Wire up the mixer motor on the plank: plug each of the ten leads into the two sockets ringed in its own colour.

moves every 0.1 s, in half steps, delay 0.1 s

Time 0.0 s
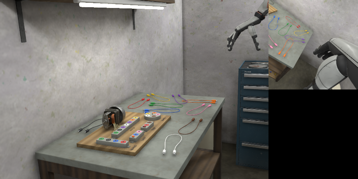C513 R669548693500600499411500546136t521485675i530648677m506649678r482650673l460647646e703480580

hold
Ri499500500m500498500
Ri497500500m500473498r500485502l500497502
Ri494500500m501437479r501441491l502469509
Ri493500499m502424446r502417458l509424494
Rm503447440r503432425l510415454
Rm502479459r502471436l506448436
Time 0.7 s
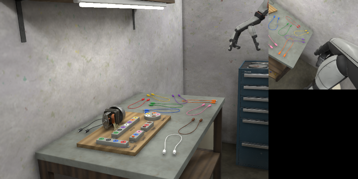C513 R669548693500600499411500546109t521484675i524647677m507583652r483586659l464606654e703481580

Rr501495468l501487452
Rm500499491l500501483
Ri500501500m500500493r501500497l501502492
R483504497500496500500t500506501i500496500
R457512495498490500500t500511501i500490500
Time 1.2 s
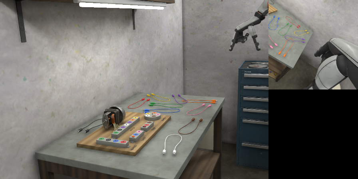C513 R669548693500600499411500546097t521484675i522643678m509562607r486557595l469554588e703481580

R432526490496486501500t500514501i500488500
R417538489494486501500t500513500i500489500
R411550487494488503500t500512500i500488500
R409556488494488503500t500513500i500489500
R411558485494490503500t500513500i500489500
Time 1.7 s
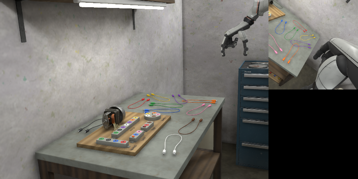C513 R651556691500600495407502536069t522504677i522626678m509562605r486557594l470556585e702481586

R411558485494494503500t500511500i500488494
R413560487495496505500t500509498i499488489
R415562489495496505500t500509492i501489481
R415566487t500510484i502490484
R415564487499500504500t500506487i502490491
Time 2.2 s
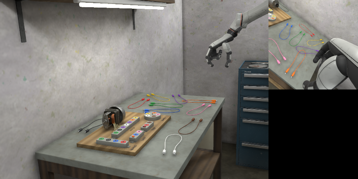C513 R625574687500599488404504529037t522524671i522603662m509562605r486557594l470556585e695482599

R415562487499502504500t500503492i501490498
R415564487499504504500t502507492i501495500
R415566487501506504500t502512494i500495500
R419564488503508506500
R419564488503514508500t501507499i500497500
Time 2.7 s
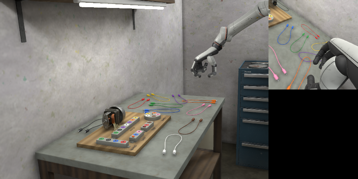C513 R603591684500599486405504531021t523535656i524593657m509562605r486557594l470556585e687485607

R419564486505518507500
R423568486505522507500
R429570487507526505500t500502500
R448570492505522503500
R471560496502512502500t500498499i501498499
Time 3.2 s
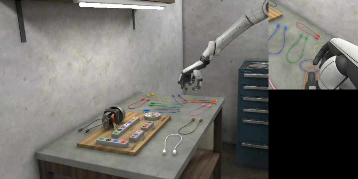C513 R582610681494599489411500546012t524542655i524590657m509562605r486557594l470556585e675490612

R490542500500506500500t500502498i501494497m500500497r499501497l500500497
Rt500501500i500499500m500500501r499500500l500500499
Rr500500501l500500501
R502496500
Ri500501500
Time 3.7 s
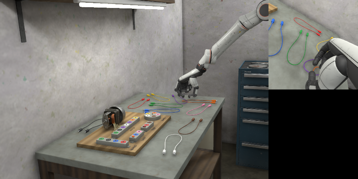C513 R578619680494599489414500551010t524544654i525589657m509561605r486557594l470556585e670493615

hold
hold
R502496500
hold
hold
hold
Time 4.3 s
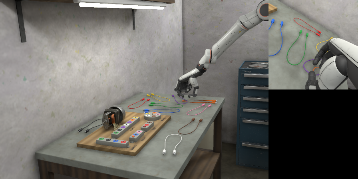C513 R578619680494599489414500551011t524544655i525590657m509561606r486557594l470556585e670493615

hold
R500502498500504500500
R499508496500506500500
R499510496500506500500
R497508496500508500500
R497508496500508500500
R497510496500508502500
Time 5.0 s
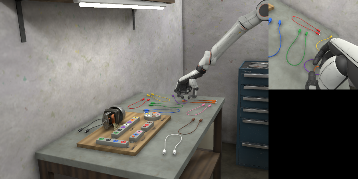C513 R577621680493599489417501556011t524544655i525590657m509561606r486557594l470556585e669494615

R500508498502508502500
R500508498502508500500
R500508498500510500500
R500512498500512500500
R500510498500512500500
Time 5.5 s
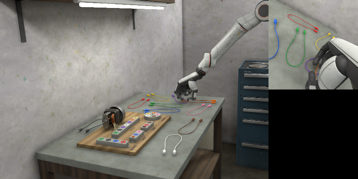C513 R576624679492599490422500562011t524544655i525590657m509561606r486557594l470556585e668494614

R500510498500512500500
R502510498
R502510498
R502508500
R502510500
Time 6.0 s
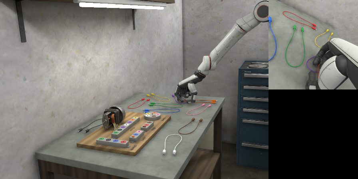C513 R576627679492599491427500568011t524544655i525590657m509561606r486557594l470556585e666495614

R502508500
R502498500
hold
hold
R502498498
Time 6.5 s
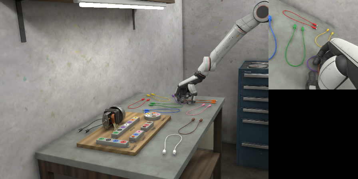C513 R576628679492599491427500568010t524544654i525590657m509561606r486557594l470556585e666495615

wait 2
R500502498t500501500i500498500
R500506498t500505500i500495500
hold
R502506498i500495500
Ri500496501
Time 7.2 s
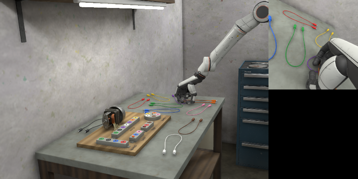C513 R576628679491599491427500568005t524548654i525586656m509561606r486557594l470556585e666496615

Rt500501501i501496501
Rt500502501i501496501
R504506497t500503500i500495500
Rt500503500i500495500
Rt500503500i500495500
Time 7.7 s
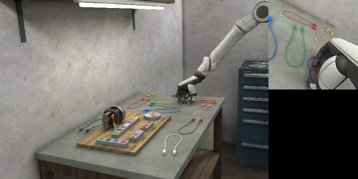C513 R576628679491599491427500568000t525551654i526580656m509561606r486557594l470556585e666496615

Rt500503501
Rt500503501i501496501
Rt500503501i501496501
Rt499503501i500496500
Rt499504500i500496499
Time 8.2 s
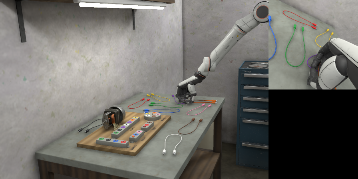C513 R576628679491599491427499568000t525555654i527575657m509561606r486557594l470556585e666495615

Ri500496499
R502502498t500500499i500499500
R502476500502498502500t501508496i502491495m500500497r500500498l501500498
R500444502503496504500t503517490i504483489m500499495r500500496l501500496
R499418506503494506500t504524486i505478484r500500496
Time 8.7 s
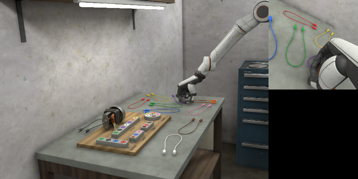C513 R576627679491599492426499568000t525556654i527574657m509561605r486557593l470556585e667495614

R501414508501490506500t503522488i504479486m500500495r500500496l501501496
R500414510501486504500t504522488m500500495r500500496l501501496
R498412512500484502500t504523487i505479485m500500495r500500496
R498412512500482500500m500500496r500501496l500501497
R498412512500482500500i505478485m500500496r499501496l500501497
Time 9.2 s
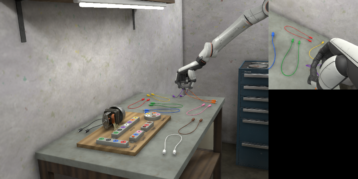C513 R575604682488599493420494560000t524558654i527573656m509561597r486557587l470557578e675489609

R496410513500482498500m500500496r499501496l500501497
R496412513499482496500m500501496r499501496l500501497
R496412513501480494500
R496414511503482491500m500502498r500502498l500501498
R495414509505484491500m500502499r500502499
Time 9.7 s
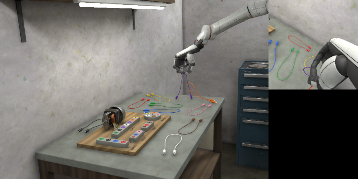C513 R574580685492599492411496545000t524558654i527573656m509562590r486558581l469559573e678488608

R495410507505484491500r500502499
R497410505507486491500r499502499
R499414504507490493500
R498424502506494497500
R500440500506496499500
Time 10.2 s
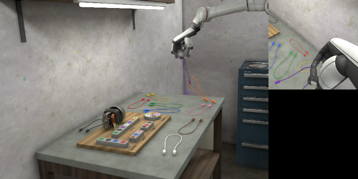C513 R573557688501600497405502533000t524558654i527573656m509564589r485561579l469559572e677489609

R502466500
R502488500t503519489i504481487m500501499r500501499
Rt502515492i503485490m500501497r500502498l500501498
Rt502511495i502489494
R502498498m500500499r500500499l500500499
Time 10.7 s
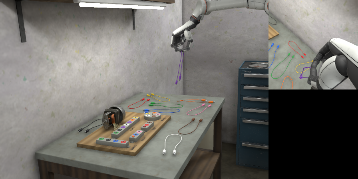C513 R572549688501600500405501531000t525557654i527573656m509565587r485562578l468560571e677489608

Rm500500501r500499501l501499501
R502498498
Rm500499502
R502498498
hold
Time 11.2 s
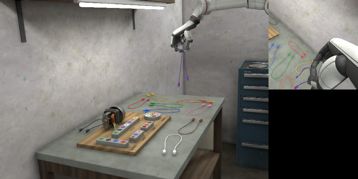C513 R572549688501600500405501531000t524557654i527573657m509564588r486561579l468559571e677489608

hold
hold
hold
Rl501500501
hold
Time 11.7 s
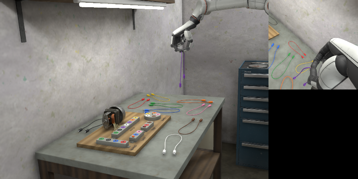C513 R572549688501600500405501531000t524557654i527573657m509564589r486561579l468559571e677489608

hold
hold
hold
hold
hold
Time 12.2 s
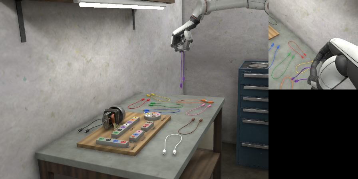C513 R572549688501600500405501531000t524557654i527573657m509564589r486561579l469559572e677489608

hold
hold
hold
hold
hold
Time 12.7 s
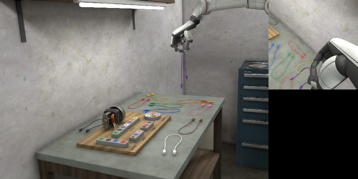C513 R572549688501600500405501531000t524557654i527573657m509564589r486561579l469559572e677489608

hold
hold
hold
hold
hold
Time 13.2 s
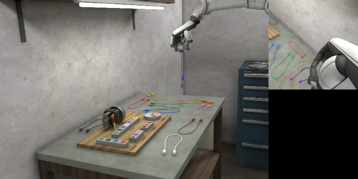C513 R572549688501600500405501531000t524557654i527573657m509564589r486561579l469559572e677489608

hold
hold
hold
hold
hold
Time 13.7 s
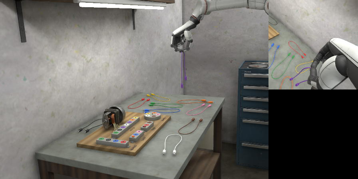C513 R572549688501600500405501531000t524557654i527573657m509564589r486561579l469559572e677489608

hold
hold
hold
hold
hold
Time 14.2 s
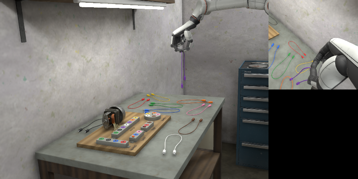C513 R572549688501600500405501531000t524557654i527573657m509564589r486561579l469559572e677489608

hold
hold
hold
hold
hold
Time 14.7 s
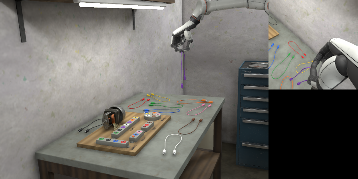C513 R572549688501600500405501531000t524557654i527573657m509564589r486561579l469559572e677489608

hold
R494498462500496500500
R486498425498492498500
R481498406497490496500t502513493i503487491
R481502406497492494500t502516492i503484490
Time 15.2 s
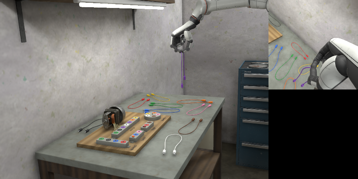C513 R571549680502600499404502528000t524557654i527573657m509564589r486561579l469559572e678487605

R481504404497498494500t503518490i504482488
R481504404497502494500t503520489i504480487
R483504403497506492500t503522487i504478485
R483508403497510492500t504523486i505477484
R481512406499520492500
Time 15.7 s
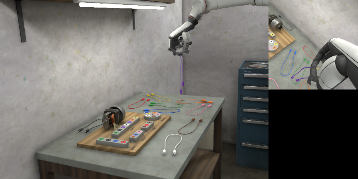C513 R565550654507600497404508528000t525557654i527573657m509564589r486561579l469559572e681484596

R482516410501528494500
R486518421504532497500
R491520439504534501500
R491524453505536503500
R492526463505536505500
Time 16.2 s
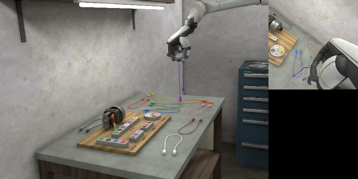C513 R561555632510599497415510551000t524557654i527573657m509564589r486561579l469559572e683483588

R496530474505536509500
R496538486506536511500
R493554507502532510500
R490572526497528509500
R487576545497524507500
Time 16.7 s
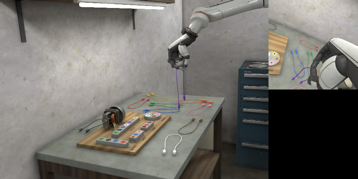C513 R558566627501600499436501577000t524557654i527573657m509564589r486561579l469559572e682483586

R483572559497520505500
R482568568497518505500
R481566572499516506500
R479562574499514508500
R479558574499514506500
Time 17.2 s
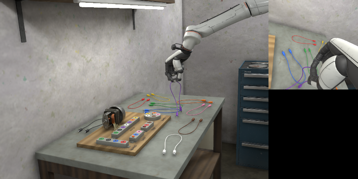C513 R552588644496600496453502588000t524557654i527573657m509564589r486561579l469559572e667489593

R481558574499512506500
R479558574501510508500
R479560576501510508500
R479560574501508506500
R479560572501508506500
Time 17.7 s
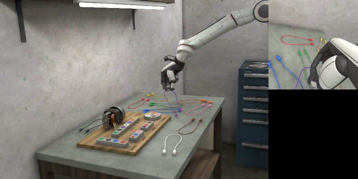C513 R546603662491599495461502592000t524557654i527573657m509564589r486561579l469559572e656496601

R479560572501508506500
R479560572501506506500
R480558570503506506500
R483550561503506504500
R485538547503504504500
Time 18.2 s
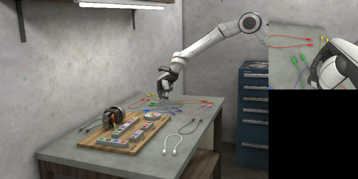C513 R540621681488599494467501594000t524557654i527573657m509564589r486561579l469559572e645509612

R492518528
hold
R502494500502502502500
R502496500t503520489i504481487m500501499
Rt502516492i503484490m500501498r500501498l500501498
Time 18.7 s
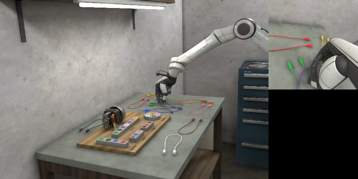C513 R538626688487599495469500595000t524557654i527573657m509564589r486561579l469559572e642514616

Rt502513493i503487491
Rt501507495i501494494m500499503r500499502l501499502
Rt500495499i499507498m500496507r500497509l502496506
Rt500487501i498515500m500498510r500496513l502496512
Rt499486501i498516501m499499513r500498507
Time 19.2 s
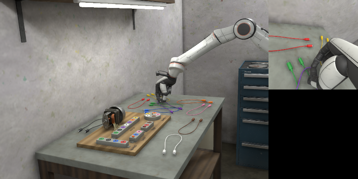C513 R538626688486599496469500595000t525557653i527575655m509563591r486560582l469558574e641514616

Rt500490501r500500503l500499506
Rt500497500m500500507r500500503
Ri500500501l500500502
Ri500499500
Rr500499502
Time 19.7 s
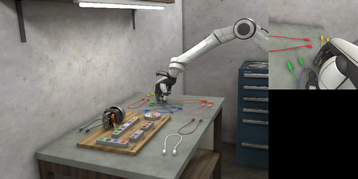C513 R538626688486599496469500595011t524543654i525591657m509561605r486558592l469555584e641514616

R502494498
R503472495503496504500
R504446489507490507500
R507436481512482510500
R510448472514474512500
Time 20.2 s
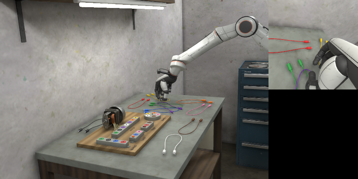C513 R538620687484599498466496594011t524544654i525590656m509561605r486557594l469555585e644510614

R511462466512468510500
R512470462510464511500
R514476457506464511500
R515482453504464510500
R515486453502464510500
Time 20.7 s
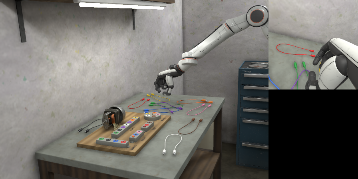C513 R540609676473596502438481577011t524544654i525590656m509561605r486557594l469555585e657498608

R515492453497464509500
R514496449495464507500
R516498447492464503500
R514498449492462501500
R513496453492462501500
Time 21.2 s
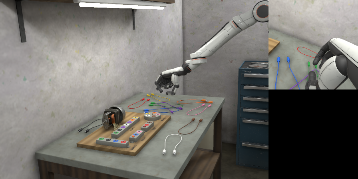C513 R542607663469595491419478555011t524544654i525590656m509561605r486557594l469555585e662495608

R511498456492462499500
R509498456491462495500
R508502460491464493500
R508504462493462493500
R507506467495462491500
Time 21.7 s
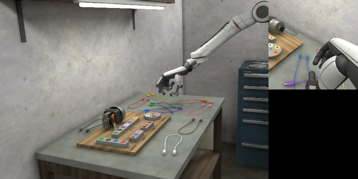C513 R545607650477594476405483525011t524544654i525590656m509561605r486557594l469555585e662496611

R503508469496464488500
R502518471496466486500
R500530476496468486500
R500544484496478486500
R501552492496488490500
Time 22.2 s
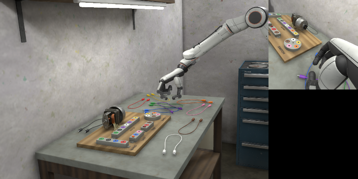C513 R548611641498595468400495492011t524544654i525590656m509561605r486557594l469555585e655503616

R501536496497496494500
R502510500
hold
hold
hold
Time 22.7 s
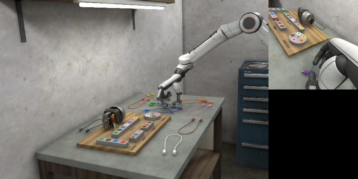C513 R548619640505594466401500487011t524544654i525590656m509561605r486557594l469555585e650508619

hold
hold
R500498502
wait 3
R502500498
R503504495
R505506493
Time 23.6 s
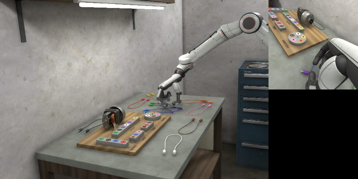C513 R548619640504594466401500487011t524544654i525590656m509561605r486557594l469555585e650508619

R505508493
R505508493
R505508495498502500500
R503508495
R503508495
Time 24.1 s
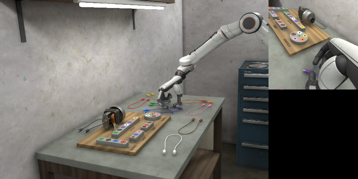C513 R549622638504594466401500488011t524544654i525590656m509561605r486557594l469555585e650508619

R503508495
R503510495500502500500
R503510495
R503510495
R502510498
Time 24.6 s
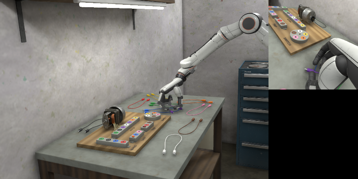C513 R549624637504594466401500489011t524544654i525590656m509561605r486557594l469555585e650508619

R502510500
R502508500
R502508500
R502508500
R502508500
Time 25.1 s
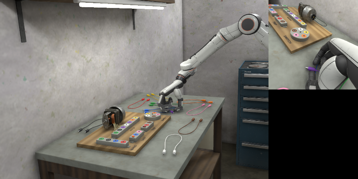C513 R549628637504594466401500489011t524544654i525590656m509561605r486557594l469555585e649509619

R502508500
R502498500t500500501
hold
hold
hold
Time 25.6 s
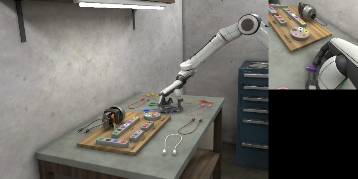C513 R549628637504594466401500489010t525544654i525590656m509561605r486557594l469555585e648510619

hold
Rt499499501
Rt499503500i500497500
R502502500t499504500i500495500
R502506500500502500500t500504500
Rt500503500i501495500
Ri501496500
Rt499502501i500496501
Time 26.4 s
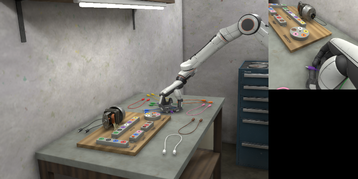C513 R549628637504594466401500490003t525548654i526584656m509561605r486557594l469555585e649510619

Rt499503501i500496501
Ri500496501
Rt499504500i500495500
Rt500499500i500499500
Rt501509496i502491495m500500497r500501498l501500498
Rt502517491i504484489m500499495r500500496l501501496
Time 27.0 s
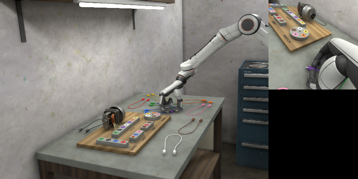C513 R549628637504594466401500490000t525550654i526579657m509561605r486557594l470555585e648510619

Rt502522489i504479487r500500496
Ri504481488m500500495r500500496l501501496
Rt502523489i504480489m500500495r500500496l501501497
Ri504480488m500500495r500500496l501501497
Rm500500496r500501496l500501497
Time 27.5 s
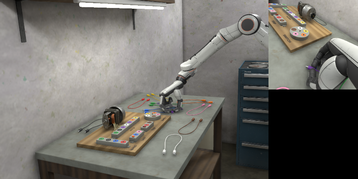C513 R549628637504594466401500490000t525552653i527577655m509561598r486557588l470557579e649510619

R502496498500500502500m500500496r500501496l500500497
R506468501503500504500m500501496r499501496l500501497
R509432505505502507500t502520489i504482489m500501497r499501496l500501497
R513404508508502511500t501516491i503485491m500501497l500501497
R516394510508502511500t501514493i503487493m500502498r500502498l500501498
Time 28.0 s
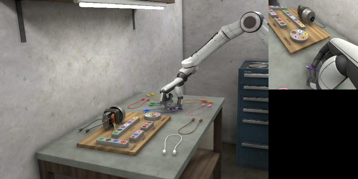C513 R550622638501595468400497490000t525552654i526577656m510562591r486558582l470558574e652505617

R518392511508504511500t501517491i502485491
R520392511508504511500t502519490i501483489r500502499
R520392511510504513500t502521488i500480488r499502499
R520392513510502513500t503522488i501480487
R522392513510502513500
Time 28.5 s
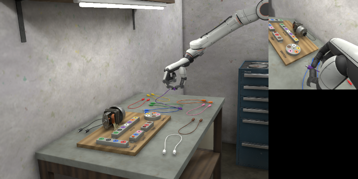C513 R553593641488596477401486494000t525553654i526577656m510564589r486561579l469560572e668492607

R522394513510504515500
R522394511510504515500
R520392509512502514500
R519392503512502514500
R519394493512500514500
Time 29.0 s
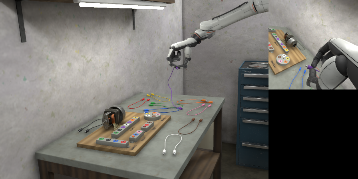C513 R558563645474596488404473494000t525553654i527577656m510564589r485561579l469560572e684484597

R516396475512498514500
R511404456510494513500t503520489i503481488
R504420433508490511500t503522488i503479487
R499436415507486509500t503520489i503482488
R495452404505482507500t504522488i504480487
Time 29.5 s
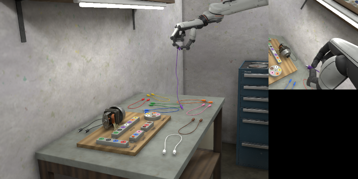C513 R560537637462592497408462488000t525553654i526577656m510564589r485561579l469560572e697481586

R494464398503480506500t503520489i503481488
R492476398501480504500t503516491i503485491m500501499
R490482396499480504500t503518490i503482489
R490486394499478504500t503521488i502480487
R490488394498478502500t503522487i502479486
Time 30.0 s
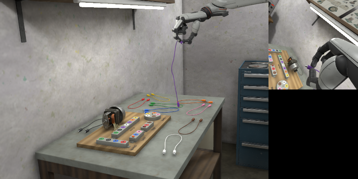C513 R558528609458591494414458471000t526553654i529577657m510565588r485561579l469560572e704480581

R488492395498478502500m500499501
R488494395498478502500
R488496397498478500500
R487496393498476500500
R485500393498476500500
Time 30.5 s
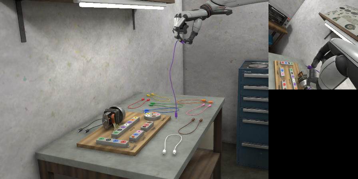C513 R554525580459590486422458454000t525553654i527577656m510564589r485561579l469560572e704480581

R486502395498478500500
R486504395496478501500
R488504395496478501500
R488506395498480500500
R486508397498480502500
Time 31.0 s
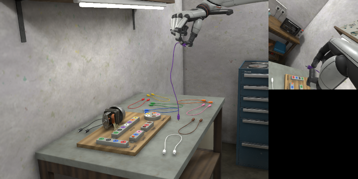C513 R551526550463590478433458439000t525553654i527577656m510564589r485561579l469560572e696481582

R486512397499480504500
R486520397499484504500
R486530399501488508500
R483542414504494514500
R474558451509506521500
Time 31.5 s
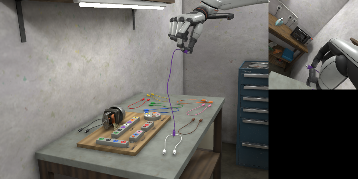C513 R546531521465590474444458429000t525553654i527577656m510564589r485561579l469560572e686482579

R467568495514516524500
R460566526518522524500
R452560544521524521500
R445556551525524518500
R442554554527524516500
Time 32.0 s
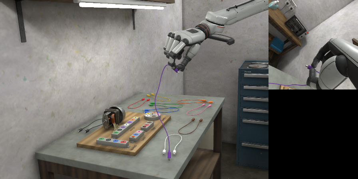C513 R535547520446584493443458429000t525553654i527577656m510564589r485561579l469560572e684483577

R440552556526526514500
R438550556528526512500
R434548557530524512500
R432548557530524510500
R430548559530526508500
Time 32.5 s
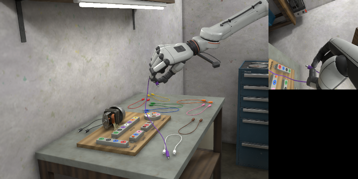C513 R518561536438575526433467433000t525553654i527577656m510564589r485561579l469560572e672486573

R430548559530526508500
R428548560531526507500
R430550559529526506500
R429556562529526506500
R431560561527526506500
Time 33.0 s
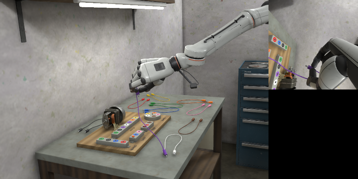C513 R497575555447559560418482445000t525553654i527577656m510564589r485561579l469560572e647502565

R436570556525524504500
R445582549522522501500
R459592537516514498500
R476594526510506496500
R490582516506502497500
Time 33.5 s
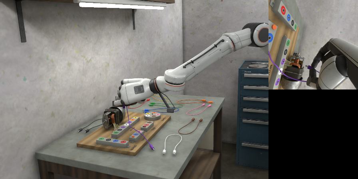C513 R484593567459547578410491458000t525553654i527577656m510564589r485561579l469560572e631521560

R497566507502500498500
R501534504
R503510504t504518490i503484490m500501499
Rt503514493i502488493m500501498r500501499l500500499
Rt502509495i501492496
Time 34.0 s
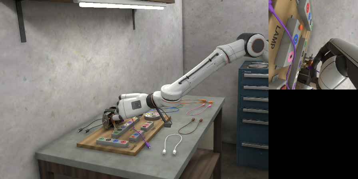C513 R482607569461546580409494459000t525553654i526577656m510564589r485561579l469560572e626529560

hold
R502498502500500498500m500500501l501500500
Rt502510495
R504496501
hold
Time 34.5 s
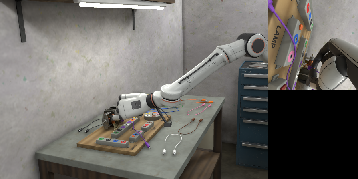C513 R482607569462547580409495459000t525552654i526577656m510565588r486562578l468560571e626529560

hold
R502498502
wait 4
R500504500
R498510500
R496514503
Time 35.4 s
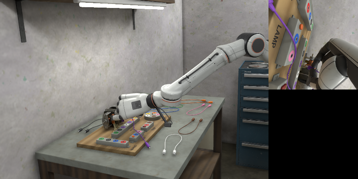C513 R482608569462547579409495459000t525552654i526577656m510565588r486562578l469560571e626529560

R498512502
R500510500
R502508500
R504504499
R508500497
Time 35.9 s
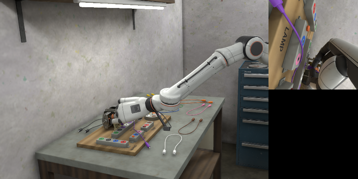C513 R481612569462547580409495459000t525552654i526577656m510565588r486562578l469560571e625532560

R510502496t502511494i502491495r500500501l501500501
R508500497
R507500495t502510495
R507500493t502512494i502489494
R505502493t502515492i502487492
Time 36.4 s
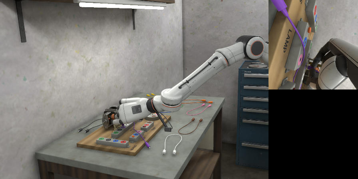C513 R482612568461547579409495459000t526552654i526578657m510565588r486562580l469560572e625531559

R501502496t502517491i503484491
R502502498t503519489i504482489
R504502497t504522488i504480488
R504504499t504523487i504479487
R502504502
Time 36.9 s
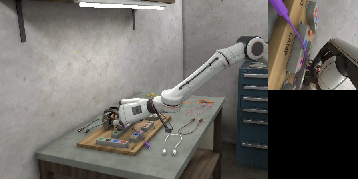C513 R482612567461547580409495459000t525552654i526578657m510565588r486562580l469560572e625532558

Ri504479486
hold
hold
hold
R504504499
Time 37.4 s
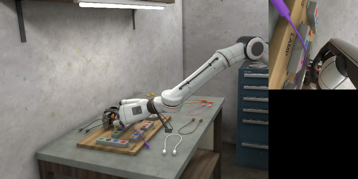C513 R482613567461547579409495459000t525552654i526578657m510565588r486562580l469560572e625532559

hold
R504508499
R504510499
R506512499
R506514501
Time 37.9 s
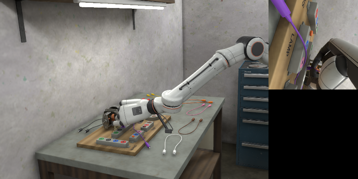C513 R482613567461547579409495459000t524553654i526578657m510565588r486562580l469560572e625532558

R504512501
R504510501500500500500
hold
hold
hold
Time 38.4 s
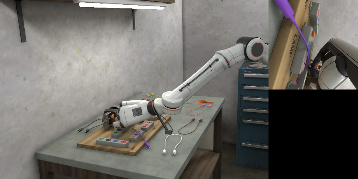C513 R482614567461547579409494459000t524553654i526578657m510565588r486562580l469560572e625533558

R504508501t502512494i502489494
R502506502t501500500i500499500
R503502504t500499500i500501500
R503498506t501498500i500502500
R503492506t500497500i500503500
R502488502t500497500i500503500
R512476484500498500500t500492500i499510500m500498506r500497504l501498504
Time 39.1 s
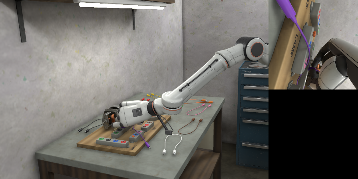C513 R482615567461547579409495459001t524550655i526580657m510565588r486562580l469560572e625533558

R521466466498492500500i498510499m500499508r500498504l500498504
R526460460492484499500t500496500i499506499m499499508r500497509l501497508
R527464465483478495500m499500509r500499506l500499505
R525468476476476492500m500499508r500499503l500500504
R524474486472478490500m500500503r500500503l501500502
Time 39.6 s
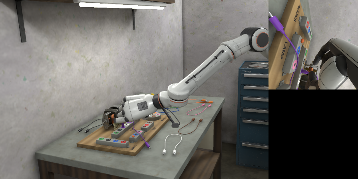C513 R487607559454552572414493449012t524543654i525590656m509563599r486558588l469556580e631522559

R523480490470480490500m500500503l501500502
R525480492470480488500r500500503l501500502
R531480491470480486500r500500503l500500502
R533478491472482486500m500500501r500499502l500499502
R529482489476484488500m500500501r500499502
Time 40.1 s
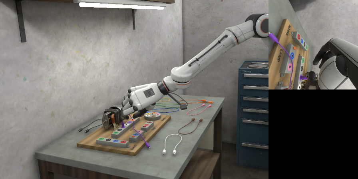C513 R494602553448573543425485435011t524543654i525590656m509562604r486558593l469556584e640507569

R525488492482488489500l501499501
R526492496486492490500
R526490496488494490500
R535486491486490486500
R550478482481486481500
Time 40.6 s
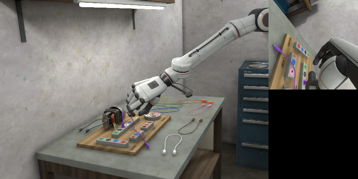C513 R499600550451582529430482431011t524543654i525590656m509562605r486557594l470555585e643504572

R561472474478482477500
R566470472480480475500
R570472469482482472500
R574470466483482470500
R574472466487480470500
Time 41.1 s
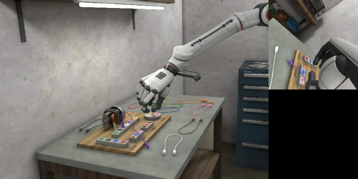C513 R516594542466594507438483423011t524543654i525590656m509562605r486557594l470555585e650498576

R573474464491480469500
R569478465495480468500
R562482468497480468500
R553492474499484470500
R541498477502488475500
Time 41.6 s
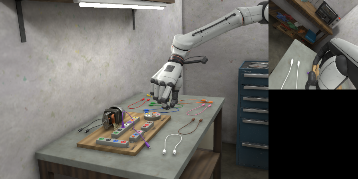C513 R536588532493600497449494414011t524543654i525590656m509562605r486557594l470555585e652497576

R526500486502492486500
R513498494
hold
hold
hold
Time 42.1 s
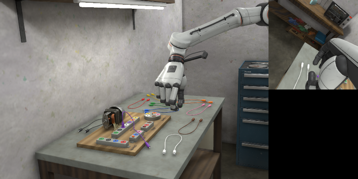C513 R542588529505600498454500411011t524543654i525590656m509562605r486557594l470555585e650498575

hold
R502498500 B501501500
B509504500
B522511500
B536518500
B545522499
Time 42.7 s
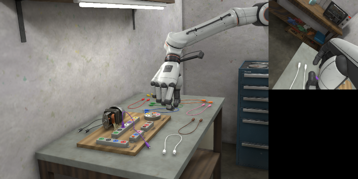C513 R536588529504600498454500411011t524543654i525590656m509562605r486557594l470555585e645498575

B549524499
B547523499
B540520500
B530515500
B515508500
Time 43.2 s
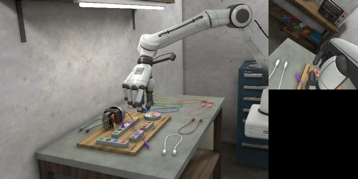C513 R508588529505600498454500411011t524543654i525590656m509562605r486557594l470555585e617498575

R506496501
hold
hold
hold
hold
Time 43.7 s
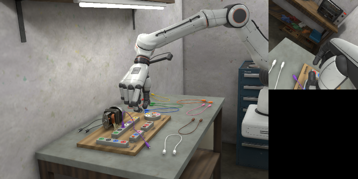C513 R506588529505600498454500411011t524543654i525590656m509562605r486557594l470555585e613498575

hold
hold
R502522500
R502550500
R502578500498500502500
R504590499499500504500
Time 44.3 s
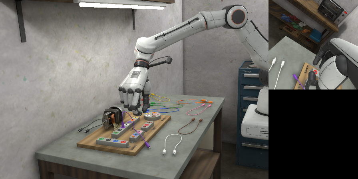C513 R506593529505600498454500411011t524543654i525590656m509562605r486557594l470555585e612500575

R504594499499500504500
R504590499
R502576502500500500500
R502558502502500498500
R502528500
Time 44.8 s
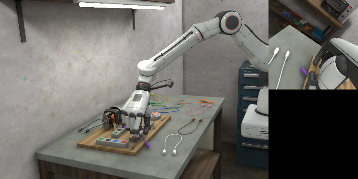C513 R506618529504600497454499411011t524543654i525590656m509562605r486557594l470555585e605506574

R502506500500500500500
hold
hold
R508498501499504504500
R514498500498510510500
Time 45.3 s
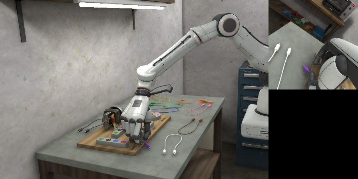C513 R506622529505600498454500411011t524543654i525590656m509562605r486557594l470555585e603507574

R518498501498516514500
R520498501498520516500
R516500502497520519500
R512502502497520519500
R509506503500512512500
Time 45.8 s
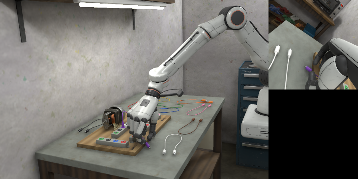C513 R509622529491599495442491419011t524543654i525590656m509562605r486557594l470555585e612500574

R506508501501504504500
R502508500
R502506502
R502504502
hold
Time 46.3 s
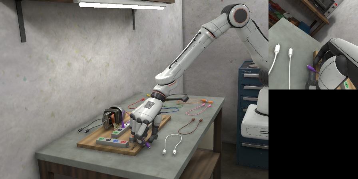C513 R509625529486599496438488422011t524543654i525590656m509562605r486557594l470555585e614498574

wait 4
R502498500
R502498498
R504498497
R504498497
hold
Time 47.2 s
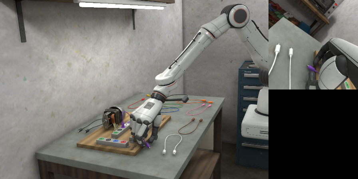C513 R509625528486599496438488422011t524543654i525590656m509562605r486557594l470555585e613498573

hold
hold
Rt500505500i500495500
hold
hold
Rt500502500i501495500
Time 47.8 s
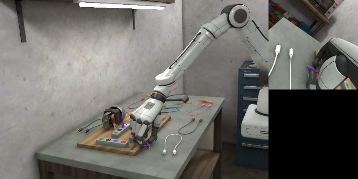C513 R509625528486599496438488422005t524548654i525586656m509562605r486557594l470555585e613498573

Rt500502500
Rt500502500i501495500
Rt500503500i500495500
Rt500504500i500495500
Rt500504500i500498500
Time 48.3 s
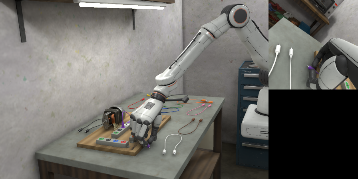C513 R509625528486599496438488422000t524551655i526580657m509562605r486557594l470555585e613498573

Rt500499500
Rt501508496i502491495m500500498r500500498l500501498
Rt502516491i503483490m500499495r500500496l501500496
Rt504523487i505478486r500500496l501501496
Rm500500495r500500496l501501496
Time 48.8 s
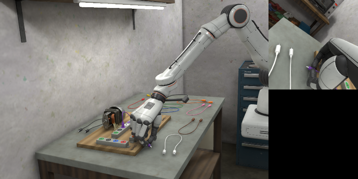C513 R509625528486599496438488422000t524552654i526577656m509561602r486557591l470556582e613498573

Rt503524487i505478486m500500495r500500496l501501496
Rr500500496
Rm500500496r500501496l500501497
Rm500500496r500501496l500501497
hold
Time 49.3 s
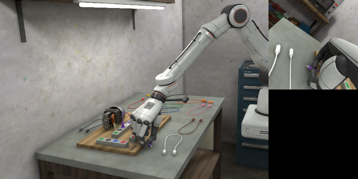C513 R509625528486599496438488422000t524553655i526578657m509562594r486558584l470558576e613498573

Rm500501496r499501496l500501497
hold
hold
Rm500502498r500502499l500501499
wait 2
Rr499502499
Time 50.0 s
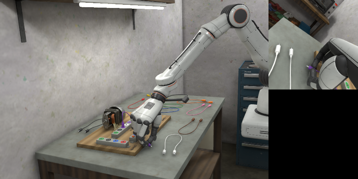C513 R509625528486599496438488422000t524553655i526578657m509564589r486561580l469560572e613498573

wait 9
Rt502515492i503485491
Rt501504498i501496498
R502496500t500499500i500501500
Rt500498500i500501500
Rt500498500i500502500
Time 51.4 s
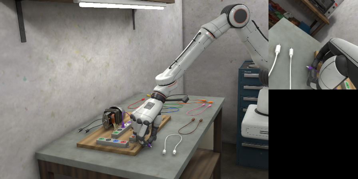C513 R509625528486599496438488422000t524552655i526579657m509564589r485561579l469560572e613498573

R502498502t500497500i500503500
Rt500494500i499508500m500499505r500498503l501498503
Rt500492500i499510500m500497510r501496505l500498504
Rt500495500m500497511r500497509l501497508
Rm499499510r500499506l500499505
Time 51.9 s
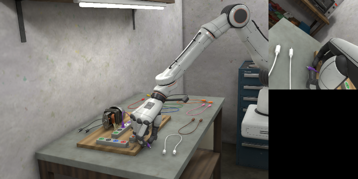C513 R509625528486599496438488422008t524546655i525587657m509563594r486559583l469558575e613498573

Rr500500504l500500504
Rm500501504r500500503l501500502
Rr500500503l501500502
R502496502r500500503l501500502
Rr500500503l500500502
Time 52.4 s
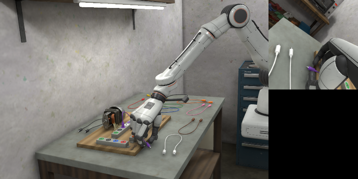C513 R509625528486599496438488422011t524543655i525590657m509562605r486557591l469556582e613498573

R502494500
R500490502l500499501
R499482508l501499501
R496476515
R491478520
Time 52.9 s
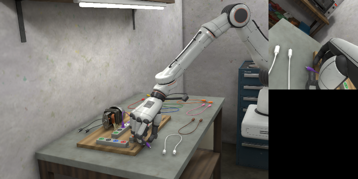C513 R509623529486599496438488422011t524543655i525590657m509562605r486557594l469556584e614498574

R491486518
R496494511
hold
R502498502
hold
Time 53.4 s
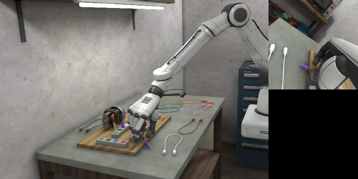C513 R507620532486599496438488422011t524543655i525590657m509562605r486557594l470555585e614497575

R502498498500498500500
R503502491501494496500
R502508488502488490500
R502510484502484486500
R502512484502482484500
R500512488503480481500
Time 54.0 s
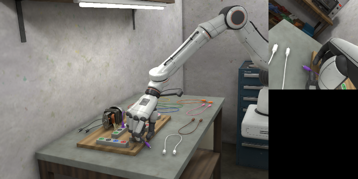C513 R507622530493600496444493417011t524543655i525590657m509562605r486557594l470555585e610501574

R499514494503480483500
R502516500
R502516502500498498500
R502512502i499500500
R500514502
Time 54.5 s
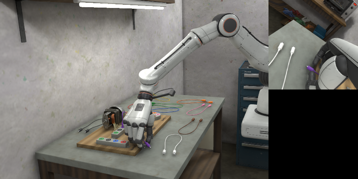C513 R508626528504600498455500411011t524544655i525590657m509562605r486557594l470555585e603508573

R500514502
R501514504
hold
R499512504
hold
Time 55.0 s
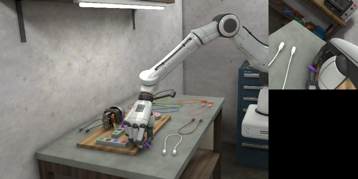C513 R508627527504600498455500411011t525543655i525589656m509562605r486557594l470555585e603508573

Rt498500500
R499502504
R499498504i499501501
R497494505t497500500
R495494507i499501500
R493494507
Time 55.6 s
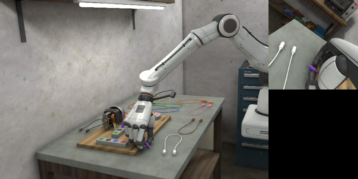C513 R508628528504600499455501411011t525544655i525590657m509562605r486557594l470555585e603508573

R491494507
R491496507t497500500
R493500505
R495502505i499499500
Rt496499500
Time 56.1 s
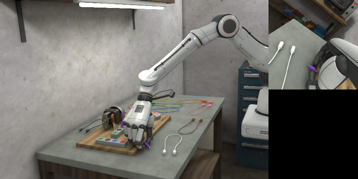C513 R507628528504600499455501411011t525544655i524591657m509562605r486557594l470555585e602509573

hold
Ri499499499
R501502504i500499499
R501502504
hold
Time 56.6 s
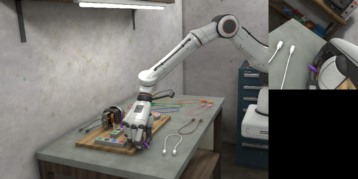C513 R507628528504600499454501411010t524544654i525590656m509562605r486557594l470555585e602509573

Rt498498500
hold
hold
Rt499498501
hold
hold
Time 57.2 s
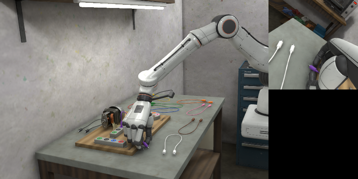C513 R507628528504600499454501411012t523543655i525590656m509562605r486557594l470555585e602509573

R500496502
R500492502
R501492504t499500500
R499494504t500501500
R496496503
R496498503
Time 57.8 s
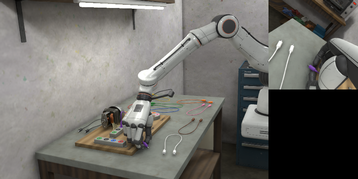C513 R507627529504600498454500411012t524543655i525590656m509562605r486557594l470555585e602509573

R498502502
R498506502
Rt499501499
hold
hold
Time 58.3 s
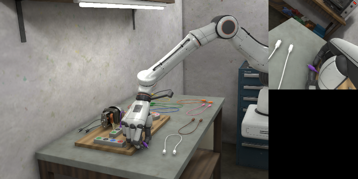C513 R506628529504600499454501411011t525543655i525590656m509562605r486557594l470555585e601509573

R502502502
hold
hold
Rt499503500i500497500
R502502502t500504500i501495500
Rt500504500
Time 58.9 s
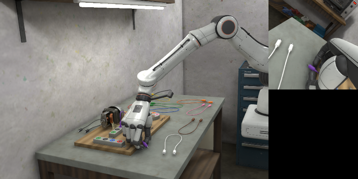C513 R506628529504600499454501411009t525545654i525588656m509562605r486557594l470555585e601509573

Rt499503500i500495500
Rt499503500i500495500
Ri500495500
Rt500504500i501495500
Rt500507496i501493496m500500499r500500498l500500499
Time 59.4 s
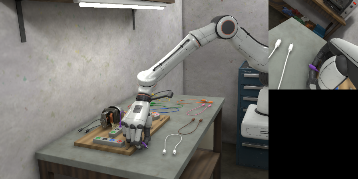C513 R506628529504600498454500411002t525548655i526581657m509562605r486557594l470555585e601509573

Rt502515492i503486492m500500495r500500496l500500496
Rt503521488i504481487r500500496l501501496
Rt502517492i503483490m500500495r500500496l501501496
Rt502514494i502485492m500500496r500500496l501501496
Rt501510498i499489495m500500496r500501496
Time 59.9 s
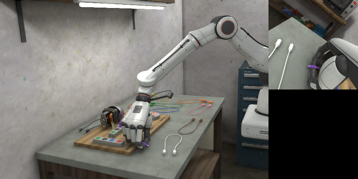C513 R506628529504600498454500411000t524553651i531578655m509562599r486557588l470556580e601510574

Rm500500496r500501496l500501497
Rt503512495i503487493m500500496r500501496l500501497
Rt503515493i503484491m500500496r499501496l500501497
R502494502t503518492i503482490m500500496r499501496l500501497
R501470506499498504500t503516493i503484491m500501496
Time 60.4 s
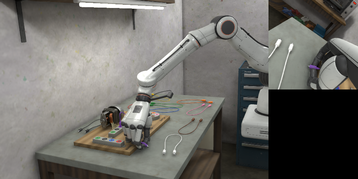C513 R506628529504600498454500411000t524553652i526579656m509562591r486559581l469558574e601510574

R500446512498494510500t502512495i502487493r500502498l500501498
R497434523495490519500t502507498i499490495m500502498r500502498l500501498
R495438533494484525500t502505499i500492496
R490448542494480529500t503507497i502491495r499502499
R489460546496480529500t503510496i502490494
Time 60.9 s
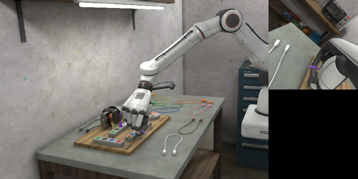C513 R503614535488599494464490407000t523552653i526579656m509564588r486560579l469560571e608503577

R486468553496482529500t503512495i503488493l501500501
R485472559497484531500t503513494i503487492m500500501
R485478563499488533500t503514494i503486492
R484478565501488534500
R482482566503490534500t503511495i500487492
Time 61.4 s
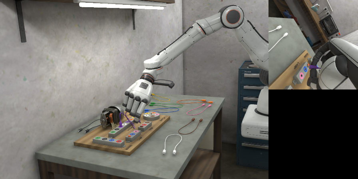C513 R497606550460591488483480404000t524553653i530579656m509564589r485562579l469560572e612499584

R482484564503492534500t503513495i499486492
R482486564505494534500
R482490564507494535500t503509496i501489494m500500499
R483492561507496535500t503506498i500492496
R485494559509496535500t503505498i500493496
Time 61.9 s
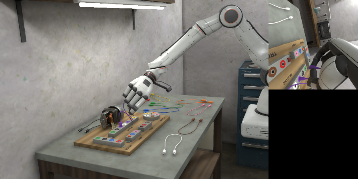C513 R490602567434574488497481402000t524553653i527579656m509564589r485562579l469560572e614498591

R486496555511498535500t502505499i500494497
R488502550511498535500t502507498i501493496
R489514546513498532500t501505498i501494497
R488526540514500528500t501506497i501493496m500500501
R492540526509502517500
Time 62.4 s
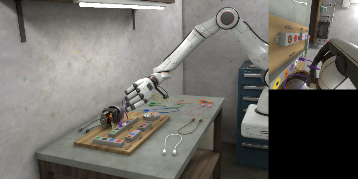C513 R485602581414551493504492400000t524552653i526579656m509564588r485562579l469560572e612500597

R498546514503502504500t501506498i501494497
R501530506
R502508502
Rt502507497i502493496
Rt501507498i501493497
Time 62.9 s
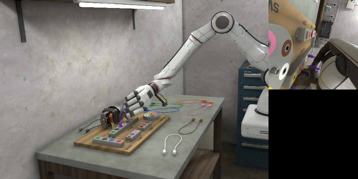C513 R484610584412547494503494400000t524552653i526579656m509564589r485562579l469560572e608505599

hold
R504502497
R506506497
R508510497
R508510497
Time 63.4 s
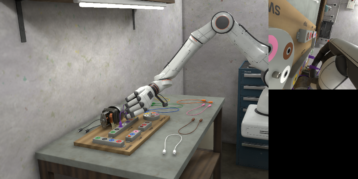C513 R484611583412547495503494400000t524552654i526579657m509564589r485562579l469560572e608505599

R506510497
R504508499
R504504501
R505500503
R507500505i502492496
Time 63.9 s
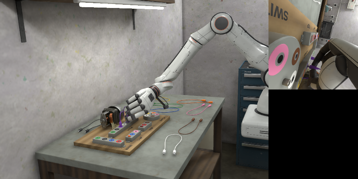C513 R485613583412547495503494400000t523552654i526579657m509564589r485562579l469560572e607506599

R507500505t502509497i502490495
R507500503t502510496i502488494
Rt502512495i502487493
R502500502t503513494i503485492
R502502500t503514493i504484490
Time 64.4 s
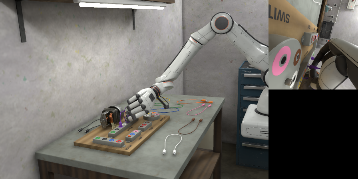C513 R486613583412547495503494400000t524553654i526579657m509564589r485562579l469560572e607505600

R502502500
hold
R503506508t502514494i494486492
hold
hold
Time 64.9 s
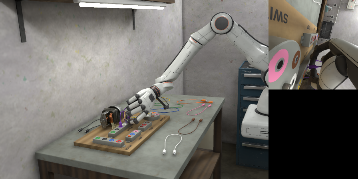C513 R485614583412547494503494400000t522554653i530579656m509564589r485562579l469560572e607506599

Ri499484492
hold
hold
R497504507t505519490i500478487
R493508507t505521489i500477486
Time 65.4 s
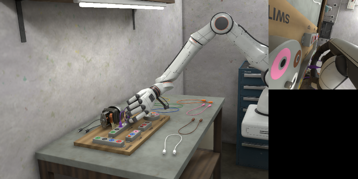C513 R485614583412547494503494400000t522554653i530579657m509564589r485562579l469560572e607506600

R495510507
R499510504
R501512504
R501516504
R501516504
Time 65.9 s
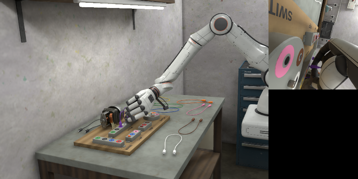C513 R485615583412547494503494400000t521556651i526579656m509564589r485562579l469560572e606507600

R501518504
hold
hold
hold
R501510504t507516493i504479488m500499501r500499501l501499501
R501504504t506507498i502490494m500498507r501497504l502497504
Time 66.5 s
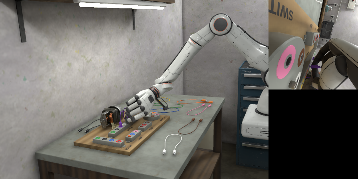C513 R484615583412547494503494400000t520556651i526579656m509564589r485562579l469560572e605507600

R501498504t505495503i500502499m500499508r500498508l501498507
R500494502t504492503i499506500m499499513r500498508l501498507
Rt503492503i498507500m499499510
R502494502t501494502m500498506r500500503l500500502
R504492501t500498501i499501501m500500504r500500503l500500502
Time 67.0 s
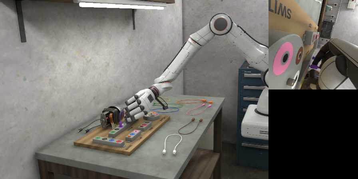C513 R484615583412548495503494400003t524549654i525585656m509562603r486558588l470556580e606507600

R504488501i500499500r500500503l500500502
R506486499t500501500i500499500m500501501r500500503l500500502
R506486501r500499502l501500502
R504486501r500499502
R504486501l501499501
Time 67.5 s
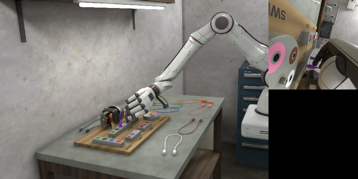C513 R485612583412547495503494400006t524547655i525587657m509561606r486558593l469556583e607505599

Rl500499501
hold
hold
Rt500505500i501495500
Rl501500500
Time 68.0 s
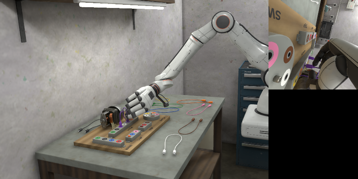C513 R485611583412547495503494400005t525547655i525587657m509561606r486557594l469555584e608504599

Ri501495500
Rt500503500i500495500
Rt500503500i499500500
Rt500504500
R502498502t501505496i502493496m500500498r500500498l500500499
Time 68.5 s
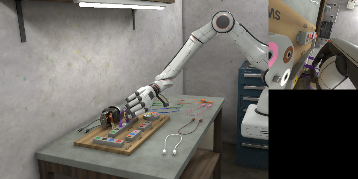C513 R485611583412547495503494400000t524553655i526582657m509562606r486557594l470555584e608504599

Rt502510494i503485493m500499495r500500496l501500496
Rt502514491i504481490r500500496
Rt502516491i503482490m500500495r500500496l501501496
Rt503519490i504482489m500500495r500500496l501501496
Rt503521489i504480488r500500496
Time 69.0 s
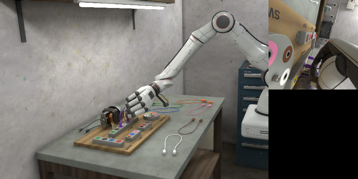C513 R485610583412547494503494400000t525556653i527576655m509561599r486557588l470556579e608504599

Rm500500496r500501496l500501497
Rm500500496r500501496l500501497
Rm500500496r500501496l500501497
Ri504479488m500500496r499501496l500501497
hold
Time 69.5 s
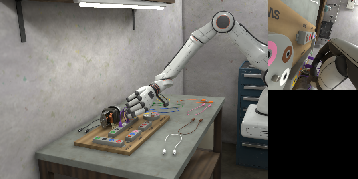C513 R485610583412547494503494400000t525557653i527577655m509561593r486558582l470558574e608504599

R502504502m500502498r499502498l500501498
R502508502
R502514502t503521489m500502498r500502499
R504518501
R504520501
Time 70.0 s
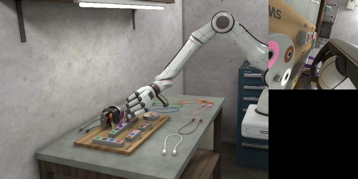C513 R485611583412547494503494400000t524557653i526577656m509564589r486560580l469559572e608505599

R504524501
R504522499
R504526499
R504528499
R504528501
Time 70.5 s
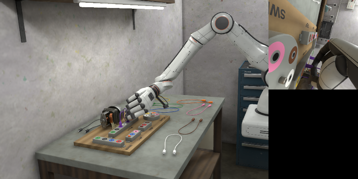C513 R485612583412547494503494400000t523558653i526577656m509564589r486560580l469559572e607505599

hold
R506528501
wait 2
R504522501t504517490i504481488m500500501r500501501l500500501
R504516501t503505496i502493495m500499507r500499502l501497503
R502510502t501491501i499507500m500498509r500498507l501498507
R502506502t501486502i498512501m499499513r500497512l501498511
R502500502t501485504i498513502
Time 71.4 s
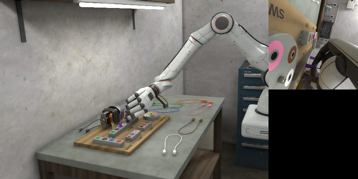C513 R485612583412548494503494400000t524553652i526581655m509562597r486559585l469556577e607505599

R504488501t500491502m500500507r500499506l501499505
R524474500500500500500t500498500i500502500m500500503
R545466501497504496500i500499500
R546462499492510489500t500502500
R537466492485514480500
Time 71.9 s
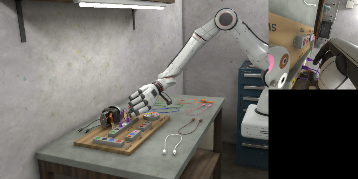C513 R490608583413549496501493400012t524542654i525591657m509562605r486557593l470555584e612501599

R526474488482516474500t500501500
R519480489480518473500
R512484488480518475500
R512484486480518475500
R512486484480518475500
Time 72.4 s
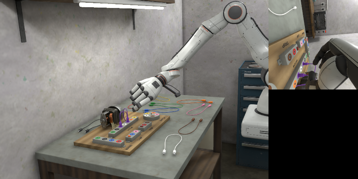C513 R496603580427568498481477405011t525544655i525591657m509562605r486557593l470555584e620494595

R511488482480518477500
R511492478480518477500
R512492474480518477500
R514492470480518477500
R517492467480518477500
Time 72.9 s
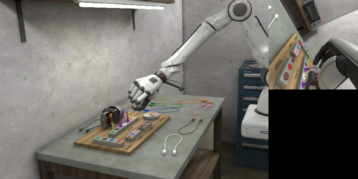C513 R500602574444583496459467415011t524544655i525591657m509562605r486557593l470555584e624492591

R519496463480518475500
R518496459480518477500
R521496454480518477500
R525498450480518475500
R526500447480516477500
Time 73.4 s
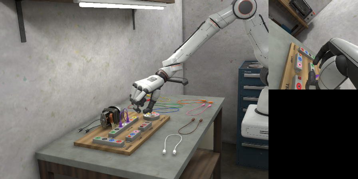C513 R506602562463592487436465431011t524544655i525591657m509562605r486557593l470555584e627490587

R528502443480516477500
R529502437482518474500
R529504437482518474500
R532506434482518474500
R532508434482518474500
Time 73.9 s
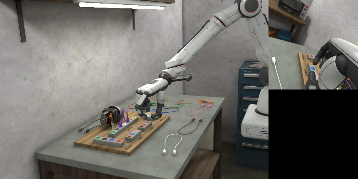C513 R514603545483595475418472450011t524544655i525591657m509562605r486557593l470555584e630488583

R532510432482518474500
R532514434484518476500
R531518439484520476500
R529524441486520474500
R526540447488520474500
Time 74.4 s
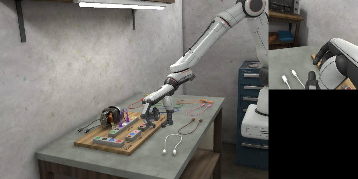C513 R523608526500592462406487469011t524544655i525591657m509562605r486557593l470555584e631488577

R522552456490518475500
R514558472495510481500
R506552487500504488500
R504532497
R502508502500500500500
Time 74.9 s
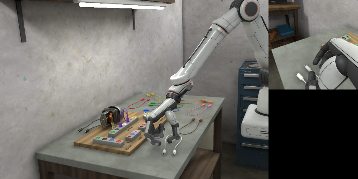C513 R527622517513589457402504480011t524544655i525591657m509562605r486557593l470555584e623492572

hold
hold
R502470500499496504500
R502444500496492511500
R500432500494482513500
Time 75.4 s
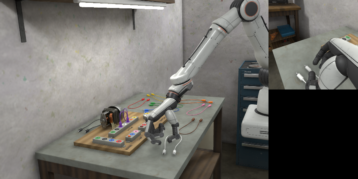C513 R527618517511589456402502478011t524544655i525591657m509562605r486557593l470555584e624492573

R500438498494472513500
R497450494492468511500
R497460494491466509500
R497472494493464509500
R497480494493464509500
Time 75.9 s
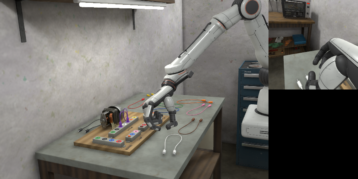C513 R526604515513588454412489454011t524544655i525591657m509562605r486557593l470555584e626490576

R497486494495464509500
R497488494495464509500
R497490494495466509500
R497494494495466509500
R497496494495466509500
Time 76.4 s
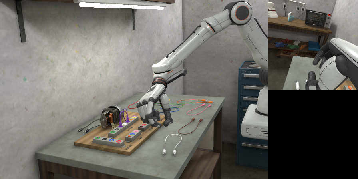C513 R525601514520588457434480428011t524544655i525591657m509562605r486557593l470555584e617495577

R497498494496466511500
R499498492498464510500
R499500492498466510500
R499502492498466510500
R499502494500466510500
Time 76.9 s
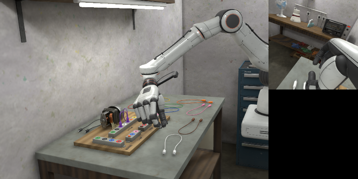C513 R524601512525589463464473411011t524544655i525591657m509562605r486557593l470555584e607503576

R499504494500466510500
R501504494500466512500
R501506494500466512500
R501504492500466512500
R501506494500466512500
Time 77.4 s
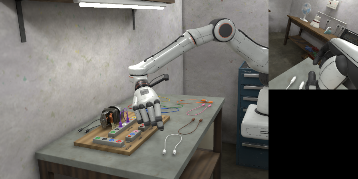C513 R524603511525592471498471404011t524544655i525591657m509562605r486557593l470555584e598512573

R501506494502468512500
R501506494502468512500
R501508494502466512500
R501508494502466512500
R503510493504466512500
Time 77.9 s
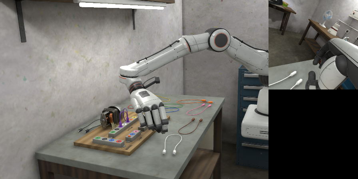C513 R523606509521596481535475410011t524544655i525591657m509562605r486557593l470555584e591524568

R503510495504468512500
R503512495504466512500
R503516495504466512500
R503520495506466511500
R503528495506468511500
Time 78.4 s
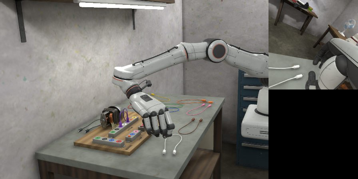C513 R523611508515598491564483425011t524544655i525591657m509562605r486557593l470555584e587535561

R503538495505470509500
R504548497505478503500
R502550498504490499500
R502532500
R504508501500500500500
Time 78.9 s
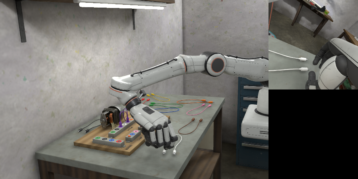C513 R522622508513599497576488436011t524544655i525591657m509562605r486557593l470555584e584547557

R504496501
hold
R502494502
R503474504498506500500
R503454504498512498500
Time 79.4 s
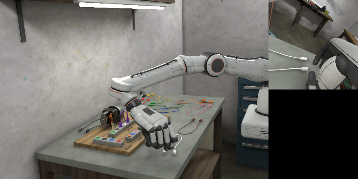C513 R523621508513599496576488436011t524544655i525591657m509562605r486557593l470555584e584547557

R501452506495522497500
R501464506495530493500
R501474506494534489500
R503482506494534487500
R503486506496534486500
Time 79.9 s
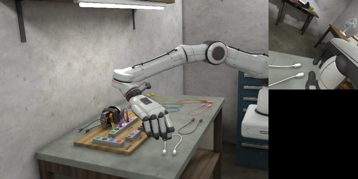C513 R523611509518598488554480418011t524544655i525591657m509562605r486557593l470555584e587533564

R501488506496534488500
R501490506496532488500
R503490508496532488500
R503490508498534488500
R503490508498534488500
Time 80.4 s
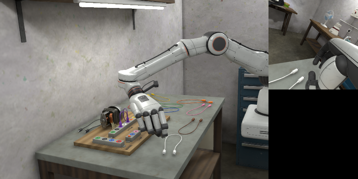C513 R523609510524595479526473407011t524544655i525591657m509562605r486557593l470555584e590526568

R503492508498532488500
R503494508498534488500
R503494508498534488500
R504494510498532488500
R504494510500534488500
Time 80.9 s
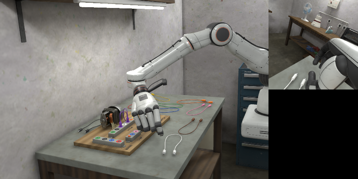C513 R523608511528591470492471405011t524544655i525591657m509562605r486557593l470555584e595517573

R505494507500534488500
R505492507500534490500
R504494510502534490500
R505494509502534490500
R505496509502534490500
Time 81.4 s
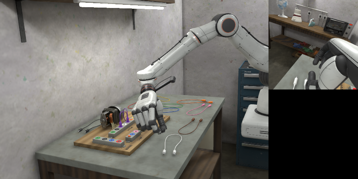C513 R524607512527588461458475413011t524544655i525591657m509562605r486557593l470555584e603507576

R505496507503534491500
R505498507503534491500
R507498509505534491500
R507498509505534491500
R507498507505534493500
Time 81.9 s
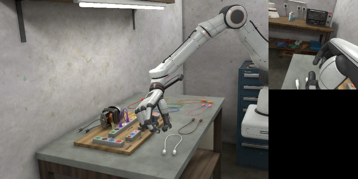C513 R524607514522586455430482431011t524544655i525590657m509562605r486557593l470555584e612499577

R507502507505534493500
R507504507505534493500
R507506507507534493500
R507510507507534493500
R507516507507534491500
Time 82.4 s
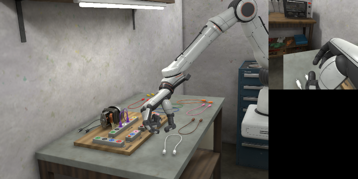C513 R525608516514587453410491457011t524544655i525590657m509562605r486557593l470555584e622492576

R507528507509532491500
R505540505509528491500
R503550504507518491500
R502552502505508491500
R500532500503504495500
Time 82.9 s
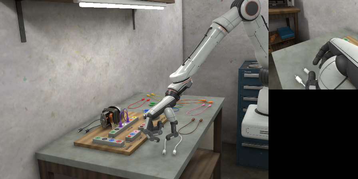C513 R526619518511589455402502480011t524544655i525590657m509562605r486557593l470555584e624491573

hold
hold
hold
R502474500499496504500
R502450500495490509500
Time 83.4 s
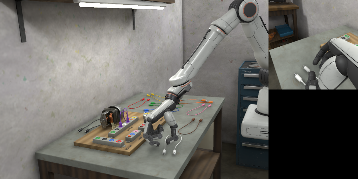C513 R526622517512589456402503481011t524544655i525590657m509562605r486557593l470555584e622493572

R500446500494480511500
R499460496493470509500
R497472494493466507500
R497480494493464507500
R497486496491464507500
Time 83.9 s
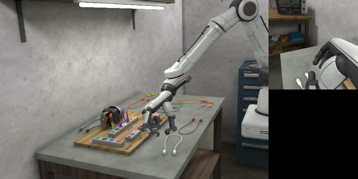C513 R525610516514588454409493458011t524544655i525590657m509562605r486557593l470555584e623492575

R497490496491464507500
R497492494493466509500
R499492494493466509500
R499492494493464509500
R497492494495466509500
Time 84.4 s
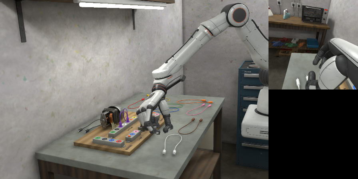C513 R525608514522587456429483431011t524544655i525590657m509562605r486557593l470555584e614498577

R499492492496466511500
R501494492496466511500
R499494494496466511500
R499494494498466510500
R501496494498466510500
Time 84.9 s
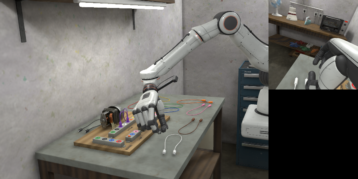C513 R524607513527588461457475413011t524544655i525590657m509562605r486557593l470555584e605505576

R501498492498466512500
R501498492498466512500
R501496492498466512500
R501498494500468512500
R501498494500468512500
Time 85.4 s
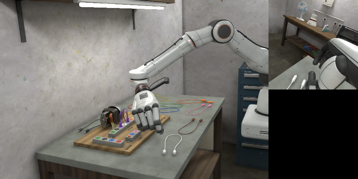C513 R523607511527592470494471405011t524544655i525590657m509562605r486557593l470555584e596515573

R501498494500466512500
R501500494500466512500
R503502493502466514500
R505502493502466514500
R503502493502468512500
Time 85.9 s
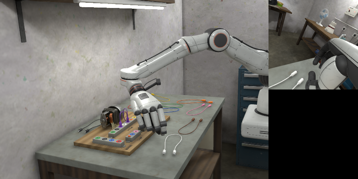C513 R523607510524595479525473407011t524544655i525590657m509562605r486557593l470555584e592522570

R503504495502468512500
R503506495504466514500
R503508495504466514500
R505512493504466512500
R503516495506466511500
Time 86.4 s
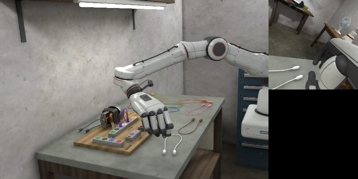C513 R523610508516598489559481422011t524544655i525590657m509562605r486557593l470555584e587533563

R503524495505468509500
R505534495505470507500
R506548497505478503500
R504550497504490501500
R502532502502498500500
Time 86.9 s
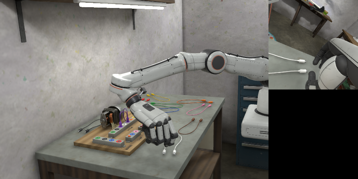C513 R523621508513599496576488436011t524544655i525590657m509562605r486557593l470555584e584546557

hold
R502496502500500500500
hold
hold
R502474502498506500500
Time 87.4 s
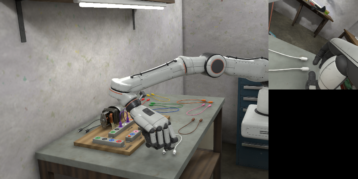C513 R523622508513599497576488437011t524544655i525590657m509562605r486557593l470555584e584548557

R503452504496512499500
R501450506495522497500
R501466506495530493500
R503476506494532489500
R503480506496534486500
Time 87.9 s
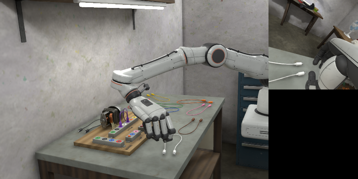C513 R523613508516598491563483424011t524544655i525590657m509562605r486557593l470555584e586538561

R501484506496534486500
R501486508496534488500
R503490508496534488500
R503490506496534486500
R503492508496534486500
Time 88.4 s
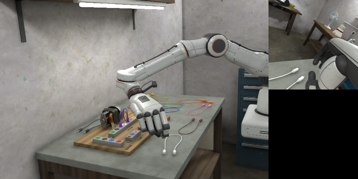C513 R523610509524595481533474409011t524544655i525590657m509562605r486557593l470555584e589528567

R503492508498534488500
R503492508498534488500
R503492508498532488500
R504494510498532488500
R504494510500534488500
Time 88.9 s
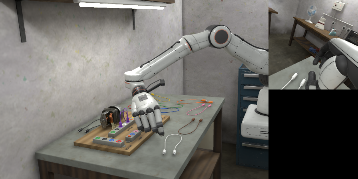C513 R523608510528591471499470405011t524544655i525590657m509562605r486557593l470555584e594519572

R504494510500534488500
R503494508500534490500
R505494507500534490500
R505494507502534490500
R505494509502534490500
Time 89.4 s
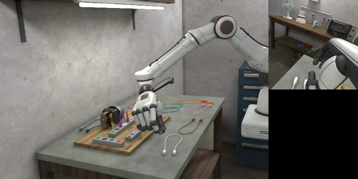C513 R524607512528588462465473411011t524544655i525590657m509562605r486557593l470555584e601509576

R505494509502534490500
R505496509502534490500
R505498507503534491500
R507498509505534491500
R507498509505534491500
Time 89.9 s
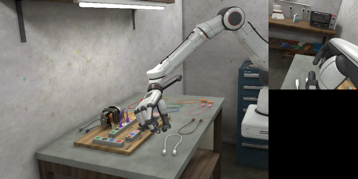C513 R524607514524586455435480427011t524544655i525590657m509562605r486557593l470555584e610501577

R505498507505534493500
R505500507505534493500
R507504507507534493500
R507506507507534493500
R507510507507534493500
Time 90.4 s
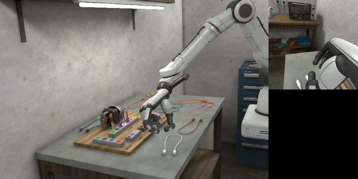C513 R525608516515587452411490455011t524544655i525590657m509562605r486557593l470555584e622492576

R507516507507534493500
R507528505509532491500
R507540505509528491500
R503550504509518491500
R502552502507508491500
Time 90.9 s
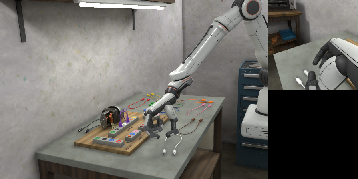C513 R526616517510588454402500479011t524544655i525590657m509562605r486557593l470555584e626491574

R500532500
hold
R502498502
hold
hold
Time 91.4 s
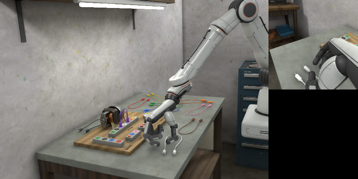C513 R526622518512589456402503480011t524544655i525590657m509562605r486557593l470555584e622493572

R502500490
R503504481500502500500
R503510479
R504514485
R503516491
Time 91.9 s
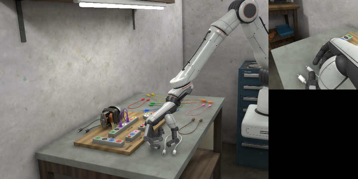C513 R526624514512589456402504481011t524544655i525590657m509562605r486557593l470555584e621494571

R502516498
R500512502
R500510502
R502506502
R502504502500500498500
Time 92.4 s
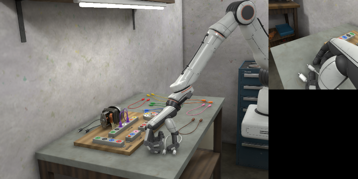C513 R526628513511589456402503481011t524544655i525590656m509562605r486557593l470555584e618496570

R504504501500500498500
hold
hold
hold
R504504501t500502500i500498501
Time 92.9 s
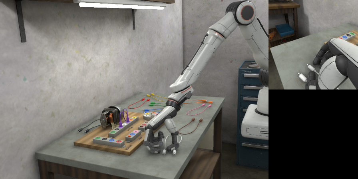C513 R526628513512589456402504481011t524544655i525590656m509562605r486557593l470555584e618496570

R504506501t500504500i500496501
hold
Rt500503500i500496501
Rt500503500i500496500
Ri500495500
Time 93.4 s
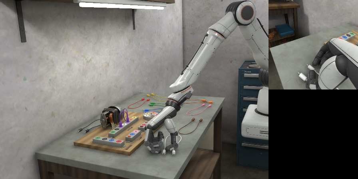C513 R525628513511589456402503481004t525548655i525585656m509562605r486557593l470555584e618496570

Rt499503500i500496500
Rt499503500i500496501
Rt499503500i500496501
Rt500499500i500500501
Rt501508496i502492496m500500498r500500498l500501498
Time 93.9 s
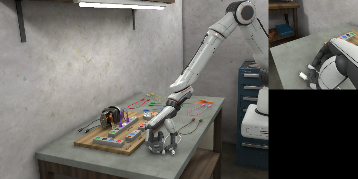C513 R526628513511589456402503481000t524551655i526581657m509562605r486557593l470555584e618496570

Rt501509496i502491495m500500496r500500496l500501497
Rt501507497i501493497m500500495r500500496l501500496
Rt501507498i501493497m500500496r500501496l501501497
Rm500500496l500501497
Rt501508497i501492496r499501498
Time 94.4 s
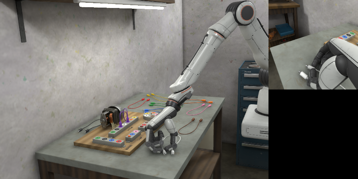C513 R526628513512589456402504481000t524553653i527579656m509562600r486558588l470556580e618496570

R504498501500500500500
R501474504503500506500t501509496i501491495m500500499r500501498l501500499
R495444509506498511500
R489430518515496518500t502511495i502490495m500501498r500501498l501500499
R484438529524496523500i502489495l500500499
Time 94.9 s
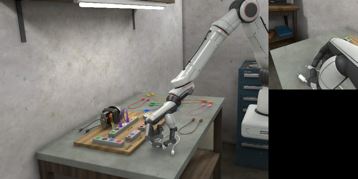C513 R524619516505592461402497480000t524553653i526579656m509562597r486559586l470557578e625491571

R481450533528496522500t502512495i502488494
R478460538532498521500m500500499
R476468540531498519500t502513494i503488493r500501499l501501499
R476472540531498517500
R479478532522500513500t502514493i502486492m500500499
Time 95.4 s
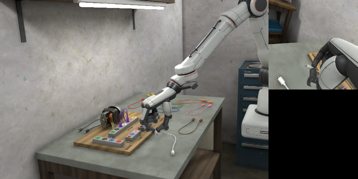C513 R517610526489598485404485476000t524554654i527579656m509563595r486559584l470558577e632488572

R489488518513502508500
R494492513509502505500t502515493i503485492m500500498r499500499l500500499
R496492511509500503500t502516492i503485491r499501498l500500498
R496494511509500503500t502513493i502487493m500501497r499501497l500501497
R494492511509500503500t502509495i502491495m500501496r500501497l500501497
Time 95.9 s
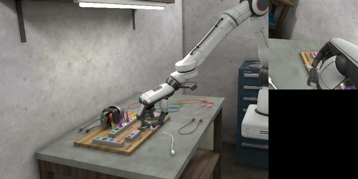C513 R514607531482598497405482474000t524554654i526579656m509563593r485560583l469558575e634487572

R494492511507500503500r500501497
R494492513507500503500
R496494513509500503500
R487488522513502506500
R476482538524504510500
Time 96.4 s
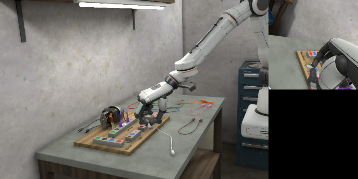C513 R511605535479598504406481473000t524554654i526579656m509564589r486561580l469559572e634487572

R466478554532504513500
R462478558536504513500t502511495i502490494
R461480559536506513500t502513493i502487492
R462484558536506511500t502515492i502485491
R461484559538506510500t503518491i504483490
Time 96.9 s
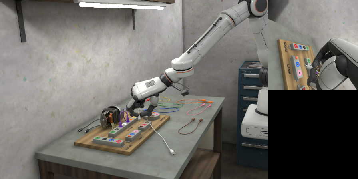C513 R501600551470589533407480471000t524554654i526579656m509564589r486561580l469559572e632488571

R461486559538508508500t503520489i504481488
R462492556538508508500t504522487i505479486
R464494554537508506500
R466498552537510506500
R467504548537510504500
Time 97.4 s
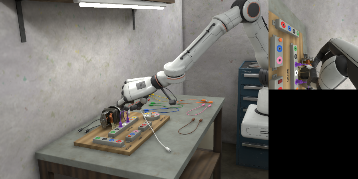C513 R489597568469571563406484471000t524554654i526578656m509564589r486561580l469559572e623493568

R470518543539508502500
R474532538538508500500
R480546529530506499500
R489556518518504497500
R498546510510502496500t504523487i505478486
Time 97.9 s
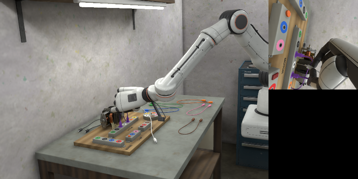C513 R482605579475548584403494475000t524554654i526578656m509564589r486561580l469559572e607507562

R501522504
Rt503522488i504479487
Rt503518491i504483490m500501498r500501498l500501499
Rt502514494i502487493m500501497l500501498
Rt502511495i502489495m500501498
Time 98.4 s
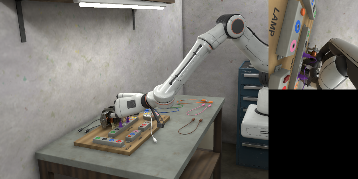C513 R482608580475547585403495475000t524554654i526579656m509564588r486561579l468560572e605508561

Rm500500501l501500500
Rr500500501
hold
hold
hold
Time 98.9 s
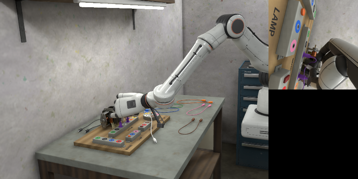C513 R482608580475547585403495475000t524554655i526578657m509565588r486561579l469560571e605508561

hold
hold
hold
hold
R506500499
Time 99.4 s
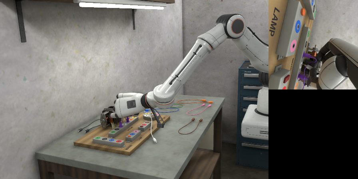C513 R482608580475547585403495475000t524554655i526578657m509565588r486561579l469560571e605508561

R510502498
R514504496
R512504496
R508506499
R506508499
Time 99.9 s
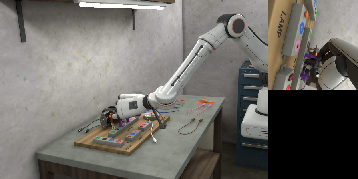C513 R484610579475547585403495475000t524554655i526578657m509565588r486561579l469560571e605508561

R506506499
R506502497
R506500497t502514493i503486492m500500501l501499501
R507500495t502516492i503484491
R507502493t503519490i504482489
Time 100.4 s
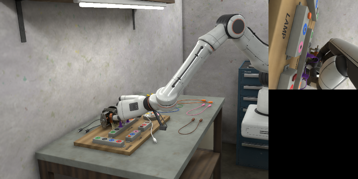C513 R484611579475547585403495475000t524554655i526579657m509565589r486561579l469560572e605509560

R505502491t503521488i504479487
R503502493t504523487i505477485
R503504493t504524486i505475484
R505506493
R505504493t505524486
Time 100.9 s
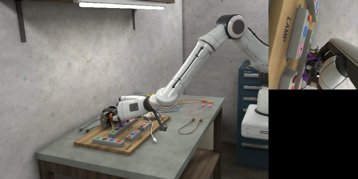C513 R484611577475546585403494475000t523555655i526579658m509565589r486561579l469559572e605509560

R504504497
R504506499
hold
hold
R504508499
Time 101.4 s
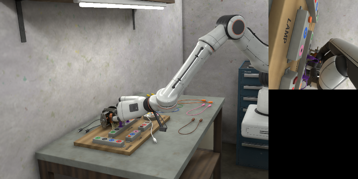C513 R484611577475546585403494475000t522555655i526579658m509565589r486561579l469559572e605509560

hold
R504510501
R504512501
R504514501
R506516501
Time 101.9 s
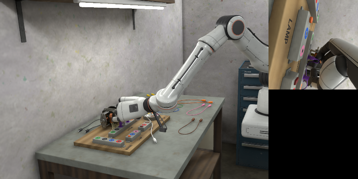C513 R484612577475547585403494475000t522555655i526579658m509565589r486561579l469559572e604510559

R506518501
R504518501
R505516503
hold
hold
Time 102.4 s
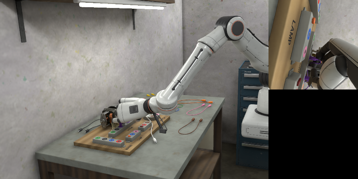C513 R484613577475547585403494475000t521555655i526579658m509565589r486561579l469559572e604510559

hold
R505508503t506522488i504477485m500499501r499500501l500500501
R505506503t505509494i502490492m500498507r500499502l501500504
R505502503t504494499i499505497m500496512r500497507l501497509
R505500503t503489500i498511498m500499510r500496512l501497510
R502498502t503487501i498511500m499500509
R502490500t500492501i498509501m499502506r500499506l501499504
R504466499499496504500t500498500i499505500m499501505r500500503
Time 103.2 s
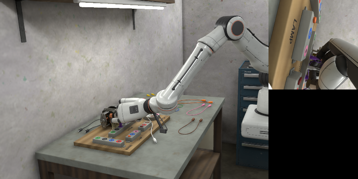C513 R484613577475547585403495475008t524545654i525589656m509561602r486557591l469556583e604510559

R506444497494492511500m500501504
R508436497486488514500m500500501
R510446496478482512500i500498500m500500499
R512458496473478506500i500496500
R514468498470478503500
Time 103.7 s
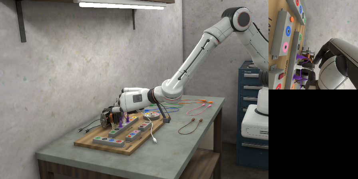C513 R485602575463552577407484466013t524543654i524593656m509562607r486557594l470555585e613500564

R517478493467480497500
R521482491466482491500
R526488484466486487500i500499500
R529492479467486483500
R536498472468486479500
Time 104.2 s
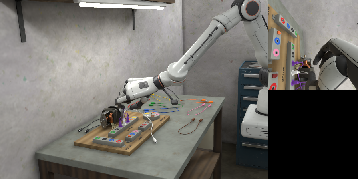C513 R489597571454573551413476457012t524543654i524591657m509562605r486557594l470555585e626491573

R538500470472488478500
R529502475481492483500
R518502487490496489500
R513502492493496493500
R511502492493496495500
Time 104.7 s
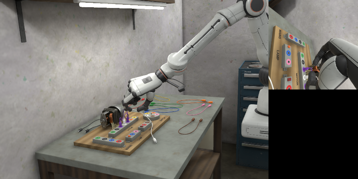C513 R497598563464588531414481453012t524543654i525591657m509562605r486557594l470555585e632488577

R511502494495498495500
R511502492495498495500
R510500488493496495500
R510500488493496495500
R513502492495496495500
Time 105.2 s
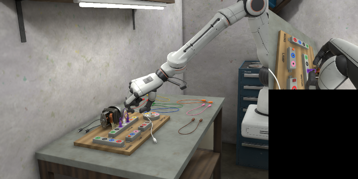C513 R500600560467591525414482452012t524543654i525591657m509562605r486557594l470555585e632487577

R519506491492496489500
R528510482489496483500
R532512473487494482500
R538518468484490478500
R541526465478488475500
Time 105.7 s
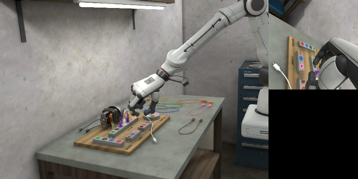C513 R506602555477596516415488449012t524543654i525591657m509562605r486557594l470555585e633487578

R539540466475488471500
R534558468477490471500
R523568478484494476500
R515568490491496483500
R506544497495498491500
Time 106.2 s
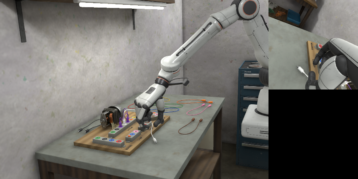C513 R516616545500600498418499443012t524543654i525591657m509562605r486557594l470555585e624491578

R504520499
hold
R502496502
hold
hold
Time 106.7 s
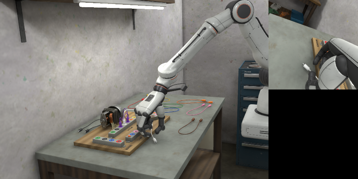C513 R517622545504600495419501442012t524543654i525591657m509562605r486557594l470555585e620494578

R505502493500498502500
R508508485500496502500
R508512485502494502500
R505514491500494502500
R503516495
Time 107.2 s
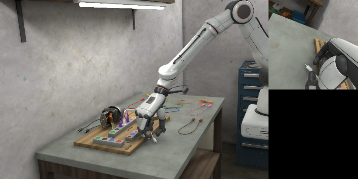C513 R517624542503600496421500439012t524543654i525591657m509562605r486557594l470555585e618495577

R504518499500498500500
R502514502
R500510502
R502506502
R502504500
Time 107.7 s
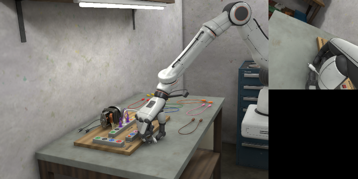C513 R517628542503600496422500438012t524543654i525591656m509562605r486557594l470555585e616496577

Ri500499500
hold
R504502501
Rt500502499i500498499m500500498r500501498l500500499
Rt501506498i501494498m500500496r500500496l500501497
R504504501t501513495i502488495m500500495r500500496l501500496
Rt502520492i503482492m500500495r500500496l501501496
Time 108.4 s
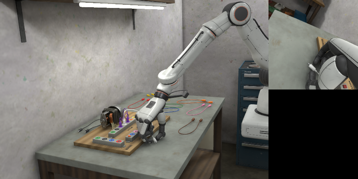C513 R517628542503600496421500438008t525546653i525588655m509562603r486557592l469556583e616496577

R502502502t502519492i503483492m500500496r500500496l501501496
Rt502516493i503484493m500500496r500501496
Rt503516493i503484493m500500496r500501496l501501497
Rt503517493i503482492m500500496r500501496l500501497
Rt504518492m500500496r500501496l500501497
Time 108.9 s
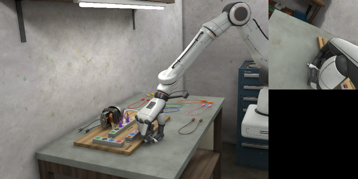C513 R518629542503600496422500438000t524555651i526581653m509562596r486558586l470557577e616496577

Rt504519491i501481490m500501496r499501496l500501497
Rt506520491i495483491r499501497l500501497
Rt507520490i497482490m500502498r499502498
R502502502
hold
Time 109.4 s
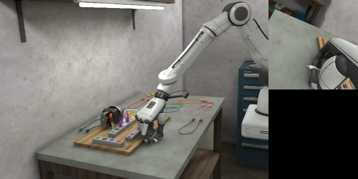C513 R518629542503600496421500438000t521554653i526580654m509563590r486559580l469559573e616496577

Rt508521489m500500499r500502499
hold
hold
R503472506501502506500t507519491i502483491
R504442514504504514500t507518492i501484492
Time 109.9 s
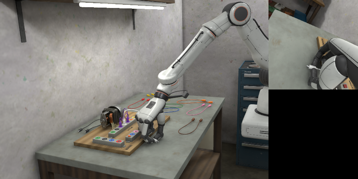C513 R517629542503600496421500438000t522554653i528580654m509564589r486561579l469559572e616496577

R502426526511508521500t507517492i503485493
R504434536520512523500t506516492i503486493
R501446546524516525500
R502458550526518522500t505515492
R499472549523516519500
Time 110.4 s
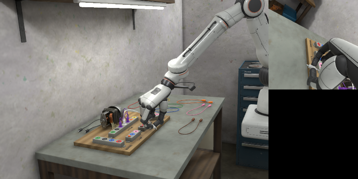C513 R516613550485598509417492445000t525554654i528580656m509564589r486561579l469559572e632488578

R499480543519512515500
R500486542518512513500t504515493i501487493
R500484553522516513500
R498484565528518512500
R497486575530520514500
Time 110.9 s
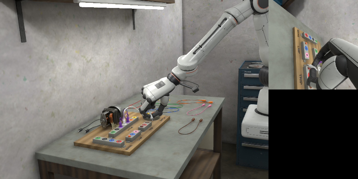C513 R515606564473592530411489455000t525554654i526580655m509564589r486561579l469559572e640485578

R497486575530522514500
R495486572530524512500
R495488572532524509500
R495492570531524507500
R493494570531524507500
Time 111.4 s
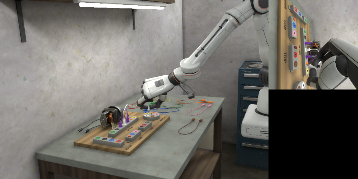C513 R514602585473577558405489471000t525554654i526580655m509564589r486561579l469559572e639485577

R492496564531524505500
R493500560531526503500
R494508554533526503500
R493520546530524499500
R495538531524518496500
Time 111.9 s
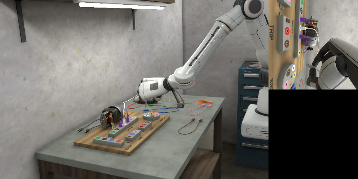C513 R512600604487556581401490491000t525554654i526580655m509564589r486561579l469559572e626491573

R499552518513510494500
R501540508507504495500
R501516504
hold
hold
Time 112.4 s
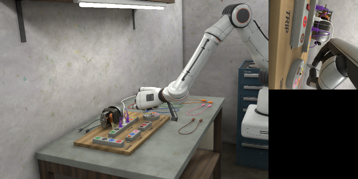C513 R512609609497547588400495499000t525554654i526580655m509564589r486561579l469559572e614498570

R504502499
R506506499
R508508499
R508508499
R506508499
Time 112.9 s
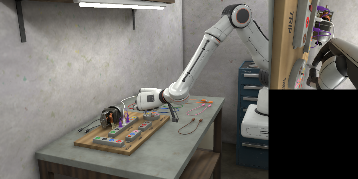C513 R513611608497547588400495499000t525554654i526580655m509564589r486561579l469559572e614499570

R502508502
R502504500
R504502497
R506500497
R504500497
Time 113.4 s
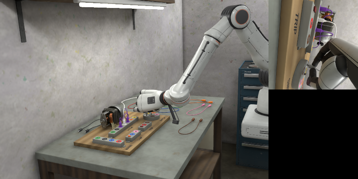C513 R513612608497547588400495499000t525554654i526580655m509564589r486561579l469559572e613499569

R503500495
R501502494
R501502494
R499502494
R499502496
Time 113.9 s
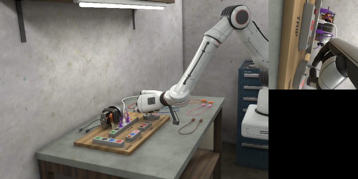C513 R513613607497547588400495499000t525554654i526580656m509564589r486561579l469559572e613500569

hold
R502502500
hold
R502502502
hold
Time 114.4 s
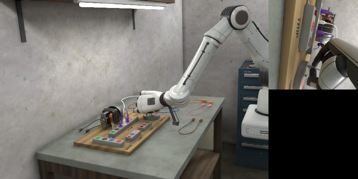C513 R513613607497547588400495499000t525554654i526580656m509564589r486561579l469559572e612500569

R502502500
hold
Rt505517491i503484491
R502504500t506521489i504481488
R500506500i504480488
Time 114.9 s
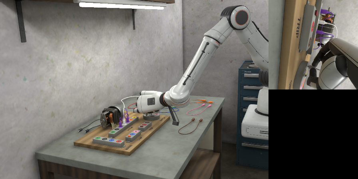C513 R513613607497547588400495499000t525554653i526580656m509564589r486561579l469559572e612500569

R502508500t506522488i504479487
R504508499i504479487
R504510499
R504510501
R502510502
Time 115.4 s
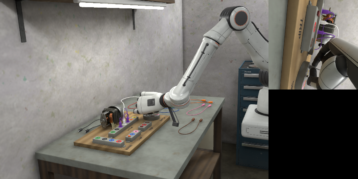C513 R512615607496547588400495499000t524555653i526580656m509564589r486561579l469559572e611501568

R504510501
R504510501
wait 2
R502508502t504511495i502489494
R502504502t501500500i500499500
R502502502t500499500i500501500
R503500504t500499500i500501500
R503498504t501499500i500501500
R502492500t501498500i500502500
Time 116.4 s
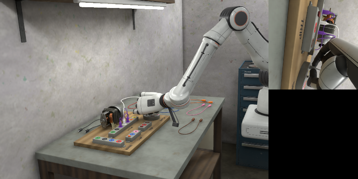C513 R512615607496547588400495499000t523553653i526582656m509564589r486561579l469559572e611501568

R503480481498496502500t500491502i499507500m500499506r500498505l501498504
R504466461495492507500t500491501i499508500m500499508l500498505
R506460461485496510500t500494500i499505500m500499508r500497509l501498508
R506464475474502514500m500500508r500499506l501499506
R505472493468508515500m500499508r500500505l500500504
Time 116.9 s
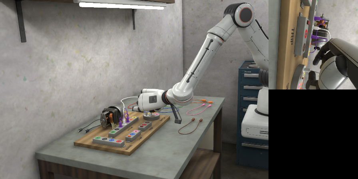C513 R513609600491551586401490496011t524544654i525590656m509563596r486559586l469557578e617497568

R503476506466510515500m500500503r500500503l500500502
R502482514468512515500t500500501m500500503r500500503l500500502
R505486519470514513500l501500502
R506488523470514513500m500500503r500499502l501500502
R504486528470516513500l501499501
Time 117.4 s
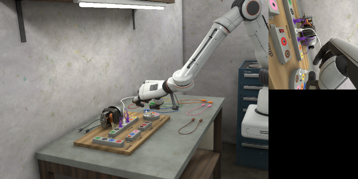C513 R513605600490573568403477510012t524543655i525590656m509562604r486558592l469556583e626491573

R505488534470516513500r500499501
R506490538470518515500
R506494542472520514500
R507494545472520512500
R508494549474520512500
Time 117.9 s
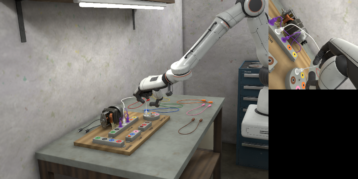C513 R514604609489589544411471536012t524543655i525590656m509562605r486557594l470555584e632487580

R508494553474520514500
R511496555474522514500
R511498559476524512500
R509500559476524514500i500499500
R509500561476524514500
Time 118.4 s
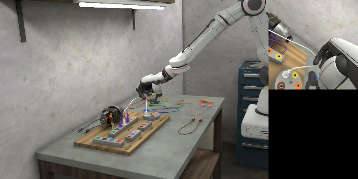C513 R516604621485596525423473558011t524543655i525590656m509562605r486557594l470555584e635486584

R512502565476524514500
R510502567476524514500i499503502
R511504571476526514500i498508504
R513506569476526514500i498508504
R512512565476526514500i498509503
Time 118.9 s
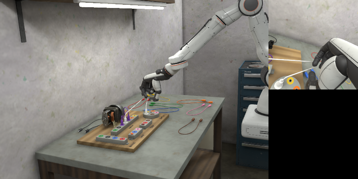C513 R517606637475597504443482580008t524543655i526584655m509562606r486557594l470555584e635487591

R512520563476526512500i498510503
R511538559475524510500
R512552553479522507500i497510503
R510560539486516500500i497510503
R506556523493508495500i497511503
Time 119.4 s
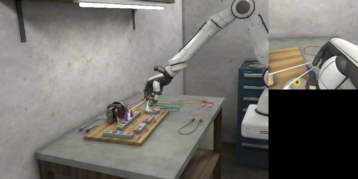C513 R518614649467594490461496592010t524543655i525587656m509562606r486557594l470555584e630490597

R504536512
Ri498511503
Ri498512503
R505516505t498496503i497512503
Rt498495504i497512504
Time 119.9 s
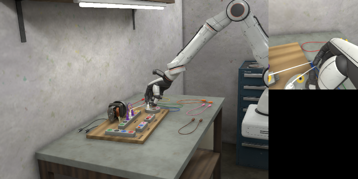C513 R518620652468594487463500593007t526547652i525588655m509562606r486557594l470555584e626492600

Rt497494505i497512504
R505516503500502498500
R505516503t497492506
Rt497491506i497512504
Rt497490507i497512505
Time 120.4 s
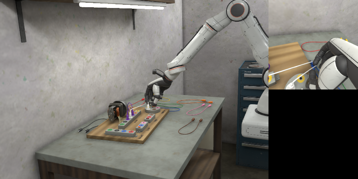C513 R519620652468594487463501593006t525548652i525589655m509562606r486557594l470555584e626492600

R505518503502502498500t497489507
R502522510502508498500t497488507
R498528516502516498500t497487506
R497534521502520498500t497488506
R495540523504524497500i497514505
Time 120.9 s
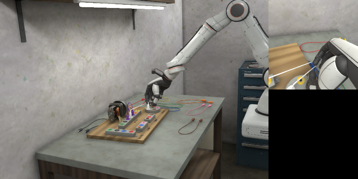C513 R518619653467594488469501595010t523543654i525587656m509562606r486557594l470555584e624493600

R498546525504528497500t499491506i496516506
R500550524504532497500i496519506
R501556522505534495500t500494506i495522507
R503560518505534495500t501495506i495525508
R506568515i494528508
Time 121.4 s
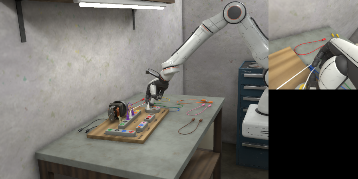C513 R516620656465594494489502599009t522541654i526580653m509562606r486557594l470555584e620495599

R508574515508512497500t502495506i493531509
R511578517i493533509
R497504505500500500500t500497506i493533510
R500502502t498498506i492535510
Ri493534510
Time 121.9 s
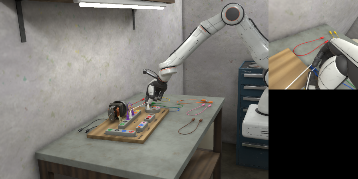C513 R515620656464593493494506600008t525543657i526582653m509562606r486557594l470555584e620496599

Rt499497502
Ri494523506
Rt500494501i495522505
Ri495520505
Rt500493501i496519505
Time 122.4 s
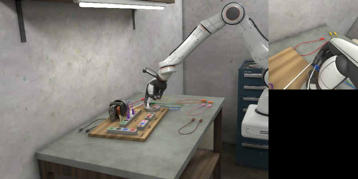C513 R514619657463593495495504600008t524548657i524593658m509562606r486557594l470555584e620495599

Rt500492501i496517505
Rt499491500i496516504
Ri496515505
Rt499495500i498508502
Rt500501499i501497498m500500498r500500499l500500499
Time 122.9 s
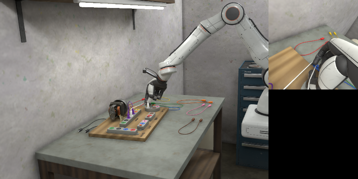C513 R514619657463593495495503600009t525547654i524593658m509562606r486557594l470555584e620496599

R506500501t500506498i502492496m500499495r500500496l501501496
R508476497504500499500t500509497i502489495r500500496
R504452489508500499500t500509497i501491496m500500495r500500496l501501496
R503440479509500495500t500503499i500497499m500500495r500500496l501501496
R502444473510500486500t500499502i500501502m500500496r500500496
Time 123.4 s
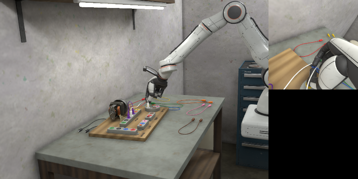C513 R515615656463593498496501600000t525555651i526582653m509561600r486557589l470556580e622494597

R499448468511500478500m500500496r500501496l500501497
R498450462510502474500m500500496r500501496l500501497
R499454456508504472500t500500501m500501496l500501497
R499458452504504473500i499500501m500502499r499502499l500500499
R497460452500502476500i499501501m500501502r499501501l500499502
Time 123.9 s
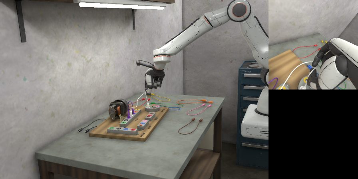C513 R516601648481598508497492600000t525554653i526582655m509562593r486558583l470558575e623492591

R496460450497502480500m500500504r499500503l500499503
R499462452493502483500m500499505r500499504l501499504
R499462454494502485500t500495501i500501501m500499509r500499508l501498507
R497462456494500489500t500492501i500504501
R498466462495500493500m499500507r500499506l500499505
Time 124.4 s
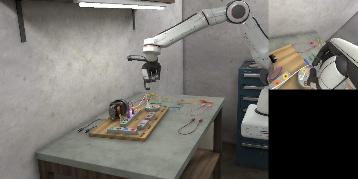C513 R516591635499600506499494600000t525553654i525584656m509561599r486558588l470556580e619494587

R501480480495500497500
Ri499501500
hold
R504496499500500500500
R504496499
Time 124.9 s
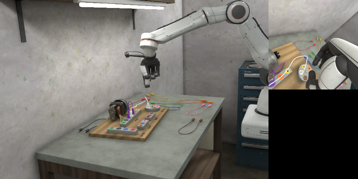C513 R515586630502600503499497600007t524546655i525588657m508561606r486557594l469555585e619494586

hold
hold
hold
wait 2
R499504520505496503500t500505500i501495500
R494508541511492504500t500507497i501494497m500501498r500501498l501501499
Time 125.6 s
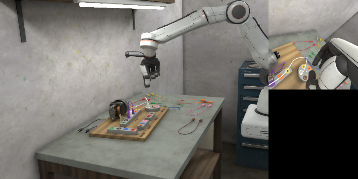C513 R515586630502600504499496600007t524546655i525588657m508561606r486557594l469555585e619494586

R494514552513484506500t500502500i500498500m500501500r500501500l501500500
R494518552517476507500t500502499i500497499m500501500r500500499l501500500
R495522547518470509500t501508497i502490496m500500497r500500497l500501497
R495522543514468512500t500499500i501499500m500500501r500500501l500501500
R495522543512468512500t500505498i501495498m500500499r500500499l500500499
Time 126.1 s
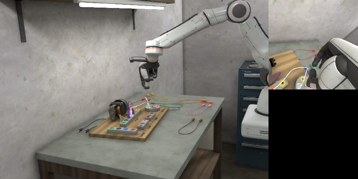C513 R513591643495599516482484597000t525553653i526581655m509562604r486557592l470556584e622493588

R497522543508468511500t499496503i498505503m500500503r500500502l500499502
R497524543504466512500
R495526543502466512500
R496524541498466512500
R498524539494466511500
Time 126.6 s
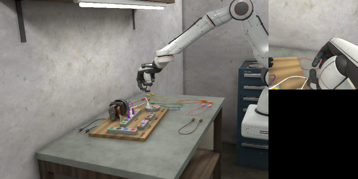C513 R510598655481597518455475586000t524552655i526582657m509562606r486557594l469555585e627491593

R498522537489466510500i501500500
R497524533487468508500m499500500
R497520531485468506500
R494518529484468504500
R494516527484468502500i499500500m501500500
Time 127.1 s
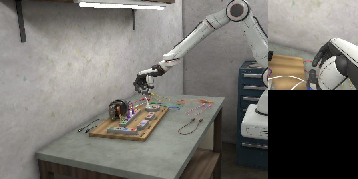C513 R508606663472596500432480570000t524551655i527583657m508562606r486557594l469555585e627492603

R493516523484468498500
R495518521485468496500
R497522519487468494500
R497530517487470492500
R496536515489472492500
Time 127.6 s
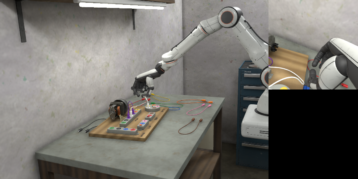C513 R506612668478595479413491548000t524551655i526583657m509562606r486557594l469555585e622500616

R497544509491480493500
R499544506493490495500
R500528502497496496500
hold
hold
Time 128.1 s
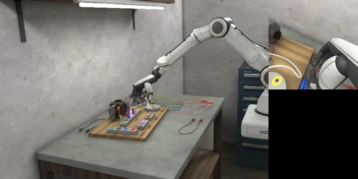C513 R506623670489594469406500534000t524551655i526583657m509562606r486557594l469555585e615511625

hold
hold
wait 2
R500498498
hold
hold
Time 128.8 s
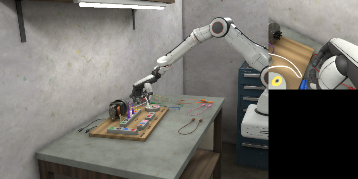C513 R506622670489595469406500534000t524551655i526583657m509562606r486557594l469555585e615511625

hold
R500508500
R498518498
R495522497
R495518495
R494510487500502502500
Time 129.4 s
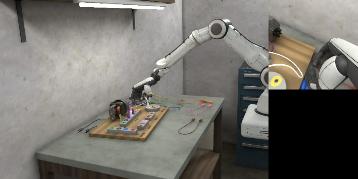C513 R505626670489595469406500534000t524551655i526583657m509562606r486557594l469555585e613513626

R495504479
R497504468500502500500t501499500
R502506459
R502506447500502500500t502498501
R500506437t502497501
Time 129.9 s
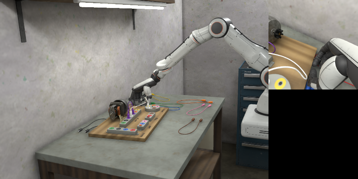C513 R504627665488594470407500537000t523552654i525584657m509562606r486557594l469555585e613511624

R501504443500500500500i500498500
R502504447500500500500t502497502
R502504449500502498500t503497502
R502504447t503497502i500498500
R504504445500500500500
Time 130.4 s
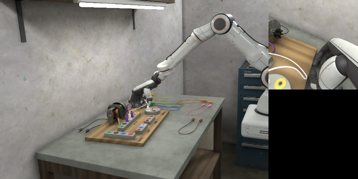C513 R504627653487594470408500539000t523551654i525583657m509562606r486557594l469555585e614507618

R504504447500502500500t504497502
R502504447i500498499
R502502447500500498500
R502502447500502498500t504496503
R502502447
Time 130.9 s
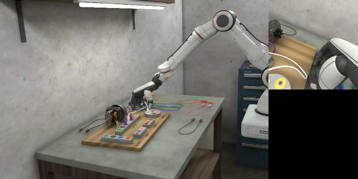C513 R504627642486594470409500541000t523551654i525583657m509562606r486557594l469555585e615503612

R502502449500502500500t505496503
R503502453
R506498473
R509494495t505496503
R509486505
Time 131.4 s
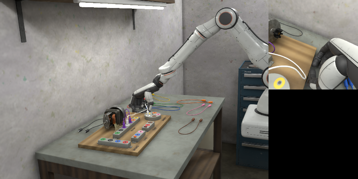C513 R505627634486594470409500542001t525550655i526582656m509562606r486557594l469555585e616500607

R507480505i500501500
R505484503t501500500
Rt499501499
Rt497503498
Rt497503498
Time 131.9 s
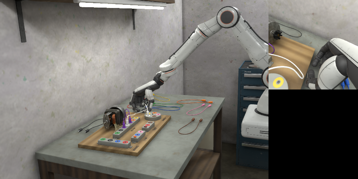C513 R506624635486594470409500542003t527548656i526583656m509562606r486557594l469555585e618499607

hold
Rt499501499
hold
R502498502
hold
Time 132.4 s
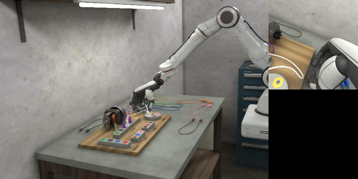C513 R506624635486594470409500542000t525551654i526583656m509562606r486557594l469555585e618499607

hold
hold
hold
hold
hold
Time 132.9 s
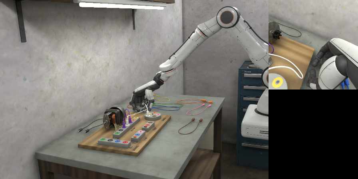C513 R506624635486594470409500542000t525551654i526583656m509562606r486557594l469555585e618499607

hold
hold
hold
R500470498503504506500t500494500i499506500
R493442495507508509500t500493500i499507500
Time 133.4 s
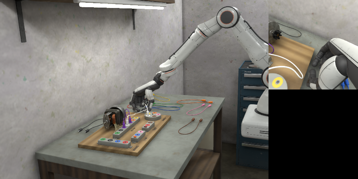C513 R506624635486594470409500542000t525551654i526583656m509562606r486557594l469555585e618499607

R481434493514516512500
R468448491516526512500
R457462486516532510500
R451472485515534506500
R443478485515534504500
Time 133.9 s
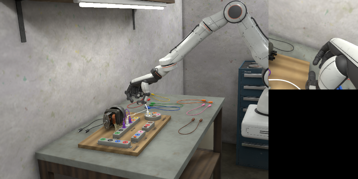C513 R497610633472595487421485560011t525544654i525590656m509562606r486557594l469555585e623494599

R435482484512536502500
R432486482508536501500
R432488482506536501500
R435490484504538499500
R437494485500538500500
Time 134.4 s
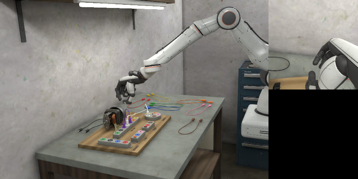C513 R479606630470595504445479581011t525544654i525590656m509562606r486557594l469555585e611500591

R441498487494538499500
R448500488490536500500
R454504491488534500500
R460508492486532500500
R465520493482530501500
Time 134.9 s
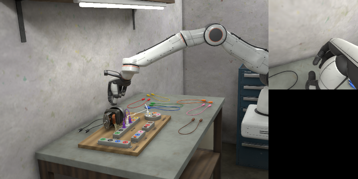C513 R464607627474596506476487596011t525544654i525590656m509562606r486557594l469555585e594517587

R471532496480528499500
R482544499486518498500
R490548500494506499500
R496530501
R500508502
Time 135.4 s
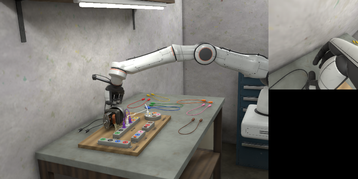C513 R458618626476597499493500600011t525544654i525590656m509562606r486557594l469555585e583538587

R502496502500500500500
hold
hold
R496504503500500502500
R490512502
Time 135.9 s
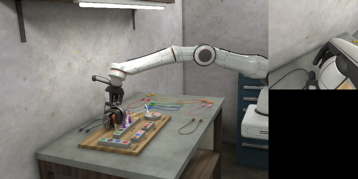C513 R458618626476597499493500600011t525544654i525590656m509562606r486557594l469555585e583540587

R486520502498500502500
R486518502499500504500
R490518504499502506500
R492518503
R496520503
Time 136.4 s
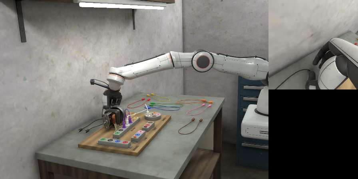C513 R454624626473596498494500600011t525544654i525590656m509562606r486557594l469555585e580547587

R500518500500500502500
R502512500
R504510499
R502506502
R502502502
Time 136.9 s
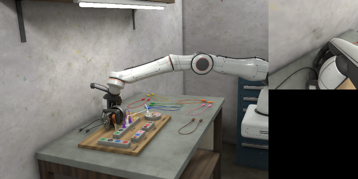C513 R453628626472596498494500600010t525544654i525590656m509562606r486557594l469555585e580550588

R504502501
hold
Rt499499501
hold
Rt499503501i500498501
R504506499t499505500i500496500
R504508501i501495500
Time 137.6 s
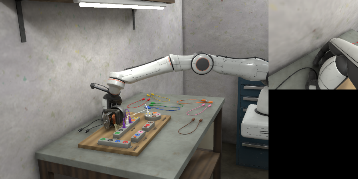C513 R453628626472596498494500600009t524545655i525589657m509562606r486557594l469555585e580550588

Rt500503500i501495500
R504508501i500496501
Rt500502501i500496501
Rt500502501i500496501
Rt500503500i501495500
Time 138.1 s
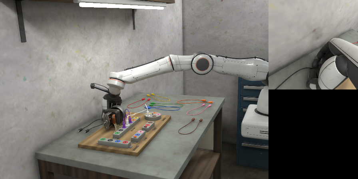C513 R453628626472596498494500600001t525550654i526581656m509562606r486557594l469555585e580550588

Rt499503500i500495500
Rt499503500i500495500
Rt499503501
Rt499503501
Rt500503501i501496500
Rt500503501
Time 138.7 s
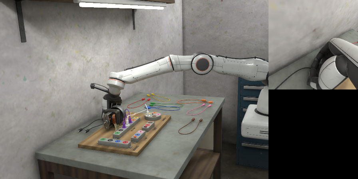C513 R453628626472596498494500600000t525554654i526575656m509562606r486557594l469555585e580550588

Rt500503501i501496500
Rt500503500i500497499
Rt500504500
R504502501t500504498i500495497m500500499r500500499
R509476505502502500500t502512494i503487492m500500496r500500496l501501497
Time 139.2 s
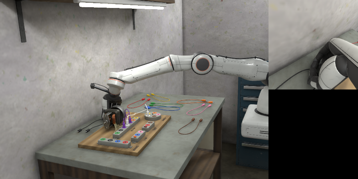C513 R453628626472596498494500600000t525556654i527573657m509562606r486557594l469555585e580550587

R513442508t503521488i505479485m500499495l501501496
R522412513506500501500t503523486i505477483m500500495r500500496
R531410517510500500500m500500495r500500496l501501496
R534416521512500498500t503521488i505479485m500500495r500500496
R536418523514500498500t503523486i505477483m500500496r500501496l501501497
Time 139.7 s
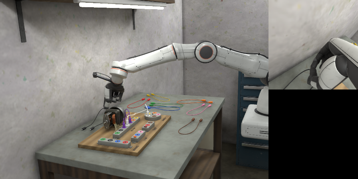C513 R458611630471596504495494600000t525556654i527572657m509562598r486557588l470557579e584536587

R538418524514500498500m500500496r500501496l500501497
R538418522514500500500m500500496r500501496l500501497
R538418524516500500500m500500496r499501496l500501497
R538418522518500499500m500501496l500501497
R536418523518500499500r499502498
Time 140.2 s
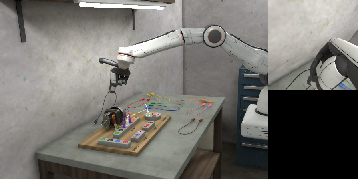C513 R467589637472594517494480598000t525556654i527572657m510562592r486558582l470558574e593519587

R534418521516498502500m500502498r500502498
R531416519517498503500
R531414517517500503500r500502499
R527414516517500503500
R523414515515500506500
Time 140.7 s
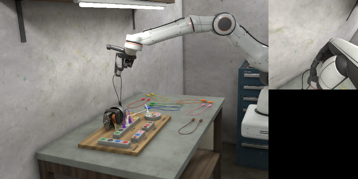C513 R476564643468589533493464593000t525556654i527572657m510564589r486561580l469559572e606504586

R518422509511500508500
R513438506507500507500
R507464503
Rt503520489i505480486m500500499r499500499l500501499
R502500502t502516492i503484490m500501498r499501498
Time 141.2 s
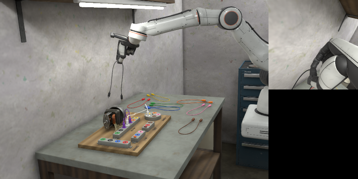C513 R478550645464586537495458591000t525556654i527572657m510564589r486561579l469559572e610500585

Rt502511494i503488492l500501499
R504496501500500502500t501511494
Ri503488492m500499501r500500501
Rl501499501
hold
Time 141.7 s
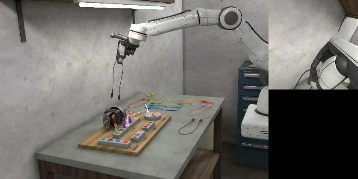C513 R478551645464585538495458591000t524556655i527572657m510564588r485562579l468560571e610500585

hold
hold
hold
hold
hold
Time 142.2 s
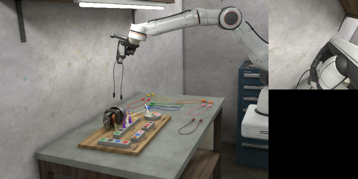C513 R478551645464585538495458591000t524556655i527572657m510564588r485562579l469560572e610500585

hold
hold
hold
hold
hold
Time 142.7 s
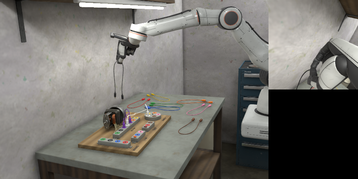C513 R478551645464585538495458591000t524556655i527572657m510564588r485562579l469560572e610500585

hold
hold
hold
hold
hold
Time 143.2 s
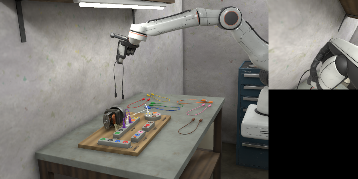C513 R478551645464585538495458591000t524556655i527572657m510564588r485562579l469560572e610500585

hold
hold
hold
hold
hold
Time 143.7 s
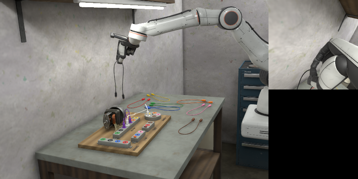C513 R478551645464585538495458591000t524556655i527572657m510564588r485562579l469560572e610500585

hold
hold
hold
R514498526500506500500
R530498548498512502500
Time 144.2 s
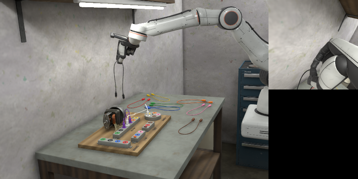C513 R478551646465585538497458591000t524556655i527572657m510564588r485562579l469560572e610500586

R556500538496514501500t502513493i503487491m500500501
R580498508494514499500t501511494i502488492
R589496476494512499500t502514493i503486491
R586498452496510499500t501516491i501484489
R577500437496508499500t500519490i499483488
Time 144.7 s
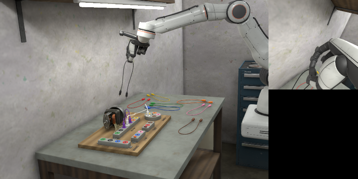C513 R498551646468587538507462592000t525556655i528572657m510564589r485562579l469560572e623492585

R570500428494504499500t502521488i503480485
R563498423494502499500t503523487i504478484
R558498420496502501500t504524486i505477483
R553500413496500501500
R547500410494498501500
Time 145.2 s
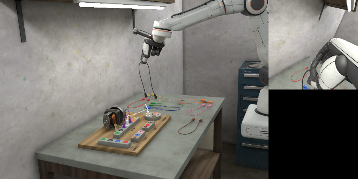C513 R512551628467587536510465593000t524557655i527572657m510564589r485562579l469560572e635486581

R541500409494496503500
R534500406494494503500
R528500405494494503500
R523500403494494503500
R522500404494494503500
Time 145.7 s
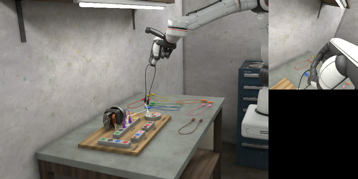C513 R521551602462587532507468595000t524557655i527572657m510564589r485562579l469560572e645483577

R517500402495494505500
R513500403495492505500
R511500403495492505500
R509500401493494505500
R507502400493494505500
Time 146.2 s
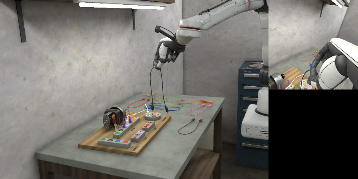C513 R524551576456586527504472596000t524557655i527572657m510564589r485562579l469560572e647483573

R503504400493494505500
R503502400493496507500
R501502403493496507500
R499504401491496507500
R497504401491498507500
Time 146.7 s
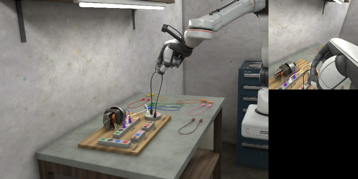C513 R524552549450584521502477597000t524557655i527572657m510564589r485562579l469560572e642485565

R497506401491500507500
R497506403489500510500
R495508404489500510500
R493510404487502510500
R493512404487504510500
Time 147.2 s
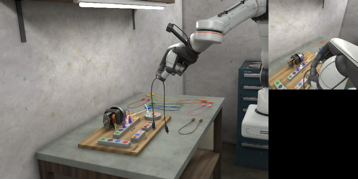C513 R522555520442580515506486599000t524557655i527572657m510564589r485562579l469560572e634493550

R493514404485506510500
R493520404484508513500
R494532410484510513500
R496546420485512510500
R499564452494510503500
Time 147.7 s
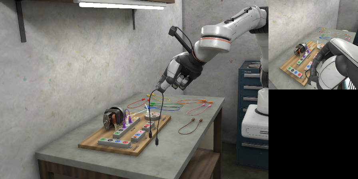C513 R520561497436576511516499599000t524557655i527572657m510564589r485562579l469560572e628503537

R503578491503504493500
R507580529506496485500
R508572553507492481500
R513564569505492477500
R515562573502494475500
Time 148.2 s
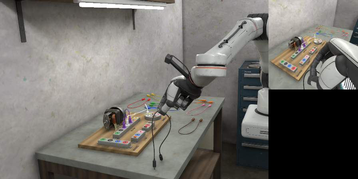C513 R522582501445582515516493598000t524557655i527572657m510564589r485562579l469560572e623510532

R514556575500494476500
R514556577498496476500
R514554577495498479500
R516554576493500479500
R516556578491502481500
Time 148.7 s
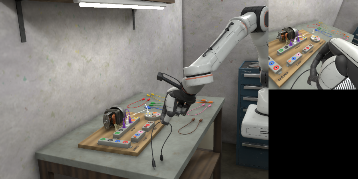C513 R526599521462592511510493599000t524557655i527572657m510564589r485562579l469560572e623503542

R514558577491504483500
R514558575491506483500
R516558574491506483500
R516558574494508485500
R515560573494510487500
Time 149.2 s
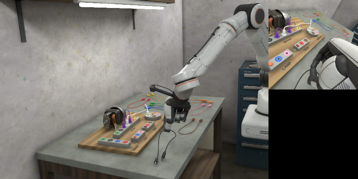C513 R531616541478597504514499599000t524557655i527572657m510564589r485562579l469560572e620500552

R511552561496510488500
R510540549499508492500
R506520527501504496500
Rt503520488i504480485m500500499r500500499
R502496500t503520489i504480486
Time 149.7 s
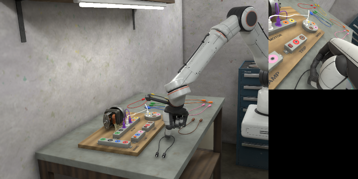C513 R533627554486599503520500598000t524557655i527572657m510564589r485562579l469560572e615502556

Rt502516491i503484489l500500499
Rt501511494i502488492m499501499r500501499
Rm499501500r500500499
Rl501500500
Rm500500501l501500501
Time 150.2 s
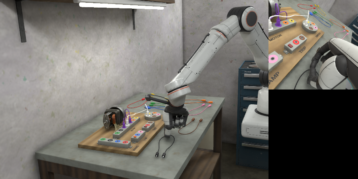C513 R533627554486599503521500598000t526556655i530572657m509565588r486562578l468560571e615502556

Rt500512494r500500501
hold
hold
hold
hold
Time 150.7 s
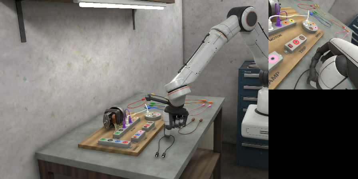C513 R533627553486599503521500598000t526556655i530572657m509565588r486561579l468560572e615502556

hold
hold
hold
hold
hold
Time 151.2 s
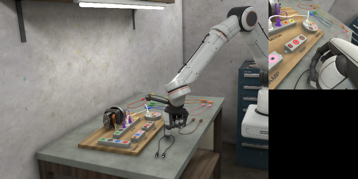C513 R533627553486599503521500598000t526556655i530572657m509565588r486561579l468560572e615502556

hold
Rt500510494m500499501
Rt499503497i499496495m500498506r500499502l501498503
Rt498492500i497509498m500498512r500498507l502496508
Rt498487502i497517500m500501511r500496512l501497511
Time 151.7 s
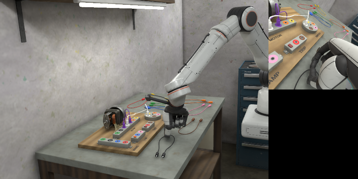C513 R533627553486599503521500598000t525555653i528574655m509562595r486560583l469557575e615502556

Rt499487502i497518501m500500509r500497510
Rt500494500i497509501m500499506r500499506l500500505
Rr500500503l501500502
hold
hold
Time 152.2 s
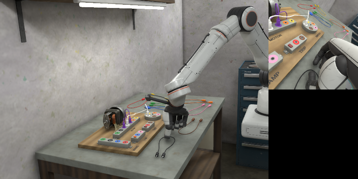C513 R533627553486599503521500598011t524544655i525590657m509562605r486557593l470556585e615502556

hold
hold
hold
R502488502498500502500
R502464500497496505500
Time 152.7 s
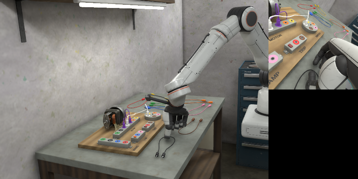C513 R533626553486599503521500598011t524544655i525590657m509562605r486557594l470556585e615502556

R501446496495488507500
R498444490495476507500
R498452486495468507500
R496460484497464507500
R495468483499464504500
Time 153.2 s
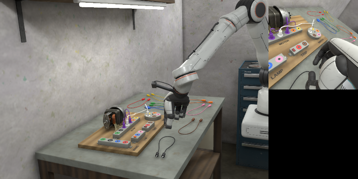C513 R532614551480598495501505600011t524544655i525590657m509562605r486557594l470556585e625494560

R495476481499464504500
R493478479499464504500
R492480477499464504500
R492480475499466504500
R492482475499464506500
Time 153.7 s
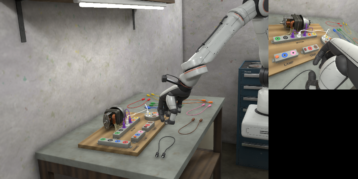C513 R530608544480597487466505594011t524544655i525590657m509562605r486557594l470556585e634488564

R490484473501464506500
R492486473501466504500
R489486471501464504500
R490486473501464506500
R489486471501464506500
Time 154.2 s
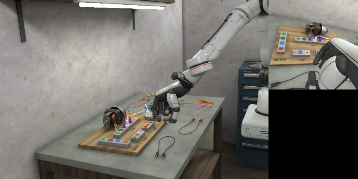C513 R527604535482597481434502575011t524544655i525590657m509562605r486557594l470556585e640486567

R491488471503466506500
R491490471503464506500
R489492471503464508500
R490492473503464508500
R492496475503466506500
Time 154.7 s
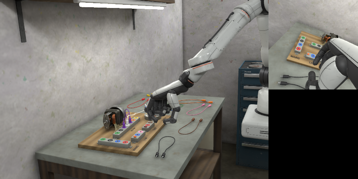C513 R524602526484596479412496548011t524544655i525590657m509562605r486557594l470556585e642485569

R492500477505466505500
R490512477505466503500
R493526481504470501500
R495542491504482497500
R497544496503494495500
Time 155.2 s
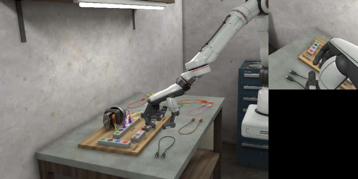C513 R522608521489597480403493522011t524544655i525590657m509562605r486557594l470556585e637487568

R500524500
R502504500500500500500
hold
hold
R498498498502496498500
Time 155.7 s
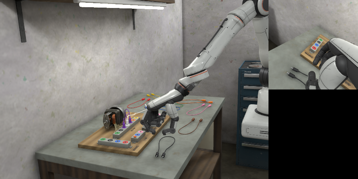C513 R522611520490598481402495521011t524544655i525590657m509562605r486557594l470556585e635488567

R497500494505492493500
R495504493506488489500
R495508491506484487500
R495510491504480487500
R495512491502478490500
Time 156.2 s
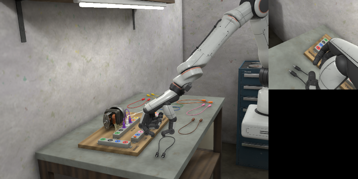C513 R521613518502599486400504509011t524544655i525590657m509562605r486557594l470556585e630490565

R495512491500478490500
R495512491498478490500
R495514491495478493500
R495516491493476493500
R495516491493476495500
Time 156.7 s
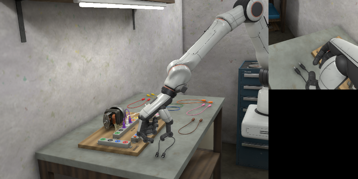C513 R519617515513598486401511490011t524544655i525590657m509562605r486557594l470556585e625493565

R496516490491478497500
R499518492492482499500
R497516496494486501500
R500510498496492501500
hold
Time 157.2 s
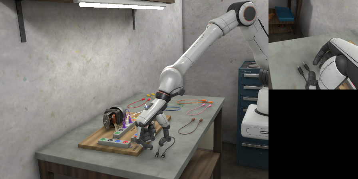C513 R518622513518597484405513471011t524544655i525590657m509562605r486557594l470556585e617497565

hold
hold
R503502491
R503506483
R503512483
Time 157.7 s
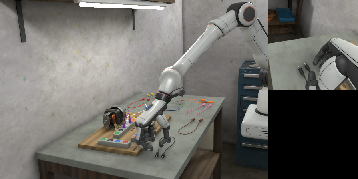C513 R518623511518597483405512472011t524544655i525590657m509562605r486557594l470556585e617497565

R504514489
R503514495500500502500
R502512500
R502510500
R502510500
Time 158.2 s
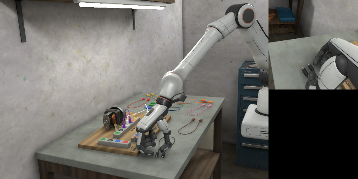C513 R519627509517597483405512472011t524544655i525590657m509562605r486557594l470556585e616499563

R502506502
R502504502
hold
hold
hold
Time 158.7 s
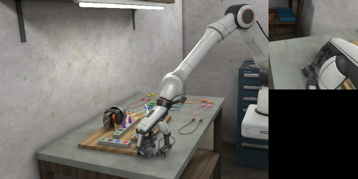C513 R518628509517597483405511472010t524544655i525589656m509562605r486557594l470556585e615499563

Ri500501501
Rt500506500i500496501
R502506502
Ri500495500
Rt500502500i501495500
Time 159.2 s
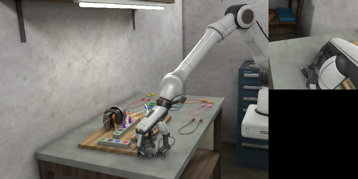C513 R518628509516597483405511472004t524549655i525586656m509562605r486557594l470556585e615499563

R507506503t500502500
Rt500497500i500496501
Rt500501499i500499500
Rt500503498i500498499m500500498r500500498l500500498
Rt500505499i500498499m500500497r500500497
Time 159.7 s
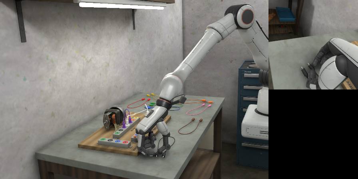C513 R518628509516597483405511472001t524549654i526581656m509562605r486557594l470556585e615499563

R506504501t500503499m500500497l500500497
Rm500500498r500500498
Ri500498500
Rm500500499
hold
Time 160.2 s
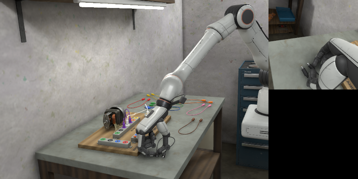C513 R518628509516597483405511472000t524551654i526581655m509562602r486557590l469556582e615500563

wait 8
R504500501t500501500i500499500
R502498502t500501500i500499500
R502496502t500499500i500501500
Rt500498500i500502500
R502496502t500497500i500503500
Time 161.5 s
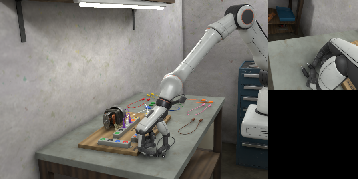C513 R518628509517597483405512472000t524550654i526581656m509562601r486557590l469556581e615499563

R502492502t500497500i499504500
R503480506t500495500i499506500m500500502r500500502l500500502
R504472510i499505501m500500503r500500503
R503472518i499504501m500500503l501500502
R503480522t500499501
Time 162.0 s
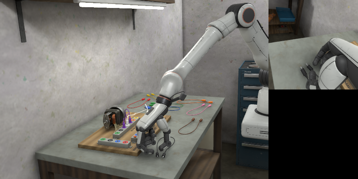C513 R518625510517597483405512472008t524545654i525588656m509562603r486557592l469556583e617498564

R502490516i500501500m500500501r500500501l501500501
Rl500500501
hold
hold
R503500491498494502500
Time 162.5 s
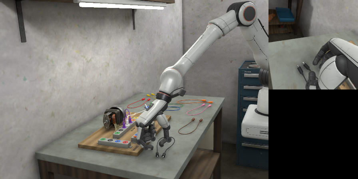C513 R518622513517597483405512472010t524544655i525590656m509562605r486557594l470555585e618497565

R501504482497488507500
R501512480496482511500
R502516486496480511500
R503516493497486507500
R502514498
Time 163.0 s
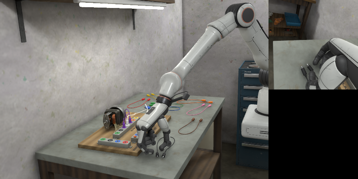C513 R518625509513598483409505459010t524544655i525590656m509562605r486557594l470555585e616498565

R502514502
R502512502
R502506502
R502504500
hold
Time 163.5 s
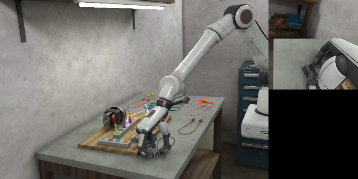C513 R518628509513598483409504458010t524544655i525589656m509562605r486557594l470555585e614499564

Rt501500500
hold
Ri499501501
Ri499502502
Rt500499500
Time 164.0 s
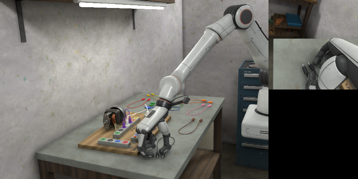C513 R518628509512598483409504458010t525544654i525589656m509562605r486557594l470555585e614500564

R502502502500500500500t500504500i500497501
R502504502i500496501
R504506501t500505500
Rt500503500i501496500
Ri500496501
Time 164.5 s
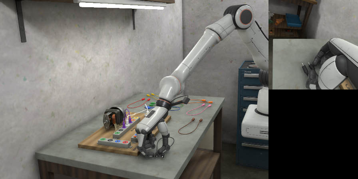C513 R518628509512598483409503458003t525549654i525585656m509562605r486557594l470555585e614500564

Rt499502500i500496501
Rt500498501i500500501
Rt500506497i501494497m500500499r500500499l500500499
Rt502515493i503486492m500500496r500500496l501500496
Rt503523489i504479488m500500495
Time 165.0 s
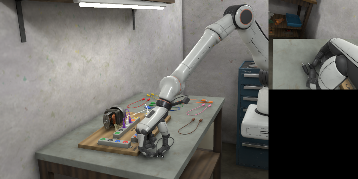C513 R518629509512598483409504458000t525551653i526580655m509562604r486557593l469555584e614500564

Rm500500495r500500496l501501496
Ri503481490m500500495r500500496l501501496
Rt504520490m500500496r500500496
Rm500500496r499501496l500501497
Rt504521490i503480489m500500496r499501496l500501497
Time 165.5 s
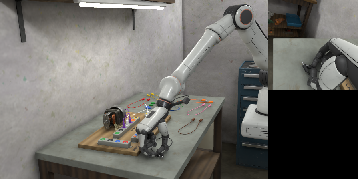C513 R518629509512598483409504458000t523554652i527578655m509562595r486557586l470557577e614500564

Rm500500496r500501496l500501497
Rm500501496r500501496l500501497
hold
R502494502500500502500i504479488m500502498r499502498l500501498
R501466504501498508500
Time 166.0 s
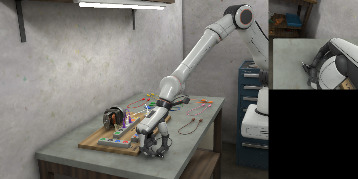C513 R518628509512598483409504458000t523554653i527578655m509563590r486558581l469558573e614500564

R495440505502496514500m500501499r499502499l500501499
R485430508507494521500t505519490i504481489r500502499
R479440511512492526500i504482489
R474452512517492530500t504517492i503484491
R470462515521492529500
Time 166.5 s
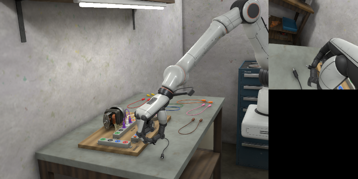C513 R513614511495599490412490453000t523554653i526578656m509564589r486561579l469560572e622494566

R466468515520492527500
R462474518520492527500t505520489i498483489
R464480516520494523500t505517491i496486491
R468482513517496520500t506515492i498487492m500500499
R464482516519496521500t506514493
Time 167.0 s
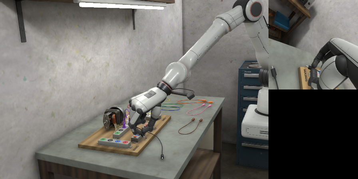C513 R502607516471596507419480445000t522554654i526578657m509564589r486561579l469560572e624493566

R458482519524498523500t505511495i502489494r499501499
R455484521526498522500t504514493i502487492
R453484521528498522500t503512494i502489493
R449484522528498522500t503514493i503487492
R451486522528498522500t503517491i503485490m500500501
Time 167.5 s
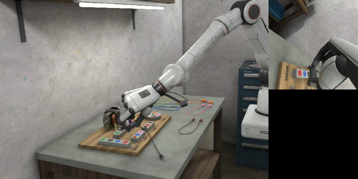C513 R486602523451582529426478437000t524554654i527578657m509564588r485561579l468560572e620496563

R453490521530500522500t504519490i503483489
R452490518532500521500t504521488i503481487
R456496517531500519500t505523487i505478486
R460498516531500517500
R466506515531500515500
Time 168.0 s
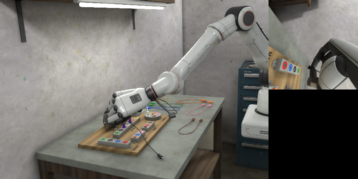C513 R473600530439561550429485431000t524554654i526578657m509564589r485561579l468560572e612503558

R468518513531500515500
R475534510526500510500
R486546504516500502500
R494538503508500499500
R500518502t504521488i504480487
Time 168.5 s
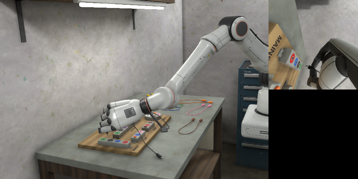C513 R466608532436547561430495429000t524554654i526578657m509564589r485561579l468560572e605512554

Rt503517491i503484490m500501498l500500499
Rt503513493i503488492m500501497r500501498l500501498
Rt502510495i498490494m500500499r500501499l500500499
Rl501500501
Rm500499502r500500501
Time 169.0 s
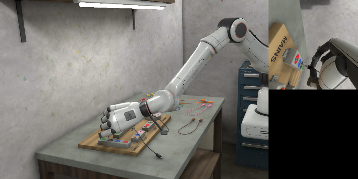C513 R466609532436547560430495429000t523554654i528578657m509565587r485562578l468560570e604512554

hold
hold
R506500501
R510504500
R512508500
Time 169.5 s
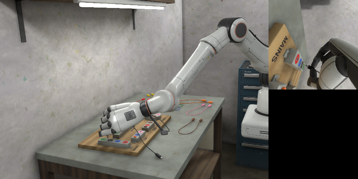C513 R467609532436547560430495429000t523553654i527578657m509564589r486562579l468560572e604512554

R510508500
R506508501
R504506501
R504504501
R506502499
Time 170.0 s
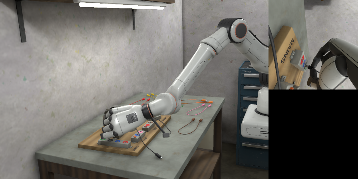C513 R468612532436547560430495429000t523553654i527578657m509564589r486562579l468560572e604513553

R506500499
R506502499
R508502497t503512494i501489494r500499500l501499501
R509502495t504515492i502487492
R509502495t504517491i503485490
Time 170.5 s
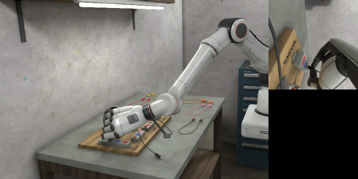C513 R469612532435547560430495429000t523553654i526578657m509564589r486561579l468560572e604513553

R507502495t505519490i504482489
R507502495t505521488i504480487
R507502495t506523487i505478486
R506504497i505478485
R504504499
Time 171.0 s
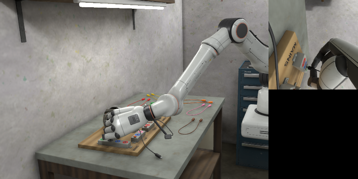C513 R470612531435547561430495429000t522554654i526578657m509564589r486561579l469559572e605513552

hold
hold
R506506499
R508508497
R508510497
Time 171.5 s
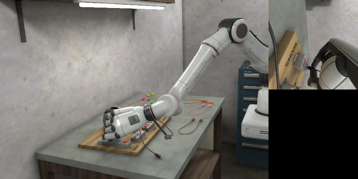C513 R470613531435546560430495429000t522554654i526578657m509564589r486561579l469559572e605513552

R506510499
R504512501
R504514501
R504514501
R506512501
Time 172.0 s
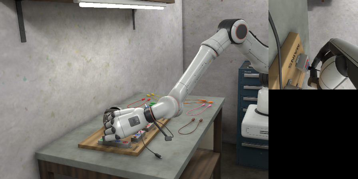C513 R470614531435547560430495429000t522554654i526578657m509564589r486561579l469559572e604514552

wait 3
R504508501t503512494i502488493
R504506501t501500500i500499500
R502502502t500499500i500501500
R503500504t501498500i500502500
R501494504t500497500i500502500
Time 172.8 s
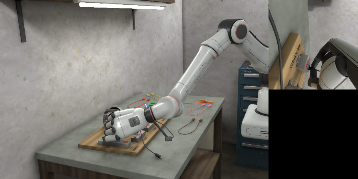C513 R470615530436547560430495429000t522553654i526579658m509564589r486561579l469559572e604514552

R502488502t500497500i500503500
R518476487498498500500t501492500i499510499m500499506r500498505l501498504
R534464472496494499500i498510499m500499508
R540458468487490492500i499506499m500499508r500498509l501498508
R534460472477490483500t501498500i500501500m499500509r500498507l501499506
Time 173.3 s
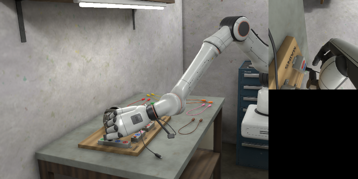C513 R473611528434548558431494427009t523545654i525589656m509563594r486559583l469557575e607510552

R526468486472492478500m499500508r500500505
R521474491470492474500m500499505r500500503l500500502
R517480493470492474500m500500503r500500503l500500503
R517482495470492476500m500500502
R516488498479494481500r500499502
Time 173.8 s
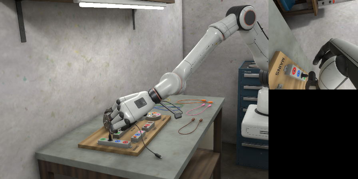C513 R481604521443574536436488424012t524543654i525590657m509562604r486558592l469556583e616499561

R510492500488498488500l501499501
R508496499493498491500
R508498501493498493500
R508496501493498493500
R508496499493498495500
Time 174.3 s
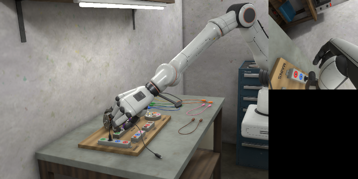C513 R484604520450583527437487423012t524543654i525590657m509562605r486557594l470555585e617498563

R508494497493498495500
R510496498493498493500
R516496500490498487500
R527496494484494478500
R537496488479492471500
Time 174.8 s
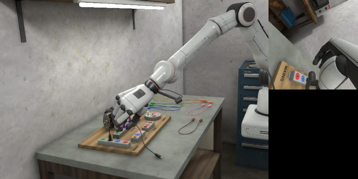C513 R486603519455587520438485423012t524543654i525590657m509562605r486557594l470555585e617497565

R545496487479492469500
R546498485479490469500
R548500482479490467500
R546506483481490467500
R546508481481490467500
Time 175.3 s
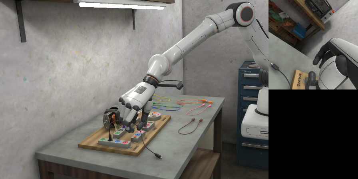C513 R499604514481598500441488420012t524543654i525590657m509562605r486557594l470555585e616497568

R546516481482492464500
R542518483482492464500
R538532484484492464500
R532550487486494464500
R525562490491496469500
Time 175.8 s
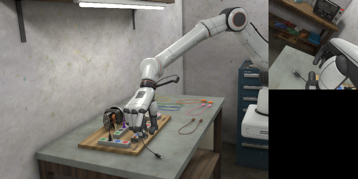C513 R512609508513598484444494417012t524543654i525590657m509562605r486557594l470555585e609503569

R515564494495498481500
R508548497498498490500
R502522500
hold
hold
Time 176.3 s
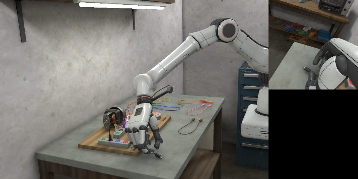C513 R516622506529594481446500416012t524543654i525590657m509562605r486557594l470555585e599513568

hold
R510502496503500506500
R515506492508498511500
R515510492511498517500
R511512494511498519500
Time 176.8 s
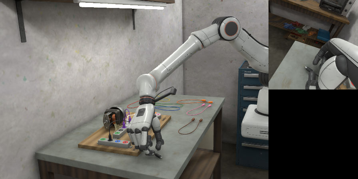C513 R517623505524596484446500416012t524543654i525590657m509562605r486557594l470555585e601511567

R508514499508498511500
R504516499
R502514502
R502512502
R502506502
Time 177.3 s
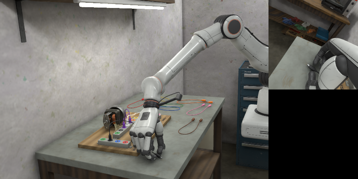C513 R518628505518598489447501415012t524543654i525590657m509562605r486557594l470555585e603509565

R502504502
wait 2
R502506502t501506499i501494498m500500498r500500498l500501498
Rt501514495i502486494m500500495r500500496l501500496
Rt502522491i503480490r500500496l501501496
Rt502520492i503483492m500500495r500500496l501501496
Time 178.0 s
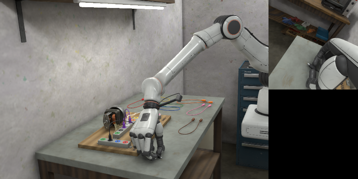C513 R518629505518598489447500415000t525553650i526581652m509562601r486557590l470556581e603510565

Ri503485493m500500496r500500496l501501496
Rt503516494i503484493m500500496r500501496
Rt503517493i503482492m500500496r500501496l500501497
Rt503517492i503481490m500500496r500501496l500501497
Rt503518492i503480490m500500496r499501496l500501497
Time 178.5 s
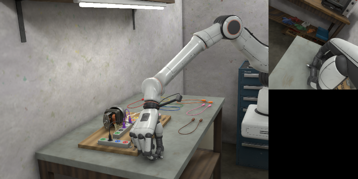C513 R518629505518598489447500415000t524555652i528580654m509562595r486558585l470557576e603509565

Rm500501496r499501497l500501497
hold
Rt504519491i504481489m500502498r500502498l500501498
hold
hold
R501474504501500504500t504517492i503483490m500500499r499502499
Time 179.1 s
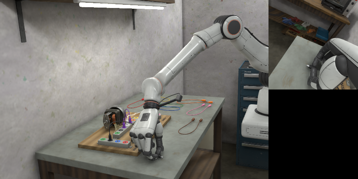C513 R518629505518598489447500415000t524555652i526580655m509564589r486560580l469559572e603509565

R497444509505500505500t504515493i503484491
R489424520515502504500t504514493i499485491
R481426531526502500500t505512494i495489493
R475440536532506497500t506514493i501487493
R472456539534510497500i501488494
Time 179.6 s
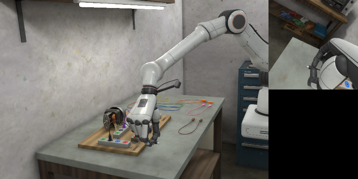C513 R514614510516599502445510417000t523554653i526579654m509564589r485561579l469559572e608504566

R470466541535512501500t505514493
R470470543535516503500i502489494
R472472543533518505500
R474476540533518507500
R474478540531518507500
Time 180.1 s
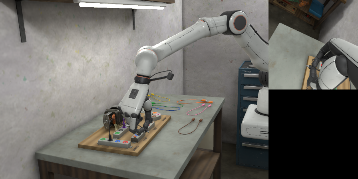C513 R506606523517594528434532432000t524553653i526579655m509564589r485561579l469559572e608505563

R474480540532520509500
R474482540530520512500
R474484538528520514500
R474484540529522516500
R476486538527522516500
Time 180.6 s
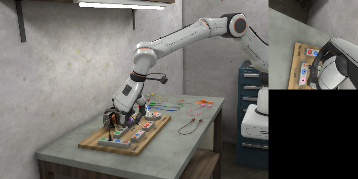C513 R498601535516586549420540456000t524553653i526579655m509564589r485561579l469559572e606508559

R477488536527520518500
R477490536527520518500
R477490536527518520500
R479494536525518520500
R481494533526516522500
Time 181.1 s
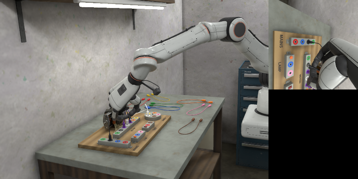C513 R491598546514575564407533482000t524553653i526579655m509564589r485561579l469559572e604512555

R479496534526516524500
R481500531526514524500
R482502529526512526500
R484506529526510526500
R484512527524508527500
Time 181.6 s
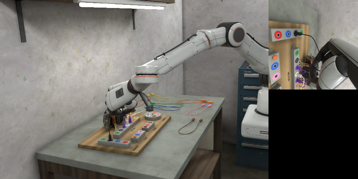C513 R485597555509562578401513501000t524553653i526579655m509564589r485561579l469559572e602517551

R486528526524506527500
R488540524526504524500
R492550515520500513500t502515493i503487494
R497552509
R501532504504500499500
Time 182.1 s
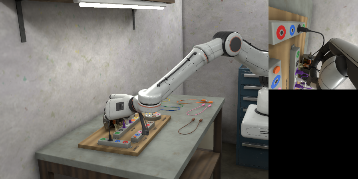C513 R481607561502548588400494505000t523554653i528579655m509564589r485561579l469559572e596527547

R502510502502500500500
R502498500
Rt503511495i500490495
Rt503507498i499494498m500501499r500501499
R502502500t502506498
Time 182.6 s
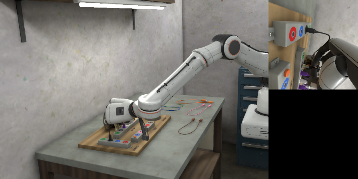C513 R480609562502547588400495505000t523554654i528579656m509564589r485561579l469559572e596528547

R502506498t502507497
R502510498m500499501
R502510498
R502508498
R502506500t502509496i501492496
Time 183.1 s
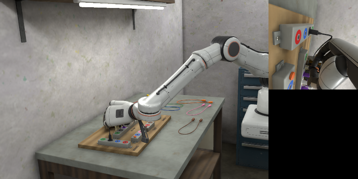C513 R480612561502547588400495505000t523553654i526580656m509564589r486562579l469559572e595530546

R504504499t502510495i501491495
R504502497t502511495i502489494
R506500497t502513494i502488493
R506500497t503515493i503487492
R505500495t503516492i503485492
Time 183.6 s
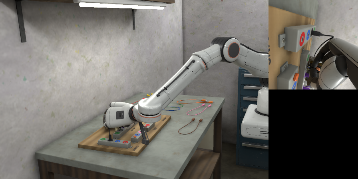C513 R481613560502547588400495505000t524554654i526579656m509564589r486562579l469559572e595531546

R505500495
R506500497
R504500497t502516492i503485491
R504500497
R504500499
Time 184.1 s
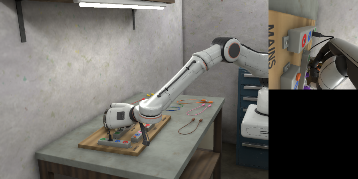C513 R481613559502547588400495505000t525554654i526579657m509564589r486562579l469559572e595531545

R504500501
R503500504
hold
hold
hold
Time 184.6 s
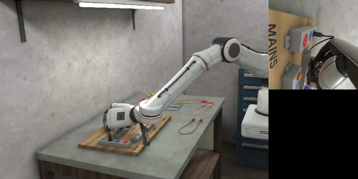C513 R481614559502547588400495505000t524554654i526579657m509564589r486562579l469559572e595531545

R506500499t502521488i504480487r500499500
R508502499t503522487i505479486
Ri505478486
R506504497r500501500
R506504499
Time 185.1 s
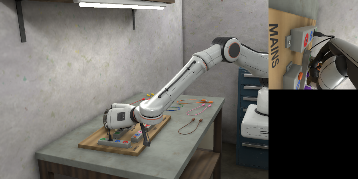C513 R482614559502547588400494505000t524555654i526579657m509564589r486561579l469559572e595531545

R508506499
hold
R506508499
hold
hold
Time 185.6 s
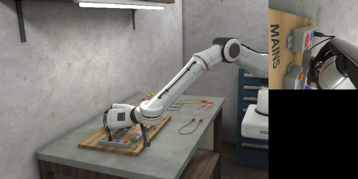C513 R481614559502547588400494505000t524555654i526580657m509564589r486561579l469559572e595531545

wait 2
R506508501
hold
R507508503
R506510501
hold
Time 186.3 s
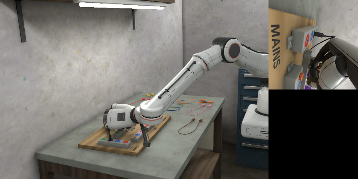C513 R481614559501547588400494505000t524555654i526580657m509564589r486561579l469559572e595531545

R506510499
R504512499
R504512501
R505512503
hold
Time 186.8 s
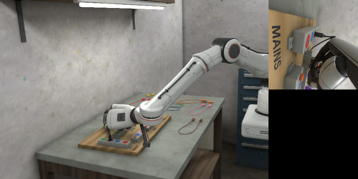C513 R481615559502547588400494505000t523555654i526580657m509564589r486561579l469559572e595532545

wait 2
R505506503
R505504503
R505500503
R503496504
hold
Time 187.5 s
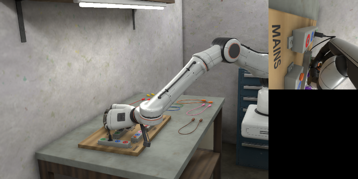C513 R481615559502547588400495505000t524555654i526579657m509564589r486561579l469559572e595531545

hold
R504496499t502521488
R504496497
R504498497
hold
R504500497
R504502497
hold
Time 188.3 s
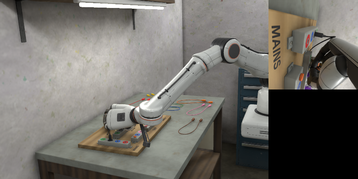C513 R481614559502547588400494505000t524555654i526579657m509564589r486561579l469559572e595532545

R502504498t502522487i505477484
hold
R502506500
hold
hold
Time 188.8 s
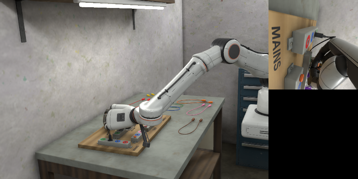C513 R481615559502547588400494505000t523555654i526580657m509564589r486561579l469559572e595532545

R504504499
hold
hold
hold
hold
R504504499
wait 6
R504502501t502514493i503485492
R504498501t500502499i500497499
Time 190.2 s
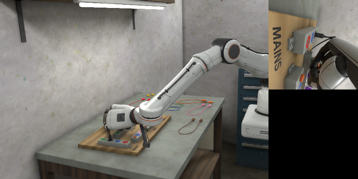C513 R481615559502547588400494505000t523555654i527580657m509564589r486561579l469559572e595532545

R505498503t500499500i500501500
R505496505t499498500i499502500
Rt500497500i500502500
R503496506t499497500i499502500
R503492506t500495500i499505500m500499505r500498503l501498503
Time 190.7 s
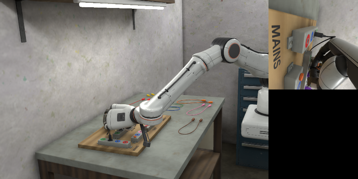C513 R481614559502547588400495505000t523552655i526582657m509564589r486561579l469559572e595531545

R503488504t501496500i499505500m500499508r500496505l500498504
R503486504m500499508r500497509l501497508
R503486504i499500500m500500509r500500506l500499506
R503486506t501499500i500499499m500500508r500500504l501499503
R503486504m500499505r500500503l501500502
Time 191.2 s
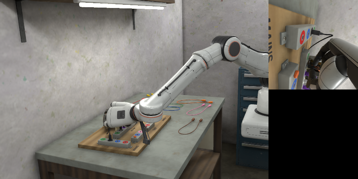C513 R481612560502547588400495505005t524548655i525587657m509562600r486558588l469556580e595530546

Rm500500503r500500503l501500502
Ri500499500r500500503l500500502
Rr500500503l500500503
Rr500499502
Rt500503500i500498500m500500501
Rt500505500i500495500
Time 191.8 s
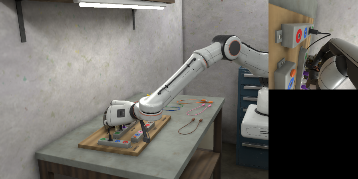C513 R481611561502547588400495505005t524547655i525586657m509562605r486558593l469556584e596529546

hold
Rt500503500i501495500
Rt500503500i501495500
Ri500500499
Rt500499500i500499500
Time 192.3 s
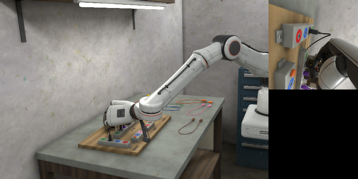C513 R481611560502547588400495505000t524553655i526580657m509562605r486557593l469556584e596529546

Rt501507496i501491495m500500498r500500498l501500499
Rt502516491i503482490m500499495r500500496l501501496
Rt504522487i505478486r500500496
Rt503521488m500500495r500500496l501501496
R504500501t503520489i504480488m500500495r500500496l501501497
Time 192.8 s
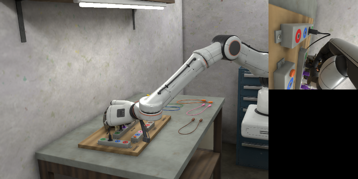C513 R481611561502547588400495505000t525556653i526577655m509561601r486557590l470557581e596529546

Rr500501496l500501497
Rm500500496r500501496l500500497
Rm500500496r499501496l500501497
hold
R504504501t503520489m500501496r499501497l500501497
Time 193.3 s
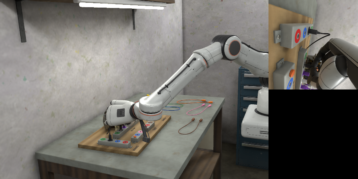C513 R481610561502547588400494505000t525557653i527577655m510561593r486558583l470558575e596529546

R504508499
R504514499m500501497r500502498l500501498
R506518501m500502498r500502498
R507520503
R506520501
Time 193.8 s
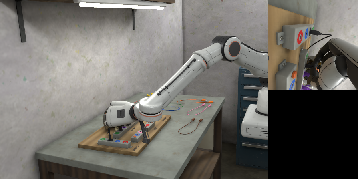C513 R481612560502547588400494505000t524557653i527577655m510563589r486560580l469560573e595530546

R506526501
R506530501
hold
hold
hold
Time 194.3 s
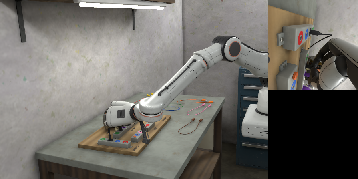C513 R481612560501548588400493505000t523557652i527577655m510564589r486560580l469560572e595530546

R507524503t504517491i503482489m500499502r500501501l501499501
R507516503t503505497i501493496m499498507r500499502l501498505
R505512503t501492502i498507500m499501510r500498507l501497509
R505506503t501487503i498512501m499499513r500497512l501497509
R505500505t502486504i498513502m500499510
R502484500t501491501r500499506l501499503
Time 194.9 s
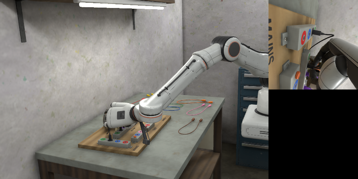C513 R481613561502547588400495505009t524545655i525589656m509562604r486557591l470556583e595530546

R501472482500498502500t500498499i499502500l500500502
R500462464497496505500i500499500
R501440455486496504500
R500420462476498504500
R498406474468502501500i500499500
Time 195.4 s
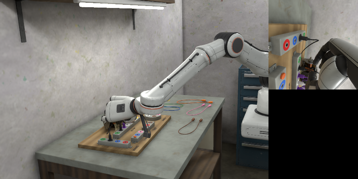C513 R480601552498555584400492503012t525543654i525591657m509562605r486557593l469556585e600523546

R498408486464504500500
R497414496464502500500
R498418500464502500500
R498424502464502500500
R498434500464500500500
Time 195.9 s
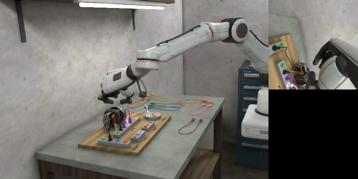C513 R479581549500577564400495507012t525543654i525590657m509562605r486557594l469556585e605513552

R498446500464498500500
R496454501464498500500
R496466501463498498500
R496476501463498498500
R496486501465498499500
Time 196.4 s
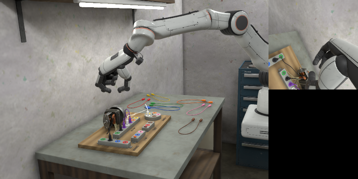C513 R478570547501594535400499507012t525543654i525590657m509562605r486557594l469556585e608505561

R496496501467498499500
R496504503471498498500
R498506502478498499500
R500504502
hold
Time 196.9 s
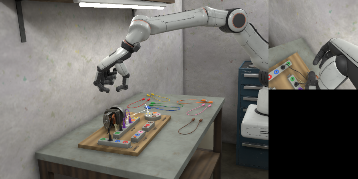C513 R476570545502599511400502505012t525543654i525590657m509562605r486557594l469556585e609503567

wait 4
R504500501
hold
hold
hold
R522500525499502496500
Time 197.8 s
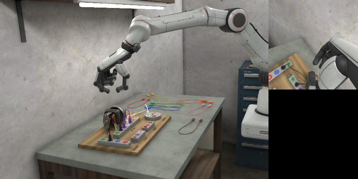C513 R476571546502599511400502505012t525543654i525590657m509562605r486557594l469556585e609503568

R540504552501504492500
R552506575502504490500
R559512582502502488500
R564516587502500486500
R565518591503498483500
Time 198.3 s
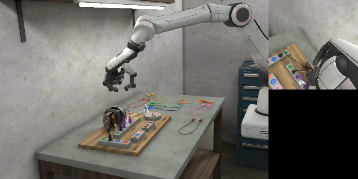C513 R489574562511599512401510507012t525543654i525590657m509562605r486557594l469556585e618495575

R562520590503496483500
R564524589502496484500
R564524589500496484500
R562524588500494484500
R562524590498494486500
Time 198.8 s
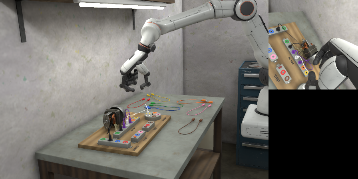C513 R505580584522597513403522504012t525543654i525590657m509562605r486557594l469556585e625491581

R565526591498494486500
R565526591496494486500
R562526588494494489500
R564528589492492489500
R564528589493492491500
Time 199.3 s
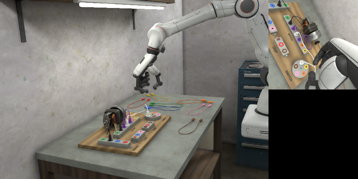C513 R522587608533594511406533497012t525543654i525590657m509562605r486557594l469556585e631488589

R564528589493492493500
R564528589491492495500
R565530591490490498500
R565530591488490502500
R566530589489488506500
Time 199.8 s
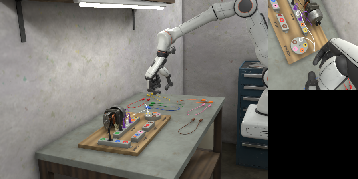C513 R539595632536593505408537486012t525543654i525590657m509562605r486557594l469556585e634488597

R566530589491486507500
R566532587492484513500
R566534587493484517500
R565536583493482523500
R563540579496478529500
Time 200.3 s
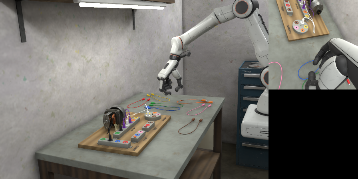C513 R556604656526597500408524470012t525543654i525590657m509562605r486557594l469556585e638489608

R557542570501480530500
R547550557504482528500
R532554540501488518500
R519554519497494507500
R507534507
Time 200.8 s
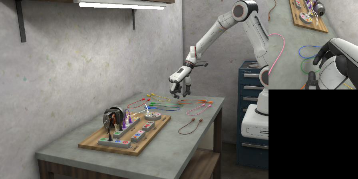C513 R568617673501600500411501455012t525543654i525590657m509562605r486557594l469556585e641494621

hold
R502496498502500500500
hold
R502500498
R499504492500504500500
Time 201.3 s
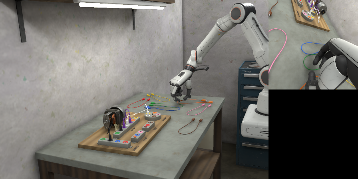C513 R569622674500600499411500454012t525543654i525590657m509562605r486557594l469556585e640495624

R498506486500510500500
R500510486502514500500
R500514490502514502500
R501516494502508502500
R502516498
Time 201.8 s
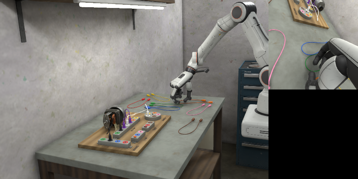C513 R569625671500600500407500462012t525543654i525590657m509562605r486557594l469556585e640494622

R502514500
R502512500500500500500
R502508500
hold
R504506499
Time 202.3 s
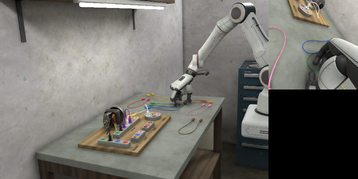C513 R569628671500600500407500463011t525543654i525590656m509562605r486557594l469556585e640495623

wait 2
Rt500503499i500498500
Rt501511497i502491497m500500497r500501497l501500497
Rt502518493i503483493m500500495r500500496l501501496
Rt502521491i503480491r500500496
Rt502516493i503485493m500500495r500500496l501501496
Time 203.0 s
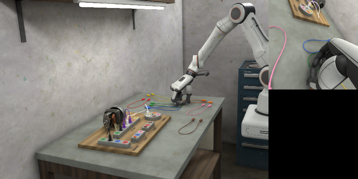C513 R569629671500600500407500463000t526557649i527577650m509562601r486557590l470556581e640495623

Rt501513495i502489496m500500496r500500496
Rt498492505i498506506m500500506r500500505l500499505
Rt498497505i497502506
Rt499499504
R502498500t499501503i500498502
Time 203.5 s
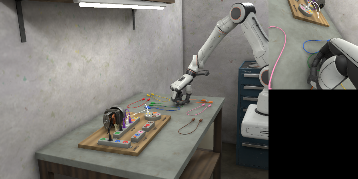C513 R569628671500600500407500463000t525558652i527577655m509561604r486557593l470556584e640495623

Rt499502502i500497501
Rt499503501i500496500
R500504500i500495500
Rt500504500i501495499
R500500500i501495499
R502500500i501495499
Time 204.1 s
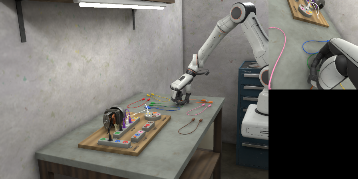C513 R569628671500600500407500463000t525559655i526576658m509561605r486557594l470556585e640495623

Rt501508495i502490494m500500499r500500498l500500498
Rt502517490i503482489m500500496r500500496l501500496
Rt504524485i505476483m500500495r500500496
Rm500500495r500500496l501501496
Rt504523486m500500495r500500496l501501496
Rt504522487i505478485m500500497l500500498
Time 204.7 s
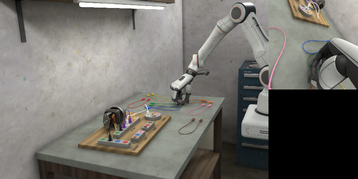C513 R569628671500600500407500463000t524560654i527574657m509562600r486557589l470556580e640495623

R500502500t503512492i503488490m500500501r499500500l501500501
Rt501495498i500504497m500499504r500500503l501499503
R502502500t500485501i498515500m499500507l500498504
Rt500484502i498515501m499501506r500500503l500499504
Rm500500503r499500503
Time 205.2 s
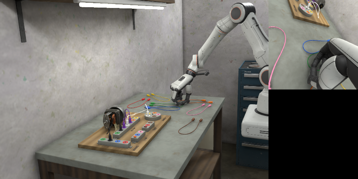C513 R569628671500600500407500463000t525555652i526579655m509561602r486557589l470555581e640495623

Rt499491502i499505501m500500502r499500503
Ri499503501m500500501r500500503l500500501
Rt499494502
Rt500495502
Rt500496502
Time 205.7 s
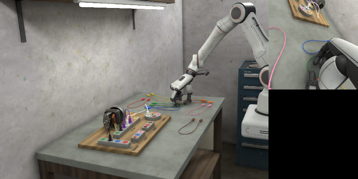C513 R569628671500600500407500463011t524543653i525590656m509562606r486557594l470555584e640495623

Rt500497503
R502500500t500498503i499501502
hold
R502496500t500498502i500501501
R500486502
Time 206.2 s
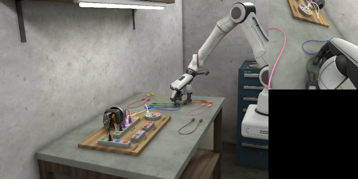C513 R569628671500600500407500463012t524542655i524591657m509562606r486557594l470555584e640495623

R499476506t500499501i500499499
R496474513t500502499
R496478515
R498488510
Rt500501499
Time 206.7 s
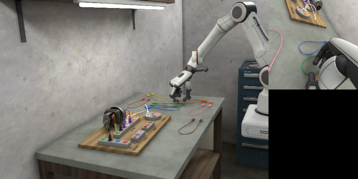C513 R568623674500600500407500463013t524542656i524591657m509562606r486557594l470555584e641494622

Rt500501499
R502500498
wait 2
R500498498
R499498496
hold
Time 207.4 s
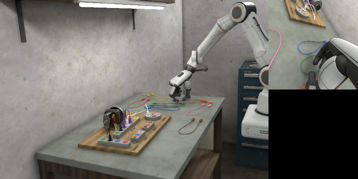C513 R568622674500600500407500463011t524543654i524591657m509562606r486557594l470555584e640494622

hold
R502498498500502500500
R507500495500508500500
R513500492500516500500
R519502489500526500500
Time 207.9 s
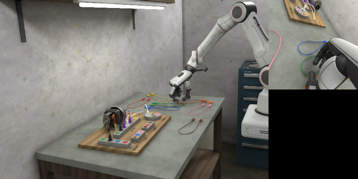C513 R568623673500600500405500467011t524544654i524591657m509562606r486557594l470555584e642493621

R519502489500530502500
R517504489500532502500
R513504492500534500500
R509506493500534500500
R507508495502530500500
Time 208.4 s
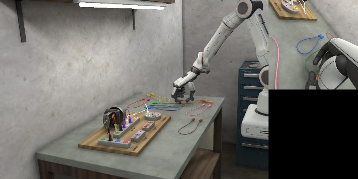C513 R572624671500600499400500497011t524543654i524591657m509562606r486557594l470555584e646489614

R506512497502520500500
R502514500
R500516500
R500512500
R502506498
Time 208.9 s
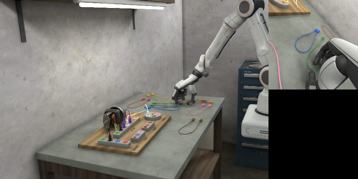C513 R573628671500600500400500509011t524543654i525590656m509562606r486557594l470555584e646489614

R502506498
hold
Ri500500501
R504506497t500501499i500499500m500500499r500500499
Rt500503499i500497499m500500497r500501497l501501498
Rt501507498i501494498m500499495r500500496l501501496
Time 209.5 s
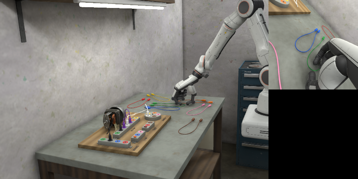C513 R573628671499600500400499509010t524544654i525589655m509562605r486557593l470555584e645489614

Rt501513495i502488495m500500495r500500496
Rt503520491i504482491m500500495r500500496l501501496
Rt502518492i503483492m500500495r500500496l501501497
Rt502513495i502488496m500500496r500501496l501501497
Rt499491506i498507507m500501508r500500506l500499506
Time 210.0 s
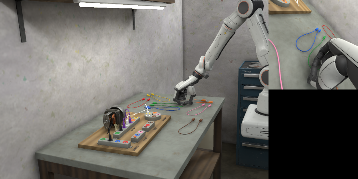C513 R573629671500600500400500509000t526559649i527575650m509561596r486557587l470557578e645489614

Rt499496505i499503506
Rt499499504i498501505
R502498500
Rt499502502i500497501
Rt499503501i500496500
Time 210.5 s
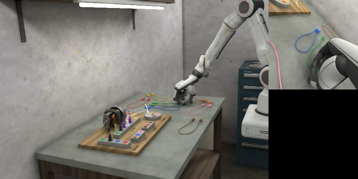C513 R573628671500600500400500509000t525558654i526577656m509562605r486557593l470556584e646489613

R502504500i500495500
Rt499503500
R500500500t499504500i501495499
Ri501495498
Rt500505500i501495498
Rt500504498i501495497
Rt502513493i503486492m500500497r499500497l500500497
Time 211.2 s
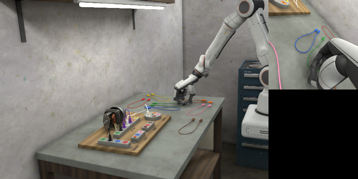C513 R573627671500600500400500509000t525559656i526575658m509562605r486557593l470556584e646489613

R500500500t503521487i505478485m500499495r499500496l501500496
Rt503523485i502476483m500500495r500500496
Rt503523486m500500495r500500496l501501496
R502498498i504477484m500500496r500501496
Rm500500497r500500497
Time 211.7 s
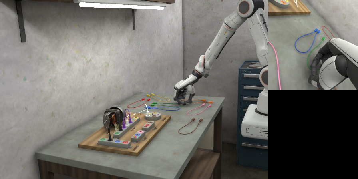C513 R572628671500600500400500509000t523560654i527574657m509562598r486557588l470556579e646489613

R502500500t504517489i503482487m500500499r500500499
R502504500t503502496i501498494m500500503r500500503l501500502
R502504500t501486502i498513499r500500506l500500504
R502502498t501483503i498516501m500500503r500500506l500500504
Ri498513502m500500503r500500503
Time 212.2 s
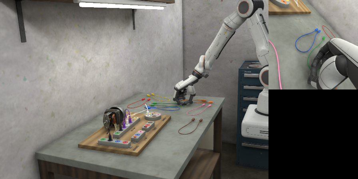C513 R572628671500600500400500509000t525555653i526581655m509562599r486557591l470557581e645489614

Rt500488502i499505501m500500503r500500502l500499502
Rt500491501m499500505l500499502
Rt499492501
Rt499494502l500500501
hold
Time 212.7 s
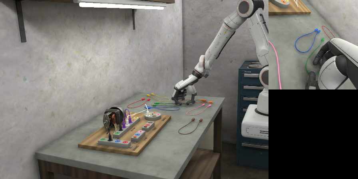C513 R572628671500600500400500509012t524542653i525590656m508561605r486557593l470556584e645489613

Rt500497502
R502502500t500498502
R502500500
Rt499499502
R504490501
R505478505t500500502
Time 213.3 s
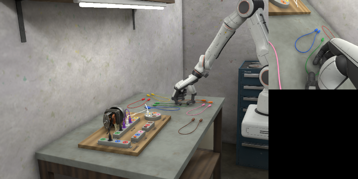C513 R572627671500600500400500509013t524541655i525590657m508561605r486557594l469556584e646489613

R504472512t500501500
R502476516t501503499
R502486514t500502499
hold
R502498500
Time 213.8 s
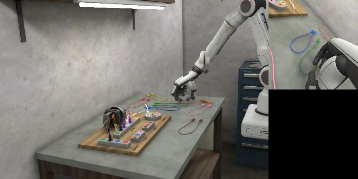C513 R573622674500600500400500509011t524543655i525590657m508561605r486557594l469556584e647488612

hold
hold
R500480498503504504500
R498456498507508505500
R492444501505516507500
R484452504501526508500
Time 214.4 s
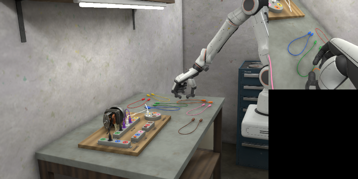C513 R572616674497600503401497513011t524543655i525590657m508561605r486557594l469556584e650486608

R479466507497534509500
R477476506495536509500
R475482508495536509500
R473486508495534509500
R469488509494534511500
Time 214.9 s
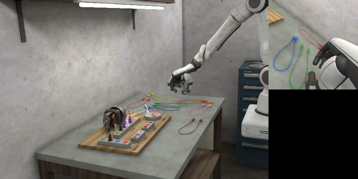C513 R566609676490599501411490544011t524543655i525590657m508561605r486557594l469556584e652484601

R467488509494534511500
R467490511493534509500
R465490509492534511500
R465494509492534511500
R465496509491534509500
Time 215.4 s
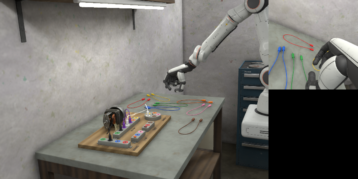C513 R556607679480598498431487571011t524543655i525590657m508561605r486557594l469556584e650484600

R463496510491534509500
R465494511492534511500
R467498509492534511500
R469502509491534509500
R471506509491534509500
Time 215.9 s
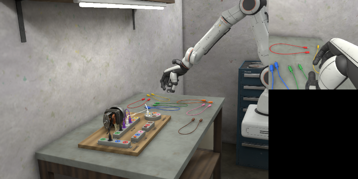C513 R546607682470595497459490591011t524543655i525590657m508561605r486557594l469556584e644486602

R473514508491534509500
R475526506491534507500
R477542506490532504500
R483552505492522499500
R490556502493512497500
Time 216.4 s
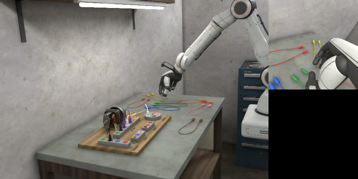C513 R538615684464593499489497599011t524543655i525590657m508561605r486557594l469556584e635490605

R498540500497504496500
R502514500500500498500
hold
hold
hold
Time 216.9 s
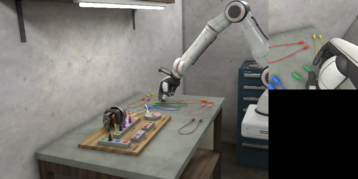C513 R538622684466594497492500600011t524543655i525590657m508561605r486557594l469556584e629493609

hold
hold
R502496502
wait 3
R492502501
R484506500
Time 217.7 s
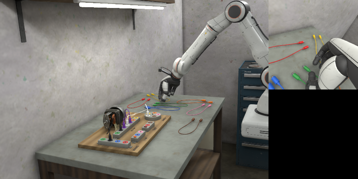C513 R538622684466594497492500600011t524543655i525590657m508561605r486557594l469556584e629493609

R484512500
R490514500
R494516501
R498516500
R502514500
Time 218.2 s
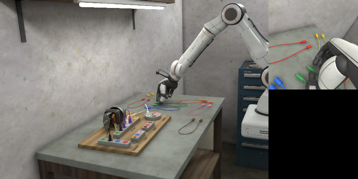C513 R534626685466594497492500600011t524543655i525590657m508561605r486557594l469556584e625496611

R502510500
R502506500
R502508500
hold
hold
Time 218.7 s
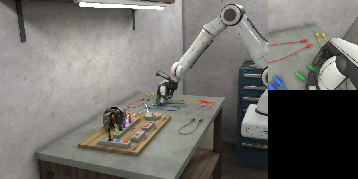C513 R534628685466594497492500600011t524543654i525590656m508561605r486557594l469556584e624497612

R502506500t500503499i500496499m500500499r500500499l501500499
Rt501511496i502489495m500500496r500501496l501500497
R502504498t502519492i503481491m501500495r500500496l501501496
Rt502521491i504480490m501500495r500500496l501501496
R500498500t502515494i503486494m500500495r499500496l501501497
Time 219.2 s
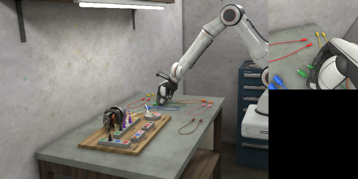C513 R534629685466594497492500600000t525553651i527580652m509561600r486557589l470557580e624497612

Rt501511496i501490496m500500496r499500496l500501497
Rt501510497i500490496m500500496r500501496l500500497
Rt501513495i501486494m500500496r500501496l500501497
Rt502516493i503483492m500500496r500501496l500501497
Rt503519491i504481490m500501496r500501496l500501497
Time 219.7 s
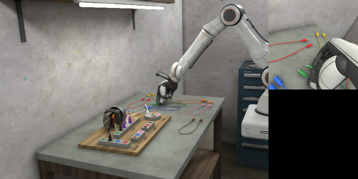C513 R534628685466594498492500600000t525554652i526580655m509561593r486558584l470558576e624497612

Rt503520490i504479489l500501497
Rt503521490m500502498r499502498
hold
Rt503522489i504479487r499502499
hold
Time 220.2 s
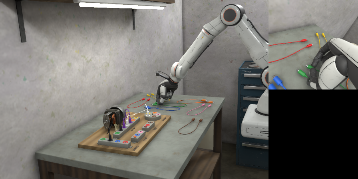C513 R534628685466594498492500600000t525554653i527579656m509564589r486560580l469559572e624497612

hold
R497470496502500502500
R493434493507498505500
R490404487515492506500
R489396483518488501500t503520489i504480488r500501499
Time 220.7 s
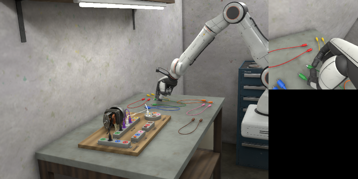C513 R532619684463593501491496599000t525554654i526579656m509564589r485560579l469559572e627494609

R483394480524486496500t503522488i505478487
R477398479527482492500
R477414479529482489500
R475426484528484486500
R477436485528484484500
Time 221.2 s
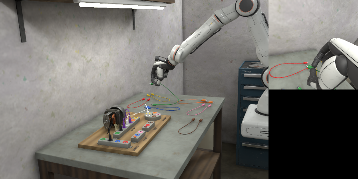C513 R527593680468593518475473593000t525554654i526579657m509564589r486561579l469559572e637487598

R482442489528486482500t503521488i504480487
R493446491529488481500
R499444494529488479500m500501499
R508440499529492479500
R510438502529494479500
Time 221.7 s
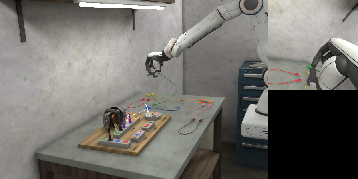C513 R525577679482590541457456579000t525554654i527579657m509564589r486561579l469559572e639486594

R512436502529494477500
R513432504529496477500t503522488i503478486
R509424505531498479500
R500418502531498479500
R495412497531500479500
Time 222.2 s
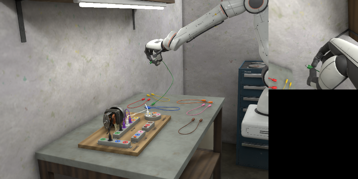C513 R528557681498577564444446563000t525554654i527579657m509565588r486561579l469559572e642484591

R492412489531500479500
R494414475531498479500
R501422457529496477500
R516440433527494476500
R527460413523490476500
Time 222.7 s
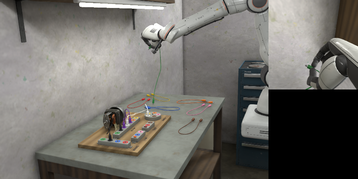C513 R527534675510555583431444545000t525554654i527579657m509565588r486561579l469559572e644484587

R531478400519486479500
R532490394515484481500
R524498393512482486500
R513500391507480491500
R501502391503478493500
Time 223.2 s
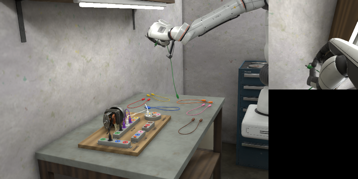C513 R533528647504538592417450524000t525554654i527579657m509565588r486561579l469559572e658481582

R494502394501478496500
R486502395500478498500
R483502393498478500500
R483504393496476501500
R486504395496476501500
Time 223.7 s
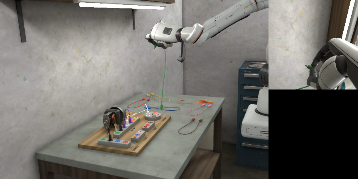C513 R529528617485536592413451505000t525554654i527579657m509565588r486561579l469559572e665480582

R490502396498478500500
R493502392498476500500
R497502391496476499500
R502500394496476499500
R508500394496476499500
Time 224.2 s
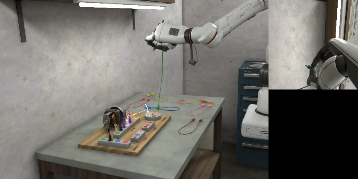C513 R526528588466537587413452486000t525554654i527579657m509565588r486561579l469559572e666480582

R512502393498476498500
R516502394498476498500
R520504396496476499500
R525504399496476499500
R529504398497476496500
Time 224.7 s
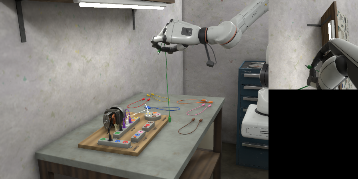C513 R529528558448538577418452468000t525554654i527579657m509565588r486561579l469559572e667480583

R537504397497474496500
R541506399497474494500
R544512404499476492500
R541522409500478490500
R522544430504484485500
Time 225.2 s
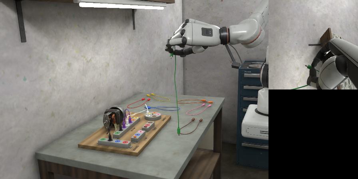C513 R538530530435540564425456451000t525554654i527579657m509565588r486561579l469559572e668481584

R497568456507492481500
R461576494509504480500
R433574525509514482500
R419568539506518485500
R417562541504518487500
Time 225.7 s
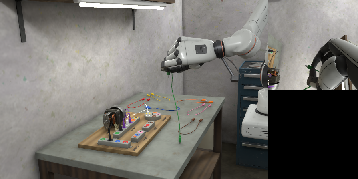C513 R530548525443544570418473450000t525554654i527579657m509565588r486561579l469559572e659481573

R413560542502516490500
R411558542503516491500
R410556544501516494500
R412554544499514496500
R412556546500514498500
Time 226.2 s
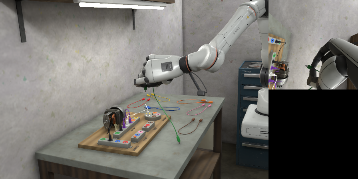C513 R508563537460546579408483464000t525554654i527579657m509565588r486561579l469559572e639488559

R414556546498514498500
R414560546498512498500
R418564543498510498500
R427572540500510498500
R439580536500508498500
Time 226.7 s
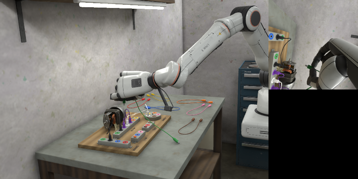C513 R483582549475548584403487478000t525554654i527579657m509565588r486561579l469559572e613505551

R454592529501504496500
R469596523503502493500
R484590513503500493500
R495572507501498494500
R503542504
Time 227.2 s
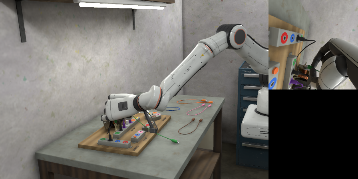C513 R476604554481547586402494482000t525554654i527579657m509565588r486561579l469559572e602518549

R504512501500498500500
hold
R502498500t504519490i503482489
Rt503514492i502486491m500500498r500502498l500501498
Rt502510495i501490494
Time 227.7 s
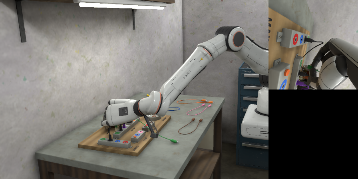C513 R476608554481547586402495481000t525554654i526579657m509565588r486561579l469559572e600521548

Rm500500499r500501499l500500499
Rm500500501r499499501l501500501
hold
hold
hold
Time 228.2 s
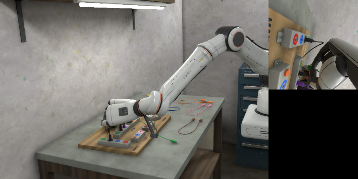C513 R476608554481547586402495481000t525554654i526579656m509565588r485561579l468560571e600521548

hold
hold
hold
hold
hold
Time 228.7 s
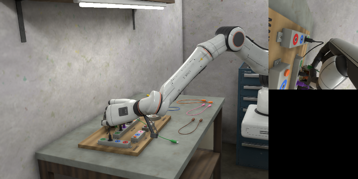C513 R476608554481547586402495481000t525554654i526579656m509565588r485561579l468560571e600521548

hold
hold
hold
hold
hold
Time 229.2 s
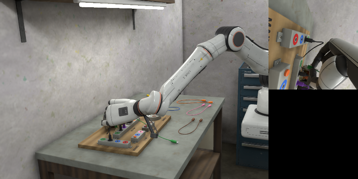C513 R476608554481547586402495481000t525554654i526579656m509565588r485561579l468560571e600521548

hold
hold
hold
hold
hold
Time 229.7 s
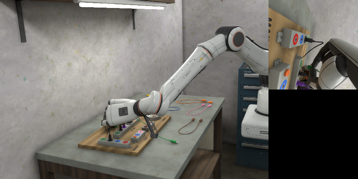C513 R476608554481547586402495481000t525554654i526579656m509565588r485561579l468560571e600521548

hold
hold
hold
hold
hold
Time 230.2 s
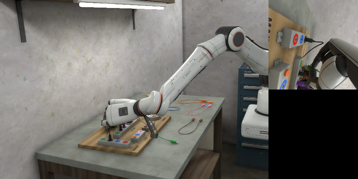C513 R476608554481547586402495481000t525554654i526579656m509565588r485561579l468560571e600521548

hold
hold
hold
hold
hold
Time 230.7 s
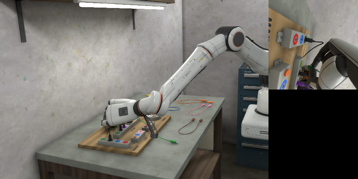C513 R476608554481547586402495481000t525554654i526579656m509565588r485561579l468560571e600521548

hold
hold
hold
hold
hold
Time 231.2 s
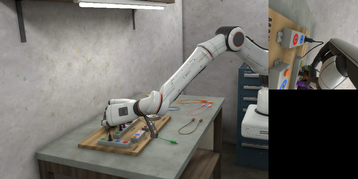C513 R476608554481547586402495481000t525554654i526579656m509565588r485561579l468560571e600521548

hold
hold
hold
hold
hold
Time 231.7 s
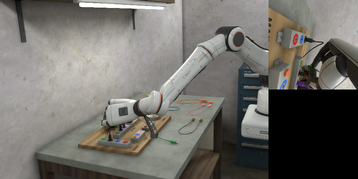C513 R476608554481547586402495481000t525554654i526579656m509565588r485561579l468560571e600521548

hold
hold
hold
hold
hold
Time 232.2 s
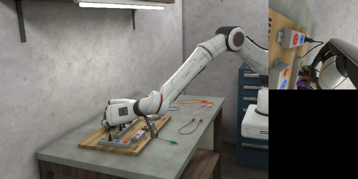C513 R476608554481547586402495481000t525554654i526579656m509565588r485561579l468560571e600521548

hold
hold
R504502497
R507506493
R509508491
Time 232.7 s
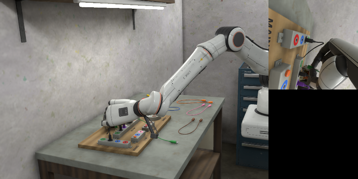C513 R476609553481547586402495481000t525554654i526579656m509565588r485561579l468560571e600521548

R507508491
R505508495
R504508497t501512494i502488494m500499501l501499501
R504506499t501514493i503486492
R506504499t502517492i504484491
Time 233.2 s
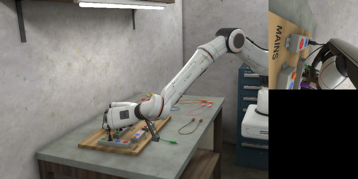C513 R477611552481547586402495481000t525554654i526579657m509564588r485561579l469560572e600522547

R506502497t502519490i504481489
R508504497t502521488i500478486
R510506496t504522487i496475483
R505500495t507523487i503475483
R503500495
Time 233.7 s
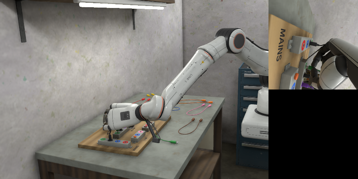C513 R478612551481548586402494481000t521556654i527580658m509564589r485561579l469559572e600522546

R501502496
hold
R502502498
R502502500
R502504502
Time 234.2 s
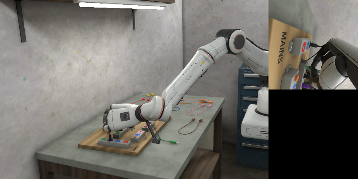C513 R478612550481547586402495481000t520556654i526580658m509564589r485561579l469559572e600523546

hold
hold
R501494504
R501486506
R498480510
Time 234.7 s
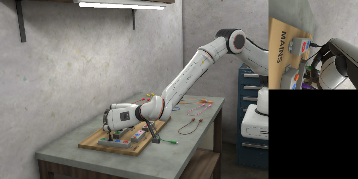C513 R477611550481547586402495481000t520556654i526580658m509564589r485561579l469559572e600523546

R496480515t507522488i504476485
R497484517t506518490i503480488m500501499r500501499l500501499
R497488517t505514493i502484491m500501498r500501498l500501498
R498492512t505511494i501487492l500501499
R501494506m500500501r500500499
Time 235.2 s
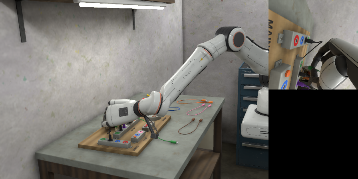C513 R476608554481547586402495481000t521555655i526579658m509565587r485562578l468560571e600521548

Rr500500501l501499501
hold
hold
hold
hold
R504496501
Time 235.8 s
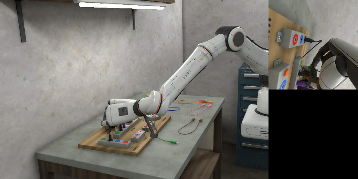C513 R476608554481547586402495481000t523554655i527579658m509565588r486562579l468559571e600521548

hold
R502496502
R502498502t502512494i501487493l501500501
hold
hold
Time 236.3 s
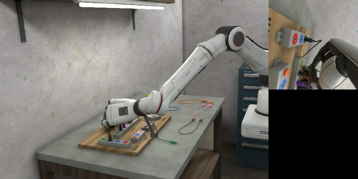C513 R476608554481547586402495481000t522554655i526579658m509565588r486562579l468559572e600520548

hold
R503504495
R502510490
R504512487
R504512489
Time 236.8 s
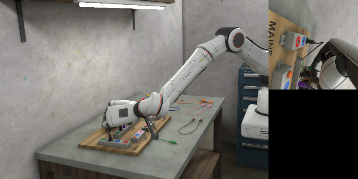C513 R476609553481547586402495481000t522554655i526579658m509565588r486562579l468559572e600521548

R505510493
R504508497
R506504497t504514493i503486492
R507502495t504512494i503487493
R509502493t504515493i503485491
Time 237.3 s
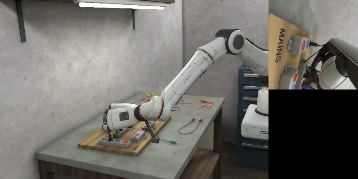C513 R477612551481547586402495481000t522554655i526579658m509565588r486562579l468559572e599523546

R509502493t504514493
R507502495
R505500495t504517491i504483490
R503502495t504520489i504481488
R504504497t504521488i502478486
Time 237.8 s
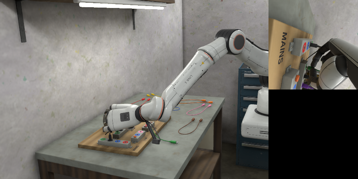C513 R477612550481547586402494481000t524555655i532579659m509565588r486562579l468559572e600523546

Rt505523487i498476484
R504502501t507524486i504474482
R502502502i505474482
R502502502
hold
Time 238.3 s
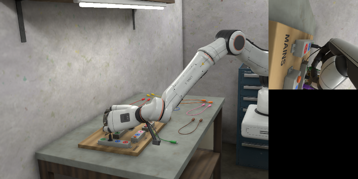C513 R478613549481547586402495481000t521555655i526580659m509565588r486562579l468559572e599524545

hold
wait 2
R503502504
hold
R502504502
hold
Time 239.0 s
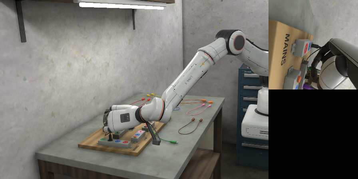C513 R478613550480547586402495481000t521555655i526580659m509565588r486562579l468559572e599524545

hold
hold
R503506504
R503508506
R503510506
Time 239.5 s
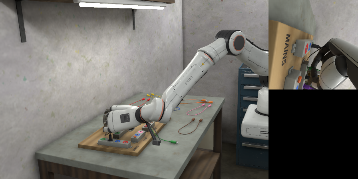C513 R477613550480547586402495481000t521555655i526580659m509565588r486562579l468559572e599524545

R503514506
R505514503
R504516501
R504520501
R505522503
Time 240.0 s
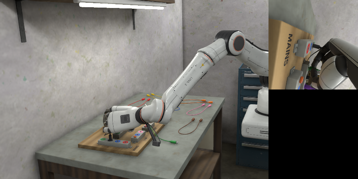C513 R477614550480547586402494481000t521555655i526580659m509565588r486562579l468559572e599524545

hold
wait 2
R505512503t506521487i505477484m500499502r500499501l501499501
R503508504t505509494i503489491m500498507r500497504l501500504
R503506504t503493500i500504497m500498512r500498508l500499507
R502502502t503488502i499510499m499501511r500498508l501497507
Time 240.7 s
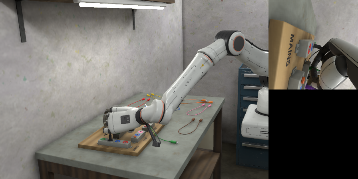C513 R477615550480548586402494481000t522555654i526580658m509563593r486560582l469559575e599525545

R502500502t502487502i498511500m499500509l501498505
R502492502t500493500i498509500m500499505r500500503
R504468501501500504500i499505500m500499502r500500503l501500502
R506446497499498508500t500501499i499503500m500500501r500500503l500500502
R510442496501490518500i500499500r500500503l500500502
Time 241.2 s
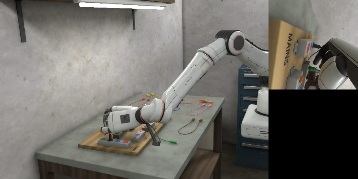C513 R477613550480548586402494481013t524543655i524592656m509562605r486559590l469556581e600523546

R512454498502482526500i500497500r500499502l501500502
R514466500498476527500
R514476500496474525500r500499501l501499501
R516482502492472524500i500498500
R517488503487472520500
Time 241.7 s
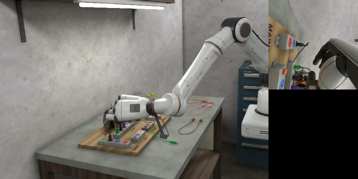C513 R479601549456542579411473464012t524544655i524591657m509562605r486558593l470556584e607511550

R517488505484470517500
R517490505482470513500
R519490505479470509500
R519492505477472508500
R521492505474472504500
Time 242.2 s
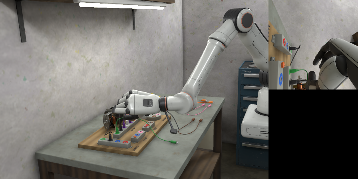C513 R482598548430544556428454447011t524544655i525590657m509562605r486557594l470555584e613502559

R521494505474472500500
R523494507471472498500
R525496504471472496500
R525496504472474492500
R527496504472474490500
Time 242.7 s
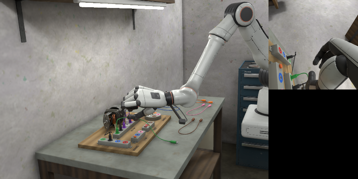C513 R487598546419554524443440444011t524544655i525590657m509562605r486557594l470555584e617497569

R529496504474474488500
R531498503474474486500
R533500503475476482500
R535502501477476479500
R536502500478476477500
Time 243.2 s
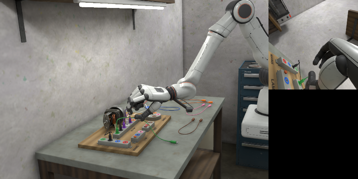C513 R495598545425566491448433447011t524544655i525590657m509562605r486557594l470555584e620493578

R538502500482476476500
R538502498484476474500
R538504498486476472500
R538506498489476469500
R540506498493476469500
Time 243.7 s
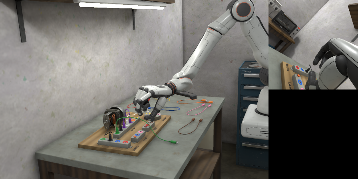C513 R507600542446577465445437446011t524544655i525590657m509562605r486557594l470555584e622492584

R540506496497478468500
R542508494501480467500
R540508494505482467500
R538508494509482466500
R538512494513482468500
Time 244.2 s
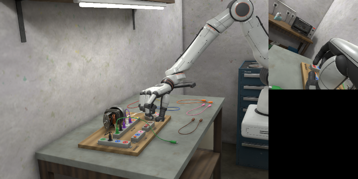C513 R519604540479587456440453435011t524544655i525590657m509562605r486557594l470555584e623492586

R537516492515482469500
R535518493518484471500
R531522491522488470500
R529532491524490472500
R527544494522490474500
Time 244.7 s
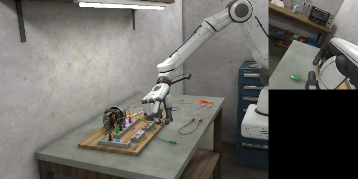C513 R530609538512595470441482422011t524544655i525590657m509562605r486557594l470555584e621493584

R520552497513494480500
R512554498506498485500
R506534501
R502510502
hold
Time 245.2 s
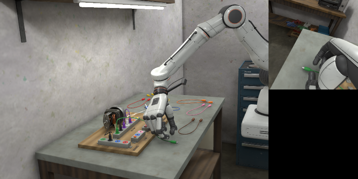C513 R535622538530594481443502418011t524544655i525590657m509562605r486557594l470555584e612499581

R502498500
hold
hold
R507502493500496500500
R512506486500490500500
R512512486500486502500
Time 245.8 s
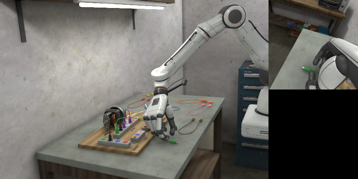C513 R535622537529594481444501417011t524544655i525590657m509562605r486557594l470555584e612499581

R511514490498484502500
R507516495
R502516498
R502516500500500500500
R502510502
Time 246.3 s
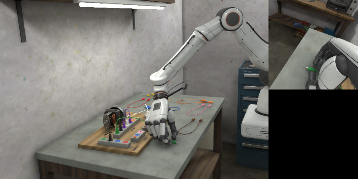C513 R537627535530594484452500412011t524544655i525590657m509562605r486557594l470555584e609502580

R502506502
R502506502
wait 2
Rt499504501i500496501
hold
Ri500496500
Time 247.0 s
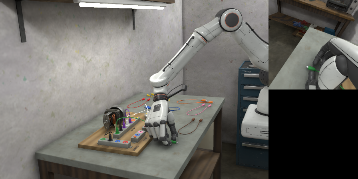C513 R537628535530594484452500412008t525545654i525588656m509562605r486557594l470555584e608502580

Rt499503500i500495500
hold
Ri500495500
R504504501t499503501i500496501
Ri500496501
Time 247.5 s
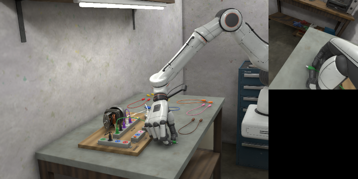C513 R537628535530594484452500412002t525549654i526582656m509562605r486557594l470555584e608502580

Rt499503500i500495500
Rt499499500i500495500
Rt500507497i501493496m500500499r500500498l500500499
Rt502516492i503486491m500500495r500500496l501500496
Rt503523488i505480486r500500496
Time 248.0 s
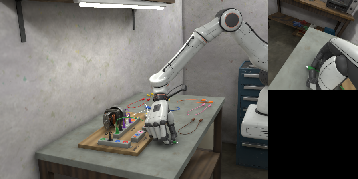C513 R537628535530594484452500412000t525551653i526578656m509562604r486557592l470555584e608502580

Ri504481488m500500495r500500496l501501496
Rt502522489i504480488m500500496r500500496l501501496
Rm500500496r500501496
Rm500500496r500501496l500501497
Rm500500496r500501496l500501497
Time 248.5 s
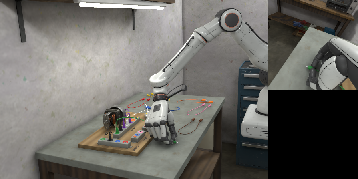C513 R537628535530594484452500412000t525553653i527577655m509562596r486557586l470557577e608502580

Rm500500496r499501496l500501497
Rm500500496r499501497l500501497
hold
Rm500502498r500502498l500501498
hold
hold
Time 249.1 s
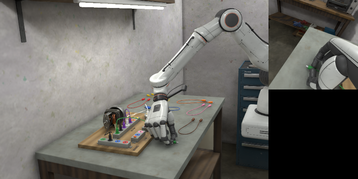C513 R537628535530594484452500412000t525553653i527577655m509563590r486559580l469559572e608502580

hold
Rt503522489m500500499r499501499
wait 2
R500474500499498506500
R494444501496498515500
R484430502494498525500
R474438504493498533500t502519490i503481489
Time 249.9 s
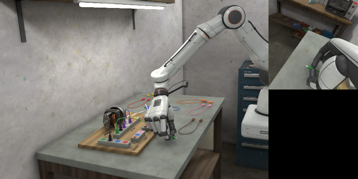C513 R535621535523596483453495412000t525553654i527577656m509564589r485561579l469559572e612499580

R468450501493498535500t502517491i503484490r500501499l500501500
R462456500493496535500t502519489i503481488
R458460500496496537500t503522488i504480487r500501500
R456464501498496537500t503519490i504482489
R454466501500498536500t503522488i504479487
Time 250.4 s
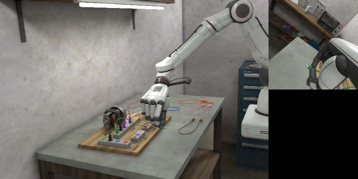C513 R522608535490597478461476411000t525553654i527577656m509564589r486561579l468560572e620493581

R449466500500498538500
R445464500502498538500
R441466499504500538500
R439468499506500538500
R439470499508500537500
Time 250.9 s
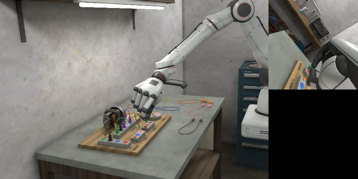C513 R503598535455587481474466409000t525553654i526577656m509564589r486561579l468560572e621493581

R435472498510500537500
R435474498512502537500
R431478499514502536500
R431480499516502536500
R431488497517504534500
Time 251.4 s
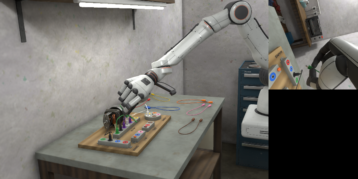C513 R485592535431571489484470406000t525553654i526577656m509564589r486561579l468560572e618495580

R433494496519504533500
R431508497523504533500
R435524496525506529500
R444550494524506523500t503523487i505477486
R455572495523504515500
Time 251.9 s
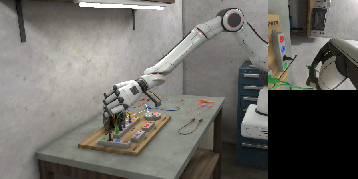C513 R464594534414551505486486402000t525553654i526577656m509564589r486561579l468560572e608502576

R471576498515502506500
R488560500506500501500
R500532500502500500500
Rt503523488i505479487
Rt502519491i504482490r500500499
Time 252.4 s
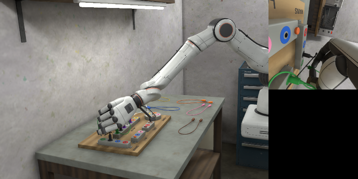C513 R458609534412547511485495401000t525553654i526577657m509564589r486561579l468560572e599512572

Rt501515493i503486492m500501499r500501498l501500499
R504500499t501512495i503488494r500501499
R504502497i502488494l501500500
R505506495m500499501
R507508495
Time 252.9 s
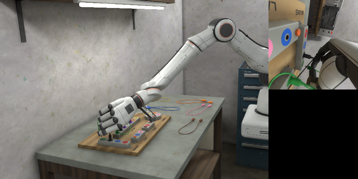C513 R459609534413547511485495401000t525553655i526577657m509565588r486562578l469560571e599512572

R508510497
R506508499
R504508499
R504504501
R506504501t502514493i503486492r500499500
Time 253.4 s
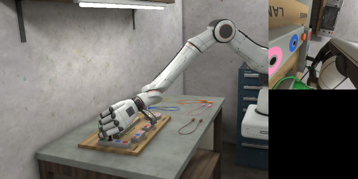C513 R460612533412547511485495401000t524553655i526577657m509564589r486562579l469560571e598513572

R507504503t502516492i503484491l501499501
R509504503t503518490i504482489
R510504502t503520489i502480487
R513506504t503523487i501477485
R510502500t504525486i505475484
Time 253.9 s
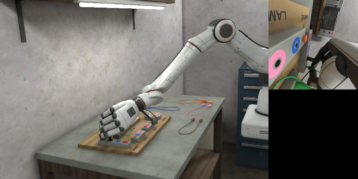C513 R461612533412547511485495401000t524553655i526577658m509564589r486561579l469559572e598513572

R510504498i505475483
R510506498
R510506498t505526485
R508506499
R504508499
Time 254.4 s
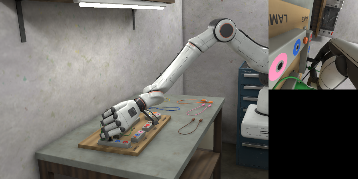C513 R461612533412547511485495401000t523553655i526577658m509564589r486561579l469559572e599513572

hold
R506506501
hold
hold
hold
hold
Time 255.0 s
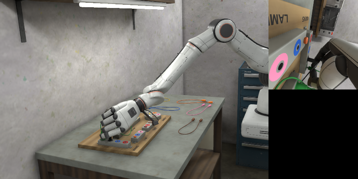C513 R461613533412547511485495401000t523553656i526577658m509564589r486561579l469559572e599513571

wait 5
R508508501
R510510500
R510514500
R508516501
R506518501
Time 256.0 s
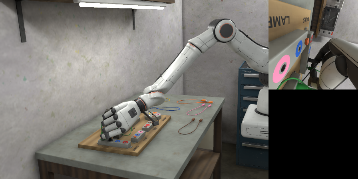C513 R462613533412546511485495401000t522554655i526578658m509564589r486561579l469559572e598513571

R507518503
R507520503
R507522503
R507522503
hold
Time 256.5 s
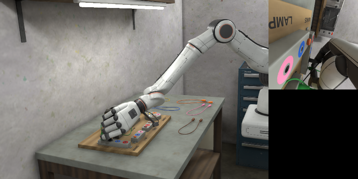C513 R462614533412546511485495401000t520554655i526578658m509564589r486561579l469559572e598513571

hold
hold
R507518503
hold
hold
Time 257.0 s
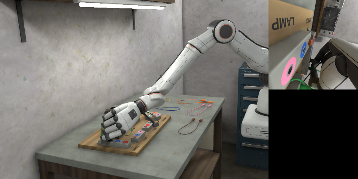C513 R462615533412546511485495401000t520554655i526578658m509564589r486561579l469559572e598514571

hold
R507514503
R507514505
R507516505
hold
R507516505
R507518505
R509518503
R506518501
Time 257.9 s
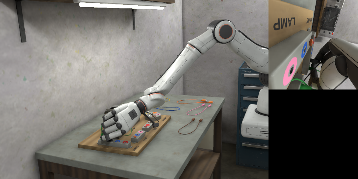C513 R462615533412546511485495401000t520554655i526578658m509564589r486561579l469559572e598514571

R504518501
hold
R505518503
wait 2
R505514503t507525486r499500500
R503510504t506516491i503484489m500500503r500499502l501499502
R503506504t505500497i501501496m500499506r500498506l501498504
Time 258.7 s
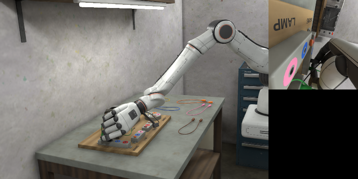C513 R462615533412547511485495401000t521554655i527578658m509564589r486561579l469559572e598514571

R502504502t503491500i496511498m500498514r500497512l501498507
R502502502t502489500i491513499m500500511r500498507l501498506
R500488502t501489501m500500511l500499503
R505470503498500502500t501492500i499503500r500500503l500500502
R510444502497498505500m499500505l500500502
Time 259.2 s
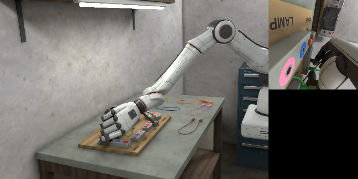C513 R462614533413547511485495401012t525543654i524591657m509562605r486558589l469556580e598514571

R514432502488494498500m499500501r500500503l500500502
R514432502478488491500t499500501m500500499r500500502l500500502
R511444506475484484500t499502501l501500502
R509458509478484477500l501500502
R509464507482484474500t499502500
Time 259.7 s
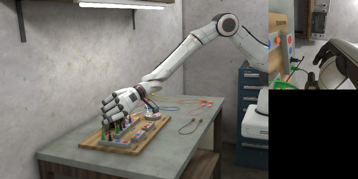C513 R465599533416554496492480402014t525541655i525590657m509562606r486557594l469556583e603507576

R511460506486484472500t499502500l500499501
R515456508491484469500
R519450507497486468500
R522446509505490467500
R526442508509494466500t501500500
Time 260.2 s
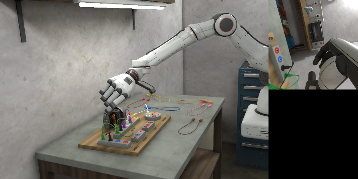C513 R469589533435573480499473404011t524543655i525590657m509562606r486557594l469555584e603507581

R527442506515498467500
R525446504519502469500
R523456503520508471500
R521466503520512475500
R517480503519512481500
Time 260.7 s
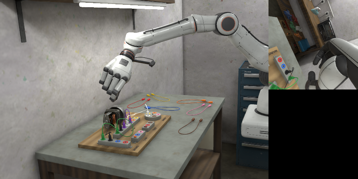C513 R477577536459591494491490401011t525543655i525590656m509562606r486557594l469555584e604506579

R512490502516510485500
R508496501
R506496499502502498500
hold
hold
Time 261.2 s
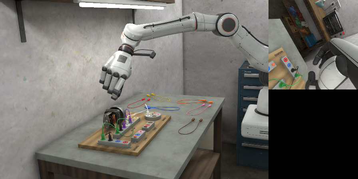C513 R479575537467594505485500401011t525543655i525590656m509562606r486557594l469555584e603507576

R518502526500504498500
R533506554501508494500
R546506578500510490500
R552510585500512488500
R556516590500514488500
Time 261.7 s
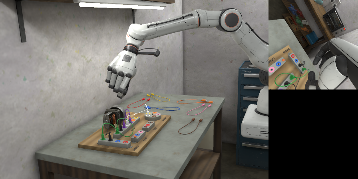C513 R486577549473596507479501402011t525543655i525590656m509562606r486557594l469555584e608502580

R557518592500516488500
R557518592500516488500
R557520592500516486500
R557522592500518486500
R557522592500518488500
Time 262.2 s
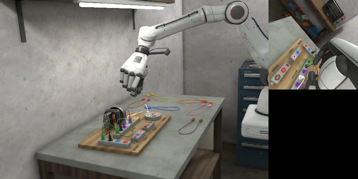C513 R502582574484598509465503407011t525543655i525590656m509562606r486557594l469555584e618495587

R557522592500516488500
R557522592500516488500
R557524592498514490500
R557524592498512490500
R557526592498512490500
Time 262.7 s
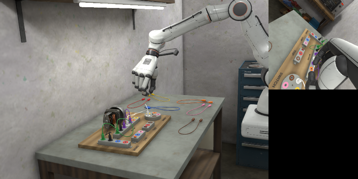C513 R517589598495599509452505413011t525543655i525590656m509562606r486557594l469555584e626491594

R557524592498512490500
R557524592499510492500
R557526592497508492500
R557528594497506492500
R557526592497504492500
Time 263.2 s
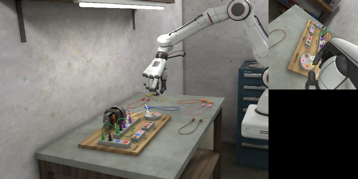C513 R533597623503600505444506417011t525543655i525590656m509562606r486557594l469555584e629491602

R556526590497504494500
R555526591495502497500
R557530592493500497500
R556532590493498497500
R554540585495500497500
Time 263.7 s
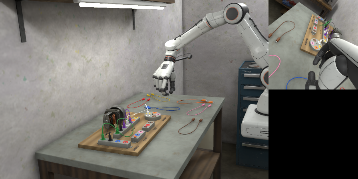C513 R548605648506600499442502418011t525543655i525590656m509562606r486557594l469555584e629495614

R548548578495504497500
R533554554495506495500
R514552528495504493500
R505532507
hold
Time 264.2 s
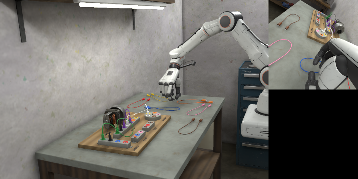C513 R557618663510599492440499420011t525543655i525590656m509562606r486557594l469555584e627504628

hold
hold
hold
hold
R500500498
R499500496
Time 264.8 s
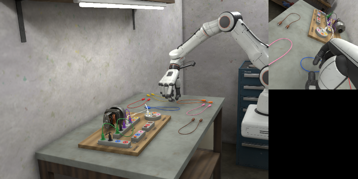C513 R557618663510599493440500420011t525543655i525590656m509562606r486557594l469555584e626505628

hold
hold
hold
R505506495500504500500
R511514490500506500500
R512518488500508500500
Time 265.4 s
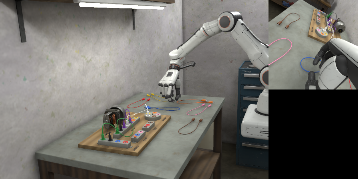C513 R557619662510599493439500421011t525543655i525590656m509562606r486557594l469555584e626505628

R510518488500510500500
R509518491500510500500
R507518493500512502500
R505518495
R502516500
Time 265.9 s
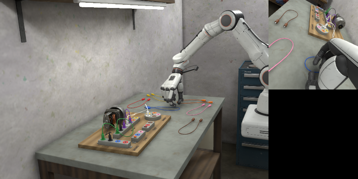C513 R560624659509599492432500427011t525543655i525590656m509562606r486557594l469555584e628503627

R500516500500500500500
R502510500
R502506498
R502504498
hold
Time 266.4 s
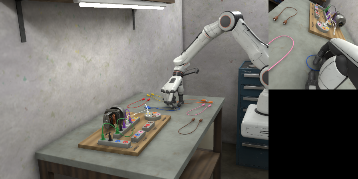C513 R560628659509599492431500427011t525543654i525590656m509562606r486557594l469555584e627504628

hold
R502504498t499504500i500495500
R502506498
Rt500504500
Ri500496501
Rt500502501
Rt500502501i500496501
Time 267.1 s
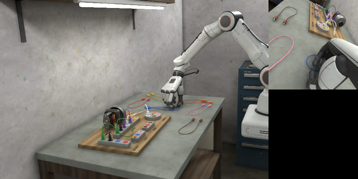C513 R559628659509599492431500427004t524548654i525585656m509562606r486557594l469555584e627504628

R504506499t500503501i501496501
Rt500503500i501496500
Rt500503500i500496500
Rt500503501i500496501
Rt500503501i500496501
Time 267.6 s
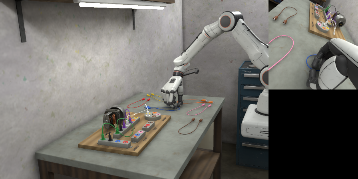C513 R559628659509599492431500427000t525552654i526579656m509562606r486557594l469555584e627504628

Rt500503501i500496501
Rt500503500
Rt500503500
Rt500503500
Rt500504501i501496500
R502502498
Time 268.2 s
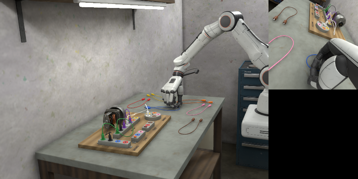C513 R559628659508599492431500427000t525557654i527575656m509562606r486557594l469555584e627504628

R502478498502502502500t500504500
R499450496503504506500t500504497i500495497m500500499r500500499
R493424497504508510500t501514492i502486491m500500496r500500496l501501497
R490418498502510510500t503522486i504478485m500499495l501501496
R486418498500512510500m500500495r500500496
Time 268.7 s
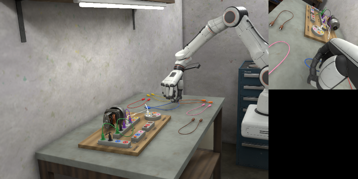C513 R558616659503600494428498431000t527558655i530574657m509562603r486557591l470556582e631499624

R483422497498514510500t501524485i501477483m500500495r500500496l501501496
R481420497496514511500t502523487i503478485m500500496r500500496
R481420497494516513500t502520488i503480487m500500496r500501496l501501497
R481420497494516513500m500500496r500501496l500501497
R481420497492516513500t503523486i504478484m500500496r500501496l500501497
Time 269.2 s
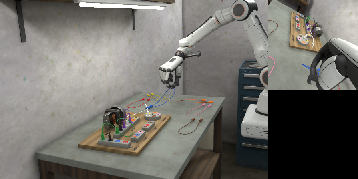C513 R552595658492599491420488441000t525558655i527574657m509562596r486558585l470557577e639492616

R481420497492516513500t503521488i504480486m500500496r499501496l500501497
R484422498490516514500t503523486i504478484m500501496r499501497l500501497
R486422498490514514500t503521488i504480486r499501497
R488420498490514514500t503523486i505478484m500502498r500502498l500501499
R488418498490514516500t503524485i505477483
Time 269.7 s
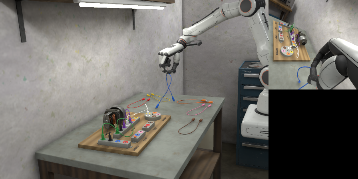C513 R546573658478596486415474455000t525559655i527574657m509563590r486559580l469559572e645487609

R490422498492512515500t503522487i504479485r500502499
R491420497492512513500t503524486i505477484
R493422497494510513500t503522487i504479485
R495430497498506512500t502518490i503482488m500501499l500500499
R498444498502502510500t502514492i503486491m500501498r499501498
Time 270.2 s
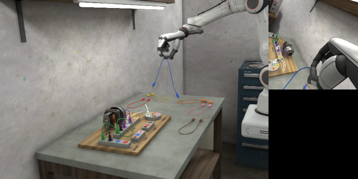C513 R542550657463591484415460467000t525559655i527574657m509564589r486561579l469560572e652484602

R500470498t501512493i502487492m500500499r499501499
Ri503488493
R502500500500500500500i503487492
Rt500512494i500488493m500500501l501500501
Rr500500501
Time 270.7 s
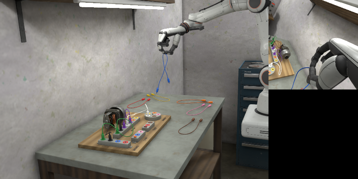C513 R542546657461591484416458467000t525558655i527574657m509564588r485562578l468560571e653483601

hold
hold
hold
hold
hold
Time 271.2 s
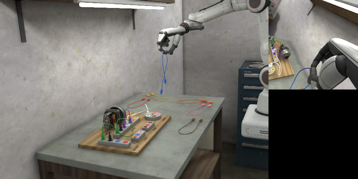C513 R542546657461591484416458467000t525558655i526574657m509564588r485561579l468560572e653483601

hold
hold
hold
hold
hold
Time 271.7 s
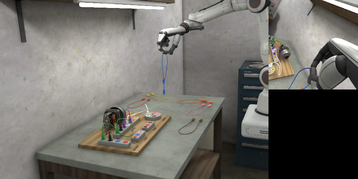C513 R542546657461591484416458467000t525558655i526574657m509564588r485561579l468560572e653483601

hold
hold
hold
hold
hold
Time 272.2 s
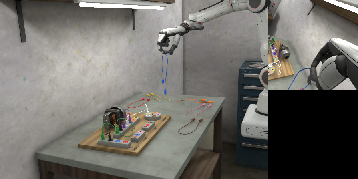C513 R542546657461591484416458467000t525558655i526574657m509564588r485561579l468560572e653483601

hold
hold
hold
hold
hold
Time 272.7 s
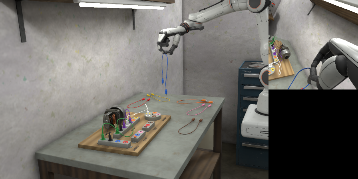C513 R542546657461591484416458467000t525558655i526574657m509564588r485561579l468560572e653483601

hold
hold
hold
hold
R491498469500496500500
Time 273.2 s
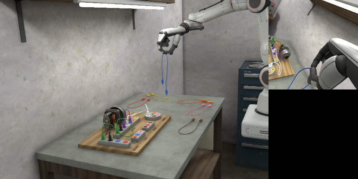C513 R542546657461591484416458467000t525558655i526574657m509564588r485561579l468560572e653483601

R482498438500490498500
R483498416497486496500
R489500405495486497500
R495498400495486495500t502514492i503486491
R501500401497486492500t502517491i503484490
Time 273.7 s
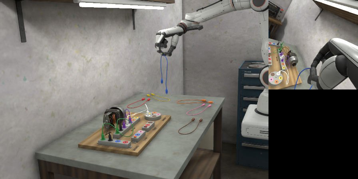C513 R538546638466592479418460459000t525558655i527574657m509564588r485561579l468560572e654482596

R505500400497486492500t503519489i504482488
R509500401495488493500t503521487i504480486
R513500401495488491500t503523486i504478484
R515502403495486491500t503524485i505477483
R517502402495486491500
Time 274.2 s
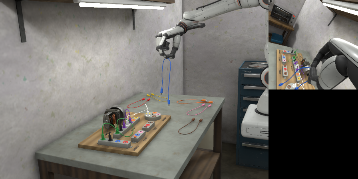C513 R541547610476593473420465450000t525559655i527574657m509564588r485561579l468560572e660481587

R518502404496486490500
R520504404496486488500
R520504404496486488500
R522508404498486488500
R522508404498486486500
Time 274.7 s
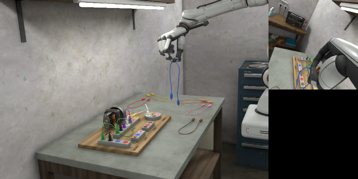C513 R546548583490595469424472441000t525559655i527574657m509564588r485561579l468560572e666480582

R522510406498486484500
R522514406500486484500
R522522406501486480500
R518532408503488477500
R509546416504492475500
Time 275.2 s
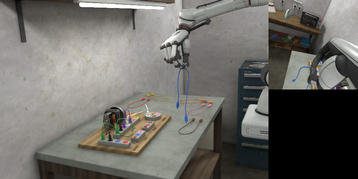C513 R553553557510595471429486431000t525559655i527574657m509564588r485561579l468560572e667480582

R501560425508494474500
R486574437509494478500
R472578450506496487500
R462576453505498495500
R456572448504498501500
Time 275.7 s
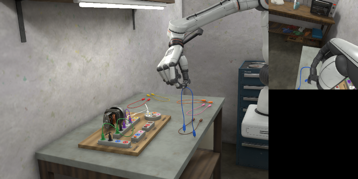C513 R550572539530593480432505426000t525559655i527574657m509564588r485561579l468560572e651482582

R451566447503500506500
R449564445504500510500
R449560445504502512500
R449560443504502512500
R449560443504502512500
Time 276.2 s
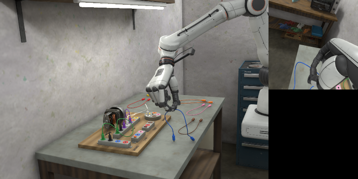C513 R536590524526595485433506426000t525559655i527574657m509564588r485561579l468560572e634487577

R449560443504502512500
R449562443504502514500
R449564443502502514500
R451562447502502512500
R451562447502502512500
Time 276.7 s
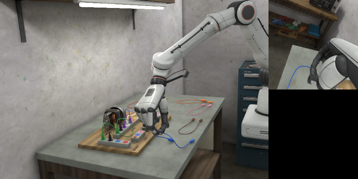C513 R522608508519598489433504426000t525559655i527574657m509564588r485561579l468560572e619495569

R451564445502502512500
R451564447502500512500
R456556454502500510500
R466542465499500508500
R481522483
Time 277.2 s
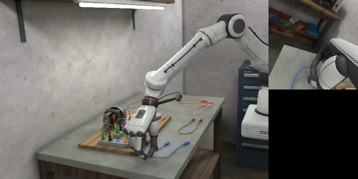C513 R509624495512599492433502426000t525559655i527574657m509564588r485561579l468560572e606508560

R493506497
Rt503522487i505478485
Rt503518490i504482488m500500499r500501498l500500499
Rt502514492i503486491m500501498r500501497l500501498
Rt501511494i502488493m500500499r500501498l500500499
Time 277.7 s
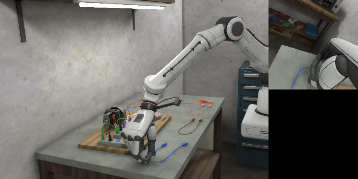C513 R507626493510599491433500426000t525559655i526574657m509564588r485562578l468560572e603511559

R503496504r499500500l501500500
Rm500499501r500500501l501499501
hold
Rm500500501r500500501
Rm500500501l501500501
hold
Rt501510495i502491494m500500502r500499501l501499501
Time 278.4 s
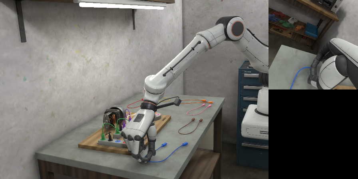C513 R507626493510599491433500426000t525558655i526574657m509564588r486562579l468560572e604511559

Rt500500497i500501497m500499507r500497504l502497504
Rt500489500i499512499m500498513r500498508l501498507
Rt500485501i498515500m500499508r500498508l501498507
Rt500487501i498513501
Rt500494500i499505500m499500503r500500503l500500502
Ri500501500r500500503l500500502
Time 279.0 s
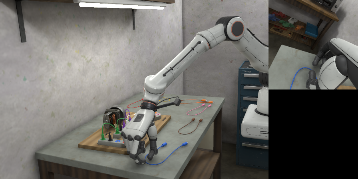C513 R507626493510599491433500426009t525545655i525589657m509562599r486558588l469556580e604511559

Rm500500503r500500503l501500502
Rm500500503r500500503l501500502
Rm500500503r500499502l501500502
Rr500499502l500500502
hold
R503482504500498502500
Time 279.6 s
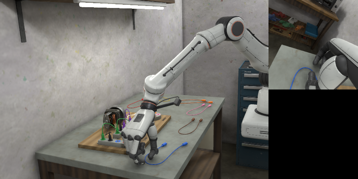C513 R507626493510599491433500426011t525543655i525590657m509562605r486558593l470556584e604511559

R503454506499494504500m500500501
R506436511499486504500
R511436519500474502500
R516452526502466498500
R516464528501462496500
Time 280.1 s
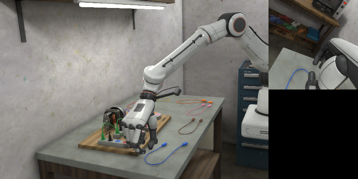C513 R508615496508599491441498419011t525543655i525590657m509561605r486557594l469556584e606507562

R515476530501462496500
R517482532501462496500
R520484535501462496500
R520488535503460495500
R520490535503460495500
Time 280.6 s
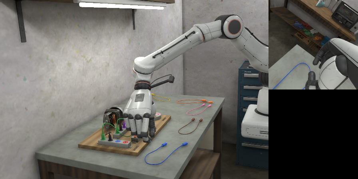C513 R513608504512599497473500404011t525543655i525590657m509561605r486557594l469556584e603509565

R520492535502462498500
R520496535502462498500
R519498533501462496500
R519500531503462495500
R519502531502462498500
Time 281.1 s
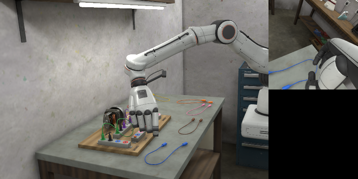C513 R518607515513599504513502401011t525543655i525590657m509561605r486557594l469556584e597516566

R519504529502462498500
R516508528501460496500
R516512524503462495500
R516516522503462495500
R515524520501462496500
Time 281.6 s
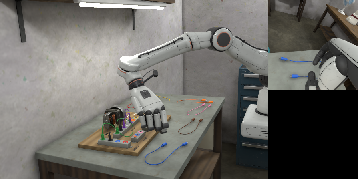C513 R522608522512599510547503412011t525543655i525590657m509561605r486557594l469556584e592524565

R513536518501464496500
R510550515503472493500
R507558509503484491500
R505548505503492493500
R504522501
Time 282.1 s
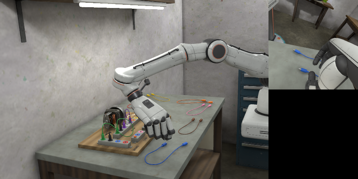C513 R524621526515598514568500426011t525543655i525590657m509561605r486557594l469556584e586537562

hold
hold
hold
hold
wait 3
R511500506500502500500
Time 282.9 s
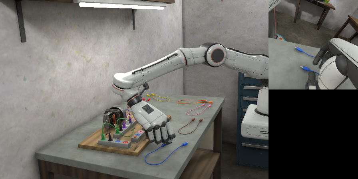C513 R524622526515598514568500427011t525543655i525590657m509561605r486557594l469556584e586537562

R518504511500504500500
R516508512500506500500
R512512510498506500500
R507516507
R505516503
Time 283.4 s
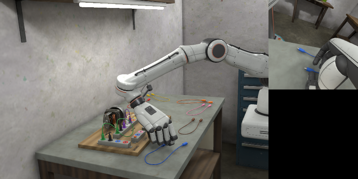C513 R527625528516598513565500424011t525543655i525590657m509561605r486557594l469556584e587533564

R502514500500500500500
R502510500
R502506500
hold
R504502501
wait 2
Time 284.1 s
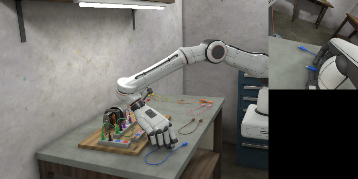C513 R527628528516598513565500424011t525543654i525590656m509561605r486557594l469556584e587534564

R502504502t499504500i500495500
R502506502
R504506501
R504506501t500502501i500496501
Ri500496501
Rt500502501i500496501
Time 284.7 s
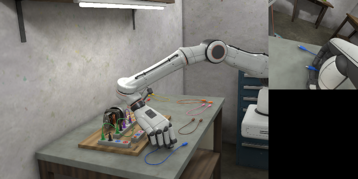C513 R527628528516598513565500424004t524547654i525584656m509561605r486557594l469556584e587534564

Rt500503500i501495500
Rt500503500i501495500
Rt500503501i501496501
Rt500502500i500498499
Rt501511495i501490494m500500496r500500497l501500497
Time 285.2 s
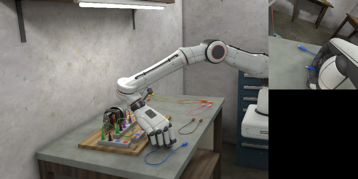C513 R527628528516598513565500424000t525550654i527579657m509561605r486557594l469556584e587534564

Rt502519490i503482488m500499495r500500496l501501496
Rt503521490i504480488m500500495r500500496
Rt503522490i504480489m500500495r500500496l501501496
Rm500500495r500500496
Rm500500496r500501496l501501497
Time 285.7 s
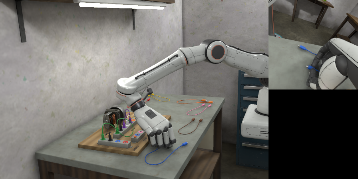C513 R527628528516598513565500424000t525552653i526577655m509561597r486557587l470557578e587534564

R504500501t503522489i504480488m500500496r500501496l500501497
R502476502496500503500m500500496r500501496l500501497
R499448504491502507500m500500496r500501496l500501497
R495432509481502511500t503519490i504482489m500501497r499501496l500501497
R492438511474500514500t502517491i503484490m500501497r499501497
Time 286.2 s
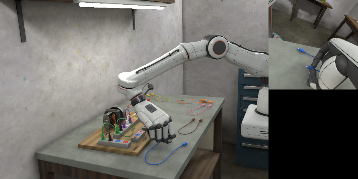C513 R526620529511599506565498424000t525552654i526577656m509562591r486559581l469559573e590526566

R487452510470500515500t503519490i504482489m500502498r499502498
R485460510468502515500t503522488i504480487
R486468512468504517500r500502499
R484472513469504519500
R482476515471504521500t503518491i503483490m500501499l500500499
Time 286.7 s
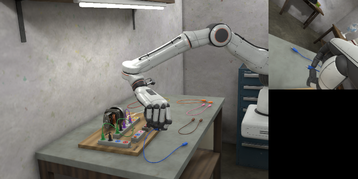C513 R521610530496598480565487425000t525553654i527577656m509564589r486561579l469559572e595517574

R478478516473504520500t502514493i502487493m500501498r500501498l500501499
R478480514473506522500t502512494i502489494
R478482514473506524500t501509496i501492496r499501499
R478484516476506526500m500500501r499500500l501499500
R476484514478508526500r500500501
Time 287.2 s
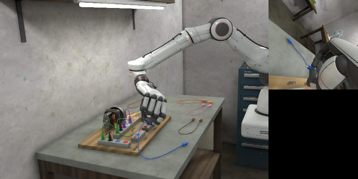C513 R513604532475587457564482426000t525552654i526577656m509565587r485562578l468560571e599512581

R476486514480510527500i502491495l501499501
R476488514482510529500t501511495i502490495
R476490514483510531500t501509495i502491495
R476492512485510531500
R476494512488512530500t502511495i502490495
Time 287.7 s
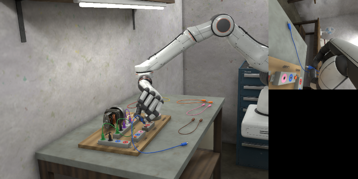C513 R504601535450567446562485423000t525552654i527577656m509565588r486562579l469559572e602508586

R478498512491512532500
R479510511493514531500
R483524511494514527500t502513494i502488493
R489540506498510514500t501511495i501490495
R494546503t501513493i501488493
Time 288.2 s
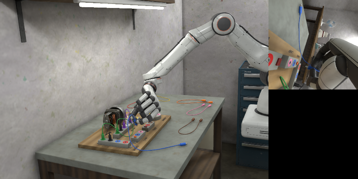C513 R497603538428547449555495417000t525552654i527577656m509565588r486562579l469559572e604506588

R500530500t501509495i501491495
hold
Rt502510495i502490495
Ri502491495
Rt501509495
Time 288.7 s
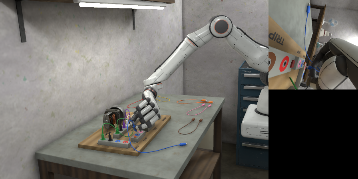C513 R496609538427547450555495416000t525552654i526577656m509565588r486562579l469559572e601509589

hold
hold
hold
R502498502
hold
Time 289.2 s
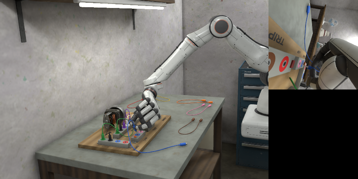C513 R496609538427547450555495416000t525552654i527577656m509565588r486562579l469559572e601509588

hold
hold
hold
R506502499
R508506499
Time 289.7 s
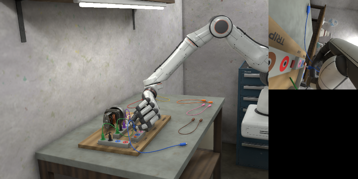C513 R496609538427547450555495416000t525552654i527577656m509565588r486562579l469559572e601509589

R508508497
R506506497
R506506499
R504506501
R503504504
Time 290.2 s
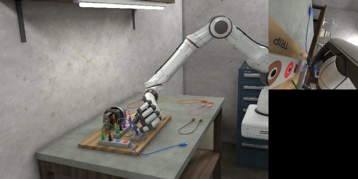C513 R497612537427547450555495416000t525552654i527577656m509565588r486562579l469559572e601509588

R503502504
R505500505
R507500505
R507502507t502511495
R509502507t502513494i502488493
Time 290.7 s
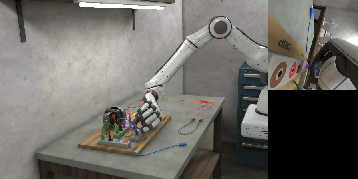C513 R498612538427547450555495416000t524552654i527577656m509565588r486562579l469559572e601510589

R511502506t503515493i503486492
R511504506t503518491i503484490
R509504507t504520489i503481488
R507504507t505521488i500479485
R505502503
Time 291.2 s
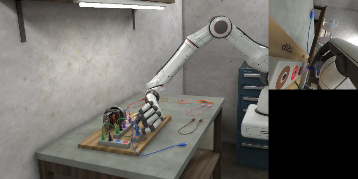C513 R499613539427547450554495416000t522553654i526578657m509565588r486562579l469559572e601509589

R502502500
Ri504479486
R502502502
hold
hold
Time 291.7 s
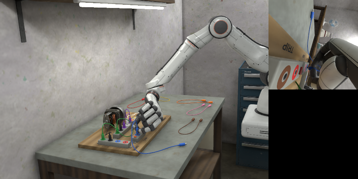C513 R499613539427547450555495416000t523553654i527578657m509565588r486562579l469559572e601510589

R505504503
R505508505
R505510503
R505514503
R505514503500500498500
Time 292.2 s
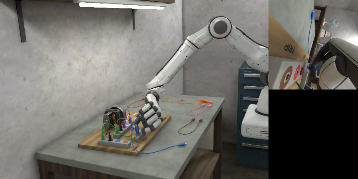C513 R499614539427547450555495416000t522553654i527578657m509565588r486562579l469559572e601510589

R505516503
R503518504
R503520504
R502516502
hold
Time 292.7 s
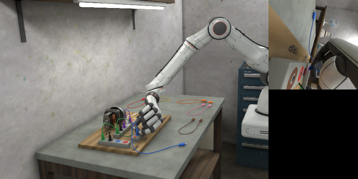C513 R499615539428547450555495416000t522553653i526578657m509565588r486562579l469559572e600511590

hold
R502510502t503511495i502488494
R502506502t501500500i500499500
R502504502t500499500i500501500
R500500502t500498500i500502500
R498494502t500497500i500502500
R503490504t500497500i500503500
R516474514500502498500t501492501i499511500m500498506r500498505l501498504
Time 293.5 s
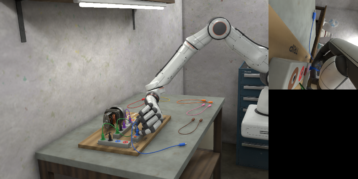C513 R499615540428548450555495416001t522550654i526581657m509565588r486562579l469559572e600511590

R530458522499504492500t502494501i498512499m500499508l500498504
R519438515501504480500i499507500m500499508r500497509l501497508
R498430500505500469500i499500500m500500509r500499506l500499505
R473422484509498464500i500498500m500499508r500500505l501500504
R459424472513500464500m500499506r500500503l501500502
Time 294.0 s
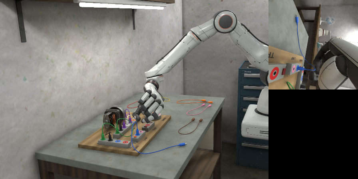C513 R502602542436561453551487415012t524543655i525591657m509563601r486558589l469556580e607504590

R462432465515504463500r500500503l501500502
R474444462515506465500m500500502l500500502
R493458465515508467500r500499502l500500502
R507470469515510469500
R522484470515512469500r500499502l501499501
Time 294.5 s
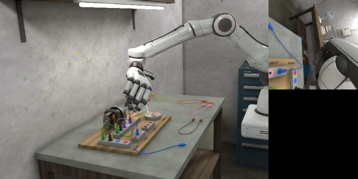C513 R495589534459585466542484411011t524543655i525590657m509562605r486558593l469556584e603507583

R532492473515514469500
R541502477515514469500
R548510480515512469500
R556520483515510467500
R565530486515510467500
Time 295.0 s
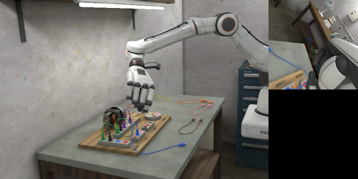C513 R507590528484597483527488404011t524543655i525590657m509562605r486557594l470555584e603507578

R569540489515510467500
R574548493515510467500
R578556496515508467500
R581564498513506468500
R575570501512504470500
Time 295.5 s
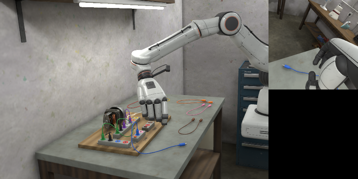C513 R528603526514599498516496401011t524543655i525590657m509562605r486557594l470555584e605506574

R565576502510502472500
R549572503507502479500
R531560503504500485500
R516532502501500492500
R506508501
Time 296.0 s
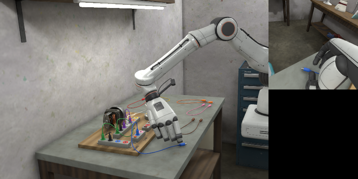C513 R542622527534594505514500401011t524543655i525590657m509562605r486557594l470555584e600511571

hold
hold
R508502499
R514508498
R516512498
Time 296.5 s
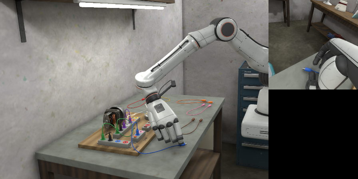C513 R543623527534594504513500401011t524543655i525590657m509562605r486557594l470555584e600511571

R512514500500500502500
R506516499
R504516499
R502514502
R502510502
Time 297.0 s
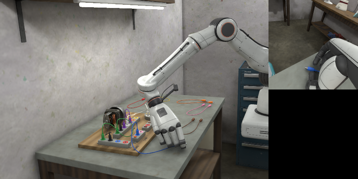C513 R545628527534594505513500401011t524543655i525590657m509562605r486557594l470555584e599512571

R502506502
R502506500
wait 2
R504506501t500502501i500498501
Rt499504501i500496501
R504504501
Ri500496501
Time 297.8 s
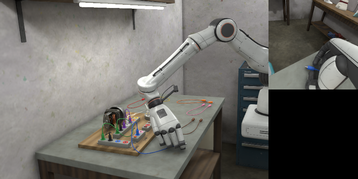C513 R544628527533594505513500401008t525545654i525588656m509562605r486557594l470555584e599512571

Rt499502500i500495500
Rt499502500
Rt499503500i500495500
Rt499503501i500496501
Rt499503501i500496501
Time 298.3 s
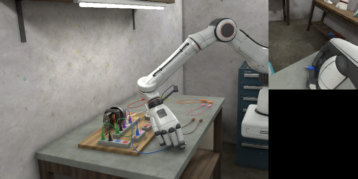C513 R544628527533594505513500401001t525549654i526581656m509562605r486557594l470555584e599512571

Rt500499501i500500501
Rt500507497i501493496m499500498r500500498l500501499
Rt501515492i503485490m500499495r500500496l501500496
Rt503522488i505479486r500500496l501501496
Rt502521489i504481488m500500495r500500496l501501496
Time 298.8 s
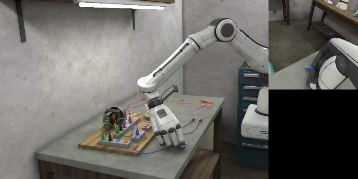C513 R544628527533594505513500401000t525551653i526577655m509562603r486557592l470556583e599512570

Rt502522489i504480488m500500495r500500496l501501496
Rr500500496
Rm500500496r499501496l500501497
Rm500500496r499501496l500501497
hold
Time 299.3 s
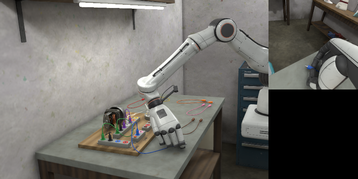C513 R544628527533594505513500401000t525552653i527577655m509561596r486557586l470557577e599512571

Rm500501496r500501496l500501497
hold
hold
Rm500502498r499502499l500501499
hold
hold
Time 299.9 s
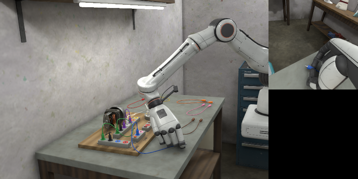C513 R544628527533594505513500401000t525552653i527577655m509564589r486559580l469559572e599512571

R498476500499504504500r500502499
R492448501500508512500
R484436504499514520500
R480442503500518524500t502519490i503482489
R474454502502522528500t503522488i504480487
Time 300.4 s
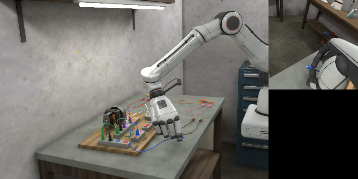C513 R540617527521598502503501400000t525552654i527577656m509564589r486561579l469560572e608503573

R472460500505522530500
R470466501505520530500i504480488
R466470501505520530500
R462472500505520530500
R460474500507518531500
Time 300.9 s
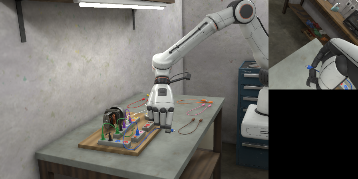C513 R530610527498600504484503401000t525553654i526577656m509564589r486561579l469560572e620494574

R458474500507518531500
R453474499507518533500
R451478499509516533500
R449480498509516533500
R447480498509516533500
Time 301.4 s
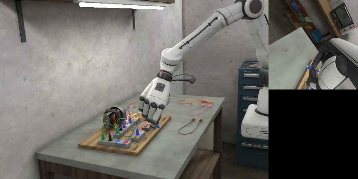C513 R516604527471595513467503406000t525553654i526577656m509564589r486561579l469560572e628490573

R445480498509516533500
R443482499511516533500
R445484498511516531500
R457488497508512525500
R471490494507508519500
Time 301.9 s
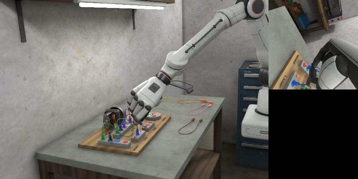C513 R499599528450582527453500412000t525553654i526577656m509564589r486561579l469560572e628490570

R477492495504506516500
R477494497506508513500
R475494498506508513500t502518490i504483490
R465494497509512519500t502517491i503484491
R453494497512516526500t501513493i502487493m500500499r500501498l500500499
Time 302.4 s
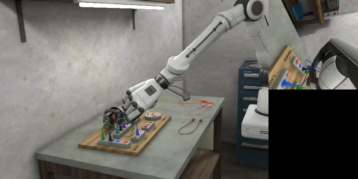C513 R491597528442573536446498416000t525552654i526577656m509564589r486561579l469560572e626492567

R451502495514518528500t501510495i502490495
R453508495514518528500t501513494i502488494r500500499
R459524494514518528500t502515492i503486492l501500501
R463538496514516524500t502518491i503484491m500500501r500500501
R475550498512510514500t502520489i503482489
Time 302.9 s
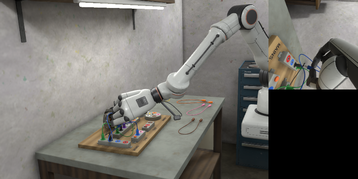C513 R478600529435552554433494426000t525552654i527577656m509564588r486561578l468560571e616500558

R488552498509504505500t503522488i504480487
R498532498t503523488i505478486
R502510500t502522489i504479487
Rt502517491i504483490m500500499r499500499
Rt501514494i503486493l500500499
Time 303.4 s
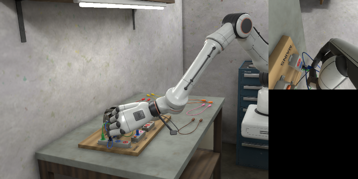C513 R475608528435547559431495428000t525553654i527577656m509564589r486562579l469560572e609508553

Rt500511495i502489494
Rt501511495
R504502501m500500501l501500500
R506506501
R508508501
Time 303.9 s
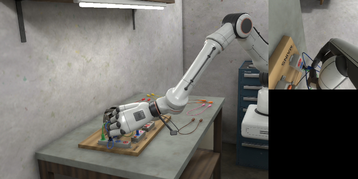C513 R475609529435547559431495428000t525552655i526577657m509564588r485561578l468560571e609508553

R506508501
R504508499
R504508499
R504504499
R506502501
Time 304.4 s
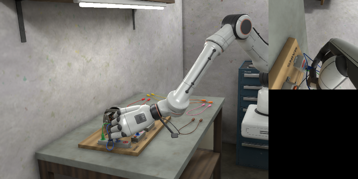C513 R476611528435547559431495428000t524552654i526577657m509564589r485561578l468560571e608509552

R508502501t502514494i503486493r500500501l501500501
R508502501t502516492i503484491
R506502499t502518491i503482489
R508504497t502521489i502479487
R512504498t503523487i501476484
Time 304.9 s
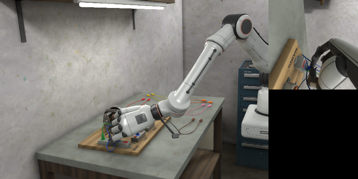C513 R477612528435547559431495428000t524553655i530578658m509564589r485561580l469560572e609509552

R510502496t504524487i503475484
R505502495t505524486
R506504497
hold
R504504499
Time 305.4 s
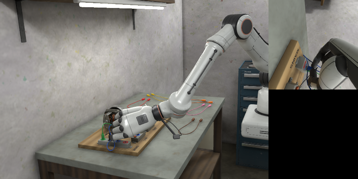C513 R478612527435547559431495428000t523553655i526577658m509564589r485561580l469560572e609509551

hold
R504504499
hold
hold
R506506497
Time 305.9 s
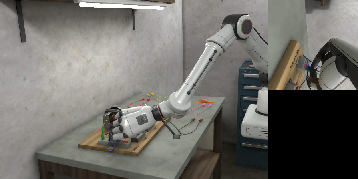C513 R478612527435547559431495428000t523553655i526577658m509564589r485561580l469560572e609509551

R510508496
R508512497
R506514499
R506514499
R506516501
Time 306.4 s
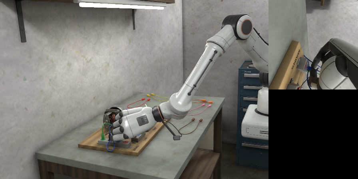C513 R478613527434547559431494428000t522553655i526577658m509564589r485561580l469560572e608510551

R506518501
R506516501
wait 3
R504512501t506522488i505478485m500499501r500499501l501499501
R502508502t504510494i502491492m500498507r500500504l502497503
R503504504t503495500i500507497m499498512r501495508l501498506
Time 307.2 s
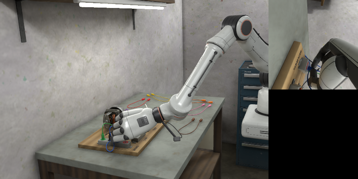C513 R478614527434547559431495428000t522553655i526577658m509563590r486561580l469559573e608510551

R503502504t503490502i499512499m499499513r500498507l501498507
R500498502t502488502i498512500
R502486500t500493500r500500503l500500502
R519472489498498500500t500498499i500502500m500500502r500500503l500500502
R533458481496498501500m500500502r500500503l500500502
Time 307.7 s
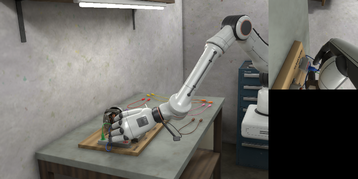C513 R478613527435547559431495428012t525543655i525591656m509562604r486558589l469556580e610508551

R536438486488506500500t500501500r500500503l500500502
R530424499478516499500i500499500l501500502
R519422515473520496500r500499502
R512430528471524494500l501499501
R506436542471526496500l500499501
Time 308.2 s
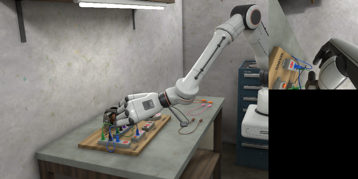C513 R485598526439556557426485435011t525544655i525591656m509561605r486558593l470556583e619499555

R506442552473526496500
R506450562473526496500
R506456568473526496500
R508464580475526496500
R509472586477526495500
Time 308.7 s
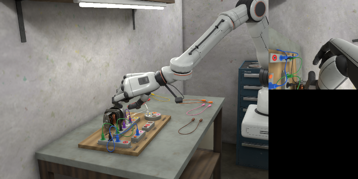C513 R488584542456574551411473463011t525544655i525590656m509561605r486557594l469555584e628491565

R508478594477528495500
R507484598477530495500
R510490604477530495500
R511496608479530495500
R511500610481530497500
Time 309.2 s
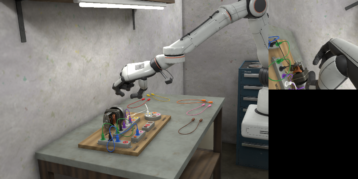C513 R490581565471585543404472491011t525544655i525590656m509561605r486557594l469555584e631488572

R511502612481530497500
R511506612481530497500
R511508612484528498500
R511512612484528500500
R513514611484530500500
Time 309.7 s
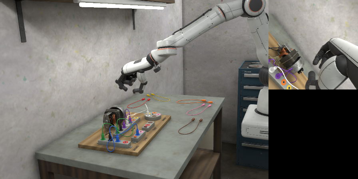C513 R494583594484593532405476522011t525544655i525590656m509561605r486557594l469555584e632488579

R513516609484530500500
R513516609484528500500
R513518609486528502500
R513520609486528502500
R513524609484528502500
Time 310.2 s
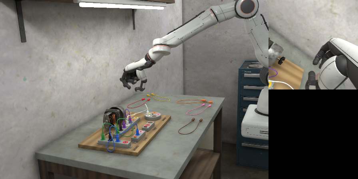C513 R497588624490598519415482550011t525544655i525590656m509561605r486557594l469555584e628489587

R513526609484528504500
R514530605484528504500
R514534605485528506500
R514540603485528506500
R513548599484528504500
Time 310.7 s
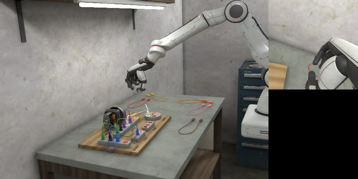C513 R500597652491599505432490573011t525544655i525590656m509561605r486557594l469555584e622494597

R511558587486524504500
R509568573488520502500
R507568547494512499500
R504558524497506496500
R501532508
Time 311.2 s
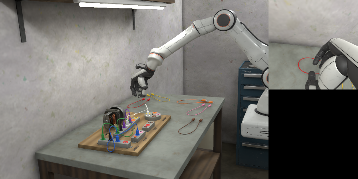C513 R502613673489599494448500586011t525544655i525590656m509561605r486557594l469555584e613503609

R500508500
hold
hold
hold
hold
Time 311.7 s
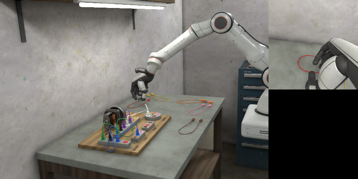C513 R502618674490599494449501586011t525544655i525590656m509561605r486557594l469555584e611505610

hold
hold
R502498498
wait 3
R498508500500496500500
R494516501500494500500
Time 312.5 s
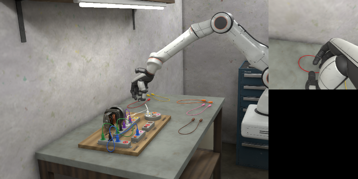C513 R502618674490599494449500586011t525544655i525590656m509561605r486557594l469555584e611506610

R494520501500494500500
R496518501500492500500
R498520498500490502500
R498520500500488502500
R500520500
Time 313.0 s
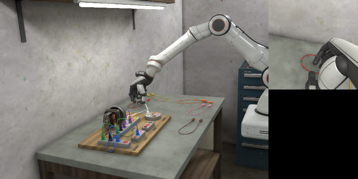C513 R501623674491599493443500582011t525544655i525590656m509561605r486557594l469555584e609508612

R500516500
R502514500
R502510500
R502506500
R502502500
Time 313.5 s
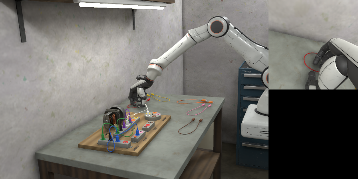C513 R500628674491599493440500580011t525544655i525590656m509561605r486557594l469555584e608510613

R502502500
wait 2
R502504500t500504500i500495500
R502506500
hold
Ri500496501
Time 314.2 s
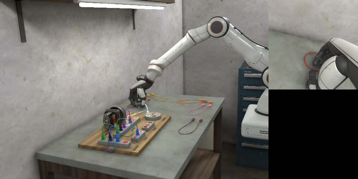C513 R500628674490599493440500580005t525548654i525586656m509561605r486557594l469555584e608510613

Rt499502501i500496501
Ri500496501
Rt500503500i501495500
Rt500503500i501495500
Rt500503500i500495500
Rt500503501i500496501
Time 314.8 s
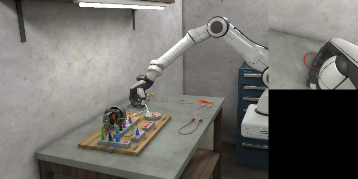C513 R500628674490599493440500580000t524551654i526580656m509561605r486557594l469555584e608510613

Rt500503501i500496501
Rt500503500i500496500
Rt500504500
Rt500504500i500498500
Rt500504500i500497500
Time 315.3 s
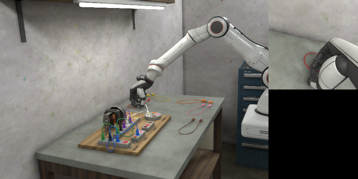C513 R500628674490599493440500580000t524556654i526575656m509561605r486557594l469555584e608510613

Rt500504500i501496499
R504502499t500504500i501495499
R504478501500498502500t500504500
R505448503503496508500t500504500
R504420510508494511500t500506499
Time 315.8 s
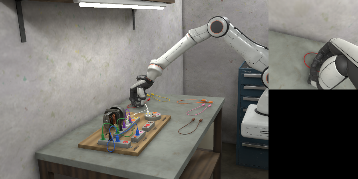C513 R500627674490599493440500580000t524558656i527575658m509561605r486557594l469555584e608509613

R504416512510492513500t501509494i501490494m500500498r500500498l501500499
R504416514510490515500t503518489i504482488m500500495r500500496l501501496
R504418516510490515500t502510494i502490494r500500496
R505418517513488516500t503517490i504484489m500500495r500500496l501501496
R505418517515488518500m500500496r500500496l500501497
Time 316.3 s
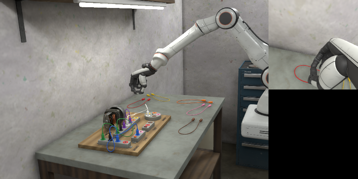C513 R500605678478598501435485574000t524559655i526575657m509562601r486557590l470556581e619500610

R505420517517488518500t502515491i503486491m500500496r500500496l501501497
R502420516517488516500t502511493i503489493m500500496r500501496l500501497
R505420517519488517500t502507495i502493495m500500496r500501496l500501497
R504420516519488517500t501504497i500496497m500500496r500501496l500501497
R504420514521488517500t500500499i499499499m500500496r499501496l500501497
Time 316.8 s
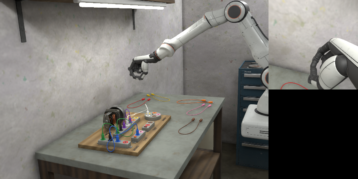C513 R500583683462592513431463562000t525559654i529574657m509562595r486558584l470558576e628493607

R504418512521488517500i500500499m500501496l500501497
R505420509521490517500t500500499m500501499r499502500l501500500
R504418510523490517500t500501499m500501503r500501502l501499503
R504420510523492515500m500500505r500501504
R503422508521494515500r500500503l500499503
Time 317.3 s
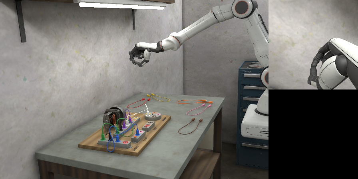C513 R499560688447580526433441545000t524558654i528576656m509563591r486559582l470558574e636489604

R503430506514496514500m500500503r500500502
R503446504509496509500m500500502
R502470502505498505500r500500501l501500501
R502488500
hold
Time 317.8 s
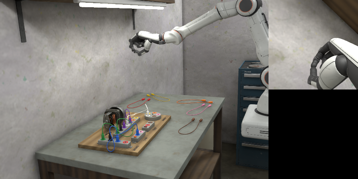C513 R499544689438571533437430534000t524558654i528576656m509563596r486559585l469558577e640487602

hold
R504522489495502495500
R503548479486502490500t500497500i499503500m500499502r500499502l501499502
R500574474480504487500t500489501i498511501m500499506r500500503l501498504
R500588474475508484500t500485501i498515501m500500508r500500503l500498506
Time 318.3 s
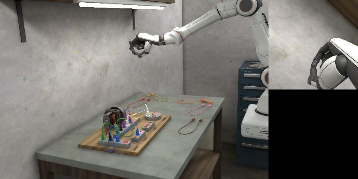C513 R499549687441575530435434538000t524557654i527576656m509562597r486559586l470557578e639487602

R502596473473510480500i498512500m500500503r500500503l500499505
R503588477475512480500m500500503r500500503
R502568484481510483500r500500503
R502544490488508490500r500499502
R503530491491506491500t500501500i500499500r500499502
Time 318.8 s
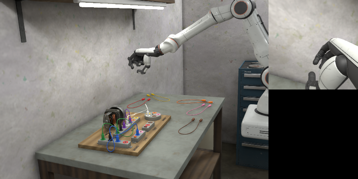C513 R500575680457589516430457557014t524542655i525592656m509562605r486558592l470555585e633490604

R501532492491506491500i500499500
R501532492491506493500
R501544492488510490500
R500564488483516484500
R500580488481520481500
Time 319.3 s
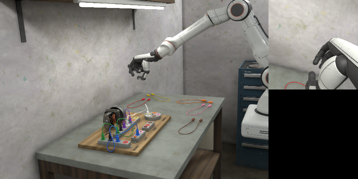C513 R500584678465593509431468565012t524543655i525591657m509562605r486557593l470555585e629492605

R500580488481522479500
R500578490483524480500
R500584490483524480500
R501580494487518484500
R502568498492510487500
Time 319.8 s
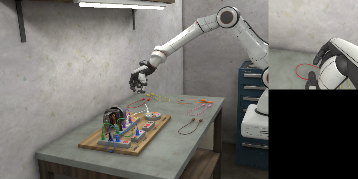C513 R501607674484599497443493582012t524543655i525591657m509562605r486557594l470555585e617501608

R500544498
R500518500500500498500
R502500500t500501500
hold
hold
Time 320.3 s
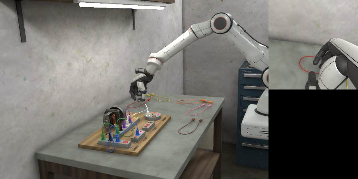C513 R501618674490599493447500585012t524543655i525591657m509561605r486557594l470555585e611506610

R496510499500496500500
R491522497500490500500
R492530499500486500500
R496528501502486500500
R498524500
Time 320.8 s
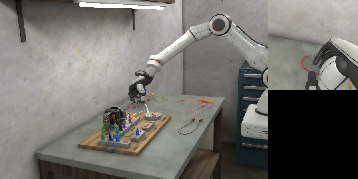C513 R500622673491599493441500581012t524544655i525591657m509561605r486557594l470555585e609508612

R500520498500498502500
R502514500
R502508500
R502506500
R502504500
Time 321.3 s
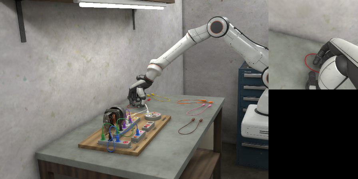C513 R499628673490599493439500579012t524544655i525591657m509562605r486557594l470555585e608510613

hold
Rt500501499i500499499
Rt501504498i501496498m500500496r500500496l501501497
Rt501507497i501493497m500499495l501501496
Rm500500495r500500496
R502500500t499496502i499503502m500500503r500500503l500500502
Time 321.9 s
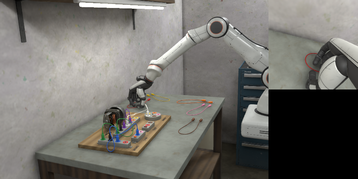C513 R499629673490599493439500579005t525548653i526587654m509561602r486558590l470556582e607510613

R502502500i499504503m500500503r500500503
R502502500m500500503
Rt500496502i500502502m500501503r500500502l500499501
R502498500i499502501
Rt500496502
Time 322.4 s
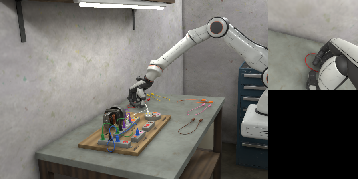C513 R499628673490599493439499579008t524545654i525588656m509561605r486557593l470555584e607510613

Ri499502501
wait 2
R502506498t500500501i500499500
R502510498t500505500i501495500
R502510498498498500500
Ri500495500
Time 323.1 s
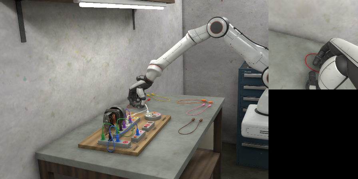C513 R499628673490599493438499579006t524547654i525586656m509562606r486557594l470555584e607511613

R504508499i500495500
Rt500501501
Rt500502501i500496501
Rt500503501i501496501
Ri501496501
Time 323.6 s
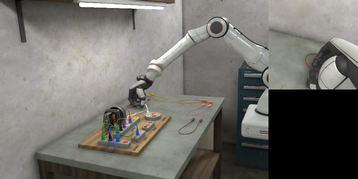C513 R499628673490599492438500578000t525550654i526580656m509562606r486557594l470555584e607511614

Rt500503500i501495500
Rt500503500i500495500
Rt500503500
Rt500503501
Rt500503501
Rt500503501
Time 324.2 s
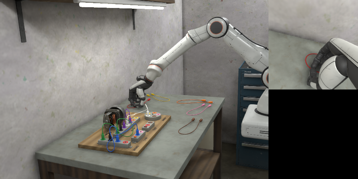C513 R499628673490599492438500578000t525555654i527574656m509562606r486557594l470555584e607511614

Rt500503501i500497500
Rt500504501i501496500
R504504499
R504500497t499500500i500499500
R504496497t500508496i501491495m500500498r499500498l501501499
R504490499t502517490i503483489m500499495r499500496l501501496
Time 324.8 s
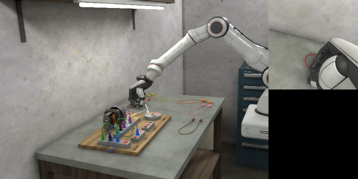C513 R499628673490599492438500578000t525557655i527574657m509562606r486557594l470555584e608510613

R502482500t504524485i505477483r500500496
R502478500m500500495r500500496l501501496
R502472500t503521488i504480487m500500495r500500496l501501496
R502470500t502516491i503484490r500500496
R500480500t501512494i502488493m500500496r500501496l500501497
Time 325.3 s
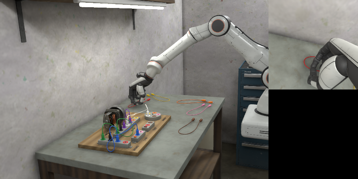C513 R499623673490599492438500578000t525557655i527573657m510561598r486557587l470557578e609508613

R502494500m500500496r500501496l500501497
R502498500m500500496r500501496l500501497
Rm500500496r500501496l500501497
Rm500501497
Rm500501497r499502498l500501498
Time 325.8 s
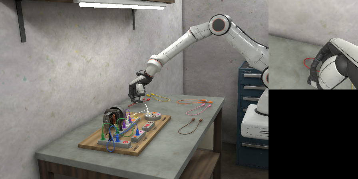C513 R499621673490599492438500578000t524557655i527573657m510562591r486559581l469559573e610508612

Rm500502498
Rr499502499
hold
hold
hold
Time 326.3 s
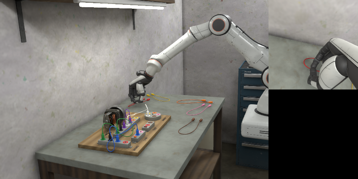C513 R499621673490599492438500578000t524557655i527573657m510564589r485561580l469560572e610508612

hold
hold
hold
hold
hold
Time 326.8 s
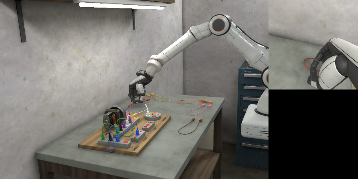C513 R499621673490599492438500578000t524557655i527573657m510564589r485561580l469560572e610508612

hold
hold
hold
hold
R506472501503500504500
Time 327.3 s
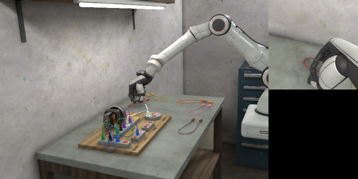C513 R499621673490599492438500578000t524557655i527573657m510564589r485561580l469560572e610508612

R508444501505498507500
R515422504510494511500t502513493i503487492
R521420505512490512500t501512494i502488493
R525416506512490514500
R530416508515488516500t502514492i503486491
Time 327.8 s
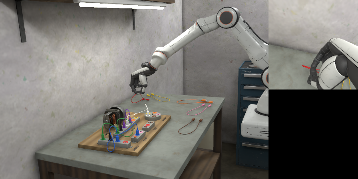C513 R502605674481598499435488575000t524557655i526573657m510564589r485561580l469560572e618500609

R530418508517486518500t503517490i504484489
R530424508517488518500t503519489i504482488
R521448505510492513500t503521487i504480486
R510476500505496505500t504524486i505478484
R504490499502498502500t504525485i505477483
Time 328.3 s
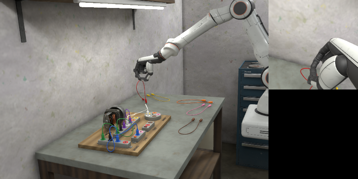C513 R507586677467594510431469565000t525557655i527573657m510564589r485561580l469560572e632490604

R506488499503498504500t503521488i504480486m499501499r500501499
R508486501503498504500t502517490i503484489m500501498r500502498l500501499
R506486501503498504500t501513493i502487492m500501498
R506488497502496502500t501512493i502488492
R506488497502496502500m500500501l501499501
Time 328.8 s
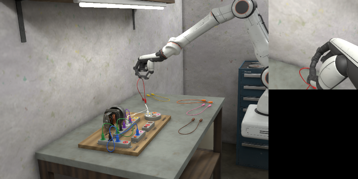C513 R508583677465593511430466563000t527558655i533572657m509565587r486562578l468561571e635489603

R506486499503498504500i496490493r500499501
R507486503503498504500
R507486503505498503500i497489493m500499501
R506486501505498503500
R510478500507498505500
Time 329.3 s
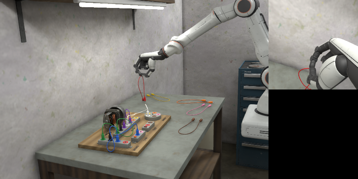C513 R509579678462591513429462559000t526558655i532572657m509564589r486561579l469560572e637488602

R518452501514494512500
R525428504521488519500
R527418504523486521500t500514493i498487492
R523420503523488519500t500516491i498485490
R519420503523490519500t503518490i501482488
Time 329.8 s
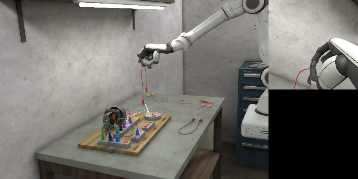C513 R514563680448582524431444546000t523558655i527573658m509564589r486561579l469560572e645484598

R517422503521490517500t505521488i504480486
R510432500516492512500t505523486i505478484
R506448499509496509500t506524485i505476483
R504472499i505477483
Rt505522487i505479485
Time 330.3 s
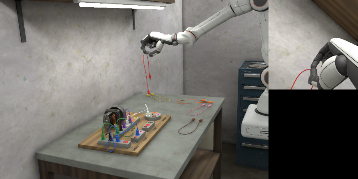C513 R516545680437571532436430532000t523558655i527573657m509564589r486561579l469560572e653482593

Rt505518490i504482488m500501499r499501499l500500499
Rt504513492i503486491m500501498r499501498l500501499
R502498500t504512493i503488492m500500499r500501499
Rl501500500
Rm500500501r500500501l501499501
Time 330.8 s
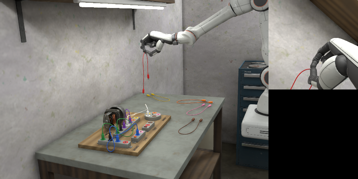C513 R516545681437571532436430532000t525558655i530573657m509564587r486562578l468560571e653482593

hold
Rt500512494m500500501
hold
hold
hold
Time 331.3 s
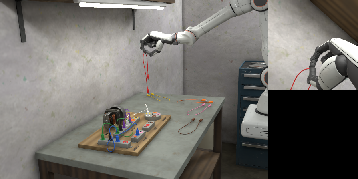C513 R516545681437571532436430532000t526558655i532573657m509564588r486562579l468560572e653482593

hold
hold
hold
hold
hold
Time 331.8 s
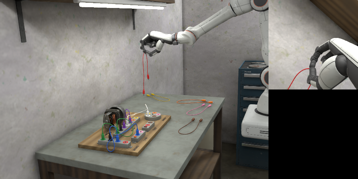C513 R516545681437571532436430532000t526558655i532573657m509564588r486562579l468560572e653482593

hold
hold
hold
hold
hold
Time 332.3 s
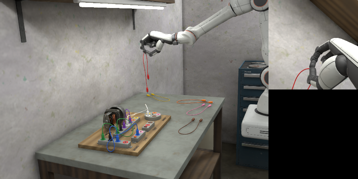C513 R516545681437571532436430532000t526558655i532573657m509564588r486562579l468560572e653482593

hold
hold
hold
hold
hold
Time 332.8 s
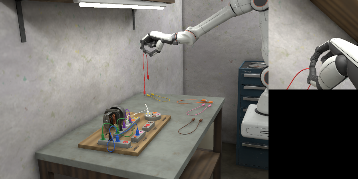C513 R516545681437571532436430532000t526558655i532573657m509564588r486562579l468560572e653482593

hold
hold
hold
hold
hold
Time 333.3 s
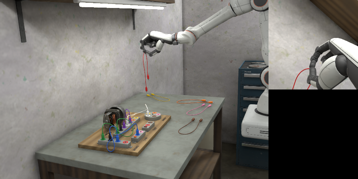C513 R516545681437571532436430532000t526558655i532573657m509564588r486562579l468560572e653482593

hold
hold
hold
hold
hold
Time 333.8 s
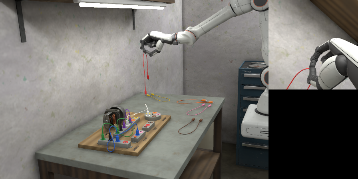C513 R516545681437571532436430532000t526558655i532573657m509564588r486562579l468560572e653482593

hold
hold
hold
hold
hold
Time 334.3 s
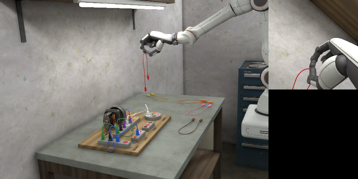C513 R516545681437571532436430532000t526558655i532573657m509564588r486562579l468560572e653482593

hold
hold
hold
hold
hold
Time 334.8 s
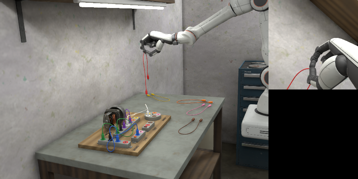C513 R516545681437571532436430532000t526558655i532573657m509564588r486562579l468560572e653482593

hold
hold
hold
hold
hold
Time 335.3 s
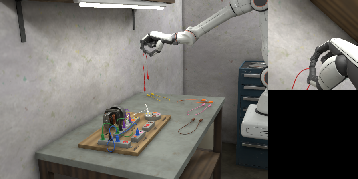C513 R516545681437571532436430532000t526558655i532573657m509564588r486562579l468560572e653482593

hold
hold
hold
hold
hold
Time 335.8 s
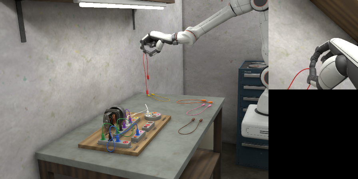C513 R516545681437571532436430532000t526558655i532573657m509564588r486562579l468560572e653482593

hold
hold
hold
hold
hold
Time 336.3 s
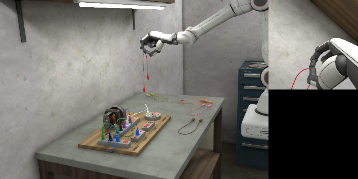C513 R516545681437571532436430532000t526558655i532573657m509564588r486562579l468560572e653482593

hold
hold
hold
hold
hold
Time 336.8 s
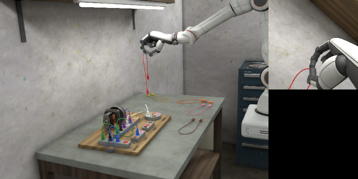C513 R516545681437571532436430532000t526558655i532573657m509564588r486562579l468560572e653482593

hold
hold
hold
hold
hold
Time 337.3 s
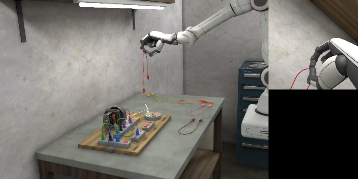C513 R516545681437571532436430532000t526558655i532573657m509564588r486562579l468560572e653482593

hold
hold
hold
hold
hold
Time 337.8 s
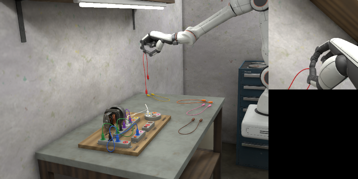C513 R516545681437571532436430532000t526558655i532573657m509564588r486562579l468560572e653482593

hold
hold
hold
hold
hold
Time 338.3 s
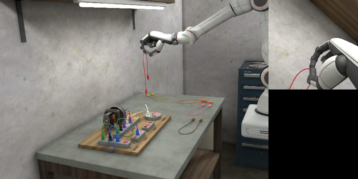C513 R516545681437571532436430532000t526558655i532573657m509564588r486562579l468560572e653482593

hold
hold
hold
hold
hold
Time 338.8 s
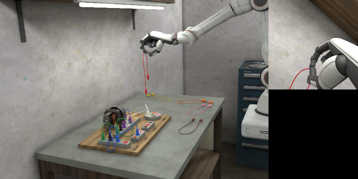C513 R516545681437571532436430532000t526558655i532573657m509564588r486562579l468560572e653482593

hold
hold
hold
hold
hold
hold
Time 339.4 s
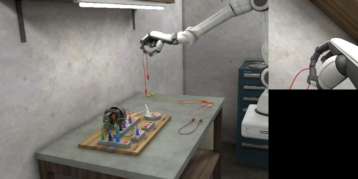C513 R516545681437571532436430532000t526558655i532573657m509564588r486562579l468560572e653482593

R475500484500494500500
R449502469500486498500
R435510461497480494500
R435514459495478491500t500515492i498487491
R446518466494478487500t501517491i499484490
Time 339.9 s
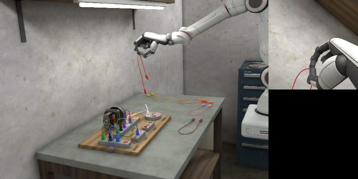C513 R505547674437574524431432526000t526558655i531573657m509564588r486562579l468560572e648483596

R462520476494480485500t503520489i501481487
R475524482493484481500t505522487i505478485
R483528484495490479500t506525485i506476483
R494540487494494477500
R504554489496496474500
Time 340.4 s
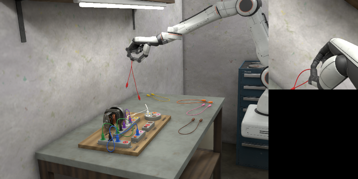C513 R496556667451586510416450518000t522558655i527573658m510564588r486562579l468560572e638487602

R523568490494498477500t505522486i505478484
R541574490493500483500t506525485i506476483
R557574489494500485500t505522487i505479485r500500499
R563570488496500486500t505520488i504480486
R569568485496498486500t506522486i505478484
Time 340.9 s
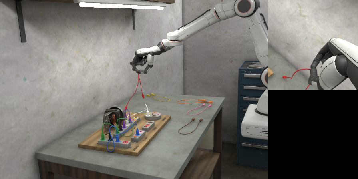C513 R506574664465594506409465520000t522558655i527573658m509564588r486562579l468560572e638488603

R573566485496496486500t505520488i504480486
R574562484496496486500t505522486i504478484
R576564484496496484500t506525485i505476483
R574562484496498486500
R574562484496498486500
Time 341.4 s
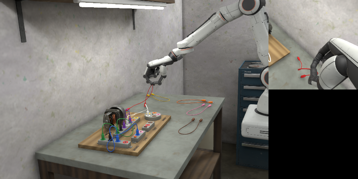C513 R526593660476597501405476518000t523558655i527573658m509564588r486562579l468559572e643486601

R576564484494496487500t505522486i504478484
R573562487494496487500t506525485i505476483
R573564487492498487500
R573566485492500485500
R573566485490502485500t506524485i505477483
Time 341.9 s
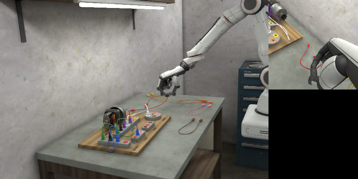C513 R547610655487599495402488518000t523558655i527573658m509564588r486562579l468559572e646485602

R569564487490502487500
R561558489490502489500
R549546490493504491500
R529528493495502493500t506525485
R514510498t505522487i505479485
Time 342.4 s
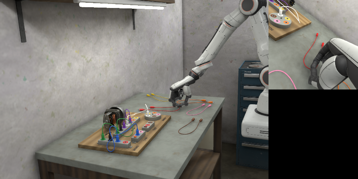C513 R563626651496599487402498521000t522558655i527573658m509564588r486562579l468559572e645486606

Rt505518490i504482488
Rt504514492i503486491m500500499l500501499
Rt504512493i503488492
Rl501500500
Rm500500501
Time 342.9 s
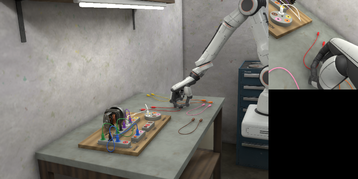C513 R564626651497599486402500521000t522558655i527573658m510564588r486562578l468560571e645486606

Rl501499501
hold
hold
hold
hold
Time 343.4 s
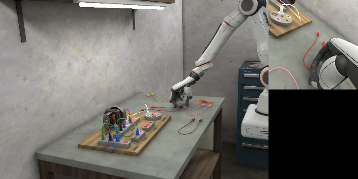C513 R564626651497599487402500521000t522558655i527573658m510564589r486562579l468559572e645486606

hold
hold
hold
hold
hold
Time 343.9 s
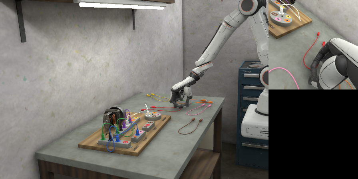C513 R564626651497599487402500521000t522558655i527573658m510564589r486562579l468559572e645486606

hold
hold
hold
hold
hold
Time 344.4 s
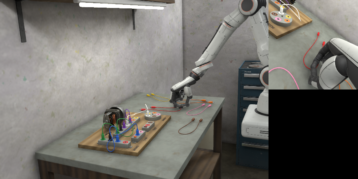C513 R564626651497599487402500521000t522558655i527573658m510564589r486562579l468559572e645486606

hold
hold
Rr500500501
Rt503508495i502493494m500499503r500499502l501499502
Rt503497498i500505497m500495506r500495505l501499505
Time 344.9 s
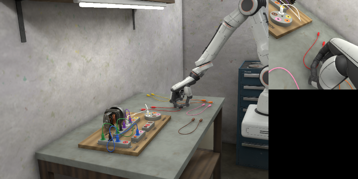C513 R564626651497599487402500521000t523558655i527573657m510564589r486561580l469559572e645486606

Rt502487502i498515499m499498513r500497511l502496508
Rt501485501i497516500m499502511r500498507l501498506
Rr500500504
Rt500496499m500500503r500500503l500500502
Rm500499502l500500502
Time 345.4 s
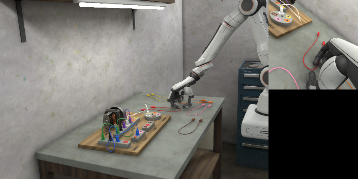C513 R564626651497599487402500521012t524543655i525590656m509564603r486557589l470556580e645486606

Rr500500503l500500502
Rm500499502r500500503l500500503
R500496500
R498476498503504504500m500500501l501500502
R494448499507508507500
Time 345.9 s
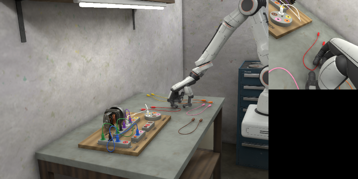C513 R564625652496599487402499521011t524543655i525590656m509561606r486557594l469556584e645486606

R484436498507518509500i500499500
R472440500504528510500
R460454500499534508500
R452466503497536507500
R446476502495536507500
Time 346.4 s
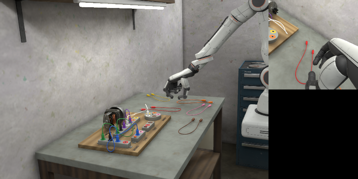C513 R556611652487599492410491543011t524543655i525590656m509562605r486557594l470556585e653483595

R440480503493536509500
R438484504493536509500
R436486504493536509500
R436488504491536509500
R436490504491536509500
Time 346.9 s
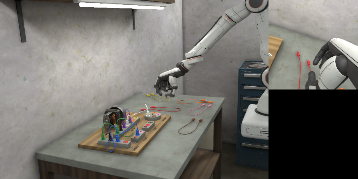C513 R538608653477597491431490571011t524543655i525590656m509562605r486557594l470556585e647483595

R438494506491536509500
R442496505491536509500
R446504502491536507500
R452512501493536507500
R456528503493536505500
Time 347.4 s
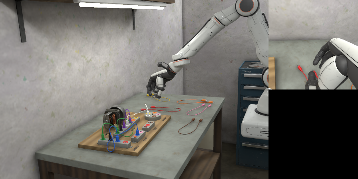C513 R522608654467594492460494591011t524543655i525590656m509562605r486557594l470556585e636487597

R462542502490532504500
R476554502494522499500
R488556502497512494500
R496536501
R500512500
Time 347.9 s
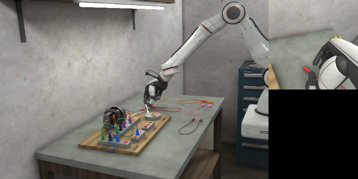C513 R514622655467594494481500598011t524543655i525590656m509562605r486557594l470556585e621495599

R502498500
hold
hold
R494500501498500500500
R486504502
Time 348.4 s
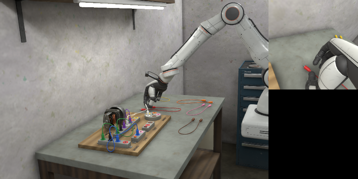C513 R514622655466594494480499598011t524543655i525590656m509562605r486557594l470556585e620496599

R486510502
R490514500
R494514499500500500500
R498518500
R502514500
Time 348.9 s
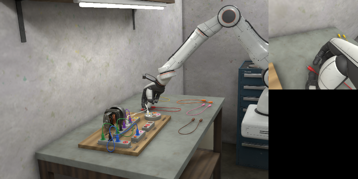C513 R511626655467594493480500598011t524543655i525590656m509562605r486557594l470556585e616498601

R502510500
R502508500
hold
R502504500
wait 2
R502506500t499504501i500496501
Rt500504501
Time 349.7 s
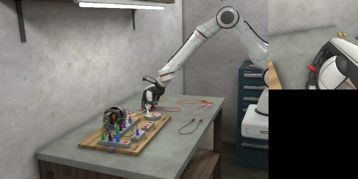C513 R510628655467594493481500598011t525543654i525590656m509562605r486557594l470556585e615499601

Ri501496501
Rt500503500i501495500
Ri500495500
Rt499503500i500495500
Ri500496501
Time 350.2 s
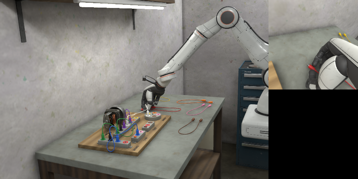C513 R510628655467594493481500598002t525548654i526582656m509562605r486557594l470556585e615500601

Rt499503501i500496501
Rt499503501i500499501
Rt500507497i501493496m500500498r500500498l500500498
Rt502515493i503485491m500499495r500500496l500500496
Rt503521488i505479486r500500496l501500496
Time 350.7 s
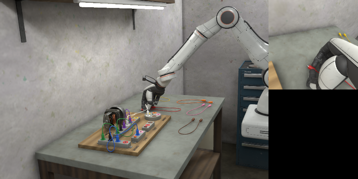C513 R510628655467594493481500598000t525551654i526579656m509562605r486557593l470556584e615499601

Rt502520490i504481488m500500495r500500496l501501496
Rt503521490i505480488m500500495r500500496l501501496
Rr500500496
Rm500500496r500501496l500501497
R504498501m500500496r500501496l500501497
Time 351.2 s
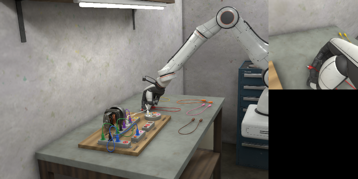C513 R510628655467594493481500598000t525553653i526577655m509561597r486557586l470557578e615500601

R506472501501500504500
R510438498503500508500t503521489i504480487m500501496r499501496l500501497
R528410498507500507500t503519490i504482489
R546402497509500505500t503517492i503484491m500501497r499502498l500501498
R558408497510498502500t503514493i503486492m500502498r500502498l500501499
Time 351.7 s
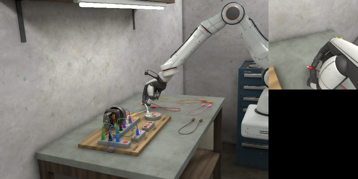C513 R514614655463593497481496598000t524553653i527577656m509562590r486558581l469559573e627491597

R566412498512498500500t503517491i502484490r500502499
R574418495516496496500t504519489i500482488r500502499
R576420492519496493500t504522488i499480487
R570418493525494490500t505522488
R560412497528492488500
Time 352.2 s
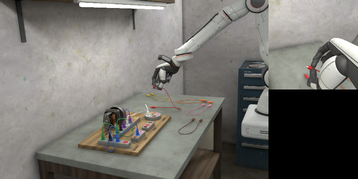C513 R531593654463593508478483596000t524553654i527577656m509564589r486561579l469560572e647483589

R543404503528494488500
R525398506529496489500
R513394504529496493500
R504394501528494496500
R497392494526494496500
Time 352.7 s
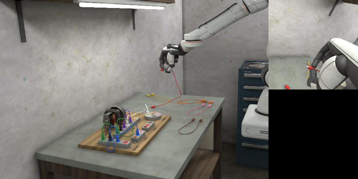C513 R541567656470590531471460587000t524553654i526577656m509564589r486561579l469560572e665480582

R492392485524496496500
R485396470523494494500
R481406454525490492500
R476426435525486490500
R471444417522484486500
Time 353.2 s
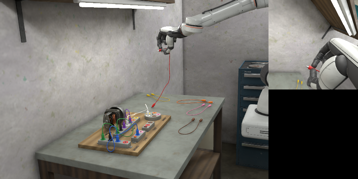C513 R538538651471582550463443573000t524553654i526577656m509564589r486561579l469560572e673481581

R471466403520482485500
R474484395518480485500
R477496392514478486500
R482500394512478486500
R485502391510478488500
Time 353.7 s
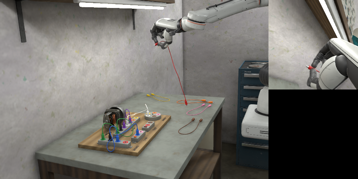C513 R531529625472575560445436554000t524553654i526577656m509564589r486561579l469560572e672481583

R489502388511478490500
R491502390509478491500
R494504394507478491500
R495502391507478491500
R500500393507478493500
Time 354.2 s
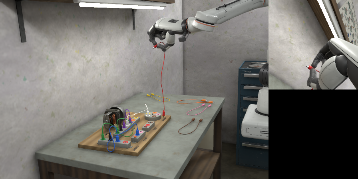C513 R527529592466571562429437532000t524553654i526577656m509564589r486561579l469560572e669481584

R502502392507478495500
R504504392507478495500
R508502392507478493500
R512500393507478493500
R516502392507478495500
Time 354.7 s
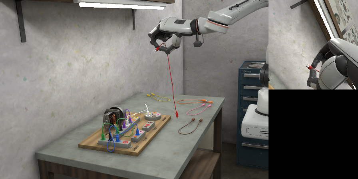C513 R527529565458568561422439514000t524553654i526577656m509564589r486561579l469560572e667480582

R516502392506478497500
R516502394506480497500t506522488i504480487
R516502392503480495500
R512502395503482495500
R508502394502482498500
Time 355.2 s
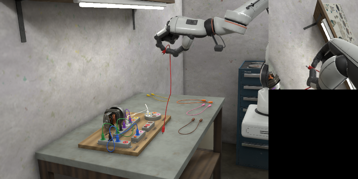C513 R531529536449565557419441495000t525553654i527577656m509564589r486561579l469560572e662481578

R500504393502484500500
R494504394500486500500
R487506393498486500500
R482508396498486500500
R478514396500488498500
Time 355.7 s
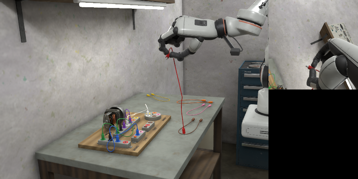C513 R530529506443564551420442483000t525553654i527577656m509564589r486561579l469560572e654483565

R478524408502492498500
R479548453509496495500
R479568505515498492500
R482570553517504489500
R487562583515508490500
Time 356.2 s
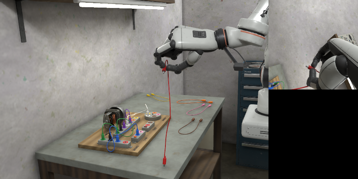C513 R524539489443563553418448475000t525553654i527577656m509564589r486561579l469560572e645489551

R486556593513510490500t506520489i503481488
R486550595512512488500t505516492i502485491m500500499r499501499l500500499
R486548595512514488500t505514493i502487493
R486548593511514490500t504512494i501490494
R484548596511514490500t504514493i501487492l501500500
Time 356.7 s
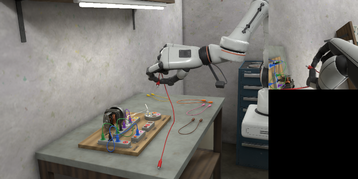C513 R520556516457560567411460478000t526552654i528577656m509564588r485562579l468560571e642488556

R484546596511514490500t504517492i502485491m500500501l501500501
R484546596509516491500t504519490i504483490
R482548596509518491500t504521488i504481488
R480548596509518491500i504482489
R480550594508516489500i504481488
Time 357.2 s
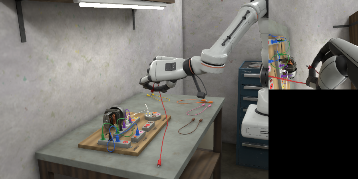C513 R517568540471558576406470488000t527552654i526577656m509564589r485562579l468560572e638489558

R482554594508516489500t504522487
R481558588509516491500
R484568579508514489500i504480487r500499500
R484580569510512486500
R490590550510510484500
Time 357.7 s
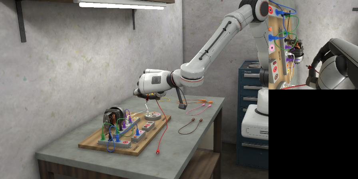C513 R512584565490554584402481501000t527552654i527577656m509564589r485562579l468560572e627494558

R495598533510506484500
R500586516508502487500
R503570508507500491500
R502538502
R502510502500498498500t503519490i503484490m500500499r500501499
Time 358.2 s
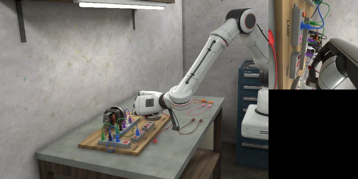C513 R512608574502547588400494506000t527552654i526577656m509564589r485561579l468560572e611506553

R502496500t503518491
R502496500498500500500t503514493i502488493l500500499
R502498500t502509495i500491495
Rl501500500
hold
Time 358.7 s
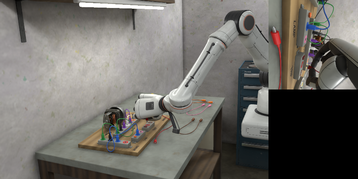C513 R512609574502547588400495505000t527552654i527577656m509564588r486562578l468560571e612505553

Ri501492495m500500501
hold
hold
hold
hold
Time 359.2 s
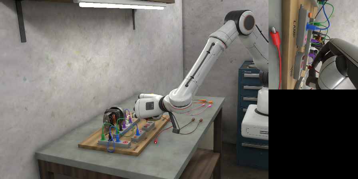C513 R512609574502547588400495505000t527552654i526577656m509564589r486562579l469560571e612505553

hold
hold
hold
hold
hold
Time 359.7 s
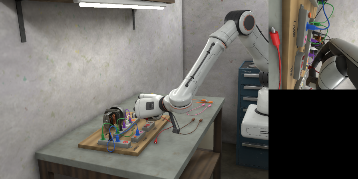C513 R512609574502547588400495505000t527552654i526577656m509564589r486562579l469560571e612505553

hold
hold
hold
hold
hold
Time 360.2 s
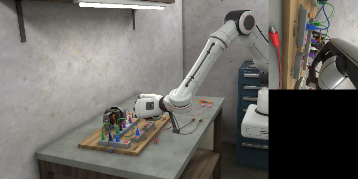C513 R512609574502547588400495505000t527552654i526577656m509564589r486562579l469560571e612505553

hold
hold
hold
hold
hold
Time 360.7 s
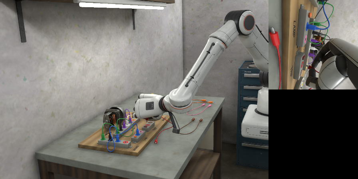C513 R512609574502547588400495505000t527552654i526577656m509564589r486562579l469560571e612505553

hold
hold
hold
hold
hold
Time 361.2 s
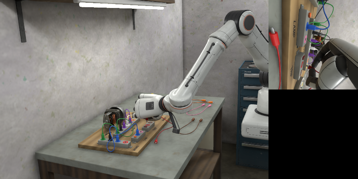C513 R512609574502547588400495505000t527552654i526577656m509564589r486562579l469560571e612505553

hold
R505468495499498504500
R508434487495496509500
R512410474492494513500t501511494i502491495r500500501
R515402463492492515500t501510495i502492496
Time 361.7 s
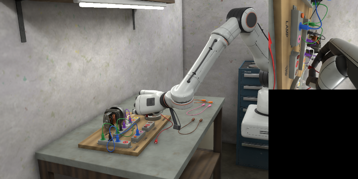C513 R512602572499548587400492504000t527552654i526577656m509564589r486562579l469560571e616502555

R516398457492490515500t501511494i502491495
R515398455490490516500t501513494i502488494
R517396455490490516500t502516492i502486492
R518400457490490516500t502518491i503484491
R516398457491488518500t503520489i504482489
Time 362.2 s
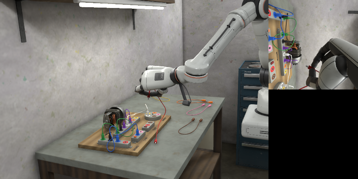C513 R515573559481555581403475494000t526552654i526577656m509564589r486562579l469560572e637488562

R516400459491488518500t503522487i504480487
R516398459489488518500
R516400457489488518500t503524487i505478487
R517402451488488516500
R518408445488486516500t503522488i504480488r500500499
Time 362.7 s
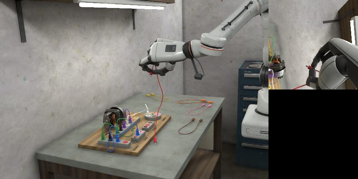C513 R518548547464558573409460487000t526552654i527577656m509564589r486562579l469560572e649483568

R522416434490482516500t503521488i504481488
R525430423492480513500t503522488
R525450413493480509500t503520490i504483490
R526464407495480507500t503522488i504480488
R527476403497480507500t503524486i505478486
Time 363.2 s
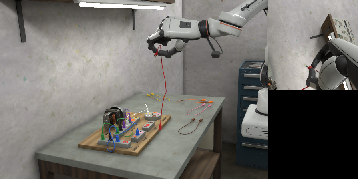C513 R522527526445558560418447477000t526553655i526577657m509564589r486562579l469560572e657482572

R529488398499480504500
R528498396498480502500
R527508401500482500500
R524524405504482497500
R521544414506484497500t503522487i505480487
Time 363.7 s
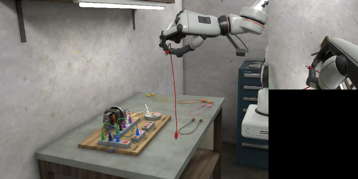C513 R530525495433557548426445462000t526553655i526577657m509564589r486562579l469560572e654483564

R508568462509494495500t503523487
R495586517513502490500t503524486i505478486
R481580562515506490500
R478570582513510490500
R477558589511514490500
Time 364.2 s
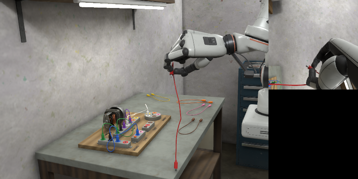C513 R530543492435556552424453455000t526553655i526577657m509564589r486562579l469560572e651485560

R476556593511516490500t503522487i505480487
R474552595509516491500t503523487
R476550595509516493500t502521488i504481489
R477548597509516493500t503523487i505479487
R477548597509518493500t503524486i505478486
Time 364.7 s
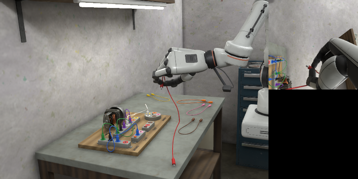C513 R524558518448555565415464463000t526553655i526577657m509564589r486562579l469560571e648485562

R476548595507518493500t502522488i504480488
R476548595507518493500t503524486i505478486
R475548597507518491500
R474550595507518491500
R476552591507518493500
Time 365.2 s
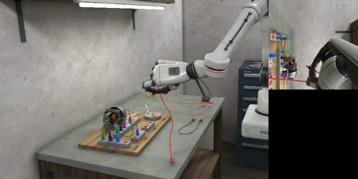C513 R517573547466554577406475477000t526553655i526577657m509564589r486562579l469560571e639487562

R478558590507520493500
R479564584507518491500
R479576576508514489500
R484586555508510487500
R491594534508506487500
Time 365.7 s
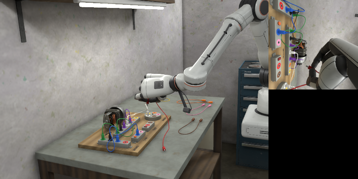C513 R512589569483551584402484490000t526553655i526577657m509564589r486562579l469560572e627492560

R494586515508502489500
R499568504507500491500
R502536500
hold
hold
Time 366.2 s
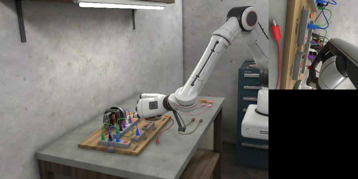C513 R511609574491547588400494493000t526553655i526577657m509564589r486562579l469560571e615502555

Rt502520488i504482489m500500499
Rt502516491i503485492m500501498r499501498l500501499
Rt501512493i502489494
Rt501511494i502490495r500500499
Rm500499501r500500501l501499501
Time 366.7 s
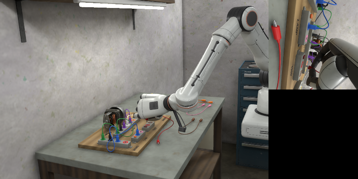C513 R511609574491547588400494492000t526553655i526577657m509565587r485562578l468561571e615502556

hold
hold
hold
hold
hold
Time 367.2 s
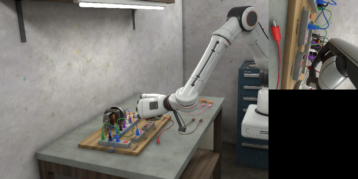C513 R511609574491547588400494492000t526552655i526577657m509564588r486562579l468560571e615502556

hold
hold
hold
hold
hold
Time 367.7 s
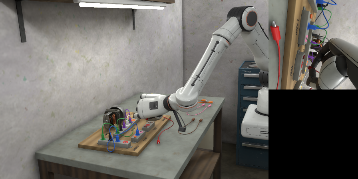C513 R511609574491547588400494492000t526552655i526577657m509564588r486562579l468560571e615502556

hold
hold
hold
hold
hold
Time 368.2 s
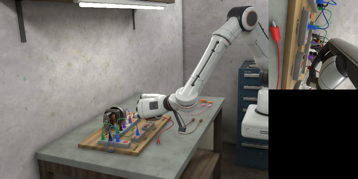C513 R511609574491547588400494492000t526552655i526577657m509564588r486562579l468560571e615502556

hold
hold
hold
hold
hold
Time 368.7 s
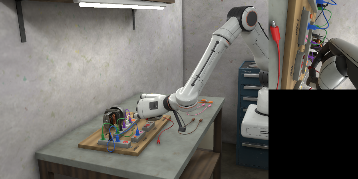C513 R511609574491547588400494492000t525552655i526577657m509564588r486562579l468560571e615502556

hold
hold
R502494500
R503468495499498504500
R508438487495498509500
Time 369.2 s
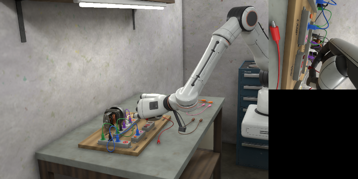C513 R511609573491547588400494492000t525552655i526577657m509564588r486562579l468560571e615501556

R514414476492496511500
R517402465492492513500t501513493i502489494m500500501r500499500l501500501
R520398456492490515500
R519400455490492516500t502515492i503486493
R519398453490492516500t502517490i503484491
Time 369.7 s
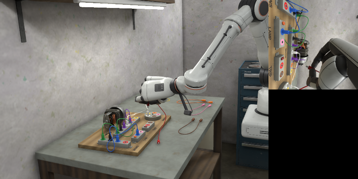C513 R514587565479551583402482487000t525553655i526577657m509564589r486561579l469560572e630491561

R519398455490490516500t502520489i503482489
R520400456490490516500t502522487i501480486
R518398457488492516500t504524486i500477485
R518398457486492516500
R518400457486492516500i505478485
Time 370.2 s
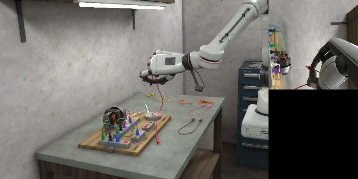C513 R518559552464555575408466481000t524553655i526577657m509564589r486561579l469560572e647484568

R519402453488490516500
R518406447488490516500
R520418434488488514500
R521428424490486512500
R521444414491484507500
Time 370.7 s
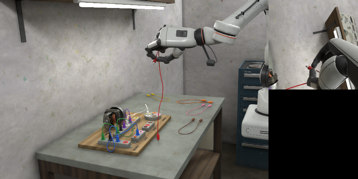C513 R521534536449557564416450477000t524553655i526577657m509564589r486561579l469560572e657481574

R522458406493482505500
R523474399495482505500
R523486397497482505500
R520498396498482502500
R521508398500484500500
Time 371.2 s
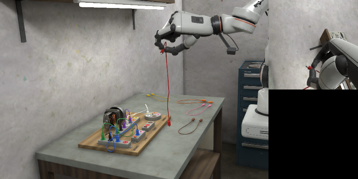C513 R527524509436557552424444468000t524553655i526577657m509564589r486561579l469560572e657482570

R519526402502484498500
R515544415505486495500
R505568465511494492500
R493584519515502492500
R483580563513508492500
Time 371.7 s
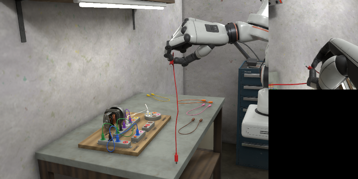C513 R531533486433557547426449457000t524553655i526577657m509564589r486561579l469560572e652485559

R478570582511510490500
R478560592511512490500
R478556594511514490500
R478552592511516490500t505522487i504480488
R476550595511516492500t506524485i505478486
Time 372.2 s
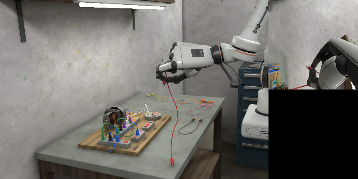C513 R526552507443556560418460459000t524553655i526577657m509564589r486561579l469560572e649485561

R476548595509516493500
R477548597509518493500t505523487i504480487
R477546597507518493500t505523486i505479487
R477546597507518491500t505524485i505478486
R477548597507518491500
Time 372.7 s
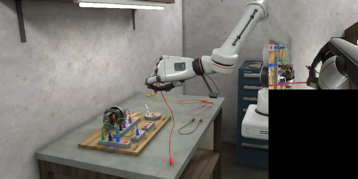C513 R519567537459554573409471471000t525552655i526577657m509564589r486561579l469560572e642486562

R476550595509518493500
R478552590509518493500
R478556590507518491500
R479566584507518491500
R481574576508514489500
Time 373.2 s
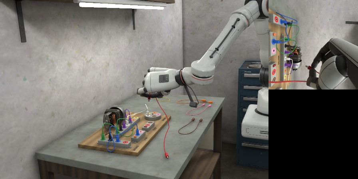C513 R514581560476552582403480484000t525552655i526577657m509564589r486561579l469560572e634489561

R486588555508510487500
R491594534508506487500
R496586515508502489500
R499566504505500491500
R500536500501500496500
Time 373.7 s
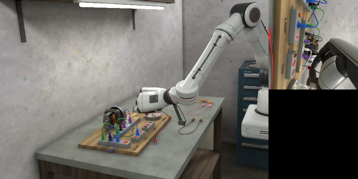C513 R511604574490548587401493493000t525552655i526577657m509564589r486561579l469560572e618499557

hold
Rt505523486i505480487
Rt504519489i503484490m500501499r500501498l500500499
Rt503515492i502488493m500501497l500501498
Rt503512493i501490494m500500498l500501499
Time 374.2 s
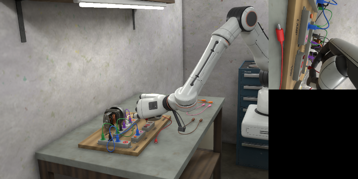C513 R511609574491547588400495493000t525553655i527577657m509564589r486561579l469560572e615502556

Ri499489494m500499500r499500500l501500500
Ri502490494m500499502l501499501
hold
hold
hold
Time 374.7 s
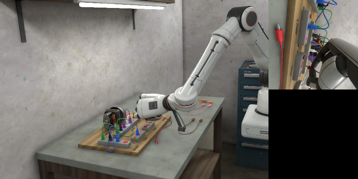C513 R511609574491547588400495493000t525552655i526577657m509564588r485562578l468560571e615502556

hold
hold
hold
hold
hold
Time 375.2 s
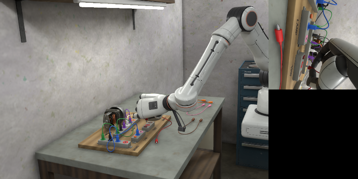C513 R511609574491547588400495493000t525552655i526577657m509564588r485562578l468560571e615502556

hold
hold
hold
hold
hold
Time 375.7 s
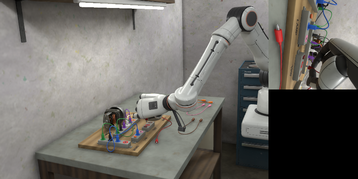C513 R511609574491547588400495493000t525552655i526577657m509564588r485562578l468560571e615502556

hold
hold
hold
hold
hold
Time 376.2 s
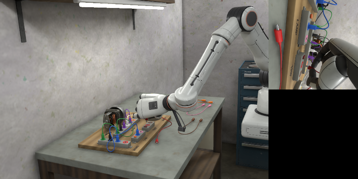C513 R511609574491547588400495493000t525552655i526577657m509564588r485562578l468560571e615502556

hold
hold
hold
hold
hold
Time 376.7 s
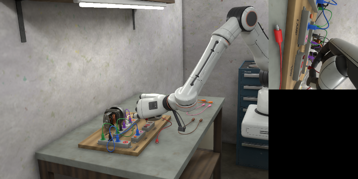C513 R511609574491547588400495493000t525552655i526577657m509564588r485562578l468560571e615502556

hold
hold
R506502497
R507506493
R507508491
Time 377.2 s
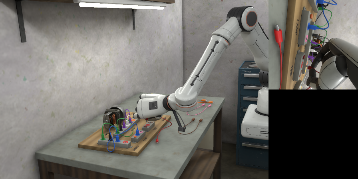C513 R511609573491547588400495493000t525552655i526577657m509564588r485562578l468560571e615502555

R507506493
R505506495
R504508499
R504506499
R504502499
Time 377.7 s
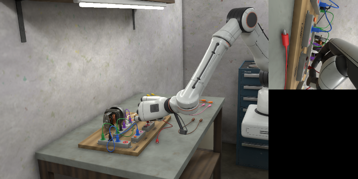C513 R512611572491547588400495493000t525552655i526577657m509564588r485562578l468560571e614503554

R504500497
R505502495t503513493i502489494r500500501l501500501
R505502493t504515492i503486493
R503500493t504518490i503484491
R501502494t504520489i504481489
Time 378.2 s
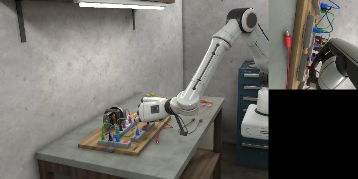C513 R512612571491547588400495493000t525553655i526578658m509564588r485561579l468560572e614503553

R501502494t504522487i504479486
R501500496t505524486i505477485
R501502496
R502502498
R502502500
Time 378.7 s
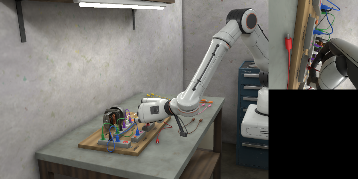C513 R512613570491547588400495493000t525553655i526578658m509564588r485561580l469560572e613504553

hold
hold
hold
R502502502
R503504504
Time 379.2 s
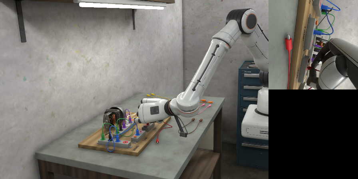C513 R512613570491547588400495493000t525553655i526578658m509564588r485561580l469560572e613504553

R503508504
R503510504
R503512504
R502510502
R502510502
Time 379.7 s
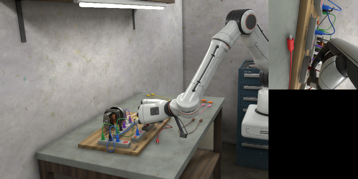C513 R512614570491547588400495493000t524553655i526578658m509564588r485561580l469560572e613505553

R502514502
hold
Rt504523487i505476484
hold
R503512504
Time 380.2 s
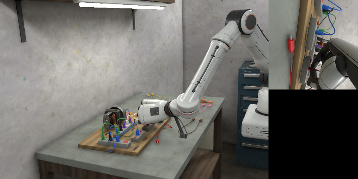C513 R512614570491548587400494493000t523553654i526578658m509564588r485561580l469560572e613505553

hold
hold
R503508504t502512494i502487492
R503506504t500501500i500499500l500500501
R503502504t500499500i500501500l500500501
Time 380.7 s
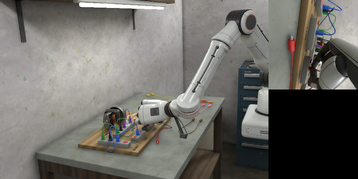C513 R512615570491548587400494493000t522553654i526578658m509564588r485561580l469560572e613505552

R503498504t501498500i500502500l501500500
R503496504t501497500i500502500l501500500
R505490503t500497500i500503500
R509470503501502504500t501492500i499510499m500499506r500497504l501497503
R512446500498506510500t501492500i498512498m500497510r500498504l500499505
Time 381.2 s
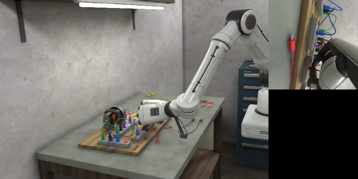C513 R512614570491547588400495493001t522550654i526581658m509564588r485562580l468560572e613505553

R513426492495514517500t502495500i499509498m500497511r500497509l500499506
R510420486493522519500t501499500i500502499m499500509r500499506l501499503
R505428491489526520500i500498500m499501506l502497505
R504442499485528521500m500501504r500500503l502498505
R503452508485528521500r500500503l501499504
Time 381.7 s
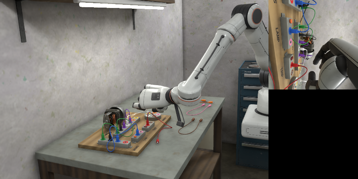C513 R515595568497553585403478511012t524544654i525591656m509561603r486558589l469556581e620499554

R504456510485526521500r500500503l500500502
R504458512483526521500i500499500m500500501r500499502l500500502
R504460512483524521500r500499502
R504464512483524521500
R504466510483526521500
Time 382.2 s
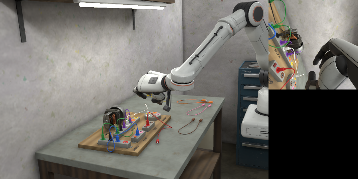C513 R516585570504567574415464538011t524544654i525590656m509561605r486557593l469555585e622497557

R504466510481526521500
R505468509483524521500
R505468509483524521500
R507472507483524519500
R507474505481524519500
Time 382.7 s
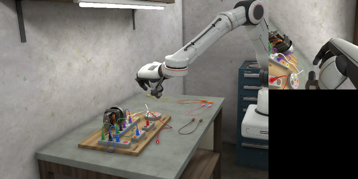C513 R516578571506579561433458561011t524544654i525590656m509561605r486557594l469555585e623496559

R507476505481526519500
R507476503483526519500
R507480503483526519500
R508482499483526521500
R510484496483524519500
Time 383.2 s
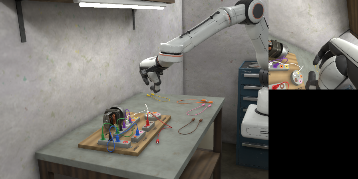C513 R517573571502589545458460581011t524544654i525590656m509561605r486557594l469555585e623495561

R511488492483526519500
R511492490483526519500
R510496488482526517500
R510498486482528517500
R511502482482528517500
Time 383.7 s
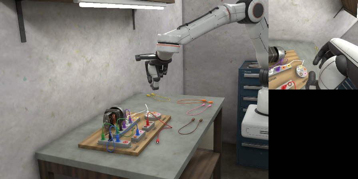C513 R519570567493596528489471595011t524544654i525590656m509561605r486557594l469555585e623494562

R512506476484528517500
R512512472484528517500
R514516470484530515500
R513520466484530515500
R513524464486530514500
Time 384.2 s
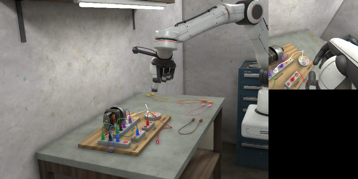C513 R521573560485597518517485597011t524544654i525590656m509561605r486557594l469555585e622496560

R514532459486532512500
R514534457488532512500
R512540458490532512500
R510542458490532512500
R510548460489534510500
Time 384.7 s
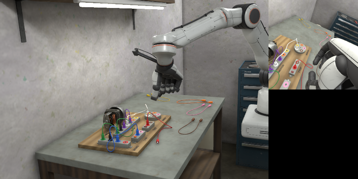C513 R524582548476596514547499588011t524544654i525590656m509561605r486557594l469555585e617500556

R508550462491534509500
R505552467493534509500
R502556471495534509500
R501560478497534507500
R497566482497534507500
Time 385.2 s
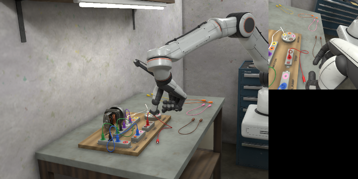C513 R525597538472594517573509568011t524544654i525590656m509561605r486557594l469555585e610509550

R494576487499536506500
R493580491499532504500
R495576497500522500500
R496564503500512498500
R498538502500506500500
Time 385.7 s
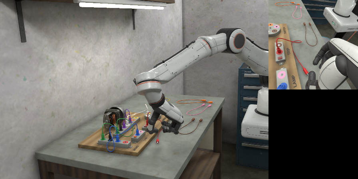C513 R524617535475593527590512543011t524544654i525590656m509561605r486557594l469555585e599524546

hold
R502496500498498500500
hold
R502498502
R503498504
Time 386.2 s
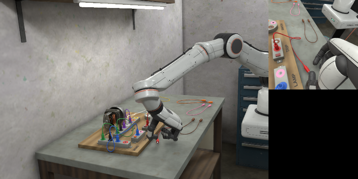C513 R523622535476593527591511540011t524544654i525590656m509561605r486557594l469555585e597527545

R500502512
R499506520
R497510523498500502500
R499514520
R500514512
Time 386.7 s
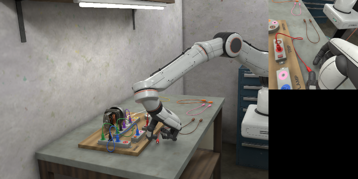C513 R523624539476593527591512541011t524544654i525590656m509561605r486557594l469555585e597526547

R503512504
R502510500
R502508500
R502506500
R504506501
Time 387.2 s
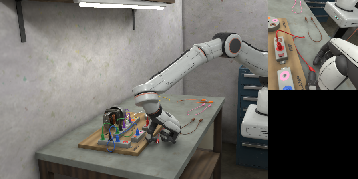C513 R522627540475593526591513540010t525544654i525590656m509561605r486557594l469555585e596527547

R502506502
hold
Ri500500501
hold
hold
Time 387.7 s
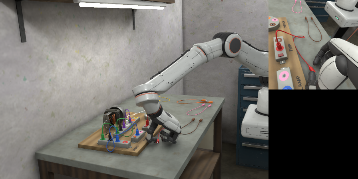C513 R522627540475593526590513541010t524544654i525589656m509561605r486557594l469555585e596526547

Ri499501502
Rt500503500i500498501
Rt500505500i500496501
hold
Rt500498500i500496501
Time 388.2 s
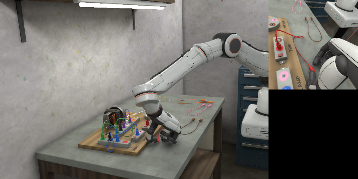C513 R523627540476593526591512541005t525547654i525586656m509561605r486557594l469555585e596527547

Rt500497500i500496501
Ri500496501
Ri500496501
Ri500496501
Ri500496501
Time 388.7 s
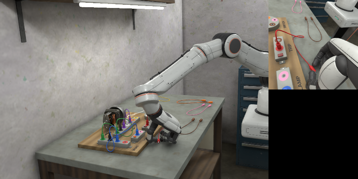C513 R523628540476593526591512541005t524545654i526581656m509561605r486557594l469555585e596527547

Ri500496500
Ri500496500
Rt501507498i501496498r500500499l501500499
Rt501516494i502489493m500500496r500501496l501501497
Rt503524489i504482488m500499495r500500496l501501496
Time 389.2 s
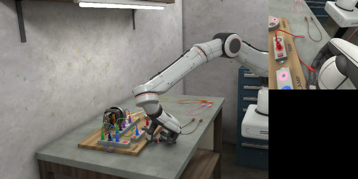C513 R522628540475593526591513541001t525546654i526575656m509561605r486557594l470555585e596527547

Rt503522490i504481488m500500495r500500496l501501496
Rt503523489i504479487m500500495r500500496l501501496
Rm500500495r500501496
Rm500500496r500501496l500501497
Rm500500496r500501496l500501497
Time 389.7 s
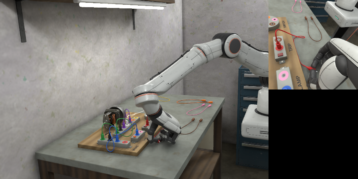C513 R522628540475593526591512540000t524550654i527575656m509561596r486558586l470557578e596527547

Rm500500496r500501496l500501497
hold
Rt504522489m500501497r499501497l500501497
hold
Rm500502498r500502498l500501498
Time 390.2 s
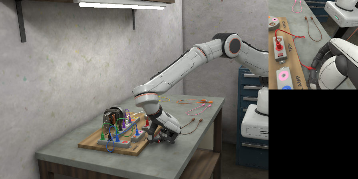C513 R522628540475593526591512540000t524550654i527575656m509562591r486559582l469559574e596527547

hold
hold
hold
R518492501500494500500
R535482501502486500500
R546474499502478502500
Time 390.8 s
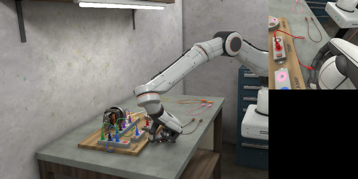C513 R525627540475593526589512543000t524551654i527575656m509563589r486560580l469560572e597525547

R553476500500474500500
R557482499500474500500
R555486502500476500500
R547494501500480498500
R535500501500484498500
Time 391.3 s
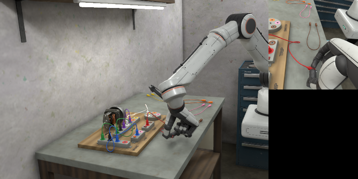C513 R538623539468593519576513563000t524551654i527575656m509563589r486560580l469560572e611509548

R518502501
R506500501
Rt504520490i504480486m500501499r499501499
Rt503516493i503484490m500501498r499502498l500501499
Rt503511495i502488492m500501497r499501497l500501498
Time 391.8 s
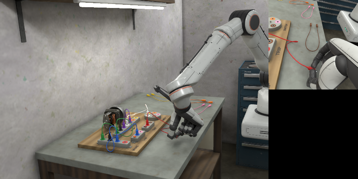C513 R541623539468593517573513567000t524551654i526575656m509564589r486561579l469560572e614505549

Rt502509497i502490494m500500499r500501498l500500499
R502498502r500501500
Rt502509496m500500501r500500501l501499501
hold
R500498502
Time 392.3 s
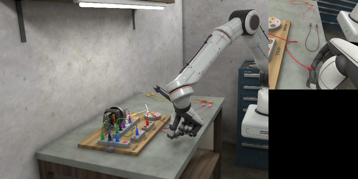C513 R541623539468593517573513567000t525550654i526575656m509565587r486562578l468560571e614505549

hold
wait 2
R502500502
R500504502502498500500m500499501
R500508502
R500510500
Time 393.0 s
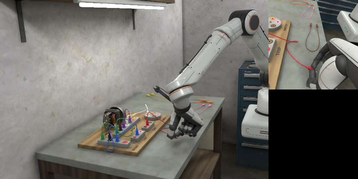C513 R541624539468593518573512567000t525550654i526575656m509564588r486561579l468559571e614506549

R500510500
R500510502
R502508502
R502506502
R502504502
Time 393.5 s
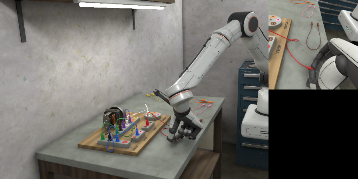C513 R541627539468593518573512568000t525550654i526575656m509564588r486561579l468559571e613507548

hold
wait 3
Rt502508496i502491494
Rt501504499i501496498
Rt500499500i500501500
hold
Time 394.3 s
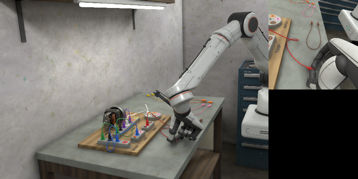C513 R541627539468593518573512568000t525550654i527575656m509564588r486561579l468559571e613507548

Rt500498500i500502500
Rt500498500i499502500
Rt500496500i499504500
Rt500492500i499512500m500498507r500498506l501498505
Rt500495500i499511500m500499508r500498505l501498504
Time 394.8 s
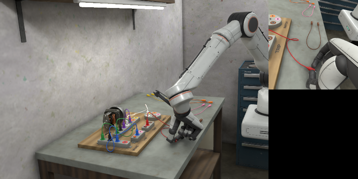C513 R541627539468593518573512568003t525547655i526579657m509564588r486561579l468559571e613507548

Rt500499500i499509500m500499508r500497509l501497508
Ri499506500m499500509r500499504l501499504
Rm499500508r500500503
Ri499503501m500500506r500500503l501500502
Rm500500503
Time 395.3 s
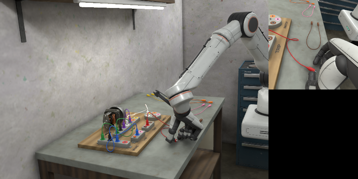C513 R541627539468593518573512568012t525543655i525591656m509562603r486559588l469556579e613507548

Rr500500503l500500502
Ri500500501r500500503l500500503
hold
Rr500499502
Ri500500501l501500501
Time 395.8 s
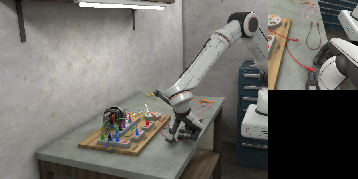C513 R541627539468593518573512568012t525543655i525591656m509561605r486558593l469556584e613507548

R500492500r500499501
R500478500i499500502
R502466502i500499500
R502464502
R500476502
Ri500499499
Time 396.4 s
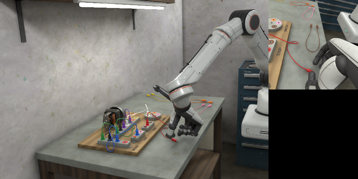C513 R541621539468593518572512568012t525543655i525591657m509561605r486557594l470556584e615505549

hold
R502500500
hold
hold
R490484504496492503500
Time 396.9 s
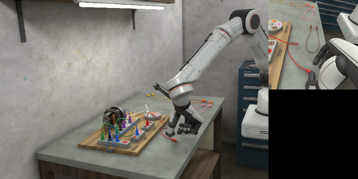C513 R541620539468593518573512568011t525543655i525590656m509561605r486557594l470556584e615505549

R478470503495482505500
R478470503497474505500
R484482500498468502500
R488490500500462500500
R494494499502462498500
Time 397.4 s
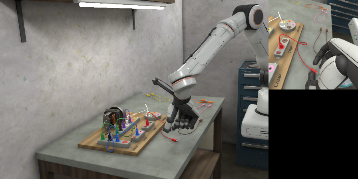C513 R535615539463593507556515582011t525543655i525590656m509561605r486557594l470556584e619500552

R496498499502462498500
R496500501504462497500
R496500501504462497500
R496500501504462497500
R498500500504464497500
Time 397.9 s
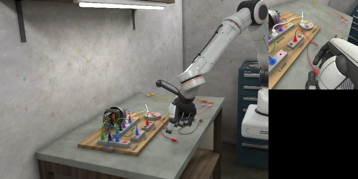C513 R534616538466594496523512597011t525543655i525590656m509561605r486557594l470556584e624496554

R498502502504464497500
R498502502504462497500
R498502502505462495500
R498502502505464495500
R497504505506464497500
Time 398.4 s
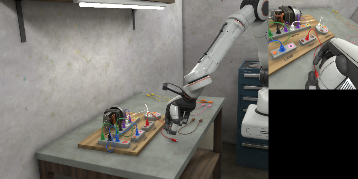C513 R533617538473596489488508599011t525543655i525590656m509561605r486557594l470556584e629492557

R497502507506462497500
R499502506506464497500
R499502506504464497500
R499502506504462497500
R499500508506464499500
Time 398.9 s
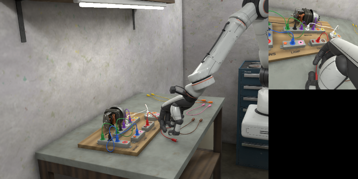C513 R532618539482597485450504587011t525543655i525590656m509561605r486557594l470556584e633489562

R497500509506464499500
R497502509506462499500
R498500510506464499500
R500500512504464499500
R498500512504462499500
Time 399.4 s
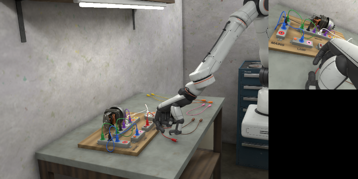C513 R532619541488598485426501567011t525543655i525590656m509561605r486557594l470556584e636487566

R498500514504462499500
R498498516504464501500
R498496516504464501500
R500498516504464501500
R501498518503462504500
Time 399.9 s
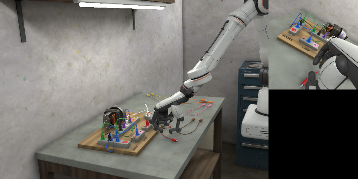C513 R531619544494599487407500536011t525543655i525590656m509561605r486557594l470556584e638486571

R501496520501462504500
R501494522500464502500
R499494520501464504500
R499494518499468504500
R502496514496474503500
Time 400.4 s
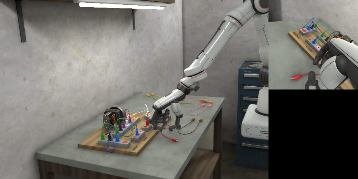C513 R531619549496599487400497501011t525543655i525590656m509561605r486557594l470556584e640485576

R504494512496478501500
R504494512494474499500
R506492511492468499500
R509494505490464498500
R509494495487464496500
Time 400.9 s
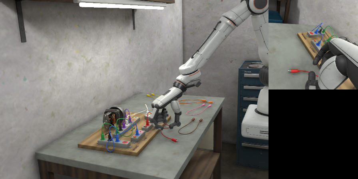C513 R533618551501598481403496474011t525543655i525590656m509561605r486557594l470556584e638485580

R514498484485466494500
R517504477484468490500
R518516475486474488500
R517528477490482487500
R510522486495490491500
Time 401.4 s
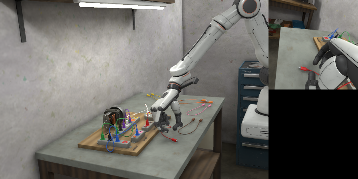C513 R537620546515595472415499448011t525543655i525590656m509561605r486557594l470556584e629489583

R503506495
hold
hold
R502502490500496500500
R503506481500492500500
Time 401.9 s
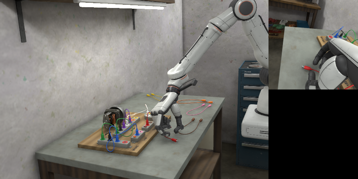C513 R538622544519594471416500445011t525543655i525590656m509561605r486557594l470556584e625491583

R501510480500486502500
R502514486500484502500
R503518491
R502516498
R502514502
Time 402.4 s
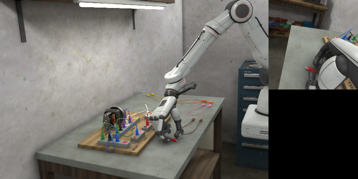C513 R539627540522594474422500437011t525543655i525590656m509561605r486557594l470556584e620494582

R502510502
R502506502
R502506502
Rt499502499i500498499m500500499r500500499l500500499
R502506500500498500500t500505499i501495499m500500496r500500496l500500496
Rt500507498i501494498m500500495l501500496
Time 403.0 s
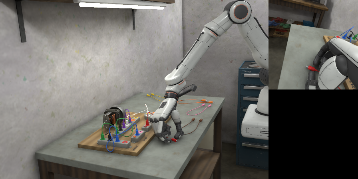C513 R538628540521594473422500437011t525543654i525590656m509561605r486557594l470556584e619494582

Rm500500495r500500496l501501496
Rt499505500i500496499m500500495r500500496l501501496
Rt500511497i501490496m500500496r500500496
R502502502t501518493i503483492m500500496r500501496l500501497
Rt502517492i503484492m500500496r500501496l500501497
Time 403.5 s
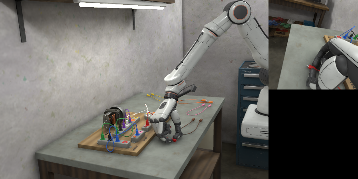C513 R538629540522594474423500437000t526554651i526580653m509561596r486557586l470557577e618495582

Rt502518492i504483492m500500496r499501496l500501497
Rt502519491i504482491m500501497r499501497l500501497
Ri504481491m500501497r499501497
Rt502520490i504481490m500502498r500502498l500501498
Rm500502498
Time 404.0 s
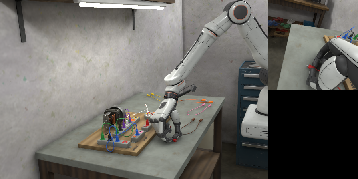C513 R538628540522594474423500437000t526554652i526579654m509562591r486558581l469559573e618495582

hold
Rt502521489r499502499
hold
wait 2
R500476500501500506500
R496446499506500513500
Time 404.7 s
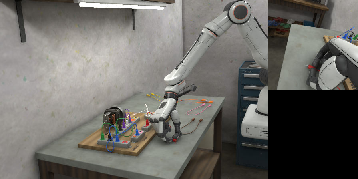C513 R538627540520594474423499437000t526555653i526579655m509564589r485561579l469559572e620494582

R487432496512500522500
R482440491518500528500
R478452487522498527500
R474460488524498527500
R468466487525498529500t501516491i503484491m500500499r500501499
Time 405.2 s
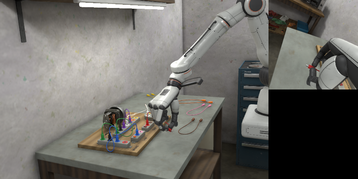C513 R532614539500599489424493436000t526555653i526579655m509564589r485561579l469559572e632487579

R465470485524498527500t501512494i503488494m500500498r500501498l500501499
R461472484526500526500t501513493i503487493m500500499r500501499
R457474484527500528500t501511494i502489494
R455478483526500526500t501514493i501487492m500500501l501499501
R451480481526500526500t502516492i502485491
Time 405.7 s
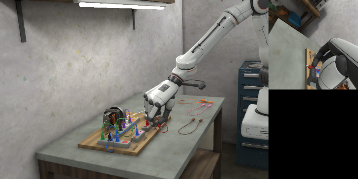C513 R519607536475596513427490433000t525554653i526579655m509564588r486562579l468560571e637486575

R446480480526500526500t503518490i504483489
R446480480526502526500t503520489i504481488
R446480478528504526500
R446484478528506526500
R446488480526506526500
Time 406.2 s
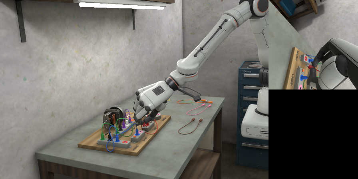C513 R503602532455582536428491432000t525554653i527580655m509564588r486562579l469560572e632488568

R449492482526506524500
R451496481528508524500
R455500483528508524500
R459512484528508524500
R464526487525510520500
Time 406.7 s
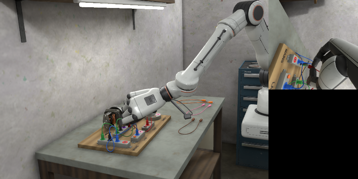C513 R489600528443559558425492435000t526555653i527580655m509564588r486562579l469560572e622496557

R476544492520506511500
R489550496513502504500
R496534499
hold
R502498502t502518490i503482489
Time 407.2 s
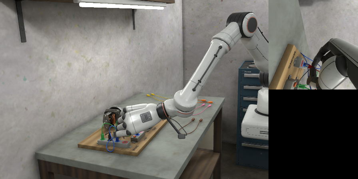C513 R484609527443547567422495437000t526555653i527580655m509564588r486562579l469560572e612507548

Rt502514493i502486492
Rt501510495i501490494m500501498r500501498l500501499
R502502500t501507497i501492496m500500499r500500499
R504506499
R504510499t501508496m500499501r500500501l501499501
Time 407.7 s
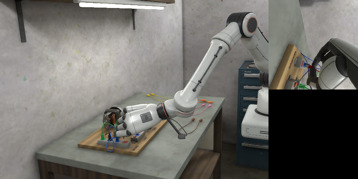C513 R484609527442547567423495437000t525554654i526579655m509564587r486562578l468561571e612508548

R504510499
R504510499
R504508499
R504504499
R506502499
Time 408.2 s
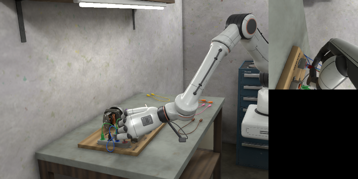C513 R485612526442547567423495437000t525554654i526580655m509564588r486562579l469560572e611509547

Rt501511495i502490495m500500501r500499500
R506502501t501508496i501492496
R508502499t501510494i502490494
R507502495t502513493i503488493
R507504495t502515492i503485491
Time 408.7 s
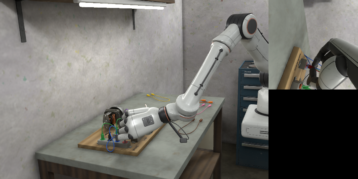C513 R486612525442547567423494437000t525554653i526580656m509564589r486561579l469559572e611509547

R507504495t503517491i503483490
R508504497t504520489i504481488
R508506497i503480487
R504506501t504520488
R501504504
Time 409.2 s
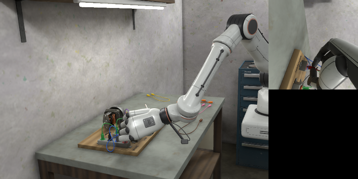C513 R486613524442547567423494437000t524555654i527580656m509564589r486561579l469559572e611509546

hold
hold
R505506503
R506510501
R506512501
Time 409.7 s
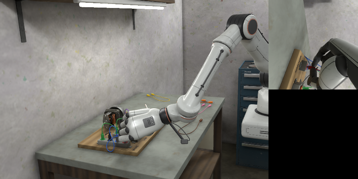C513 R486613524442547567423494437000t524555653i527580656m509564589r486561579l469559572e611509546

R505516503
R505516503
R505518505
R505520505
R505520505t507520489
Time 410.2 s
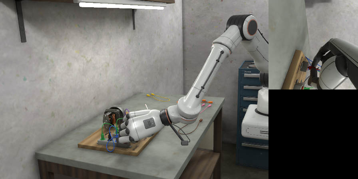C513 R486614524442547566423494437000t522555653i527580656m509564589r486561579l469559572e611510546

R505518505t505520489
hold
hold
R505510505t503510495i502489494
R503504506t501500500i500499500
R503500506t500499500i500501500
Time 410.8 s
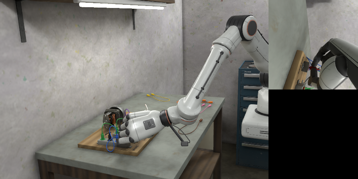C513 R486615524442547566423494437000t522555653i527581656m509564589r486561579l469559572e611510546

R503494506t500498500i499502500
R501492504t500497500i500502500
Rt500497500i500503500
R500494502t500497500i500503500
R499490504t501497501i499502500m500498507r500498506l501498505
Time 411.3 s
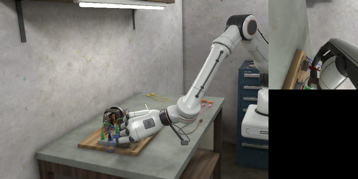C513 R486614525442547567423495437000t522552653i527583656m509564589r486561579l469559572e611510546

R497488505t502497501m500499508r500498505l500498504
R499490506m500500508r500497510l501497508
R499490504i499501500m500500509l501499504
R499490504m500499508r500500505
Rm500500503r500500503l501500502
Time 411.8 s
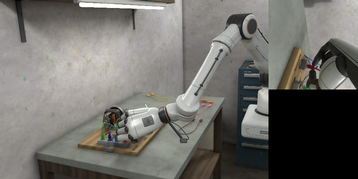C513 R485612526442547567423495437004t524548654i526586656m509562600r486557589l469556580e611509547

Rm500500502r500500503
R502498502t500499500l500500502
Rl500500503
Rt500502500i500497500m500500501l500499503
Rt500505500i500495500
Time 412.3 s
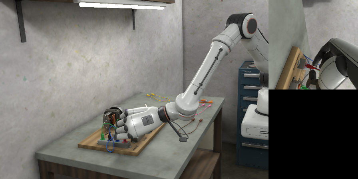C513 R485611526442547567423495437005t524548654i525586657m509562605r486557593l469556583e612509547

Ri501495500
Ri501495500
Rt501502501i501495500
Rt501498500i500499499
Rt501506497i501493496m500500498r500500498l501501498
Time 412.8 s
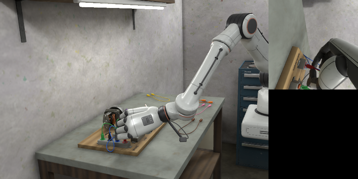C513 R485611526442547567423495437000t524552655i526581657m509562605r486557593l469555585e612509547

Rt502514492i503486491m500500495r500500496l501501496
Rt503520489i504481488r500500496
Rt503520490i504480489m500500495r500500496l501501496
Rt504521490i504480488m500500496r500500496l501501497
Ri504480488m500500496r500500496l501501497
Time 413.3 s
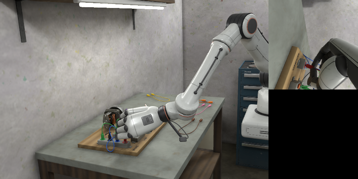C513 R485611526442547567423495437000t524555652i526578655m509562600r486557589l470556580e612508547

Rt504521489m500500496r499501496l500501497
Ri505479488m500500496r499501496l500501497
Rm500500496r500501496l500501497
R502502502m500501496r500501497l500501497
R502506502
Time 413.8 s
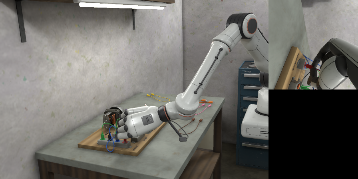C513 R485611526442547567423494437000t524555653i526577656m510562592r486558582l470558574e612508547

R503512504t504521489m500502498r499502498l500501498
R505516503
R505520503
R504524501
R502528502
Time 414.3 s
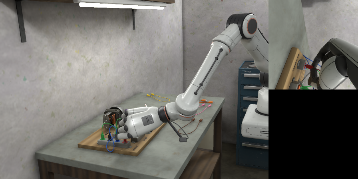C513 R485611525442547566423494437000t522556653i526578656m510564589r486560580l469560572e611509547

R503532506
R503528508
hold
R505528507
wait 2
R505522507t507518491i504481489m500500501r500501500l501499501
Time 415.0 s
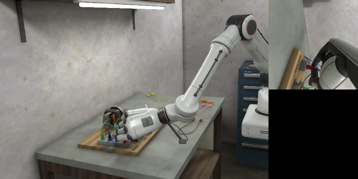C513 R484613525442547566423493437000t520556652i526578656m510564589r486560580l469560572e610510547

R503516506t506506497i502493495m499501504r500498503l501499502
R503512506t504493502i499507500m500496510r500498507l501497507
R503506506t503488503i498512501m500495511r500498512l501497511
R503502504t504487503i498512501m500499510r500499510
R502488500i499507501r500499506l500499505
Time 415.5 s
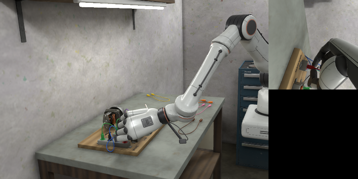C513 R485614525443548566423495437001t523550654i525584656m509560599r486558588l470556579e611510547

R516472485500498502500t501498499i500501500m500501503l500500502
R533456475498494502500t499501499m500500502r500500501
R546434483498494502500
R550418498502498502500
R545420517516504500500
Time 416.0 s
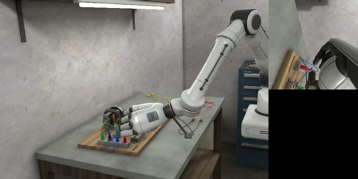C513 R490605522439547564425493434011t524543654i525590656m509561605r486557594l469556585e617503548

R537434529529510493500
R529452532533514489500
R528460534534514485500
R528468536531514481500
R530470538529514477500
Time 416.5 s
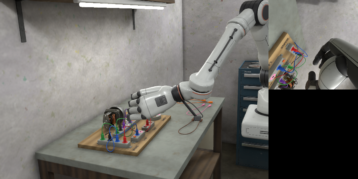C513 R500588529447534577421513440011t524543654i525590656m509561605r486557594l469556585e626496551

R530474540527514476500
R531476542526512474500
R531476544524512470500
R531478546519512469500
R532480548517510467500
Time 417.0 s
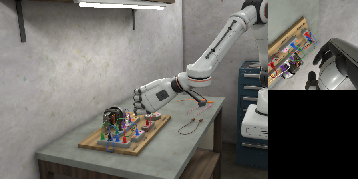C513 R509580540462523589422545455011t524543654i525590656m509561605r486557594l469556585e628495553

R534482549513510466500
R536482551511508464500
R537482553508508462500
R539486555506506463500
R539488557502506461500
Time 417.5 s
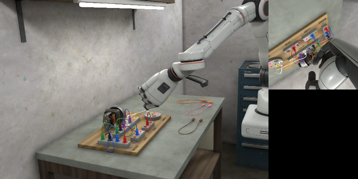C513 R520575555476522595441574468011t524543654i525590656m509561605r486557594l469556585e630492558

R542486560500506462500
R542486562498504462500
R544488562494504462500
R547488566490504461500
R545488566486502464500
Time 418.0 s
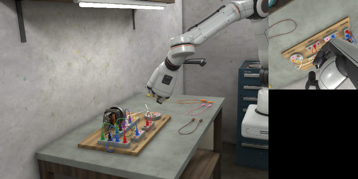C513 R530573569486529595467589468011t524543654i525590656m509561605r486557594l469556585e632489564

R547490568486502464500
R549490569483502466500
R550492573477504469500
R552492575475504471500
R552494577475504471500
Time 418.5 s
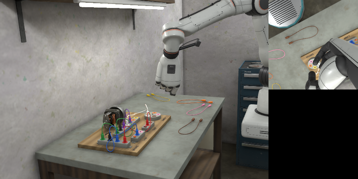C513 R543571587498546589496589454011t524543654i525590656m509561605r486557594l469556585e637486574

R553494579472506476500
R555496583469508481500
R558496584465508483500
R557498582465510485500
R556500584466512491500
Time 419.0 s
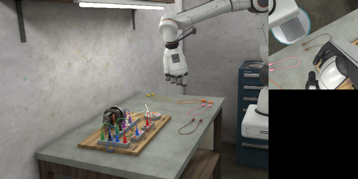C513 R559571607512568572511571431011t524543654i525590656m509561605r486557594l469556585e644483582

R558504586467514495500
R560506588467516499500
R560510588468516503500
R558512586468518505500
R558516586470520505500
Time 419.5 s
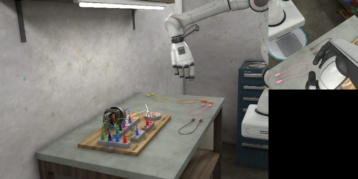C513 R575574629521587544503544410011t524543654i525590656m509561605r486557594l469556585e648483590

R560522590475522506500
R565530591477526508500
R562538590481526505500
R560546586484526500500
R555554579487524496500
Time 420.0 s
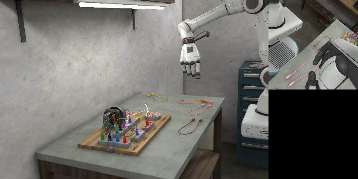C513 R593583654520597513477517404011t524543654i525590656m509561605r486557594l469556585e647486606

R554562575489522494500
R549572569491520491500
R542580562490518489500
R534588551488514490500
R526590540489510492500
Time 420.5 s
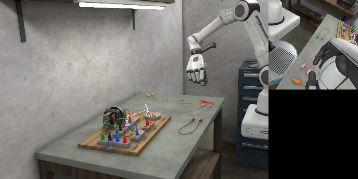C513 R605600670527596496460508409011t524543654i525590656m509561605r486557594l469556585e643494623

R518582526491506493500
R510566515493502495500
R503538506497500496500
hold
hold
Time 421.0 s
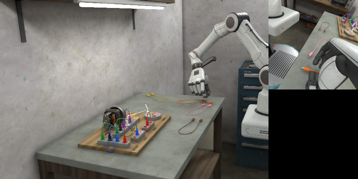C513 R610619677532594484455501411011t524543654i525590656m509561605r486557594l469556585e639507639

hold
hold
hold
R499500496
hold
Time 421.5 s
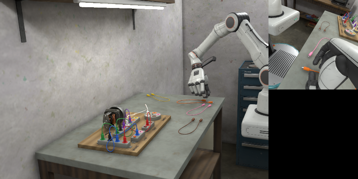C513 R610619677532594486455502411011t524543654i525590656m509561605r486557594l469556585e639506638

R501498496
hold
hold
hold
R505506493498500498500
R508514489497502494500
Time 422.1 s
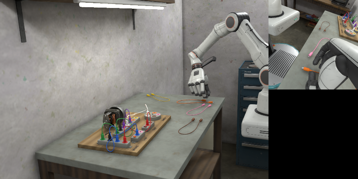C513 R610619676532594486455502411011t524543654i525590656m509561605r486557594l469556585e639506638

R508518487495502493500
R508518487495502493500
R506520489495504491500
R505520491495504491500
R503520495495502495500
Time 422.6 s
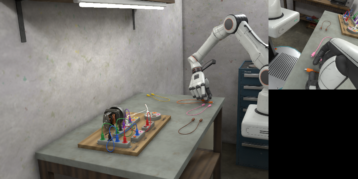C513 R612624673538591481453501412011t524543654i525590656m509561605r486557594l469556585e637509641

R502518498
R502514500500500500500
R502510500
R502506498
R502508498t500501500i500499500l501500499
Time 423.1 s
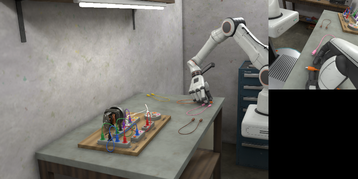C513 R612628673540589478452500412011t525544654i525590656m509561605r486557594l469556585e636512643

Rt500503499i500496499m500501497r500500497l501500497
Rt500506498i501494498m500499495r500500496l501500496
Rt500506499m500500495r500500496
Rm500500495r500500496l501501496
Rt499503500i500497500m500500495r500500496
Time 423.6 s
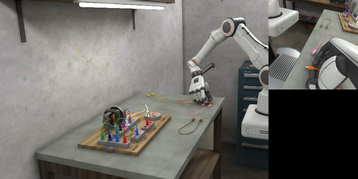C513 R612628673540589479452500412003t526548652i526585654m509561601r486557590l470556581e636512643

Rt500510497i501491497m500500496r500501496l500501497
R502504498t501518493i503483493m500500496r500501496l500501497
Rt501519493i503483492m500501496r500501496l500501497
Rt501519492i503483492m500501496r500501496l500501497
Rt501520491i503482491m500501497l500501497
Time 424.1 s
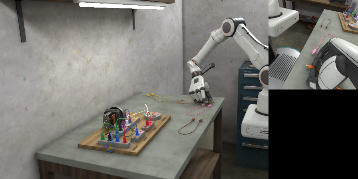C513 R612628673540589479452500412000t526553652i526579653m509562593r486558584l470558576e636513643

Rt501520490m500502498r499502498
Ri500481489m500502498r499502498l500501498
hold
Rr500502499
hold
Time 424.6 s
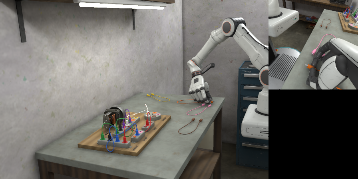C513 R612628673540589479452500412000t526554653i527579654m509564589r486560580l469559572e636512643

hold
hold
hold
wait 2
R497474494506498499500
R493442493512498496500
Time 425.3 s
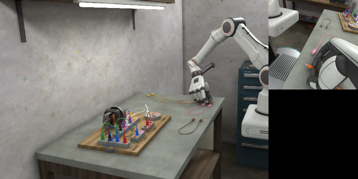C513 R612627673540589480453502412000t526554653i527579655m509564589r486561580l469559572e636511642

R486420490521496489500
R481422485526494482500
R477426479529494479500
R477434479529496479500
R477440479529498479500
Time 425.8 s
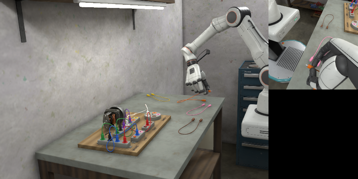C513 R608608671552585501458527413000t526554653i527579655m509564589r486561580l469559572e636499628

R475448480531498481500
R472450478532500483500
R472452478532500485500
R474456478532500487500
R472458476535500489500
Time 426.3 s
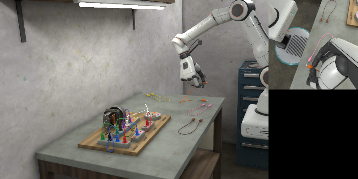C513 R602594667565571525466558426000t526554653i527579655m509564589r486561580l469559572e636492613

R470462476535500491500
R468466477535502493500t503520489
R468468477536502496500
R468470475536500498500
R465472473536500500500
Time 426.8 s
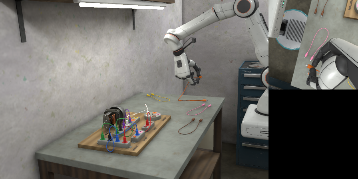C513 R593584662571554546470582451000t526554653i527579655m509564589r486561580l469559572e636488602

R463476471535502505500
R463478473536500509500
R463480471536500509500
R461480472534500511500
R461484472533500515500
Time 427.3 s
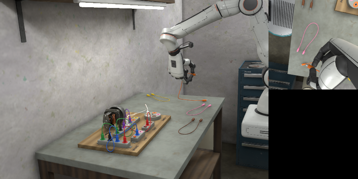C513 R582577655569539561465592481000t526554653i527579655m509564589r486561580l469559572e638486593

R461486472533500517500
R461488470531498517500
R461490470529498520500
R459490470528498524500
R459492470526496524500
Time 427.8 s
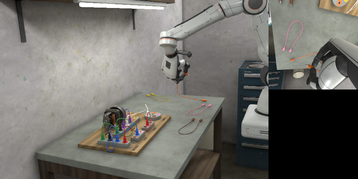C513 R570573648563530572449586509000t526554653i527579655m509564589r486561580l469559572e638485587

R459496470524494527500
R459498470523496529500
R459498470523496529500
R459500470521494529500
R459504468517492532500
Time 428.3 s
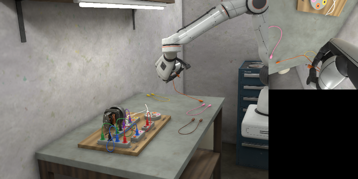C513 R557572640553527580429566524000t526554653i527579655m509564589r486561580l469559572e639485583

R459506468515492532500
R459508470513490532500
R459512470511490535500
R459514470507490535500
R459518472505488534500
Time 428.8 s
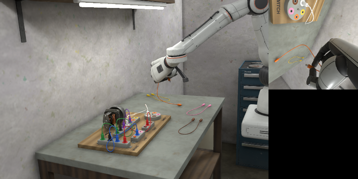C513 R544575631537531588411537525000t526554653i527579655m509564589r486561580l469559572e638485579

R459524472504486536500
R461532472500486536500
R463540471495486535500
R463550473493486533500
R464562475490486530500
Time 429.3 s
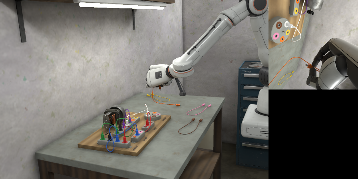C513 R531584623515539591401506514000t526554653i527579655m509564589r486561580l469559572e635486577

R468578479489486522500
R473588484488488514500
R484580490494494503500
R493564497499498496500
R498534500499498496500
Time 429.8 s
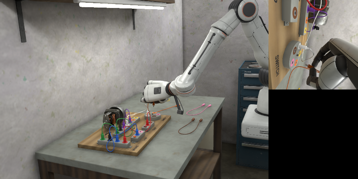C513 R523605618502547588400494506000t526554653i527579655m509564589r486561580l469559572e622492574

Rt501520490i503481490r499500499
hold
Rt501517492i502484492m500500499r500501499
Rt501514493i501487493m500501498r500502498l500501499
Rt500510495i501490495m500500498r500501498
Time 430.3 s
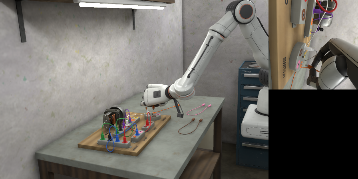C513 R523608618502547588400495505000t525555654i526579656m509564588r486561579l469559572e619494574

R504498501i502490495m500500499r500500499
R505498503m500499501l501499501
Rt501511495r500500501
hold
hold
hold
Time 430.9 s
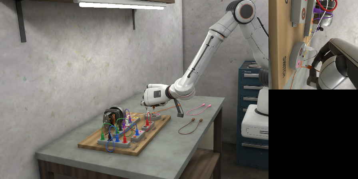C513 R523608618502547588400495505000t525554654i526579656m509564588r486562579l469559572e620494574

R504504497
R505508493
R505508493
R505508493t501512494i502488494m500500501
R503508495i502489494
R502508498
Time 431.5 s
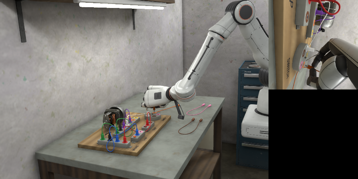C513 R523610617502547588400495505000t525554654i526579656m509564588r486562579l469559572e618495573

R502504500t502515493i503486493
R504502497t501512494i502488494m500500499
Rt502515493i503486493
R506502497t502517491i503484491
R505502495t503520489i504481489m500500501
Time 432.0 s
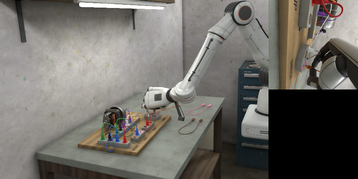C513 R524611616502547588400495505000t524554655i526579657m509564588r486562579l469559572e617496572

R505502491t503522488i503479487
R503502491t504524486i505477486
R501504492
R501504492i505476485
R503504491t504524486
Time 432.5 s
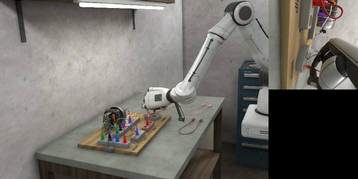C513 R524612615502547588400495505000t524555655i526580657m509564589r486562579l469559572e617496572

R503504493
R504506497
hold
hold
hold
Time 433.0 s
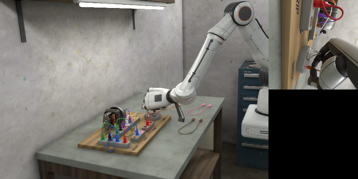C513 R524612615502547588400495505000t523555655i526580657m509564589r486562579l469559572e617496572

hold
R503506493
R503508493
R503510495
R504512497
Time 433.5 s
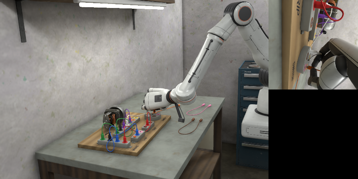C513 R524612614502547588400495505000t522555655i526580657m509564589r486562579l469559572e616496571

R504514499
R504514499
R504516499
R504516499
hold
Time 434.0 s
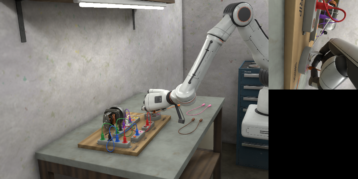C513 R523614614502547588400494505000t520556654i526580658m509564589r486562579l469559572e616497571

hold
R504508501
hold
hold
R504506501t508521488i505478486m500500501r500499501l501499501
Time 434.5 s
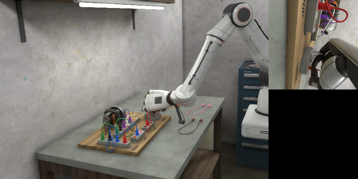C513 R524615614502547588400494505000t520556654i526580658m509564589r486562579l469559572e615497571

R504504501t506508494i502490492m500498507r500497504l501498505
R504502501t505493500i500504497m500497511r500498507l501497510
R502500502t504488502i499510499m500499508r500498508l501498506
R502498500t502486502i499510500m500500504
R502490500t500492500i499508501m499500503l500500502
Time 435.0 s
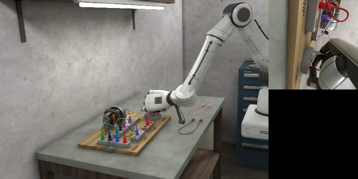C513 R524615614502547588400495505001t525550654i526584655m509561599r486559587l469556580e615497571

R504466499499500504500t500498499i500502500m499500503r500500503
R506442501495496509500i500499500m500500505l500500502
R506428501489486506500t500501500r500500503l501500502
R507428505482476499500r500500503l501500502
R509432509477472497500r500499502
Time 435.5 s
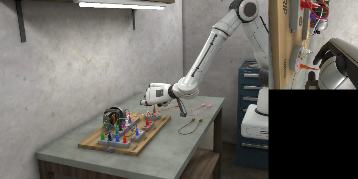C513 R524605614496551586400492500012t524543654i525590656m509561605r486558591l469556583e625491574

R512440512477470495500l500499501
R512444514479468495500r500499501
R511444517479468493500
R513448520478468491500
R516454524480470491500
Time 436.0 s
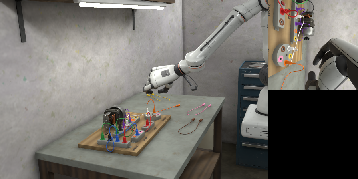C513 R525590616476567571404494473011t525543655i525590656m509561605r486557594l469555584e654481582

R515468520487478494500
R508482513493488497500
R503490508495492497500
R499488506496492499500
R499488506498494498500
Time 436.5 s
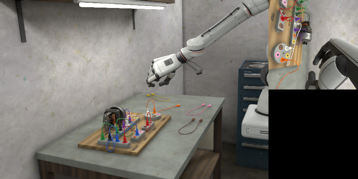C513 R527582619467575557411495455011t525543655i525590656m509561605r486557594l469555584e664481583

R505492509497494496500
R510496513497496494500
R510494511497496494500
R507490509497494494500
R511484519495484491500
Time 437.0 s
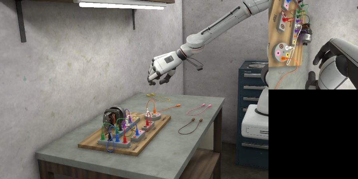C513 R528581621467577554413497451011t525543655i525590656m509561605r486557594l469555584e665480582

R519482533492474485500
R523480543491470481500
R525486545490470477500
R525494547490472475500
R526498549492470475500
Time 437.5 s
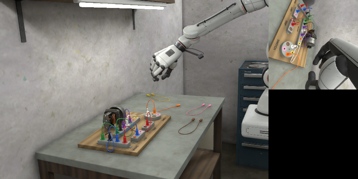C513 R534576629468586539429505430011t525543655i525590656m509561605r486557594l469555584e659481586

R525502547492470475500
R527506546494472475500
R525510545494472475500
R525512543494470475500
R523516541496470476500
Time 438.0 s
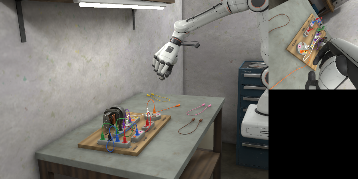C513 R541578641479594526453513413011t525543655i525590656m509561605r486557594l469555584e645485598

R522520539496470476500
R522524537496470474500
R520526535496470474500
R517528534498470476500
R517532530498470476500
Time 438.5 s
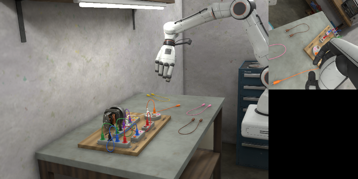C513 R548583650492598519480517403011t525543655i525590656m509561605r486557594l469555584e633491608

R518536528498470476500
R516538526498468476500
R514542522496470476500
R514548522496470476500
R514556522498470474500
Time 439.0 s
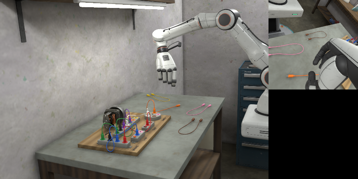C513 R553593658509598516512515402011t525543655i525590656m509561605r486557594l469555584e619503618

R513560518498470474500
R510572515496474476500
R511586517494478477500
R508586513495484481500
R505574505496494488500
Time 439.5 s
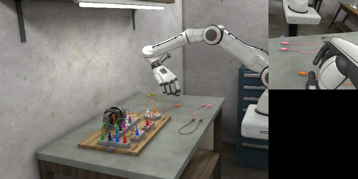C513 R557611663527595516539504408011t525543655i525590656m509561605r486557594l469555584e604522625

R502544502
R502514502500500500500
hold
hold
hold
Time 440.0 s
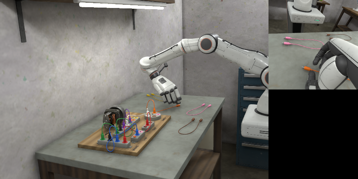C513 R558622664532594515542500409011t525543655i525590656m509561605r486557594l469555584e600531627

hold
R502498498
hold
R500498498
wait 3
R512502500
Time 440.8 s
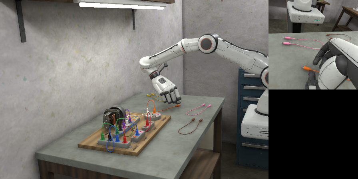C513 R558622664532594515542500409011t525543655i525590656m509561605r486557594l469555584e600531627

R522508501
R522512501500502502500
R516514500500504502500
R510516500
R504516499
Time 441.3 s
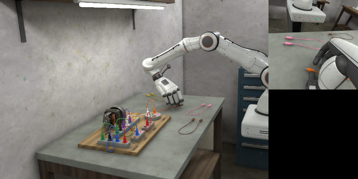C513 R562625664531594514540501408011t525543655i525590656m509561605r486557594l469555584e602528627

R502514500
R502512500
R502508500
R502506500
Rt500501500i500499500r500500499
Rt500503499i500497499m500500497r500501497l501501498
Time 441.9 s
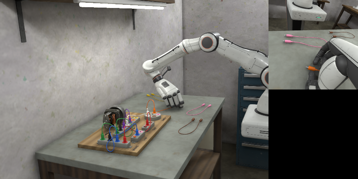C513 R562628664531594514540501408011t525544654i525590656m509561605r486557594l469555584e601529628

Rt500506499i501495499m500499495r500500496l501501496
Ri501495499r500500496
Rt500506499i501495499m500500495r500500496l501501496
R502504498t501512496i502489496m500500495r500500496l501501497
Rt502520491i503482491m500500496r500500496l501501497
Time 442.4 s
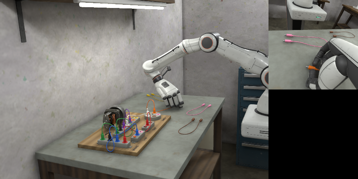C513 R562629665531594514540501408000t526553651i527581653m509561597r486557587l470557579e601530628

Rt502518492i503484492m500500496r499501496l500501497
R504502497t501519492i503483492m500500496r499501496l500501497
Rm500501496r500501496l500501497
Rt501520490i500481490r500501497l500501497
Rt502521489m500502498
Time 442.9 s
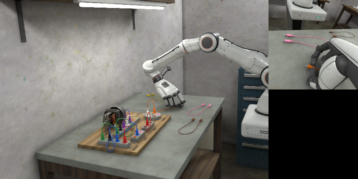C513 R562628664531594515540501409000t526554653i533579654m509561592r486558582l469558574e601529628

Rm500502498r499502498
hold
hold
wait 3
R499476496499500504500
R495444491498500510500
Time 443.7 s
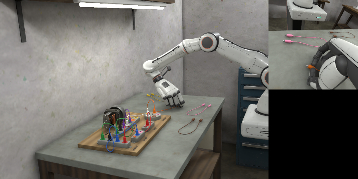C513 R562628665531594515540501409000t525554653i529580654m509564589r486560580l469559573e602529628

R489422481495502519500
R482422472490502528500
R474430466487502532500t504520489i501481489r500502499
R470442462485500533500
R465452457483498531500
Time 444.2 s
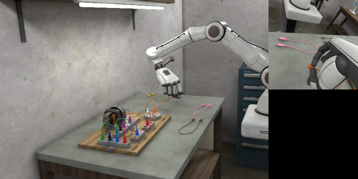C513 R556611658511599508539503408000t525555653i529580655m509564589r486560580l469559573e610514623

R462458453481498531500
R458466448481498531500
R455468444483496533500
R452474441483494531500
R448478439481494531500t505520488
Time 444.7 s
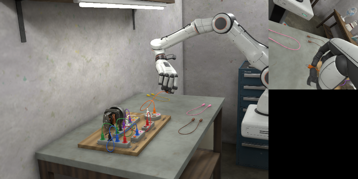C513 R543600645481598493541501409000t525555653i528580655m509564589r486561579l469559573e616505619

R444484436481496531500
R443486432481496531500
R440486426481494533500
R438490427483494533500
R436496427483496531500
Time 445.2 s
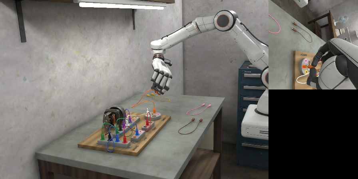C513 R526595626455586476545499411000t526555653i528580655m509564589r486561579l469559573e617503615

R436500425483496531500
R438502427483498531500
R438504425482500529500
R436510425482502529500
R438520425482504529500
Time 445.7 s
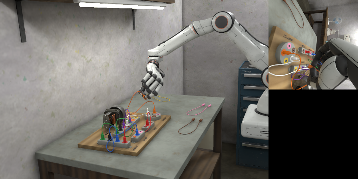C513 R507594605435566463548498412000t526555653i528580655m509564589r486561579l469559573e612505611

R445536432484506527500
R453550443485508521500
R470558462489506510500
R487554484494502501500
R497532494
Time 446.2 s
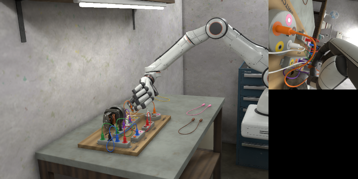C513 R492604588422547460544496410000t526555653i528580655m509564589r486561579l469559573e604512609

R502512500498500500500t505519490i502482489m500501499l500501499
Rt504515493i501486492
Rt504511495i501489494m500501498r500501498
Rt503508497i501493497m500500499
Rr500500499
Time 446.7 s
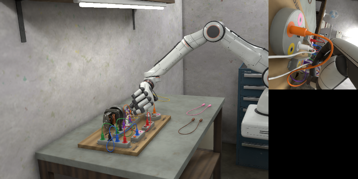C513 R491608587422547459544494410000t526555653i526580655m509565588r486562579l469560572e602515610

Ri501493496m500500501r499500500
hold
R504498501
hold
hold
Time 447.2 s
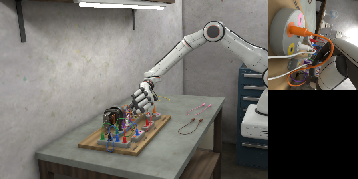C513 R491608588422547459544494410000t527554654i526580655m509565588r485562578l468560571e602515610

hold
R502502500
R502508500
R500510502
R500510502t499510496i502491496r500500501
R502508502
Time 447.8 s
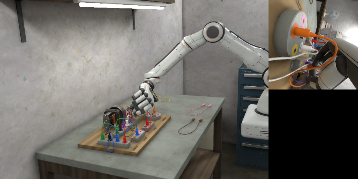C513 R491610588422547459544494410000t527554654i526580655m509565588r485562578l468560571e601516610

R504506499
R504504501
R505502503i502490495
R505502505t501511495i502488495l501499501
Rt502513493i502486493
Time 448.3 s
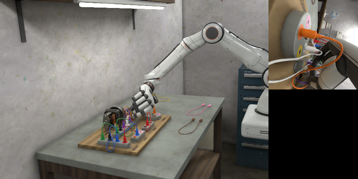C513 R491612588422547459544494410000t525555654i527580656m509565588r485562579l468560572e600517611

R507504503t502516492i502483491
R511504504t503518490i503481489
R512504502t503521489i504479488
R510502500t504523487i505477486
R510504502
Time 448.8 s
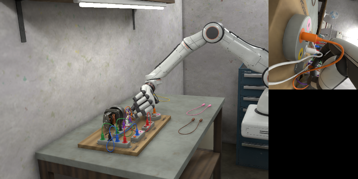C513 R493612588422547459544494410000t524556654i526580657m509565588r485562580l469559572e601516611

R509504503t504523486i504476485r500500499
R506504499
hold
R504504501
hold
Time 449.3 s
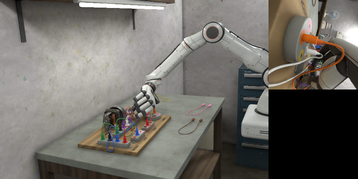C513 R493612588422547459544494410000t523556655i526580657m509565588r486561579l469559572e601516611

hold
R508508501
R510510500
R508512499
R506514499
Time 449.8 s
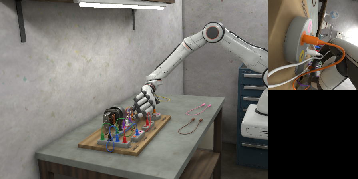C513 R493613588422547459544494410000t523556655i526580657m509565588r486561579l469559572e601516611

R506516499
R506518499
R504520499
R504522499
hold
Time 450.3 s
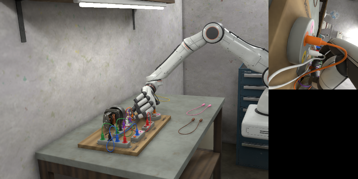C513 R493614588422547459544494410000t521556654i526580657m509565588r486561579l469559572e600517611

hold
hold
R506514501
R508514501
hold
R506516501
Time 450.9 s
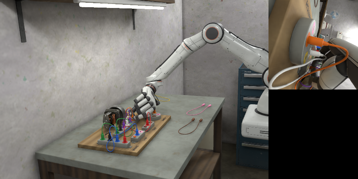C513 R493615588422547459544494410000t521556654i526580657m509565588r486561579l469559572e600517611

hold
R509516503
R508516501
R508518499
hold
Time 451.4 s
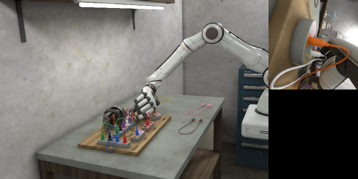C513 R494615588422546459544494410000t521556654i526581657m509565588r486561579l469559572e600517611

R506518497
hold
R506516499
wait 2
R504510499t507520488i504478486m500499502r500499501l500500501
R502504500t505509494i502488492m500498507r500500504l502497503
R500498502t504496499i500501498m500499510r500495508l501499506
R498492502t504492500i499505499m499499514r500498507l501498507
Rt503491501i499506500
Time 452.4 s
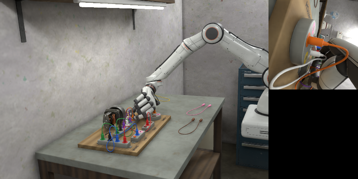C513 R494615588422547459544494410000t524554653i526582656m509563597r486558586l469557577e600517611

R500492502m500499505r500500503
R500494498t500498501m500500502r500500503l500500502
R498492498r500500503l500500502
R497490496t499501500i500499500r500500503l501500502
R497488496l501500502
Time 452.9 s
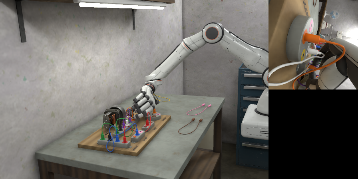C513 R493613589422547459544494410006t525547655i525587657m509562606r486558591l469556582e601517611

R497488496r500499502l501500502
R500490498
R500492498
R502496500
hold
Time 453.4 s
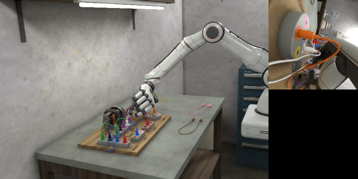C513 R492611588422547459544494410005t524547655i525586657m509562606r486557594l470556584e601516610

hold
Rt500505500i500495500
hold
Ri501495500
Rt500503500i501494500
hold
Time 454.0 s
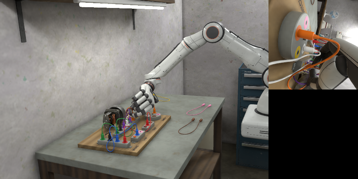C513 R492611588422547459544494410000t524552655i526581657m509562606r486557594l470556584e601516610

Rt500503500i500498500
Rt500504500i500500499
Rt500504500
Rt500504500
Rt501503498i501495498m500500499
Rt502510494i502487494m500500496r500501496l500500497
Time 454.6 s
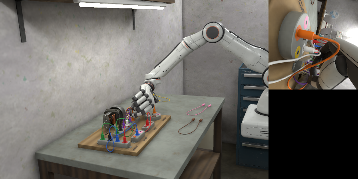C513 R492611588422547459544494410000t524557655i526580657m509562606r486557594l470556584e601516610

Rt503517489i504480488m500499495r500500496l501500496
Rt503521488i504479487m500500495r500500496l501501496
Rt504522487i505478486m500500495r500500496l501501496
Rm500500496r500500496
R504500501m500500496r500501496l500501497
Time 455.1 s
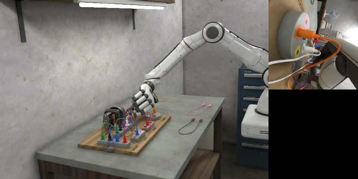C513 R491611587422547459544494410000t525559654i526577656m509562598r486557587l470557579e601516610

R502502502m500500496r500501496l500501497
R503506504m500500496r500501496l500501497
R505508505m500500496r500501496l500501497
R507510503m500501496l500501497
R506514501r499502498
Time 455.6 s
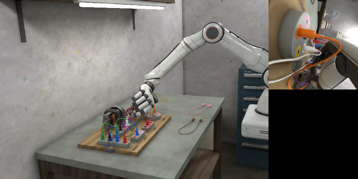C513 R491611587422547459544494410000t524559653i526578656m509562592r486559581l469559574e601516610

R506516501m500502498
R506518501
R506520501r500502499
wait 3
R504514501t504517491i504481489m500499501r500499501l500500501
R502510502t502504497i501493495m500500503r499500504l501498505
R502506502t501489502i499507500m500499508r500495508l501497510
R500502502t501484504i499511501m500499509r500498507l501498506
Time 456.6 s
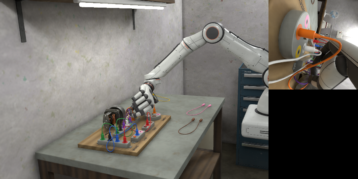C513 R491612587422548459543494410000t524559652i526579656m509564591r486561583l469558575e600517610

R500498502t500483504i498512501l500499503
R502490502t500492501i499509501m500500503r500500503l500500502
R517470507500502502500t500498499i499504500m500500503r500500503
R531448515502504500500t500501499i500501500m500500503r500500503l501500502
R535420519503498491500i500499500m500499506r500500503l501500502
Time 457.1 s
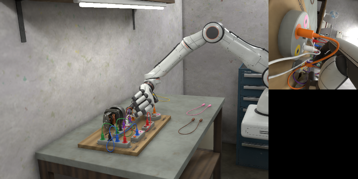C513 R493608589421547460542494410013t524543655i524592657m509562601r486558590l469556582e604512610

R535406515505490481500i500498500m500500503
R529404516512488472500i500498500m500500503r500499502l501500502
R524412514515488469500
R527422516519492469500i500499500
R531430519521494468500
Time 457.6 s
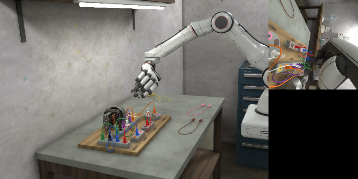C513 R501587593434563460547493412012t524543655i524591657m509562605r486557593l470556585e611504607

R536438521523498468500
R538448520523502468500
R535462519523504468500
R531478517522506470500
R522498513516506475500
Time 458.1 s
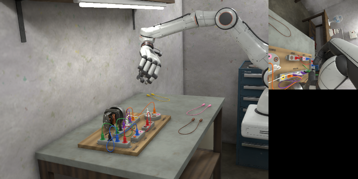C513 R511574599457587475546498411011t524544655i525590657m509562606r486557594l470556585e614501603

R516510510511504480500
R509510505506502489500
hold
hold
hold
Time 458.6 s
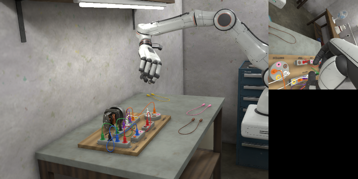C513 R515575602469594485543500410011t524544655i525590657m509562606r486557594l470556585e612502603

R502498500498508500500
R502496498494520501500
R501494496492530503500
R501496496492534503500
R503496495494536503500
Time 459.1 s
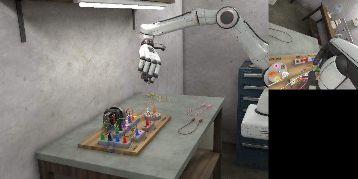C513 R514575601467593487531497405011t524544655i525590657m509562606r486557594l470556585e616499602

R503496495494538503500
R503496495495538505500
R503498495497538507500
R503498495499538506500
R503498495501536508500
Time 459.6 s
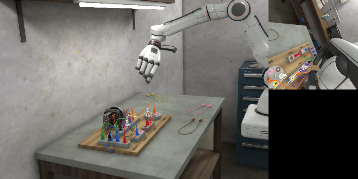C513 R514574600461592495496493400011t524544655i525590657m509562606r486557594l470556585e628491598

R503500495501536508500
R503500495502536510500
R503502493504536510500
R503502493505536509500
R503504493508536511500
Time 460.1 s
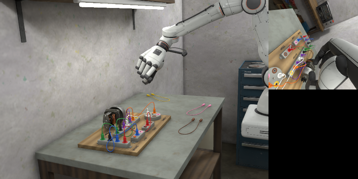C513 R514575600456589511462492408011t524544655i525590657m509562606r486557594l470556585e642484591

R503506491508536513500
R503510491510534513500
R501512494510534511500
R501514494512536512500
R501516492514534512500
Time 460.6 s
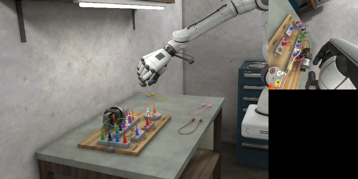C513 R513578599455583532434494425011t524543655i525590657m509562606r486557594l470556585e653482585

R503520491514532512500
R501522492514532512500
R501528492516534512500
R499530492518532509500
R499534492520532509500
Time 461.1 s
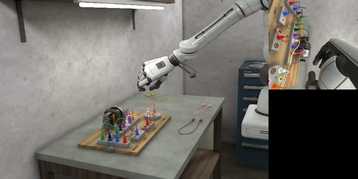C513 R514584599462573556414494449011t524543655i525590657m509562606r486557594l470556585e653481582

R499538492522532509500
R499544492522530509500
R499550492524530508500
R499556494524528508500
R499564494523526507500
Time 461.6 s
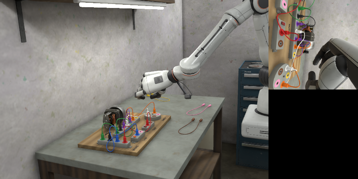C513 R514594599476558578403493476011t524543655i525590657m509562606r486557594l470556585e637486576

R499568496518520501500
R499560496512510496500
R500536498
R502510500
hold
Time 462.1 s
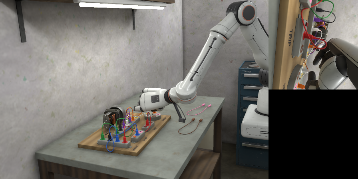C513 R514609598488547588401495490011t524543655i525590657m509562606r486557594l470556585e618496567

hold
R500504510
R499508520
R500510524
R501508522
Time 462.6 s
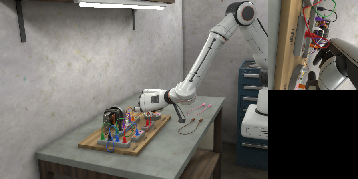C513 R514610601488547587401495490011t524543655i525590657m509562606r486557594l470556585e617497569

R501508522
R499508522
R500504514
hold
hold
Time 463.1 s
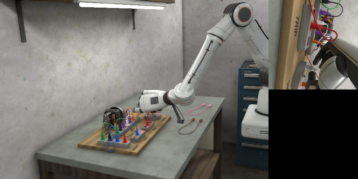C513 R513613606488547587401495489011t524543655i525590657m509562606r486557594l470556585e616497570

Rt500502500i500497500
Rt500504500i501495500
Rt500504500i501495500
Rt500503500i501495500
Rt500503500i500495500
Ri500495500
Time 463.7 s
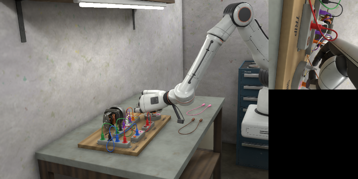C513 R513612606488547587401495489004t524548655i526584657m509562606r486557594l470556585e616497570

Rt500503500i500495500
Rt500499500i501495500
Ri500498500
Rt501508496i502492495m499500498r500500498l500500498
Rt502518491i503484490m500499495r500500496l500500496
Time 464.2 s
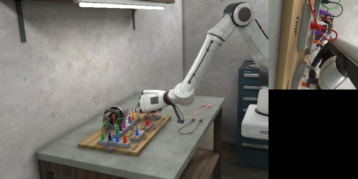C513 R513612606488547587401495489001t524548655i526579658m509562606r486557594l470556585e616497570

Rt503524487i504479485r500500496l501500496
Rt503522489i504480487m500500495r500500496l501501496
Rt504522489i505479487m500500495r500500496l501501496
Rm500500496r500501496
Rm500500496r500501496l500501497
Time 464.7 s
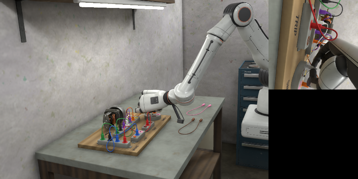C513 R513612606488547587401495489000t524552653i526577656m509561598r486557587l470557578e616497570

Rm500500496r500501496l500501497
Rm500500496r499501496l500501497
Rm500500496r499501497l500501497
hold
Rm500502498r500502498l500501498
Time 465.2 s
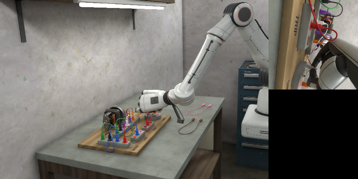C513 R513612606488547587401495489000t524552653i526577656m509562592r486558581l469559574e616497570

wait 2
R502502500t504522489m500501499r499502499
R502504500
R502508500
R502510500
R502512502
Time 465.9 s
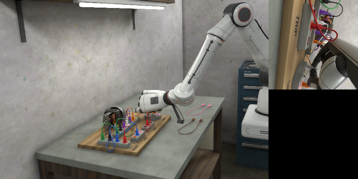C513 R513613606488547587401495489000t523552653i526577656m509564589r485561579l469560572e615497570

R504514501
R504514501
R504516501
hold
hold
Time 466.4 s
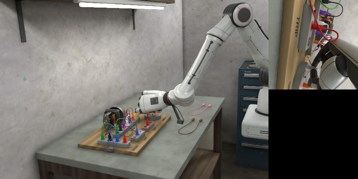C513 R513613606488548587401494489000t521553653i526578656m509564589r485561579l469560572e615498570

hold
R504512501t503511495i502488494
R502508502t501500500i500499500
R502506502t500499500i500501500
R502502502t501499500i500501500
R502498500t501499499i500501499
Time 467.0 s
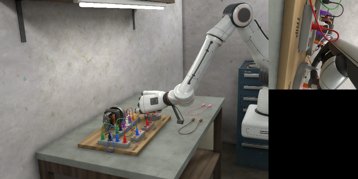C513 R513614606488548587401495489000t520550654i526579657m509564589r485561579l469560572e615498570

R502492500t501498499i500502499
R503470495496500503500t502492502i499510500m500498506r500498505l501498504
R506444489493498507500t503491502i498510500m500499508l500498504
R508420485485498510500t503495501i499507501m500499508r500497509l501497508
R508404485481498511500t502501499m499500509r500499506l500499505
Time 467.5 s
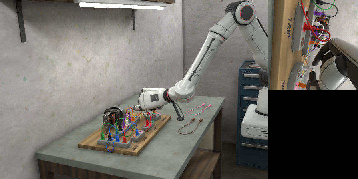C513 R513606604485550585401491488013t523541655i525589656m509563596r486559584l469558576e624492572

R501394494481496511500m499499508r500500505l500500504
R490398498485496510500t500502500m500500503r500500503l501500502
R470426474493492505500i500499500m500500503r500500503l501500502
R455462444500486500500r500500503l501500502
R448500425505482495500r500499502l501500502
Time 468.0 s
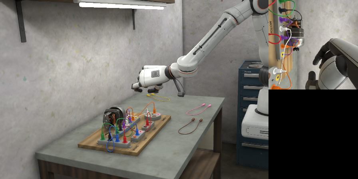C513 R510584600478559578403482486011t524544654i525590657m509562603r486558591l469556582e638485576

R447526421511482494500r500499502
R445542419513484494500l501499501
R446548425514486496500
R447560443516490498500
R452568463516494498500
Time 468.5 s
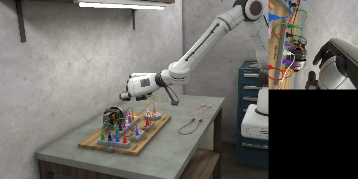C513 R493591577469552580405491470011t524544654i525590657m509562605r486557594l470556584e619496565

R471568482512496496500
R489560496508498497500
R500536502
R502510502
hold
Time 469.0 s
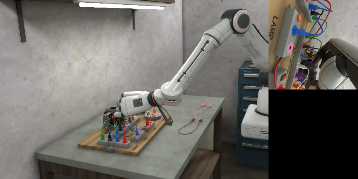C513 R487606574470546584405496468011t524544654i525590657m509562605r486557594l470555584e610504561

hold
Ri500499499
R502500502
R503508504
R501516506
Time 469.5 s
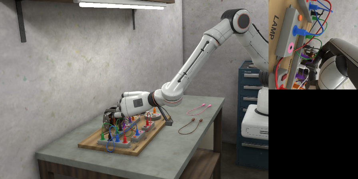C513 R487606574469546583405496468010t524544654i525590656m509562605r486557594l470555584e610504561

R501518506
R499518506
R501520506
R501518506
R501510504
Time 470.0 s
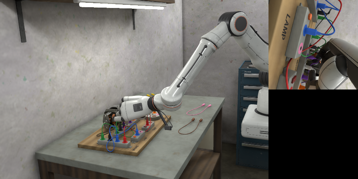C513 R487612575470546583405496468010t524544654i525590656m509562605r486557594l470555584e608506561

Ri499500500
hold
hold
Rt500505500i500495500
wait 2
Rt500502500i501495500
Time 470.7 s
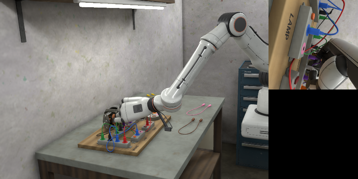C513 R486612576469547583405496468005t524548654i525587657m509562605r486557594l470555584e607507561

Rt500497500i501495500
Ri501495500
Ri500495500
Ri500495500
Ri500494499
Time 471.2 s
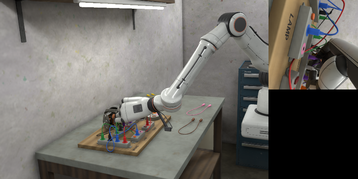C513 R486613576469547583405496468004t524545654i526581657m509562605r486557594l470555584e607507561

Ri501494499
Ri501494499
Rt501508498i501494497m500500499r500500499l500500499
Rt502516494i503487492m500500496r500500496l500500497
Rt503524489i505480486m500500495l501500496
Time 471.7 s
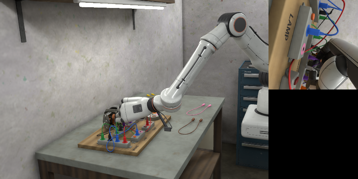C513 R486612575470546583405496468001t524547654i526577657m509561605r486557594l470555584e607507560

R504498501t503524489i504477485m500500495r500500496l501501496
Rm500500495r500500496l501501496
Rm500500496r500501496
Rm500500496r500501496l501501497
Rt504523489m500500496r500501496l500501497
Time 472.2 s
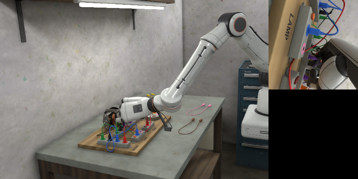C513 R486612576470546583405496468000t524551653i527576657m509562597r486557587l470557578e607507560

Rm500500496r500501496l500501497
Rm500500496r500501496l500501497
hold
Ri504476485m500502498r499502498l500501498
hold
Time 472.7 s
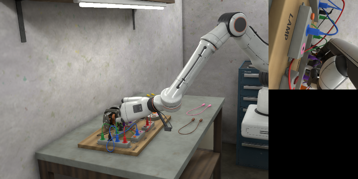C513 R486612576470546583405496468000t522553653i527576657m509563590r486559580l469559573e607507560

hold
Rt505523488i504476484m500501499r500502499
hold
R504502501
R502506502
R502508502
R504510501
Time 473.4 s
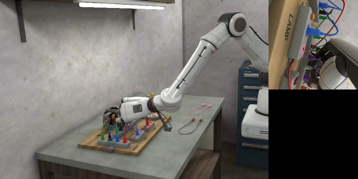C513 R486612576470546583405495468000t521553653i527576657m509564589r486561580l469559572e607507560

R504514501
R505516503
R505516503
R505518503
hold
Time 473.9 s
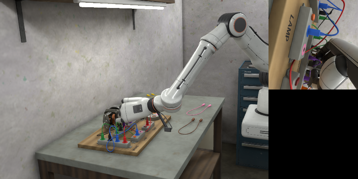C513 R486613575469547583405495468000t520553653i527576657m509564589r486561580l469559572e606507560

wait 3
R505514503t507520490i504479486m500499501r500500501l500500501
R504510501t506508496i501492493m500498507r500498506l501498505
R504506501t505495500i499508498m500500509r500496512l501497510
R502504502t504491502i498513500m500499509r500498507l501498506
R502500500t504490503i498514501
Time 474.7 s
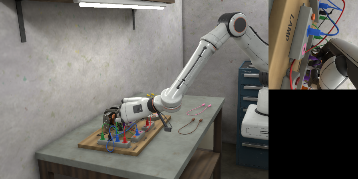C513 R486613575469547583405495468000t522550653i526580655m509563596r486558589l469556580e606507561

R502490498t502493502i498511501m499501506r500500503l500500502
R505468493500498502500t501498500i499506500m500500505r500500503
R508446489497500507500m500500506r500500503
R509432495488506512500i500500499m500499503r500499502l501500502
R511430504478514514500t500501500i501496500
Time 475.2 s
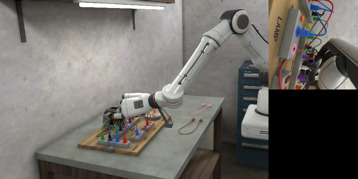C513 R487606573468547582406492468014t525543655i524594657m509562605r486558592l469556583e610504561

R510436515474520514500l501499502
R509446521474522514500
R508454527474522514500i500498500
R509456531474522514500
R511460535474522512500
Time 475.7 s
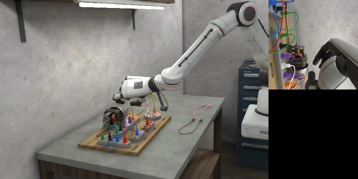C513 R490591579475564572404472492011t525544655i525590657m509562606r486557594l470555585e619496566

R512462541476524512500
R511464547476524512500
R514468550476524512500
R515472558478526512500
R518476562479526511500
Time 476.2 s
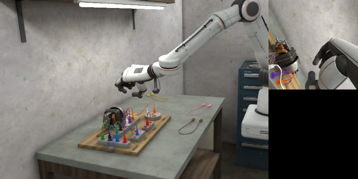C513 R493583591482578560410463522011t525544655i525590657m509562606r486557594l470555585e624492571

R519478568479528511500
R521484572479528511500
R520486578479528511500
R523490581481528511500
R523492585483530511500
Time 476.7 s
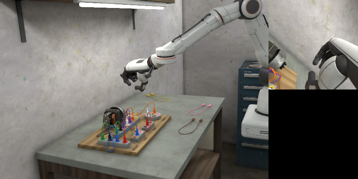C513 R498580608487587548422461549011t525544655i525590657m509562606r486557594l470555585e627490576

R526494589483530511500
R526498591485530510500
R527500593485530510500
R527504595485532510500
R527506599487532510500
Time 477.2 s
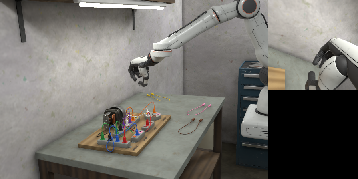C513 R504580632490593537444464575011t525544655i525590657m509562606r486557594l470555585e628489583

R528508601487532510500
R528506603488532512500
R530508603488532512500
R530512603490532512500
R530516603490532512500
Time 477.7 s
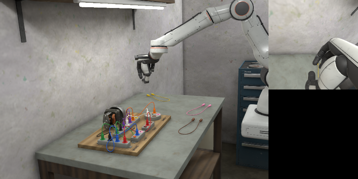C513 R512583663489596526476472593011t525544655i525590657m509562606r486557594l470555585e625491593

R530516603490532514500
R530516603492532513500
R530518603492532513500
R530522601492530513500
R530524601494530513500
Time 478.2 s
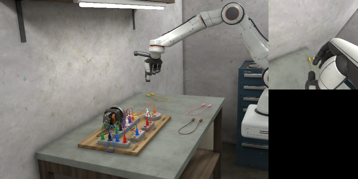C513 R519588688485597520505480598011t525544655i525590657m509562606r486557594l470555585e621495601

R529524599494530515500
R529528599494530515500
R529534597494530515500
R527538595495530517500
R526544591495530517500
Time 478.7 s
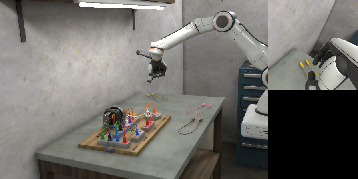C513 R526597715477596518535491593011t525544655i525590657m509562606r486557594l470555585e616504615

R526552587492528515500
R522564576494524513500
R518570562495518509500
R512570541496512503500
R507558521
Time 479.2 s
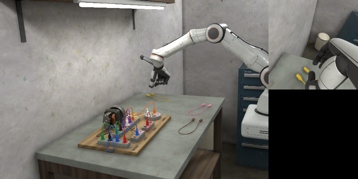C513 R531614736470594517555502583011t525544655i525590657m509562606r486557594l470555585e611518629

R503532506
R502508500502500500500
hold
hold
hold
hold
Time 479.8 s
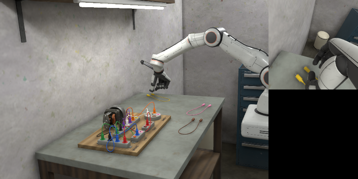C513 R532620738471594518556502583011t525544655i525590657m509562606r486557594l470555585e609523632

R500496498
R499496496
hold
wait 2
R497506507
R494516513498500500500
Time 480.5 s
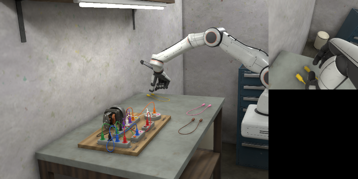C513 R532620737471594518556502583011t525544655i525590657m509562606r486557594l470555585e609523632

R494524513498498500500
R495522509498498502500
R497520505
R500516502
R502512498
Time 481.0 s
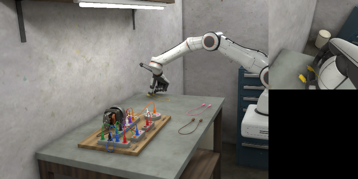C513 R530626740470594516555504583011t525544655i525590657m509562606r486557594l470555585e607529635

R502508498
R500506498
hold
R502504498
hold
hold
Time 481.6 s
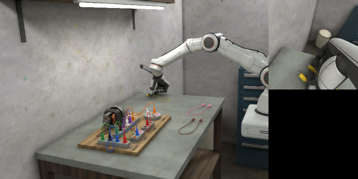C513 R530628740470594516555504583011t525544655i525589656m509562606r486557594l470555585e607530635

R502506498t499504500i500496501
hold
Ri500496501
Rt500503500i500495501
Rt500503500
Rt500503500i500495500
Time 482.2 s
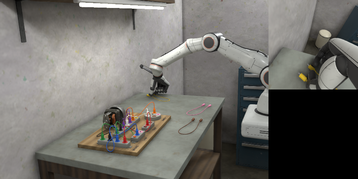C513 R530628740470594516555503583004t524547655i525584656m509562606r486557594l470555585e607530635

R499508496t500503500i501495500
Rt500504500
Rt500503498i500496498m500500499l500500499
Rt502513494i502488493m500500496r500501497l500501497
Rt503521489i504480488m500499495r500500496l501500496
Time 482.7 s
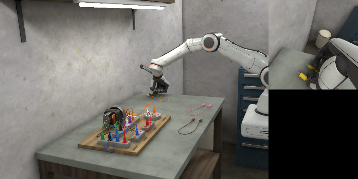C513 R530628740470594516555503583000t524551654i526580656m509562605r486557594l470555585e606530635

Rt503522489i504479488m500500495r500500496l501501496
Rm500500495r500500496l501501496
Rt504522489m500500495r500500496l501501496
Rm500500496r500501496l500501497
Rm500500496r500501496l500501497
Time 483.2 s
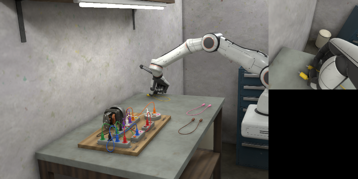C513 R530628740470594516555504583000t524553653i527578655m509561597r486557587l470557578e606530635

R504500497i503479488m500500496r499501496l500501497
R514478484498502500500m500500496r499501496l500501497
R525452468494508501500
R536426458489516506500t504523488i504479487m500502498r500502498l500501498
R546420454485524508500
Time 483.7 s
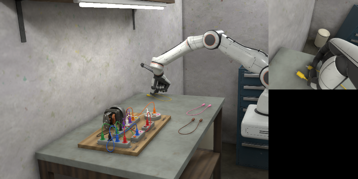C513 R532624737470594515557505582000t524553654i527577656m509561591r486558581l469558574e609525633

R548428460481528509500
R543440465477528510500i505479486m500501499r499502499
R540448470477530510500
R540452474478530512500
R539458478476528512500
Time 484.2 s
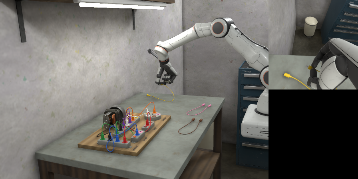C513 R543606727463593509575524562000t523553654i526577656m509564589r486561580l469559572e617511628

R539462480476528512500
R535464480476526512500
R533468481474526512500
R536466484474526512500
R534468485474524514500
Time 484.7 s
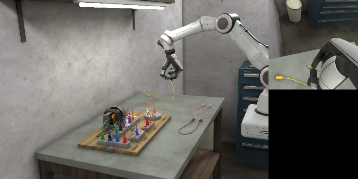C513 R552596721454589501584543534000t523553654i526577656m509564589r485561580l469559572e624506629

R534468485474524514500
R532468485474524514500
R532466485472524514500
R532466485472522516500
R532464487472520516500
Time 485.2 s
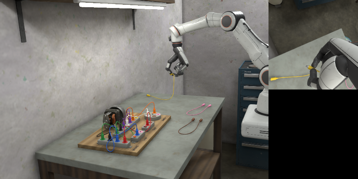C513 R560588716442581493581559502000t523553654i526577656m509564589r485561580l469559572e631504631

R532462485472520516500
R530460485472520518500
R530458483472520518500
R530454485473520520500
R528452484473518520500
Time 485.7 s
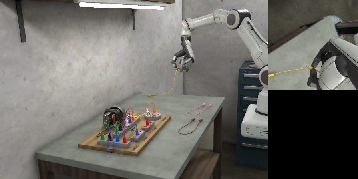C513 R567577712428568488568567471000t523553654i526577656m509564589r485561580l469559572e639502633

R528452484473516520500
R526452484473516520500
R526448484473516522500
R526444484475514524500
R524442484475512524500
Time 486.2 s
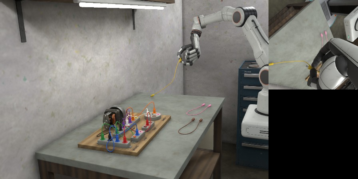C513 R573563709414549488547568444000t523553654i526577656m509564589r485561580l469559572e647499634

R520440485474512526500
R516436485476512528500
R510432486480508529500
R495424483488500530500
R476422477498494529500
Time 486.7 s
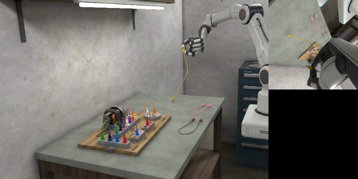C513 R577543705403521490521562424000t523553654i526577656m509564589r485561580l469559572e655496632

R457436456505486519500
R441458432508480511500
R437480417503480506500t504521489i504480488r500501499
R441492408498482500500t504517491i504484490m500500499l500501499
R447504407493482497500t504519490i504482489
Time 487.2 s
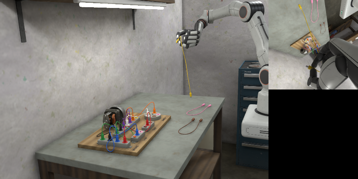C513 R565530691403509479522567429000t523553654i526577656m509564589r485561580l469559572e652494626

R449516407491482493500t504522488i504480487
R455536418484484486500i505479486l501499500
R458552428479488479500m500500501
R455566434478490475500
R451570435480488475500
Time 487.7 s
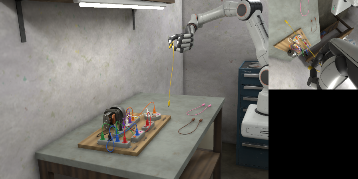C513 R551539666408516463539552424000t523553654i526577656m509564589r486562579l469559572e644493621

R451568433482486476500t504521489i504480488
R449564431484486478500t504519490i504482489
R449558429489486479500t504515493i503486492m500500499
R448558427491484479500t504517491i503484490
R448556427491484481500t504520490i504482489
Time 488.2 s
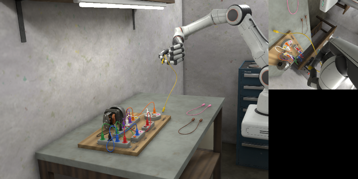C513 R538556648417527451556533424000t523553654i527577656m509564589r486562579l469559572e634498624

R448554427493484483500t504519490
R450554427496484484500t503515493i501486492
R450558425495486483500t504517491i504484490
R452562426496486484500t503515493i503486492
R454564428498486484500t504517491i504484490
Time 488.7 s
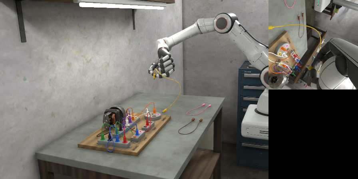C513 R524573627432537437572516432000t523553654i526577656m509564588r486562579l469559572e618507624

R460572435498488484500t504520490i504482489m500500501
R467578442498490484500t505522488i505480487
R477586457496494484500t505523487i505479486
R486590472496496484500
R492584487496498486500
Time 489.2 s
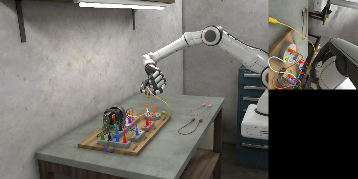C513 R514594610447545428581502441000t523553654i526577656m509564589r486562579l469559572e602522622

R497566496497502492500
R500536502
R503508504500502500500t505524487i505478486
hold
Rt504520490i504481489m500500499
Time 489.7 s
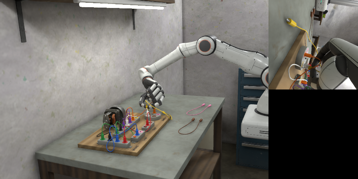C513 R513609608450547427581494442000t523553654i526577656m509564589r486562579l469559572e597533624

R502498500t503516492i503484491m500501498r500501498l500501499
Rt503512495i502488494
Ri500489494r500500499
R502498502m500500501l501500501
hold
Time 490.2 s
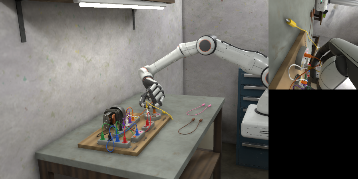C513 R513609608450547427581495441000t523553655i527577657m509565587r486562578l468560571e597532624

hold
hold
Rm500499501r499500501l501499501
hold
hold
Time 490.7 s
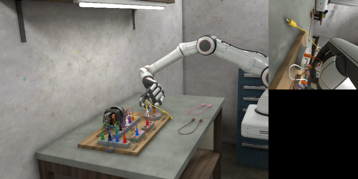C513 R513609608450547427581495441000t523553655i526577657m509564588r485562579l469560572e597532624

hold
hold
hold
hold
hold
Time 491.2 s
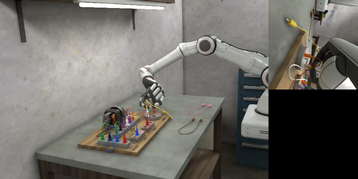C513 R513609608450547427581495441000t523553655i526577657m509564589r485561579l469559572e597532624

hold
hold
hold
hold
hold
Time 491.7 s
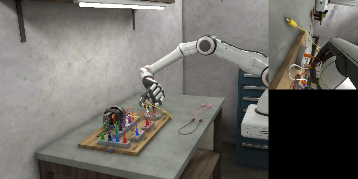C513 R513609608450547427581495441000t523553655i526577657m509564589r485561579l469559572e597532624

hold
hold
hold
hold
hold
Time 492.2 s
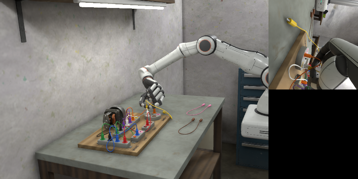C513 R513609608450547427581495441000t523553655i526577657m509564589r485561579l469559572e597532624

hold
R504502499
R504506499
R506508499
R506508499
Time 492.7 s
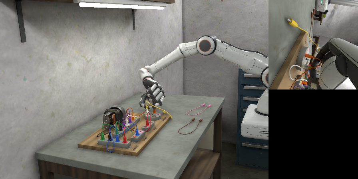C513 R513610608450547427581495441000t523553655i526577657m509564589r485561579l469559572e597533624

R504508499
R502510500t503515493i503486492
R502506502t503517492i503484491
R503504504t504520490i503482489
Rt504521489i502479487
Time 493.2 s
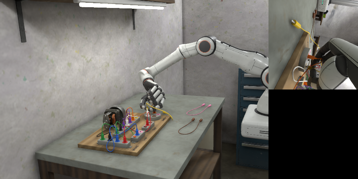C513 R514612608450547427581494441000t523553655i529578657m509564589r485561579l469559572e597533624

R503504506t505524486i502477484
R505504507t505525486i504476484
hold
R507504505
R507506505
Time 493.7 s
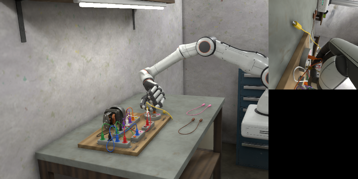C513 R514612609450547427581494441000t522554655i526578658m509564589r485561579l469559572e597534625

R507506505
R507506505
R505506503
hold
R504508501
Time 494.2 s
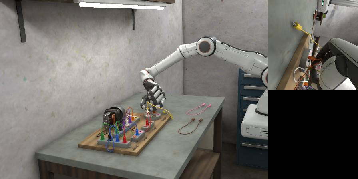C513 R514612609450547427581494441000t521554655i526578658m509564589r485561579l469559572e597534625

hold
R505506503
hold
hold
R505508505
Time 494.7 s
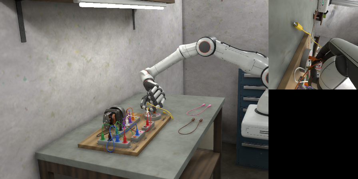C513 R514613609450547427581494441000t521554655i526578658m509564589r485561579l469559572e597534625

R505510507
R505514505
R505516503
R505518503
R505520503
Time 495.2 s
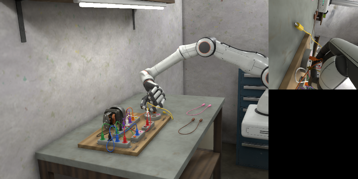C513 R514613610450547427581494441000t521554655i526578658m509564589r485561579l469559572e596535625

R505522503
R503524504
R502520502
hold
hold
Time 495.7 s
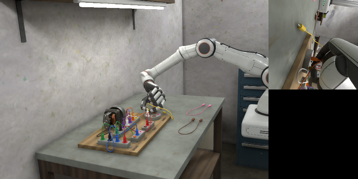C513 R514615610450547427581494441000t520554655i526579658m509564588r485561579l469559572e596536625

R502512502t507522488i505477485m500500502r500499501l500500501
R502508502t505509494i502490492m500499508r500499502l501499502
R500506500t504495499i500505497m500498513r500499507l501497506
R500502500t504489500i499511498m500499513r500498508l501497510
R502498500t503487501i499511500m499500510
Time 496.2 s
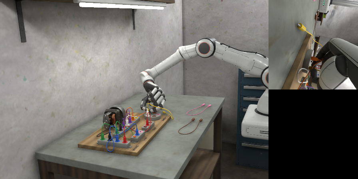C513 R514615610450547427581494441000t522554654i526580657m509562596r485560583l469558575e596536625

R502490500t501489502i498509501m499502507r500499503l501499505
R504468499t500497500i500503500m499502506r500500503l501500502
R506444499501500504500t499501500i500499500r500500503l501500502
R506424497509496503500m500500501r500500503
R505416495520490499500m500500498r500499502
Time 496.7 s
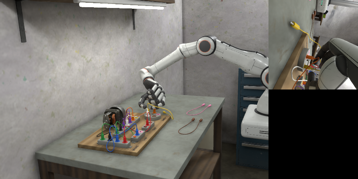C513 R514609610450547427581495441014t525542655i525592657m508562608r486559591l469556584e598532625

R507420491528486496500t500501500r500499502
R509434491532486495500
R507446495534486495500
R510454498536486496500
R514462500536490496500
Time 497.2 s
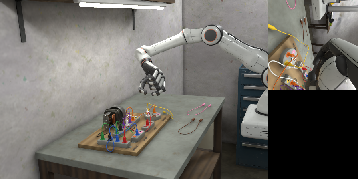C513 R516590609459566437587507451012t524543655i525590657m508562606r486557593l470556585e602519616

R516466502536492494500
R519474507536492494500
R522482513536492494500
R526488514535492493500
R527494518537492490500
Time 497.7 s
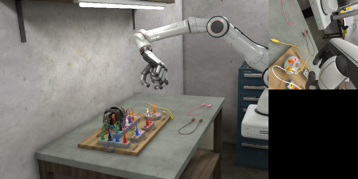C513 R521584612466585459591518463012t524543655i525590657m508562606r486557593l470556585e606509607

R529504520535492491500
R532510521535492491500
R532516523535492491500
R532522525537490490500
R530530526535488489500
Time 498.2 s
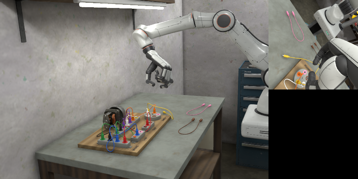C513 R529586620475596487595522477012t524543655i525590657m508562606r486557594l470556585e610502599

R530534524535488489500
R528542522533486489500
R523548519530484487500
R519558515530482487500
R514568512528480488500
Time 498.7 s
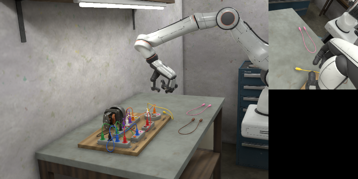C513 R536596628484598515599516496012t524543655i525590657m508562606r486557594l470556585e611501594

R511580506526478486500
R507586503520478485500
R504582497514484486500
R501564496507492491500
R501534496501496496500
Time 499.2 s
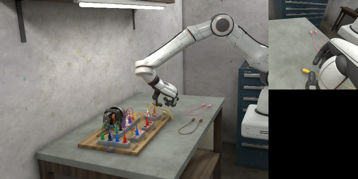C513 R539618630493594533599502517012t524543655i525590657m508562606r486557594l470556585e602508589

hold
hold
R502498502
R502500502
hold
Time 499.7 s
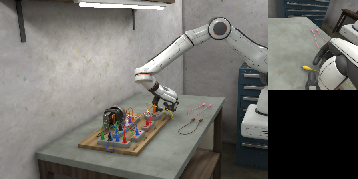C513 R539622630494594534598500518012t524543655i525590657m508562606r486557594l470556585e600511588

hold
R502500502
hold
hold
hold
R504500512496494499500
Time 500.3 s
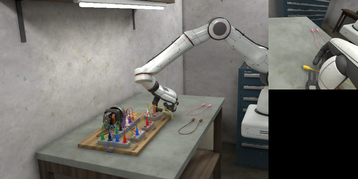C513 R538623630494594534598500518012t524543655i525590657m508562606r486557594l470556585e599511588

R507502521490488498500
R508506525481482497500
R505512519479480495500
R504516512487488496500
R503516504
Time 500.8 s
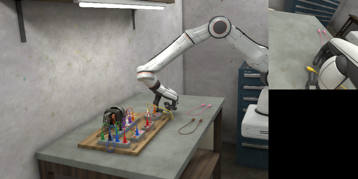C513 R539625634494598520595500531012t524543655i525590657m508562606r486557594l470556585e601510592

R502512502
R502510502
R502508500
R502504500
Ri500498500m500500499
Rt500502499i500496499m500500496r500500497l501500497
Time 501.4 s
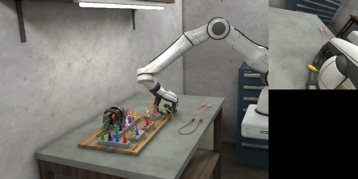C513 R539628634494598520595500532011t524544654i525590656m508562606r486557594l470556585e600511592

R504504499t501505498i501494498m500499495r500500496l501500496
Rm500500495r500500496
R504502501t500505499i500496499m500500495r500500496l501501496
R504502501t501511497i502490496m500500496r500501496
R502504502t502518493i503483492m500500496r500501496l501501497
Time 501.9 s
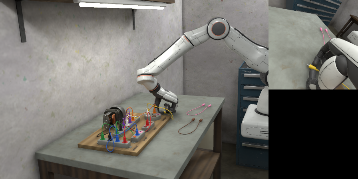C513 R539629634494598520595500532000t525551651i526582654m509562597r486558587l470557579e600511592

R502504500t502518492i503483491m500500496r500501496l500501497
Rt502518493i503483492m500500496r500501496l500501497
Rt502518493m500500496r500501496l500501497
Rt502518492i503482491m500501497l500501497
Rt502519491m500501497r499501497
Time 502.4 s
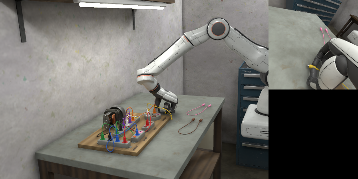C513 R539629634494598520595500531000t525554652i527580654m509562592r486559582l469558574e600511592

R504504501i502481490m500502498r499502498l500501498
hold
hold
hold
hold
hold
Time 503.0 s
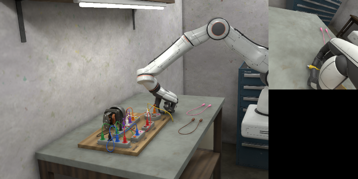C513 R539629634494598520595500532000t524554652i526580654m509564589r486560580l469559572e600511592

R502472498499494504500t504517492i503484491r500501499
R502442498500486510500t504515493i503485492
R500424498500476512500t504514494i503486492
R499432496499468508500t504512495i503488493
R495440497499464508500
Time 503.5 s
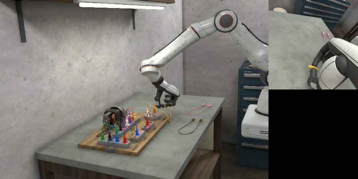C513 R538615633484597517588507547000t524554652i527580655m509564589r486561579l469559572e611500590

R497446496499464508500i502487493
R497450496499464506500
R497454496501464506500
R495458495503462506500
R497460494503462506500
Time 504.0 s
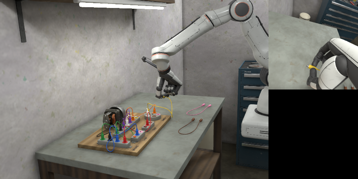C513 R536603632473596509565511575000t525554652i527580655m509564589r486561579l469559572e626490587

R495462495503464506500
R495462495503464506500
R493464495505462503500
R495466495505464503500
R493468493507464505500
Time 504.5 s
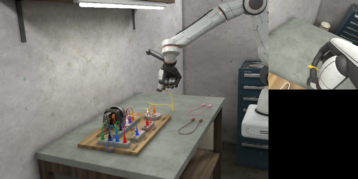C513 R534594630468595502537511592000t525554652i527580655m509564589r486561579l469559572e637485585

R493468493507464505500
R493470493509464503500
R493472493509464503500
R491474493509462503500
R491474493510464502500
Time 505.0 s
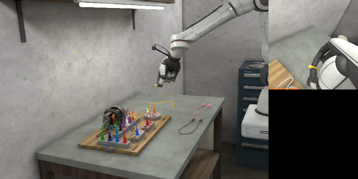C513 R531586627466594497503505600000t525554652i527580655m509564589r486561579l469559572e649482584

R491476491510464502500
R490478489511464504500
R488480490513464504500
R488480490514466502500
R488480490514466502500
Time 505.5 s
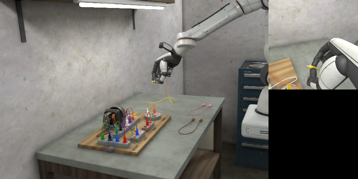C513 R527581624466594495468493595000t525554652i527580655m509564589r486561579l469559572e657481584

R488482490514466502500
R488484490514466502500
R488484490514466502500
R488486488514466502500
R488488488516466502500
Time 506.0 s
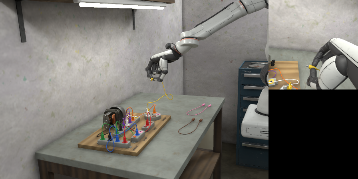C513 R523576621467594498440480577000t525554652i527580655m509564589r486561579l469559572e661481583

R488488488516466502500
R488488488517466503500t504512495i502488493
R488490488517468503500
R488490488517468503500
R486490488519468503500
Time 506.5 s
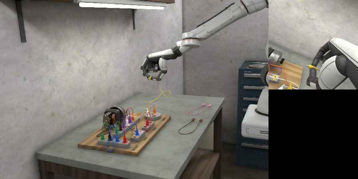C513 R519574618466594503419469550000t526554653i527580655m509564589r486561579l469559572e662481583

R488492488518468501500
R488494488518466501500
R486492488519466503500
R486494488519468503500
R488496486519468505500
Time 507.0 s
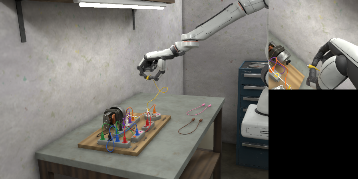C513 R515573614462592510409461512000t526554653i527580655m509564589r486561579l469559572e660481584

R488496486517468505500
R488496488517468505500
R488500488519468505500
R490502487519468505500
R490502487517470507500
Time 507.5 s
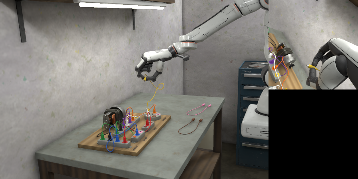C513 R511572611455588514411458480000t526554653i527580655m509564589r486561579l469559572e656481585

R488504488517470507500
R488504488519468507500
R490506487519468507500
R490508487517468507500
R490508487517468507500
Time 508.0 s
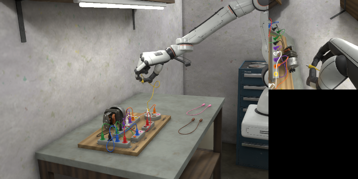C513 R507574607445582515425460447000t526554653i527580655m509564589r486561579l469559572e651482588

R490510489517468507500
R490508489516468510500
R490512489516468512500
R490514489516468512500
R492516489516466510500
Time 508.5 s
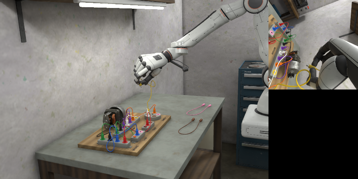C513 R503576603435575510448466422000t526554653i527580655m509564589r486561579l469559572e643484592

R492514489516466512500
R493516491514468512500t500514494i501486493
R493520491514468512500
R493522493514468514500
R493522493512468514500
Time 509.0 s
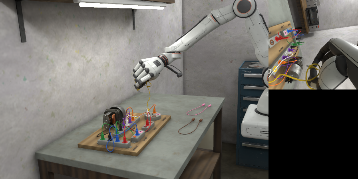C513 R500581600425566499479475405000t524554653i526580656m509564589r486561579l469559572e633488597

R493524493512468514500
R493526493512468514500
R495528495510468515500
R495532495509468517500
R493536495509466517500
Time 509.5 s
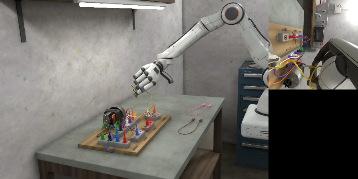C513 R497588597419556482512486402000t524554653i526580656m509564589r486561579l469559572e622495603

R493542493509466517500
R493554495509468517500
R493564495506470515500
R495566497501480506500
R498558498498492498500
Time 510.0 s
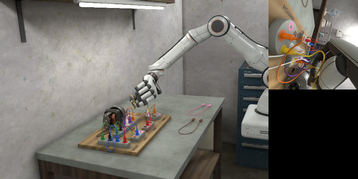C513 R495602595420546461542496410000t524554653i526580656m509564589r486561579l469559572e608509611

R502534498t503512495i503487493
Rt502508498i502491496m500500499
Rt502509497
Rt501506498i500493497
hold
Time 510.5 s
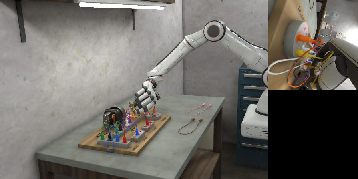C513 R495609594421546459544495410000t524554654i526581657m509564588r486561579l469559572e603514613

hold
Rm500500501
R500496500
hold
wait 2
R507504503
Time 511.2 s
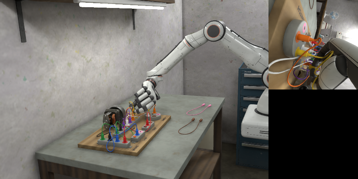C513 R494609594422547459544495410000t524554654i526581657m509564589r486561579l469559572e603514613

R507508505
R507510505
R507510505
R507510505
R505508503
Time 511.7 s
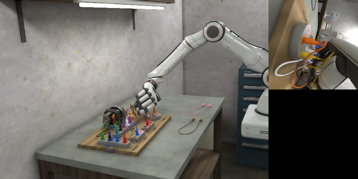C513 R496611595421547459544495410000t524554654i526581657m509564589r486561579l469559572e603515613

R504504501
R504502501
R505502503
Rt502507497i502492496
R505500503t502509496i502490495
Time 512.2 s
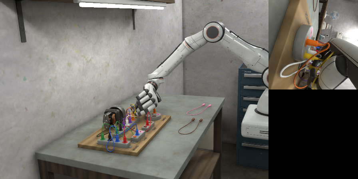C513 R496613596421547459544495410000t524554654i526581657m509564589r486561579l469559572e603516614

R507502505t502510495i502488494
Rt502512495i502487493
R504502501t503513494i503486492
R504504501t503515493i503484491
hold
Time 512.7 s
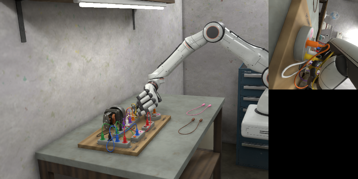C513 R497613596421546459544495410000t524555654i526581657m509564589r486561579l469559572e603516614

R502504502
R502504500
R502504500
hold
hold
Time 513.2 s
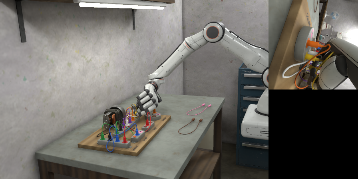C513 R497613596421547459544495410000t523555653i526581657m509564589r486561579l469559572e603516614

R502506500t504517491i504481489
R502508500t504521489i505478487
R502512500i505477486
R502514500t505521488
R502516500
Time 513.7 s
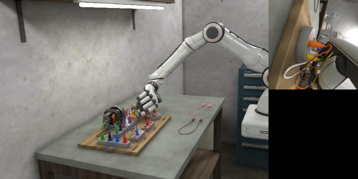C513 R497614596421546459544495410000t522555653i526580656m509564589r486561579l469559572e602516614

R502518500
R502522500
R502522500
R502522500
hold
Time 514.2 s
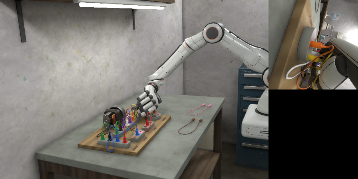C513 R497615596421546459544495410000t521556653i526580656m509564589r486561579l469559572e602517615

hold
hold
R500512500t507518490i504479488m500500501r500500501l500500501
R500504502t505508496i502489494m500498507r500498506l500500504
R500498502t504496501i500501499m500499508r500497512l501497509
R500494502t503492502i498505501m500498512r500499508l501496509
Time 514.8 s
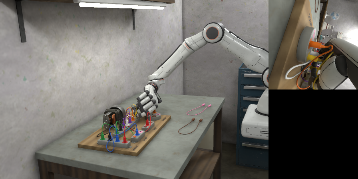C513 R497614596422547459544495410000t522554653i526581656m509562595r486559586l469558577e602517615

R500492502t503492502i499506501m500500506r500499503l501499504
Ri499505501m500500503r500500503l501500502
R502492500t500498500i500501500m500500503l501500503
R500492498m500500503r500500503l501499503
R499490496t499501500m500500503r500499502
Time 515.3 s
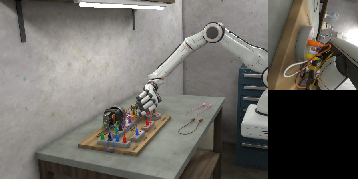C513 R497613597422547459544495410006t525547655i525587657m509561603r486558592l470556584e603516615

R497490496t500501500m500500502
R498488498
R500488498i500499500
hold
hold
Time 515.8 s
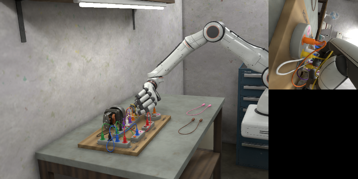C513 R496611596421547459544495410005t524547655i525587657m509561605r486557593l470555584e603515614

hold
hold
Rt500502500i500496499
Rt500504500i501494500
Rt500504500
Rt500504500i501495500
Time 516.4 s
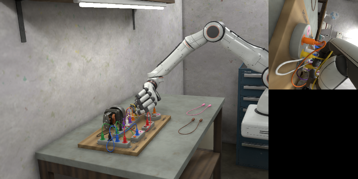C513 R496611596421547459544495410000t524550655i526582657m509561605r486557593l470555584e603515614

Rt500503500i500494500
Rt500503500i500499499
Rt500502499i500496498
Rt501509495i502489494m500501497r500501497l500501497
Rt502515492i503483491m500499495r500500496l501500496
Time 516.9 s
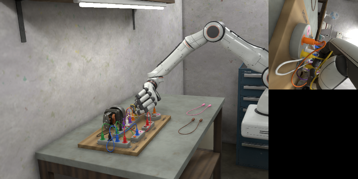C513 R496611596421547459544495410000t524553655i526579657m509561605r486557593l470556584e603515614

Rt503517491i504482490m500500495r500500496l501501496
Rt503519490i504481488m500500495r500500496l501501496
Rt503521488i505479487m500500495r500500496
Rt503522488m500500496r500501496l500501497
Ri505479487m500500496r500501496l500501497
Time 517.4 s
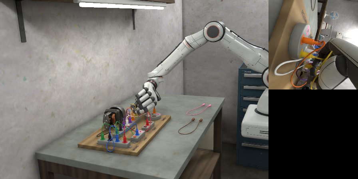C513 R496610595422547459544495410000t525556653i526576656m509561596r486557586l470557578e603515614

Rm500500496r500501496l500501497
Ri505478487m500500496r499501496l500501497
hold
Rm500502498r499502498l500501498
R500506502
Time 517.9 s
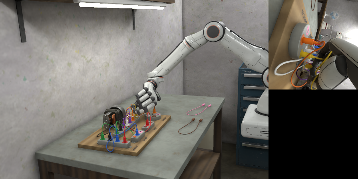C513 R496610595422547459544495410000t525556654i526576656m509562591r486559581l469559574e603515614

R500512502
R500516502i505478486m500501499r500502499
R503522504
R504526501
R504526499
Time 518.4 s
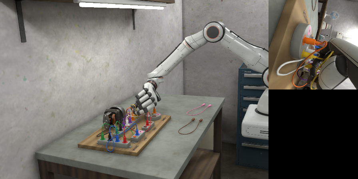C513 R496612596421547459544495410000t524557653i526577656m509564589r486561580l469559572e603516614

R504528501
R502532502
R502534502
R505532503
R505532503500498500500
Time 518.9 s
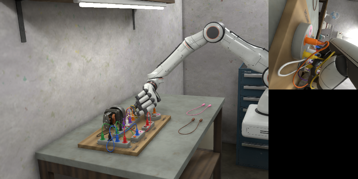C513 R495612595421547460543495410000t523557653i526577656m509564589r486561580l469559572e602516614

hold
hold
R503526504t504518490i504479488m500500501r500499501l500500501
R503518504t503506496i502492494m500498507r500500504l501499502
R502512502t501491501i499507499m499498512r500495508l501498506
R500506502t501486503i499512500m499499513r500498507l501498506
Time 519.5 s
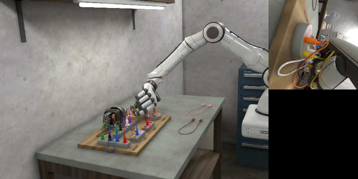C513 R495612595422547459544495410000t524557653i526578656m509563591r486561581l469559573e602516614

R502500502t501485504i498512502
R502486502t500491501r500500503l500499502
R509468505501500504500t500498499i499501500m500500502r500500503l500500502
R515450508t500501499r500500503l500500502
R520428511503498495500r500500503l500500502
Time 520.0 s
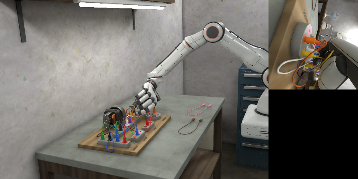C513 R496610596421546459544495410013t524542655i524591657m509562604r486558590l469557580e603515614

R522416511504494487500i500499500l500500502
R520414509507492481500r500499502l501500502
R518422509512490474500
R518432509514490470500l501499501
R520436511515492469500
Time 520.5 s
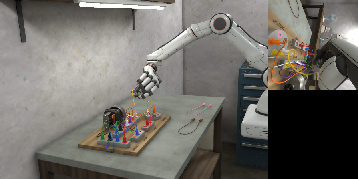C513 R501590599430559459548495412011t525544655i525591657m509562605r486557593l470557583e611506610

R524442512518496471500l500499501
R528446514518500473500
R531454515518502473500
R529460516520502473500
R526470512520504473500
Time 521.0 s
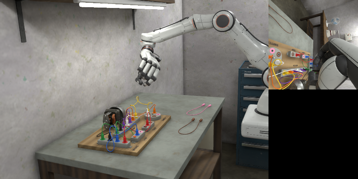C513 R509576603451581469548496413011t525543655i525591657m509562605r486557594l469555584e613503607

R524478510518506475500
R520488509515504479500
R513496508512504484500
R509502505
hold
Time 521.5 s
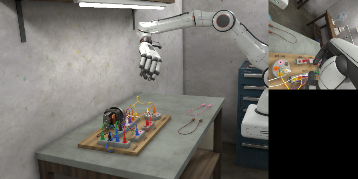C513 R515572607468593484544500410011t524543655i525591657m509562605r486557594l469555584e611503605

R504498499500500500500
R502498500
hold
hold
hold
R512500474499496496500
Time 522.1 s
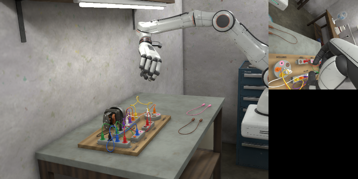C513 R515573607469594485544500410011t524543655i525591657m509562605r486557594l469555584e611503605

R522502446499490494500
R529504423501484492500
R533508412500482488500
R536510403502478484500
R538512403503476483500
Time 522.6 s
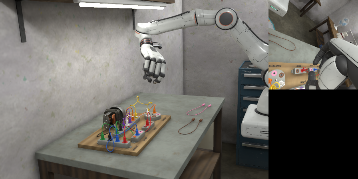C513 R521574592477596482553497415011t524543655i525590657m509562605r486557594l469555584e612501598

R539514399505474483500
R539514401508474485500
R537514401510472484500
R537514399510470484500
R537516401512470486500
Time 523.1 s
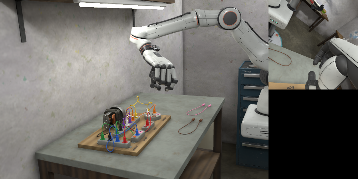C513 R533578562497599487573494432011t524543655i525590657m509562605r486557594l469555584e609502583

R538516405512470488500
R537514409515468490500
R535514412517468491500
R534514416517470493500
R532514420517470495500
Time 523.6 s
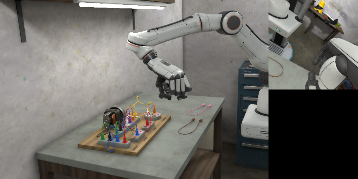C513 R542583540508600501588494453011t524543655i525590657m509562605r486557594l469555584e606506570

R531514426520470497500
R530512433522472501500
R527512439523474503500
R524510446521476503500
R522510458517480503500
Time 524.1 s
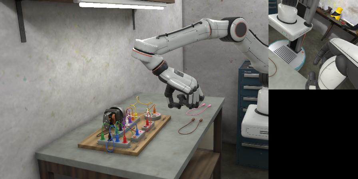C513 R549586521506597524598500478011t524543655i525590657m509562605r486557594l469555584e605512553

R516506471513484504500
R510502486509492503500
R505500495502498500500
hold
hold
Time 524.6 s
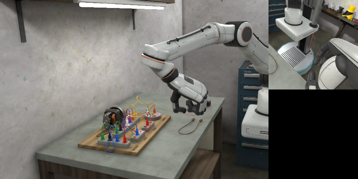C513 R552588515500594534600503491011t524543655i525590657m509562605r486557594l469555584e606516545

hold
hold
R503500504
hold
hold
hold
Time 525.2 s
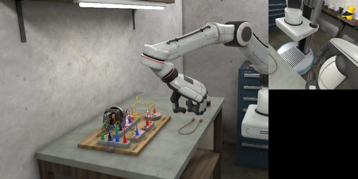C513 R552588515500594534599503490011t524543655i525590657m509562605r486557594l469555584e606516545

B500498500
B500490500
B501480500
B501469500
B501459501
B501451501
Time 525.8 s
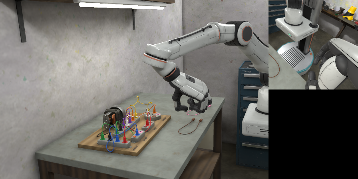C513 R555588522500594534599503490011t524543655i525590657m509562605r486557594l469555584e609516552

B502445501
B502440500
B502436500
B502434501
B502432501
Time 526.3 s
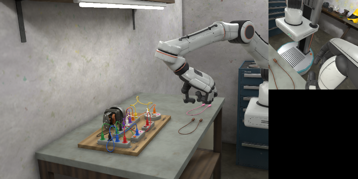C513 R570588553500594534600503491011t524543655i525590657m509562605r486557594l469555584e626516586

B502434501
B502438500
B502443501
B502448501
R502498502 B502456500
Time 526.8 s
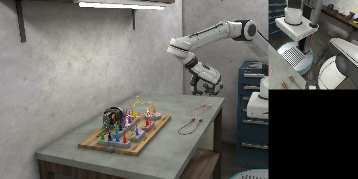C513 R583588581500594534600503491011t524543655i525590657m509562605r486557594l469555584e637516611

B501465500
B501474500
B500486500
hold
hold
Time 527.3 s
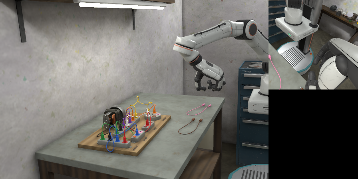C513 R591588596500594534600503491011t524543655i525590657m509562605r486557594l469555584e645516627

hold
hold
R494522499
R483552493500502500500
R474578490
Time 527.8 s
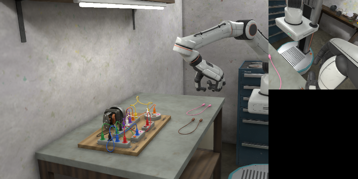C513 R590590596500594534600503491011t524543655i525590657m509562605r486557594l469555584e644517626

R472590490
R472596490
R472594490
R476578492499500504500
R483558495
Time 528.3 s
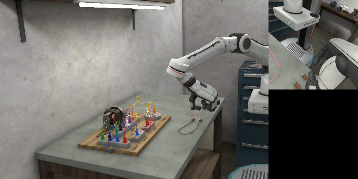C513 R583614593502594535599502490011t524543655i525590657m509562605r486557594l469555584e635534621

R493530497
R500508498
hold
hold
hold
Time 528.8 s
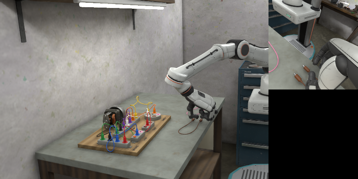C513 R580622592500594535599504490011t524543655i525590657m509562605r486557594l469555584e633540620

hold
R502502512
R503506520
R503512520
R504514514
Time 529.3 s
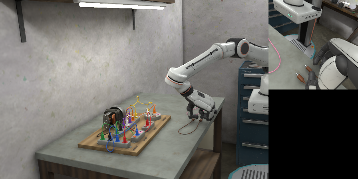C513 R580624594500594534599504490011t524543655i525590657m509562605r486557594l469555584e633538621

R505516507
R503514504500500500500
R502512502
R502510502
R502508500
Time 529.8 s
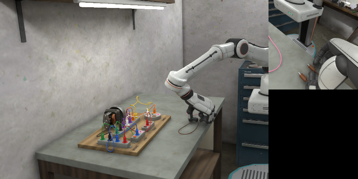C513 R581628596500594534599503490011t524543655i525590656m509562605r486557594l469555584e633539622

R502508500
hold
hold
R502506502t499504500i500497501
R502504502
Ri500497501
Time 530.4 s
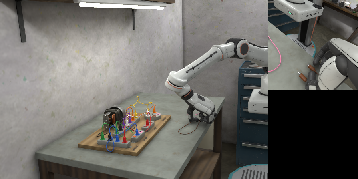C513 R581628595500594534599503490008t525545654i525588655m509562605r486557594l469555584e633539622

Rt500503500i500496501
hold
Rt500503500i500496501
Rt500503500i500496501
Ri500496501
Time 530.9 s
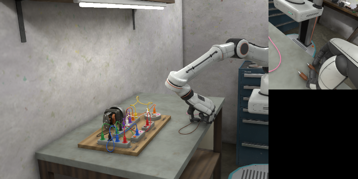C513 R581628595500594534599503490002t524550654i526584656m509562605r486557594l469555584e633539622

Rt500503501i500496501
Rt500498500i500501500
Rt500503498i500496498m500500499r500500499l501500499
Rt501504498i501495498m500500497r500501497l501500497
Rm500500496r500501496l501501497
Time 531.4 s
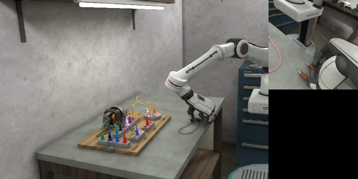C513 R581628595500594534599503490000t525551654i526581655m509562604r486557593l470555584e633539622

Rt501505499i501495499m500500496r500501496l500501497
Rt500505498m500500497
Rt501506498i501495498r500500498l500500498
Rt501507498i501494498m500500498
hold
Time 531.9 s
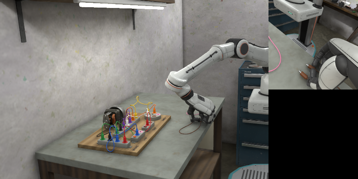C513 R581628595500594534599503490000t524552653i527580655m509562599r486558588l470557580e633539622

R500498502500500500500t501508497i501493497r499501499
R498474502496502503500
R494446501489504506500
R486428500479508507500m500500499r500500499l501501499
R482432499472514504500i501492497
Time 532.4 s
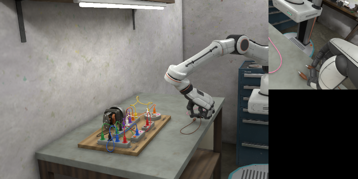C513 R579621595498596529599506487000t524554654i527579656m509562598r486558587l469557579e634534624

R478442499468516505500t501508496i501492496
R473450498466514505500t501509496i501491496m500500499r500500499l500500499
R471458496466514505500t502510496i502490495
R469464495466514505500t502511496m500501497r500501497l500500498
R469470495467516507500t502512495i502489494m500501496r500501497l501501497
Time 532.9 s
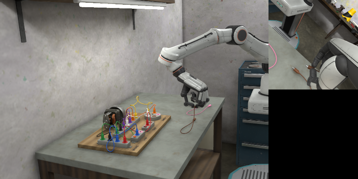C513 R570606592495600496596504471000t524554654i527579656m509562596r486558585l469557577e635522636

R467472495467516509500t501511495m500500496r500501496l501501497
R463476494467514509500t502512494i502488493m500501496l500501497
R458480492467514509500t502513494i502487493r499501498
R454482491467516511500t502514493m500501499
R454484491470516513500i502486492m500500501l501500500
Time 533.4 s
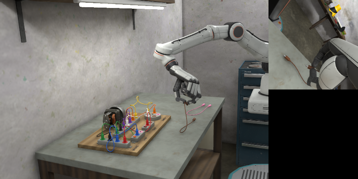C513 R560601588486594470591500458000t524554654i526579656m509564590r486560581l469559573e635518643

R452488489470516513500t502515493r500500501l501500501
R448490488470518515500t502515492i503485491m500499502
R445494486470518515500t502516492
R445496484470518517500t503516491i504484490
R443500485471520519500
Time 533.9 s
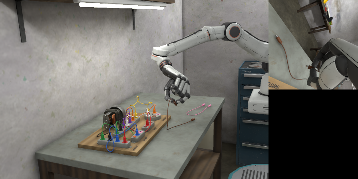C513 R543598583467579448582496442000t524554654i530579657m509563592r486560582l469559574e633519650

R441500483472522518500t502517491i500483490
R440502481474522518500t504518490
R440504479477522520500t506519490m500501499
R440506479479524521500t507519489i498483489r500501499
R442510481481526521500
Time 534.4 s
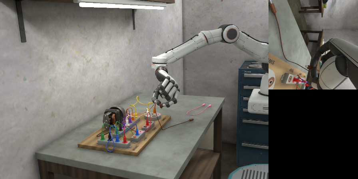C513 R526598578446560441571494429000t522555654i530578657m509563592r486560582l469559574e631521652

R444522480485528521500t507520489i500481488m500500499
R451532481489528518500
R468544487493520509500t507521488i501480487m500500499r500500499l500500499
R487550494498510502500
R499532496t505523487i504478486m500500499r500501498
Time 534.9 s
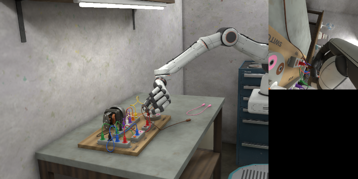C513 R511606574428547449555494417000t522554654i527578657m509564591r486560581l469559574e629525650

R504510497t505522488i504479487l501501499
Rt504518491i503483490m500501498r500501498l500501498
Rt505514494i503486493m500501497r499501497l500501498
Rt504511495i501488494r499501498
Rm500500499l501500500
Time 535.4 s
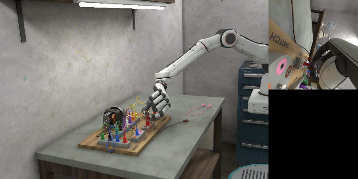C513 R511609574427547450554495416000t522554655i529578657m509565588r485561578l468560571e628527649

R504498497m500500501r500500501
hold
R502496498
hold
hold
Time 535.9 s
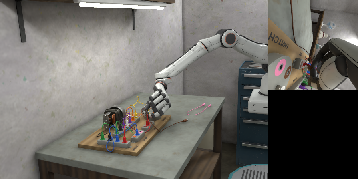C513 R511609573427547450554495416000t522554655i526578658m509565588r486561579l469560571e628527649

hold
hold
hold
hold
hold
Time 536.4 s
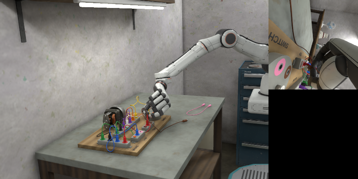C513 R511609573427547450554495416000t522554655i526578658m509565588r486561579l469560571e628527649

hold
hold
hold
hold
hold
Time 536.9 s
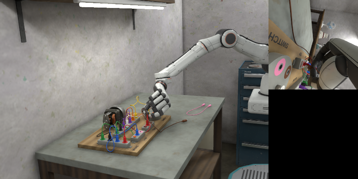C513 R511609573427547450554495416000t522554655i526578658m509565588r486561579l469560571e628527649

hold
hold
hold
hold
hold
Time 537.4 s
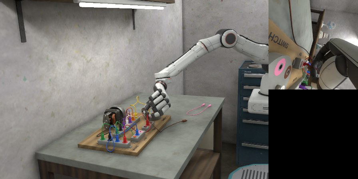C513 R511609573427547450554495416000t522554655i526578658m509565588r486561579l469560571e628527649

hold
hold
hold
hold
hold
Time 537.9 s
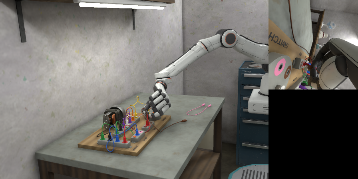C513 R511609573427547450554495416000t522554655i526578658m509565588r486561579l469560571e628527649

hold
hold
hold
hold
hold
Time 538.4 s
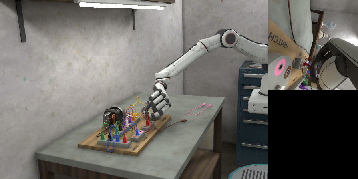C513 R511609573427547450554495416000t522554655i526578658m509565588r486561579l469560571e628527649

hold
hold
hold
hold
hold
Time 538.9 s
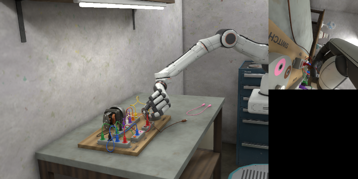C513 R511609573427547450554495416000t522554655i526578658m509565588r486561579l469560571e628527649

hold
hold
hold
hold
hold
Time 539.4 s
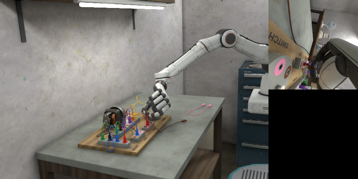C513 R511609573427547450554495416000t522554655i526578658m509565588r486561579l469560571e628527649

R507502505
R509506509
R510506511
R508506511
R507508509
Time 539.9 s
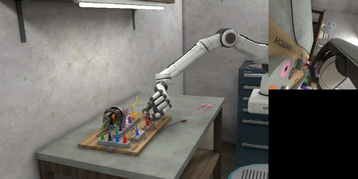C513 R513610575427547450554495416000t522554655i526578658m509565588r486561579l469560571e628527650

R505508503
R502504502
R503502504
R505500505
R505500505t503514493i502487492l501500501
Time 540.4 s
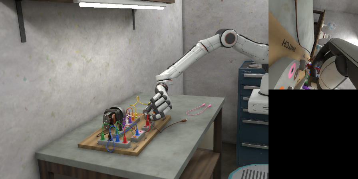C513 R513612576427547450554495416000t523554655i526579658m509565588r486561579l469560571e628527650

R507500507t504516492i503484490
R509502507t505518491i504482489
R509502505t505520489i505480487
R509504505t505522487i505478485
R509504505t506525486i506476483
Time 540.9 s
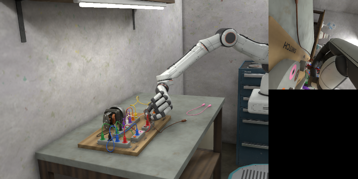C513 R514612576427546450554494416000t522554655i526579658m509565588r486561579l469560572e628526651

R509504505
R505504503t506524486
hold
hold
R505504503
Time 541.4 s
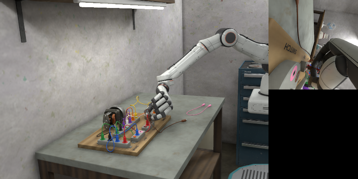C513 R514612576427546450554494416000t521555655i526579658m509565588r486561579l469560572e628526651

hold
hold
R505508503
R504510501
R504512501
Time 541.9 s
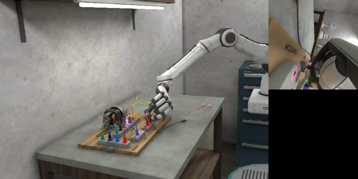C513 R514613576427546450554494416000t521555655i526579658m509565588r486561579l469560572e628526650

R504514501
R504518501
R505520503
R502518502
R502518502
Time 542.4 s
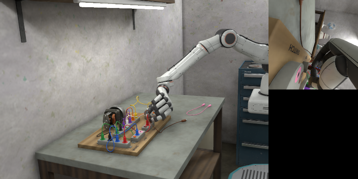C513 R514614576427546450554495416000t521555655i526579658m509565588r486561579l469560572e628527650

R504520501
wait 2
R502514502t504513494i503487493
R502510502t500500501i500499500l500500501
R500506502t500499500i500501500l500500501
R498500502t500498500i499502500l501500500
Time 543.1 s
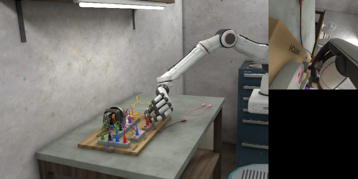C513 R514614576427547450554494416000t520555654i526579658m509565588r485561579l469560572e628528650

R498492502t501497500i500502500l501500500
R500486502t500497500i499503500
R509464509t502492500i499509499m500498506r500497504l501497503
R521442517500500498500t503492500i499511498m500499508r500498504l500498504
R529416520498498490500i499506499m500499508r500497509l501497508
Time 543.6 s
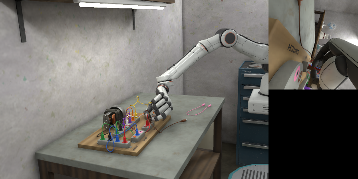C513 R515610578427547450554494416006t521548655i525588658m509563592r486559582l469558574e630522652

R529400516499494480500t502497500i500500499m500500509r500500506l501499505
R526390514502492473500i500498500m500499508r500499504l501500502
R526390512505490469500m500499506r500500503l501500502
R528406514511490466500r500500503
R533430515517494463500r500500503l500500502
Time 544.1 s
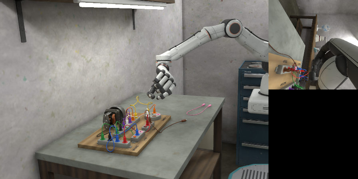C513 R522587581439559447556485419012t524543655i524590657m509562604r486558589l469557580e636514654

R537452517519498465500m499500501r500500503l500500503
R541470518521500466500r500499502
R544486520521502468500
R543498518523504468500r500499501l501499501
R543510518523504468500
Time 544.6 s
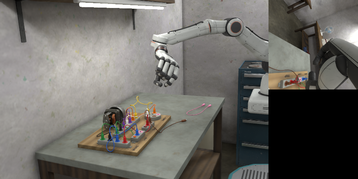C513 R534577587465585461551483416011t524543655i525590657m508561605r486557593l469556584e637513653

R541522516524504470500
R539530516524506470500
R539536516524508470500
R537550515524508472500
R532562513524506472500
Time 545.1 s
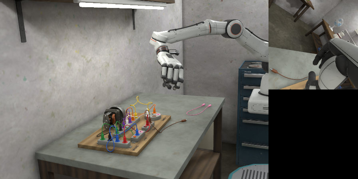C513 R545584592488598481542488410011t524543655i525590657m508561605r486557594l470555585e635516651

R528574512524506472500
R526588512524506474500
R521598507521504477500
R515600506517504479500
R511590504510502486500
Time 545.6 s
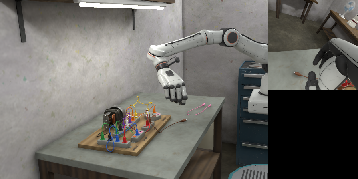C513 R553606597513599503536498407011t524543655i525590657m508561605r486557594l470555585e628528646

R507568503505500493500
R504534501502500498500
R502510502
hold
hold
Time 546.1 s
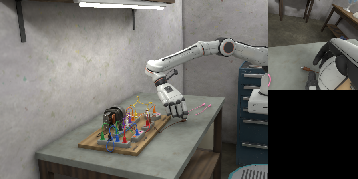C513 R555622598521597508535501406011t524543655i525590657m508561605r486557594l470555585e624538645

R502496500
hold
R506500501498500500500
R514504502
R519508503
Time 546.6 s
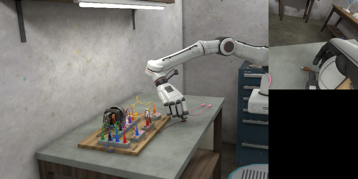C513 R555622597521598508535500406011t524543655i524590657m508561605r486557594l470555585e624537645

R519512503498500502500
R512516502
R506518501
R502516502
R502512502
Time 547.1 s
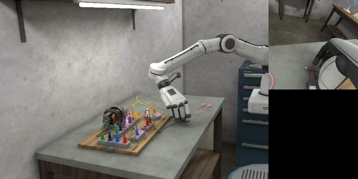C513 R558627598520598507535500406011t524543655i524590657m508561605r486557594l470555585e626534645

R502508502
R502504500
R502504500
Ri500499500
hold
R504502501t500500501
hold
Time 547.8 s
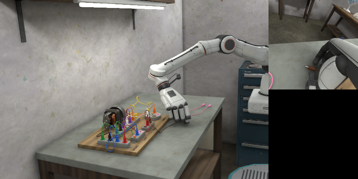C513 R558628598519598507535500406011t524543654i525590656m508561605r486557594l470555585e625535645

hold
R504504501t500504500i500495500
R504506501
hold
Rt500502501i501496501
Ri501496501
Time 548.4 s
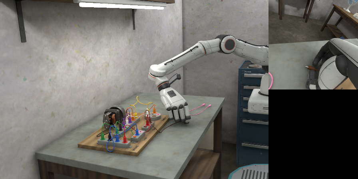C513 R558628598519598507535500406005t525547654i525586656m508561605r486557594l470555585e625535645

Rt499502501i500496501
Rt500503500i500495500
R504506501i500495500
Rt500503500i500495500
Rt500499500i499500500
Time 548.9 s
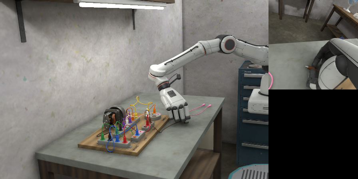C513 R558628597519598507535500406000t525550654i526579656m508561605r486557594l470555585e625535645

Rt500507497i501493496m500501498r500501497l500501498
Rt502516493i503485491m500500496r500500496l501500496
Rt503522490i505480488m500500495r500500496l501501496
Rm500500495r500500496l501501496
Rt502521490i504480489m500500496r500500496l501501496
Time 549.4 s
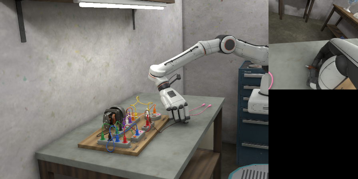C513 R558629598519598507535500406000t525552653i526578655m509562600r486557590l470556581e625535645

Rm500500496r500501496
R504498501500502500500m500500496r500501496l500501497
R502474502498504502500i504480488m500500496r500501496l500501497
R498444502499506508500t503522489m500500496r500501496l500501497
R492422503498516514500t503519490i504482489m500501496r499501496l500501497
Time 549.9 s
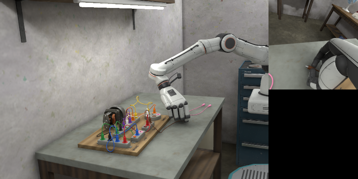C513 R558625598518598506533500406000t525553654i527577656m509562593r486558583l470558575e626533646

R490422504497524517500t502517491i503484490r499501497
R486432504497528521500t503519490i504482489m500502498r499502498l500501498
R484444502497528523500t503521488i504480487
R484452500497526523500r500502499
R482456503500526524500t503523488i505478487
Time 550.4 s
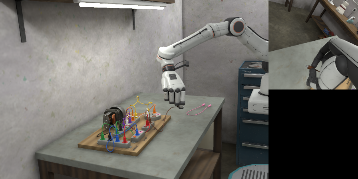C513 R553608598502600502510502400000t525553654i527577656m509564589r486560580l469559572e638512650

R480464503502526526500i504478487
R478468501502526528500
R478472501502522528500
R476474502503522530500
R474480502505522530500
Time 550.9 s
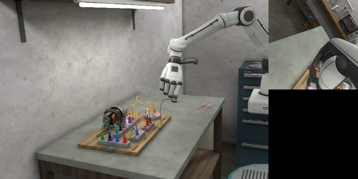C513 R545599599479598505486502401000t525553654i526577656m509564589r486561579l469559572e652499651

R474482500505520530500
R474486500507518531500
R472490500507518531500
R469492499507518531500
R470494501509518531500
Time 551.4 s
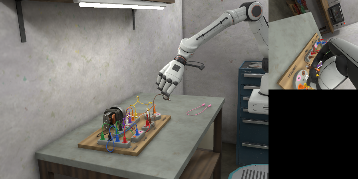C513 R535596600455588516467501406000t525553654i526577656m509564589r486561579l469559572e660494650

R478496499508514525500
R486498498507510519500
R488502502507508517500t503521488i504480487m500500499
R486502500504508516500t503523487i504478486
R487498494502504514500
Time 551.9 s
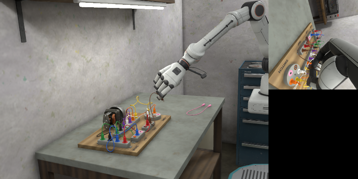C513 R528595601441576528455498411000t525553654i527577656m509564589r486561579l469559572e662493647

R491496491502504514500
R494500499504506512500t502519490i503482489r499501499l500501499
R493504507505508509500t502514493i502486492m500501498r499502498l500501498
R493502505505506509500t501510495i501490495l500501499
R494502501505506509500t501511494i502489494m500501500
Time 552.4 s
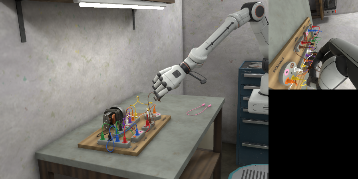C513 R525595601436569533451497413000t525553654i527577657m509565587r485562578l468560571e661494645

R490504500506508513500t501511495i501490495m500500501r500500501l501499501
R482512499510512523500
R476524500511516529500t501512494i502489494m500499501l501499501
R477542497512516528500t502515493i503486492
R484550498511512521500t502517491i503484490
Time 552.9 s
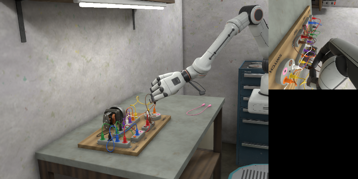C513 R519599601429554546443494418000t525552654i526577657m509564588r485562579l468560572e657498640

R494554499509506509500t503519490i504482489
R498542500t503521488i502480487
R500520500i500481488
Rt503517491i503485491
Rt502513494i502488494m500500499r500500499
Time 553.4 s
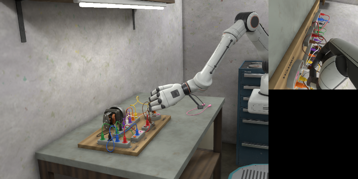C513 R517609601428547552439495421000t525553654i527577656m509564588r485562579l468560572e650507634

Rt501511495i500490495
R502498502m501500500
Rt502511495m500500501
R503498504
hold
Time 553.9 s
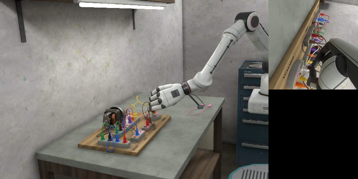C513 R517609601428547551440495420000t524553654i526577657m509564588r486562579l468559572e650507634

hold
hold
R502502500
R504506499
R504508501
R504506501
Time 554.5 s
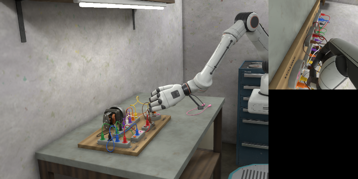C513 R518610601428547551440495420000t524553654i526577657m509564588r486562579l468559572e649507633

R504506501
R504508499
hold
R504502501
R506502501
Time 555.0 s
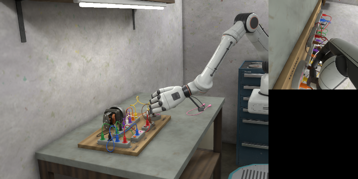C513 R518612601428547551440495420000t524553654i526577657m509564588r486562579l468559572e649508633

R508502501t503512494i502489493r500500501
R510502498t503515493i503487492
R512502496t503517491i503484490
R512504496t504519490i504482489
R512506496t504521488i502479486r500500499
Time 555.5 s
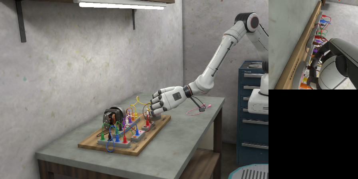C513 R519612601428547551440494420000t525553655i531578658m509564589r486562580l469559572e649507633

R512506498t505523487i501477484
R508502499i505478485
hold
R502502502t506523486
hold
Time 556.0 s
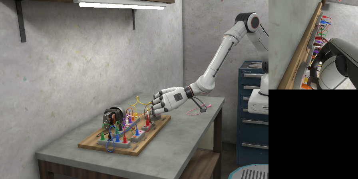C513 R520613600428547551440494420000t523553655i526578657m509564589r486561579l469559572e649508632

hold
hold
R504504499
R506508499
R506510501
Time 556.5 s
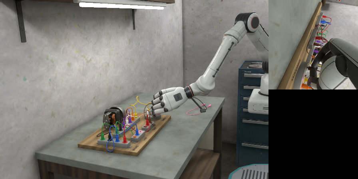C513 R520613600428547551440494420000t523553655i526578657m509564589r486561579l469559572e649508632

R506514501
R506516501
R506518501
R504520501
R507518503
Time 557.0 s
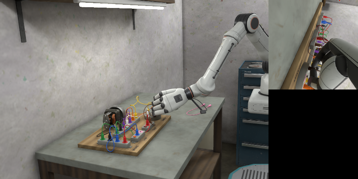C513 R520614600428547551440494421000t522553654i526578657m509564589r486561579l469559572e649508632

hold
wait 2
R505514503502500498500t504512494i502488493
R505510503t501500500i500499500
R503506504t500499500i500501500
R501500504t500498500i500502500
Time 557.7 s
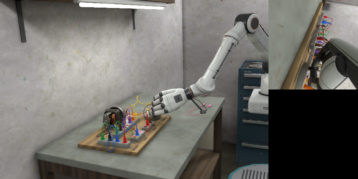C513 R521615600428547551440495420000t522553654i526579658m509564589r486561579l469559572e649509632

R499494506t500497500i500502500
R501486504t500497500i500503500
R508468499498498502500t501492500i499510499m500498506r500498505l501498505
R516444496498496502500i498512499m500497510l500498504
R524426496501488496500t502495500i499507499m500499512r500497509l501497508
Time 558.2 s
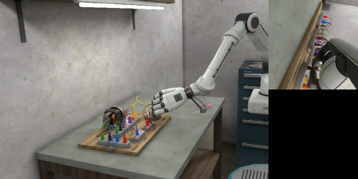C513 R521612600428547551440494420004t522548654i526584657m509563590r486561580l469559573e650507633

R526418498506478487500m500500509r500499506l501499504
R525420506511472482500t501500500i500498500m500500506r500500505
R524430510513472480500m500500503r500500503l501500502
R523448515511476482500m500500502r500500503
R521458515510478484500r500500503l500500502
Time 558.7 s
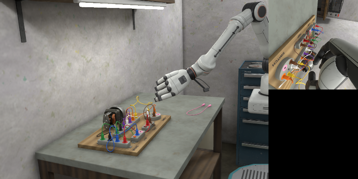C513 R527593600424551540457506410011t524543654i525590657m509561604r486558590l469556580e663494643

R518466513508482487500r500499502l500500503
R513474508505486491500
R509486507503490493500r500499501
R508494511503494493500l501500501
R510494513503496495500
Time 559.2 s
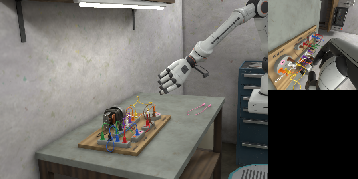C513 R531585601424557532473516405011t524544654i525590657m509561605r486557593l469556584e669489649

R510494511505496495500
R509492509505496495500
R509492509503496495500
R509490509503496495500
R509490507503496495500
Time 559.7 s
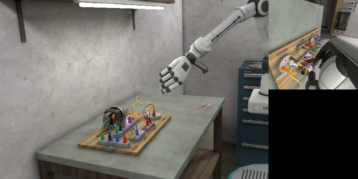C513 R533584603425559530478521405011t524544654i525590657m509561605r486557594l470556584e671488650

R514488512505492493500
R530484522510484488500
R546480533516476483500
R555482540517474479500
R557490542519476477500
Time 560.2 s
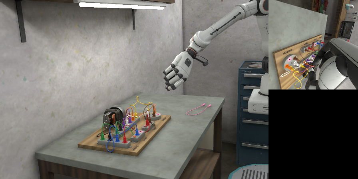C513 R539580608427563526492530405011t524544654i525590657m509561605r486557594l470556584e676486654

R559496543518478475500
R562502545518478475500
R564508549518478475500
R566512548518478473500
R566514548518480471500
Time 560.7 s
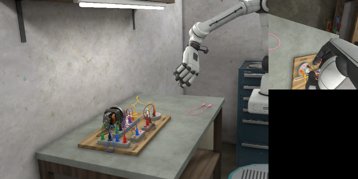C513 R556580619435573521521544413011t524544654i525590657m509561605r486557594l470556584e682484658

R564518547518480471500
R564522547518480471500
R564524547518480471500
R561524543516482471500
R559528541515482469500
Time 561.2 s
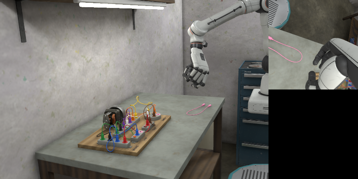C513 R576587632452585522552547429011t524544654i525590657m509561605r486557594l470556584e682484659

R555530540515480467500
R551532539513480468500
R548534535513482468500
R545536531514482470500
R541538530511480468500
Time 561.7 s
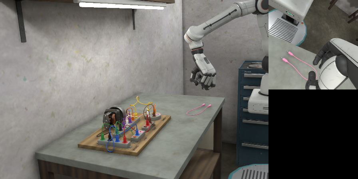C513 R590594642471592524574538445011t524544654i525590657m509561605r486557594l470556584e676486658

R539542528511480468500
R534546525511482468500
R532552521509484468500
R529562520509486466500
R525568516508488470500
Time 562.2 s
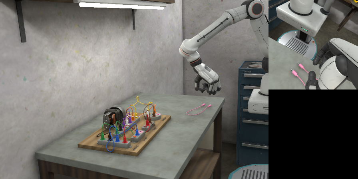C513 R601606649493595530591518463011t524544654i525590657m509561605r486557594l470556584e663492656

R516566512507494477500
R509554507504498485500
R505528503
hold
hold
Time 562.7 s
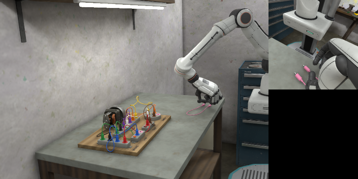C513 R605621652509594534595502468011t524544654i525590657m509561605r486557594l470556584e648502652

hold
hold
R507504509
R511512517500502500500
R511516517500502502500
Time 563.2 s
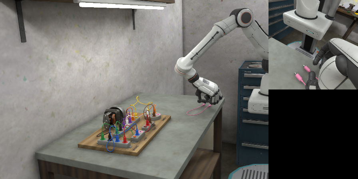C513 R605622652509594534595503468011t524544654i525590657m509561605r486557594l470556584e649501653

R508518511498502502500
R507518505
R505518503
R502512502
R502510500
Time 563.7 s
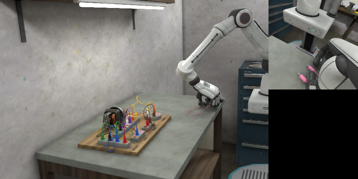C513 R607627655509594533594503467011t524544654i525590657m509561605r486557594l470556584e648502654

R502506500
R500506500
hold
hold
Ri500500502
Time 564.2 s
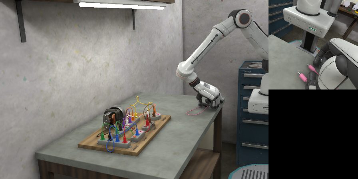C513 R607628655509594533594503467010t525544654i525589655m509561605r486557594l470556584e647503654

Rt500504501i500497502
Ri500497501
R500504502t500504500i500496501
Rt499503500i500496501
Ri500496501
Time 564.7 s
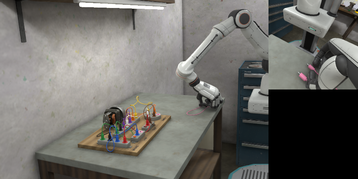C513 R607628655509594533594503467005t525548654i525587656m509561605r486557594l470556584e647503654

Rt499502500i500496501
R502504502t500503500i500496500
Ri500496500
Rt500499500i500499500
Rt501507497i502493497m500501498r500500498l500500499
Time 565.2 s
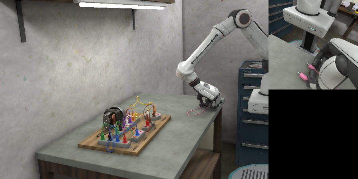C513 R607628655509594533594503467000t525551654i526581656m509561605r486557594l470556584e647503654

Rt502516492i503485492m500500496r500500496l500500496
Rt503523488i504479487m500500495r500500496l501500496
Ri503480488m500500495r500500496l501501496
Ri504480489m500500495r500500496l501501496
Rm500500496r500500496
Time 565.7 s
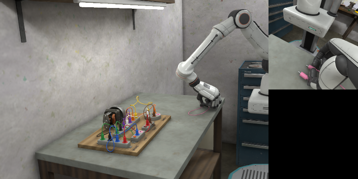C513 R607628655508594533594503467000t524554653i527579655m509562599r486557589l470556580e647503654

Rt503521489i503480488m500500496r500501496l500501497
Rt504522489i504480488m500500496r499501496l500501497
R500488500499502504500m500500496r499501496l500501497
R498462500495504509500m500501496r499501497l500501497
R494444499488508514500t503520490i503480489r500501497
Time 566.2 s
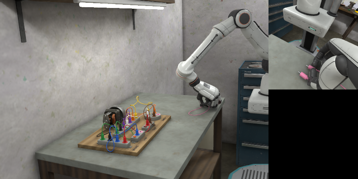C513 R607626655507594532594505466000t524554653i527578656m509562592r486558582l470558574e650500655

R489442496480514517500t503516492i502484491m500501497r500502498l500501498
R485450494476518518500t504518490i503482489m500501498
R483458493474520518500t504521489i503480488m500501499r499502499
R482464491474520516500i504481488r499502499
R480466491474518516500t503516492i503484491
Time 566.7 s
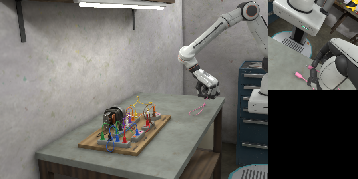C513 R602614652495599515587512453000t523554654i526578656m509564588r486560580l469559572e661492660

R478468489474518518500t504519490i503482489
R476470490474518518500t504518490
R476474488474518518500t504519490
R474476486472518518500t504516492i503484491
R471476484472518518500t504519490i504482489
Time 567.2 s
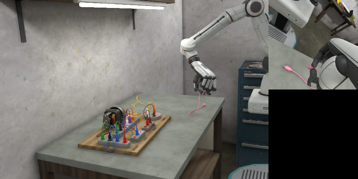C513 R595606648480598494576511435000t523554654i527578656m509564588r485561579l469559572e670488665

R467478483475518520500t504521488i504480487
R465480481475518520500t504522488i504479487
R462480478475518520500
R458482476475518520500
R453484473475518522500i503479486
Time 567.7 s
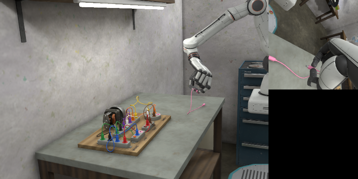C513 R584600641461589477561506421000t523554654i527578656m509564588r485561579l469559572e674486668

R451488471477518522500
R446488466477520524500
R442488462479520523500
R437492459479522523500
R430494456481522523500
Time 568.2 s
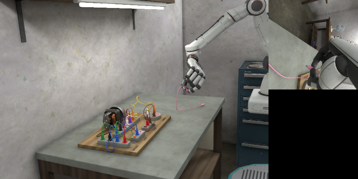C513 R566595631437571469543499410000t523554654i527578656m509564588r485561579l469559572e672487668

R426496453484522525500
R421496447484524525500
R418500444488526524500
R416506444491528522500
R416512442495532521500
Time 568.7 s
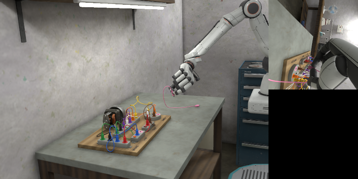C513 R545594619420555476524493403000t523554654i527578656m509564588r485561579l469559572e665490665

R423524447498532516500
R432542450502530510500
R452554463503522504500
R476558477502512500500
R493542491
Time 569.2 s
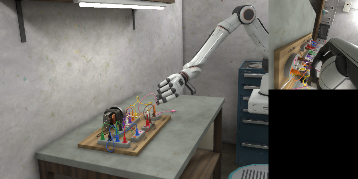C513 R524603607411546500498495400000t523554654i527578656m509564588r485561579l469559572e652498655

R501520496500498500500
R504504497500498500500i504479487
R504500497
Rt505523487i504478486
hold
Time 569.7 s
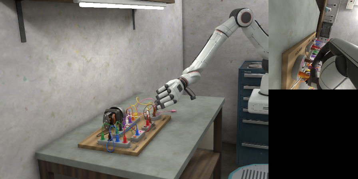C513 R523609607412547501496495400000t522554654i526578656m509564588r485561579l469559572e649501653

hold
hold
hold
hold
hold
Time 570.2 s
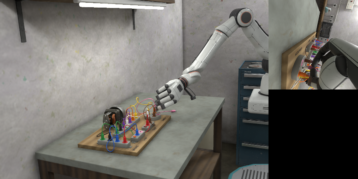C513 R523609607412547501496495400000t523554654i527578656m509564588r485561579l469559572e649501653

hold
hold
hold
hold
hold
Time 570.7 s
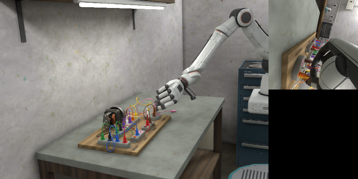C513 R523609606412547501496495400000t523554654i527578656m509564588r485561579l469559572e649501653

hold
hold
hold
hold
hold
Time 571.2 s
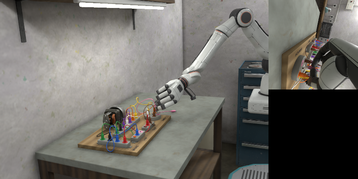C513 R523609606412547501496495400000t523554654i527578656m509564588r485561579l469559572e649501653

hold
hold
R504502499
R506508497
R507510495
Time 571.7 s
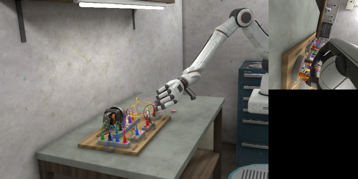C513 R523609606412547501496495400000t523554654i527578656m509564588r485561579l469559572e649501653

R508510497
R506510499
R504508501t504520490i503481489r500501499
R504504501t503516493i502485492m500501498r500502498l500501499
R505500503t503511495i502489494
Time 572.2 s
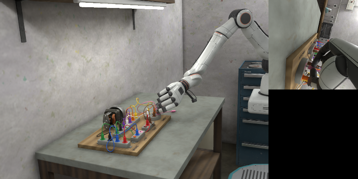C513 R524612605412547501496495400000t523554654i527578656m509564588r485561579l469559572e648502652

R505500503t504513494i503487493m500500499r500500499
R507500503t503511495i502489494m500500501
R509502503t503512494i501488493r500499501l501499501
R509502503t503514493i501485492m500500502
R509502503t503517491i502483490
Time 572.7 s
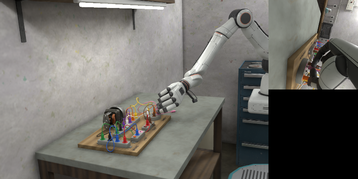C513 R525612606412547501497495400000t523554654i527578657m509565588r486561578l468560571e648502652

R509502503t504519490i503481489
R509504503t504521488i502479486
Rt505523487i501476484
R503502504
R500502502
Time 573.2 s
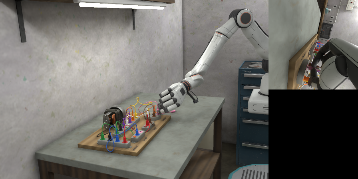C513 R526613606412547501497495400000t521555654i527579658m509564589r486561579l469560572e648502652

hold
hold
hold
hold
hold
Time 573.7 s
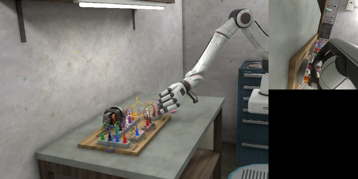C513 R526613606412547501497495400000t521555654i526579658m509564589r486561579l469560572e648502652

hold
R505504503
R507508503
R507512503
R504514501
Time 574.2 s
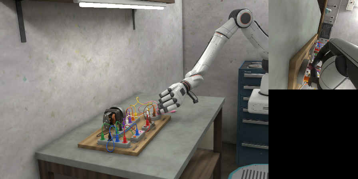C513 R526614606411546501497495400000t521555654i526579658m509564589r486561579l469560572e648502652

R505516503
R505514503
R505516503
R505520503
hold
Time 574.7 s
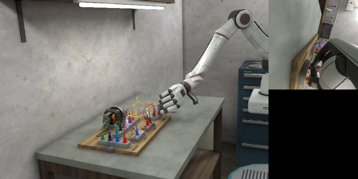C513 R526615606411546501497495400000t521555654i526579658m509564589r486561579l469560572e647503652

hold
hold
R504516501t504512494i503487493
R502512502t501500500i500499500
R502508502t500499500i500501500
R500502502t501498500i499502500
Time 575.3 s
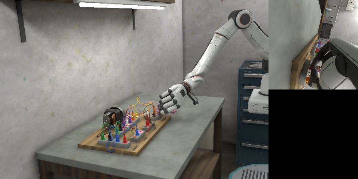C513 R526615606411546501497495400000t520554654i527579658m509564589r486561579l469560572e647503652

R498492500t500498500i499502500
R502486500t500497500i499503500
R520474501t501491500i499509499m500498506r500498505l501498505
R541462502498498500500t503489500i499509499m500497510l500498504
R545442503488494498500t503494500m500497511r500498510l501497508
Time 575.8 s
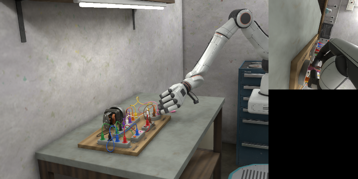C513 R529612606412547501497495400007t521547654i525587657m509563593r486560582l469558574e651499653

R539426506477490493500i500501500m500500508r500498507l501499505
R528418512470486490500m500501506r500500505l501500504
R516422514470484488500m500500503r500500503l501500502
R509426517471482484500m499500502r500500503l500500502
R505430517475478482500l500500502
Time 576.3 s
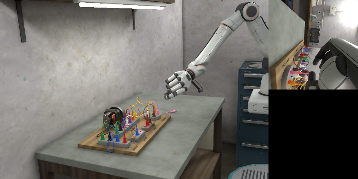C513 R537595607415550483505475403012t524543654i525590657m509562604r486558591l469557581e659493659

R503438522481476481500m500500501r500499502l500500502
R504450526486476478500
R505464530492476473500l501499501
R505476532498476472500l501499501
R505488534502476471500
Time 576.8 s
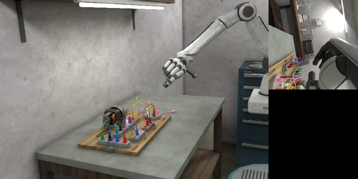C513 R539581611433561458517458411011t524543654i525590657m509561605r486557594l469556584e658494666

R505498534506480471500
R505506532512482470500
R505510532516484471500
R507516531518486471500
R507520531518488473500
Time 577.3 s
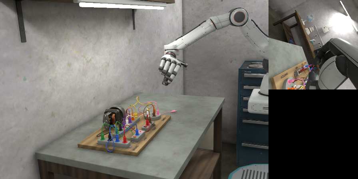C513 R541582620461579454522459411011t524543654i525590657m509561605r486557594l470555584e649501669

R506526527520490473500
R506528525524492474500
R506532523526494474500
R506534523527494476500
R506540523527496478500
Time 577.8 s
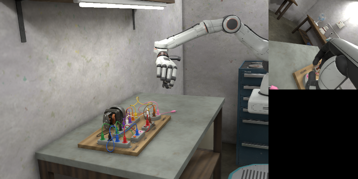C513 R544591628488594469522472406011t524543654i525590657m509561605r486557594l470555584e639510670

R505542521527498478500
R507548517527498478500
R506556515527498480500
R504570514525498480500
R504578512521500481500
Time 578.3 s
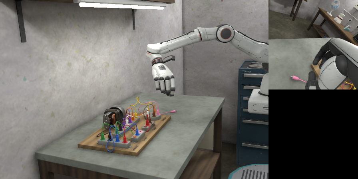C513 R546605635510599494520492402011t524543654i525590657m509561605r486557594l470555584e629523667

R503578508514500486500
R503560504505500493500
R503532504
R502508502
hold
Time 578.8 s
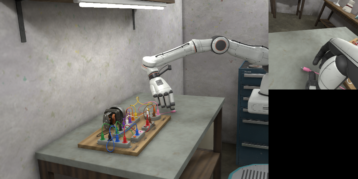C513 R547622637522597504520500402011t524543654i525590657m509561605r486557594l470555584e622537665

hold
R502498500500500500500
hold
R506498501
R514502502
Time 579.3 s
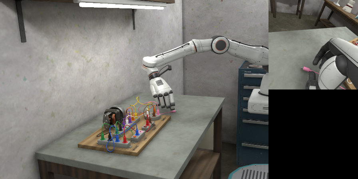C513 R547622637522598505520500402011t524543654i525590657m509561605r486557594l470555584e622537665

R519506503500500502500
R517510503
R510514502
R504516501
R502516502
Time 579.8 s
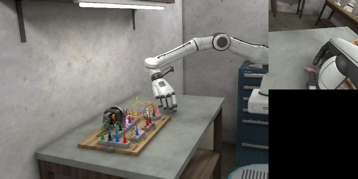C513 R550625638521598505520500402011t524543654i525590657m509561605r486557594l470555584e624533665

R502512502
R502508500
R502504500
R502502500
hold
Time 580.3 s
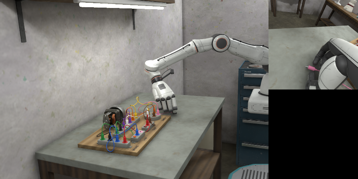C513 R550628638521598505521500402011t524543654i525589656m509561605r486557594l470555584e623534665

hold
R504504501t500505500i500495500
R504506501
hold
Rt500502501i500496501
Ri500496501
Rt500502501i500496501
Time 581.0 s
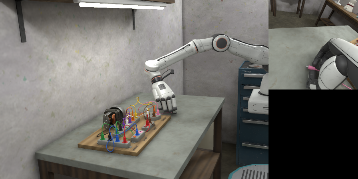C513 R550628638521598505520500402003t524548654i525583656m509561605r486557594l470555584e623534665

Rt500503501i501496501
Rt500503501i501495501
R504506501t500503500
R504506501500500500500t500503499i500497498r500500499
Rt501512494i502489493m500500496r500501496l500501497
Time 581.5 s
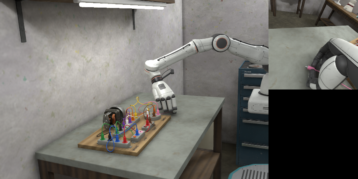C513 R550628638521598505520500402000t525550654i527579657m509561605r486557594l470555584e623534665

Rt503520490i504482488m500499495r500500496l501500496
Rt503521489i504480487m500500495r500500496l501501496
Rt503522489i504480488m500500495r500500496l501501496
Rm500500495r500500496
Rm500500496r500501496l500501497
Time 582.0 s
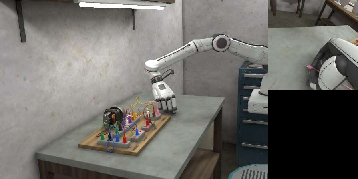C513 R550629638520598505520500402000t525552653i527577655m509561598r486557587l470557579e623534665

R504498499m500500496r500501496l500501497
R502474498499500504500m500500496r500501496l500501497
R497442494495500509500
R492414485489502518500t502519490i503482489m500501497r499501497l500501497
R490410475483502523500t503522489i504480488
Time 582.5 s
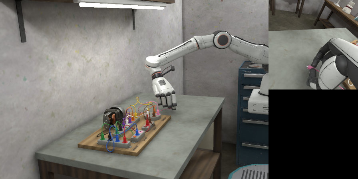C513 R549621636516599502520499402000t525553654i527577655m509561592r486558582l470558574e625530665

R487414468480502527500t502518491i503483491m500502498r499502498l500501498
R482424460480502527500t502514493i503487493m500502498r500502498l500501498
R479436455478504528500t502515492i503486492m500502498l500501499
R476444449478502530500t502517491i503483490m500501499r500502499
R473452443481502531500t502519489i502481488
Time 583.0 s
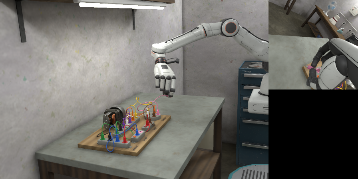C513 R542600625490598484520486403000t525553654i528578656m509564588r486560579l469560571e636514665

R470460434481502531500t503522488i503479487
R466470426483502533500m500500501
R461476421485502533500t503523488i503478487l501499501
R459482415485502533500
R459490415487502532500
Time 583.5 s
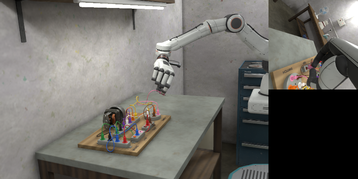C513 R530591604462587470524478405000t525553654i527577656m509564589r486561579l469560572e641508661

R458496413489502532500
R456500410491504532500
R455506408493506531500
R456508410497506531500
R456514412499506531500
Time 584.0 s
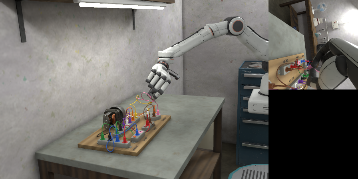C513 R516590580438571466527478406000t525553654i527577657m509564589r486562579l469559572e638512652

R455516408499506533500
R457522407503508532500
R460530409505512532500
R463544419507512529500
R469558430510510523500
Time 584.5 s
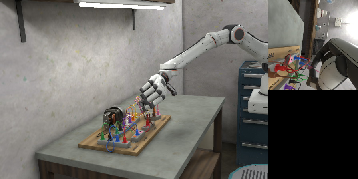C513 R502596556419552473524488404000t525553654i527577657m509564589r486562579l469559572e634522639

R481560456508506513500
R493552479
R499530494
Rt503522488i503479487
hold
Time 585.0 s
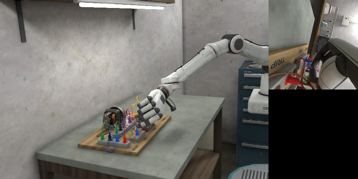C513 R497609548414547479521495402000t525553654i527577657m509564589r486562579l469559572e630533631

R504498499500500500500t503519490i503482489m500500499l500501499
Rt503514492i502486492m500500497r499501498l500501498
Rt502511495i502490495m500500498l500501499
R502496502r499500500
Rm500500501r500500501l501499501
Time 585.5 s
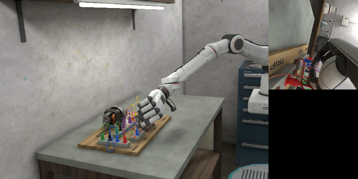C513 R498609548414547479521494402000t526553655i527577657m509564587r485562578l468560571e630534631

R502498502
R506502501
R508506499
R508508499
R508508499
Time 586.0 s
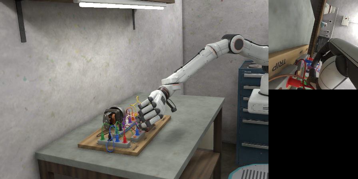C513 R498610547414547479521494402000t526552655i527577657m509564588r486562579l469560572e630534631

R506508501
R504506501
R505504503
R505500503
R505500505t500510496m500499501r500499500l501500501
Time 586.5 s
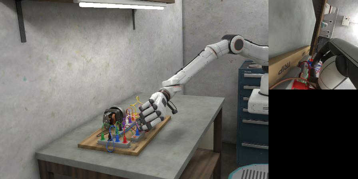C513 R499612548414547479521494402000t525553655i527577657m509564588r486562579l469560572e630534631

R507502505t500507497i500493496m500499503r500499502l501499502
R509502505t500504498i500495497m500499505r500498504l501499503
R511502504t500504498m500499507r500498505l501498505
R513502504m500499506r500498505l501498505
R511502504m500499505r500499504l501499504
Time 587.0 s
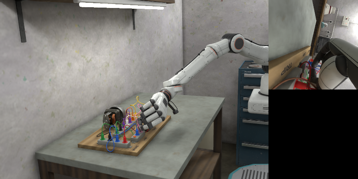C513 R501612548414547479521494402000t524552655i526578657m509563594r486559584l469557576e631533631

R509502503m500500504r500499503
R509502503t501505498i501494497l501500502
R504502501t501506498i501493497
Rt501506497
R500502502t501507497i501492496
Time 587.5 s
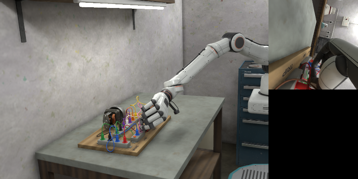C513 R501613548414547479521494402000t524553655i526578657m509562599r486558588l470557580e631532631

R502502502
Rt502508496i502491495m500500499r500500499l500500499
R502502502
Rt502509496i502490495
R504506501
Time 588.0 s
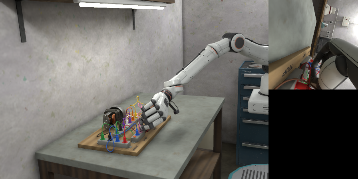C513 R501613548414547479521495402000t524553655i526578657m509562598r486558587l469557579e631532631

R506508501t502511495i502488494m500500499r500501499l501500499
R506512501
R505514503
R505518503t503513494i503487492m499500498r500500499l500501499
R503520504
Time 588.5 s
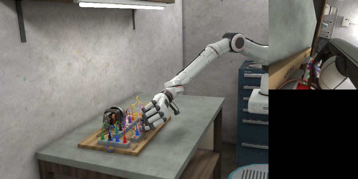C513 R502614548414547479521494402000t523553655i526578658m510562597r486559586l470557578e631532631

R502520502t504514494i503485492m500500498r499501498l500501499
R503520504
Rt505514493i502484491l501500499
Rt504515492i501483490m500500499r500500499
hold
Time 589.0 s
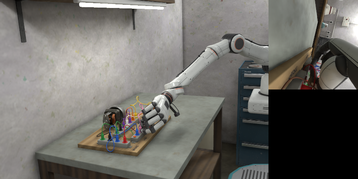C513 R502615548414546479521494402000t524553655i532577658m509562595r486559584l469558577e631533631

Rt503517491i498483489l500500499
hold
Rt505518491i501481488m500501499r500501499
hold
Rt506519490i504480487m500500499r500501499l501501499
Ri504481488m500500499
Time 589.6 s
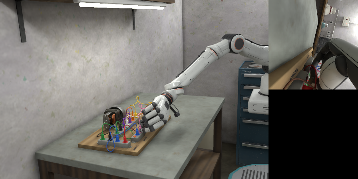C513 R502616549414547479521494402000t521553655i526578658m509563593r486560583l469558576e631533631

R502506502t505511494i502489492m500499502r500499502l501499502
R502504502t503499499i499503497m500499508r500498506l501498505
R500502502t503491500i498511498m500501507r500500506l500499504
R502498502t503490500i498512499m500501506r500500505l501497505
Rt502489502i499509501l501498504
R503490504t502492501m499500503r500500503
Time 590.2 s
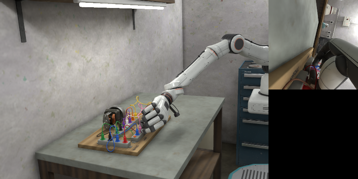C513 R502616548414547479521495402007t523547654i525587656m509563601r486559589l470556581e631533631

R505470507i500500501m499500503r500499502l500501502
R511446508498500502500i500499500r500499502
R519422507497500505500m500499502
R523412507497500505500t499501500r500499501
R526406508497500505500t499504500
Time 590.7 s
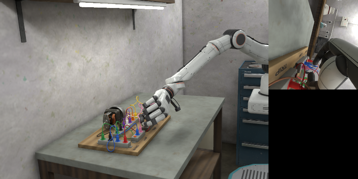C513 R504604550413545478521494402015t525539655i525590657m509562605r486558593l470555584e636523633

R528408512
R540414520500500502500
R553424528502500500500
R564440535502500498500
R566458536503500495500
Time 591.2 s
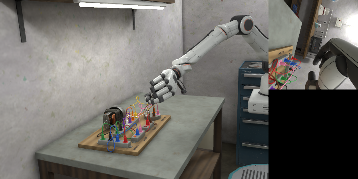C513 R513583554412543478521493403011t525543655i525590657m509562605r486557594l470555584e646508638

R559480531503500493500
R546494523503502493500
R524502512
hold
R502500500
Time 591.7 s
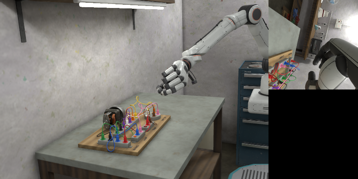C513 R526578561414546479521494402011t524543655i525590657m509562605r486557594l470555584e657498643

hold
hold
hold
hold
hold
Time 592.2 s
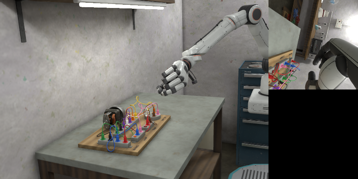C513 R526578561414547480520495402011t524543655i525590657m509562605r486557594l470555584e657498643

hold
hold
hold
hold
hold
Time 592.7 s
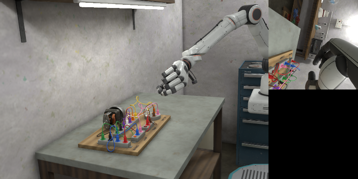C513 R526578561414547480520495402011t524543655i525590657m509562605r486557594l470555584e657498643

done
